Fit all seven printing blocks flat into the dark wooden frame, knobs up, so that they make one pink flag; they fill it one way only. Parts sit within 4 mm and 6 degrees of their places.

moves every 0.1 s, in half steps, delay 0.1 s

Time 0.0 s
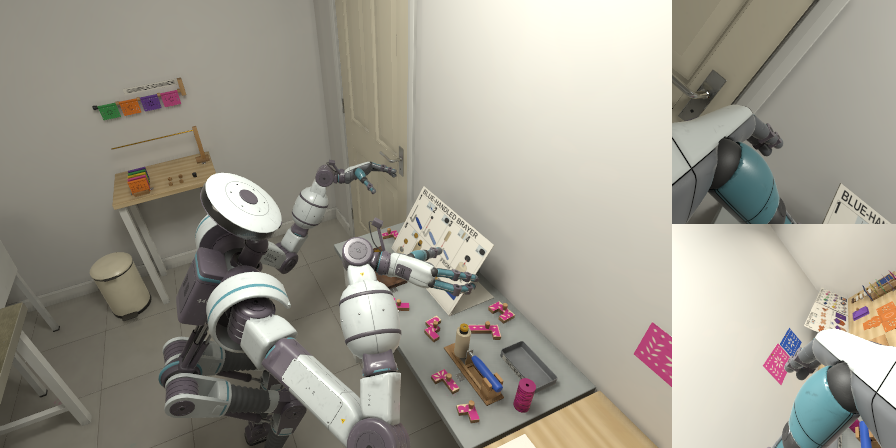C537 R563696454588529539542494409119t521486652i530630654m506630655e508742363 L532736635575523438435513425119t521513652i530370654m506370654e411822620

hold
R500496500 L500496500
R500488500e500494502 L500488500e491486509
R498478500e500486502 L500478500e483472514
R498468498e498476502 L498468500e481460512
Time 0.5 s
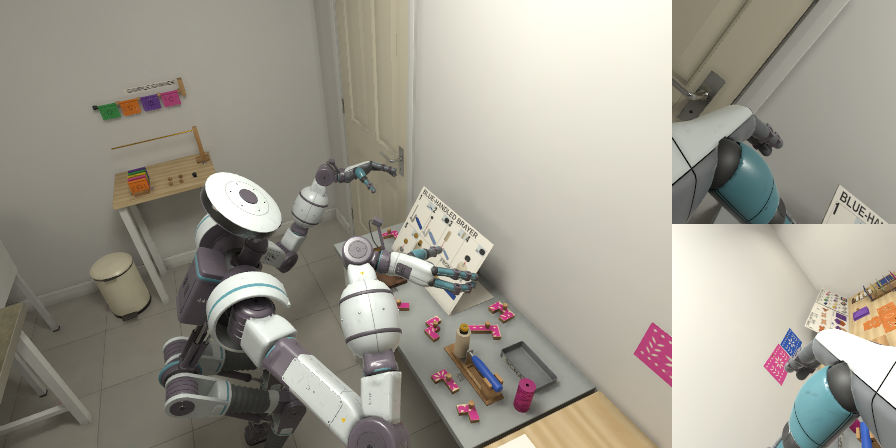C537 R563694454588529539542494409119t521486652i530630654m506630655e508742363 L532734635576522438435513425119t521513652i530370654m506370654e411821621

R498460498e498468502 L498460500e483454510
R498452500e498462504 L498450500e485446511
R498446500e503458508 L500444500e489442513
R500442502e505458512 L500442500e493442515
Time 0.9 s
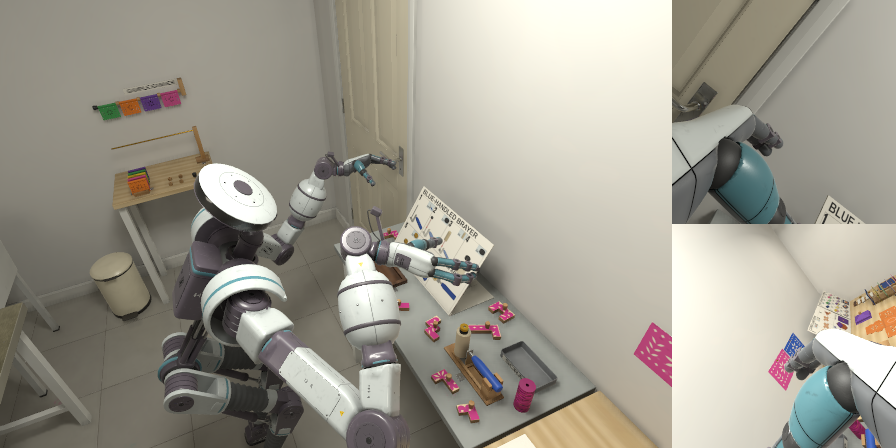C537 R563683454588529539542494409119t521486652i530630654m506630655e508733365 L531724635576522438435513425119t521513652i530370654m506370654e407808624

R500446500500500498500e503460508 L500446500e493446511
R500452500e500462504 L500454500500500498500e492452505
R500454500e498462504 L500454498e492454503
R500454500e501462506 L500452498e494452505
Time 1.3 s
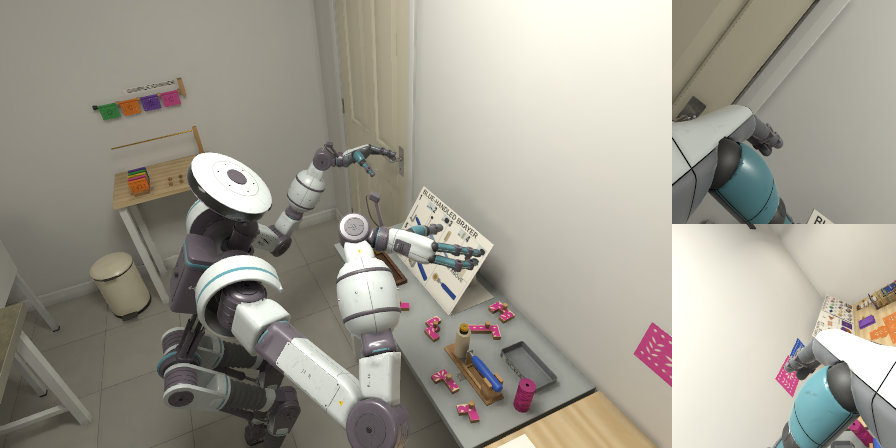C537 R563673454588528539542494409119t521486652i530630654m506630655e509725366 L531713634576522438435513425119t521513652i530370654m506370654e406798626

R500456500e498462504 L500454500e494452505
R500458500e498464504 L500460502e494454503
R498454500e501464506 L500456500e494452503
R498452500e501464508 L498450500e496448504
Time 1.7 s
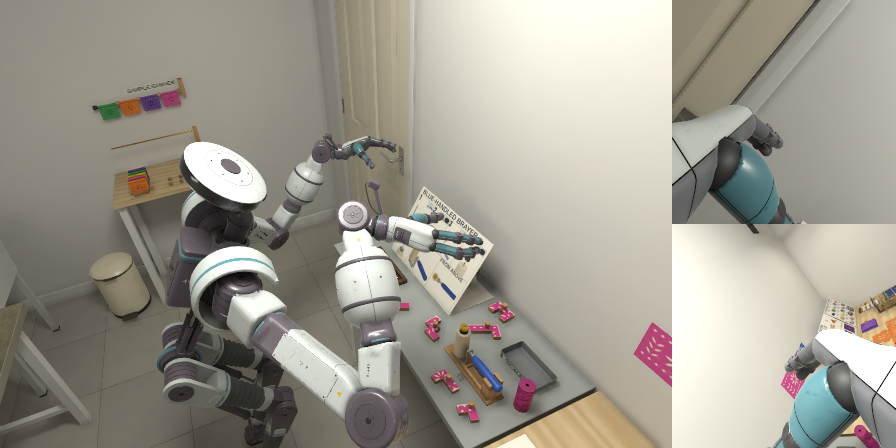C537 R563664454588528539542494409119t521486652i530630654m506630655e509718367 L531704634576522438435513425119t521513652i530370654m506370654e405788626

R498454500e499464506 L498452500e494450503
R500454500e499466508 L500454500e494450501
R500452500e499466510 L500452500502500500500e494448501
R500450500e499468510 L500450500e494446501
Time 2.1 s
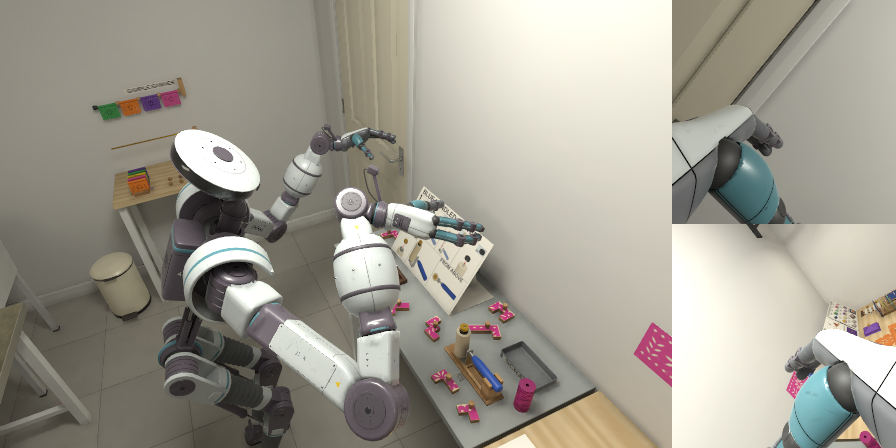C537 R563654454588528539542494409119t521486652i530630654m506630655e509710369 L531694634576522438435514425119t521513652i530370654m506370654e404777627

R498454500e497470510 L500452500e492448499
R498452500e499474514 L500452500e492448497
R498452500e500476518 L498452498e492446497
R500454500502500500500e498478518 L498454498e490446497
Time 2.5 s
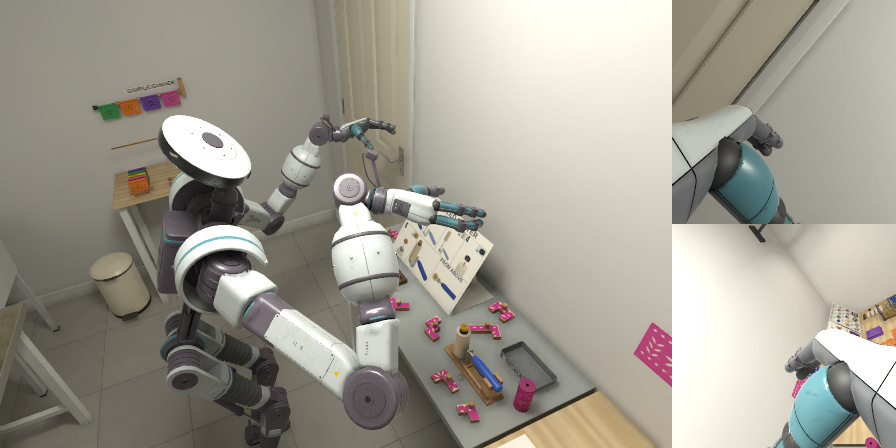C537 R562645454588528539542494409119t521486652i530630654m506630655e508706371 L531685634576522438435514425119t521513652i530370654m506370654e403769627

R500456500e496482520 L500456500e487448495
R500456500e494484523 L500456502e489446495
R500460502e492490527 L500460500e485446493
R502470502e488496527 L502470500e483450490
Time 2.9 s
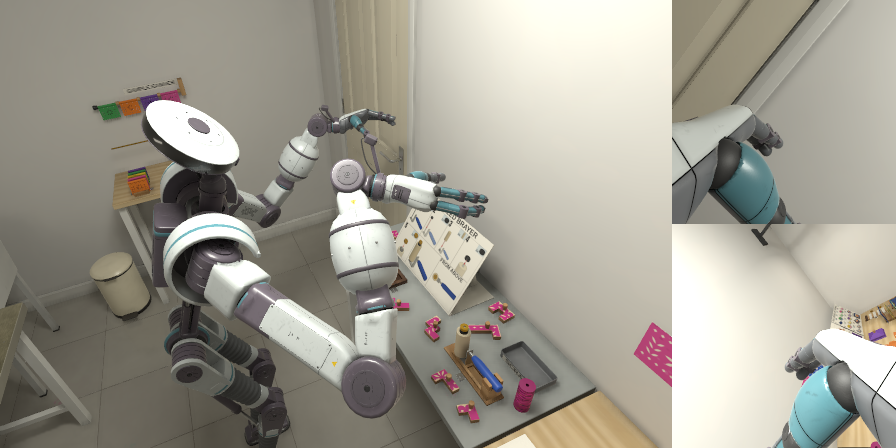C537 R562635454588527539542495409119t521486652i530630654m506630655e507701376 L531675634576522438435514425119t521513652i530370654m506370654e400755625

R504482504498500500500e484504528 L502482500e481458486
R504494504e491522535 L502498502498500502500e483472492
R506504503498502502500e502532538 L502506502e488488497
Re507524528 L504510502
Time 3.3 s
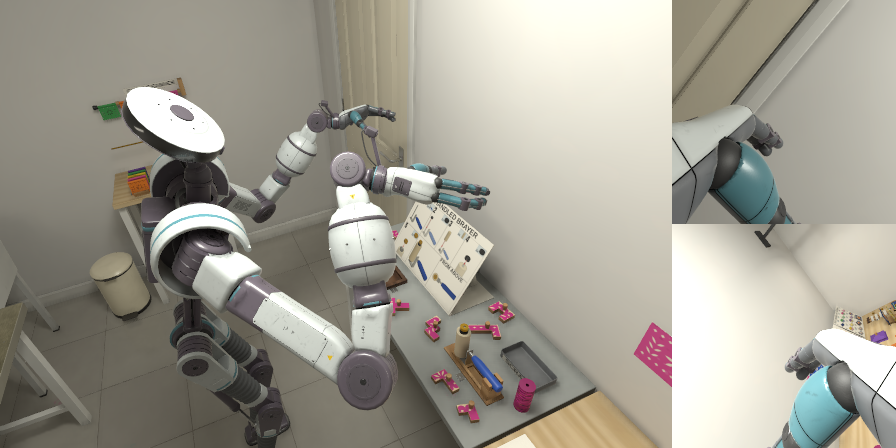C537 R563633454587529539542494409119t521486652i530630654m506630655e505705383 L531674634575522438435513425119t521513652i530370654m506370654e397749623

R502498502
R498494498
hold
hold
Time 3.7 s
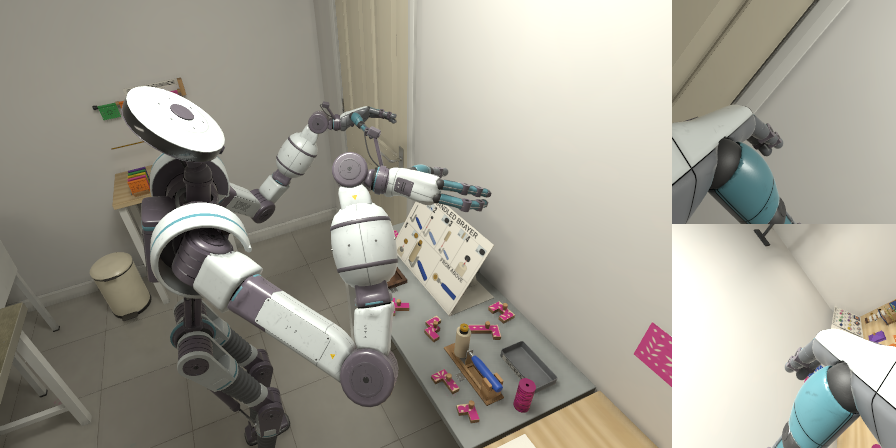C537 R564633454588529538542494409119t521486652i530630654m506630655e506706384 L532674635575522438435513425119t521513652i530370654m506370654e397750623

Ri499500500m500492500
Ri496500500m500468494 L500498502500500502500
Ri493500499m501439471
Ri493500499m502437446 L500496500500500500500
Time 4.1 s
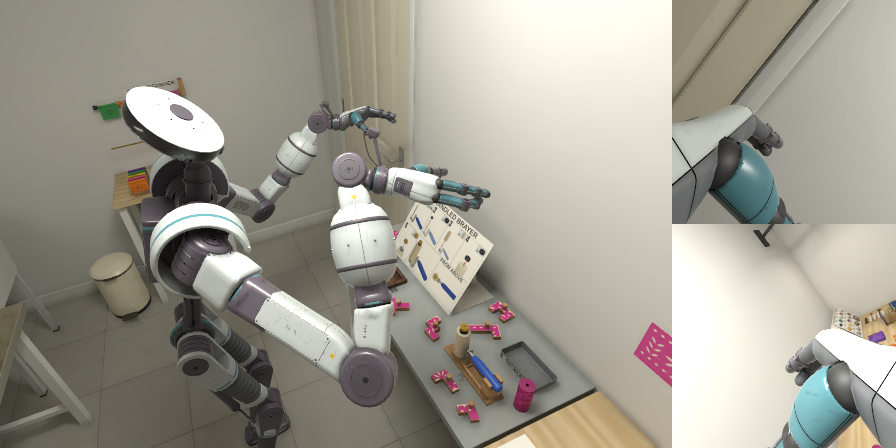C537 R564633454588529538541494409111t521486652i527629654m506607651e506706384 L532674635575523438435513425119t521513652i530370654m506370654e397749623

Rm502462453
hold
Rm501497491
Rm501499493
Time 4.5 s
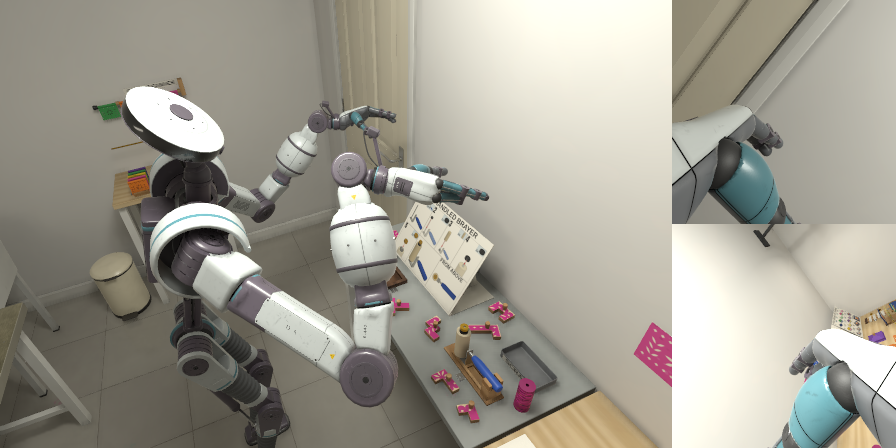C537 R563633454588529538541494409085t521486652i522629653m508555598e506706384 L532674635575522438435513425119t521513652i530370654m506370654e397749624

hold
Rm500500497
hold
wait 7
R500500498493496507500t500501500i500492502
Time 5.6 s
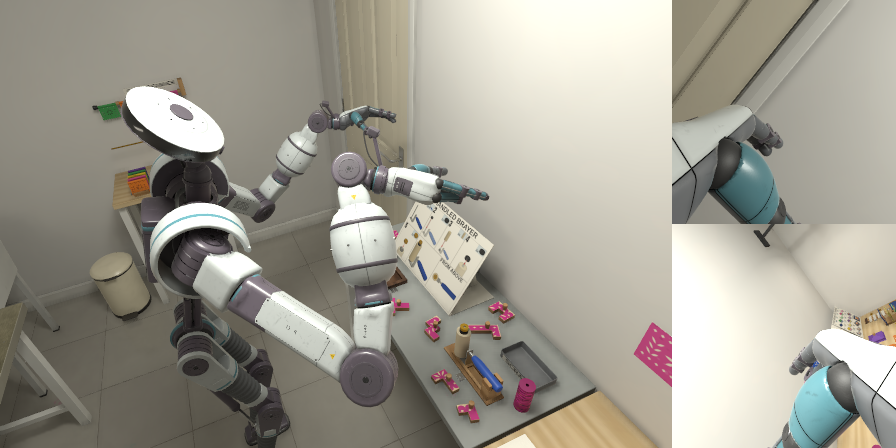C537 R563633454588529538541494409085t521486652i522629653m508554593e506706384 L532674635575522438435513425119t521513652i530370654m506370654e397749624

R502502496483492514500t500505501i500488502e500472480
R501500494474488519500t500508501i500487501e496450460
R501502494470486521500t500509501i500489500e492438453
R503502494464480525500t500510500i500490500e490438457
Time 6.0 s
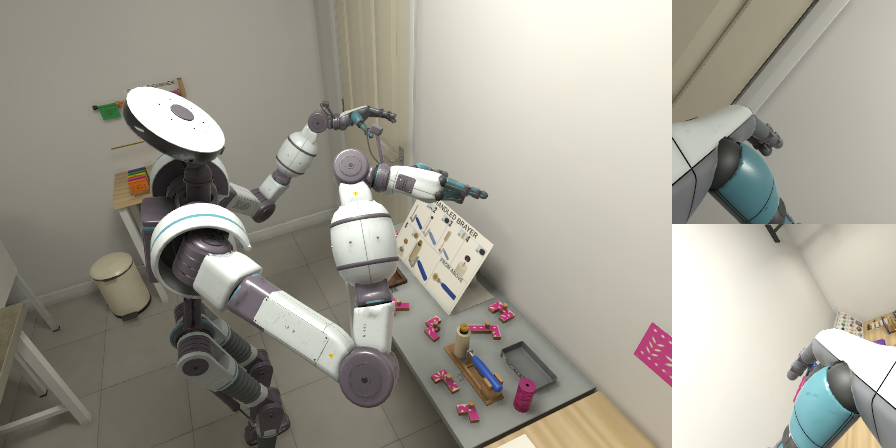C537 R564634454582542538547487413071t522493653i522615654m508554593e505697378 L532674635575522438435513425119t521513652i530370654m506370654e397749624

R505506493459476532500t500510500i500490500e490436459
R506508495457472534500t500511500i500489500e483422449
R506510495457470532500t500511500i500489500e470406437
R505512491459468530500t500511500i500489500e464408437
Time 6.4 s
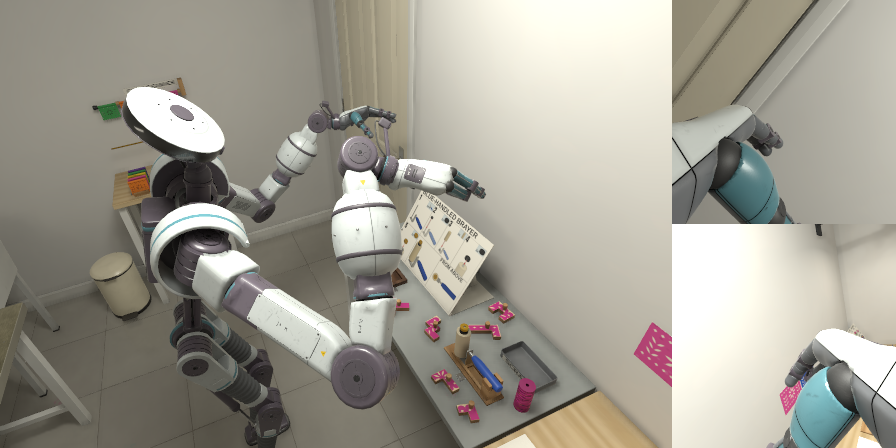C537 R564637453565568534564475428052t522506653i522602654m508554593e502682368 L532674635575522438435513425119t521513652i530370654m506370654e397749624

R505514491461466532500t499511500i500490500e469424451
R505518493463464532500t500511500i501490500e479444470
R508518497465462529500t500510500i501490500e489464485
R510524499465458529500t500510500i500496500
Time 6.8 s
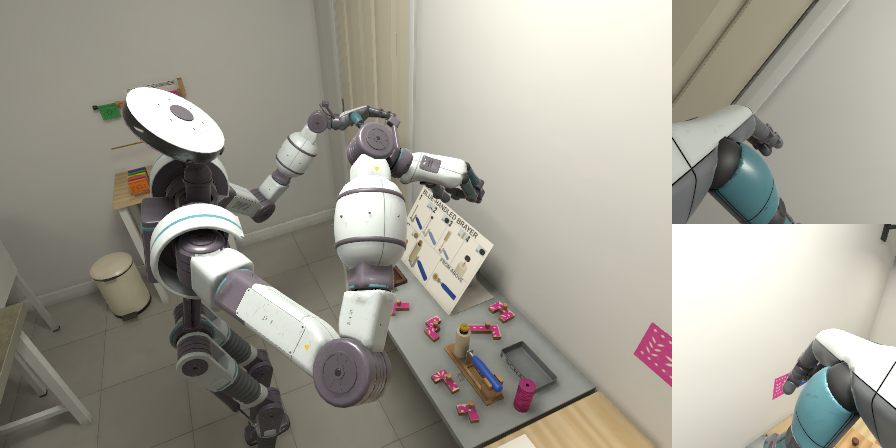C537 R564641451541588524584474452031t521520653i522589655m508554593e498670362 L531673634575522438435513425119t521513652i530370654m506370654e397749624

R510526497466456527500t500510500i500496500
R508528497468456525500t500499500i500499500
R506530497470456525500t501505499i502490499m500500498
R506532497472454525500t500501500i500499500m500501500
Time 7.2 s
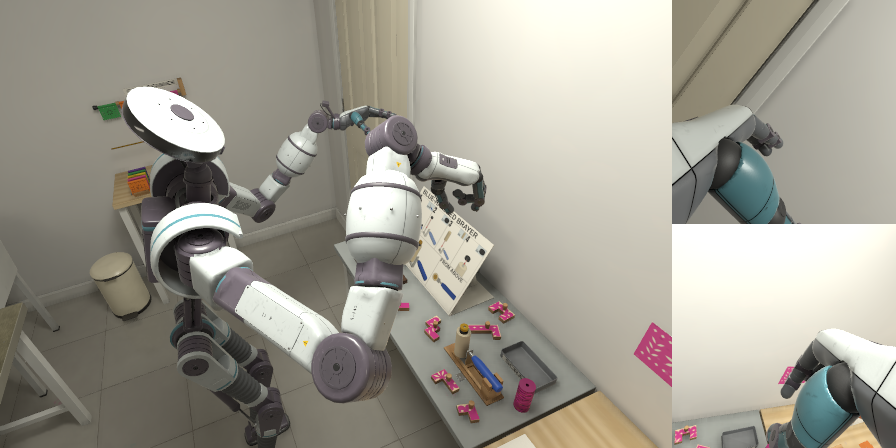C537 R565647450518598510598483486022t521527653i523584655m508554593e499668363 L532674635575522438435513425119t521513652i530370654m506370654e397749624

R506536497474450523500t500504500m500500501
R504540498476450522500t500503501m500500501
R504544498478448520500t500508498i501492498m500500498
R504546498480446520500t500501500i500501500m499500500
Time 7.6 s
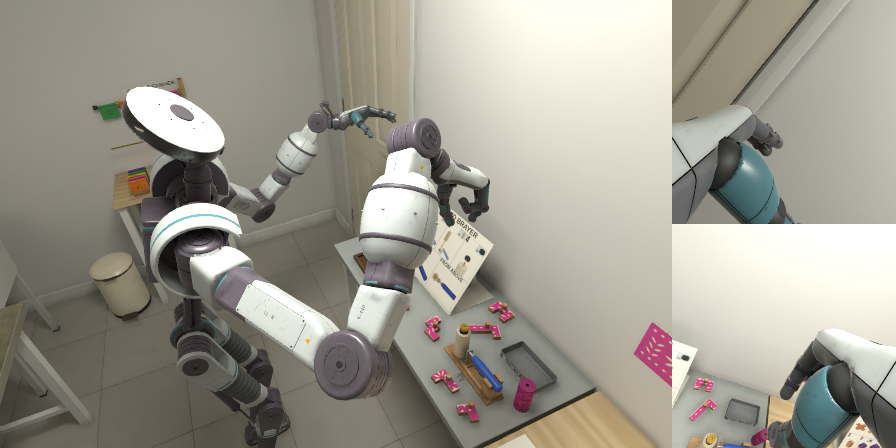C537 R565655449501600494598500522017t522531653i523583655m509554593e500670364 L532674635575522438435513425119t521513652i530370654m506370654e397749624

R502550496484446518500t499500500m500500501
R500552496485446515500i499505501e493510493
R499554494489444515500
R499556492491442515500
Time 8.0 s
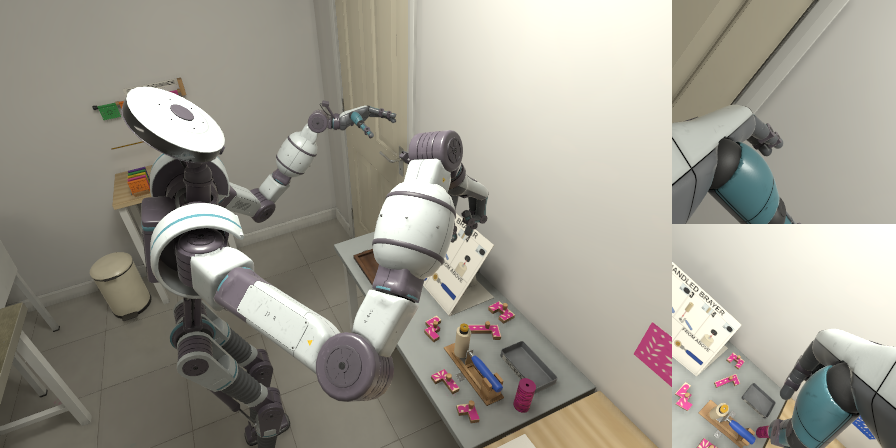C537 R565665448495598480581516556016t521532653i523583655m509554593e499672363 L532674635575523438435513425119t521513652i530370654m506370654e397749624

R499562492495442513500
R499566492499442510500
R497570490501440508500
R495574488505440506500t501500500
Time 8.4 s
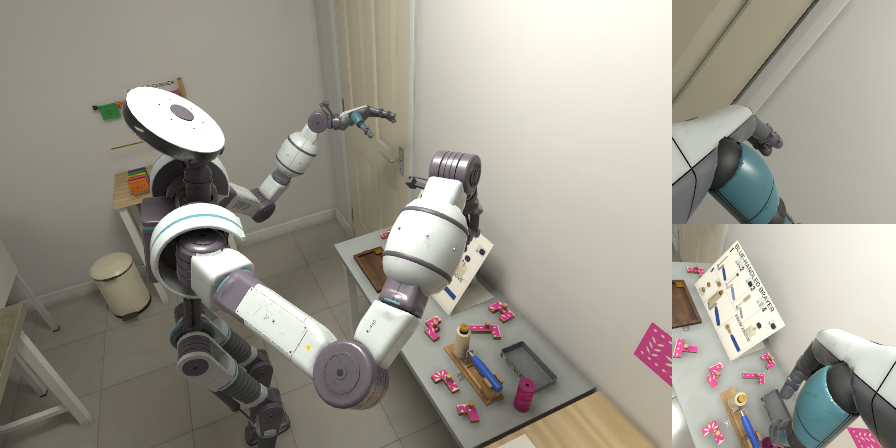C537 R565678446497597475550523583016t521532653i523583655m509554593e496677361 L532674635575522438435513425119t521513652i530370654m506370654e397749624

R495576486506442503500
R493582487510442501500
R493588485514442499500
R494596482518442496500
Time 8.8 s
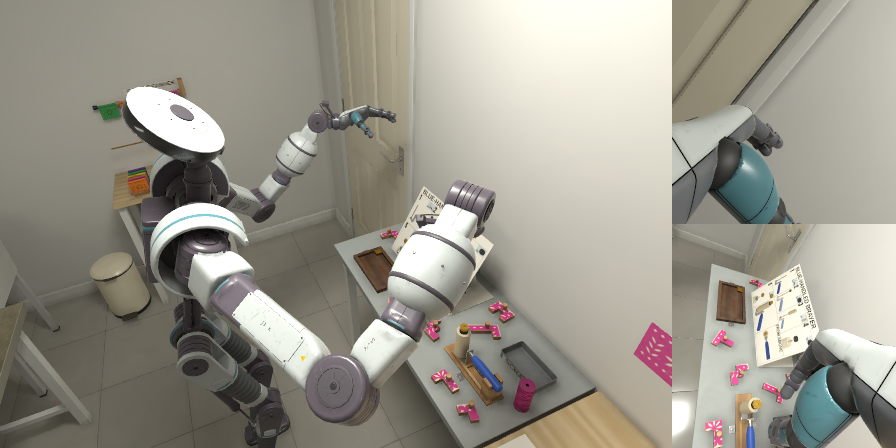C537 R564694444506598480511519597016t522532653i523583655m509554593e490683356 L532673635575522438435513425119t521513652i530370654m506370654e397749624

R494602480520444494500
R494612478523446490500
R492620479527448487500
R492630477529450483500
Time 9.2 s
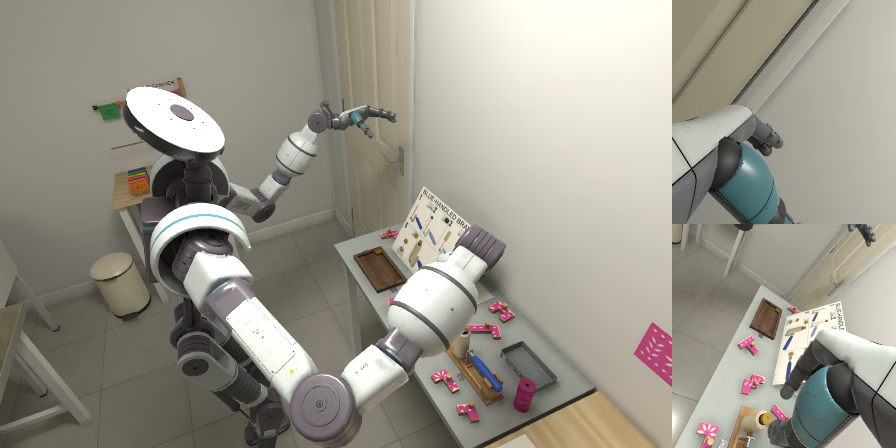C537 R564712441515599496477508597016t522532653i523583655m509554593e484687351 L532673635575522438435513425119t521513652i530370654m506370654e397749624

R492638477528454481500
R494638478528460481500
R494634480526468481500
R495620484523476484500
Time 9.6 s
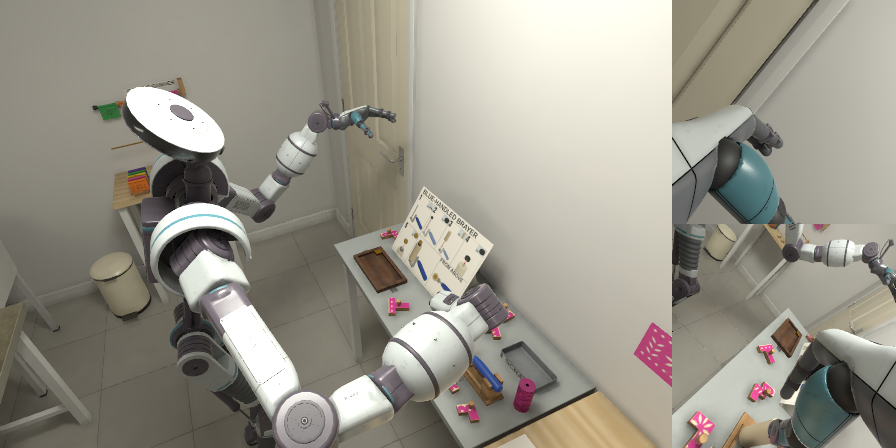C537 R563739438525594521447494585016t522532653i523583655m509554593e475692346 L532673635575522438435513425119t521513652i530370654m506370654e397749624

R495602486517482486500e486526497
R497584490511488489500
R497572494507492491500
R498558496505494493500
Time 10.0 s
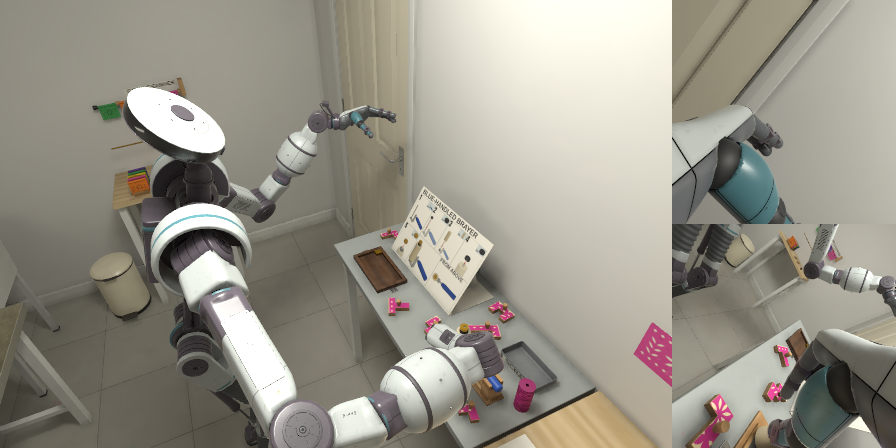C537 R562763436530587538435490575016t522532653i523583655m509554593e471700345 L532674635575523438435513425119t521513652i530370654m506370654e397749624

R498550496504496496500
R500540498
R500532500
R500518500
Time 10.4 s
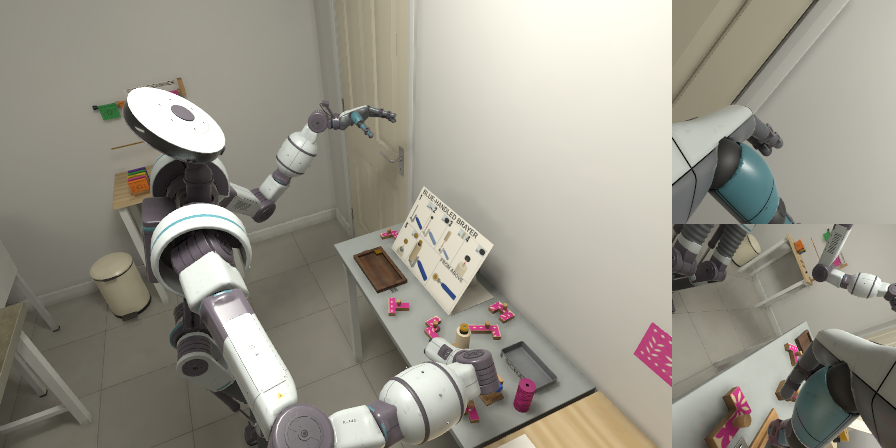C537 R562771436531586541433489573016t522532653i523583655m509554593e471703346 L532673635575522438435513425119t521513652i530370654m506370654e397749624

hold
hold
hold
R504510496
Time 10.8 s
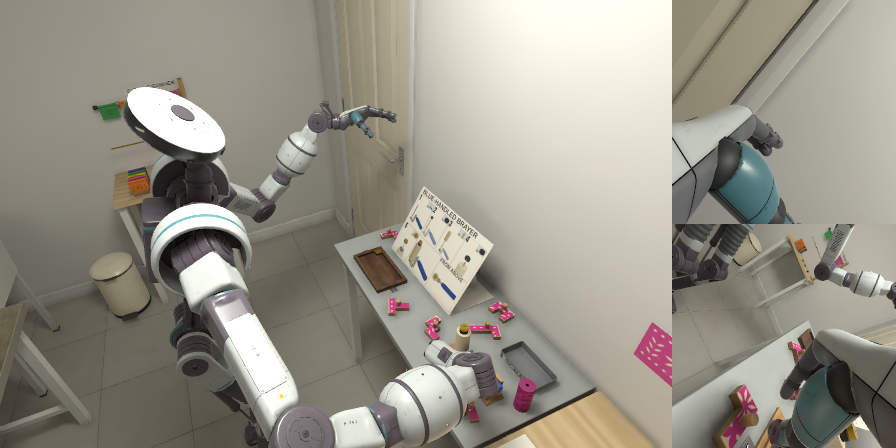C537 R562774436531586541433489573016t522532653i523583655m509554593e471704347 L532673635575522438435513425119t521513652i530370654m506370654e397749624

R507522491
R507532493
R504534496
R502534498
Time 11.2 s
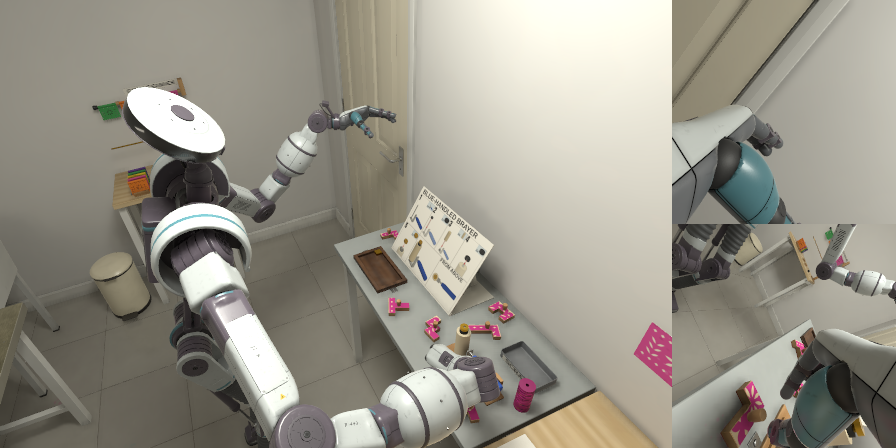C537 R563777434531586541433489573016t522532653i523583655m509554593e471707348 L532674635575522438435513425119t521513652i530370654m506370654e397749624

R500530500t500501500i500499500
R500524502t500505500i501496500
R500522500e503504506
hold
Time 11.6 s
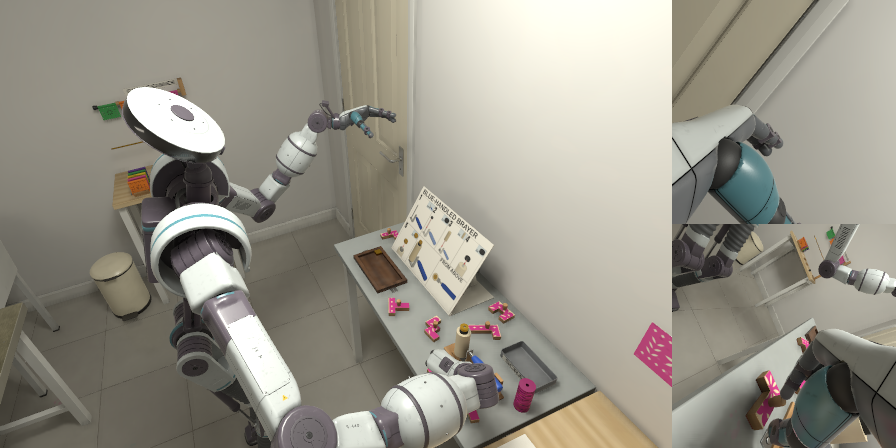C537 R564782434531585541433489573014t522534653i523583655m509554593e471710349 L531673635575522438435513425119t521513652i530370654m506370654e397749624

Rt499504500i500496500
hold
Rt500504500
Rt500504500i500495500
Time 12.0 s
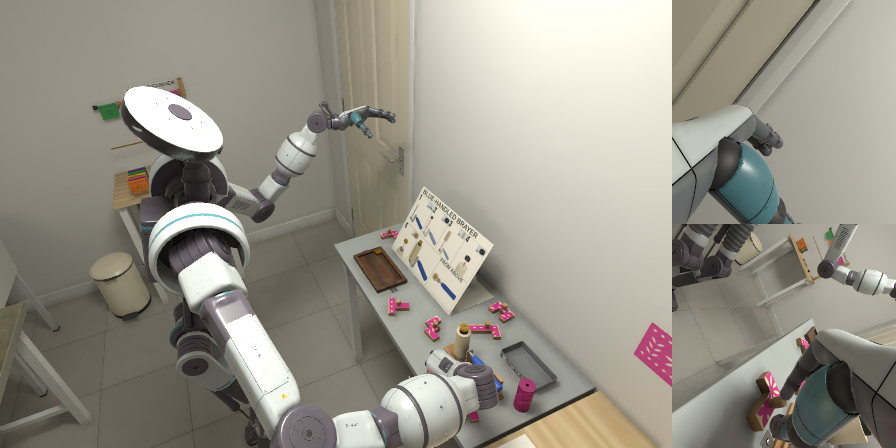C537 R563782434531585542433488573008t521540653i523582655m509554593e471709350 L531674635575522438435513425119t521513652i530370654m506370654e397749623

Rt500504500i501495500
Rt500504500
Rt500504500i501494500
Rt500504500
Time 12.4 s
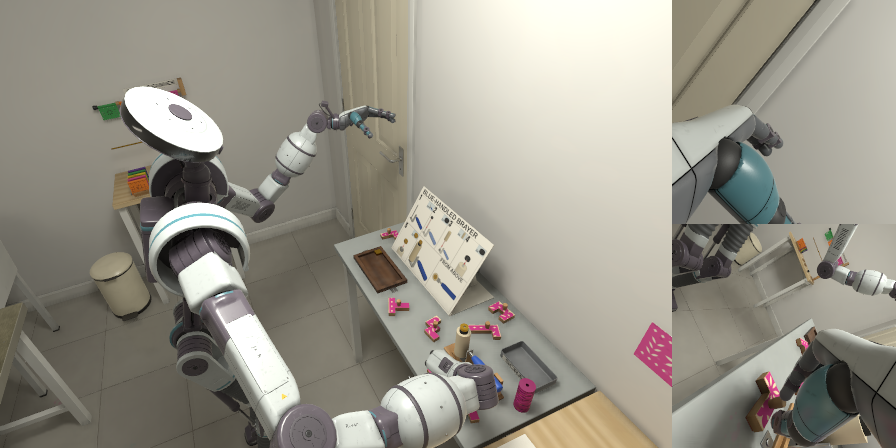C537 R563782434531585542433488573004t521544653i523581655m509554593e471709350 L531674635575522438435513425119t521513652i530370654m506370654e397749624

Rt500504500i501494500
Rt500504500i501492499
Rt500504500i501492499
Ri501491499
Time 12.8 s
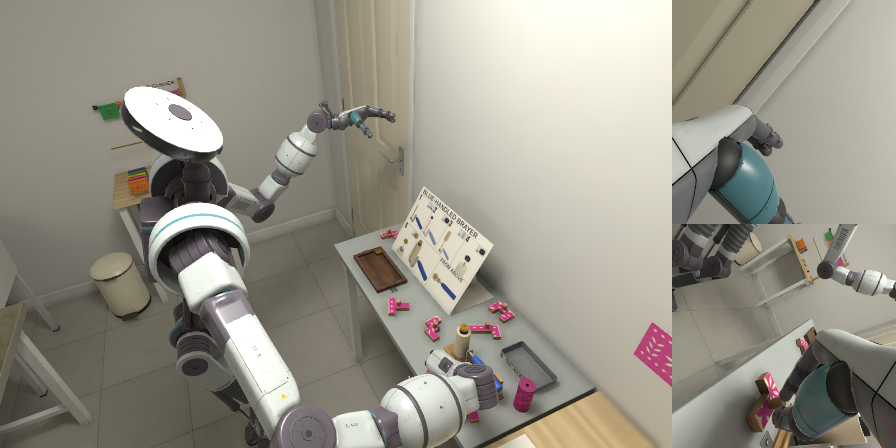C537 R563782434531585542433488573000t522549653i523580656m509554593e471709350 L531673635575522438435513425119t521513652i530370654m506370654e397749624

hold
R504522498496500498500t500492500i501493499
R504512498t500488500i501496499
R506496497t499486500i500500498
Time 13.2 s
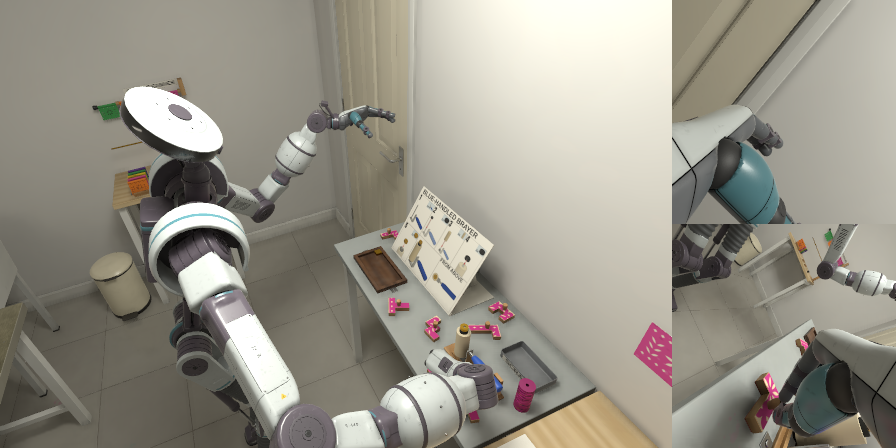C537 R563782435531585543433488573000t522550653i523579656m509554593e471709350 L531673635575522438435513425119t521513652i530370654m506370654e397749624

R506476499t500488500i500503498
R502460502498498498500i500504498
R495462514500490500500t500496500i499505500
R490482525500482500500
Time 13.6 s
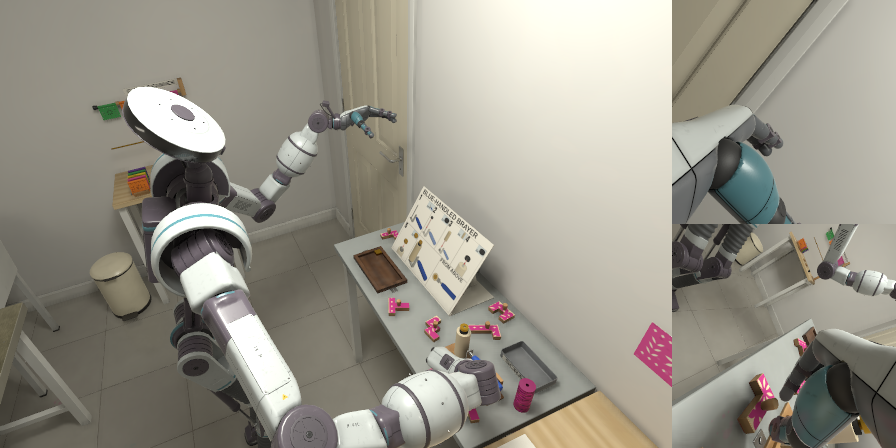C537 R564777434531585541432490573014t521534653i523582654m509554593e472706349 L532673634575522438435513425119t521513652i530370654m506370654e397749624

R492502527500482500500
R498512518498488500500
R499512508498494502500
hold
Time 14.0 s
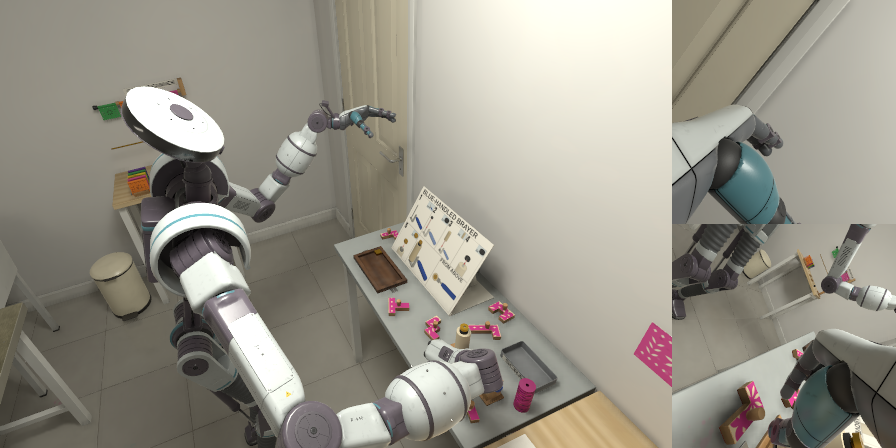C537 R562776439527586544425490565016t521533653i523584654m509554593e474710352 L532673635575522438435513425119t521513652i530370654m506370654e397749624

hold
L498502500
hold
hold
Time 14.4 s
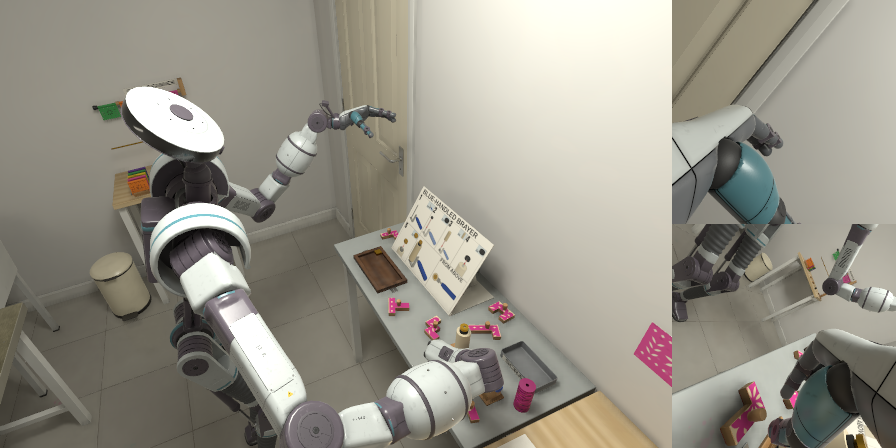C537 R562777439526586544424490565016t521533653i523584654m509554593e475710352 L531673635575522438435513425119t521513652i530370654m506370654e397749624

R500504500
R500504500
hold
hold
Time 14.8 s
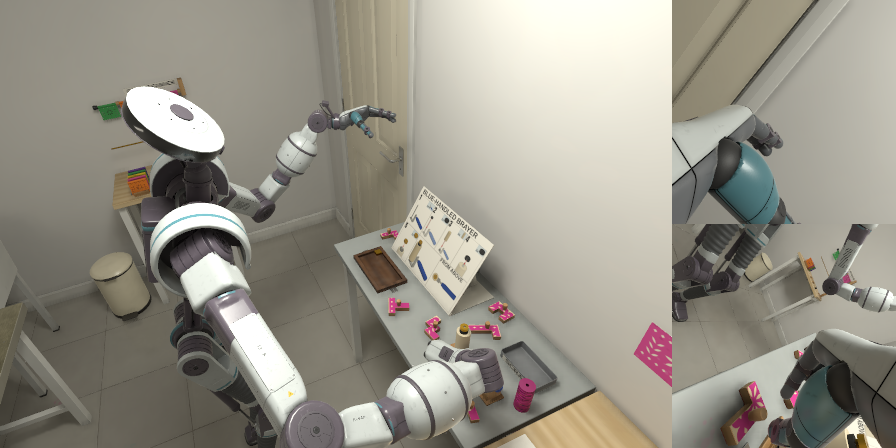C537 R562777439526586544425489565016t521533653i523584654m509554593e475710352 L532673635575522438435513425119t521513652i530370654m506370654e397749624

R502512498
R502524498
R500532498
R500530498t500503500e502508504
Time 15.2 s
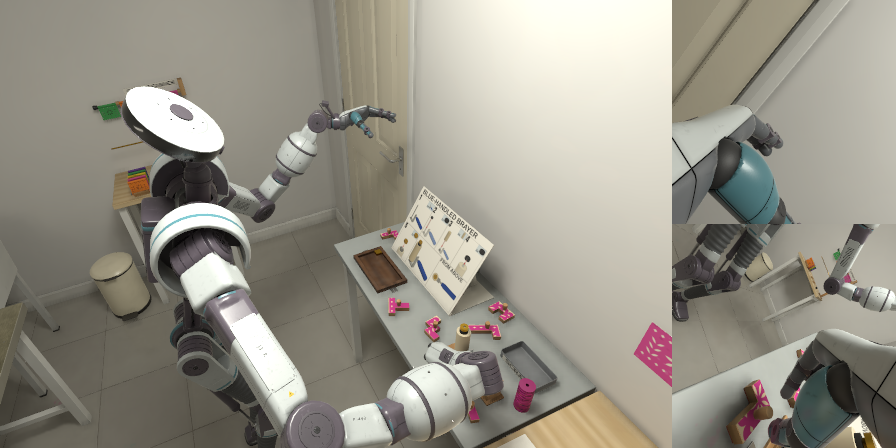C537 R562781439526586544424489565016t521533653i523584654m509554593e475712353 L532674635575522438435513425119t521513652i530370654m506370654e397749624

R500528498t500506500i500497501e502506504
R500522500
R500512500t500505500i501496500
Rt500504500i501494500
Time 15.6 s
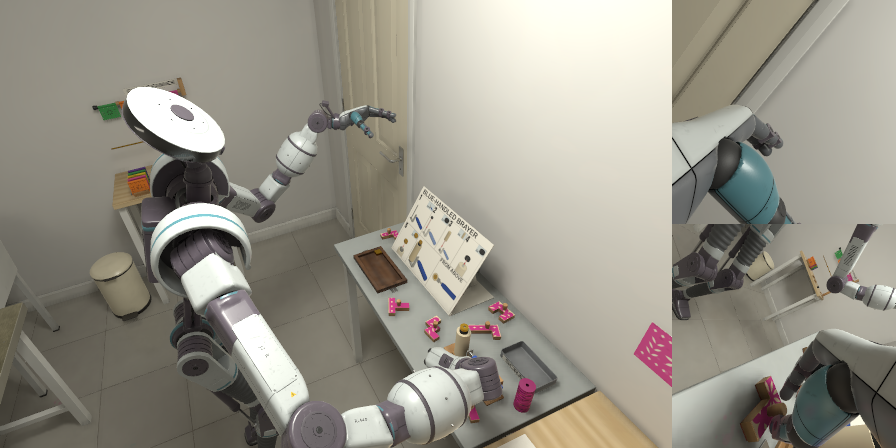C537 R562785439526586544425489565008t521539653i523581655m509554593e475713354 L532673635575522438435513425119t521513652i530370654m506370654e397749624

Rt500504500i501494500
Rt500504500i500494500
Rt500504500i501494500
Rt500501499i500497499
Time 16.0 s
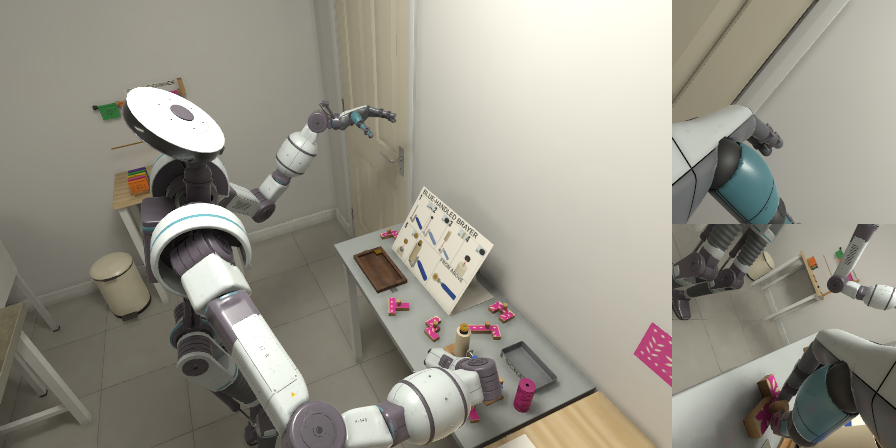C537 R562785439526586544425489565002t521542654i524575656m509554593e475713354 L532673635575522438435513425119t521513652i530370654m506370654e397749624

Rt500505498i501493498m500500498
Rt501510496i502490496m500499496
Rt501512496i502489496
Rt501512497m500500496
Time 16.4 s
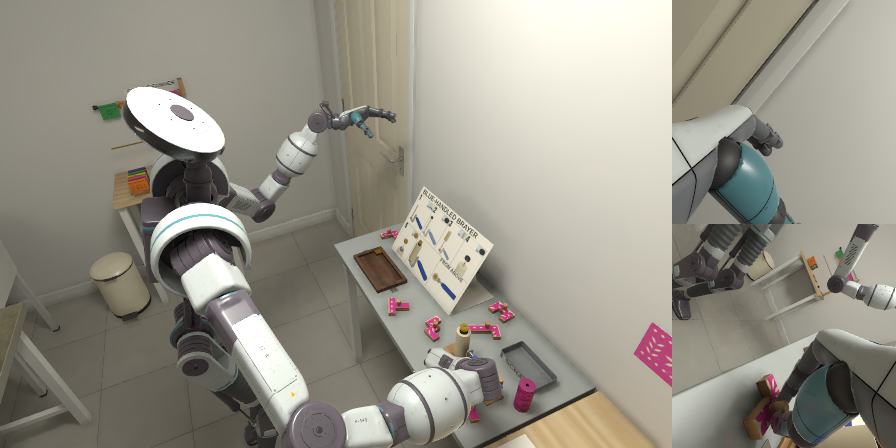C537 R562785439526586544425489565000t521543653i524573655m509554590e475713354 L532673635575522438435513425119t521513652i530370654m506370654e397749624

Rm500500496
Rm500500496
R500498500m500500496
hold
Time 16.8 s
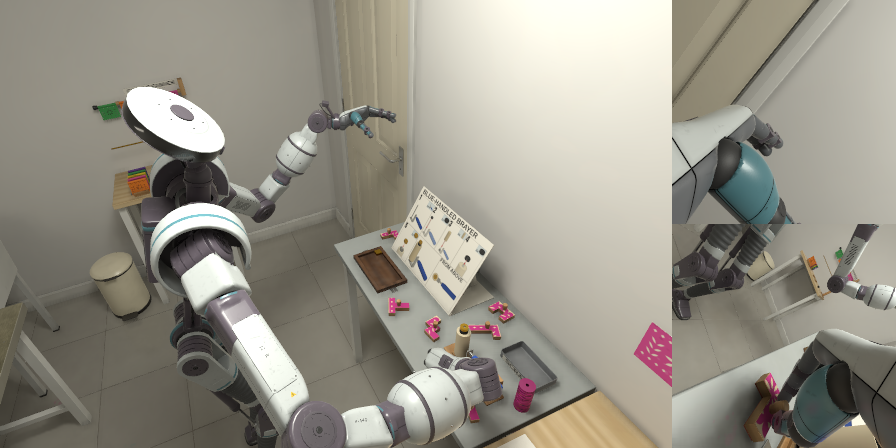C537 R562785439526586544425489565000t521543653i524573654m509554586e475713354 L532673635575522438435513425119t521513652i530370654m506370654e397749624

R500498500t502511497m500500496
hold
Rm500500496
hold
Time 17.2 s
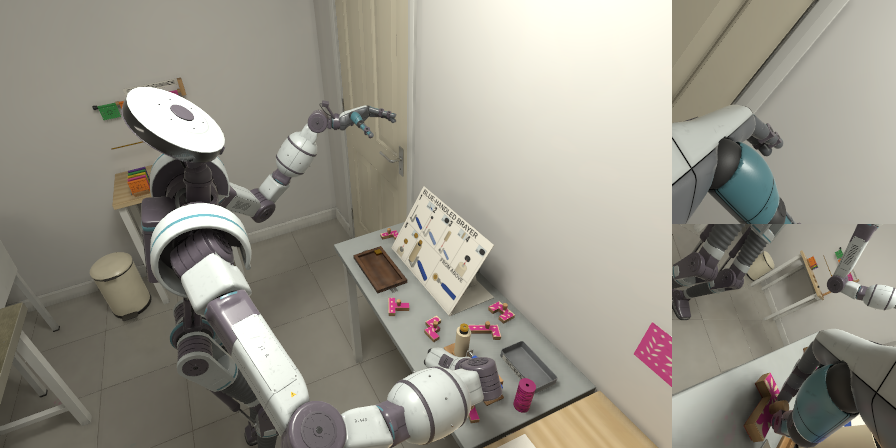C537 R562785439526586544425489565000t521543653i524573654m509554581e475713354 L532673635575522438435513425119t521513652i530370654m506370654e397749624

R500492500m500501498
R500478500
R500456500
R500438500
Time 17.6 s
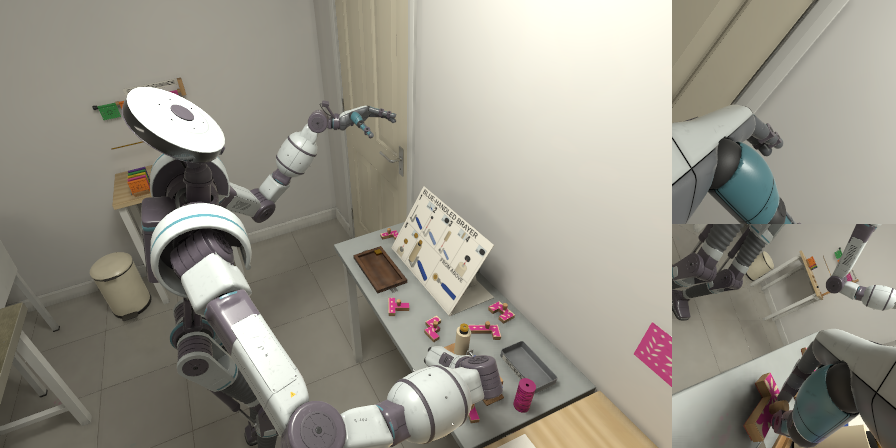C537 R562781439526586544425489565001t521543653i524573654m509555579e475711353 L532674635575522438435513425119t521513652i530370654m506370654e397749624

R493432515500506500500
R482440542502516500500
R470458569500528500500t503512496i501490497m500501500e481468474
R468474585500536500500e482472476
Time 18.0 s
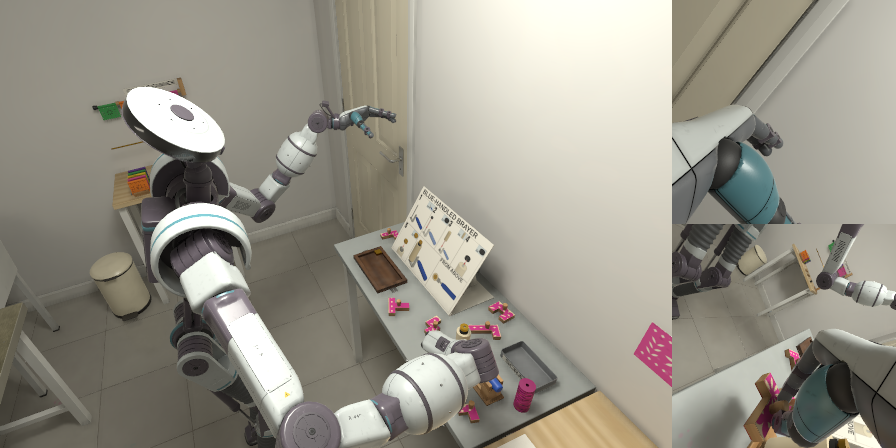C537 R559769446531586541432490572001t521543653i524573654m509555579e472705349 L532674634575522438435513425119t521513652i530370654m506370654e397749624

R465484594502538500500e484480481
R461492598504540500500e489490489
R463492598502540500500e498494496
R463496596502540500500
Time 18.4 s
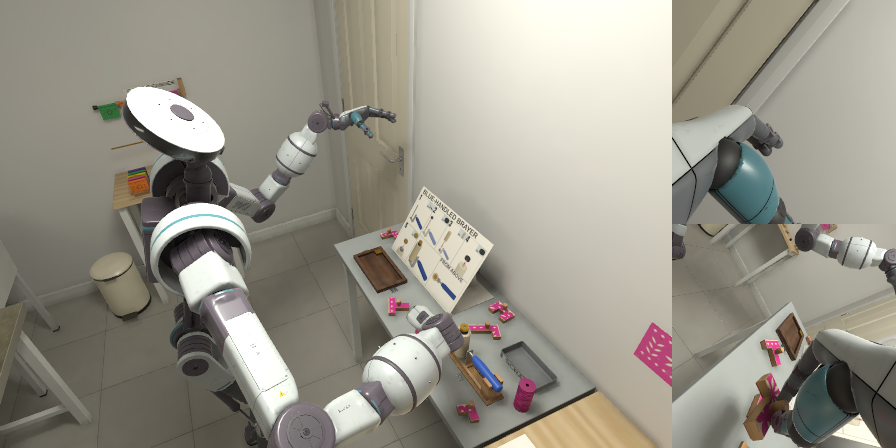C537 R553767465540586530454490588001t521543653i524573655m509556579e471702347 L532673635575522438435513425119t521513652i530370654m506370654e397749624

R463496596502538498500
R464496592502536498500
R466494590502534498500
R466496588502534498500
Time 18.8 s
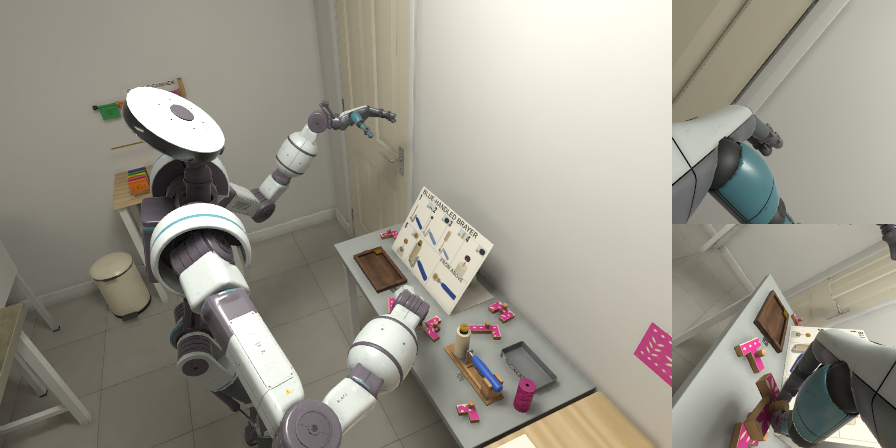C537 R546766483547586519478490597001t521543653i524573655m509556579e474707351 L532673635575522438435513425119t521513652i530370654m506370654e397749624

R468496589502534498500
R469498593502536498500
R467500598502538498500
R465500602500540498500
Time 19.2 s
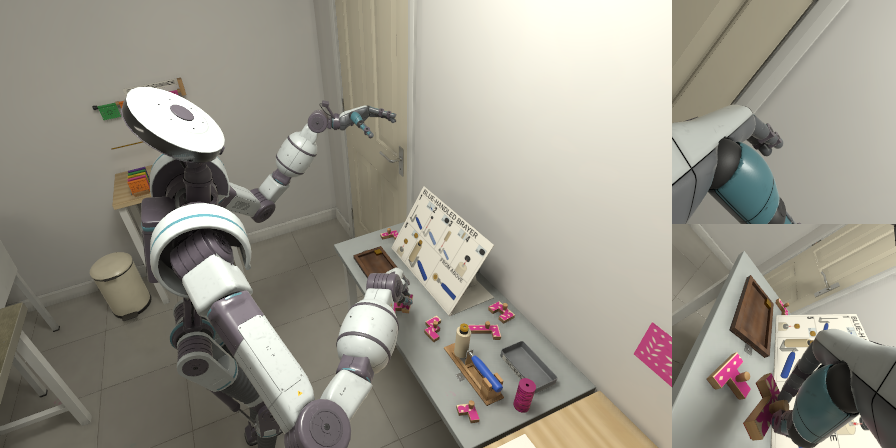C537 R539766500550586508503489599001t521543653i524573655m509556579e476726364 L532674634575523438435513425119t521513652i530370654m506370654e397749624

R465498602500542498500
R465498602500542498500
R465500602500542498500
R463500602500540496500
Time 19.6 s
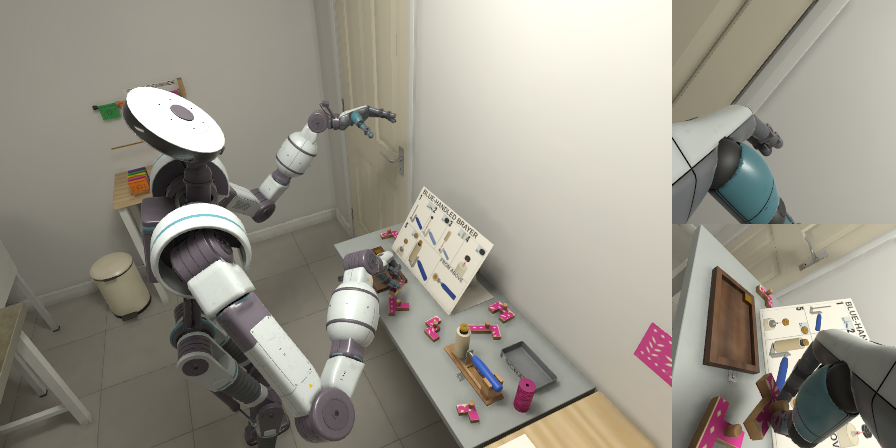C537 R534766517550586496527489595001t521543653i524573655m509556579e476745383 L532674635575523438435513425119t521513652i530370654m506370654e397749624

R463502602498540496500
R463504602498540498500
R465504602498540498500
R467506598498540498500
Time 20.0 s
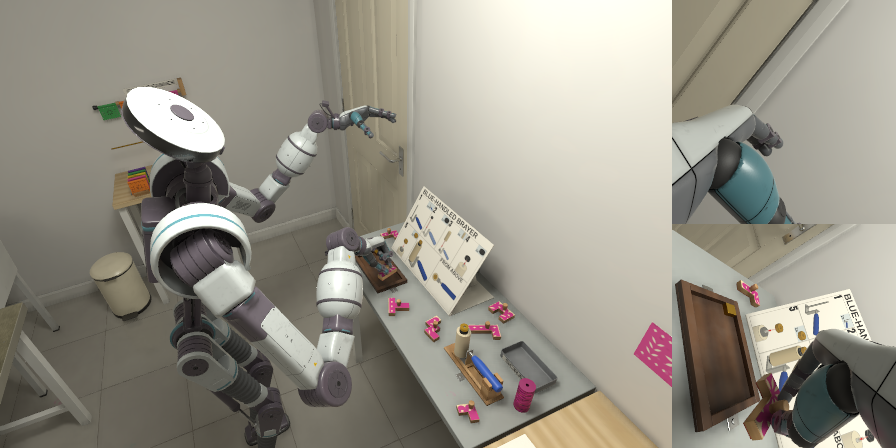C537 R526767539546586481556489582001t521543653i524573655m509556579e473766424 L532674635575523438435513425119t521513652i530370654m506370654e397749624

R469508593498538498500
R472510583500532498500e480516626
R474512571500526498500e481508602
R483522550498520498500e482506568
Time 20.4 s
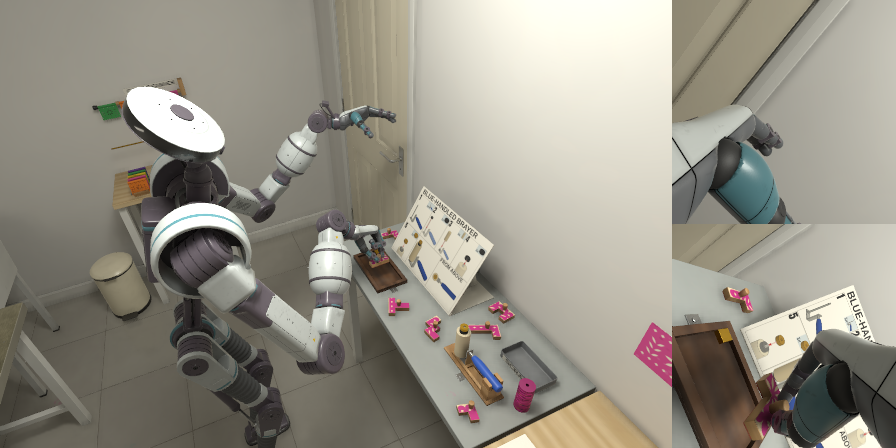C537 R521769553541586471572489569001t521543653i524574655m509556579e469770445 L532674635575522438435513425119t521513652i530370654m506370654e397749624

R489530531498512498500e482506540
R493536515500506498500e485506509
R498534504
R500528500
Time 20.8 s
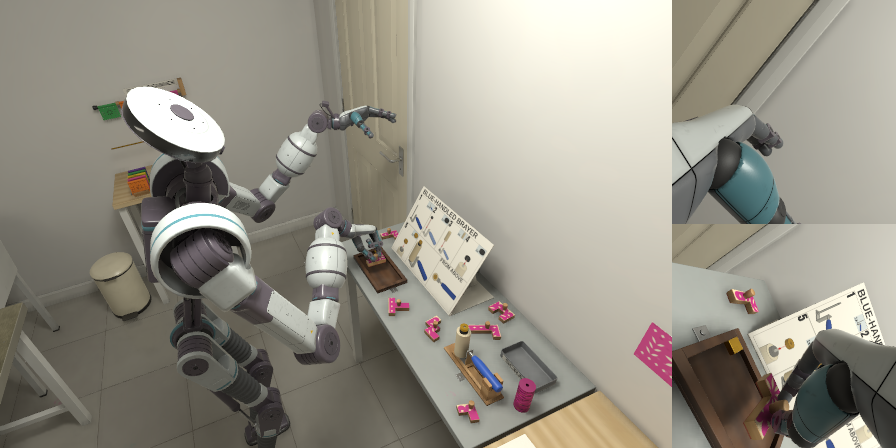C537 R519775559539586467577489563001t521543653i524574655m509556579e465771454 L532673635575522438435513425119t521513652i530370654m506370654e397749624

R500522498
R500514500
R500506500
hold
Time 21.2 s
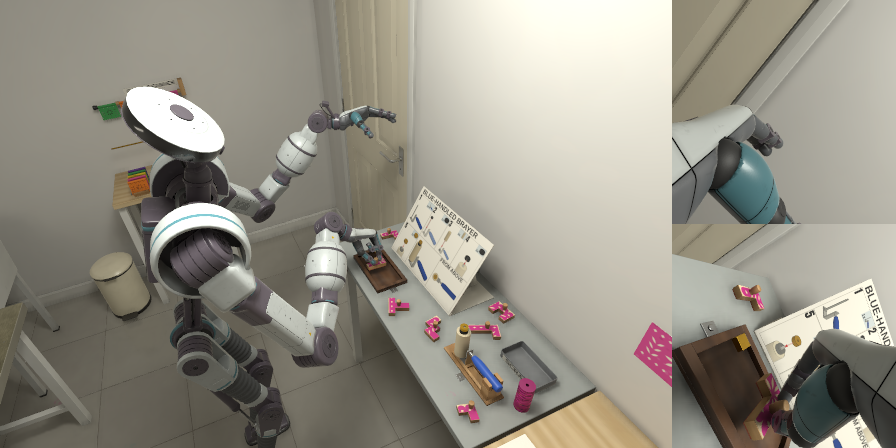C537 R519779559539586467577489563001t521543653i524574655m509556579e464772453 L532674635575522438435513425119t521513652i530370654m506370654e397749624

hold
R506508495500494502500
R511514493500488502500
R509516493
R504510498502496500500
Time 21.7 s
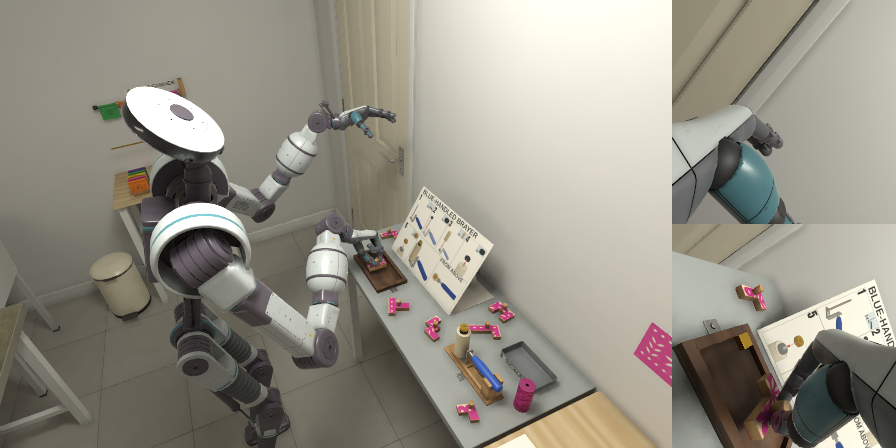C537 R520780558540586469574489567001t521543653i524574655m509556579e465772450 L532674635575522438435513425119t521513652i530370654m506370654e397749624

R500510500
R500510500
R498512500
R498512498
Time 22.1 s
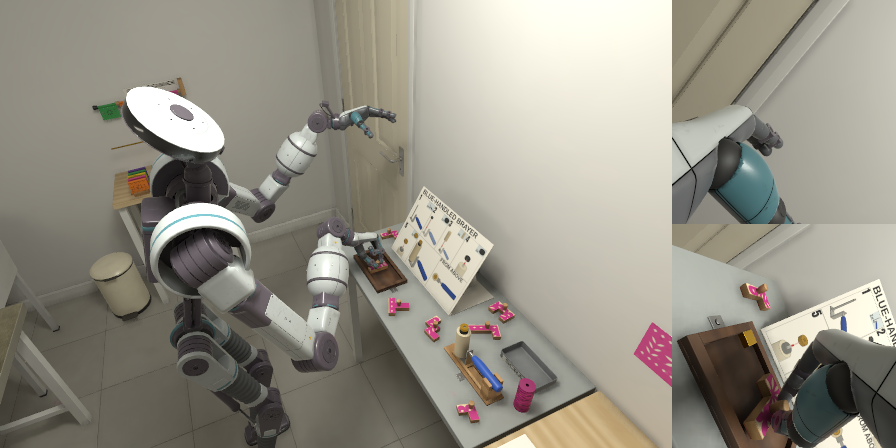C537 R520783558541586470573489567001t521544653i524574655m509556579e464772449 L532674635575522438435513425119t521513652i530370654m506370654e397749624

R498514498
R498512500
R498508500t503511497
hold
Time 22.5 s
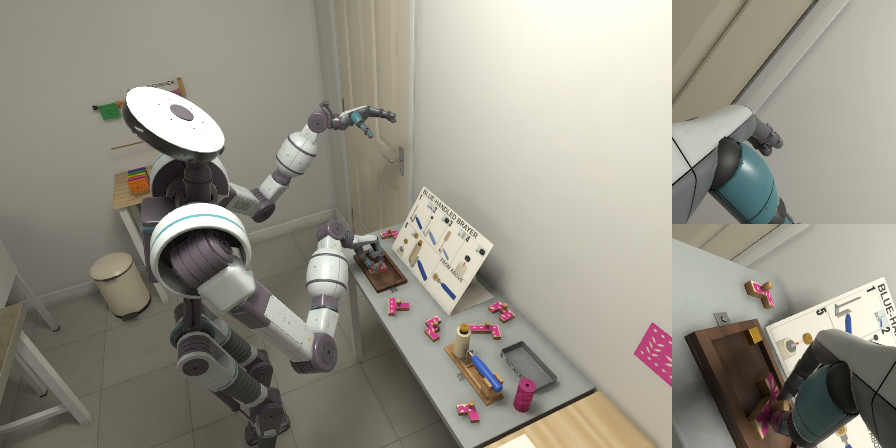C537 R520785558541586470574489567001t521543653i524574655m509556579e463773448 L532674634575522438435513425119t521513652i530370654m506370654e397749624

hold
Rt502508498i501492498
Rt501503499i501497499
Rt500499500i500501500
hold
Rt500499500
Rt500499500i500501500
Rt500497500i499503500
Rt500494500i499505499m500499503
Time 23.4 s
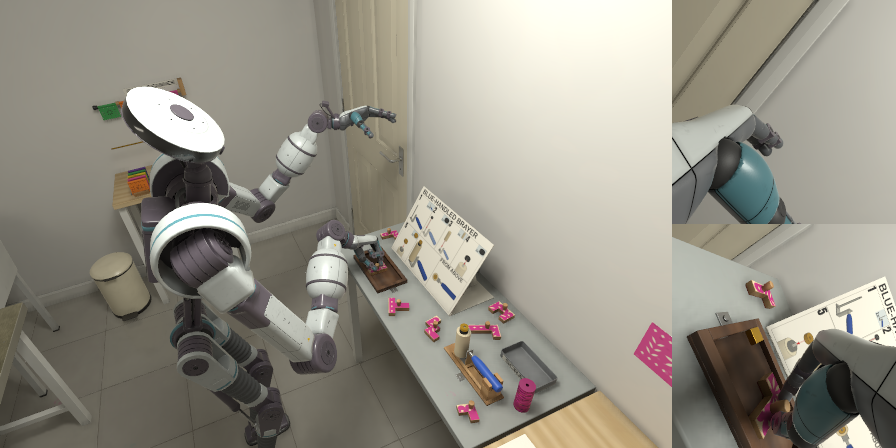C537 R520785558541586470573489567004t521541653i524576655m509556579e463773448 L532674635575522438435513425119t521513652i530370654m506370654e397749624

Ri499504500m500499504
Rm500499509
Rm500500506
Rm500500503
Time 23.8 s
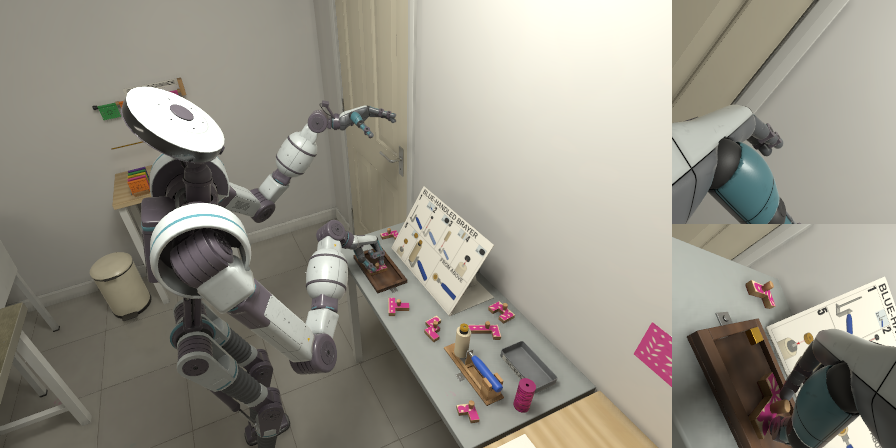C537 R520785558541586470573489567011t521536653i523581655m509554586e463773448 L532673635575522438435513425119t521513652i530370654m506370654e397749624

Rm500500503
hold
Rm500500503
Rm500500503
R500500502e475512510
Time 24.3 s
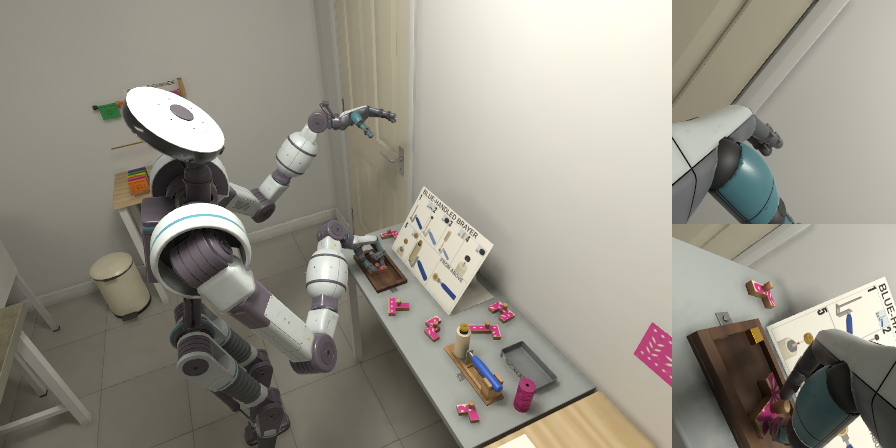C537 R520785558541586470573489567011t521536653i523581655m509554591e463773448 L532674635575522438435513425119t521513652i530370654m506370654e397749624

R500498502m500500502e444526521
Re424532529
Re421530532
R498498502e417526536
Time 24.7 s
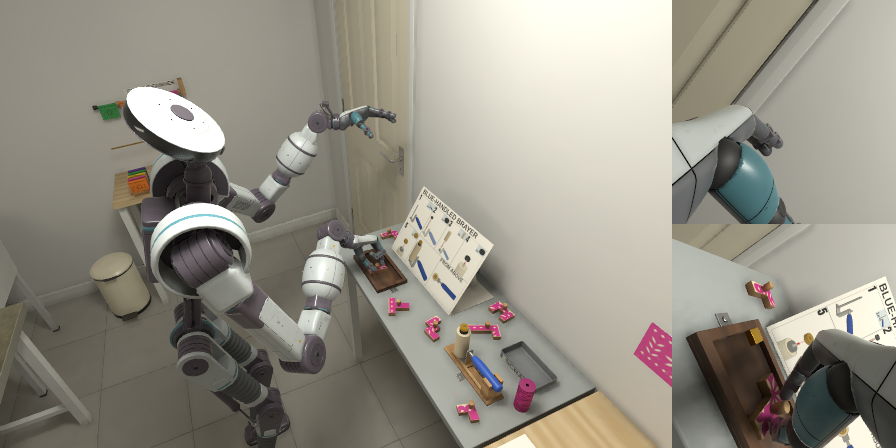C537 R520785558540587470574489567011t521536653i523581655m509554592e450778453 L531673635575522438435513425119t521513652i530370654m506370654e397749624

Re417522538
Re419516540
Re446510527
R500500500
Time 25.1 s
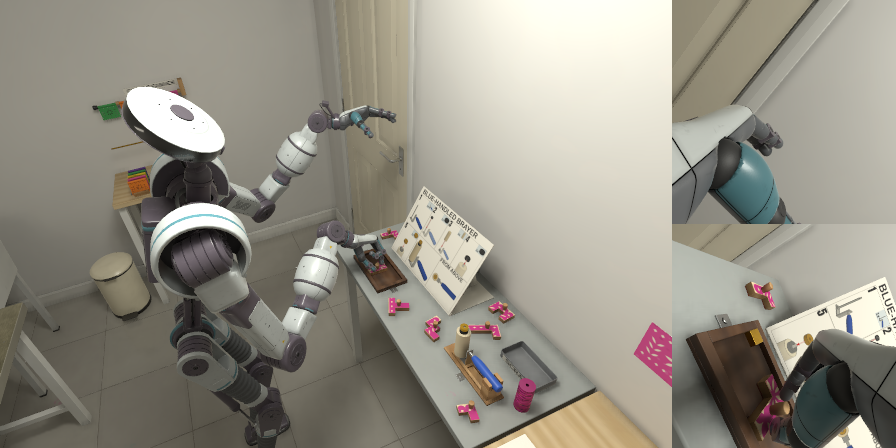C537 R519785558540587470574489567011t521536653i523581655m509554592e435782460 L531673635575522438435513425119t521513652i530370654m506370654e397749624

hold
hold
hold
R500484500t500499501i500501500e524494494
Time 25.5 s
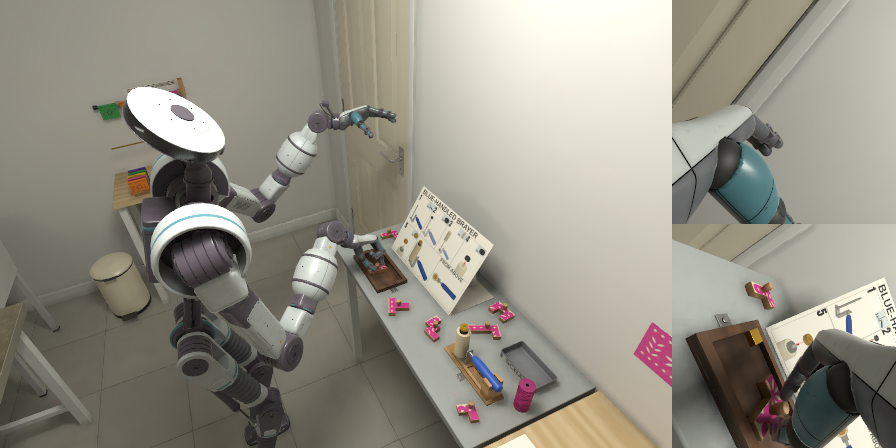C537 R520785558541586470574489567011t521536653i523581655m509554592e435782461 L532673634575522438435513425119t521513652i530370654m506370654e397749624

R500468498t501497501i500502500e551488485
R505454489500498500500e566484478
R510456473500496502500t500498500i500502500e548490475
R521466442500494502500e529498449
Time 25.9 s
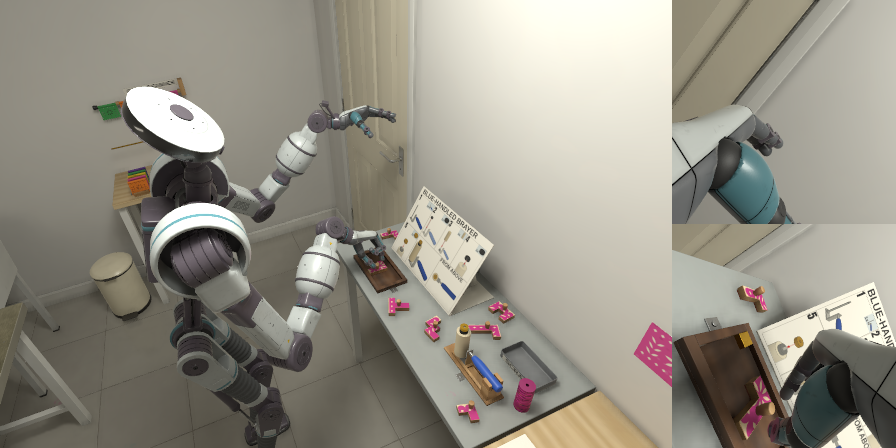C537 R520779557541586470573488568015t522533654i523583655m509554593e443780458 L532674635575522438435513425119t521513652i530370654m506370654e397749624

R528484411498492502500
R534498392498488500500
R538498388500488500500
R538500386500490500500
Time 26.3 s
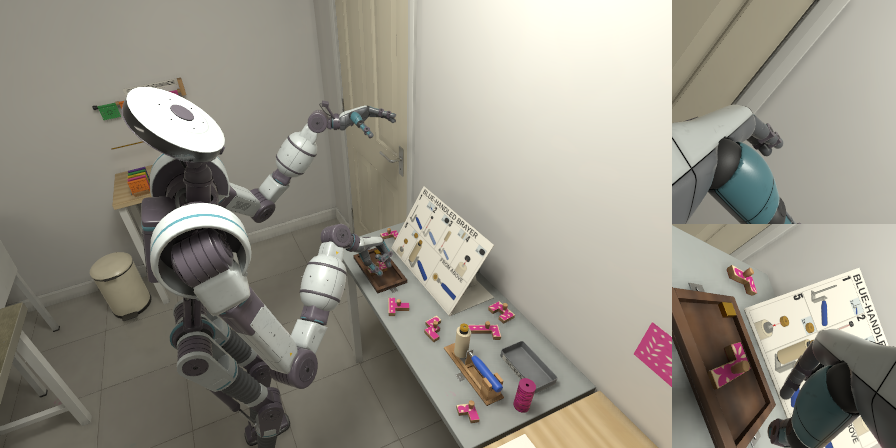C537 R527775536544586473567489573016t521532654i523583655m509554593e447779437 L531673635575522438435513425119t521513652i530370654m506370654e397749624

R538500388500490500500e511482378
R536502388498488500500
R538500388498488500500
R538500388500490502500
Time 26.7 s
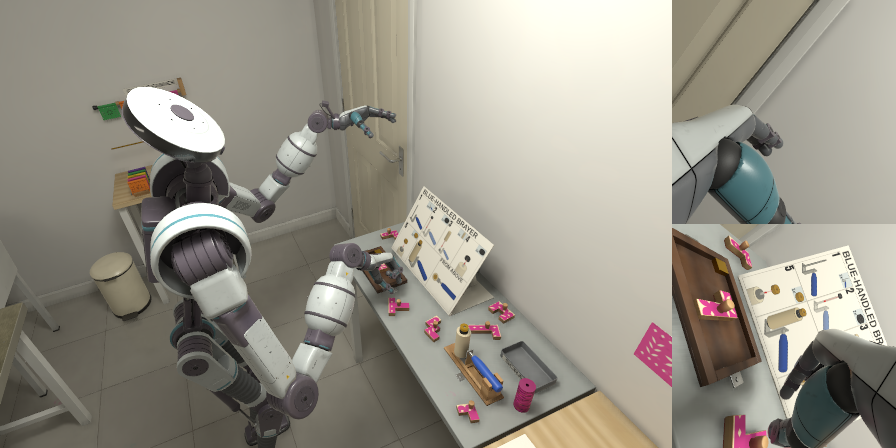C537 R534775514546585476561489579016t521532654i523583655m509554593e449775412 L532674635575522438435513425119t521513652i530370654m506370654e397749624

R538500388500490500500
R538500388500490500500
R538502388500490500500
R538502388500490500500
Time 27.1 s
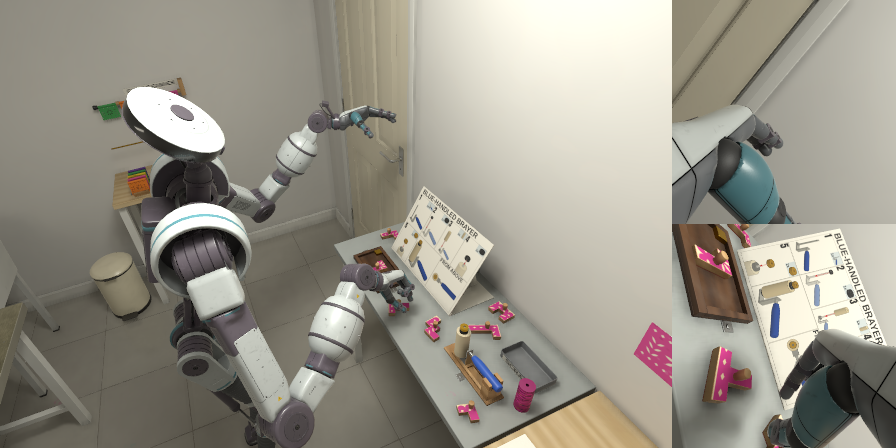C537 R541774494548585479555489582016t521532654i523583655m509554593e449768393 L532674635575522438435513425119t521513652i530370654m506370654e397749624

R538502388500490500500
R540502386500490500500
R540502386500490500500
R540502388500490500500
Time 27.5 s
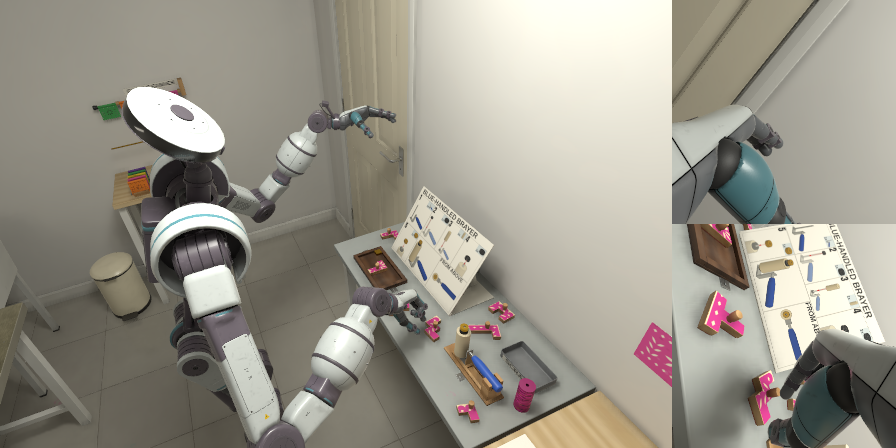C537 R549774471550585483549489586016t521532654i523584655m509554593e447753369 L532673635575522438435513425119t521513652i530370654m506370654e397749624

R540502388500490500500
R542502388500490500500
R542502388500490500500
R542502390500490500500
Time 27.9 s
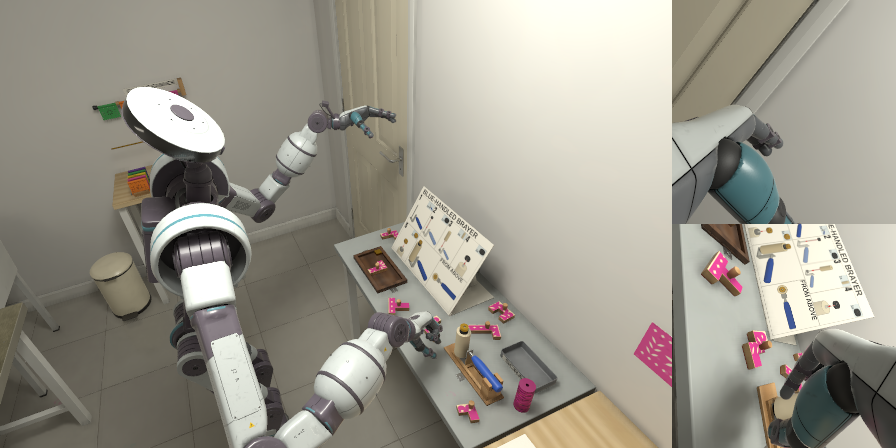C537 R557774449551585487542489590016t521532654i523584655m509554593e446732349 L532673635575522438435513425119t521513652i530370654m506370654e397749624

R542504392500490500500e511376441
R541504400500492500500
R538504408500494500500
R535504422498494500500
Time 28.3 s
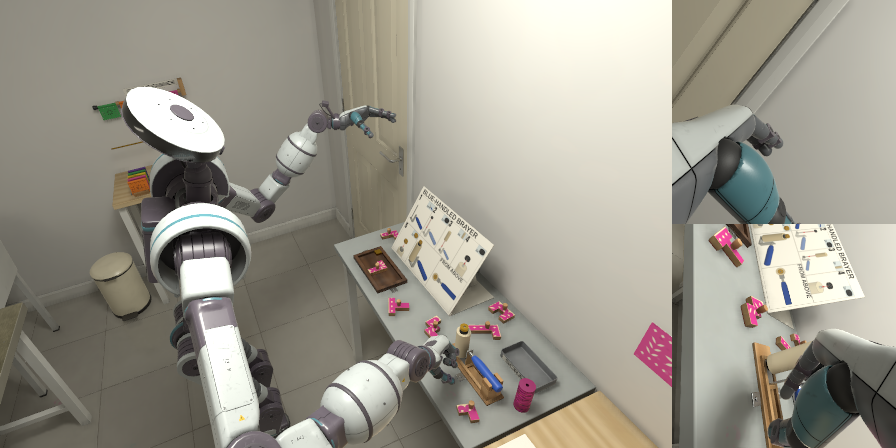C537 R566775429552585490536488592016t521532654i523584655m509554593e447707336 L532673634575522438435513425119t521513652i530370654m506370654e397749624

R532504435
R529504447
R524506456500498500500
R521508468
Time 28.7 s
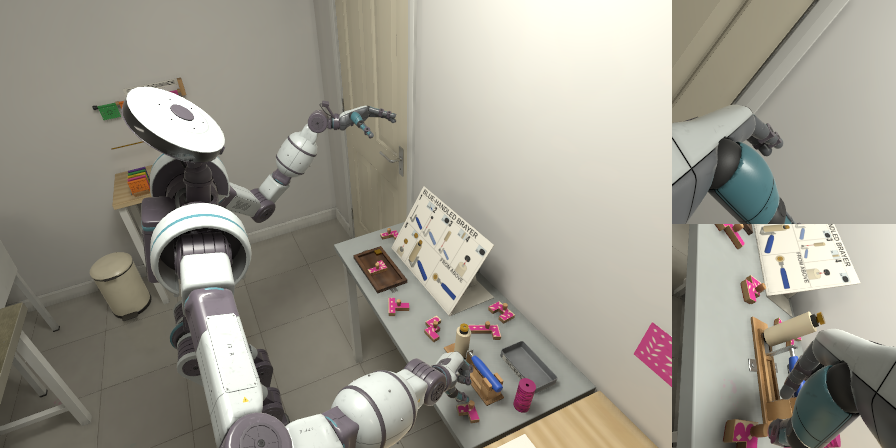C537 R572776416552585491534489593016t521532654i523584655m509554593e453688333 L532674635575522438435513425119t521513652i530370654m506370654e397749624

R518510480
R509508493
R504502498
hold
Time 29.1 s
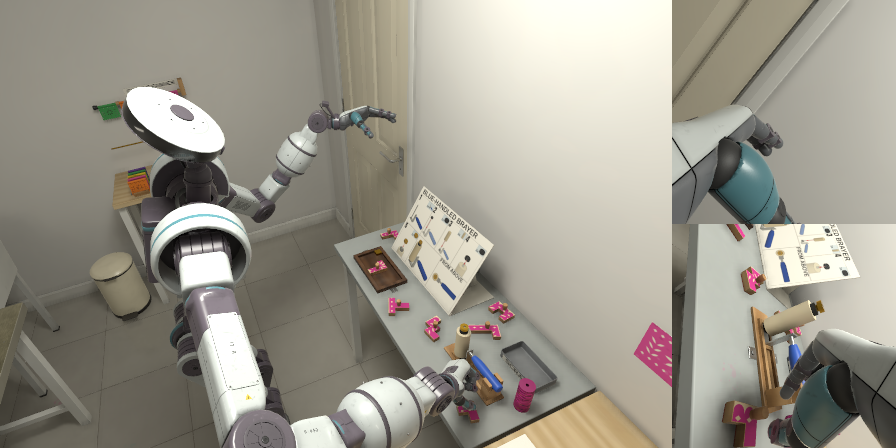C537 R575777413553585491533489594016t521532654i523584655m509554593e455686334 L532674634575522438435513425119t521513652i530370654m506370654e397749624

hold
R500512500
R500522502
R500532502
R502530502t500503500i500497500
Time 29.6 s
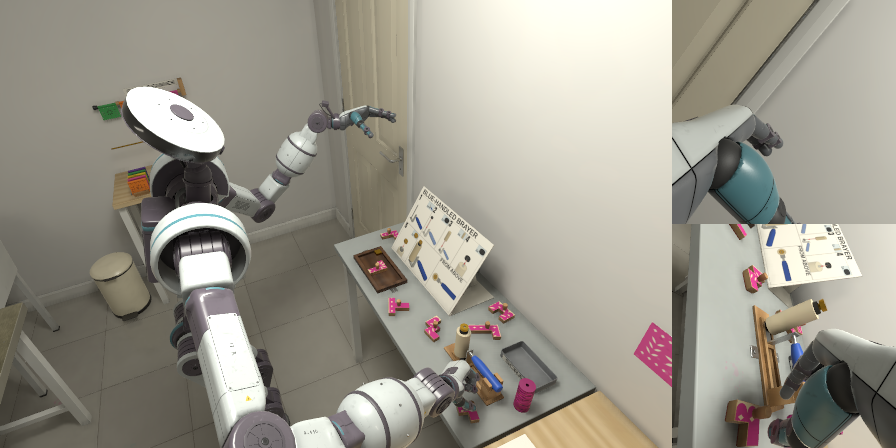C537 R575780413553585491533489594016t521532654i523584655m509554593e454691334 L532674635575522438435513425119t521513652i530370654m506370654e397749624

R500526502t500507500i500494500
R498522502
Rt500506500i501494500
R500504500t500505500i501494500
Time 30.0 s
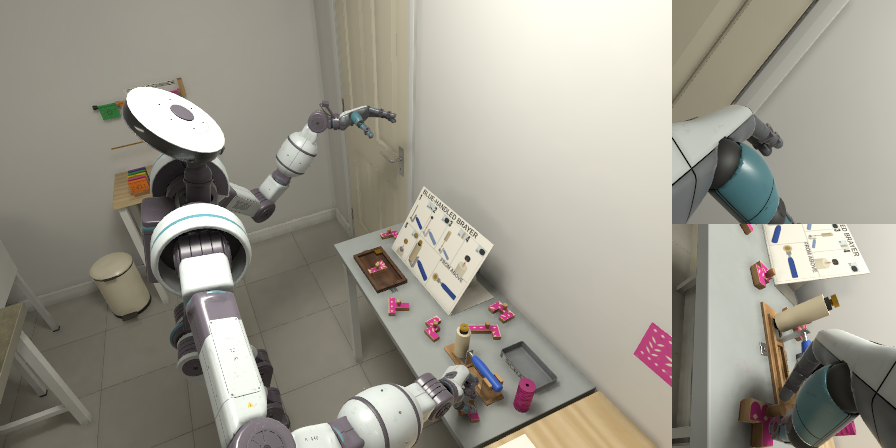C537 R575785413553585491533489594007t521538654i523578655m509554593e454696335 L532673635575522438435513425119t521513652i530370654m506370654e397749624

Rt500505500i501494500
Rt500505500i501494500
Rt500504498i500496498
Rt501508497i501492497m500500497
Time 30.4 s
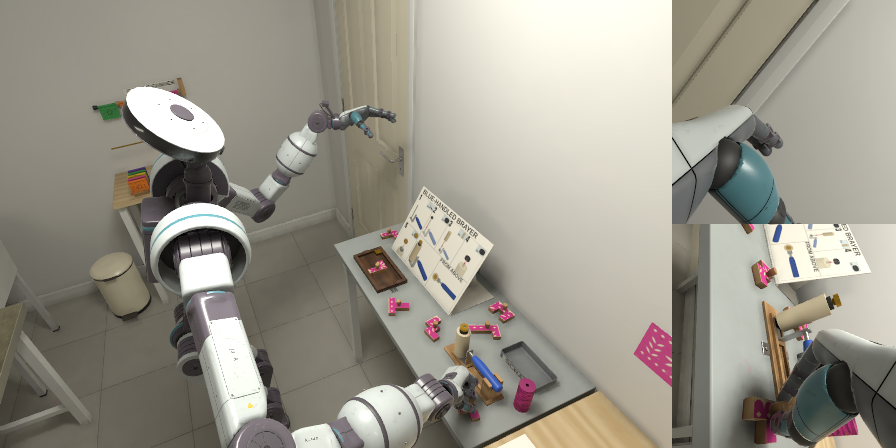C537 R575785413553585491533489594002t521542654i524574656m509554593e454696335 L532673635575522438435513425119t521513652i530370654m506370654e397749624

Rt501512496i502488496m500499496
Rm500500496
Rm500500496
Rt501512496m500500496
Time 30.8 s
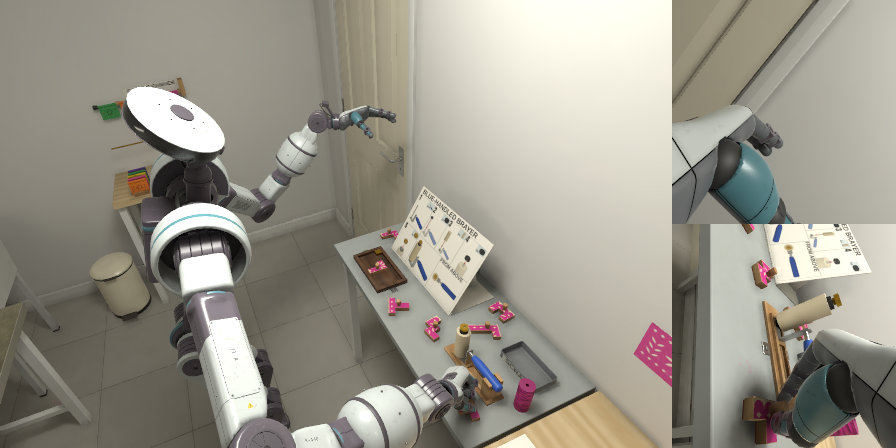C537 R575785413553585491533489594001t521542653i524573655m509554589e454696335 L532674635575522438435513425119t521513652i530370654m506370654e397749624

R500498500m500500496
R500486500
R500470500m500500496
R500448498
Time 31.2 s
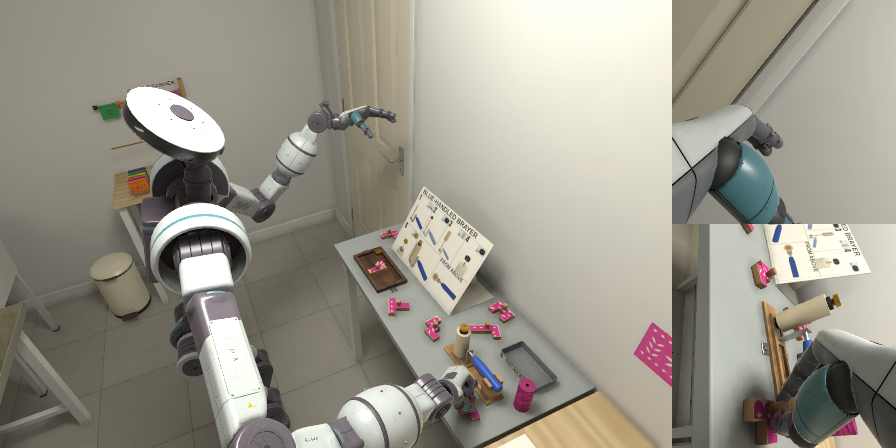C537 R575783413553584491533489594001t521543653i524573655m509554584e454693335 L532674635575522438435513425119t521513652i530370654m506370654e397749624

R496436500500498502500m500500496
R482438522500490500500
R464454546500480500500m500501498
R450474569500470502500
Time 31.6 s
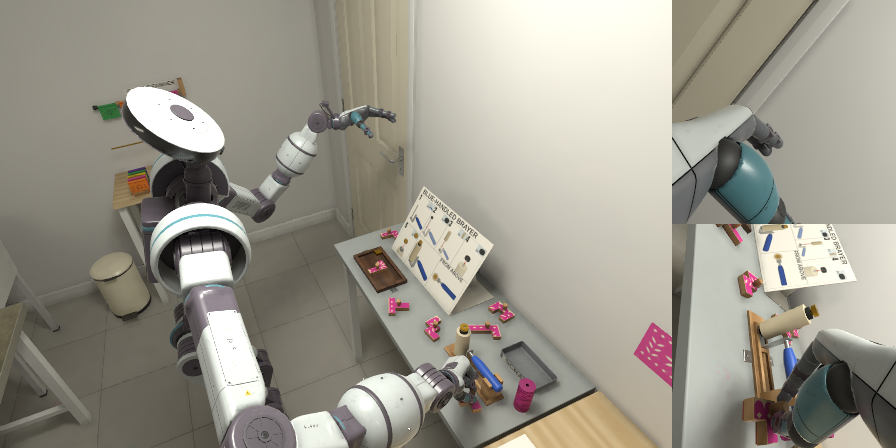C537 R573772416553584494529489595001t521543653i524573655m509554579e457678333 L532673635575522438435513425119t521513652i530370654m506370654e397749624

R450484585500464502500
R449492597502460502500
R451492599502460500500
R453494601502460502500
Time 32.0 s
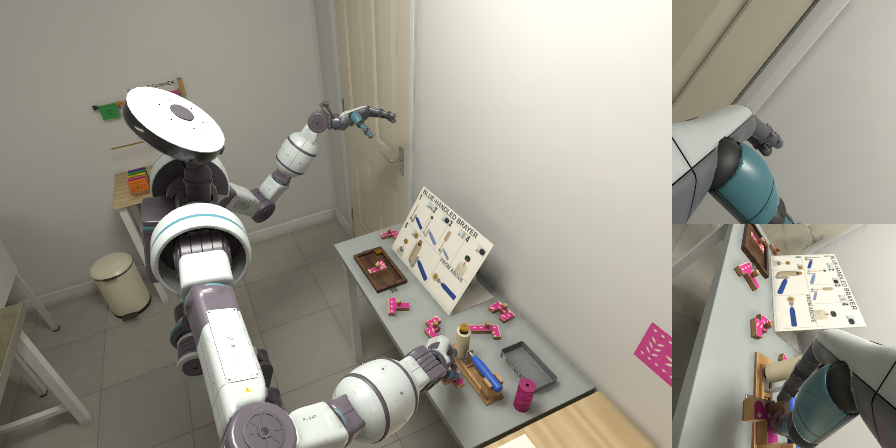C537 R564769431553585504508490599001t521543653i524573655m509555579e456683333 L532674635575522438435513425119t521513652i530370654m506370654e397749624

R453494601502460502500
R455496603502460502500
R457494602500460500500t502511497m500501500
R457496602500460500500
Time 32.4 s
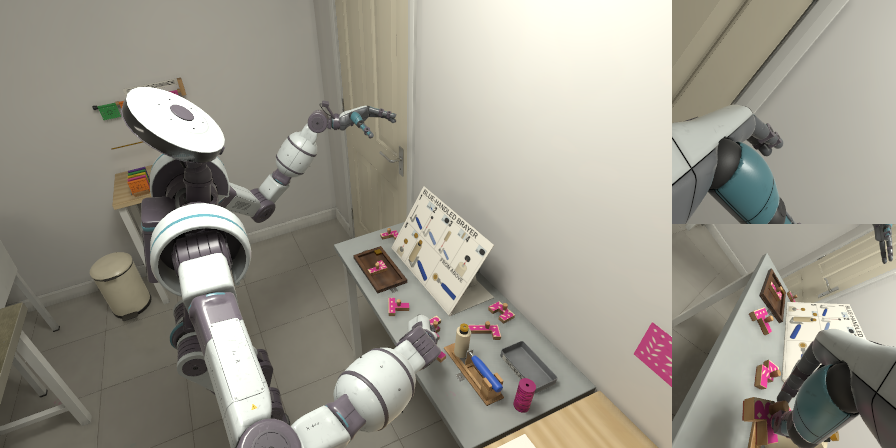C537 R553767454549585521478489597001t521543653i524573655m509555579e458706341 L532673635575522438435513425119t521513652i530370654m506370654e397749624

R457496602500462502500
R459496602500462502500
R459496602500462502500
R459498602500460500500e549560570
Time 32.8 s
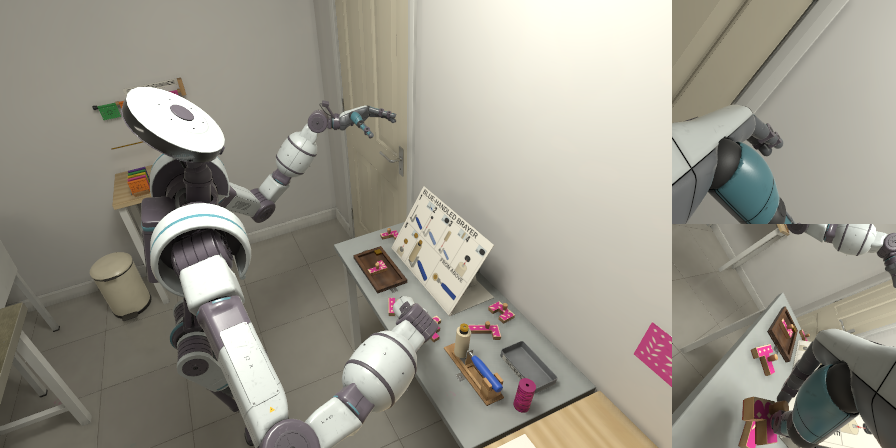C537 R544767475542585533452490587001t521542653i524573655m509556579e466722353 L532673634575523438435513425119t521513652i530370654m506370654e397749624

R459498602500460500500e553554575
R461498600500462502500e554552581
R463500600500462502500e554550587
R463500602500462502500
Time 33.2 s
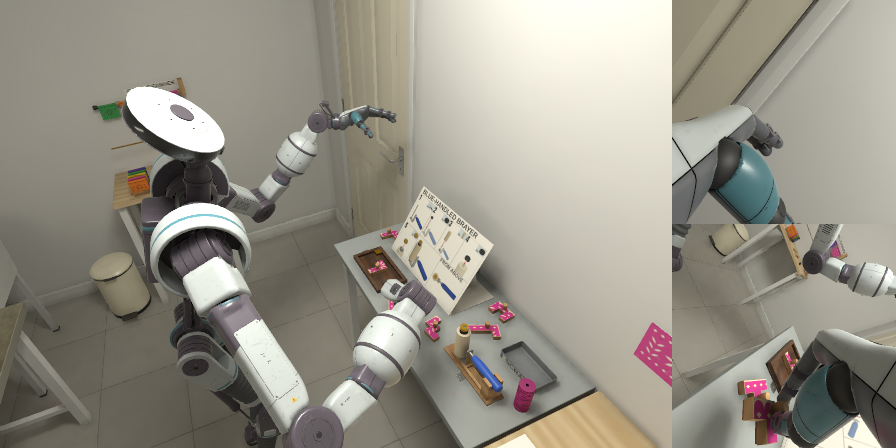C537 R535767496531585543431490571001t521542653i524573655m509556579e476733369 L532674635575523438435513425119t521513652i530370654m506370654e397749624

R464498604500462500500
R464500604500462500500
R464502604500462500500
R465504602500462502500
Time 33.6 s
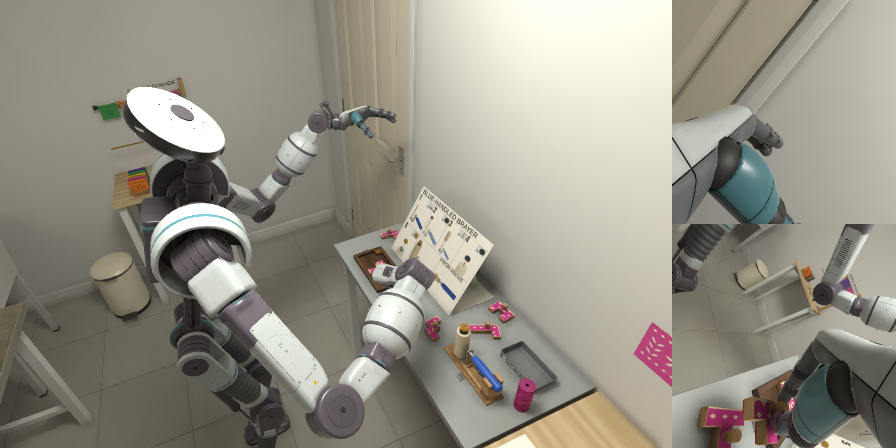C537 R528767514521585549416490553001t521542653i524573655m509556579e484739384 L532674635575523438435513425119t521513652i530370654m506370654e397749624

R467504599500462500500
R473504593498466500500
R476508583498470500500
R481510572498474500500e530500584
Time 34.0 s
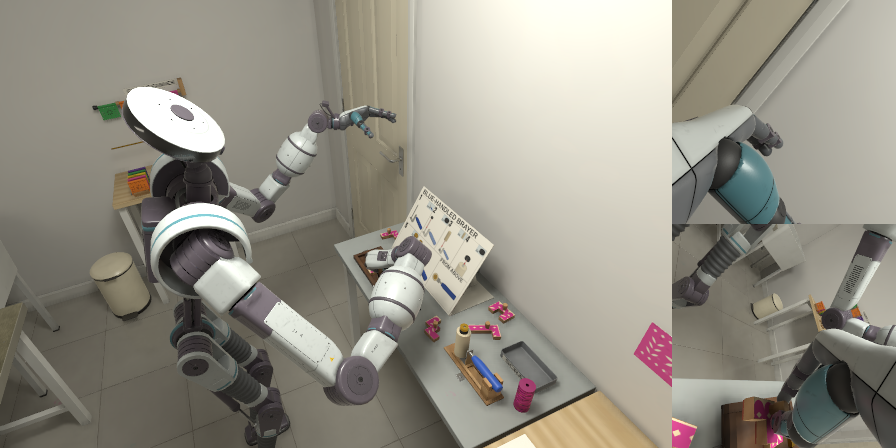C537 R520768537505585553404489527001t521542653i524573655m509556579e495744412 L532674635575523438435513425119t521513652i530370654m506370654e397749624

R483512560500478500500e523498570
R492518543500484500500
R497526528500492500500
R499532512500496500500
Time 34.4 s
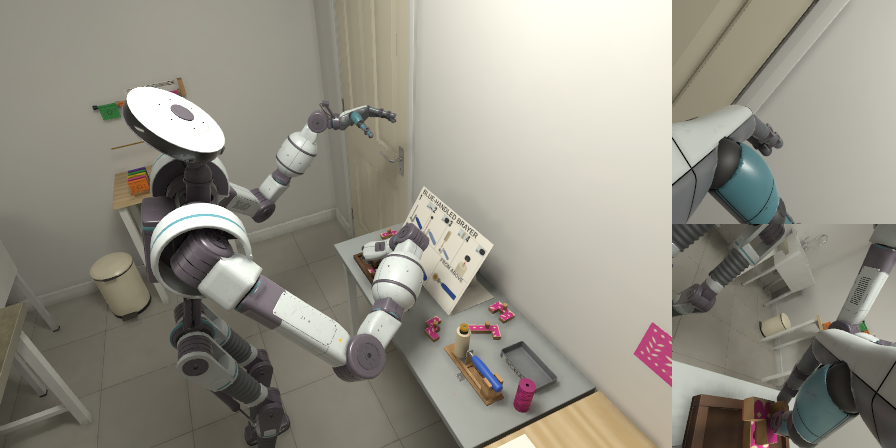C537 R517771548497585553401489513001t521542653i524573655m509556579e498744424 L532674635575522438435513425119t521513652i530370654m506370654e397749624

R500532504
R500528500
R498520500
R500508500
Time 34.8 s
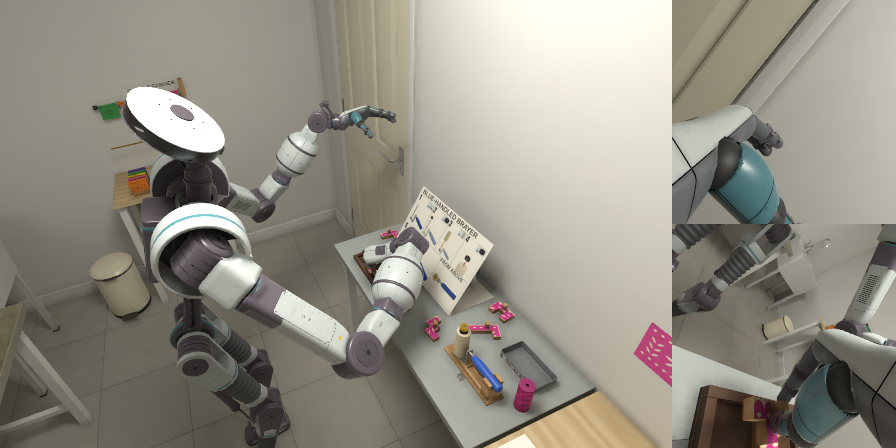C537 R517777549497585553401489512001t521542653i524573655m509556579e497746424 L532674634575522438435513425119t521513652i530370654m506370654e397749624

hold
R500500500
Rt503511497
hold
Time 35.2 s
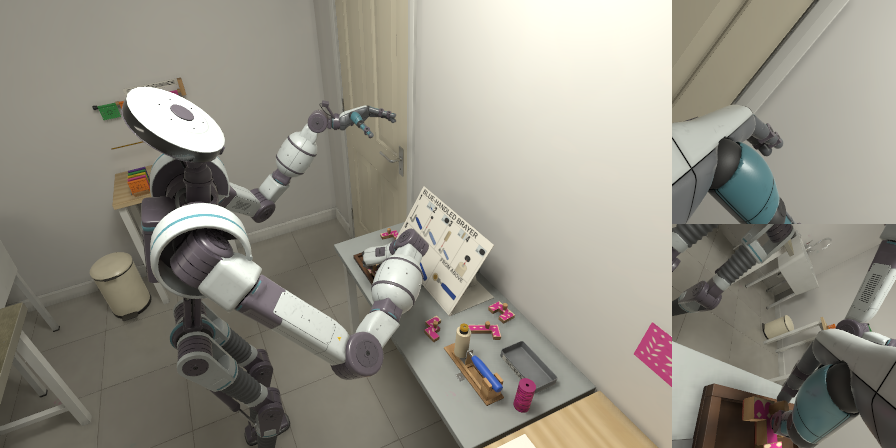C537 R517778549497585553401489512001t521542653i524573655m509556579e497746424 L532673635575522438435513425119t521513652i530370654m506370654e397749624

R500502502
R501504506502502500500
R499504506
R500506502
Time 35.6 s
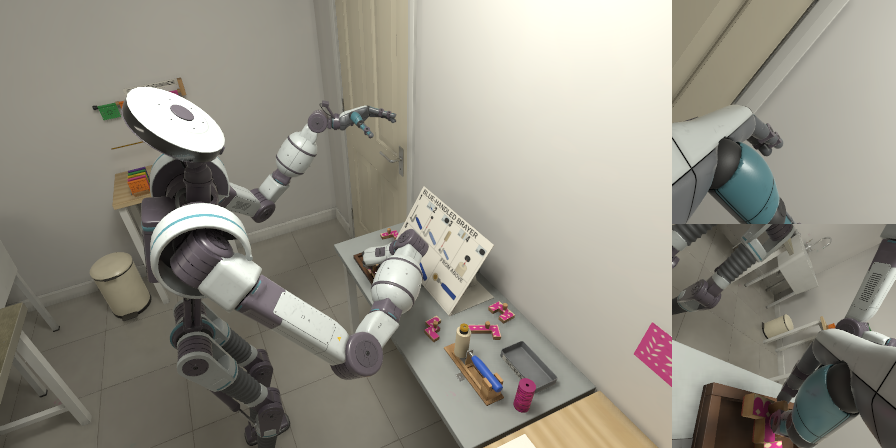C537 R517779550497584554401489512002t523542653i524573655m509556579e496746425 L532674635575522438435513425119t521513652i530370654m506370654e397749624

R500508500
R500510500
R500510502
R502510502
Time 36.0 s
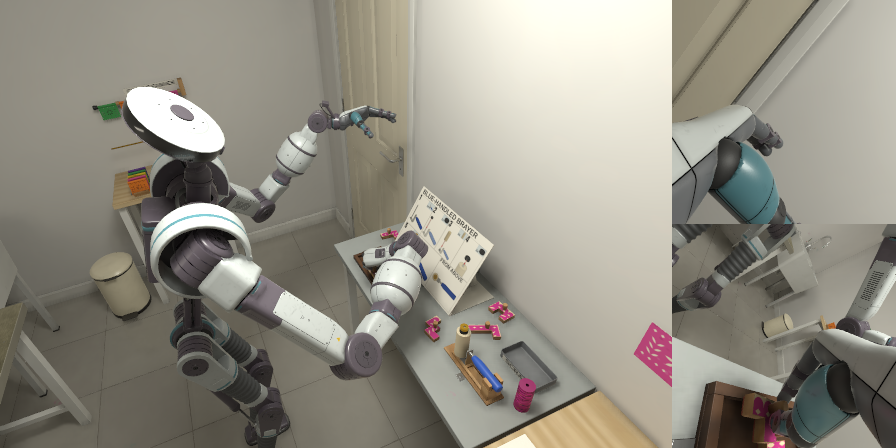C537 R517780550497584554401489512002t523542653i524573655m509556579e496747425 L532674635575522438435513425119t521513652i530370654m506370654e397749624

R500512502
R500510500
R496510500
R496512498
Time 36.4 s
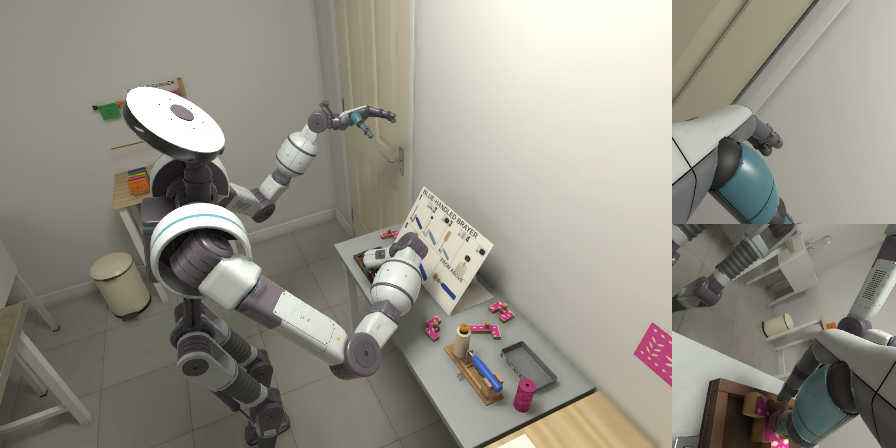C537 R517782551497584554401489512002t523542653i524573655m509556579e495747425 L532673635575522438435513425119t521513652i530370654m506370654e397749624

R496514498
R498510500
hold
hold
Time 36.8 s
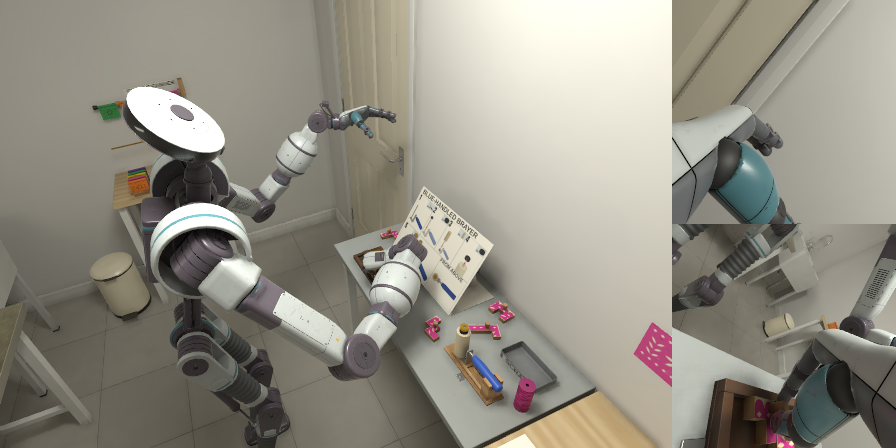C537 R516784551498584554401489512002t522542653i524573655m509556579e494748425 L532673634575522438435513425119t521513652i530370654m506370654e397749624

hold
Rt501506499i501494498
Rt501500500i500500501
Rt500499500i500501500
hold
Rt500500499i500501499
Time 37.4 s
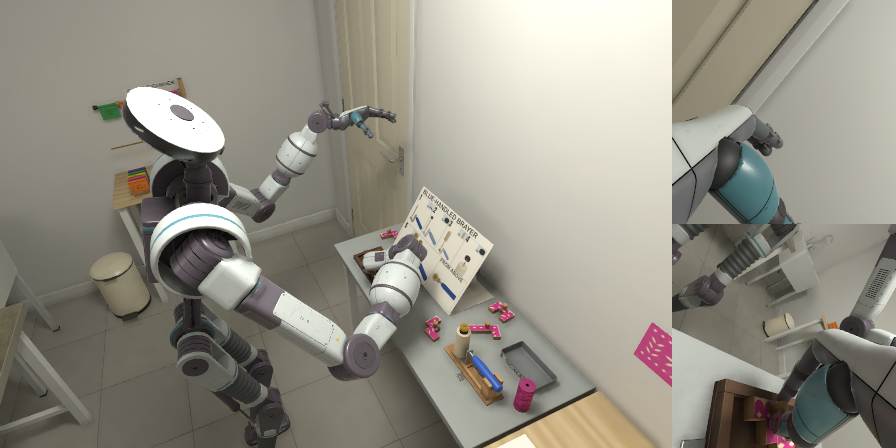C537 R516784551498584554401489512004t521540653i524574656m509556579e494748425 L532674635575522438435513425119t521513652i530370654m506370654e397749624

Rt501499500i500502500
Rt501498500i500503500
Rt501498500
R500494500t500496500i499503500
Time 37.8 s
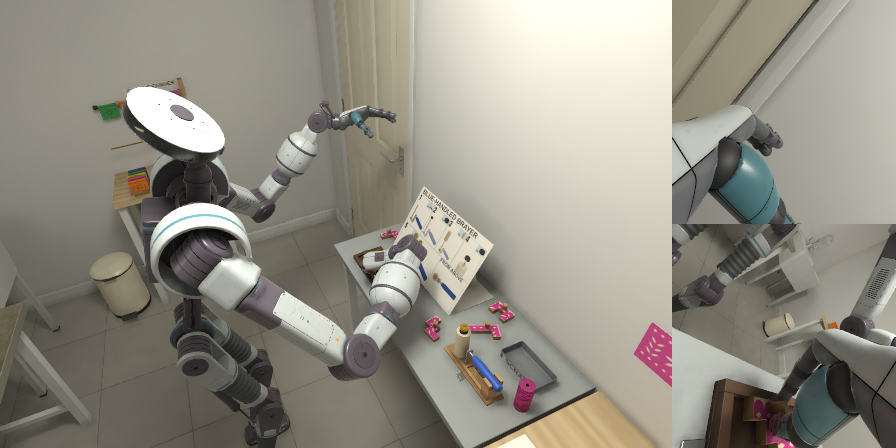C537 R516784551498584554401489512007t522539653i524576655m509556579e494748425 L532673635575522438435513425119t521513652i530370654m506370654e397749624

R500480500t500494500i499505500m500499506
R504460496t500496500i499504500m500498509
R505444489t500499500m500500506
R515446468500496500500t500499500i500502500m500500503
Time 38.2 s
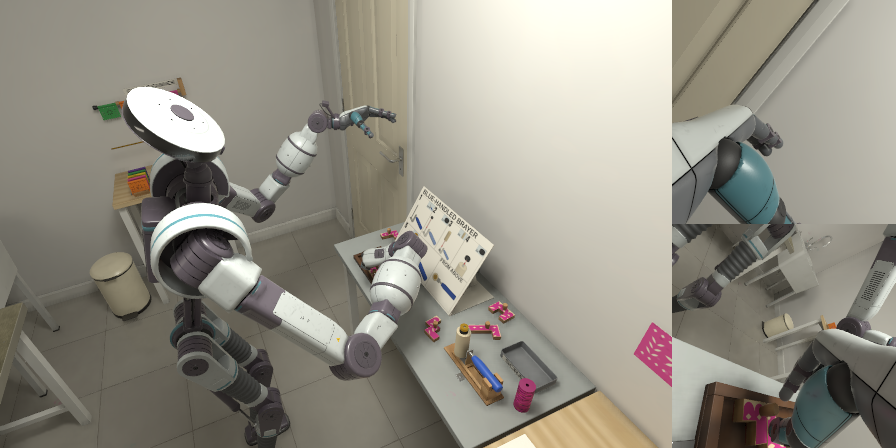C537 R517777550498584554401489513013t522534653i523581655m509555586e496746424 L532673635575522438435513425119t521513652i530370654m506370654e397749624

R529458441498488500500i500502499m500500503
R542474416498484502500m500500503e520464458
R547486405496484502500i499501500m499500503
R547496403496484500500m499500503
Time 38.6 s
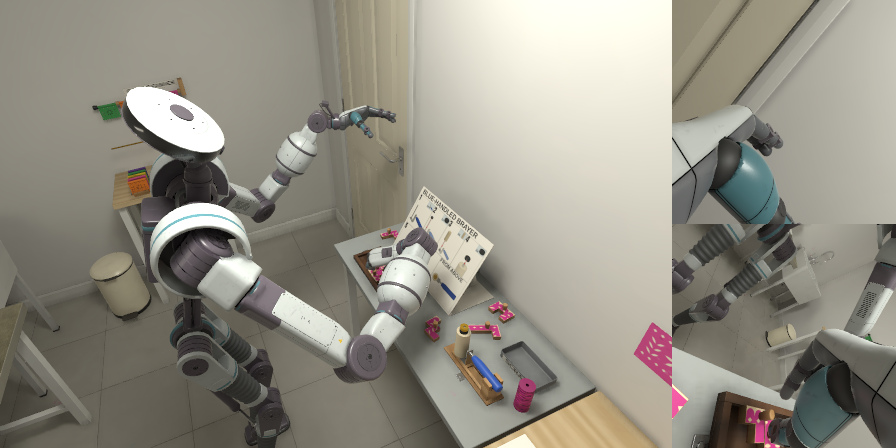C537 R522771537494585553401489505015t522534653i523583654m509555589e499742419 L531673635575522438435513425119t521513652i530370654m506370654e397749624

R542502412496484500500
R539506422496486500500m500500502
R532510433496488500500
R527514445498490500500m500500501
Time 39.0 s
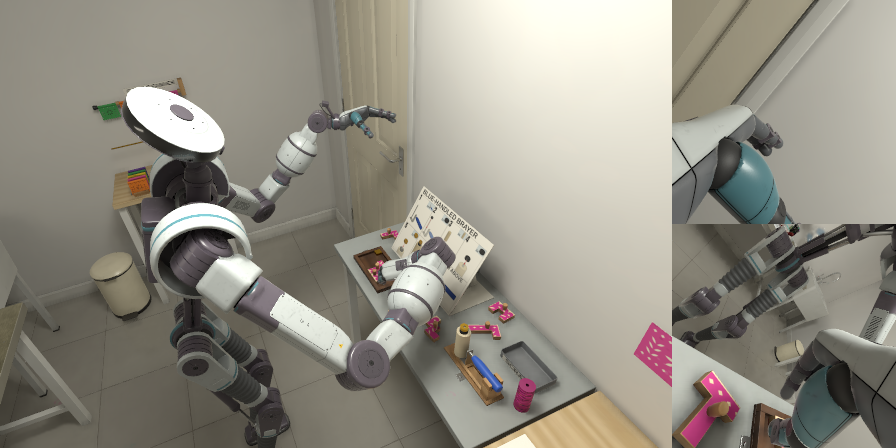C537 R531772518488586550401489494015t522533653i523583655m508554592e500736409 L532673635575522438435513425119t521513652i530370654m506370654e397749624

R522518454498492500500
R517522466498494498500
R510524481498496498500
R503520492
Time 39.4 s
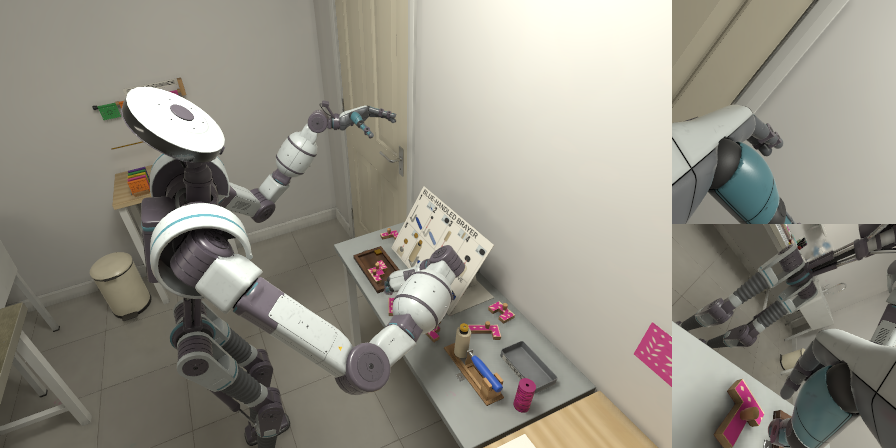C537 R535776511486586549401490490015t522533653i523583655m508554592e500735407 L532673634575522438435513425119t521513652i530370654m506370654e397749624

hold
hold
R500500500
hold
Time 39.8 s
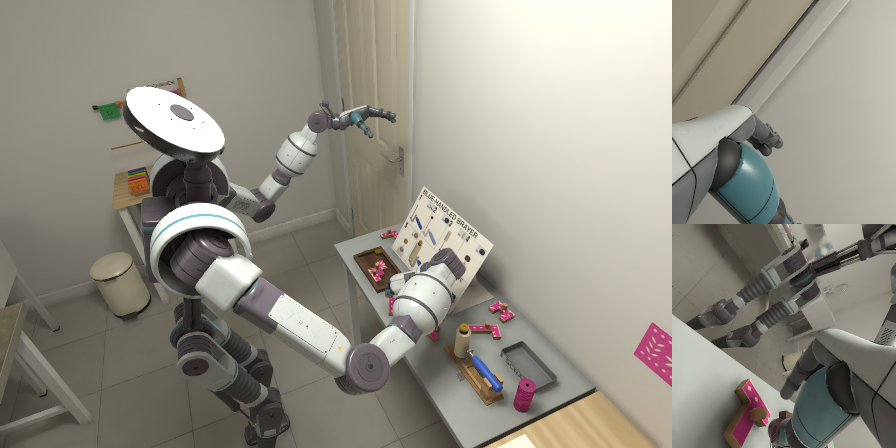C537 R535777510486586549401490490015t522533653i523583655m508554592e500735407 L532673635575522438435513425119t521513652i530370654m506370654e397749624

R500508500
R502516498
R502526498e500502500
R502530500
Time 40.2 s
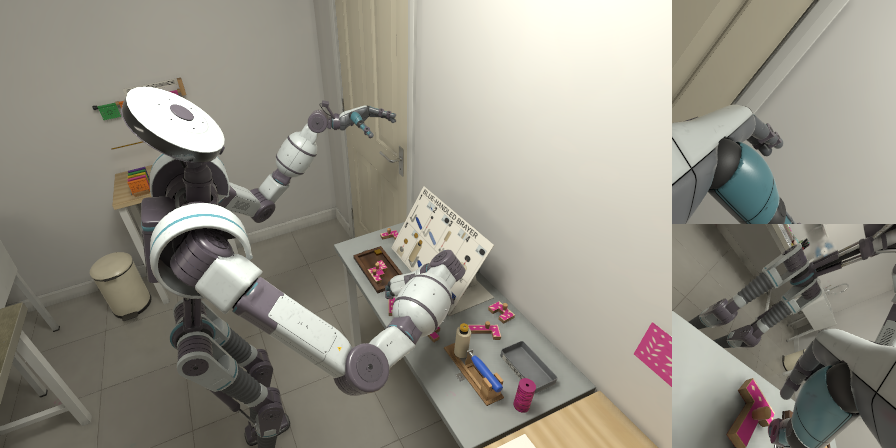C537 R535779510486586549401490490015t522533653i523583655m508554592e499736407 L532674635575522438435513425119t521513652i530370654m506370654e397749624

R500528500t500503500i501496500
R500526500t500504500i501495500
R500516500i501495500
R500508500t499503500i500495500
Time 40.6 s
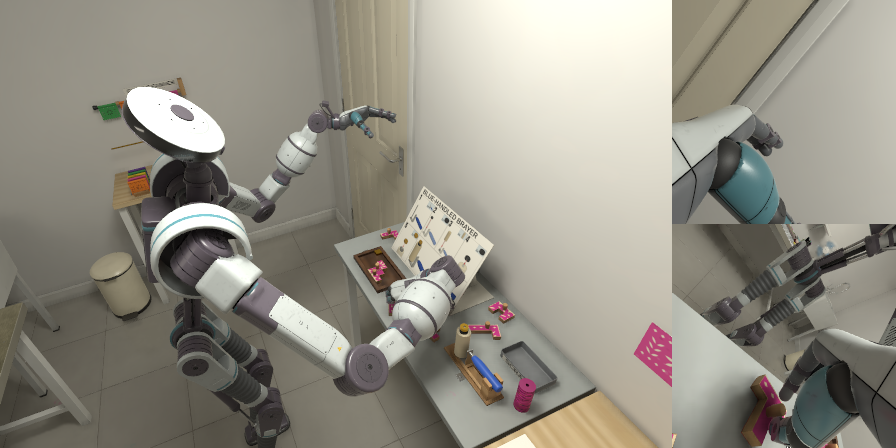C537 R535785510486586549401490490009t522537653i524579655m508554593e499737407 L532674635575522438435513425119t521513652i530370654m506370654e397749624

Rt499503500i500495500
Rt500503500i500495500
Rt500504500i500495500
Rt500504500i500495500
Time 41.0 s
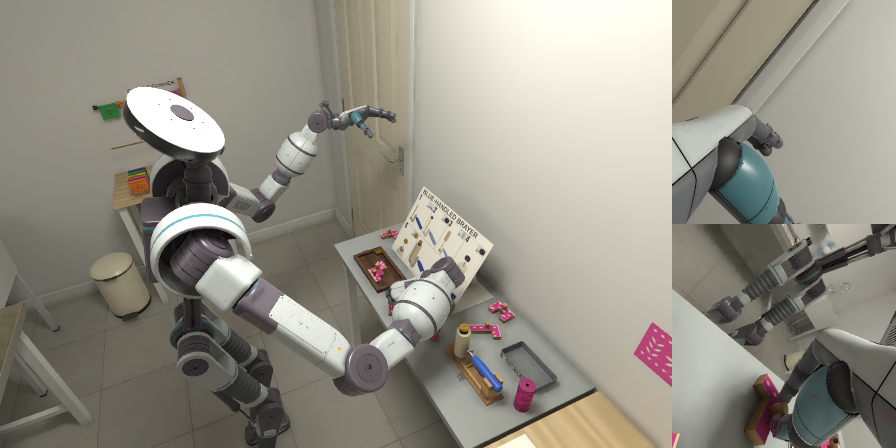C537 R535785510486586549401490490004t521540653i524573655m508554593e499737407 L532673635575522438435513425119t521513652i530370654m506370654e397749624

Rt500501500i500497499
Rt501505498i501494497m500500498
Rt501510497i502490496m500499496
Rt502511497i502489497
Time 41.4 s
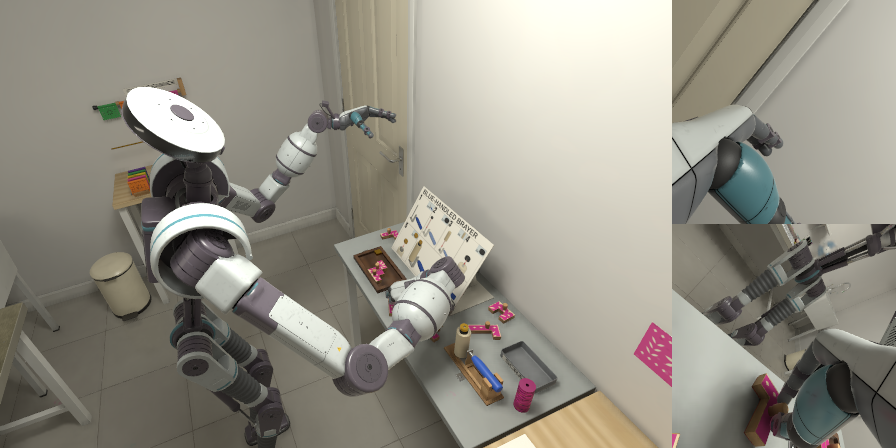C537 R535785510486586549401490490002t521540653i524572654m508554591e499737407 L532674635575522438435513425119t521513652i530370654m506370654e397749624

Rm500500496
R500492500m501500496
R500476500t501511497m501500496
R500456500m500500496
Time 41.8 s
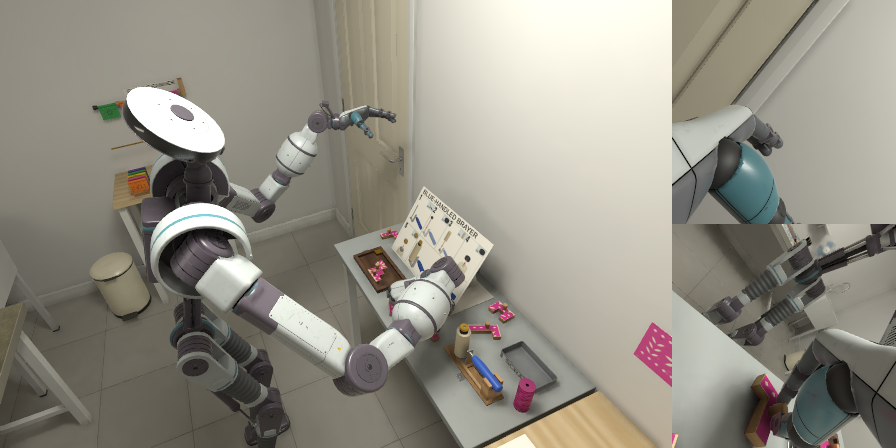C537 R535784510486586549401490490002t521540653i525571655m509554586e499737407 L532674635575522438435513425119t521513652i530370654m506370654e397749624

R500436500
R498434504500506500500t502511497m500500496
R495442514500518500500
R490462523500530502500m500501497e492498477
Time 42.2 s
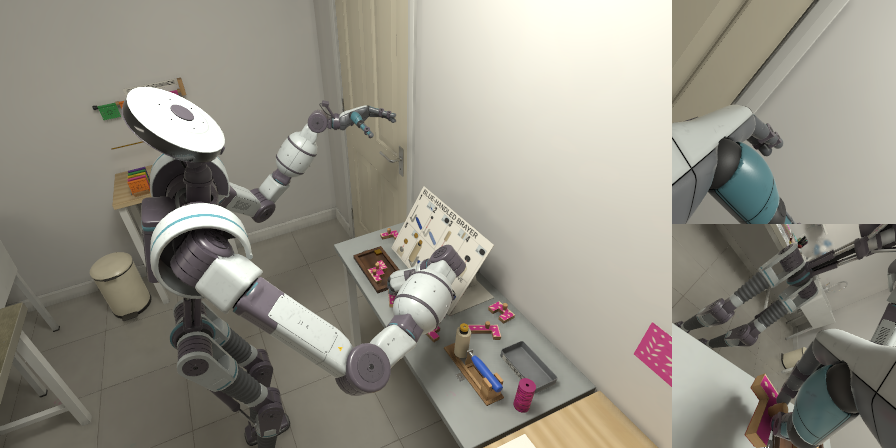C537 R535772511488586549401491493001t521541653i525571655m509554582e500734406 L532673635575522438435513425119t521513652i530370654m506370654e397749624

R488478527500536502500
R491488529502538500500
R489492531502540500500
R489494531502540500500
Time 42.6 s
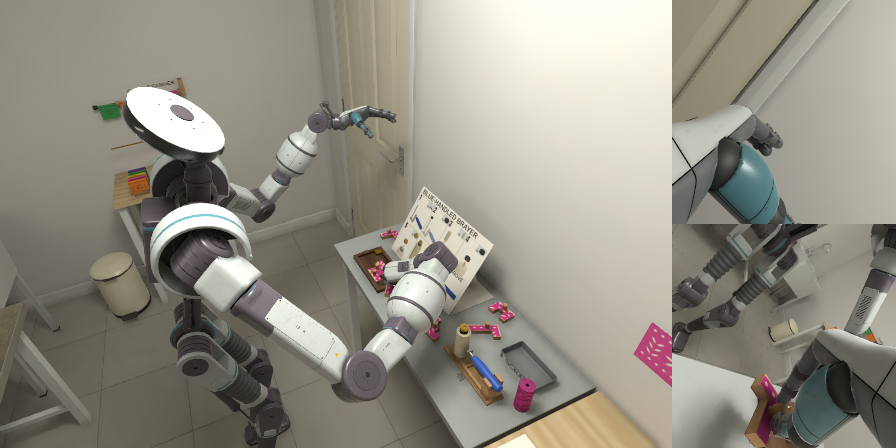C537 R533768517500587550402490518002t521541653i525571655m509555580e498735401 L532674635575522438435513425119t521513652i530370654m506370654e397749624

R489494531502540500500
R489496533502540500500
R489496533502542500500
R489498533502542498500
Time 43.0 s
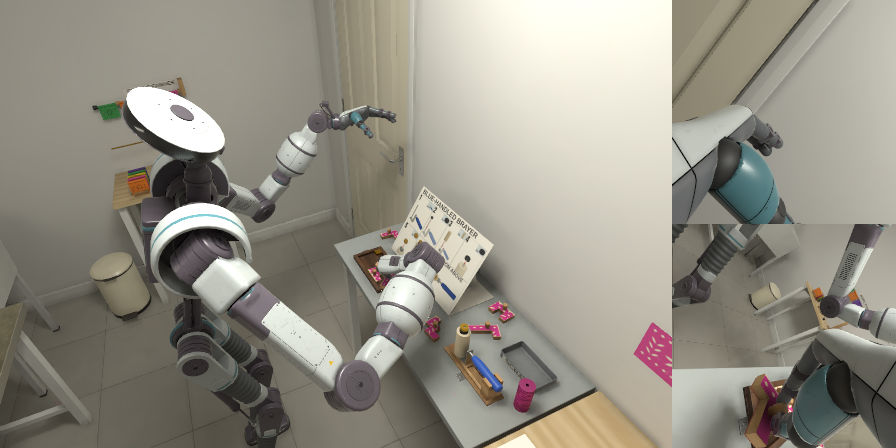C537 R532767524516587547413490548002t521541653i525571655m509555580e492739396 L532674635575522438435513425119t521513652i530370654m506370654e397749624

R489498533502540498500
R489498533502540498500
R489498533502540500500
R489498533502540500500
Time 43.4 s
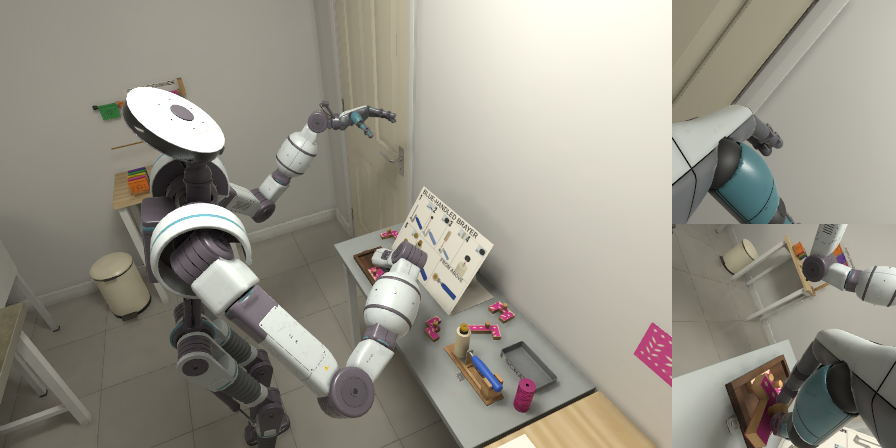C537 R530766530529587541429490570002t521541653i525571655m509555580e489742395 L532673635575522438435513425119t521513652i530370654m506370654e397749624

R489498535502540498500
R489498535502540498500
R489500535502540498500
R489498535502540498500
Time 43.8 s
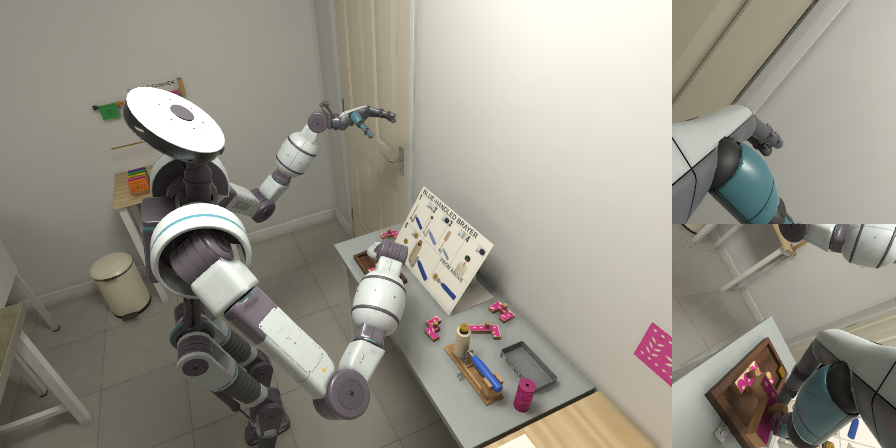C537 R529766536538587533449490585002t521541653i525571655m509555579e486745396 L532674635575522438435513425119t521513652i530370654m506370654e397749624

R489500537502542498500
R489500537502542498500
R491498537500540498500
R491498537500540498500
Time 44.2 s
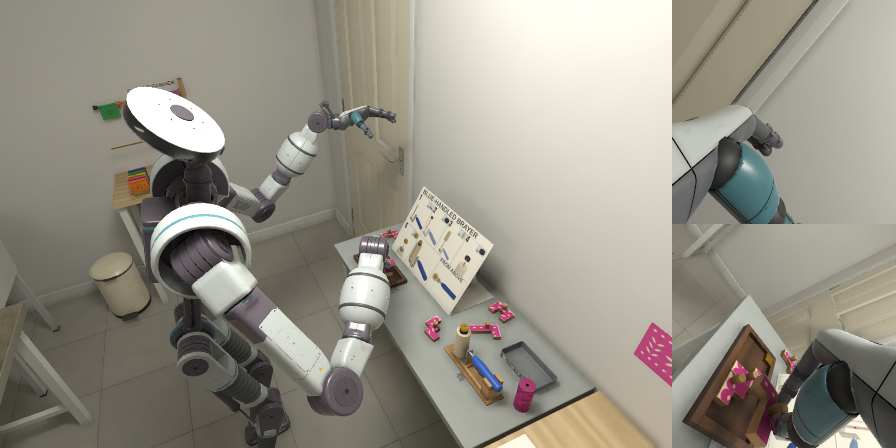C537 R527766543545586521475489596002t521541653i525571655m509555579e482753403 L532674635575523438435513425119t521513652i530370654m506370654e397749624

R491498537500540498500
R491502537500542498500t503511497m500501499
R491500537500542498500
R492500539500540498500
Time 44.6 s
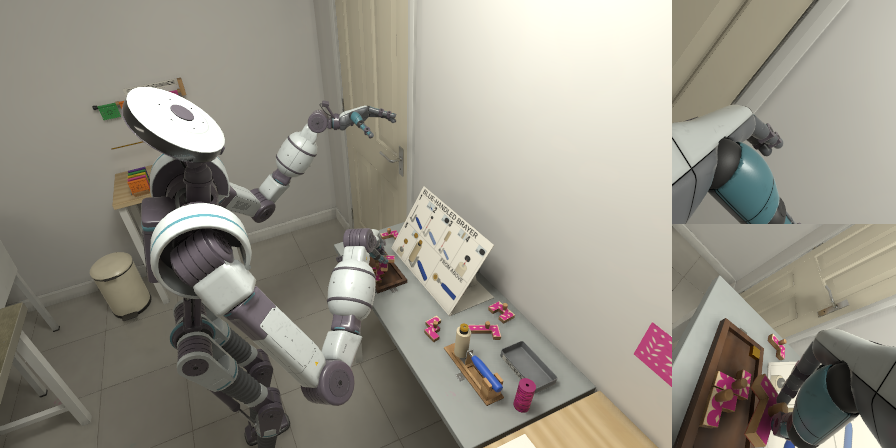C537 R526766550549587506506489599002t522541653i525571655m509556579e474764421 L532674635575523438435513425119t521513652i530370654m506370654e397749624

R491500537500540496500
R493502537498540496500
R491502537498542498500
R492502539498542498500e480514584
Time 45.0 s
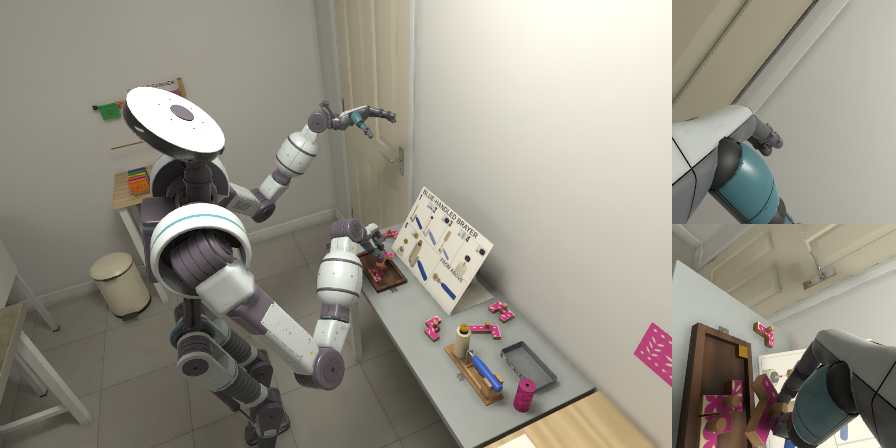C537 R524766556549587492533489594002t522541653i525571655m509556579e467771438 L532673635575523438435513425119t521513652i530370654m506370654e397749624

R491504537500540498500e508494568
R495504537500540498500e533480557
R497504534498540498500e522484566
R495504537498540498500e497494581
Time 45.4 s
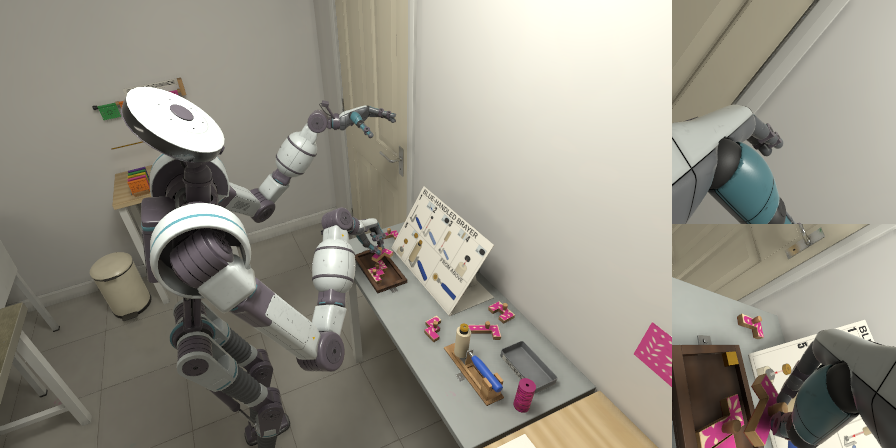C537 R523767563545587479558490581002t522541653i525571655m509556579e470769451 L532674634575523438435513425119t521513652i530370654m506370654e397749624

R494504539500540498500e480500586
R493506537500540498500e476498587
R493508535498540498500e476494585
R495514531498536498500e479494572
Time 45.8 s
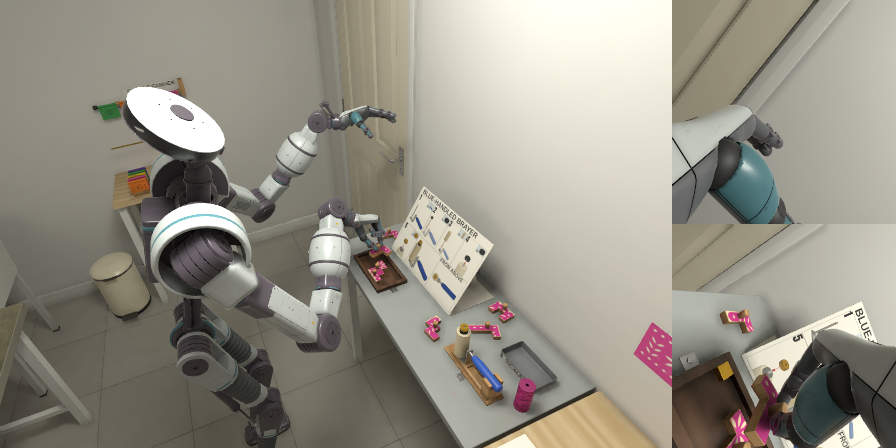C537 R522769570537587467579490561002t522541653i525571655m509556579e465768468 L531673635575522438435513425119t521513652i530370654m506370654e397749624

R498522524500526498500e491492549
R499532514500516500500e512490517
R501532506e520490496
R500532500e511496489
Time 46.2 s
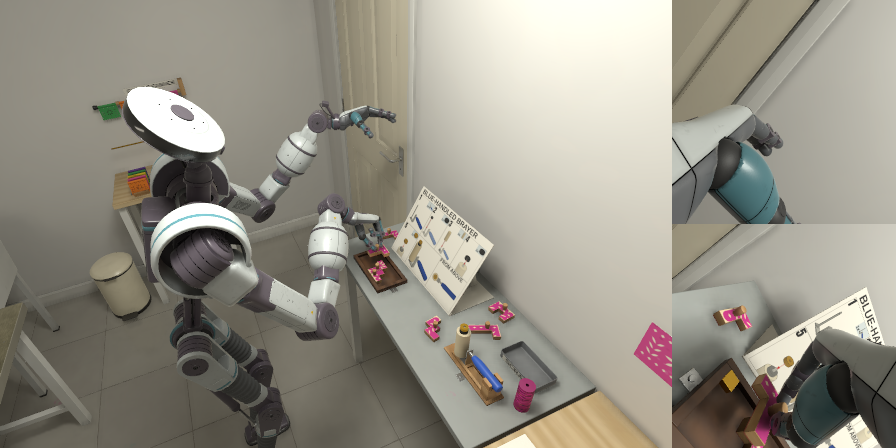C537 R521774573533586462586489550002t522541653i525571655m509556579e466767474 L532673635575522438435513425119t521513652i530370654m506370654e397749624

R500526498500500500500
R498516500
R498508500
hold
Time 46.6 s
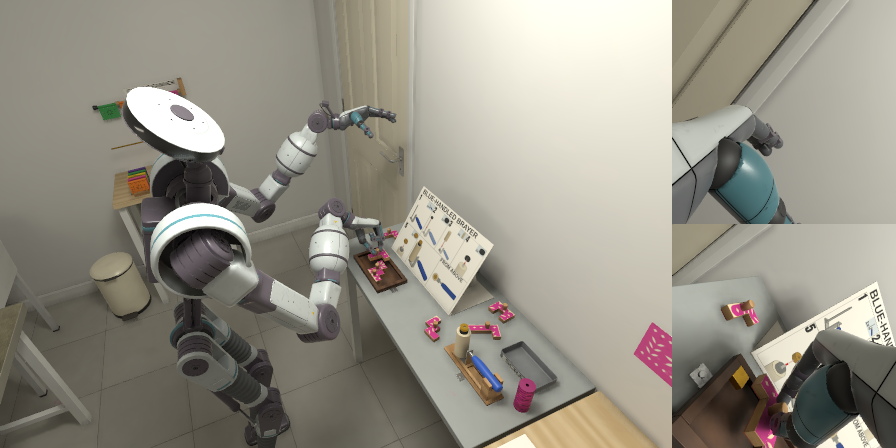C537 R521778573533586462586490550002t522541653i525571655m509556579e466767473 L532674635575522438435513425119t521513652i530370654m506370654e397749624

hold
hold
R502504498502498500500
R502508498504496500500
R502512498
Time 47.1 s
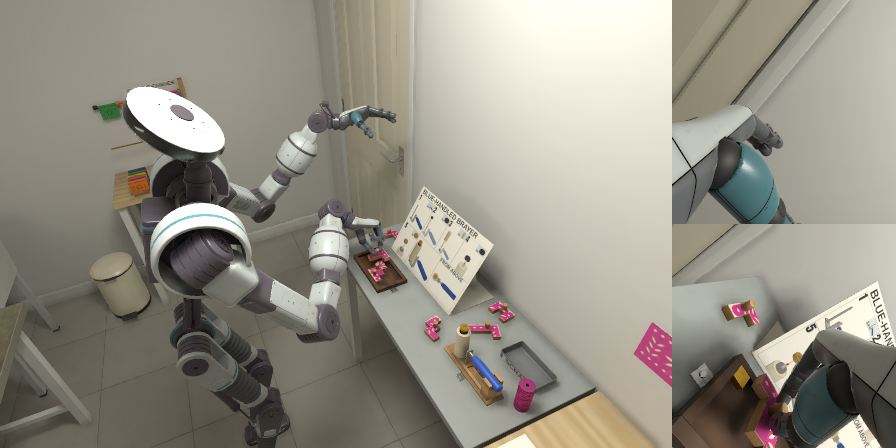C537 R521778573533587462586489550002t522541653i525571655m509556579e466767472 L532674635575522438435513425119t521513652i530370654m506370654e397749624

R502512498
R500512498
R498512496
R498510498
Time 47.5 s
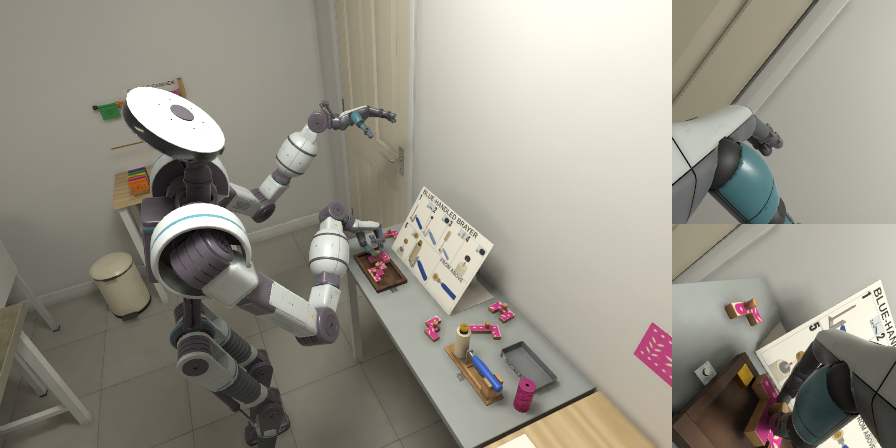C537 R521781573533587464585488551002t522541653i525571655m509556579e465768470 L532674635575522438435513425119t521513652i530370654m506370654e397749624

R500510498
R502510500
R502512502
R502512502
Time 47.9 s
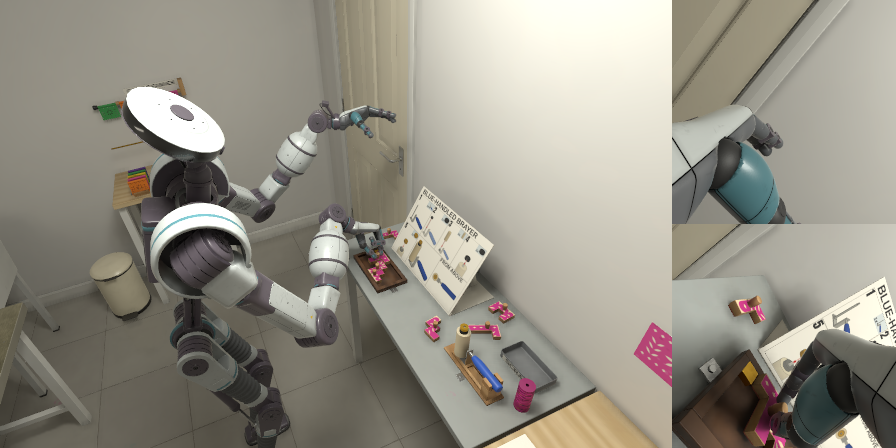C537 R521783572533587464585489551002t522541653i525571655m509556579e464769469 L532674635575522438435513425119t521513652i530370654m506370654e397749624

R500510502
hold
hold
hold
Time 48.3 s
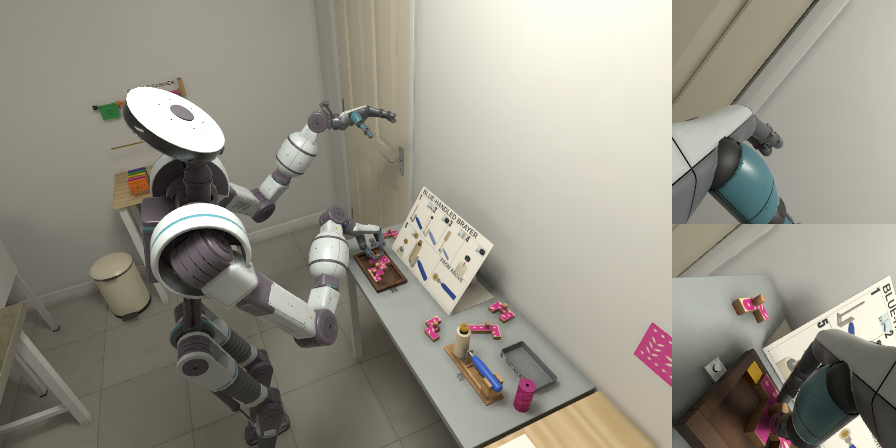C537 R521785573533587464585488551002t522541653i525571655m509556579e464769469 L532674635575522438435513425119t521513652i530370654m506370654e397749624

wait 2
Rt501506498i500495498
Rt500499500i500499500
Ri500501500
hold
Rt501500500i500501500
Rt500499500i500501500
Rt500498500i500502500
Rt500498500
Ri500502500m500500501
Rt500501500i499503500m500501504
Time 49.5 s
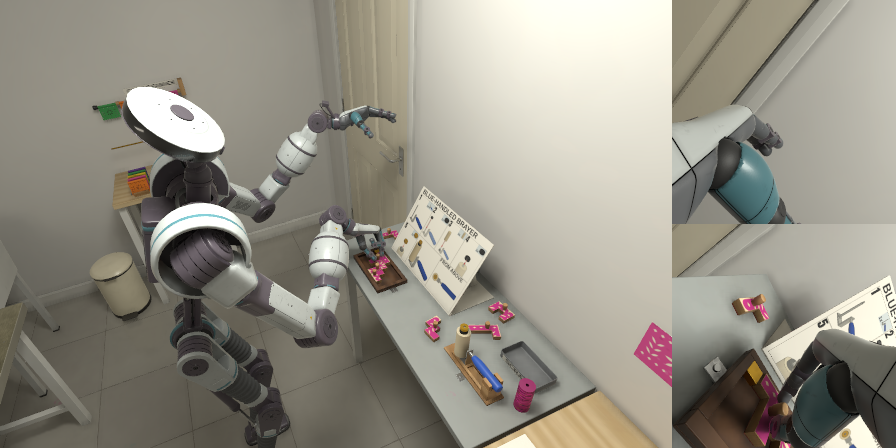C537 R522785573533587464585488551008t521537653i524575655m509556579e464769469 L532674635575522438435513425119t521513652i530370654m506370654e397749624

R500492500t500498500i499505500m500498508
R500476500i499505500m500498510
R503458494t500498500
R508444483m500501504
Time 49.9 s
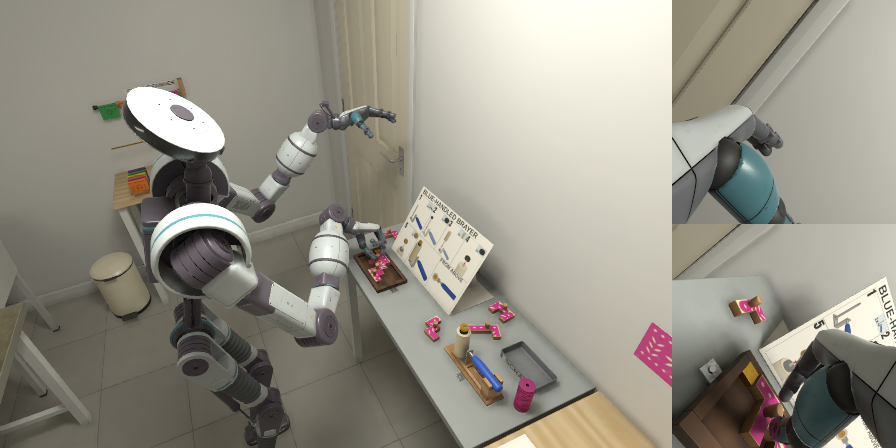C537 R522780572534587464585488551012t521535653i523580655m509554589e465768470 L532673635575522438435513425119t521513652i530370654m506370654e397749624

R518448460498502500500t500498500i499503500m500500503e526490479
R534464431498504500500e528496453
R547480405498508500500t500498500m500500502e524500431
R552488395498508500500e519504422
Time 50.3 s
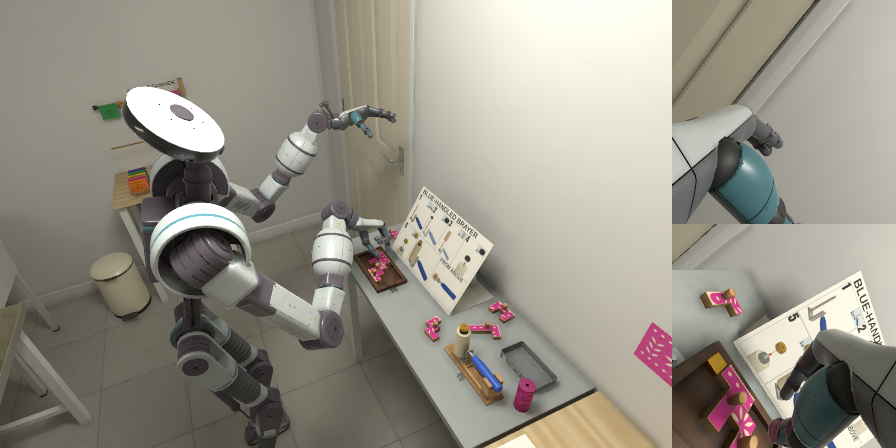C537 R528773560533587463586489549015t521533653i523583655m509554592e469768461 L532674635575522438435513425119t521513652i530370654m506370654e397749624

R552490395498508500500e517500420
R550496395498508500500e512500418
R550498395498508500500e510498419
R552498395498508500500e508496419
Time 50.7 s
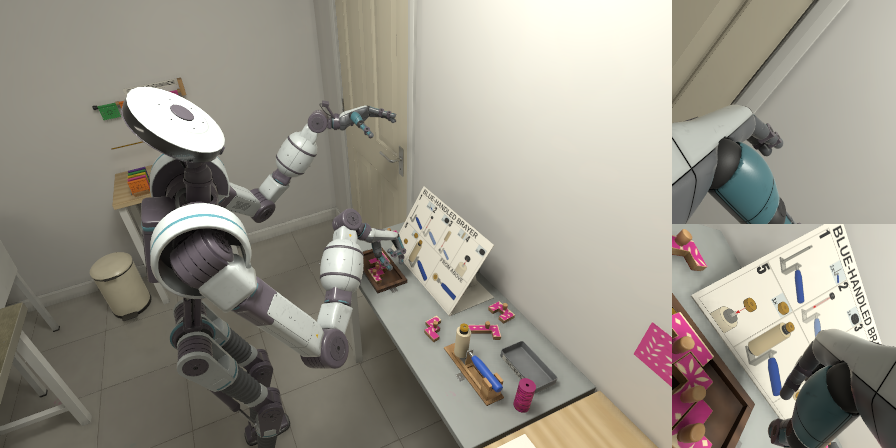C537 R537771541531587461588489545015t521533653i523583655m509555592e472768449 L532673635575522438435513425119t521513652i530370654m506370654e397749624

R552500395498508500500e506494419
R552502395498508500500e504490417
R550506395498508500500e502488417
R550504395500508500500e500486418
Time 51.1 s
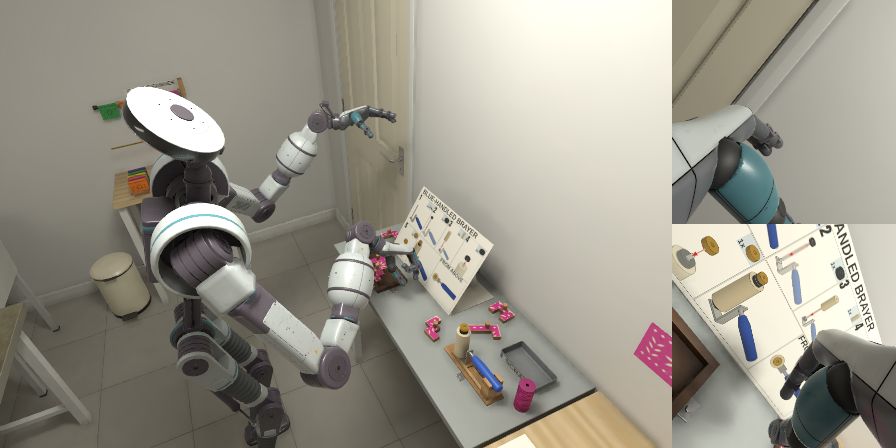C537 R549771516529586458591489540015t521533653i523583655m509555592e473766427 L532673635575522438435513425119t521513652i530370654m506370654e397749624

R549506399500508500500e499486422
R545508405498508500500
R542510416
R535510428498504500500
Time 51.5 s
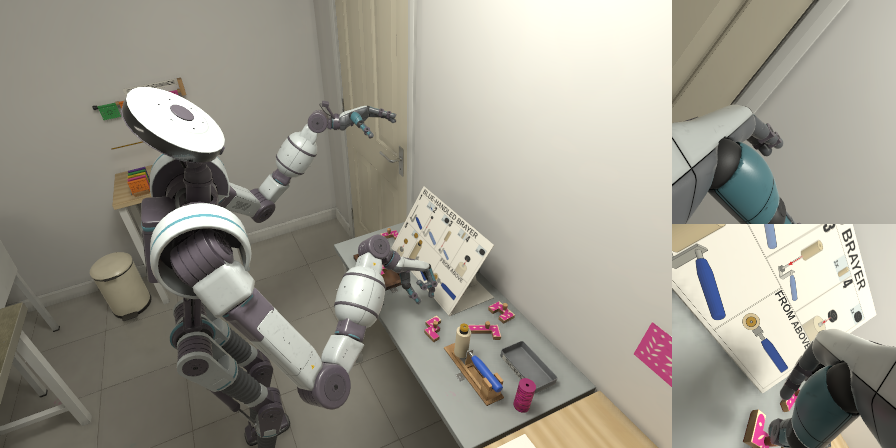C537 R558772497527586456593490536015t521533653i523583655m509555592e473763413 L532673635575522438435513425119t521513652i530370654m506370654e397749624

R530512439500504498500
R523512450500504498500
R519516462
R512520475500502500500
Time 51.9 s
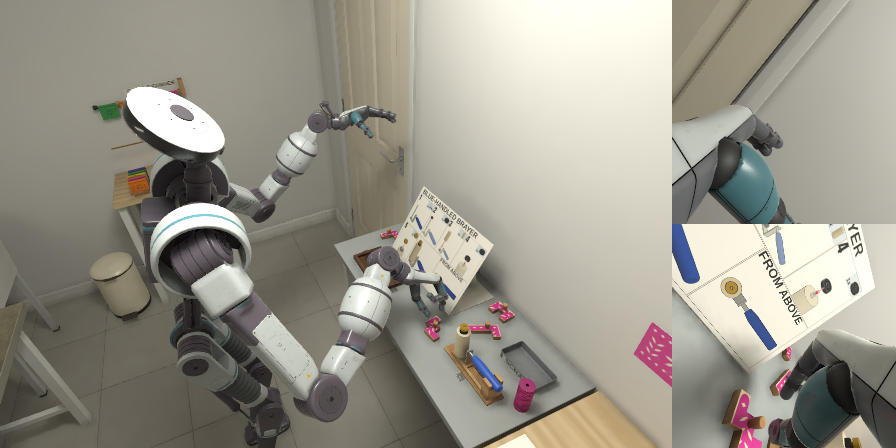C537 R563775486526586455594489534015t521533653i523583655m509555592e471762405 L532673635575522438435513425119t521513652i530370654m506370654e397749624

R507516487500502500500
R503508494
hold
hold
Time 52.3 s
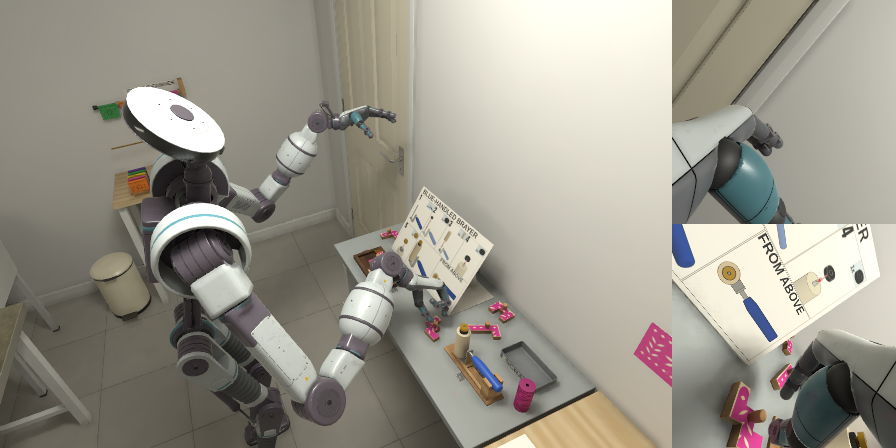C537 R564777484526586455594489533015t521533653i523583655m509555592e470762404 L532674635575522438435513425119t521513652i530370654m506370654e397749624

hold
R498512498
R496524496e493500491
R496534496
R500532498t500502500i500497499
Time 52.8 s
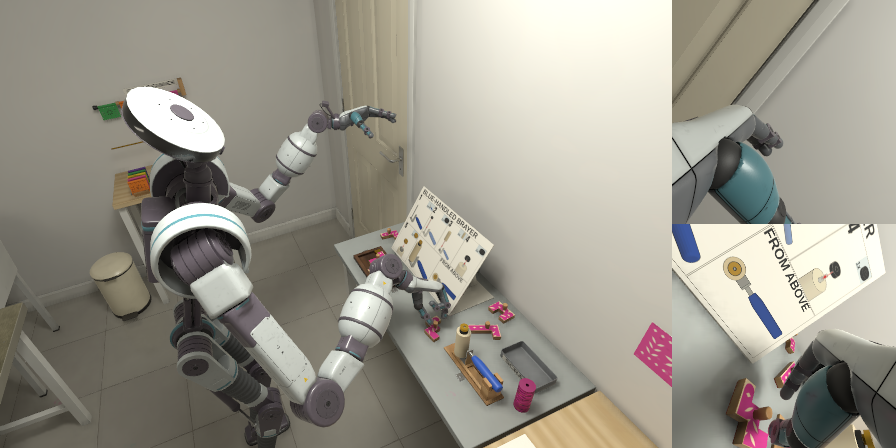C537 R563780484526586455594489533015t521533653i523583655m509555592e469762403 L532674635575522438435513425119t521513652i530370654m506370654e397749624

R500530500t500505500i501493500
R500522502i501494500
R500514502t500504500i501495500
Rt500503500i501494500
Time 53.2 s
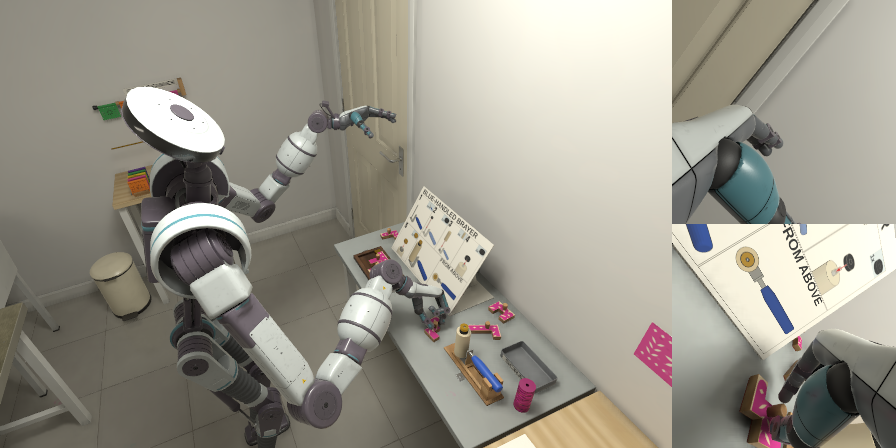C537 R564786484526586455594489533007t521538653i524577655m509555592e467763403 L532674635575522438435513425119t521513652i530370654m506370654e397749624

Rt500504500
Rt500504500i500495500
Rt500501500i500498500
Rt501504499i501494498m500500499
Rt501508497i502490496m500499496
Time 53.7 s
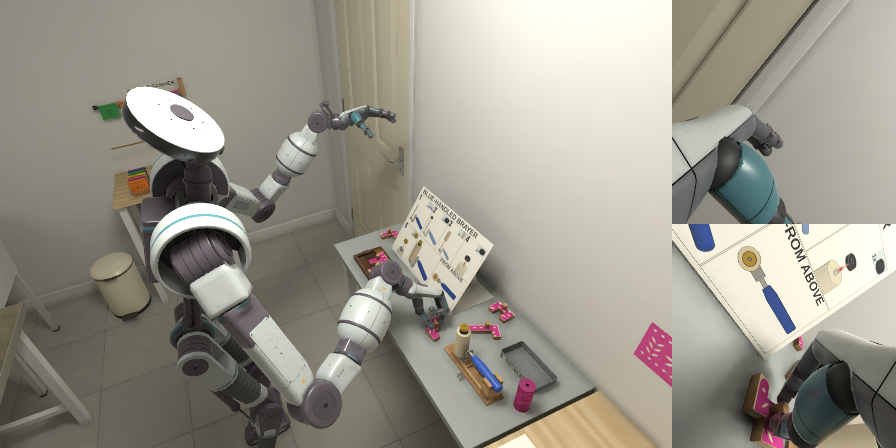C537 R564786484526586455594489533004t521540653i524573656m509555592e467763403 L532674635575522438435513425119t521513652i530370654m506370654e397749624

Rt501511497i502488496
Rt501511497m500500496
Rt501512497m500500496
R500496500m500500496
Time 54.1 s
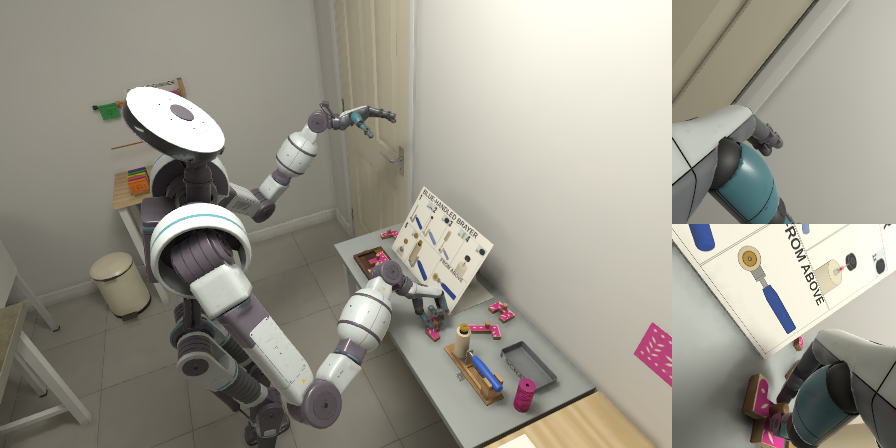C537 R564786484526586455594489533002t521540653i524571655m509554588e467763403 L532674635575522438435513425119t521513652i530370654m506370654e397749624

R500484500m500500496
R500468500
R500448500m500500496
R498434500500498500500
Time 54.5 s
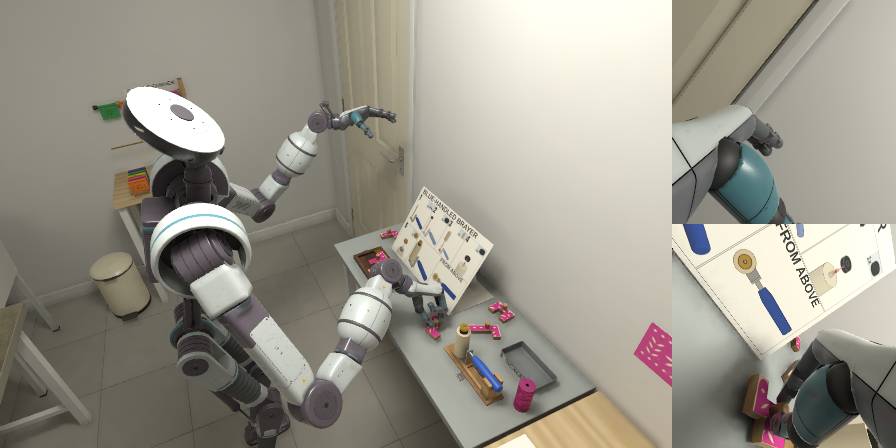C537 R563782484526586455594489533002t521540653i524571655m509554583e469762403 L532673635575522438435513425119t521513652i530370654m506370654e397749624

R493434507500488500500m500501497e523480490
R485448515498476500500e520478476
R480468524498466502500e511478467
R479482528500460502500e502480460
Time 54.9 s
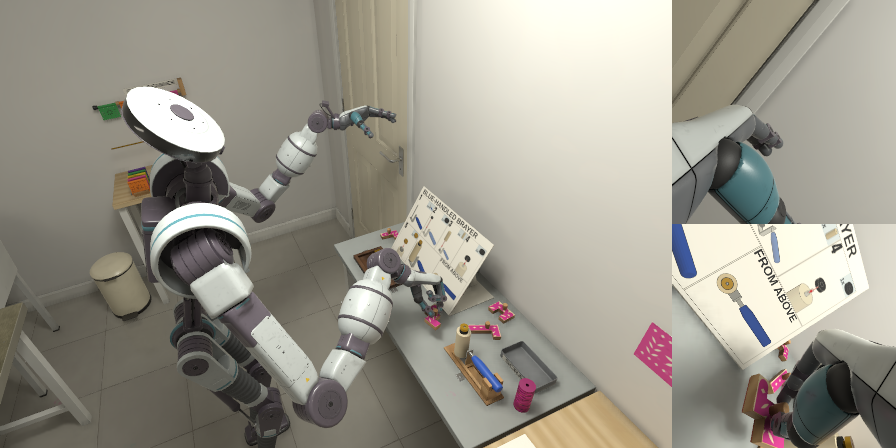C537 R562770486531585458589489543002t521541653i524571655m509555580e472758399 L532674635575522438435513425119t521513652i530370654m506370654e397749624

R479490528502458500500e498478454
R477496528500458500500
R477496528500456502500
R477496528502456502500
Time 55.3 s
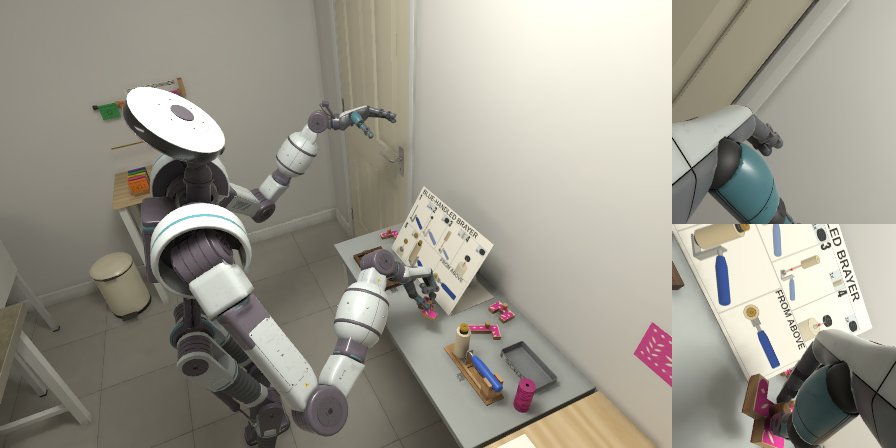C537 R557768492542585467573490567002t521541653i524571655m509555580e472754390 L532674635575522438435513425119t521513652i530370654m506370654e397749624

R479496528502456502500
R477498528502456502500
R478496526502456502500
R478498526502456502500
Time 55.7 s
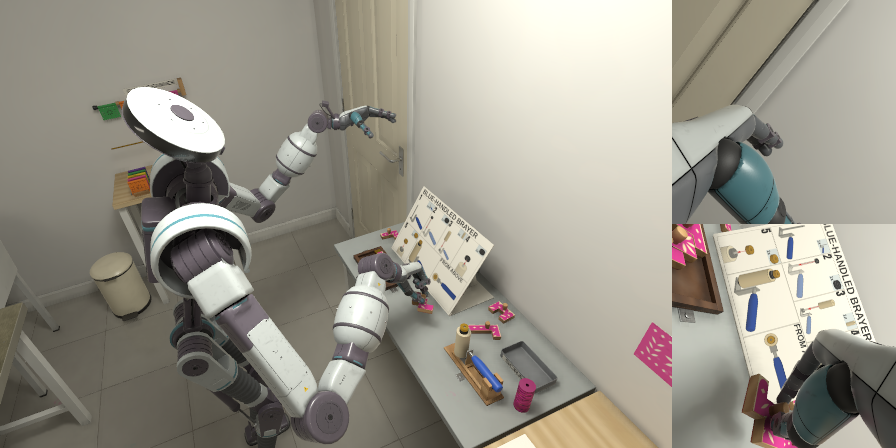C537 R554767498549585480553490584002t521541653i524571655m509555580e473749384 L532673635575522438435513425119t521513652i530370654m506370654e397749624

R481500528502456502500
R481500528502456502500
R480500526502456502500
R480498526502456502500
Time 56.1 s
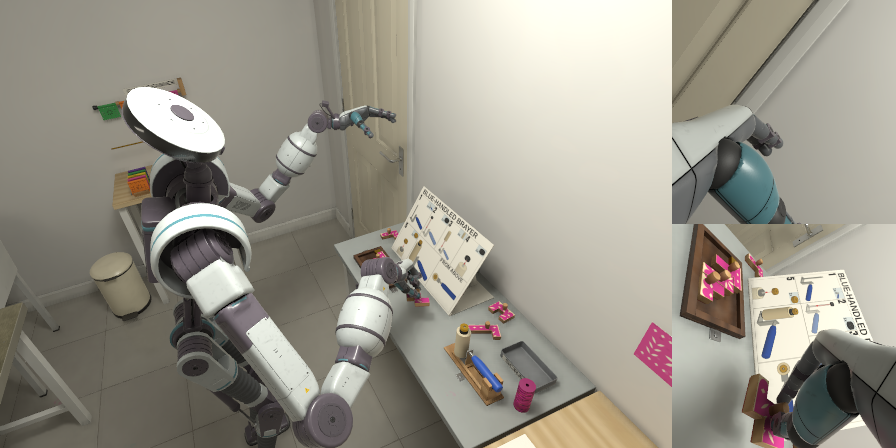C537 R549766505553585497521490597002t521541653i524571655m509555580e477739376 L532674635575522438435513425119t521513652i530370654m506370654e397749624

R481500528502456502500
R483500528502456502500
R483502528500456502500
R483500528500456502500
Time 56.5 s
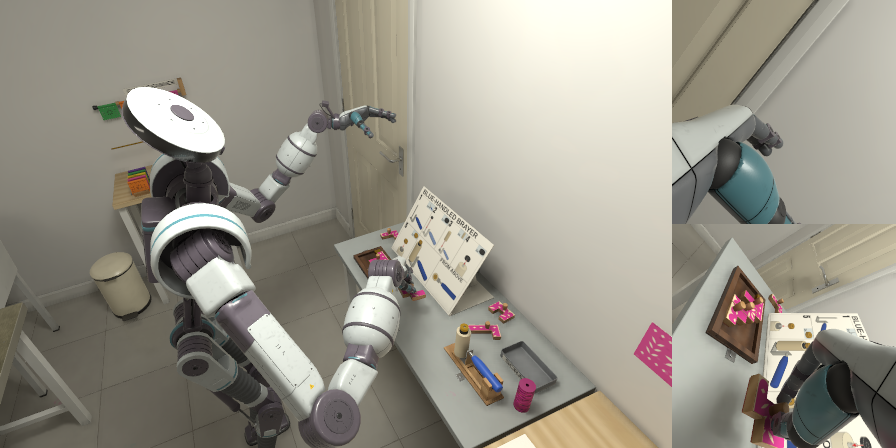C537 R545766512552585513491490599002t521541653i524571655m509555580e483731374 L532674635575522438435513425119t521513652i530370654m506370654e397749624

R483500528502454502500
R483500530502454502500
R485502530500456502500
R485502530500456502500
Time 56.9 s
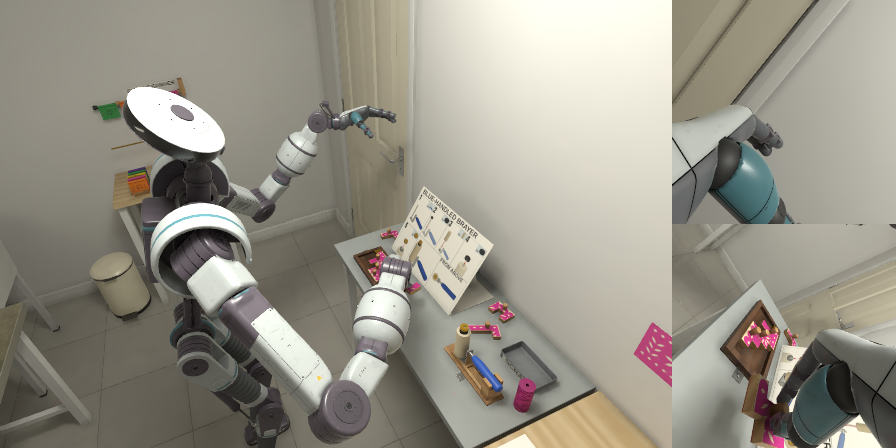C537 R541766517546584527464490593002t521541653i524571655m509555580e488727375 L532674635575522438435513425119t521513652i530370654m506370654e397749624

R485502530500456502500
R483502530500456502500
R483502532500456502500
R485502532498456502500
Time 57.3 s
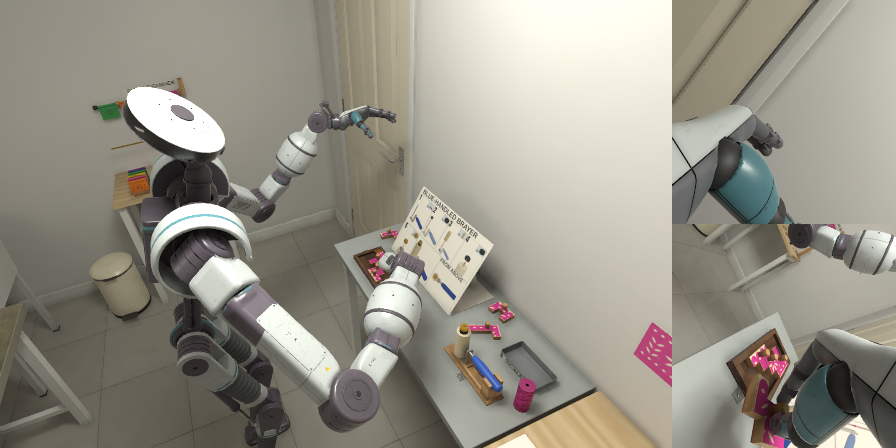C537 R537766523536584539438490578002t521541653i524571655m509555580e493726382 L532674635575523438435513425119t521513652i530370654m506370654e397749624

R485502532498456502500
R485502532498458502500
R485504532500458502500
R487504533500456500500
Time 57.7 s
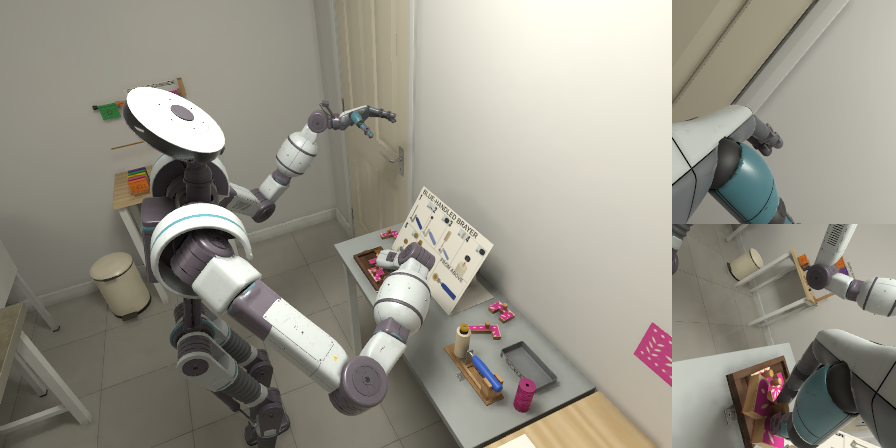C537 R533767531520585549416490553002t521541653i524571655m509555580e499729396 L532674635575523438435513425119t521513652i530370654m506370654e397749624

R485504534498456500500
R485504534498456500500e533494573
R485506534498458500500
R487508533498458500500
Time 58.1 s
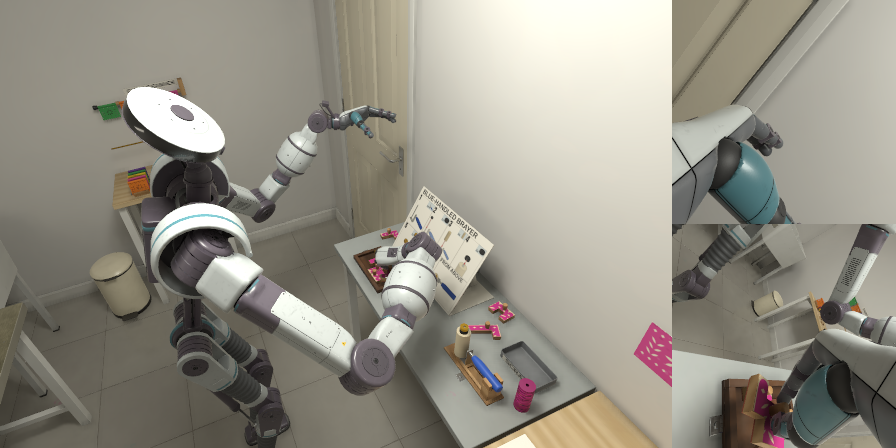C537 R529768538505584553403490524002t521541653i524571655m509555580e505729410 L532673635575523438435513425119t521513652i530370654m506370654e397749624

R485508534498458500500
R485510532498458500500
R489514529498464500500
R490522523498472500500
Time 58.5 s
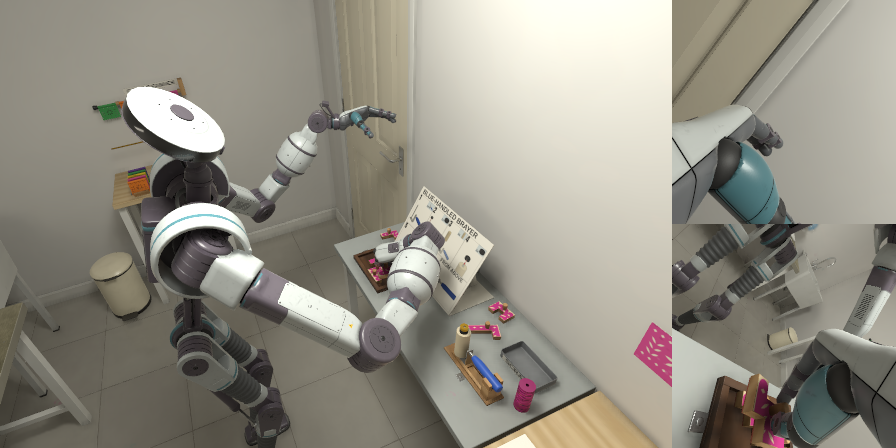C537 R525769544489584553401490495002t521541653i524571655m509555580e509729425 L532674635575523438435513425119t521513652i530370654m506370654e397749624

R495528513
R498532502498496498500t503512497m500501499
R500528498e498502502
R498522498e500500502
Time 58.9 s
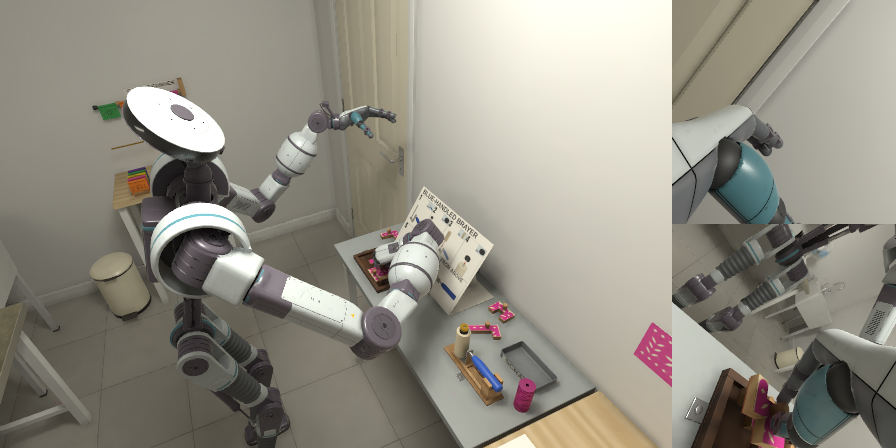C537 R524775546484585550402490486002t522541653i524571655m509556579e509730430 L532674635575522438435513425119t521513652i530370654m506370654e397749624

R500512500
hold
hold
hold
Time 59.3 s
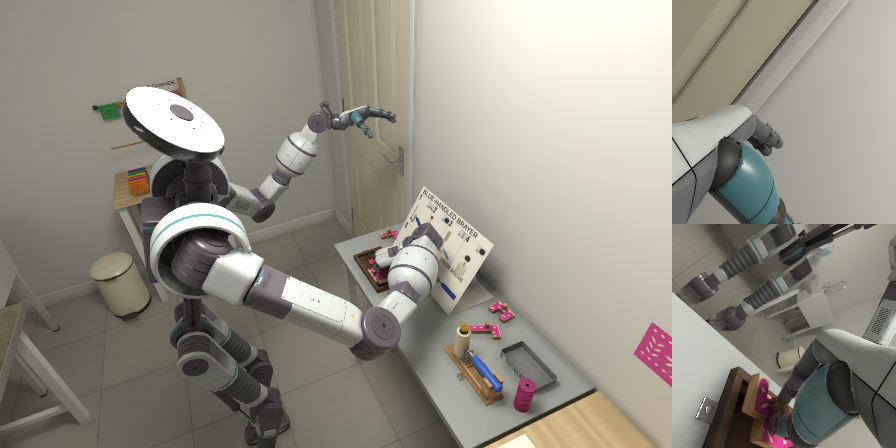C537 R524778546484585550401490486003t522541653i524571655m509556579e509730430 L532674635575522438435513425119t521513652i530370654m506370654e397749624

R500502502500498500500
R500504504502496500500
R501506506
R500508502
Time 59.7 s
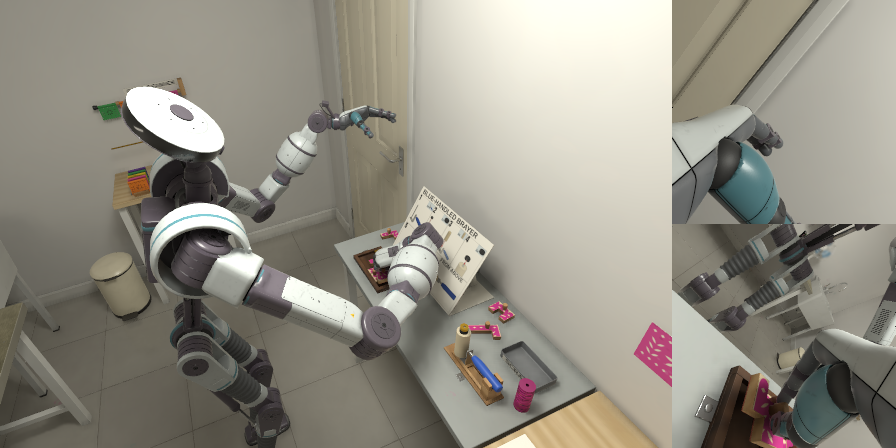C537 R524778547484585551402490484003t522541653i524571655m509556579e509730431 L532674635575522438435513425119t521513652i530370654m506370654e397749624

R500508500
R500510498
R500510500
R500510502
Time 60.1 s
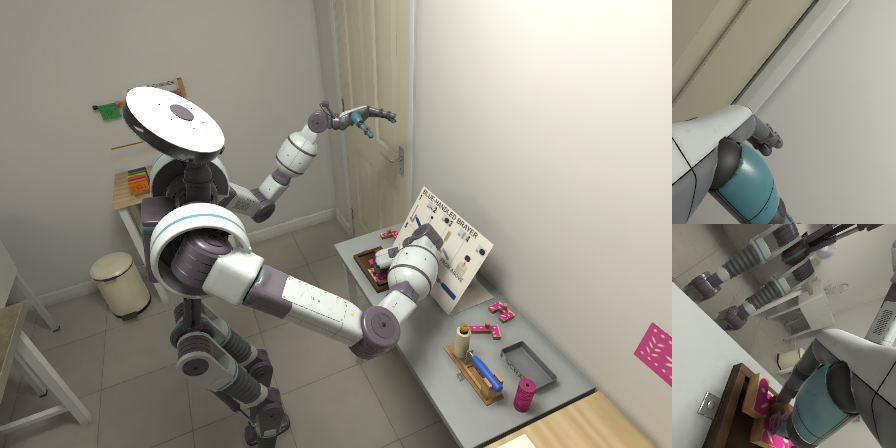C537 R524780547483585551402490484003t522541653i524571655m509556579e509731431 L532673635575522438435513425119t521513652i530370654m506370654e397749624

R500508502
R500508500
R500510498
R500512498
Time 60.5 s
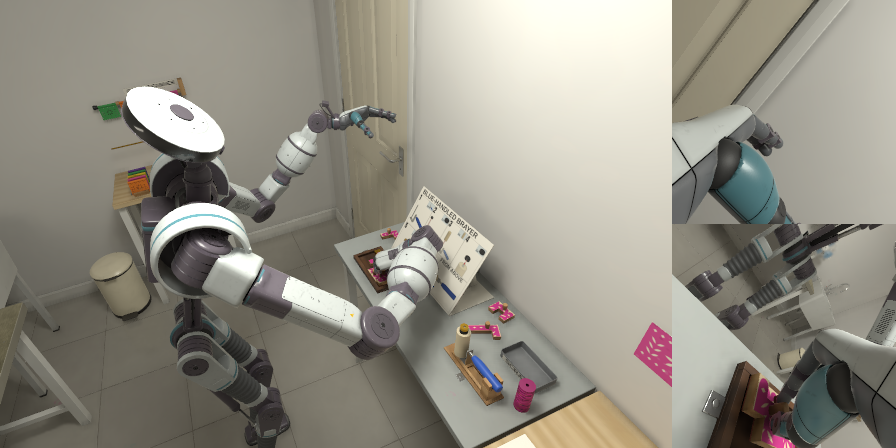C537 R524782547483585551402490484003t522541653i524571655m509556579e508732432 L532674635575522438435513425119t521513652i530370654m506370654e397749624

R498512500
R498510500
R500504500500498500500
hold
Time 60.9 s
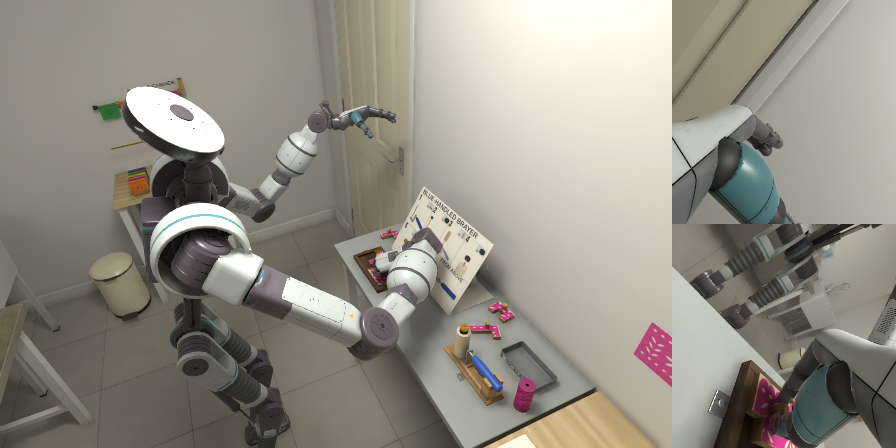C537 R524784547484585551402490484003t522541653i524571655m509556579e508733432 L532674635575522438435513425119t521513652i530370654m506370654e397749624

hold
hold
Rt501509498i501492498
Rt500503499i500497499
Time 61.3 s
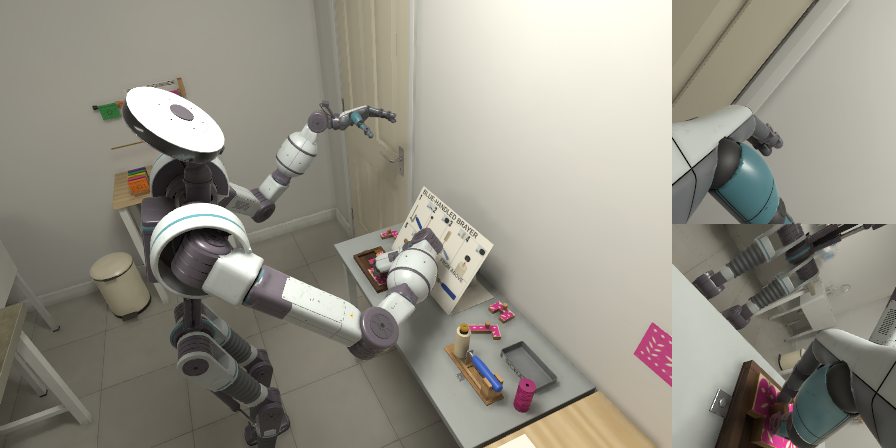C537 R524784547483585551402490483003t522541653i524571655m509556579e508733432 L532674635575522438435513425119t521513652i530370654m506370654e397749624

Rt500499500i500500499
Ri500501500
Rt500499500
Ri500501500
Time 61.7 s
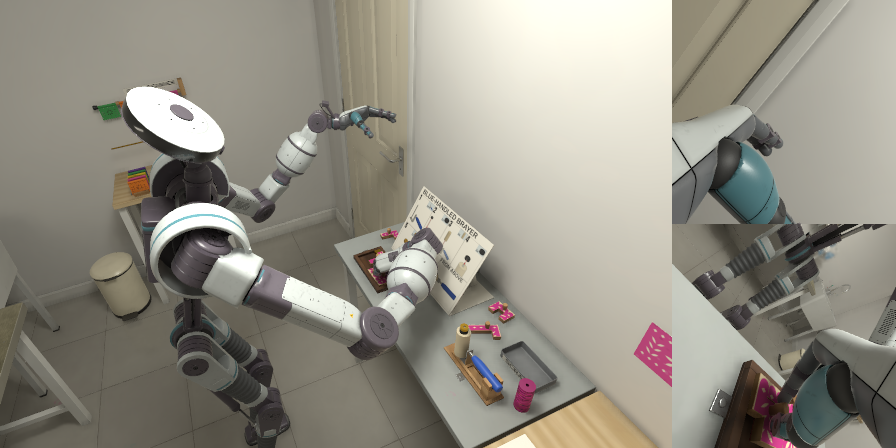C537 R524784547483585551402490483005t522539653i524573655m509556579e508733432 L532674635575522438435513425119t521513652i530370654m506370654e397749624

Rt500498500i500502500
hold
Ri500502500m500500501
Rt500501500i499502500m500501504
R500498500t500501500i499503500m500498508
R500486500t500497500i499505500m500498510
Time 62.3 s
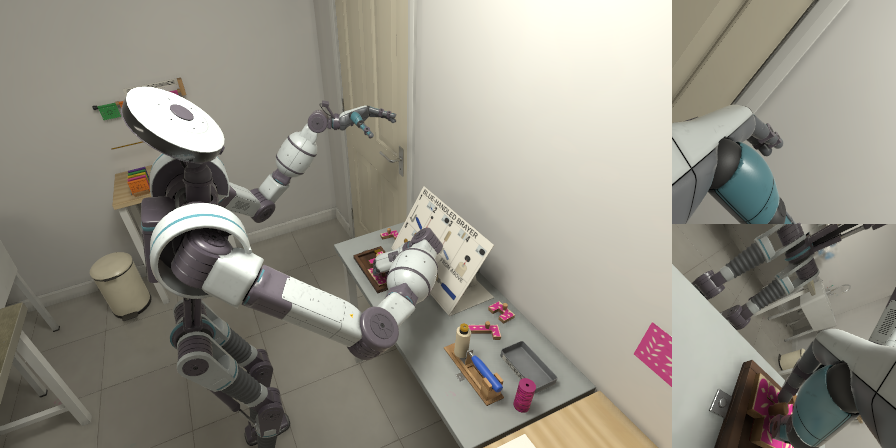C537 R524784547483585551402490483008t522537653i524576655m509556580e508733432 L532674635575522438435513425119t521513652i530370654m506370654e397749624

R502472498t500497500
R509460491500502500500t500498500m500500503
R518456478500504500500m500500503
R538460454500510500500t500497500i500503500e510478453
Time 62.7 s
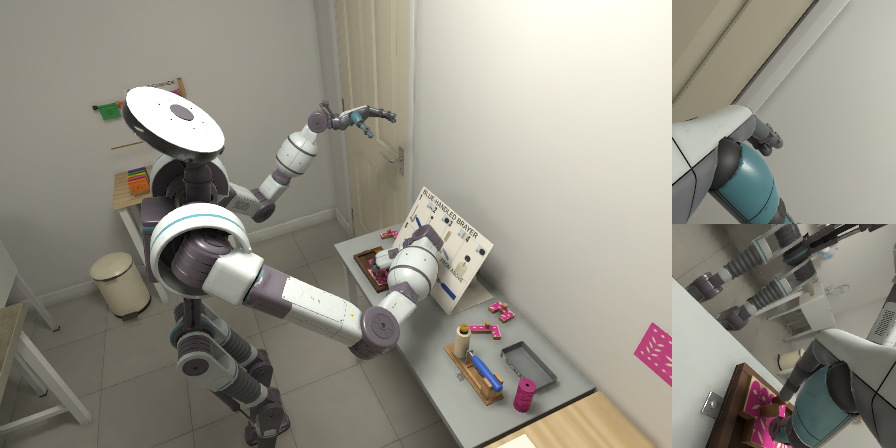C537 R525778546484585551402491484012t521535653i523581655m509554590e509730430 L532674635575522438435513425119t521513652i530370654m506370654e397749624

R554468435500518502500e504478435
R565474422502522502500t500498500m500500501e499480426
R569472421502524500500
R571474421502526500500
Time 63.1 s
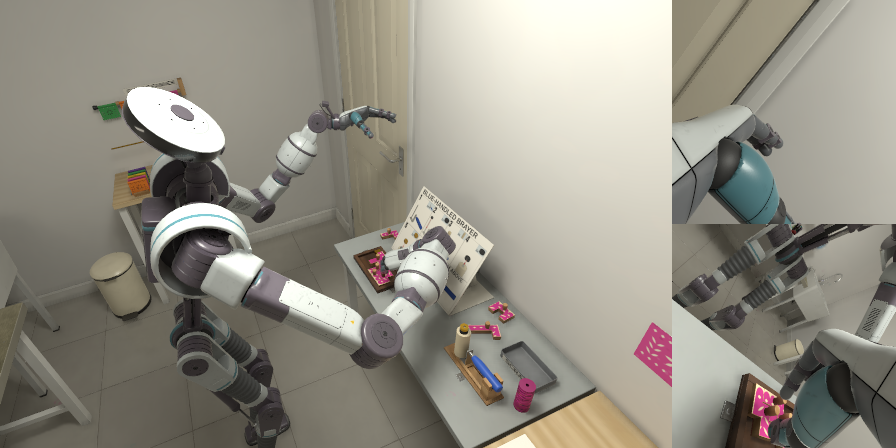C537 R535772535489584553401490494016t521533653i523583655m509554592e510727419 L532674635575522438435513425119t521513652i530370654m506370654e397749624

R571474423502528502500
R571476423502528500500e490478437
R573476425502528500500e490476439
R575478425502530500500e491476445
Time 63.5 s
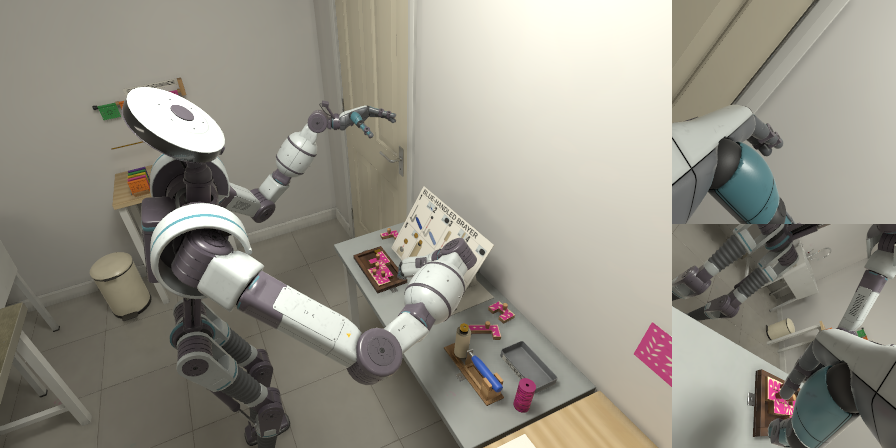C537 R550767519499584555401490513016t521533653i523583655m509554593e508723406 L532674635575522438435513425119t521513652i530370654m506370654e397749624

R575484425500530500500
R577484426500530500500
R580488428502530498500
R580494430502530498500
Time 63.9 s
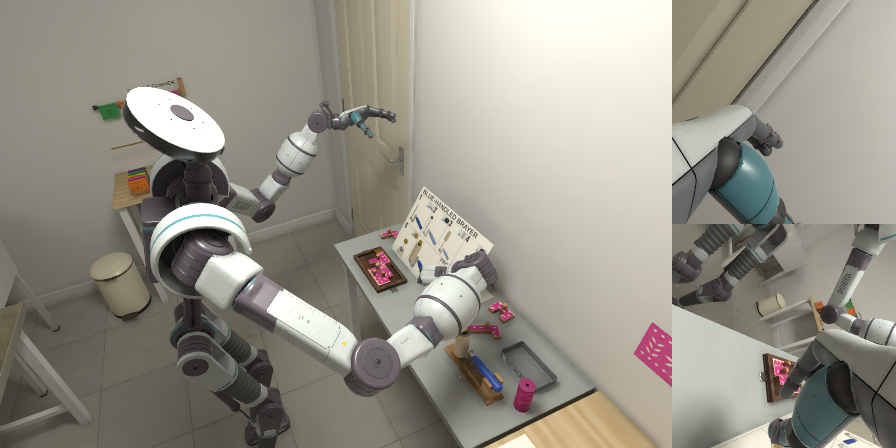C537 R568762502511583554407489536016t521533653i523583655m509554593e505718394 L532673635575522438435513425119t521513652i530370654m506370654e397749624

R582498430502528498500e496484474
R582506436502528500500e501484484
R583516440500526498500
R576526453500522498500
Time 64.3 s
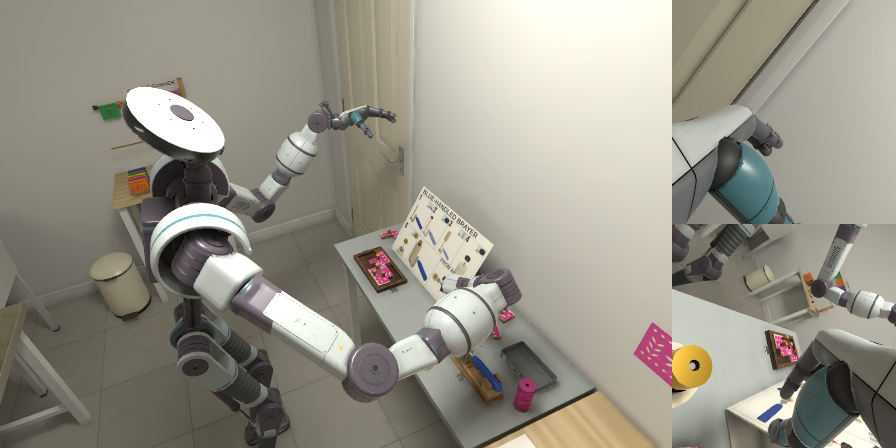C537 R583762489521583552415489551016t521533653i523583655m509554593e505716391 L531673635575522438435513425119t521513652i530370654m506370654e397749624

R569530463500518498500
R556536477500514498500
R547538488
R534540497498504498500
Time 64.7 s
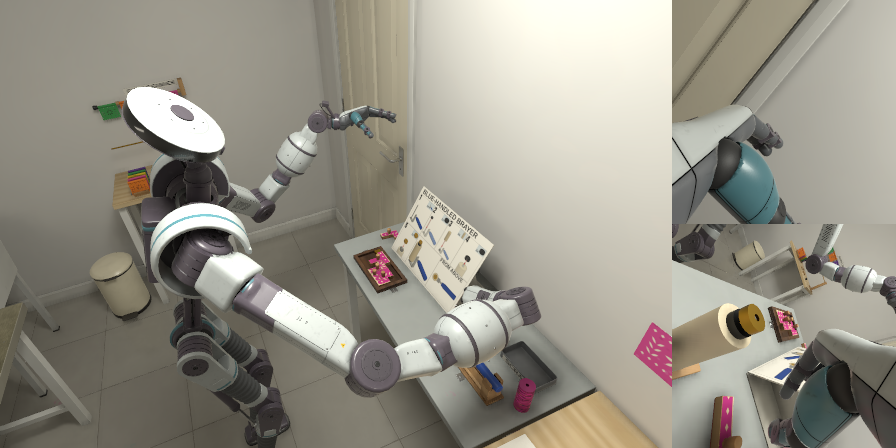C537 R599769481528582550423489562016t521533653i523583655m509554593e507717397 L532674635575523438435513425119t521513652i530370654m506370654e397749624

R526536502
R516530504
R512524503
R506516501
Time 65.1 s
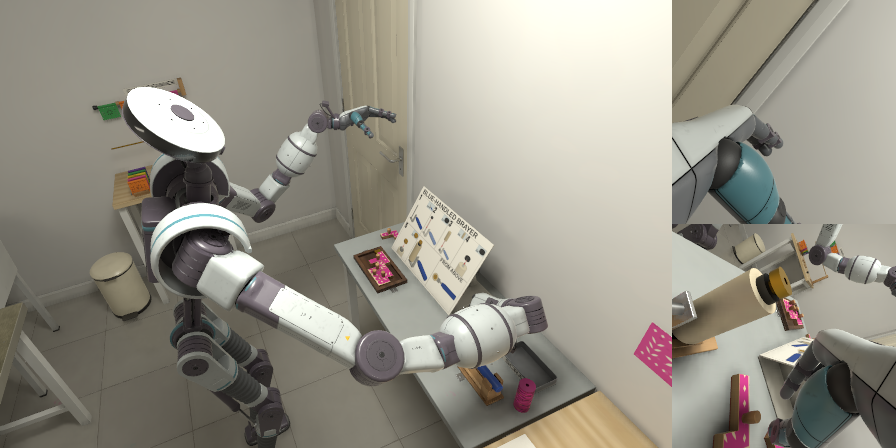C537 R603775481529582549423489563016t521533653i523583655m509554593e509718402 L532674635575523438435513425119t521513652i530370654m506370654e397749624

hold
hold
hold
R498510498
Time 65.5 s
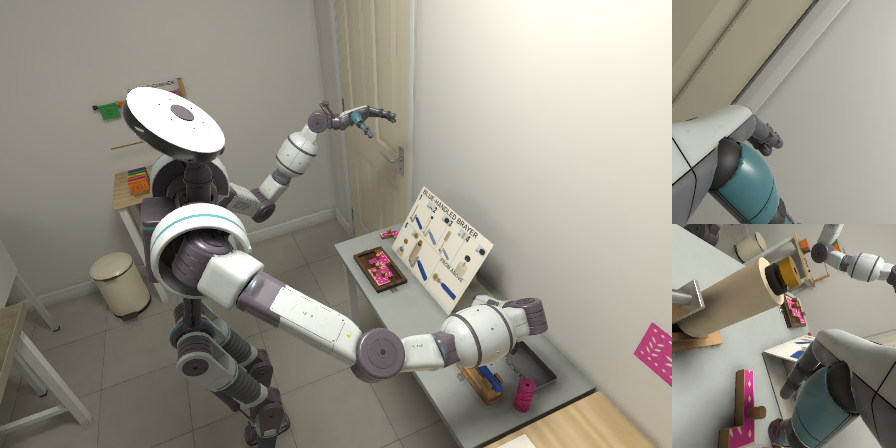C537 R604777481529582549423490563016t521533653i523583655m509554593e510718404 L532673635575522438435513425119t521513652i530370654m506370654e397749624

R498522498
R500530498
R500530500t500502500i500497500
R500526500t500506500i500494500e501502506
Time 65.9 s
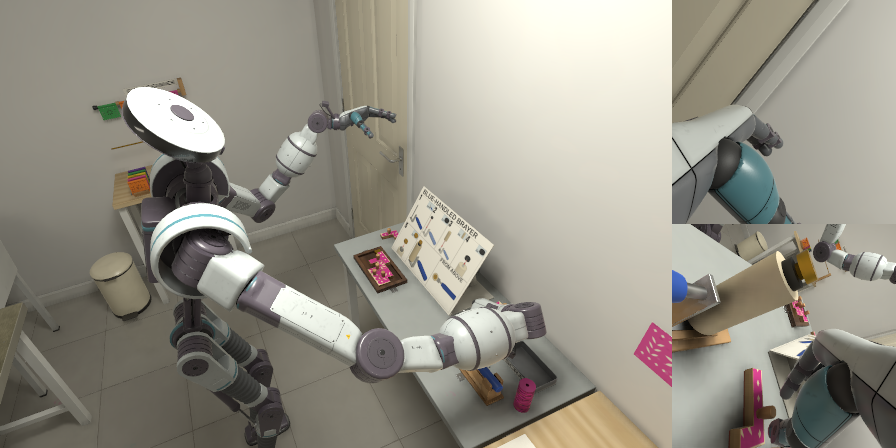C537 R604782480529582549423490563015t521533653i523583655m509554593e509720405 L532674635575522438435513425119t521513652i530370654m506370654e397749624

R498522500i500494500
R500510498t500505500i501493500
Rt500504500i501494500
Rt500504500i501494500
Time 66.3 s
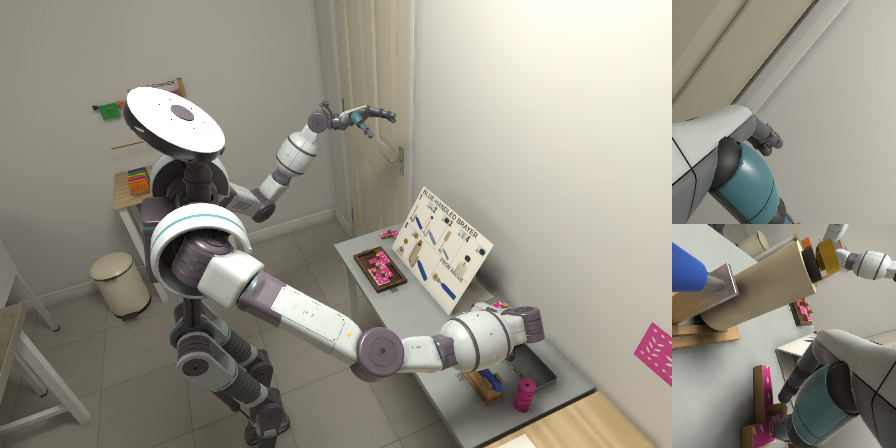C537 R604785480529582549423490563006t521539653i524576655m509554593e509720406 L532673635575522438435513425119t521513652i530370654m506370654e397749624

Rt500505500i501494500
Rt500502499i500496499
Rt501506498i501492497m500500498
Rt501511496i502488495m500499496
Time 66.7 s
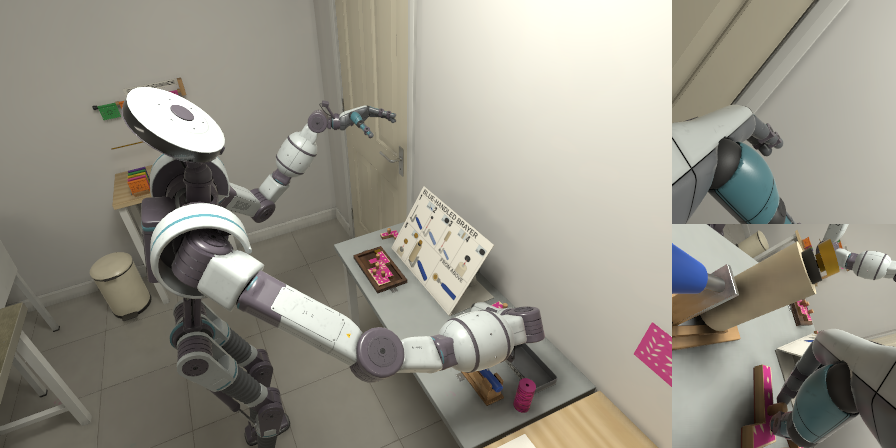C537 R604785480529582549423490563003t521540654i524572656m509554593e509720406 L532674635575522438435513425119t521513652i530370654m506370654e397749624

Rt501512496
Rt501513496i502489496m500500496
Rt501512497m500500496
R500496500m500500496
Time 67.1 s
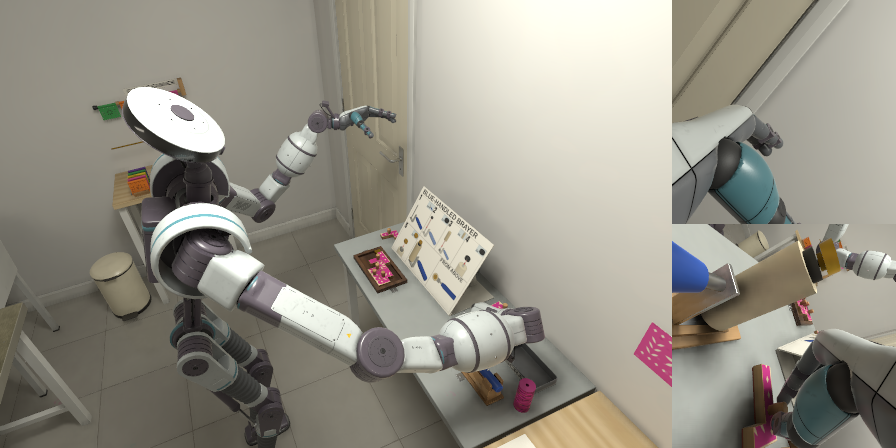C537 R604785480529582549423490563001t521541653i524571655m509554587e509720406 L532674635575522438435513425119t521513652i530370654m506370654e397749624

R500484500m500500496
R502468500
R500446500t502512497m500500496
R496430500
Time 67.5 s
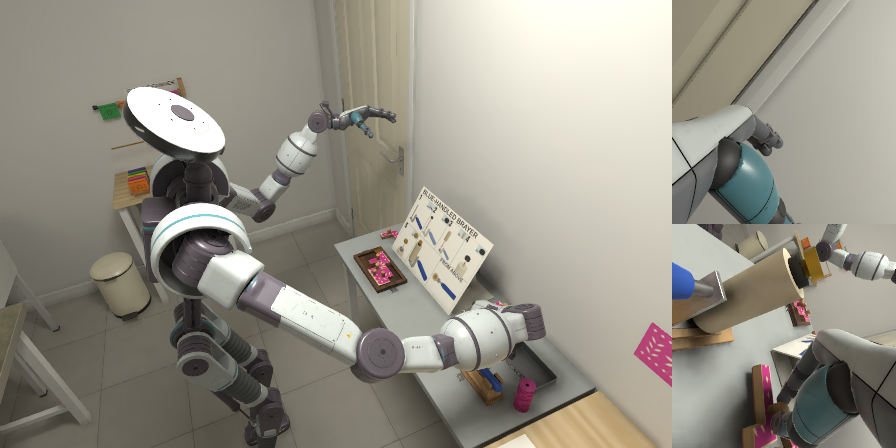C537 R604779480529583548423490563001t521541653i524571655m509554582e509719403 L532673635575522438435513425119t521513652i530370654m506370654e397749624

R477420492502504500500
R455420486502510500500m500501498e466482411
R427432497500518500500e448486390
R411440518502524502500e442488391
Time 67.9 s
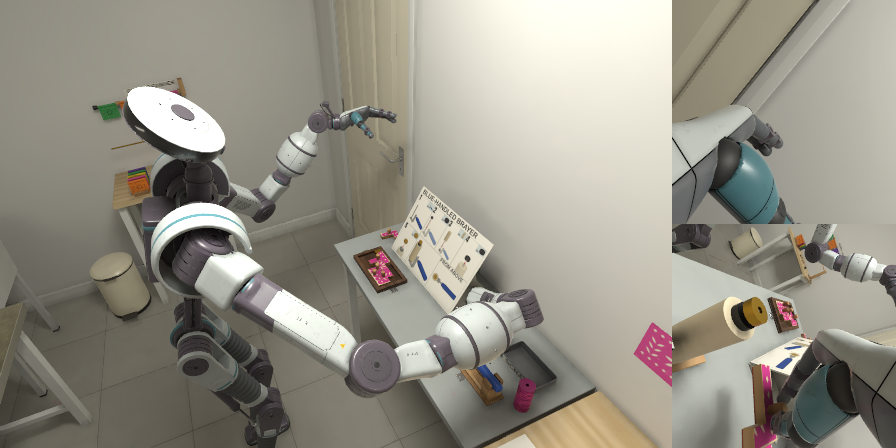C537 R597763479533583546428491569001t521541653i524571655m509555579e503715387 L532673635575522438435513425119t521513652i530370654m506370654e397749624

R402462543502530502500
R403474563502534502500
R409482579502536500500
R411492585504536500500
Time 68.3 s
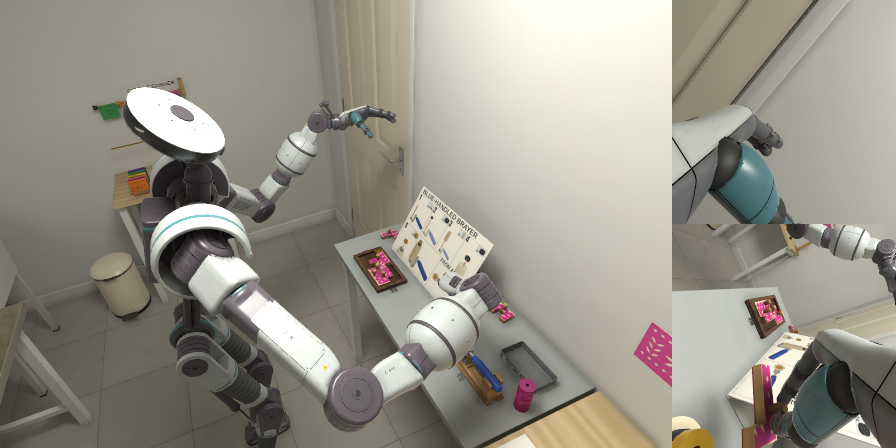C537 R578757490543583536446491584001t521541653i524571655m509555579e494713372 L531673635575522438435513425119t521513652i530370654m506370654e397749624

R416502588504536500500e486496483
R420504590504536500500
R424508593504534500500
R425514597502534500500
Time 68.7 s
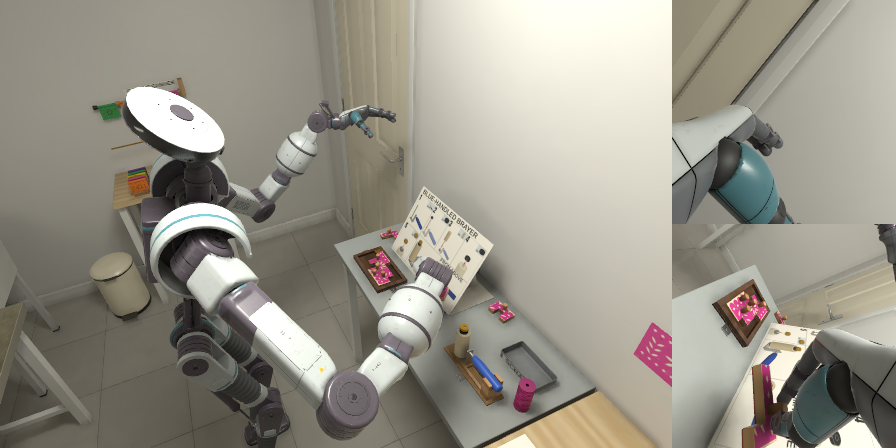C537 R562757507550583525469490595001t521541653i524571655m509555579e493714371 L532673634575522438435513425119t521513652i530370654m506370654e397749624

R429516599502534500500
R431518601502534498500
R435522602502536498500
R439524602502536498500
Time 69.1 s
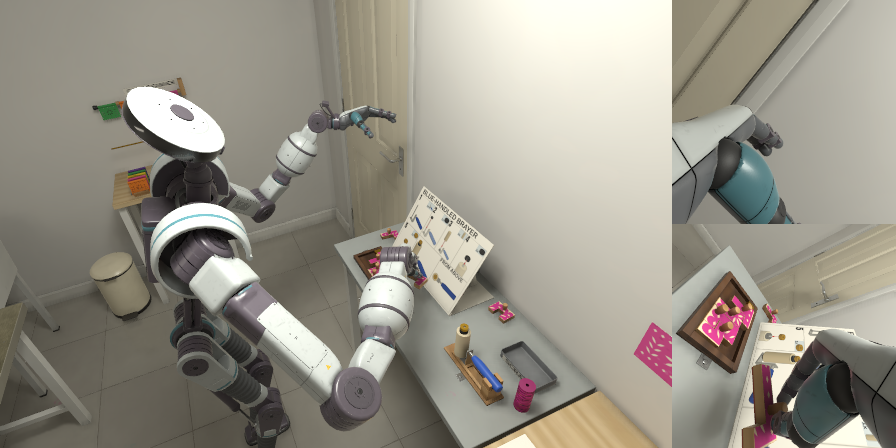C537 R549761526555583513492489599001t521541653i524571655m509555579e493730386 L532674635575523438435513425119t521513652i530370654m506370654e397749624

R447526597500536498500
R452526591500534498500
R461526580500530498500
R470528567500524498500
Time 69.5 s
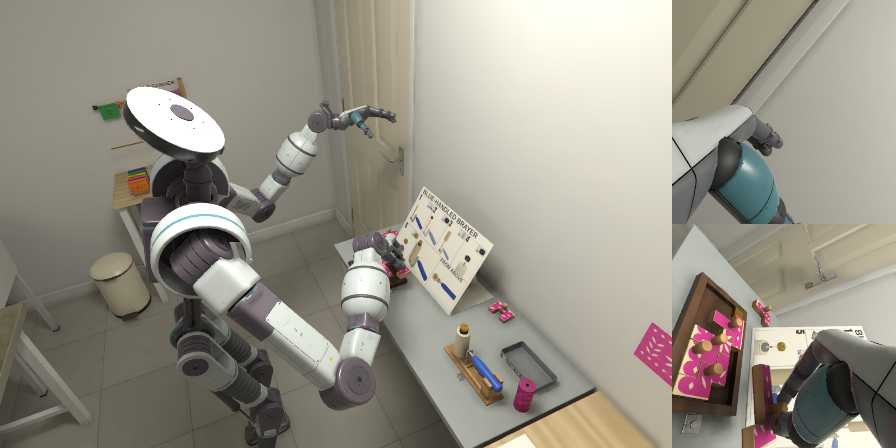C537 R539767544556583500516489598001t521541653i524571655m509555579e489749409 L532674635575523438435513425119t521513652i530370654m506370654e397749624

R481528552500518498500
R488532539500514498500
R494534523500510498500
R497536508
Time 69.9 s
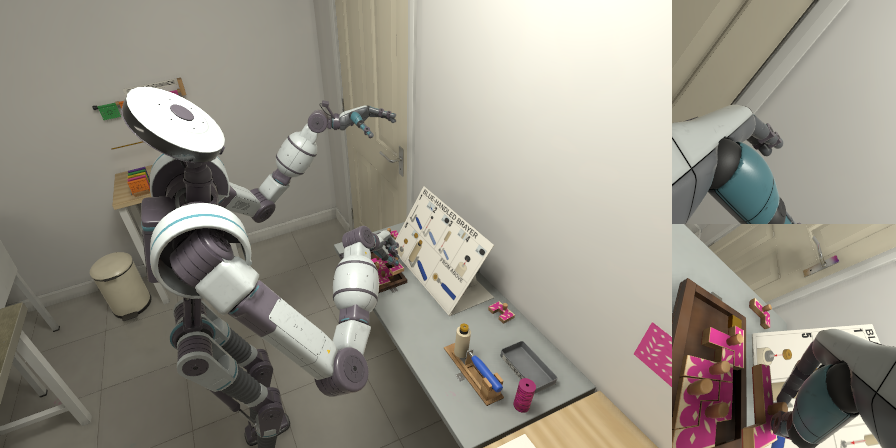C537 R537773552556583494526489596001t521541653i524571655m509555579e485756420 L532674635575523438435513425119t521513652i530370654m506370654e397749624

R500532500
R500524500
hold
hold
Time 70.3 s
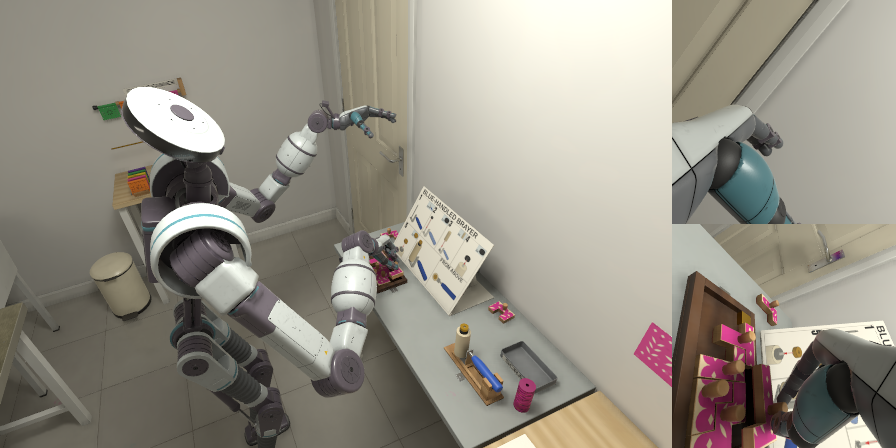C537 R537778552556582494527489596001t521541653i524571655m509555579e483758420 L532673634575522438435513425119t521513652i530370654m506370654e397749624

R500502500
hold
hold
hold
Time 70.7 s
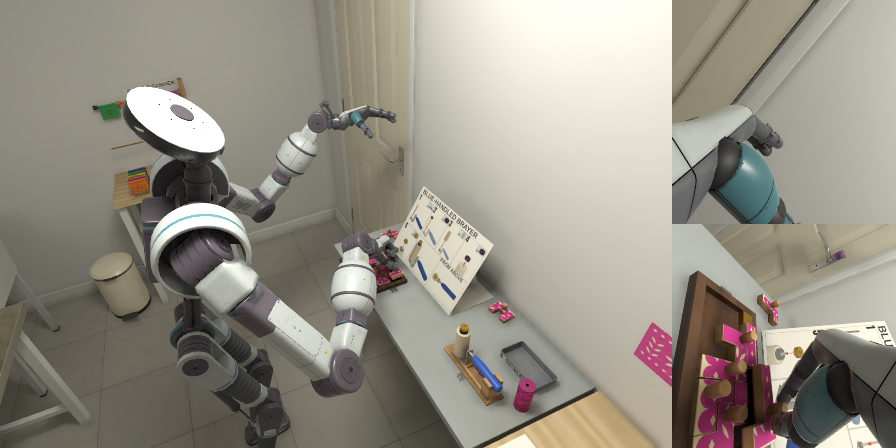C537 R537778552556582494526489596001t521541653i524571655m509555579e483758420 L532674635575522438435513425119t521513652i530370654m506370654e397749624

R498498500498502502500
R496500500498506502500
R496502502498504502500t503512497i501489497m500501499
R498508500
R500508500
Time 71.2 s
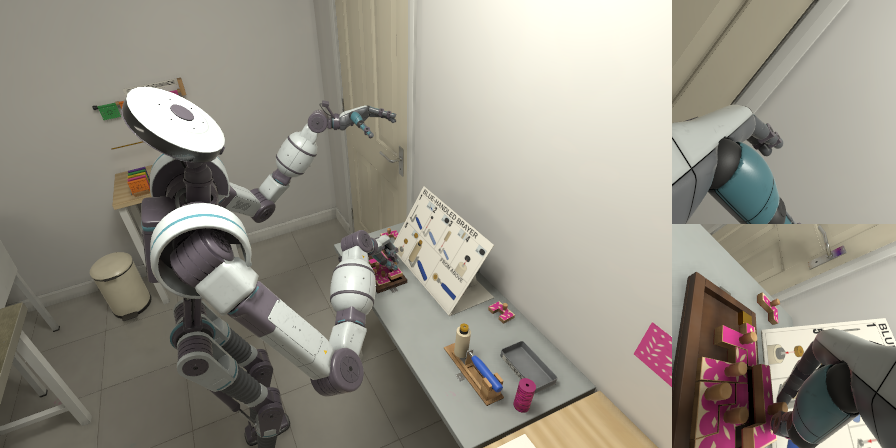C537 R536778552555583492529490595002t522542653i524572655m509555579e482758422 L532674635575522438435513425119t521513652i530370654m506370654e397749624

R500510500
R498510500
R496510500
R496510500
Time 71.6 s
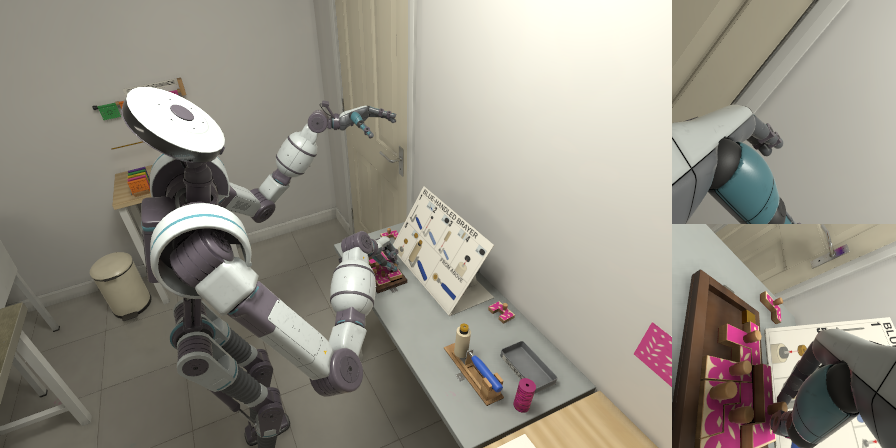C537 R536780552555583492529490595002t522542653i524572655m509556578e481759421 L532674635575522438435513425119t521513652i530370654m506370654e397749624

R500508502
R500510502
R502510500
R500512500
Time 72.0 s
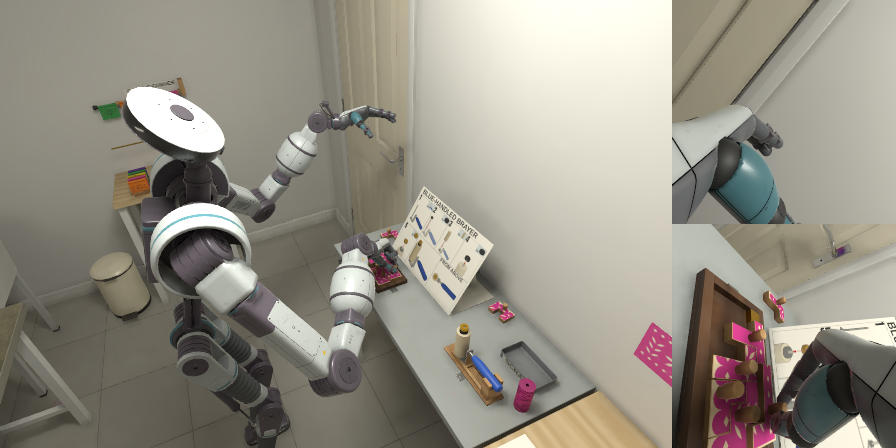C537 R536782552555583492529490595002t522541653i524572655m509556578e481759421 L532674635575522438435513425119t521513652i530370654m506370654e397749624

R502510500
R500506500
hold
hold
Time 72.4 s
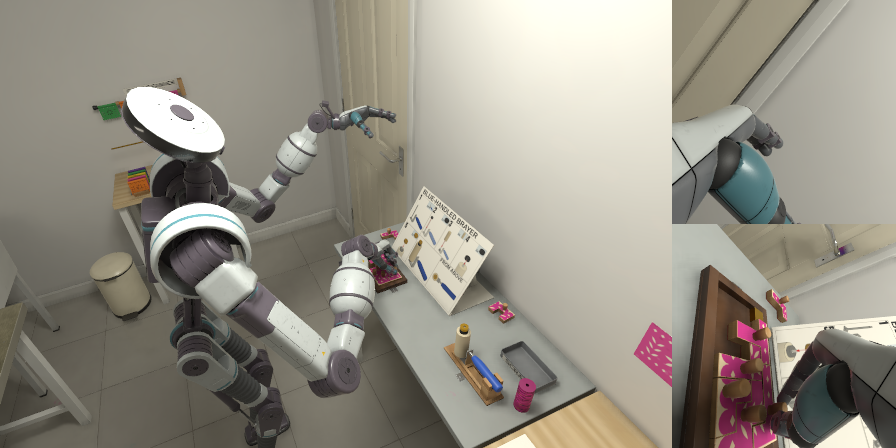C537 R536784552555583492529490595002t522541653i524572655m509556578e480760421 L531673635575522438435513425119t521513652i530370654m506370654e397749624

hold
Rt501506498i501494498
Rt500499500i500499500
Ri500501500
hold
Rt500499500i500501500
Ri500501500
Rt500496500i499504500
hold
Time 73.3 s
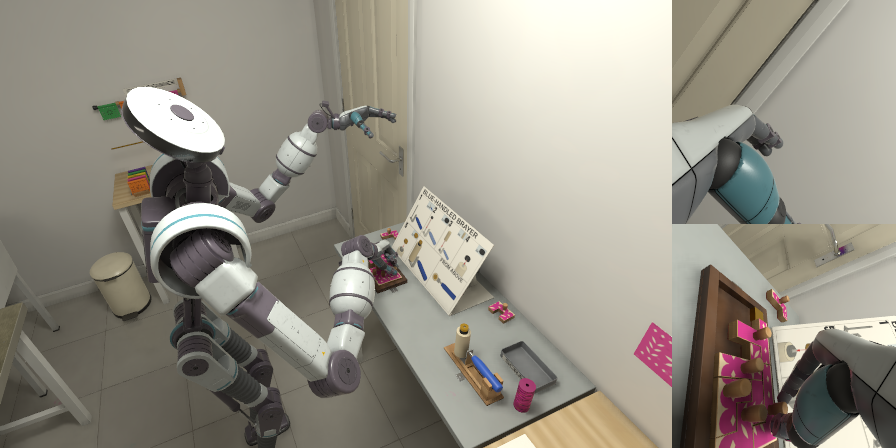C537 R536784552555583492529490595006t521538653i524575655m509556578e480760421 L532674635575522438435513425119t521513652i530370654m506370654e397749624

Rt500499500m500500502
Rt500502500m500496505
R500492500t500499500i500503500m500500507
R500478500i500503499m500498507
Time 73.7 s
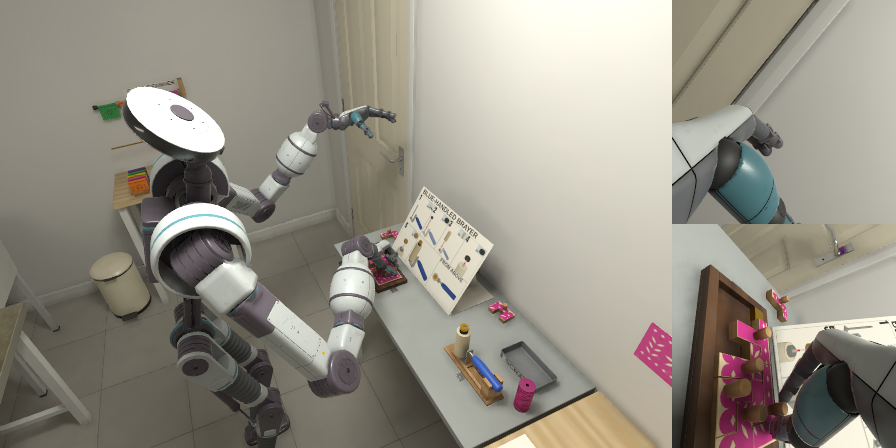C537 R536784552555583492529490595008t521537653i523578655m509553583e480760421 L532674635575522438435513425119t521513652i530370654m506370654e397749624

R503462494m499501509
R511452485500496500500
R523450464500490500500t500498500i499502500
R538458436500484500500t500497500i499503500m500501502e535446420
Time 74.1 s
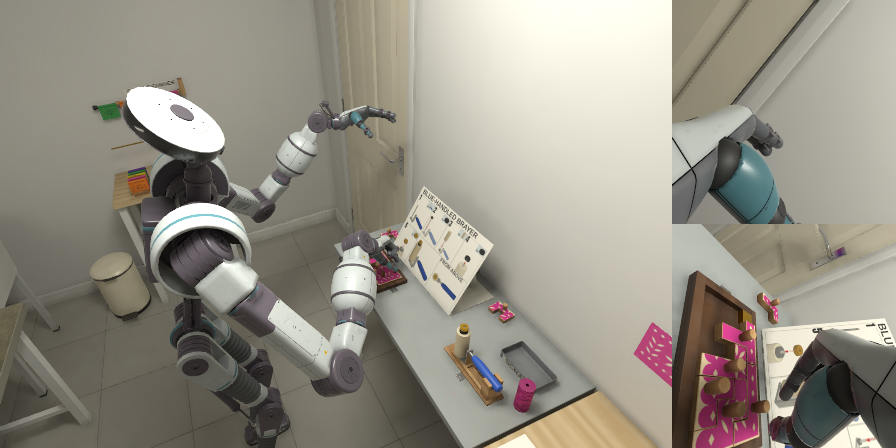C537 R537776550555583493527490596011t521535653i523581655m508554591e483758420 L531674635575522438435513425119t521513652i530370654m506370654e397749624

R550466417500478502500
R557472404500474502500m500500501
R559472402502472502500
R559476402500470502500
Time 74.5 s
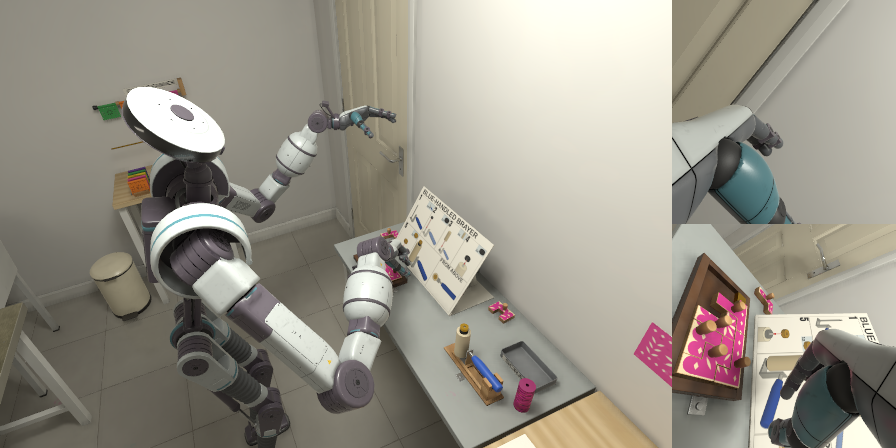C537 R547769534556583502511490599016t521533653i523583655m508555593e489745402 L532673634575522438435513425119t521513652i530370654m506370654e397749624

R561478404500470502500
R563478406500470502500
R565480405502470502500
R569480405502468502500
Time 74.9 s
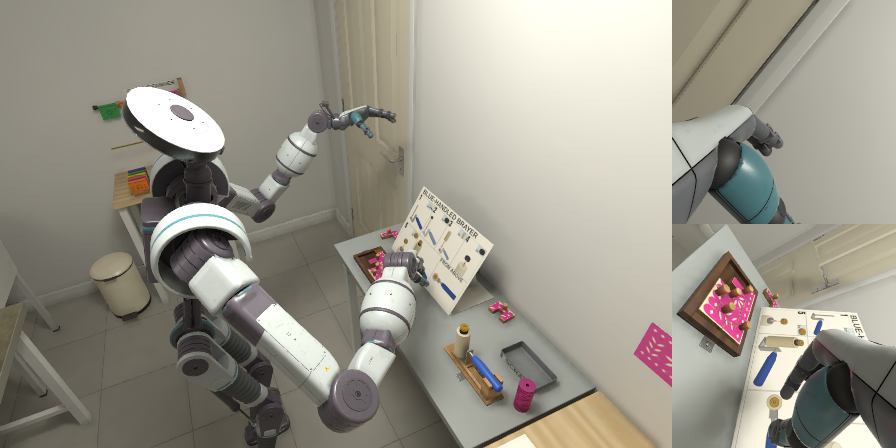C537 R559764516555583513490491599016t521533653i523583655m508554593e492726380 L532674635575522438435513425119t521513652i530370654m506370654e397749624

R574486407500468502500
R578486410500468502500
R581490416502468502500
R585492422502468502500
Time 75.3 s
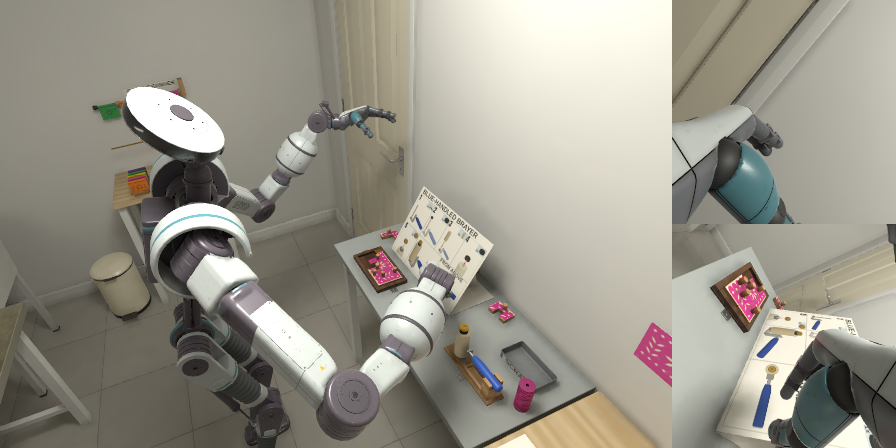C537 R575760496550582527466490593016t521533653i523583655m508554593e493710369 L531674635575522438435513425119t521513652i530370654m506370654e397749624

R592498429500468502500
R597502439500470500500
R602512454500470500500
R606522474498472500500
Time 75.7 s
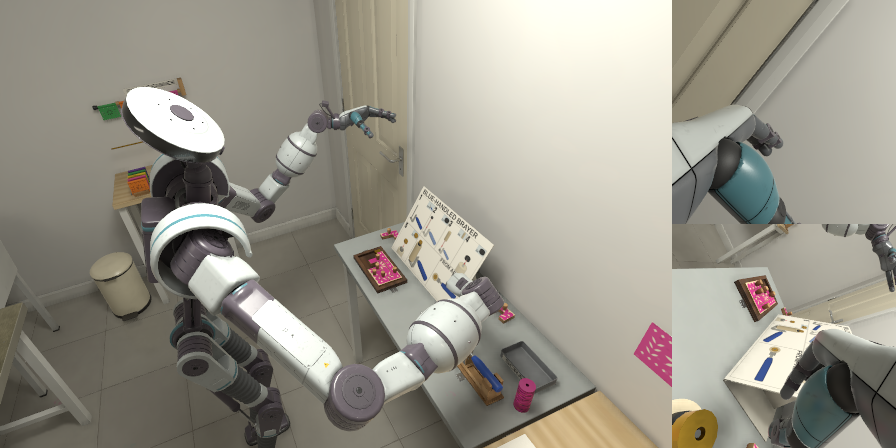C537 R591760484544582537449489585016t521533653i523583655m508554593e496712374 L532673634575523438435513425119t521513652i530370654m506370654e397749624

R604530500498478500500
R597538523498486500500e568496628
R580540539496492500500e560490623
R562536544e548488610
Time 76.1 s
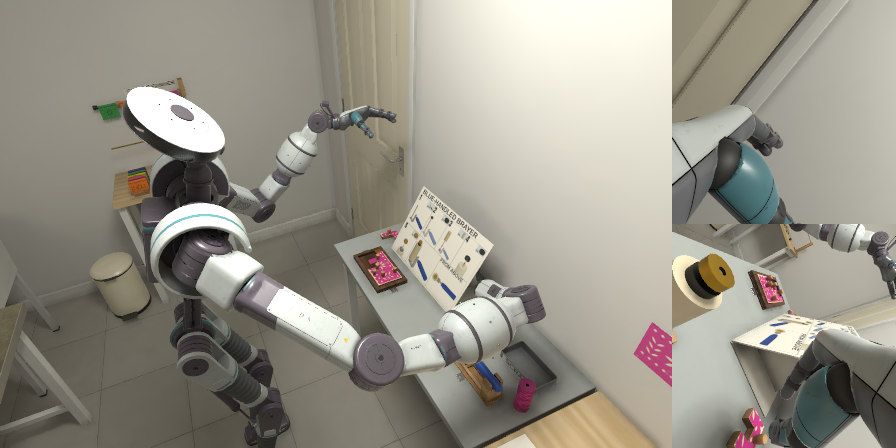C537 R613767486537582544436488576016t521533653i523583655m508554593e512714403 L532673635575523438435513425119t521513652i530370654m506370654e397749624

R546532544496500498500
R536528541
R527522536
R521522532
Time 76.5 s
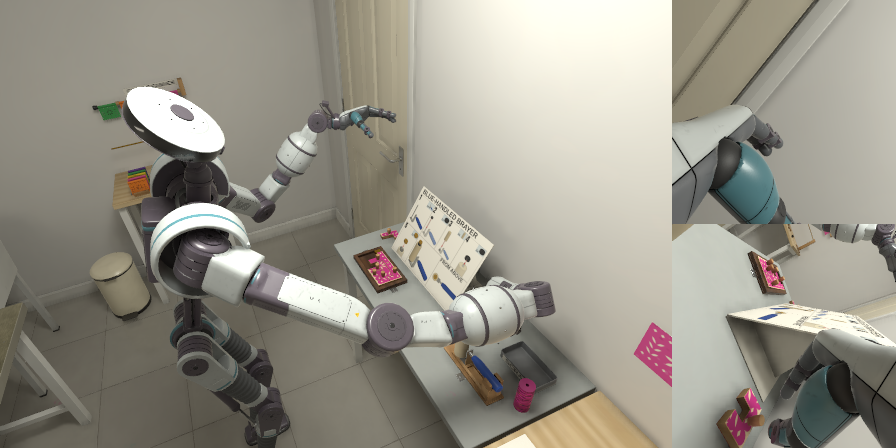C537 R621773494537582544435488575016t521533653i523583655m508554593e517712421 L532673635575523438435513425119t521513652i530370654m506370654e397749624

R519518526
R514518521
R509514513
hold
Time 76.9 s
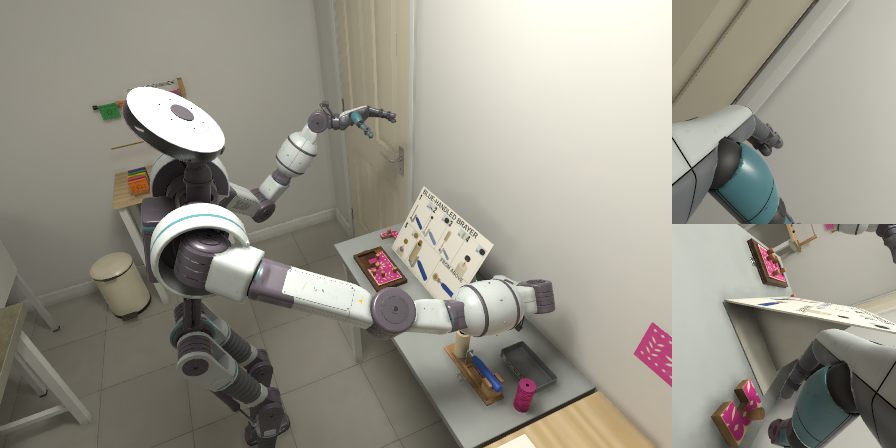C537 R624776499537582543436489576016t521533653i523583655m508554593e520710431 L532674635575523438435513425119t521513652i530370654m506370654e397749624

hold
hold
R500500500
R500506500
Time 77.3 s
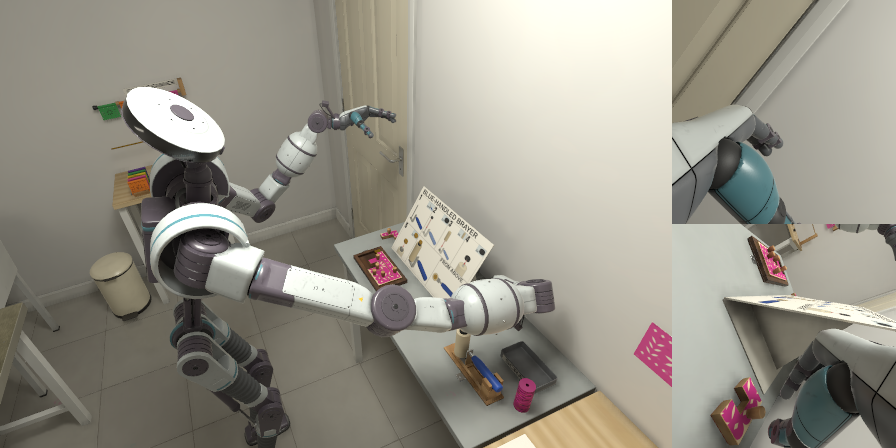C537 R624777499537582543436489576016t521533653i523583655m508554593e520710431 L532673634575522438435513425119t521513652i530370654m506370654e397749624

R500518500
R498530498
R500534500
R500530500t500505500i500497500
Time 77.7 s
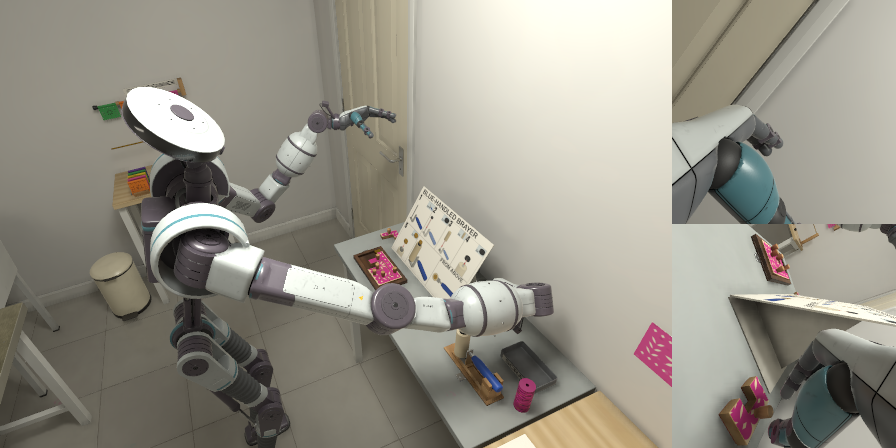C537 R624782499537582543436489576016t521533653i523583655m508554593e520711434 L532674635575522438435513425119t521513652i530370654m506370654e397749624

R500524500t500506500i500496500
R498518498t500506500i500496500
Rt500505500i500496500
R500502500t500505500i500496500
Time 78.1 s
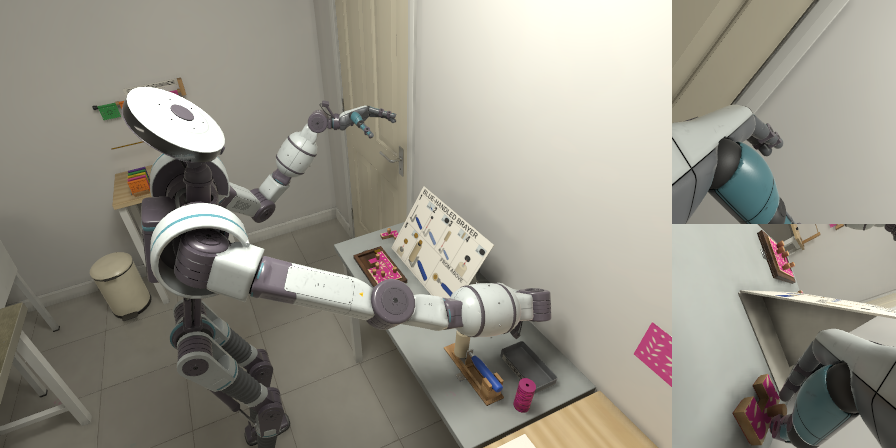C537 R624785499537582543436489576007t521539653i523579655m508554593e520712437 L532674635575522438435513425119t521513652i530370654m506370654e397749624

Rt500505500i500495500
Rt500505500i500495500
Rt500501500i500495500
Rt501504499i501496499m500500499
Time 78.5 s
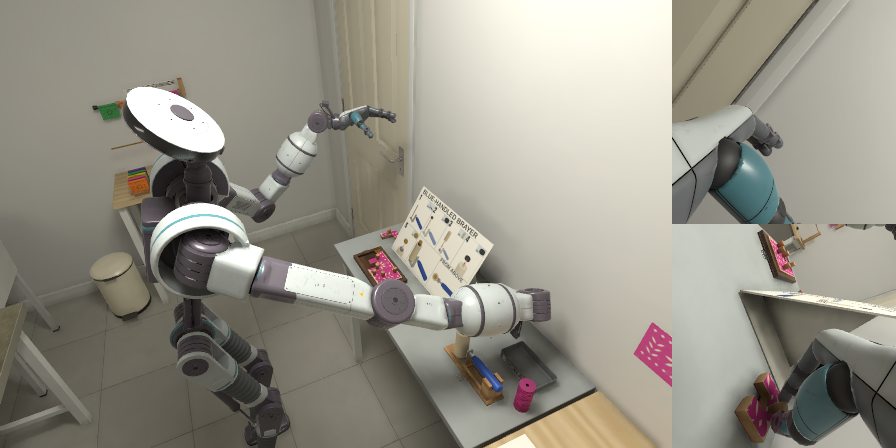C537 R624785499537582543436489576002t521542654i524575655m508554593e520711438 L532674635575522438435513425119t521513652i530370654m506370654e397749624

Rt501509497i501493497m500500496
Rt502513496i502490496
Rt501512496m500500496
Ri502489497m500500496
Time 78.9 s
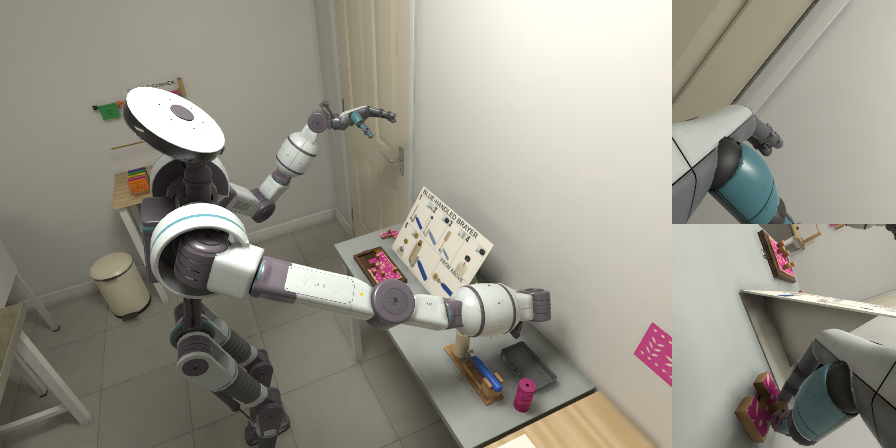C537 R624785499537582543436489576000t521544653i524575655m508555589e520711438 L532674635575522438435513425119t521513652i530370654m506370654e397749624

R500492500m500500496
R500478500m500500496
R500458500
R500438500m500500496
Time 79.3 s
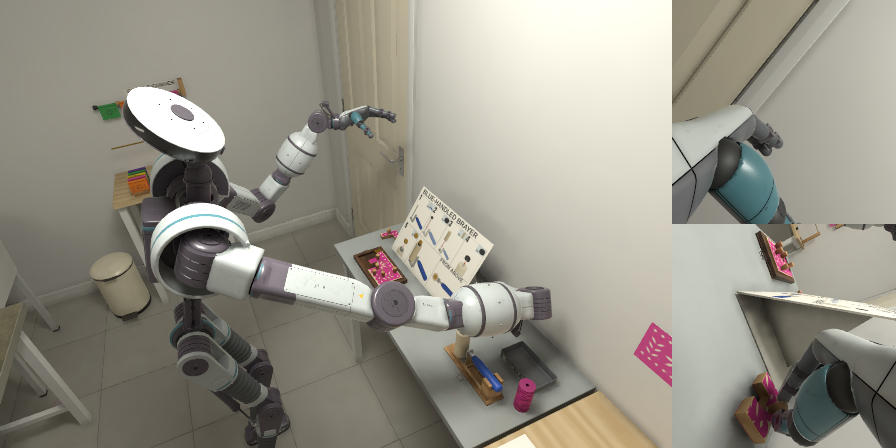C537 R624781499537582543436490576000t521544653i524575655m508555584e519712434 L532674635575522438435513425119t521513652i530370654m506370654e397749624

R501424488500506500500e495490426
R497416468500516500500t502511497m500500496e484492391
R487420449502528500500e469500362
R474422440502534500500e454502350
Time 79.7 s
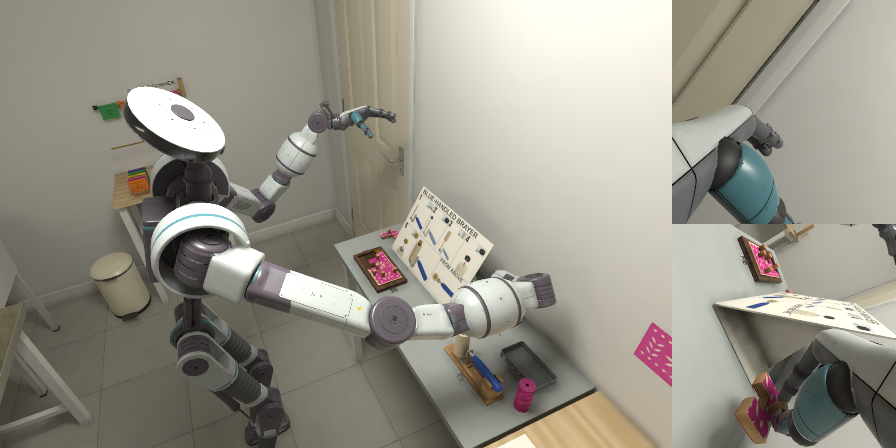C537 R623765493542583538444491583000t521544653i524574655m508555580e516710413 L532674635575522438435513425119t521513652i530370654m506370654e397749624

R459432444502538500500m500501499e446498348
R443440451504540500500e440490355
R430448462504540500500e435480365
R417456472502540500500e436470375
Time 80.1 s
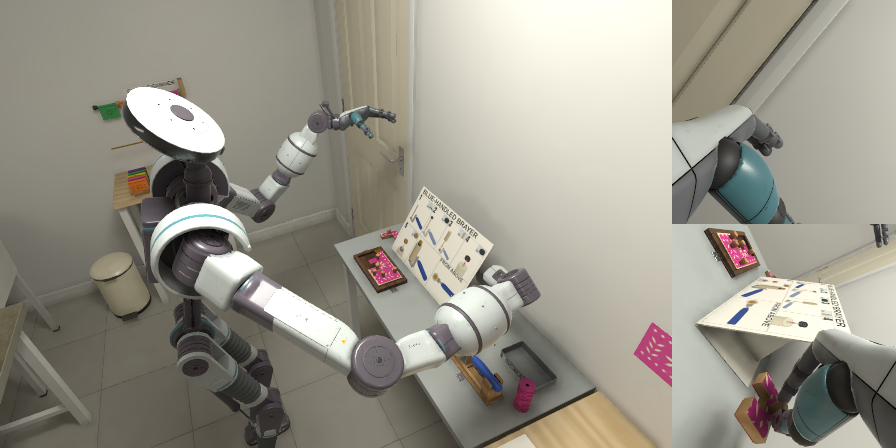C537 R613752482551582525470490595001t521544653i524574655m509556579e505708384 L532673634575522438435513425119t521513652i530370654m506370654e397749624

R406472481502538500500e439464389
R401480489502538500500
R398484500504536500500e445472425
R392496510502534502500e447508449
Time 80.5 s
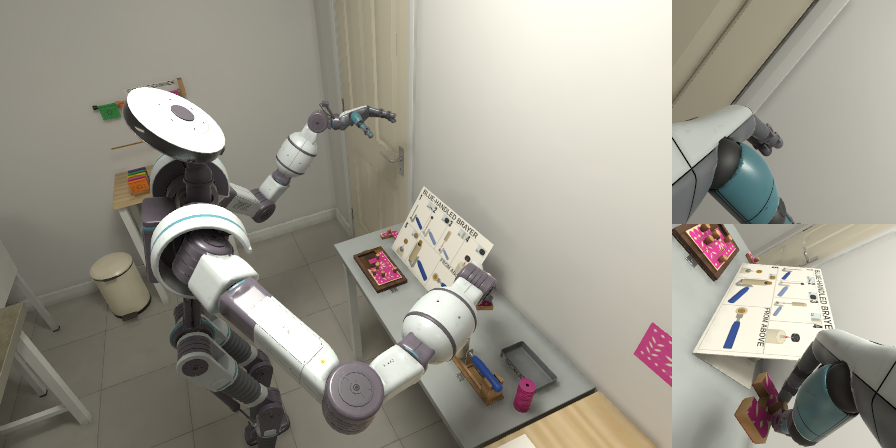C537 R594747479556582510496490599001t521544653i524574655m509556579e493700364 L531673634575522438435513425119t521513652i530370654m506370654e397749624

R393508516502534502500e452530464
R394514522502536500500e462536479
R394520530500538500500
R395528540500540500500
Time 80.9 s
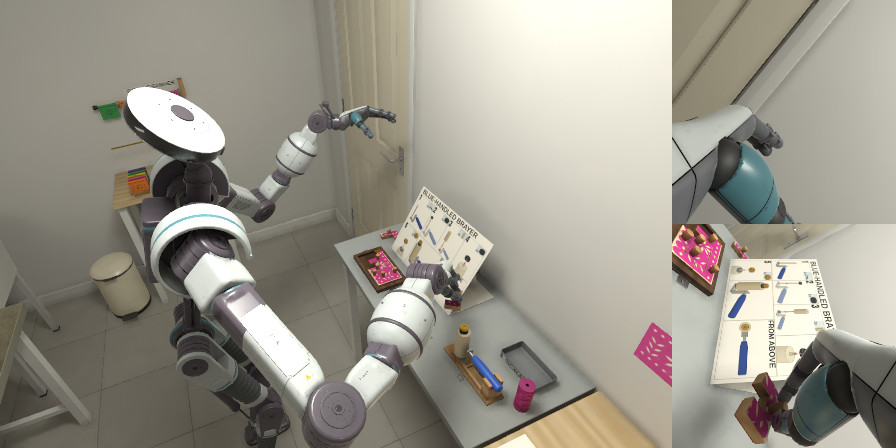C537 R574749482556583499518489598001t521544653i524574655m509556579e486705359 L532674635575522438435513425119t521513652i530370654m506370654e397749624

R402538547500540498500e484590540
R411550553500540498500e484614562
R423554557498540500500
R439560558498536500500
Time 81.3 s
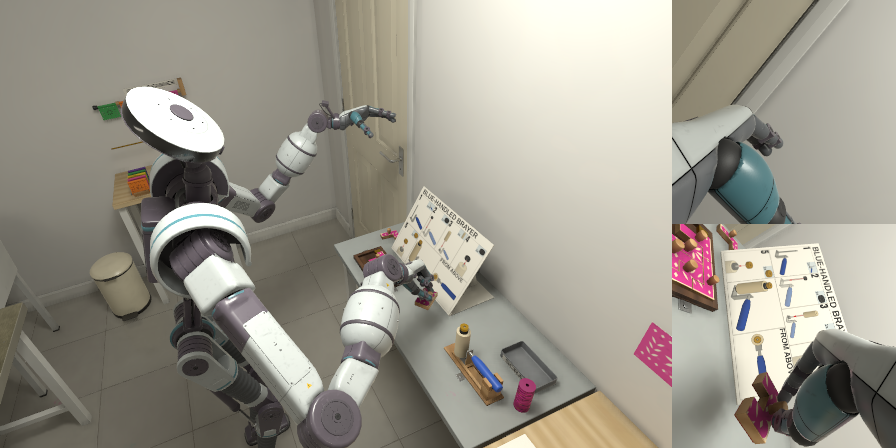C537 R555757491554583484544488589001t521544653i524574655m509556578e482722365 L531673635575522438435513425119t521513652i530370654m506370654e397749624

R457556556498532498500
R471554551498528498500
R482552542498524500500
R490548527498514500500
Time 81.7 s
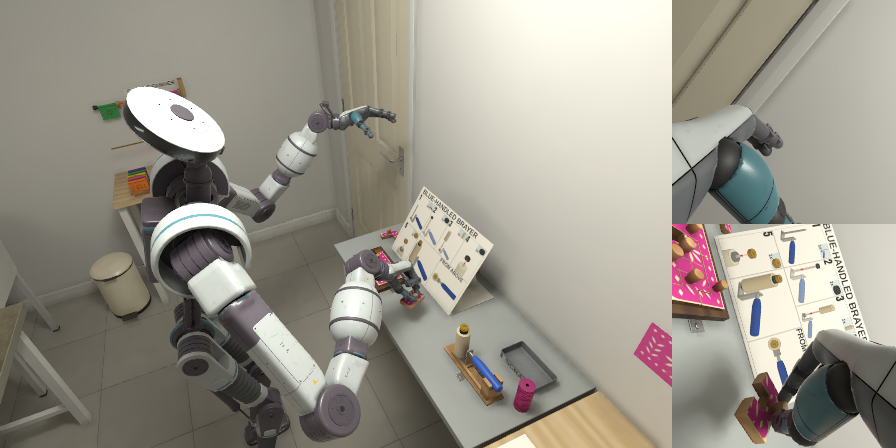C537 R547768501549583473562488577001t521544653i524574655m509556578e480742382 L532674635575523438435513425119t521513652i530370654m506370654e397749624

R497548512498506500500
R500540504
R500536500t503512497
R500526500
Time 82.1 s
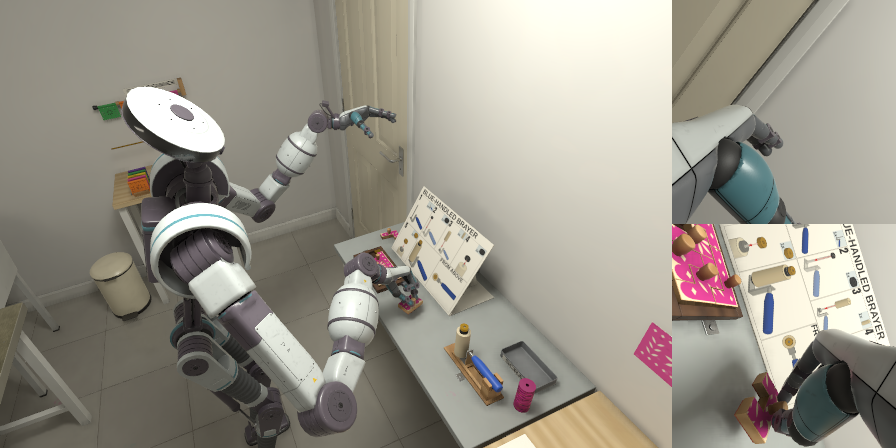C537 R546778503548583470566489574001t521544653i524574655m509556578e477749389 L532673634575523438435513425119t521513652i530370654m506370654e397749624

R498520500
hold
hold
hold
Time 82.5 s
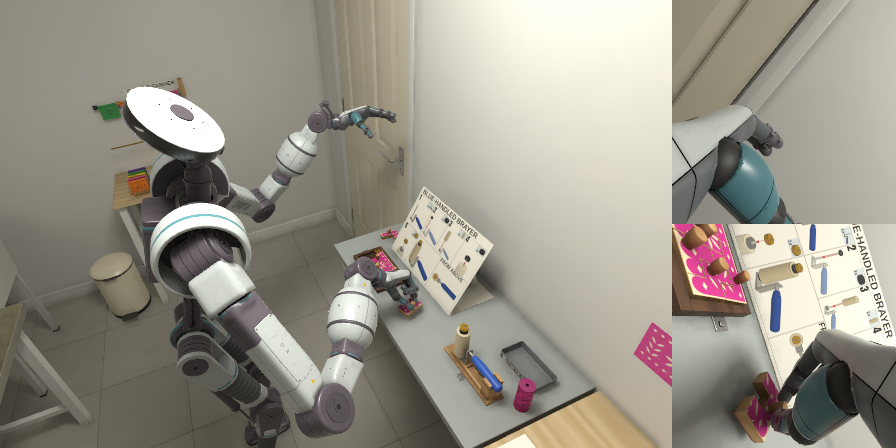C537 R546780503548583470566489575001t522544653i524575655m509556578e476750389 L532673635575522438435513425119t521513652i530370654m506370654e397749624

R498500502500504500500e505500506
R496502502500506500500
R496504504500506500500
R498506502
R500508500
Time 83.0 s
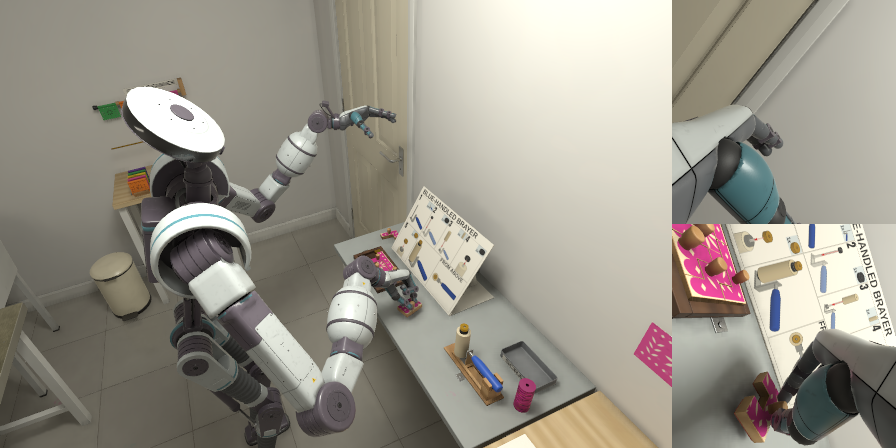C537 R545781503547583469568489572001t522544653i524575655m509556579e476750390 L532674635575522438435513425119t521513652i530370654m506370654e397749624

R500510498
R500512498
R500514500
R500514500
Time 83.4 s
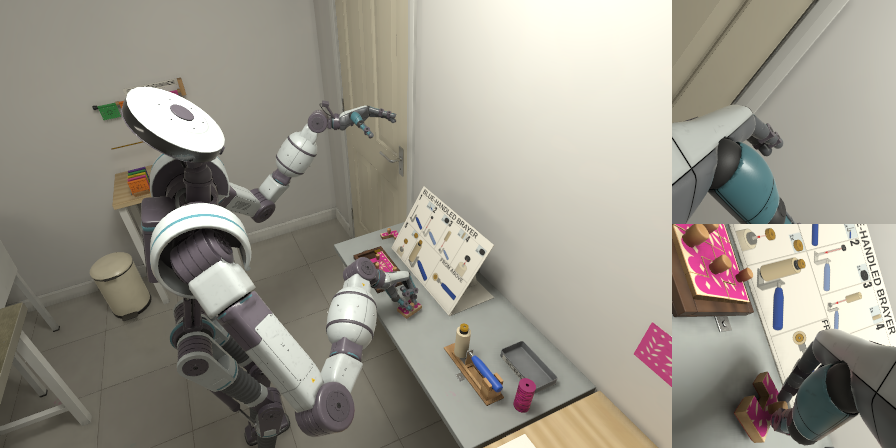C537 R545783503547583469568489572001t522544653i524575655m509556578e475751390 L532674635575522438435513425119t521513652i530370654m506370654e397749624

R500512500
R500508500
hold
hold
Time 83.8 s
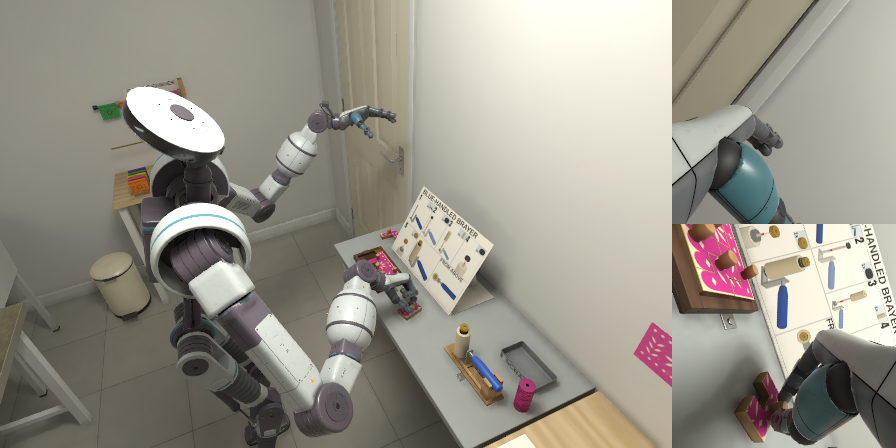C537 R545785503547583469568489572000t522544653i524575655m509556578e475752390 L532673635575522438435513425119t521513652i530370654m506370654e397749624

hold
Rt501506498i500494498
Rt501500500i500499500
Rt500499500i500501500
hold
Rt500499500i500501500
hold
Rt501497500i500502500
hold
Rm500500501
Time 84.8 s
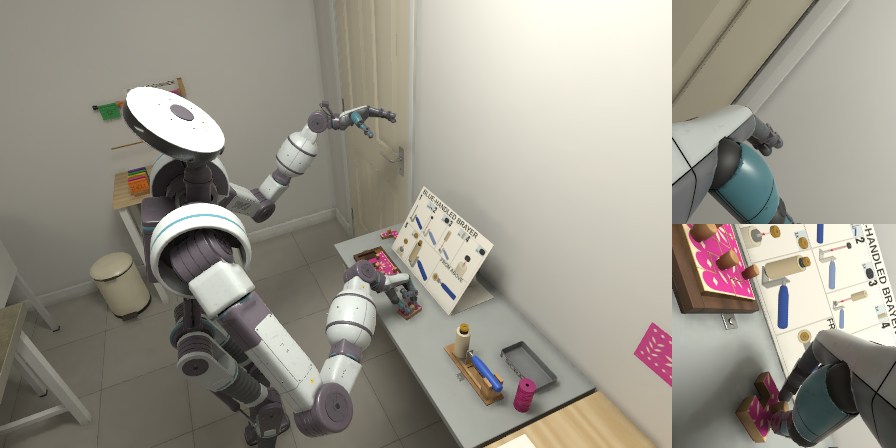C537 R545785503547583469568489572004t521542654i524577655m509556578e475752390 L532674635575522438435513425119t521513652i530370654m506370654e397749624

Rt500498500m500500502
R500492500t499496500i499502500m500499509
R500476500i499502500m500499506
R499462508t500497500m500499509
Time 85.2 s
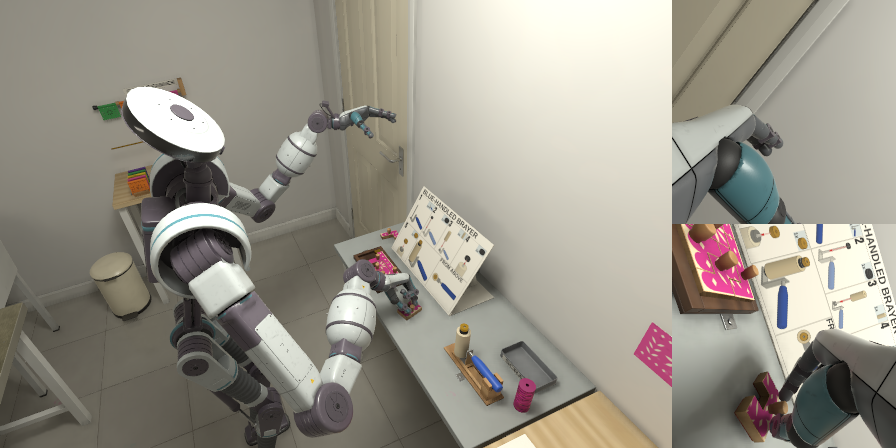C537 R545783503547583469568489572010t521537654i523580655m509555585e475751390 L532674635575522438435513425119t521513652i530370654m506370654e397749624

R494456521500498500500m500500507
R486462547500492500500t500498500i500501500
R479476576500482500500t500497500i500503500e527506548
R473488599500474500500m500500501e527508556
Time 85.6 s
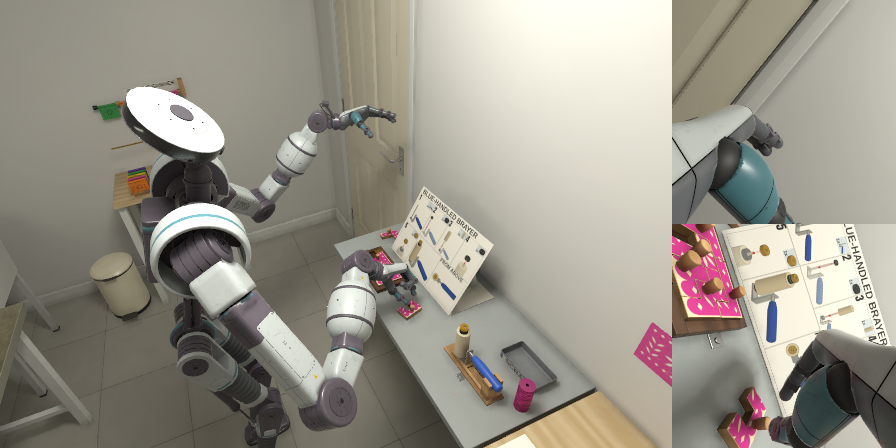C537 R542776512548583472564489576013t521534654i523582655m509554592e479752397 L532673634575522438435513425119t521513652i530370654m506370654e397749624

R472490605500470500500e528506560
R472490607500468500500e526504560
R472492607500466500500e528500560
R474492607500464500500e530498559
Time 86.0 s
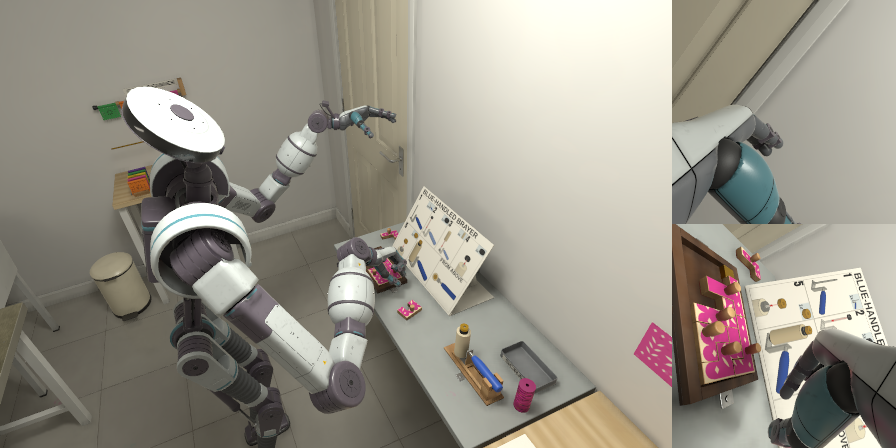C537 R537774534554582482546489588016t521533654i523584655m509554593e485753409 L532673635575522438435513425119t521513652i530370654m506370654e397749624

R474492607502464502500e529494558
R476494607502464502500
R478492609502462500500
R480496608502462500500
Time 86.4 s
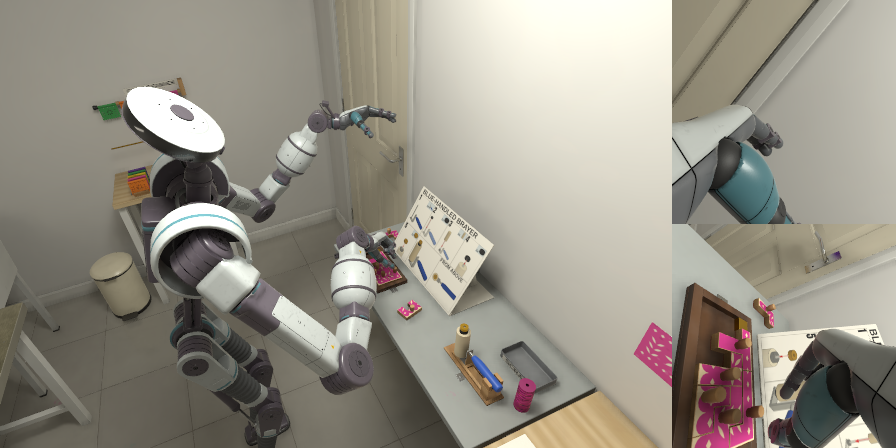C537 R532773557557582496522489597016t521533654i523584655m509554593e491751422 L532673635575523438435513425119t521513652i530370654m506370654e397749624

R482496608500462502500
R484496608500464502500e536472567
R486498608502462502500e539466569
R490500607502462502500
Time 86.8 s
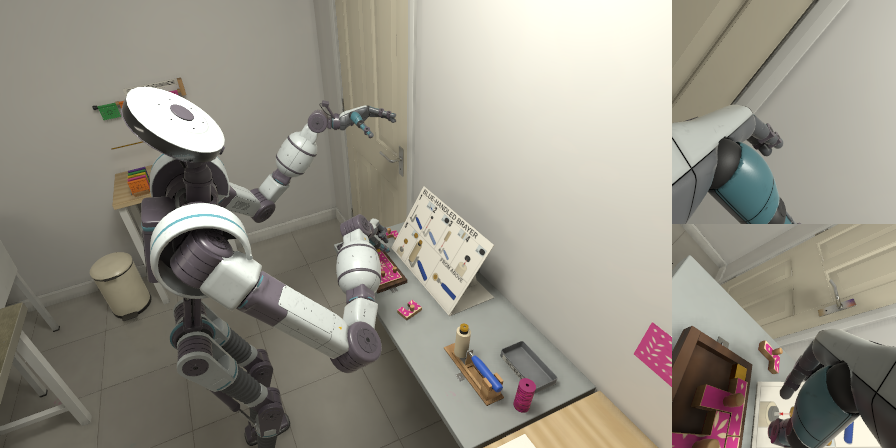C537 R529772580556582510497490599016t521533654i523584655m509554593e498746437 L532673635575523438435513425119t521513652i530370654m506370654e397749624

R494500609502462502500
R500502604502464502500
R505504596502466502500
R512508583500470502500
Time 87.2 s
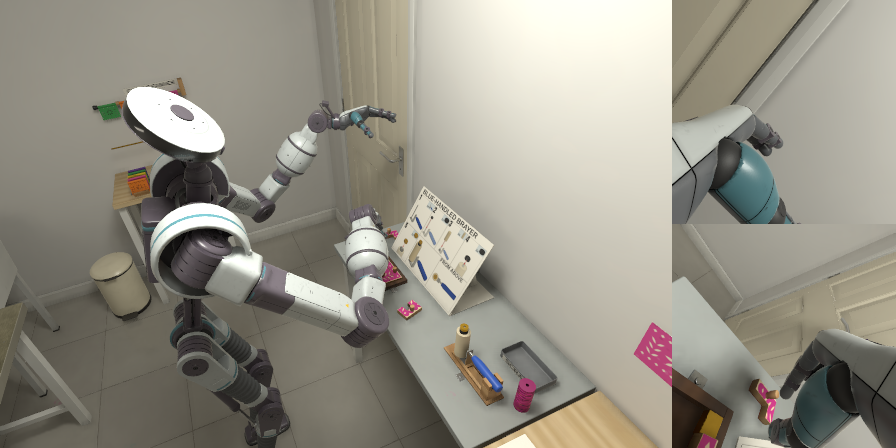C537 R528773602552582524472490596016t521533654i523584655m509554593e504738452 L532674635575523438435513425119t521513652i530370654m506370654e397749624

R519510571502476500500
R525514554502482500500
R530516537500488502500
R532514523500492502500
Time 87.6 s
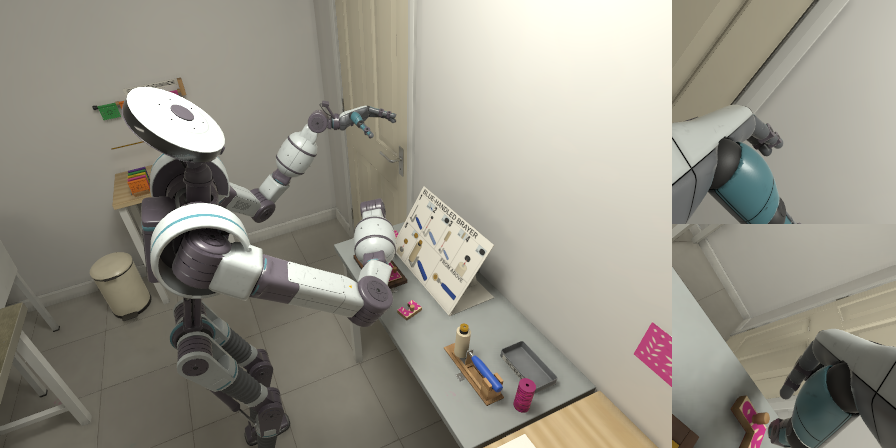C537 R532775614548582530460490591016t521533654i523584655m509554593e507731463 L532674635575523438435513425119t521513652i530370654m506370654e397749624

R527518510
R516516501
R508506499
hold
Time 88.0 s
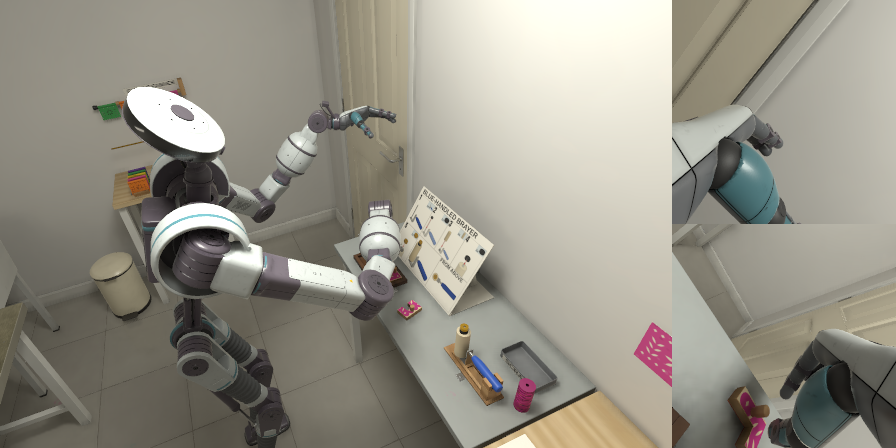C537 R536778616547582531458490590016t521533654i523584655m509554593e508730465 L532674635575522438435513425119t521513652i530370654m506370654e397749624

hold
hold
R496510504
R495520507
R496528504
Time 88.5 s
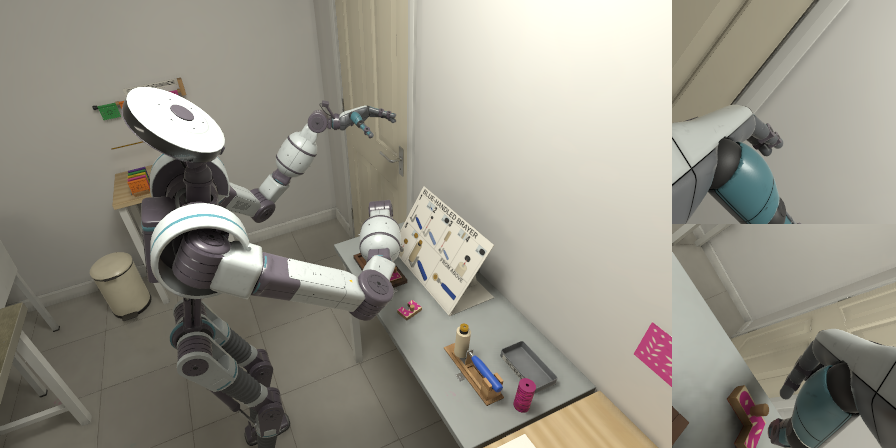C537 R536778616547582531458490590016t521533654i523584655m509554593e508730465 L532673635575522438435513425119t521513652i530370654m506370654e397749624

R500528502t500504500i500497500
R500528500t500507500i500494500
R498522500i500494500
R500510500t500506500i501493500
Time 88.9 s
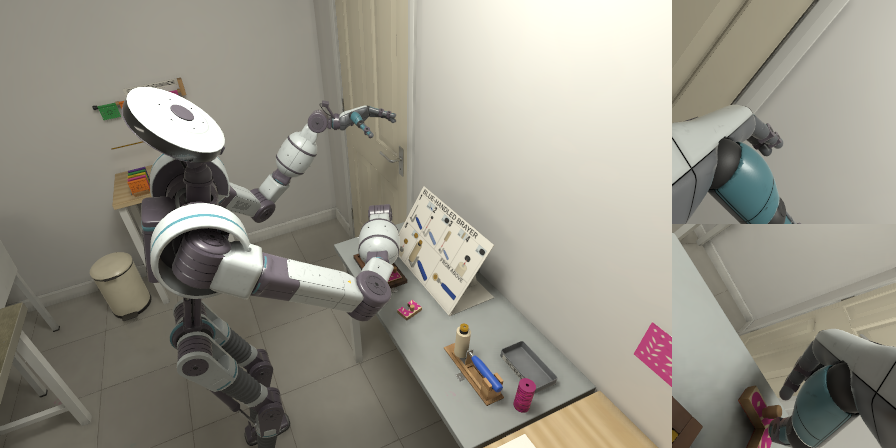C537 R535784617547582531458490590009t521537654i523580655m509554593e506733466 L532674635575522438435513425119t521513652i530370654m506370654e397749624

Rt500505500i501493500
Rt500505500i501493500
R500502498t500501499i500498499
Rt501505498i501494498m500500499
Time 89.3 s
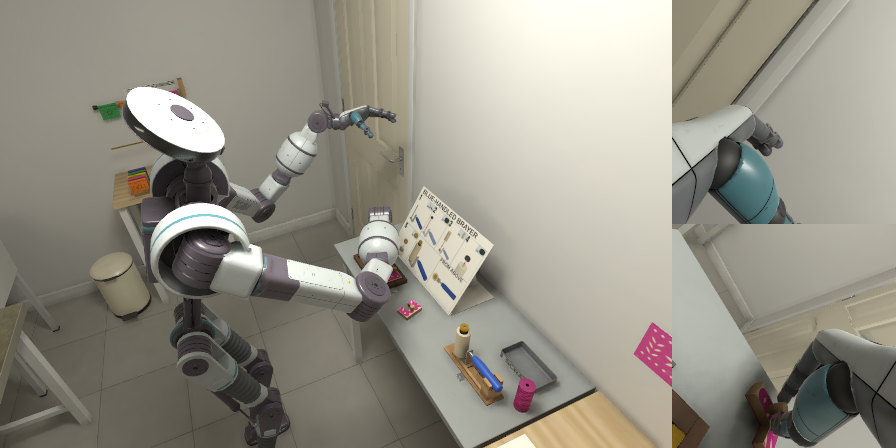C537 R535785617547582531458490590002t521541654i524574656m509554593e505733466 L532673635575522438435513425119t521513652i530370654m506370654e397749624

Rt501510497i502490497m500500496
Rt501513496i502488496
Rm500500496
Ri502488496m500500496
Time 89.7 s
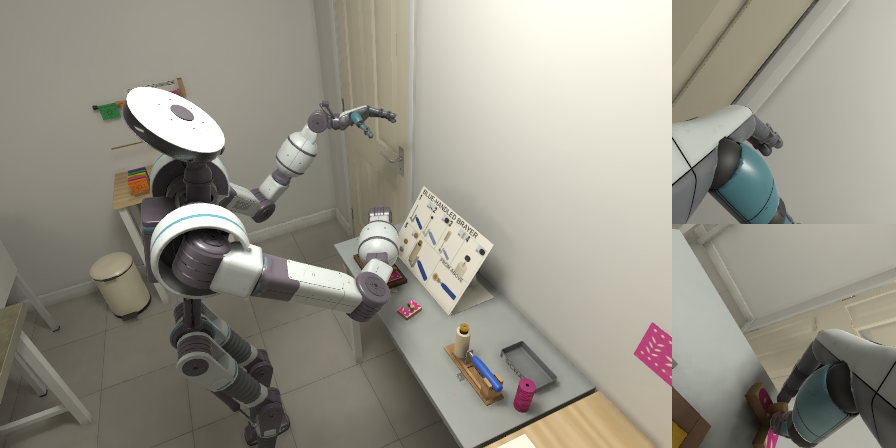C537 R535785616547582531458490590001t521542653i524573655m509554589e505733466 L532674635575522438435513425119t521513652i530370654m506370654e397749624

Rm500500496
R500498500m500500496
R500486500
R500470502m500500496e512484497
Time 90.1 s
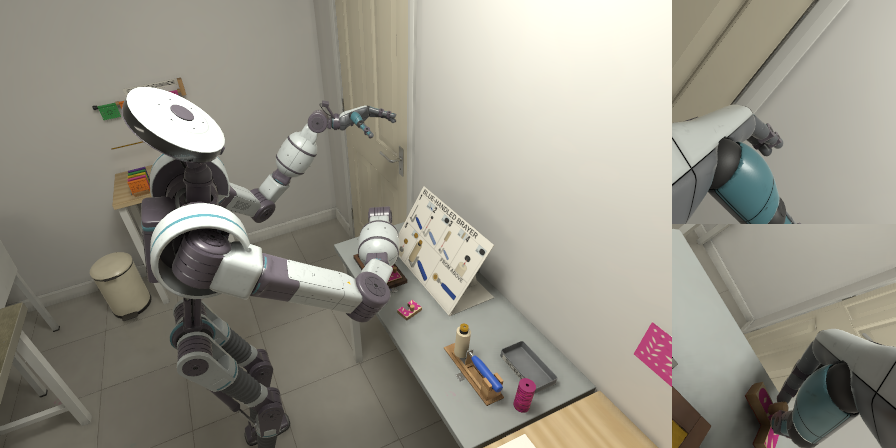C537 R535785616547582531458490590001t521543653i525573655m509555584e506733466 L532674635575522438435513425119t521513652i530370654m506370654e397749624

R500450502e516476497
R496440500t502512497m500500497e516474497
R474442498m500501497
R447450495500498500500
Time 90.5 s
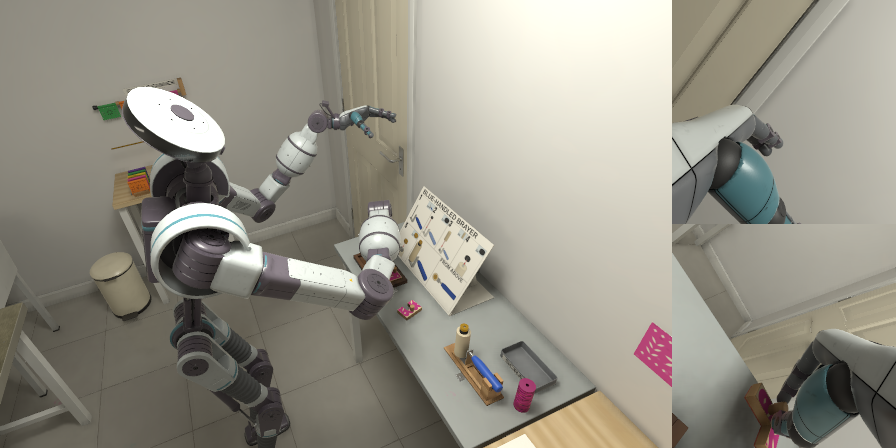C537 R535777616548582531458490590001t521543653i525573655m509555581e508729465 L532673635575522438435513425119t521513652i530370654m506370654e397749624

R426468477500494500500
R421480451500490502500
R429492426500486502500
R442500413500484502500
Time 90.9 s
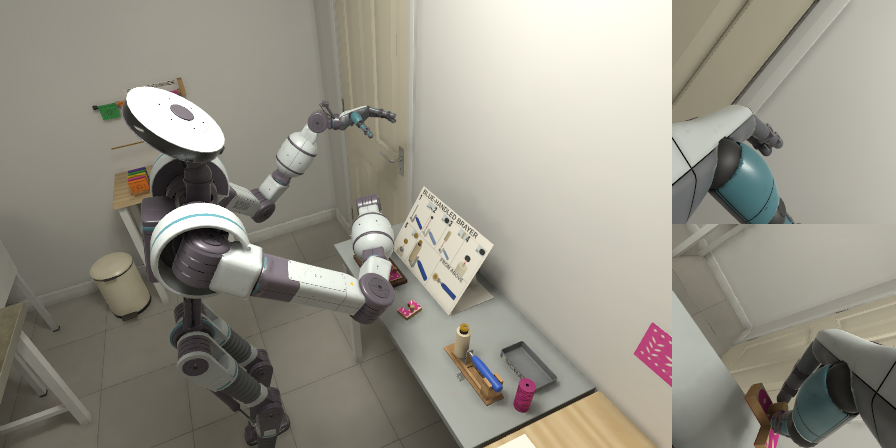C537 R520769610546582534454489588001t521543653i525573655m509556578e509731455 L531674635575522438435513425119t521513652i530370654m506370654e397749624

R458504412500486502500
R470508416500488502500
R481510425498488502500
R488512435498490500500
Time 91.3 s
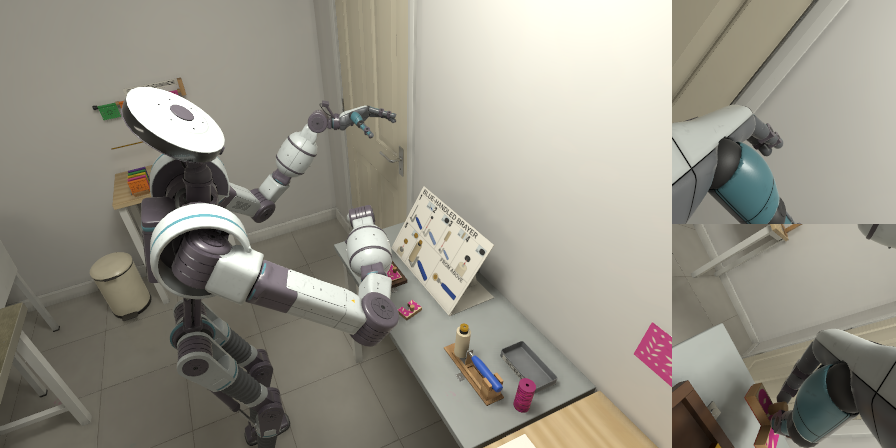C537 R511769593542582539446489583001t521543653i525573655m509556578e509731438 L532673634575522438435513425119t521513652i530370654m506370654e397749624

R495512446
R496518456498496502500
R500524474
R501528492
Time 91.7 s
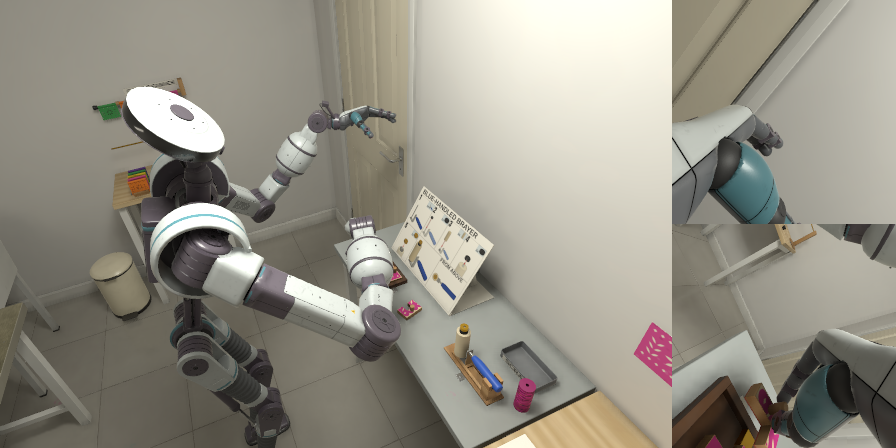C537 R510772583541582540443489581001t521543653i525573655m509556578e509730429 L532674634575522438435513425119t521513652i530370654m506370654e397749624

R500528500
R500520502t503512496i501488496
R500512500
hold
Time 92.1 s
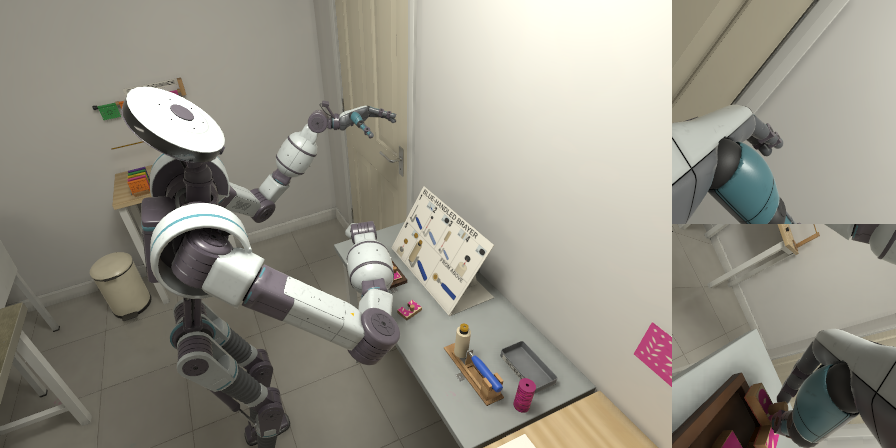C537 R510777582540583539442489581001t521543653i524573655m509556578e508732429 L532674635575522438435513425119t521513652i530370654m506370654e397749624

hold
hold
R500506498
R500510496
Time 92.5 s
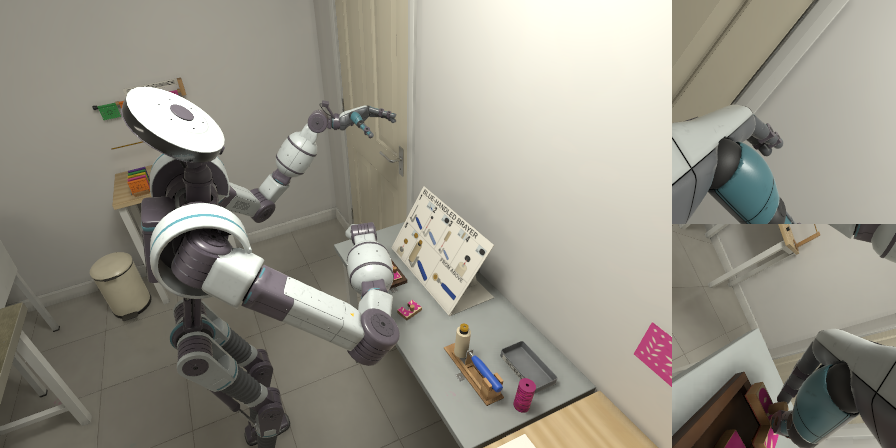C537 R510777582540583539442489581001t522542653i524573655m509556578e508732429 L532673635575522438435513425119t521513652i530370654m506370654e397749624

R500512496
R500510498
R500510500
R500510500
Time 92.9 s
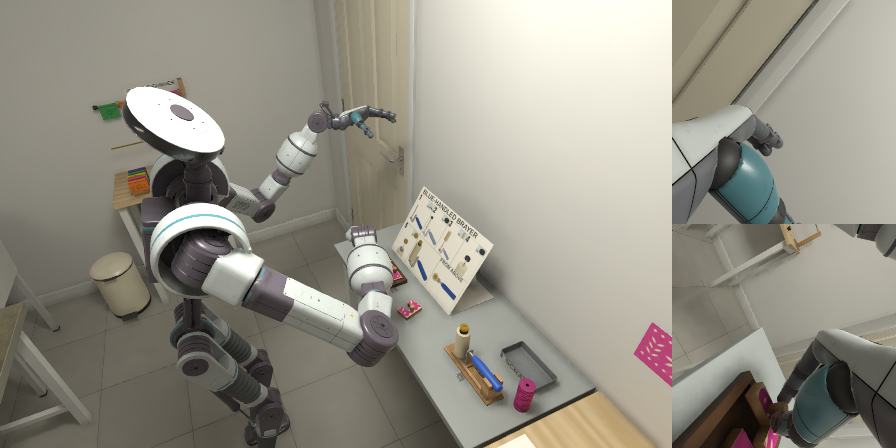C537 R510780582540583539443489581001t522542653i524573655m509556578e507733428 L532674635575522438435513425119t521513652i530370654m506370654e397749624

R500510500
R500510500
R500510500
R500510502
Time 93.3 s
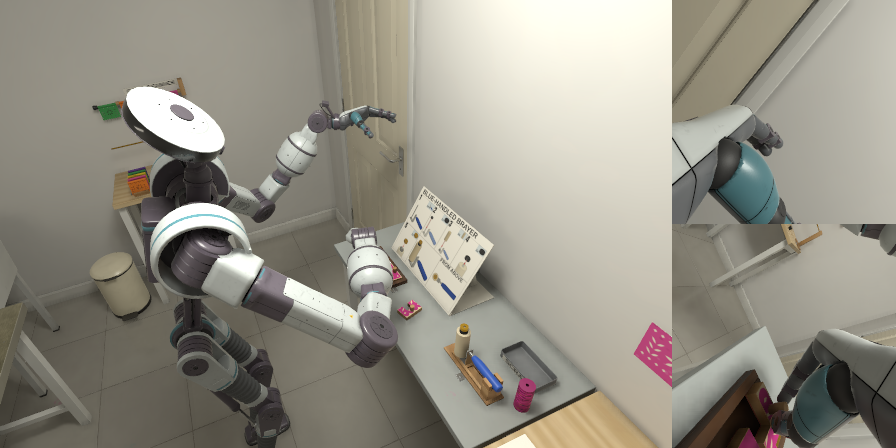C537 R510782582540583539443489581001t522542653i524573655m509556578e507734428 L532673635575522438435513425119t521513652i530370654m506370654e397749624

R500512502
R500510502
hold
hold
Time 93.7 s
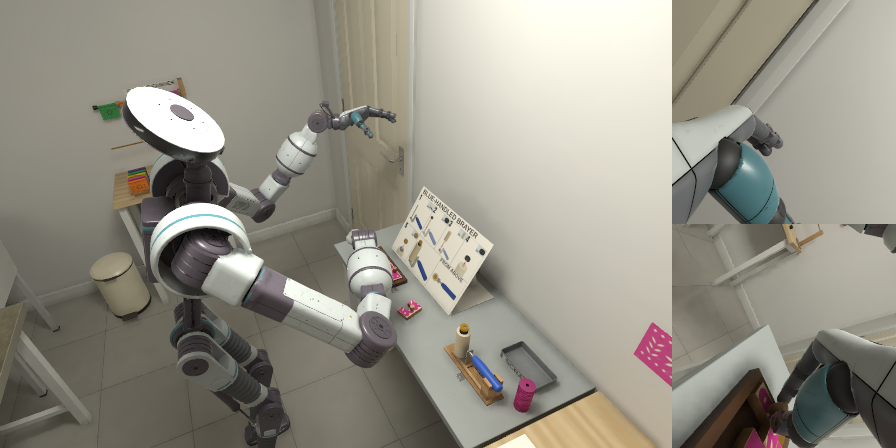C537 R510784582540583539443489581001t522542653i524573655m509556578e506734429 L532674635575522438435513425119t521513652i530370654m506370654e397749624

hold
R500502500t502509498i501491498
Rt501503499i501497499
Rt500499500i500501500
hold
Rt500499500
Ri500501500
Rt500498500i499502500
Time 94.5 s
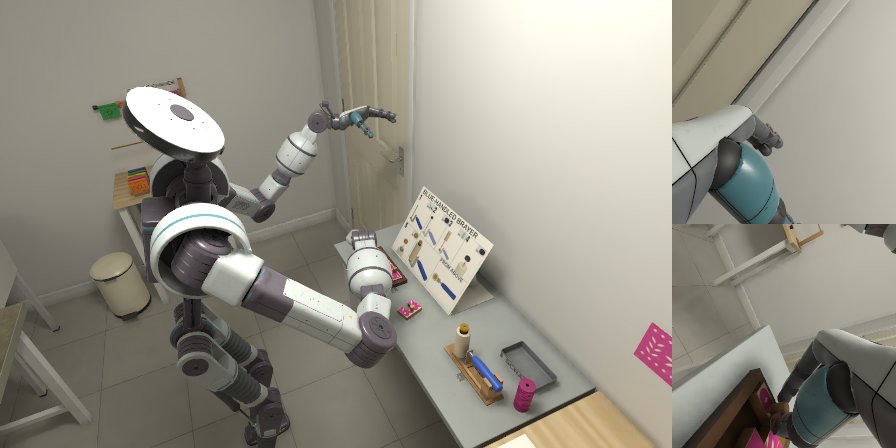C537 R510784582540583539443489581006t521539653i524576655m509556578e506734429 L532674635575522438435513425119t521513652i530370654m506370654e397749624

hold
Ri500501500
Ri500501500m500499506
R500498500i500502500m500499505e506494499
R500484500t500497500i499504499m500499510
R502468498m500501506
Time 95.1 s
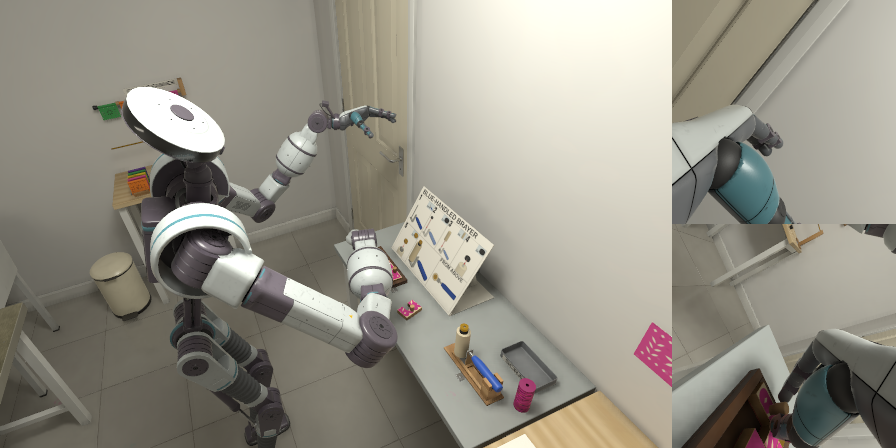C537 R510783582540583539442489581008t521538653i523578655m509554585e507734429 L532674635575522438435513425119t521513652i530370654m506370654e397749624

R509452485500498500500t500497500m500501505
R515448468500494502500t500498500i500502500m500500503
R528458439498488502500t500497500i499503500m500500503
R540472414498484502500
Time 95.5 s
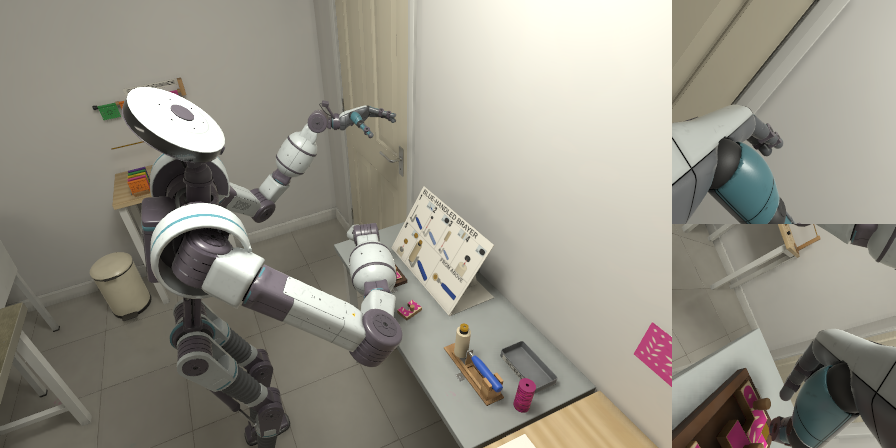C537 R513773576539583541439490579013t521535653i523582654m509555591e511726422 L531673635575522438435513425119t521513652i530370654m506370654e397749624

R551484397498482502500i500501500m500500502
R552492391498480504500
R552494391498478504500
R550498393496478504500
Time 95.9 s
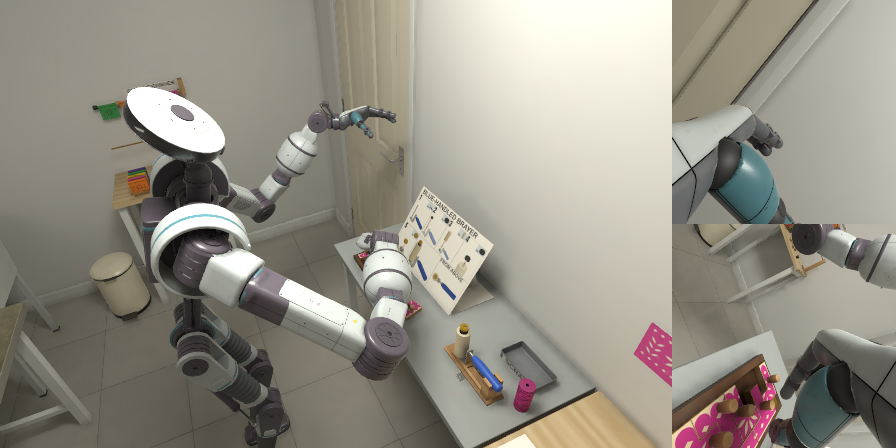C537 R521771557533583544431490571015t521533653i523583654m509554592e512717408 L532673634575522438435513425119t521513652i530370654m506370654e397749624

R550500393496478504500
R552502393496478504500
R552504393498480502500e478484442
R550504395498480502500e481482450
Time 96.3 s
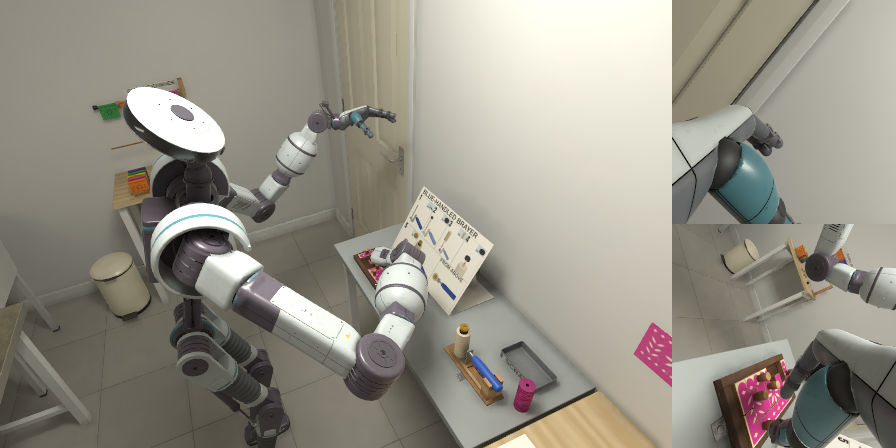C537 R532771533524584548420490559015t521533653i523583654m509554593e506713390 L532674635575522438435513425119t521513652i530370654m506370654e397749624

R547508399496480502500e484484459
R544510408496482502500e485490469
R539512422496484502500e490490477
R534512433496488502500
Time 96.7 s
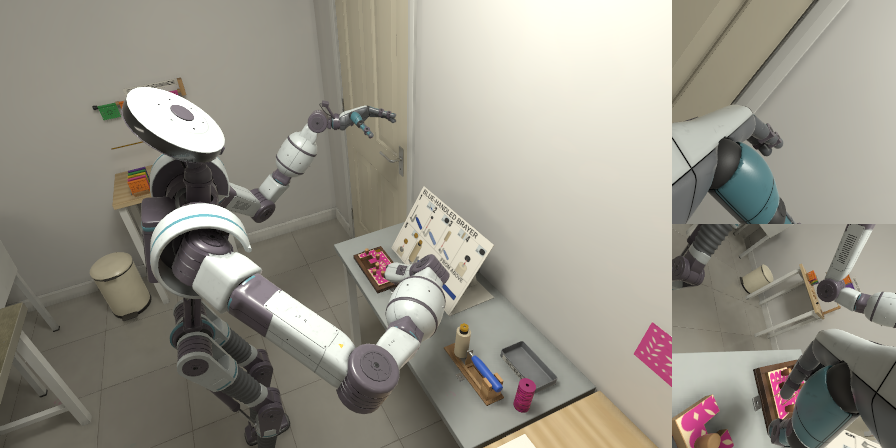C537 R540772516518585550414490549015t521533653i523583654m509554593e504710384 L532673635575522438435513425119t521513652i530370654m506370654e397749624

R527514443496490502500
R522516454498492500500
R515520468498494500500
R510522479498496500500
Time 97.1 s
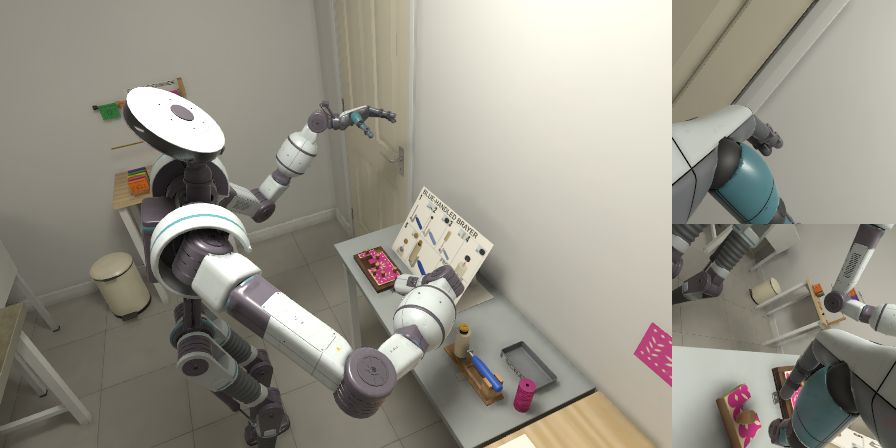C537 R545774506514585550411489543015t521533653i523583654m509554593e502710381 L532674635575522438435513425119t521513652i530370654m506370654e397749624

R505514491
R502506498
hold
hold
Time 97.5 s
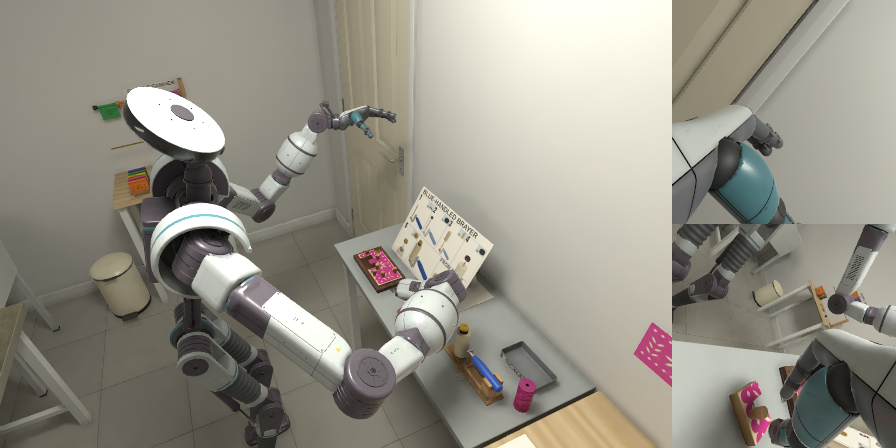C537 R546777504513586550410490542015t521533653i523583654m509554593e502711381 L532673635575522438435513425119t521513652i530370654m506370654e397749624

R498512500
R496522500
R496532500
R500530500t501502500e501506506
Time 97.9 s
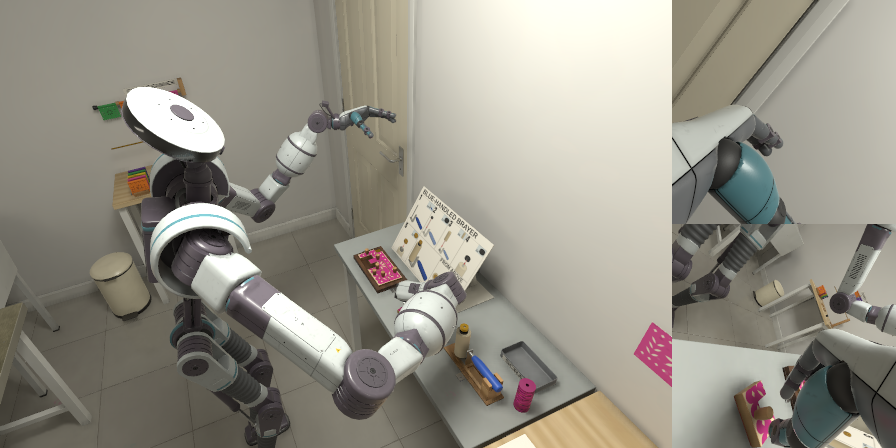C537 R545781504513586549410490542015t521533653i523583654m509554593e501712382 L532674635575522438435513425119t521513652i530370654m506370654e397749624

R500528500t500505500i500497500
R500520500
R498514500t500504500i500497500
Rt500503500i500496500
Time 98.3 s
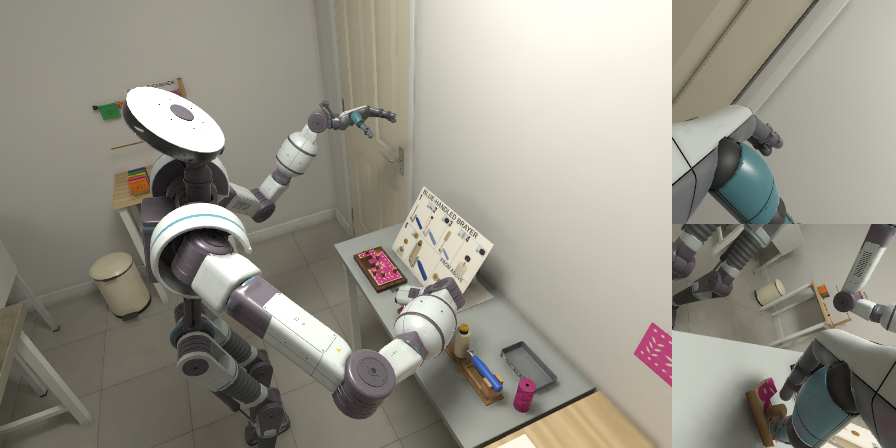C537 R545785504513586549410490542009t521538653i523580655m509554593e501713382 L532674635575522438435513425119t521513652i530370654m506370654e397749624

Rt500503500
Rt500504500i500496500
Rt500504500i500496500
Rt500504500i500496500
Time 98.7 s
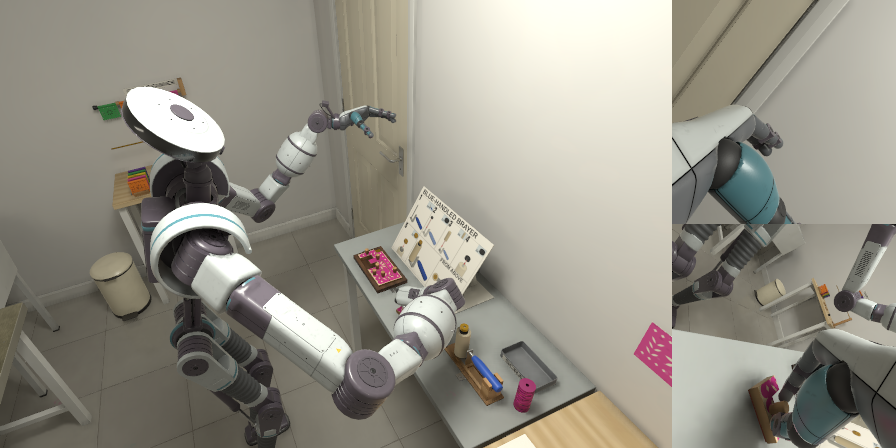C537 R545785504513586549410490543003t521542653i524576655m509554593e501713382 L532674635575522438435513425119t521513652i530370654m506370654e397749624

Rt500499500i500498500
Rt500503499i500497499
Rt501508497i501493497m500500496
Rt501512497i502490497
R500498500t501511497m500500496
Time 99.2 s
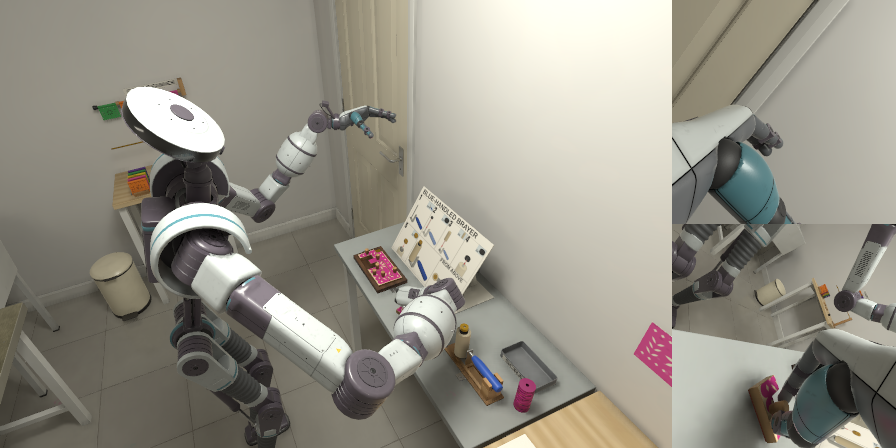C537 R545785504513586549410490543001t522543653i524574654m509555590e501713382 L532674635575522438435513425119t521513652i530370654m506370654e397749624

R500484500t501510497m500500496
R500468500i501490497m500500496
R500446500m500500496
R498436502m500500496
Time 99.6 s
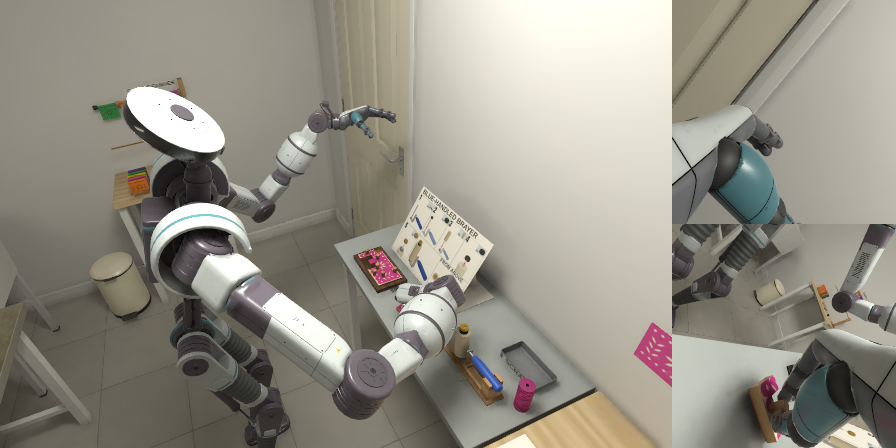C537 R545779504514586549410490543000t522544653i524574655m509555585e501711381 L532673635575522438435513425119t521513652i530370654m506370654e397749624

R493434513500510500500e502470484
R484446528500522500500m500500496e498474480
R475464538500530500500e494482478
R468480545500536500500e492492483
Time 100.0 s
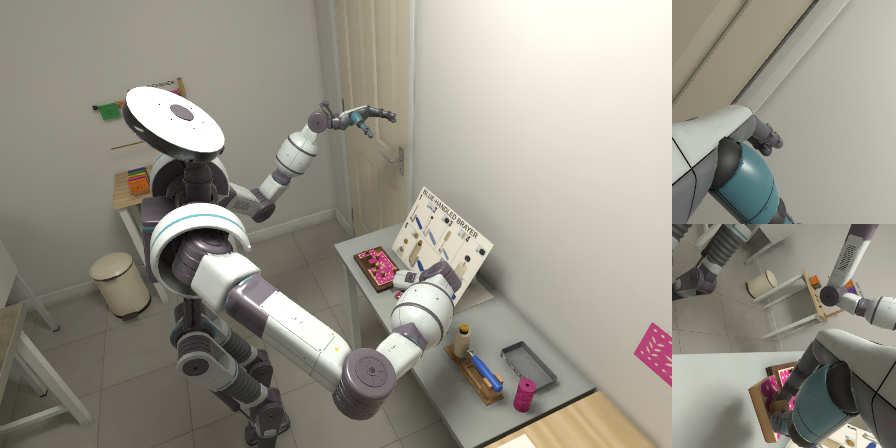C537 R543768508520586547416490554000t522544653i524574655m509555580e501706378 L532674635575522438435513425119t521513652i530370654m506370654e397749624

R468488547502538500500m500501498e493492485
R468490549502538500500
R470494549502540500500
R468496549502540500500
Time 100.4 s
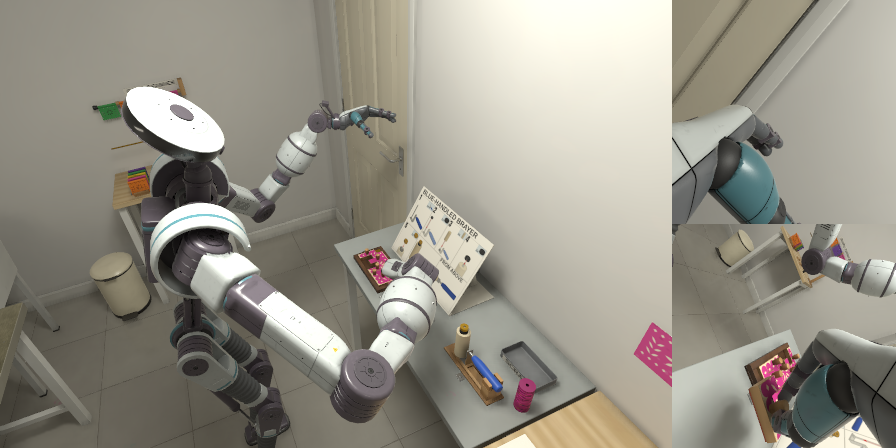C537 R538767517530586540431490572001t522544653i524574655m509556578e501705376 L532673635575522438435513425119t521513652i530370654m506370654e397749624

R468496549502538500500
R469496551502538498500
R467498551502538498500
R467500551502538498500e505540532
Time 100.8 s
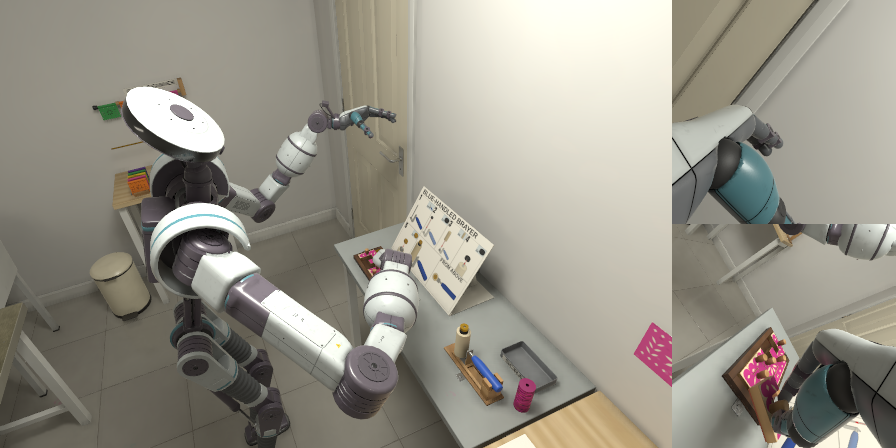C537 R532766526540586531453490588001t522544653i524574655m509556578e502705378 L532673635575522438435513425119t521513652i530370654m506370654e397749624

R469498553502540498500e500558540
R471498553502540498500e495574551
R471498553502540498500
R471500553500540498500
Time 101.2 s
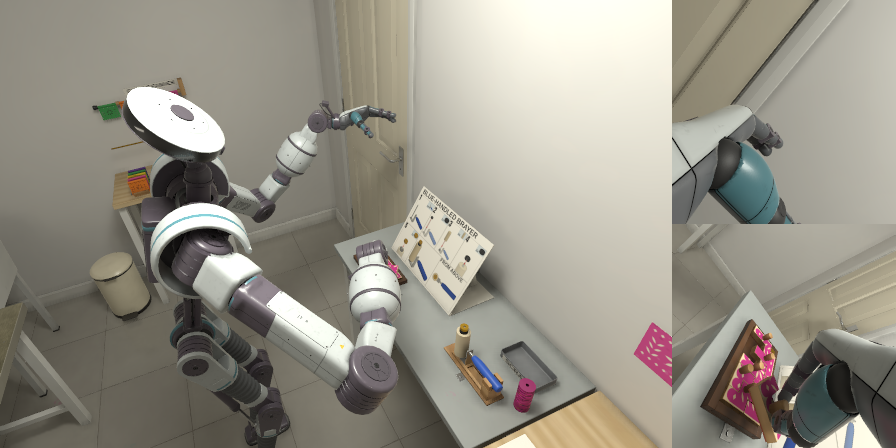C537 R525766537547586518482489598001t522544653i524574655m509556578e502719389 L532674635575523438435513425119t521513652i530370654m506370654e397749624

R471500553500540498500
R471500555500540498500
R471502553500540496500
R473502553500540496500
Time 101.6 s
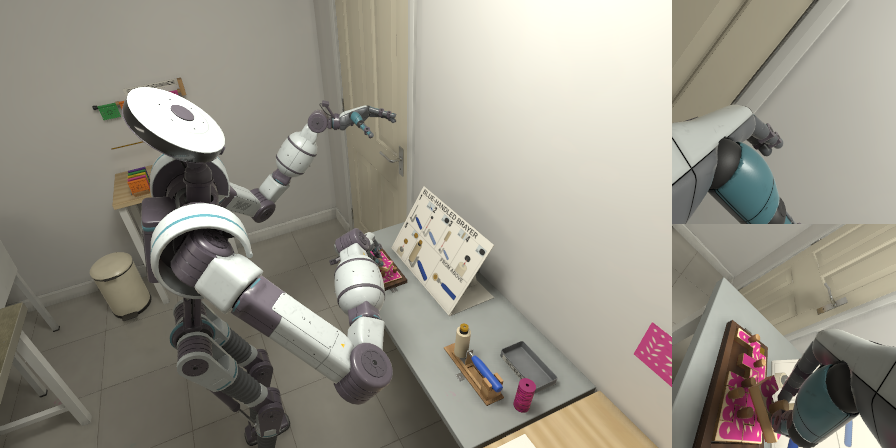C537 R521766546549587507506489599001t522544653i524574655m509556578e501732401 L532674635575523438435513425119t521513652i530370654m506370654e397749624

R471504553500540496500
R473504553500540498500
R471506553500540498500e478550613
R473508553498540498500e477542615
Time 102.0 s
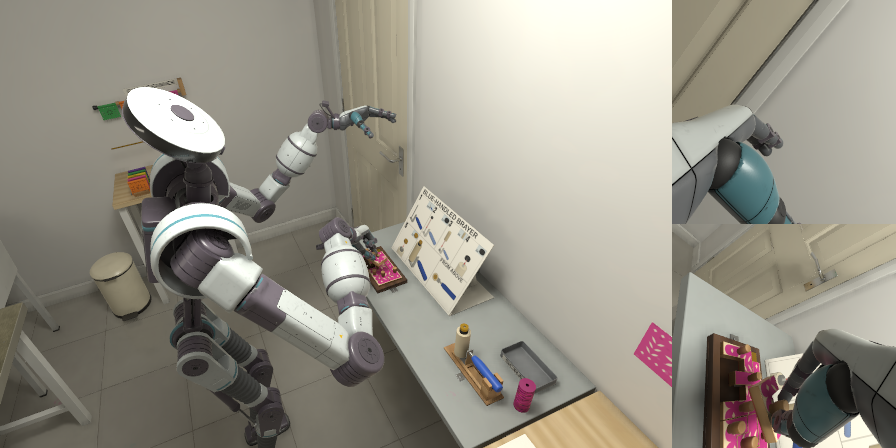C537 R515767557549587492536488593001t522544653i524574655m509556578e496747427 L532674635575523438435513425119t521513652i530370654m506370654e397749624

R471512553498540498500e471540615
R473514551498538498500e466536610
R478518540498532496500e470528587
R485524530498524496500e474520561
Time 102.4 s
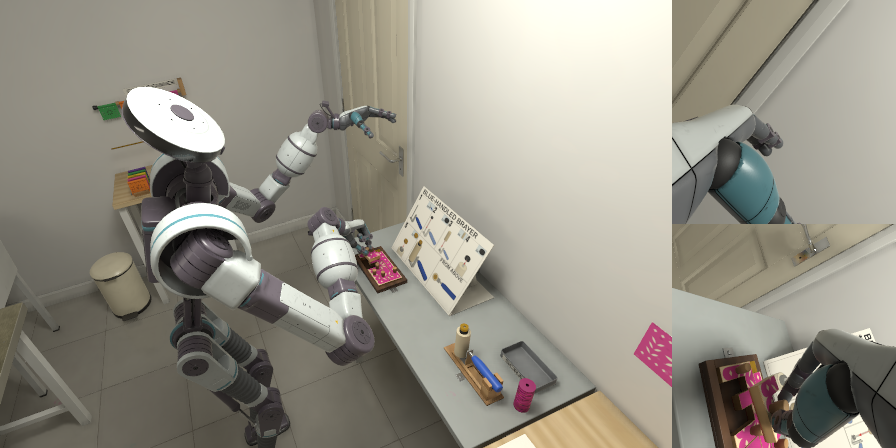C537 R510769565546587480556489582001t522544653i524574655m509556578e491753443 L532674635575523438435513425119t521513652i530370654m506370654e397749624

R491532515e481516528
R496534504500504500500e486512505
R500530498e491508493
R500522498e493504495
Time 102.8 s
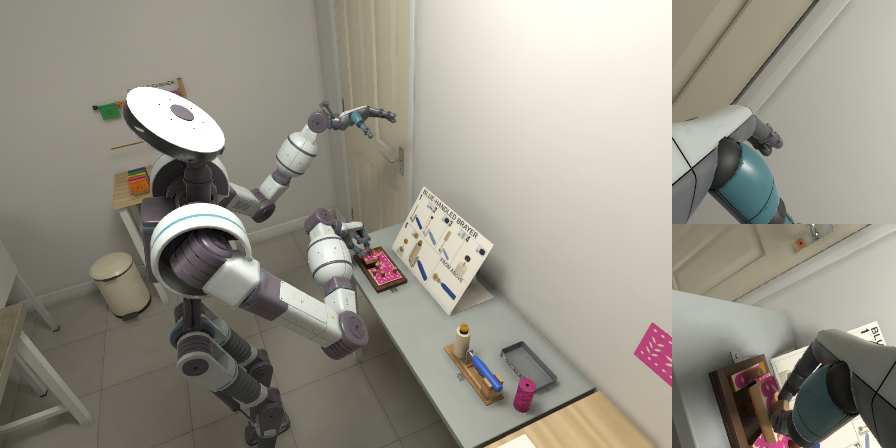C537 R508776568544586476563489577001t522544653i524574655m509556578e487757451 L532674635575522438435513425119t521513652i530370654m506370654e397749624

R500512500
hold
hold
hold
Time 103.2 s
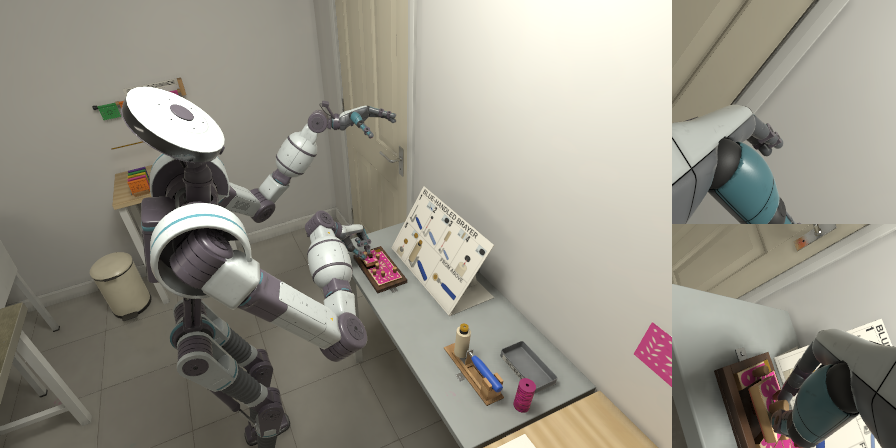C537 R508777568545586476563489577001t522544653i524574655m509556578e486757450 L532674635575522438435513425119t521513652i530370654m506370654e397749624

R502506500502498500500
R502514498502496502500
R502518498
R502514500
R502510500
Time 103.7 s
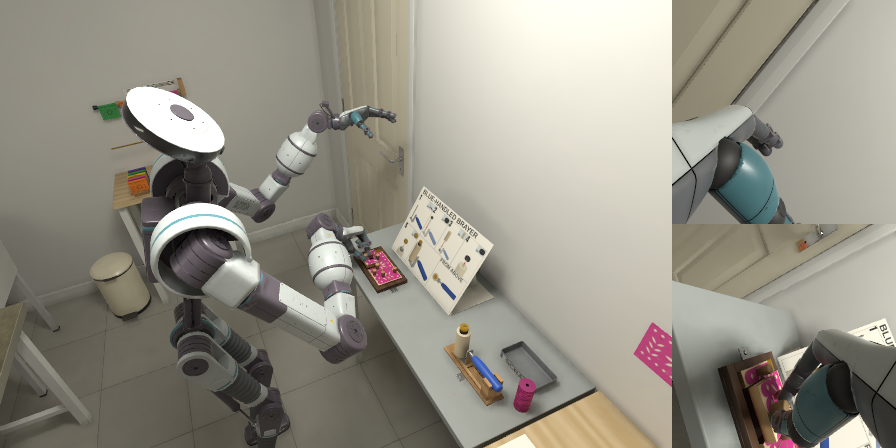C537 R509780568544587478561489578001t522544653i524574655m509556578e486758448 L532674634575522438435513425119t521513652i530370654m506370654e397749624

R500510500
R500510500
R500510500
R500510500
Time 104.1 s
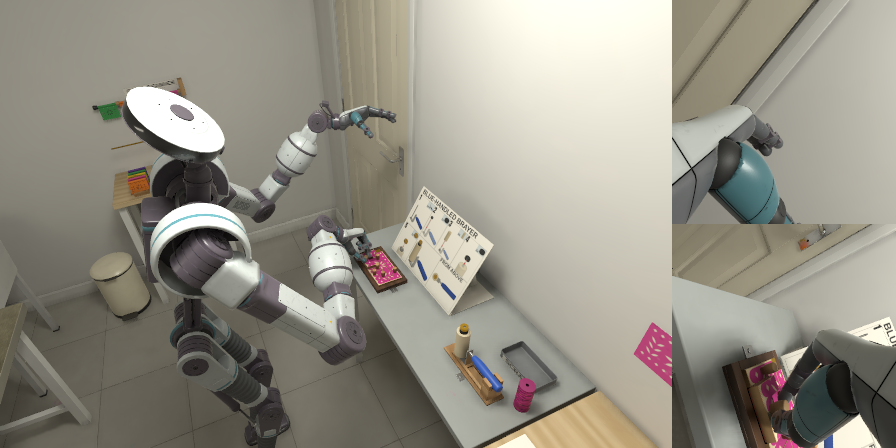C537 R509782568544587478561489578001t522544653i524574655m509556578e485758448 L532674635575522438435513425119t521513652i530370654m506370654e397749624

R500512500
R500510500
R500508500
hold
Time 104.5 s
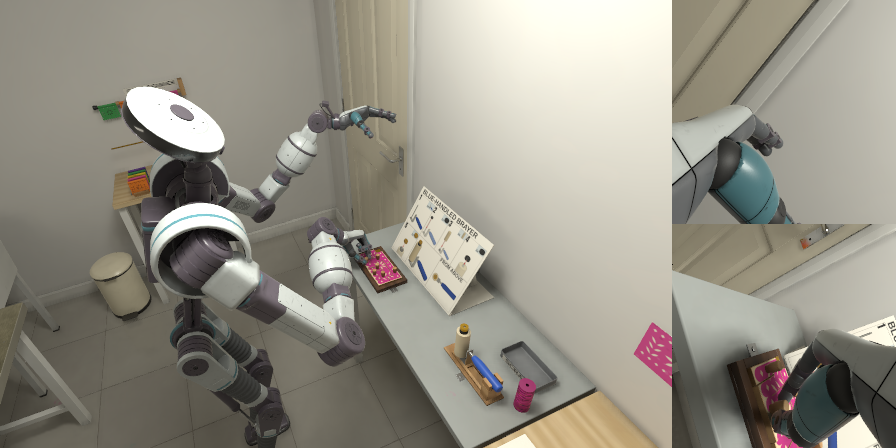C537 R509784568544587478561489578001t522544653i524574655m509556578e484759447 L532674635575522438435513425119t521513652i530370654m506370654e397749624

R500502500
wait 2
Rt501504499i501495499
Rt500501500i500499500
Rt500499500i500501500
R500502500
Rt500499500i500501500
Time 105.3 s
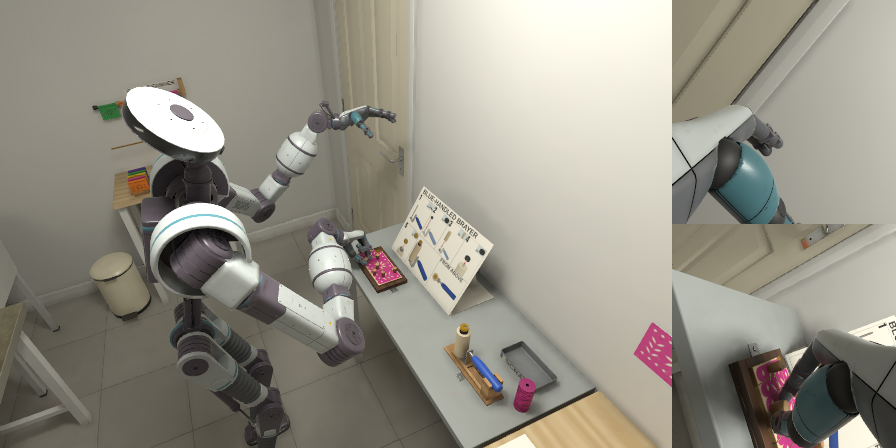C537 R509785568544587478561489578003t522542653i524576655m509556578e484759447 L532674635575522438435513425119t521513652i530370654m506370654e397749624

hold
R500492500t500498500i499502500
R500476500t500496500i499504500
R500452500m500500501e517486508
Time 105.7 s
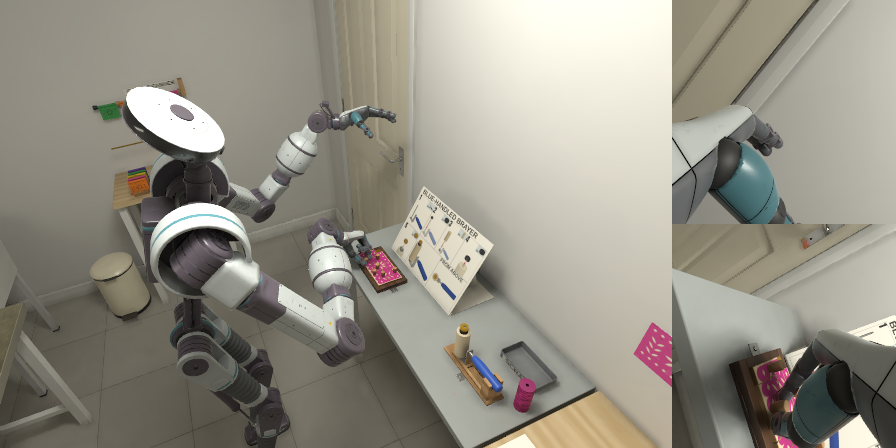C537 R509784568544587478561489578005t521541653i523577655m509556578e485759447 L532674635575522438435513425119t521513652i530370654m506370654e397749624

R500434500t500496500i500502500m500500502e523480514
R499416490t500497500i500501500m500499509e525478512
R494406474t500494500i499504500m500499506e524478502
R490404455t500491501i499508500m500499509e525478488
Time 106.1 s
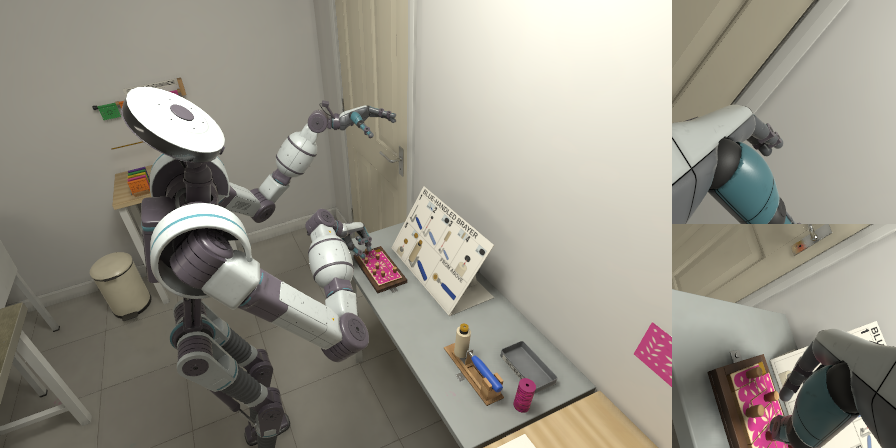C537 R509772567545587478561489578011t521537653i523580655m509555582e488756449 L532674635575522438435513425119t521513652i530370654m506370654e397749624

R486416437t500489501i499510500m499500506e521482472
R488438433t500491500i499509500m499500506e515488464
R489460445e509492469
R495478464m500500502
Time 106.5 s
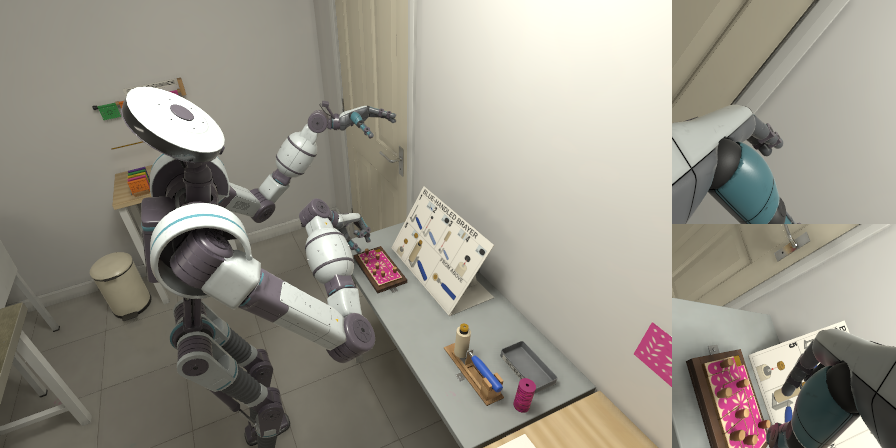C537 R506754555545587479561488579028t521525653i522592655m508554592e493752442 L532673634575522438435513425119t521513652i530370654m506370654e397749624

R497492484
hold
hold
hold
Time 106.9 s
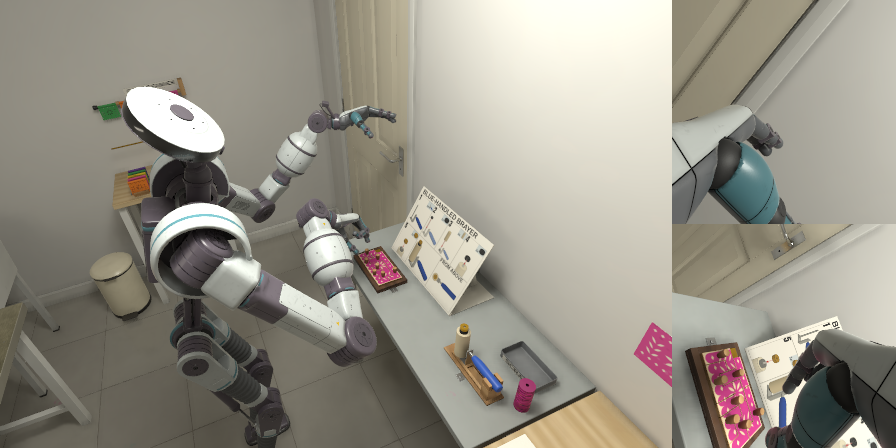C537 R505752551545587478561488578030t521524653i522593655m508554593e493751441 L532674635575522438435513425119t521513652i530370654m506370654e397749624

Rt500499500
hold
hold
hold
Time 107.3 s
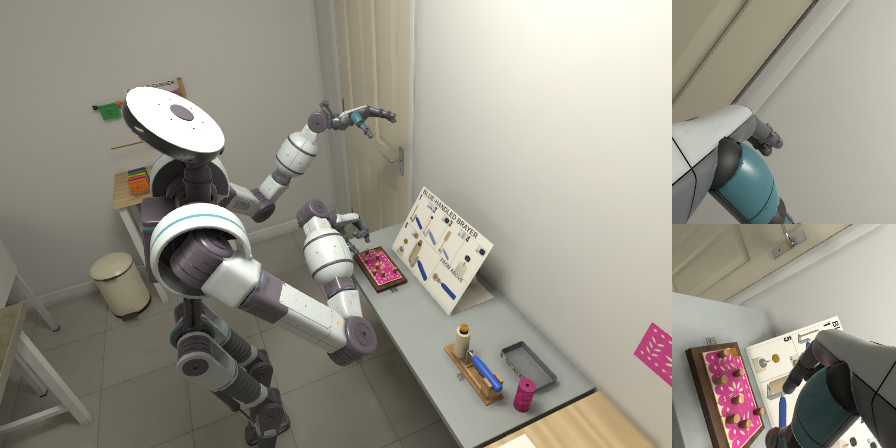C537 R505752551545587478561489578030t521523653i522593655m508554593e493751441 L532673634575522438435513425119t521513652i530370654m506370654e397749624

hold
hold
hold
hold
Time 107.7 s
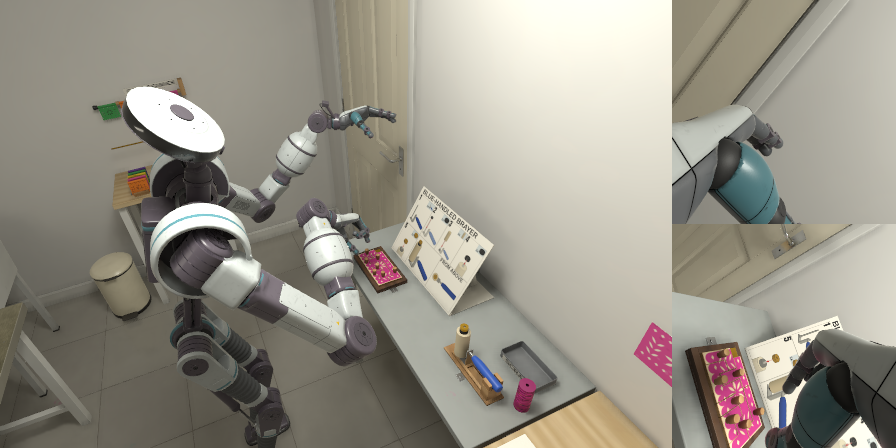C537 R505752551545587478561489578030t521523653i522593655m508554593e493751441 L532674635575522438435513425119t521513652i530370654m506370654e397749624

done
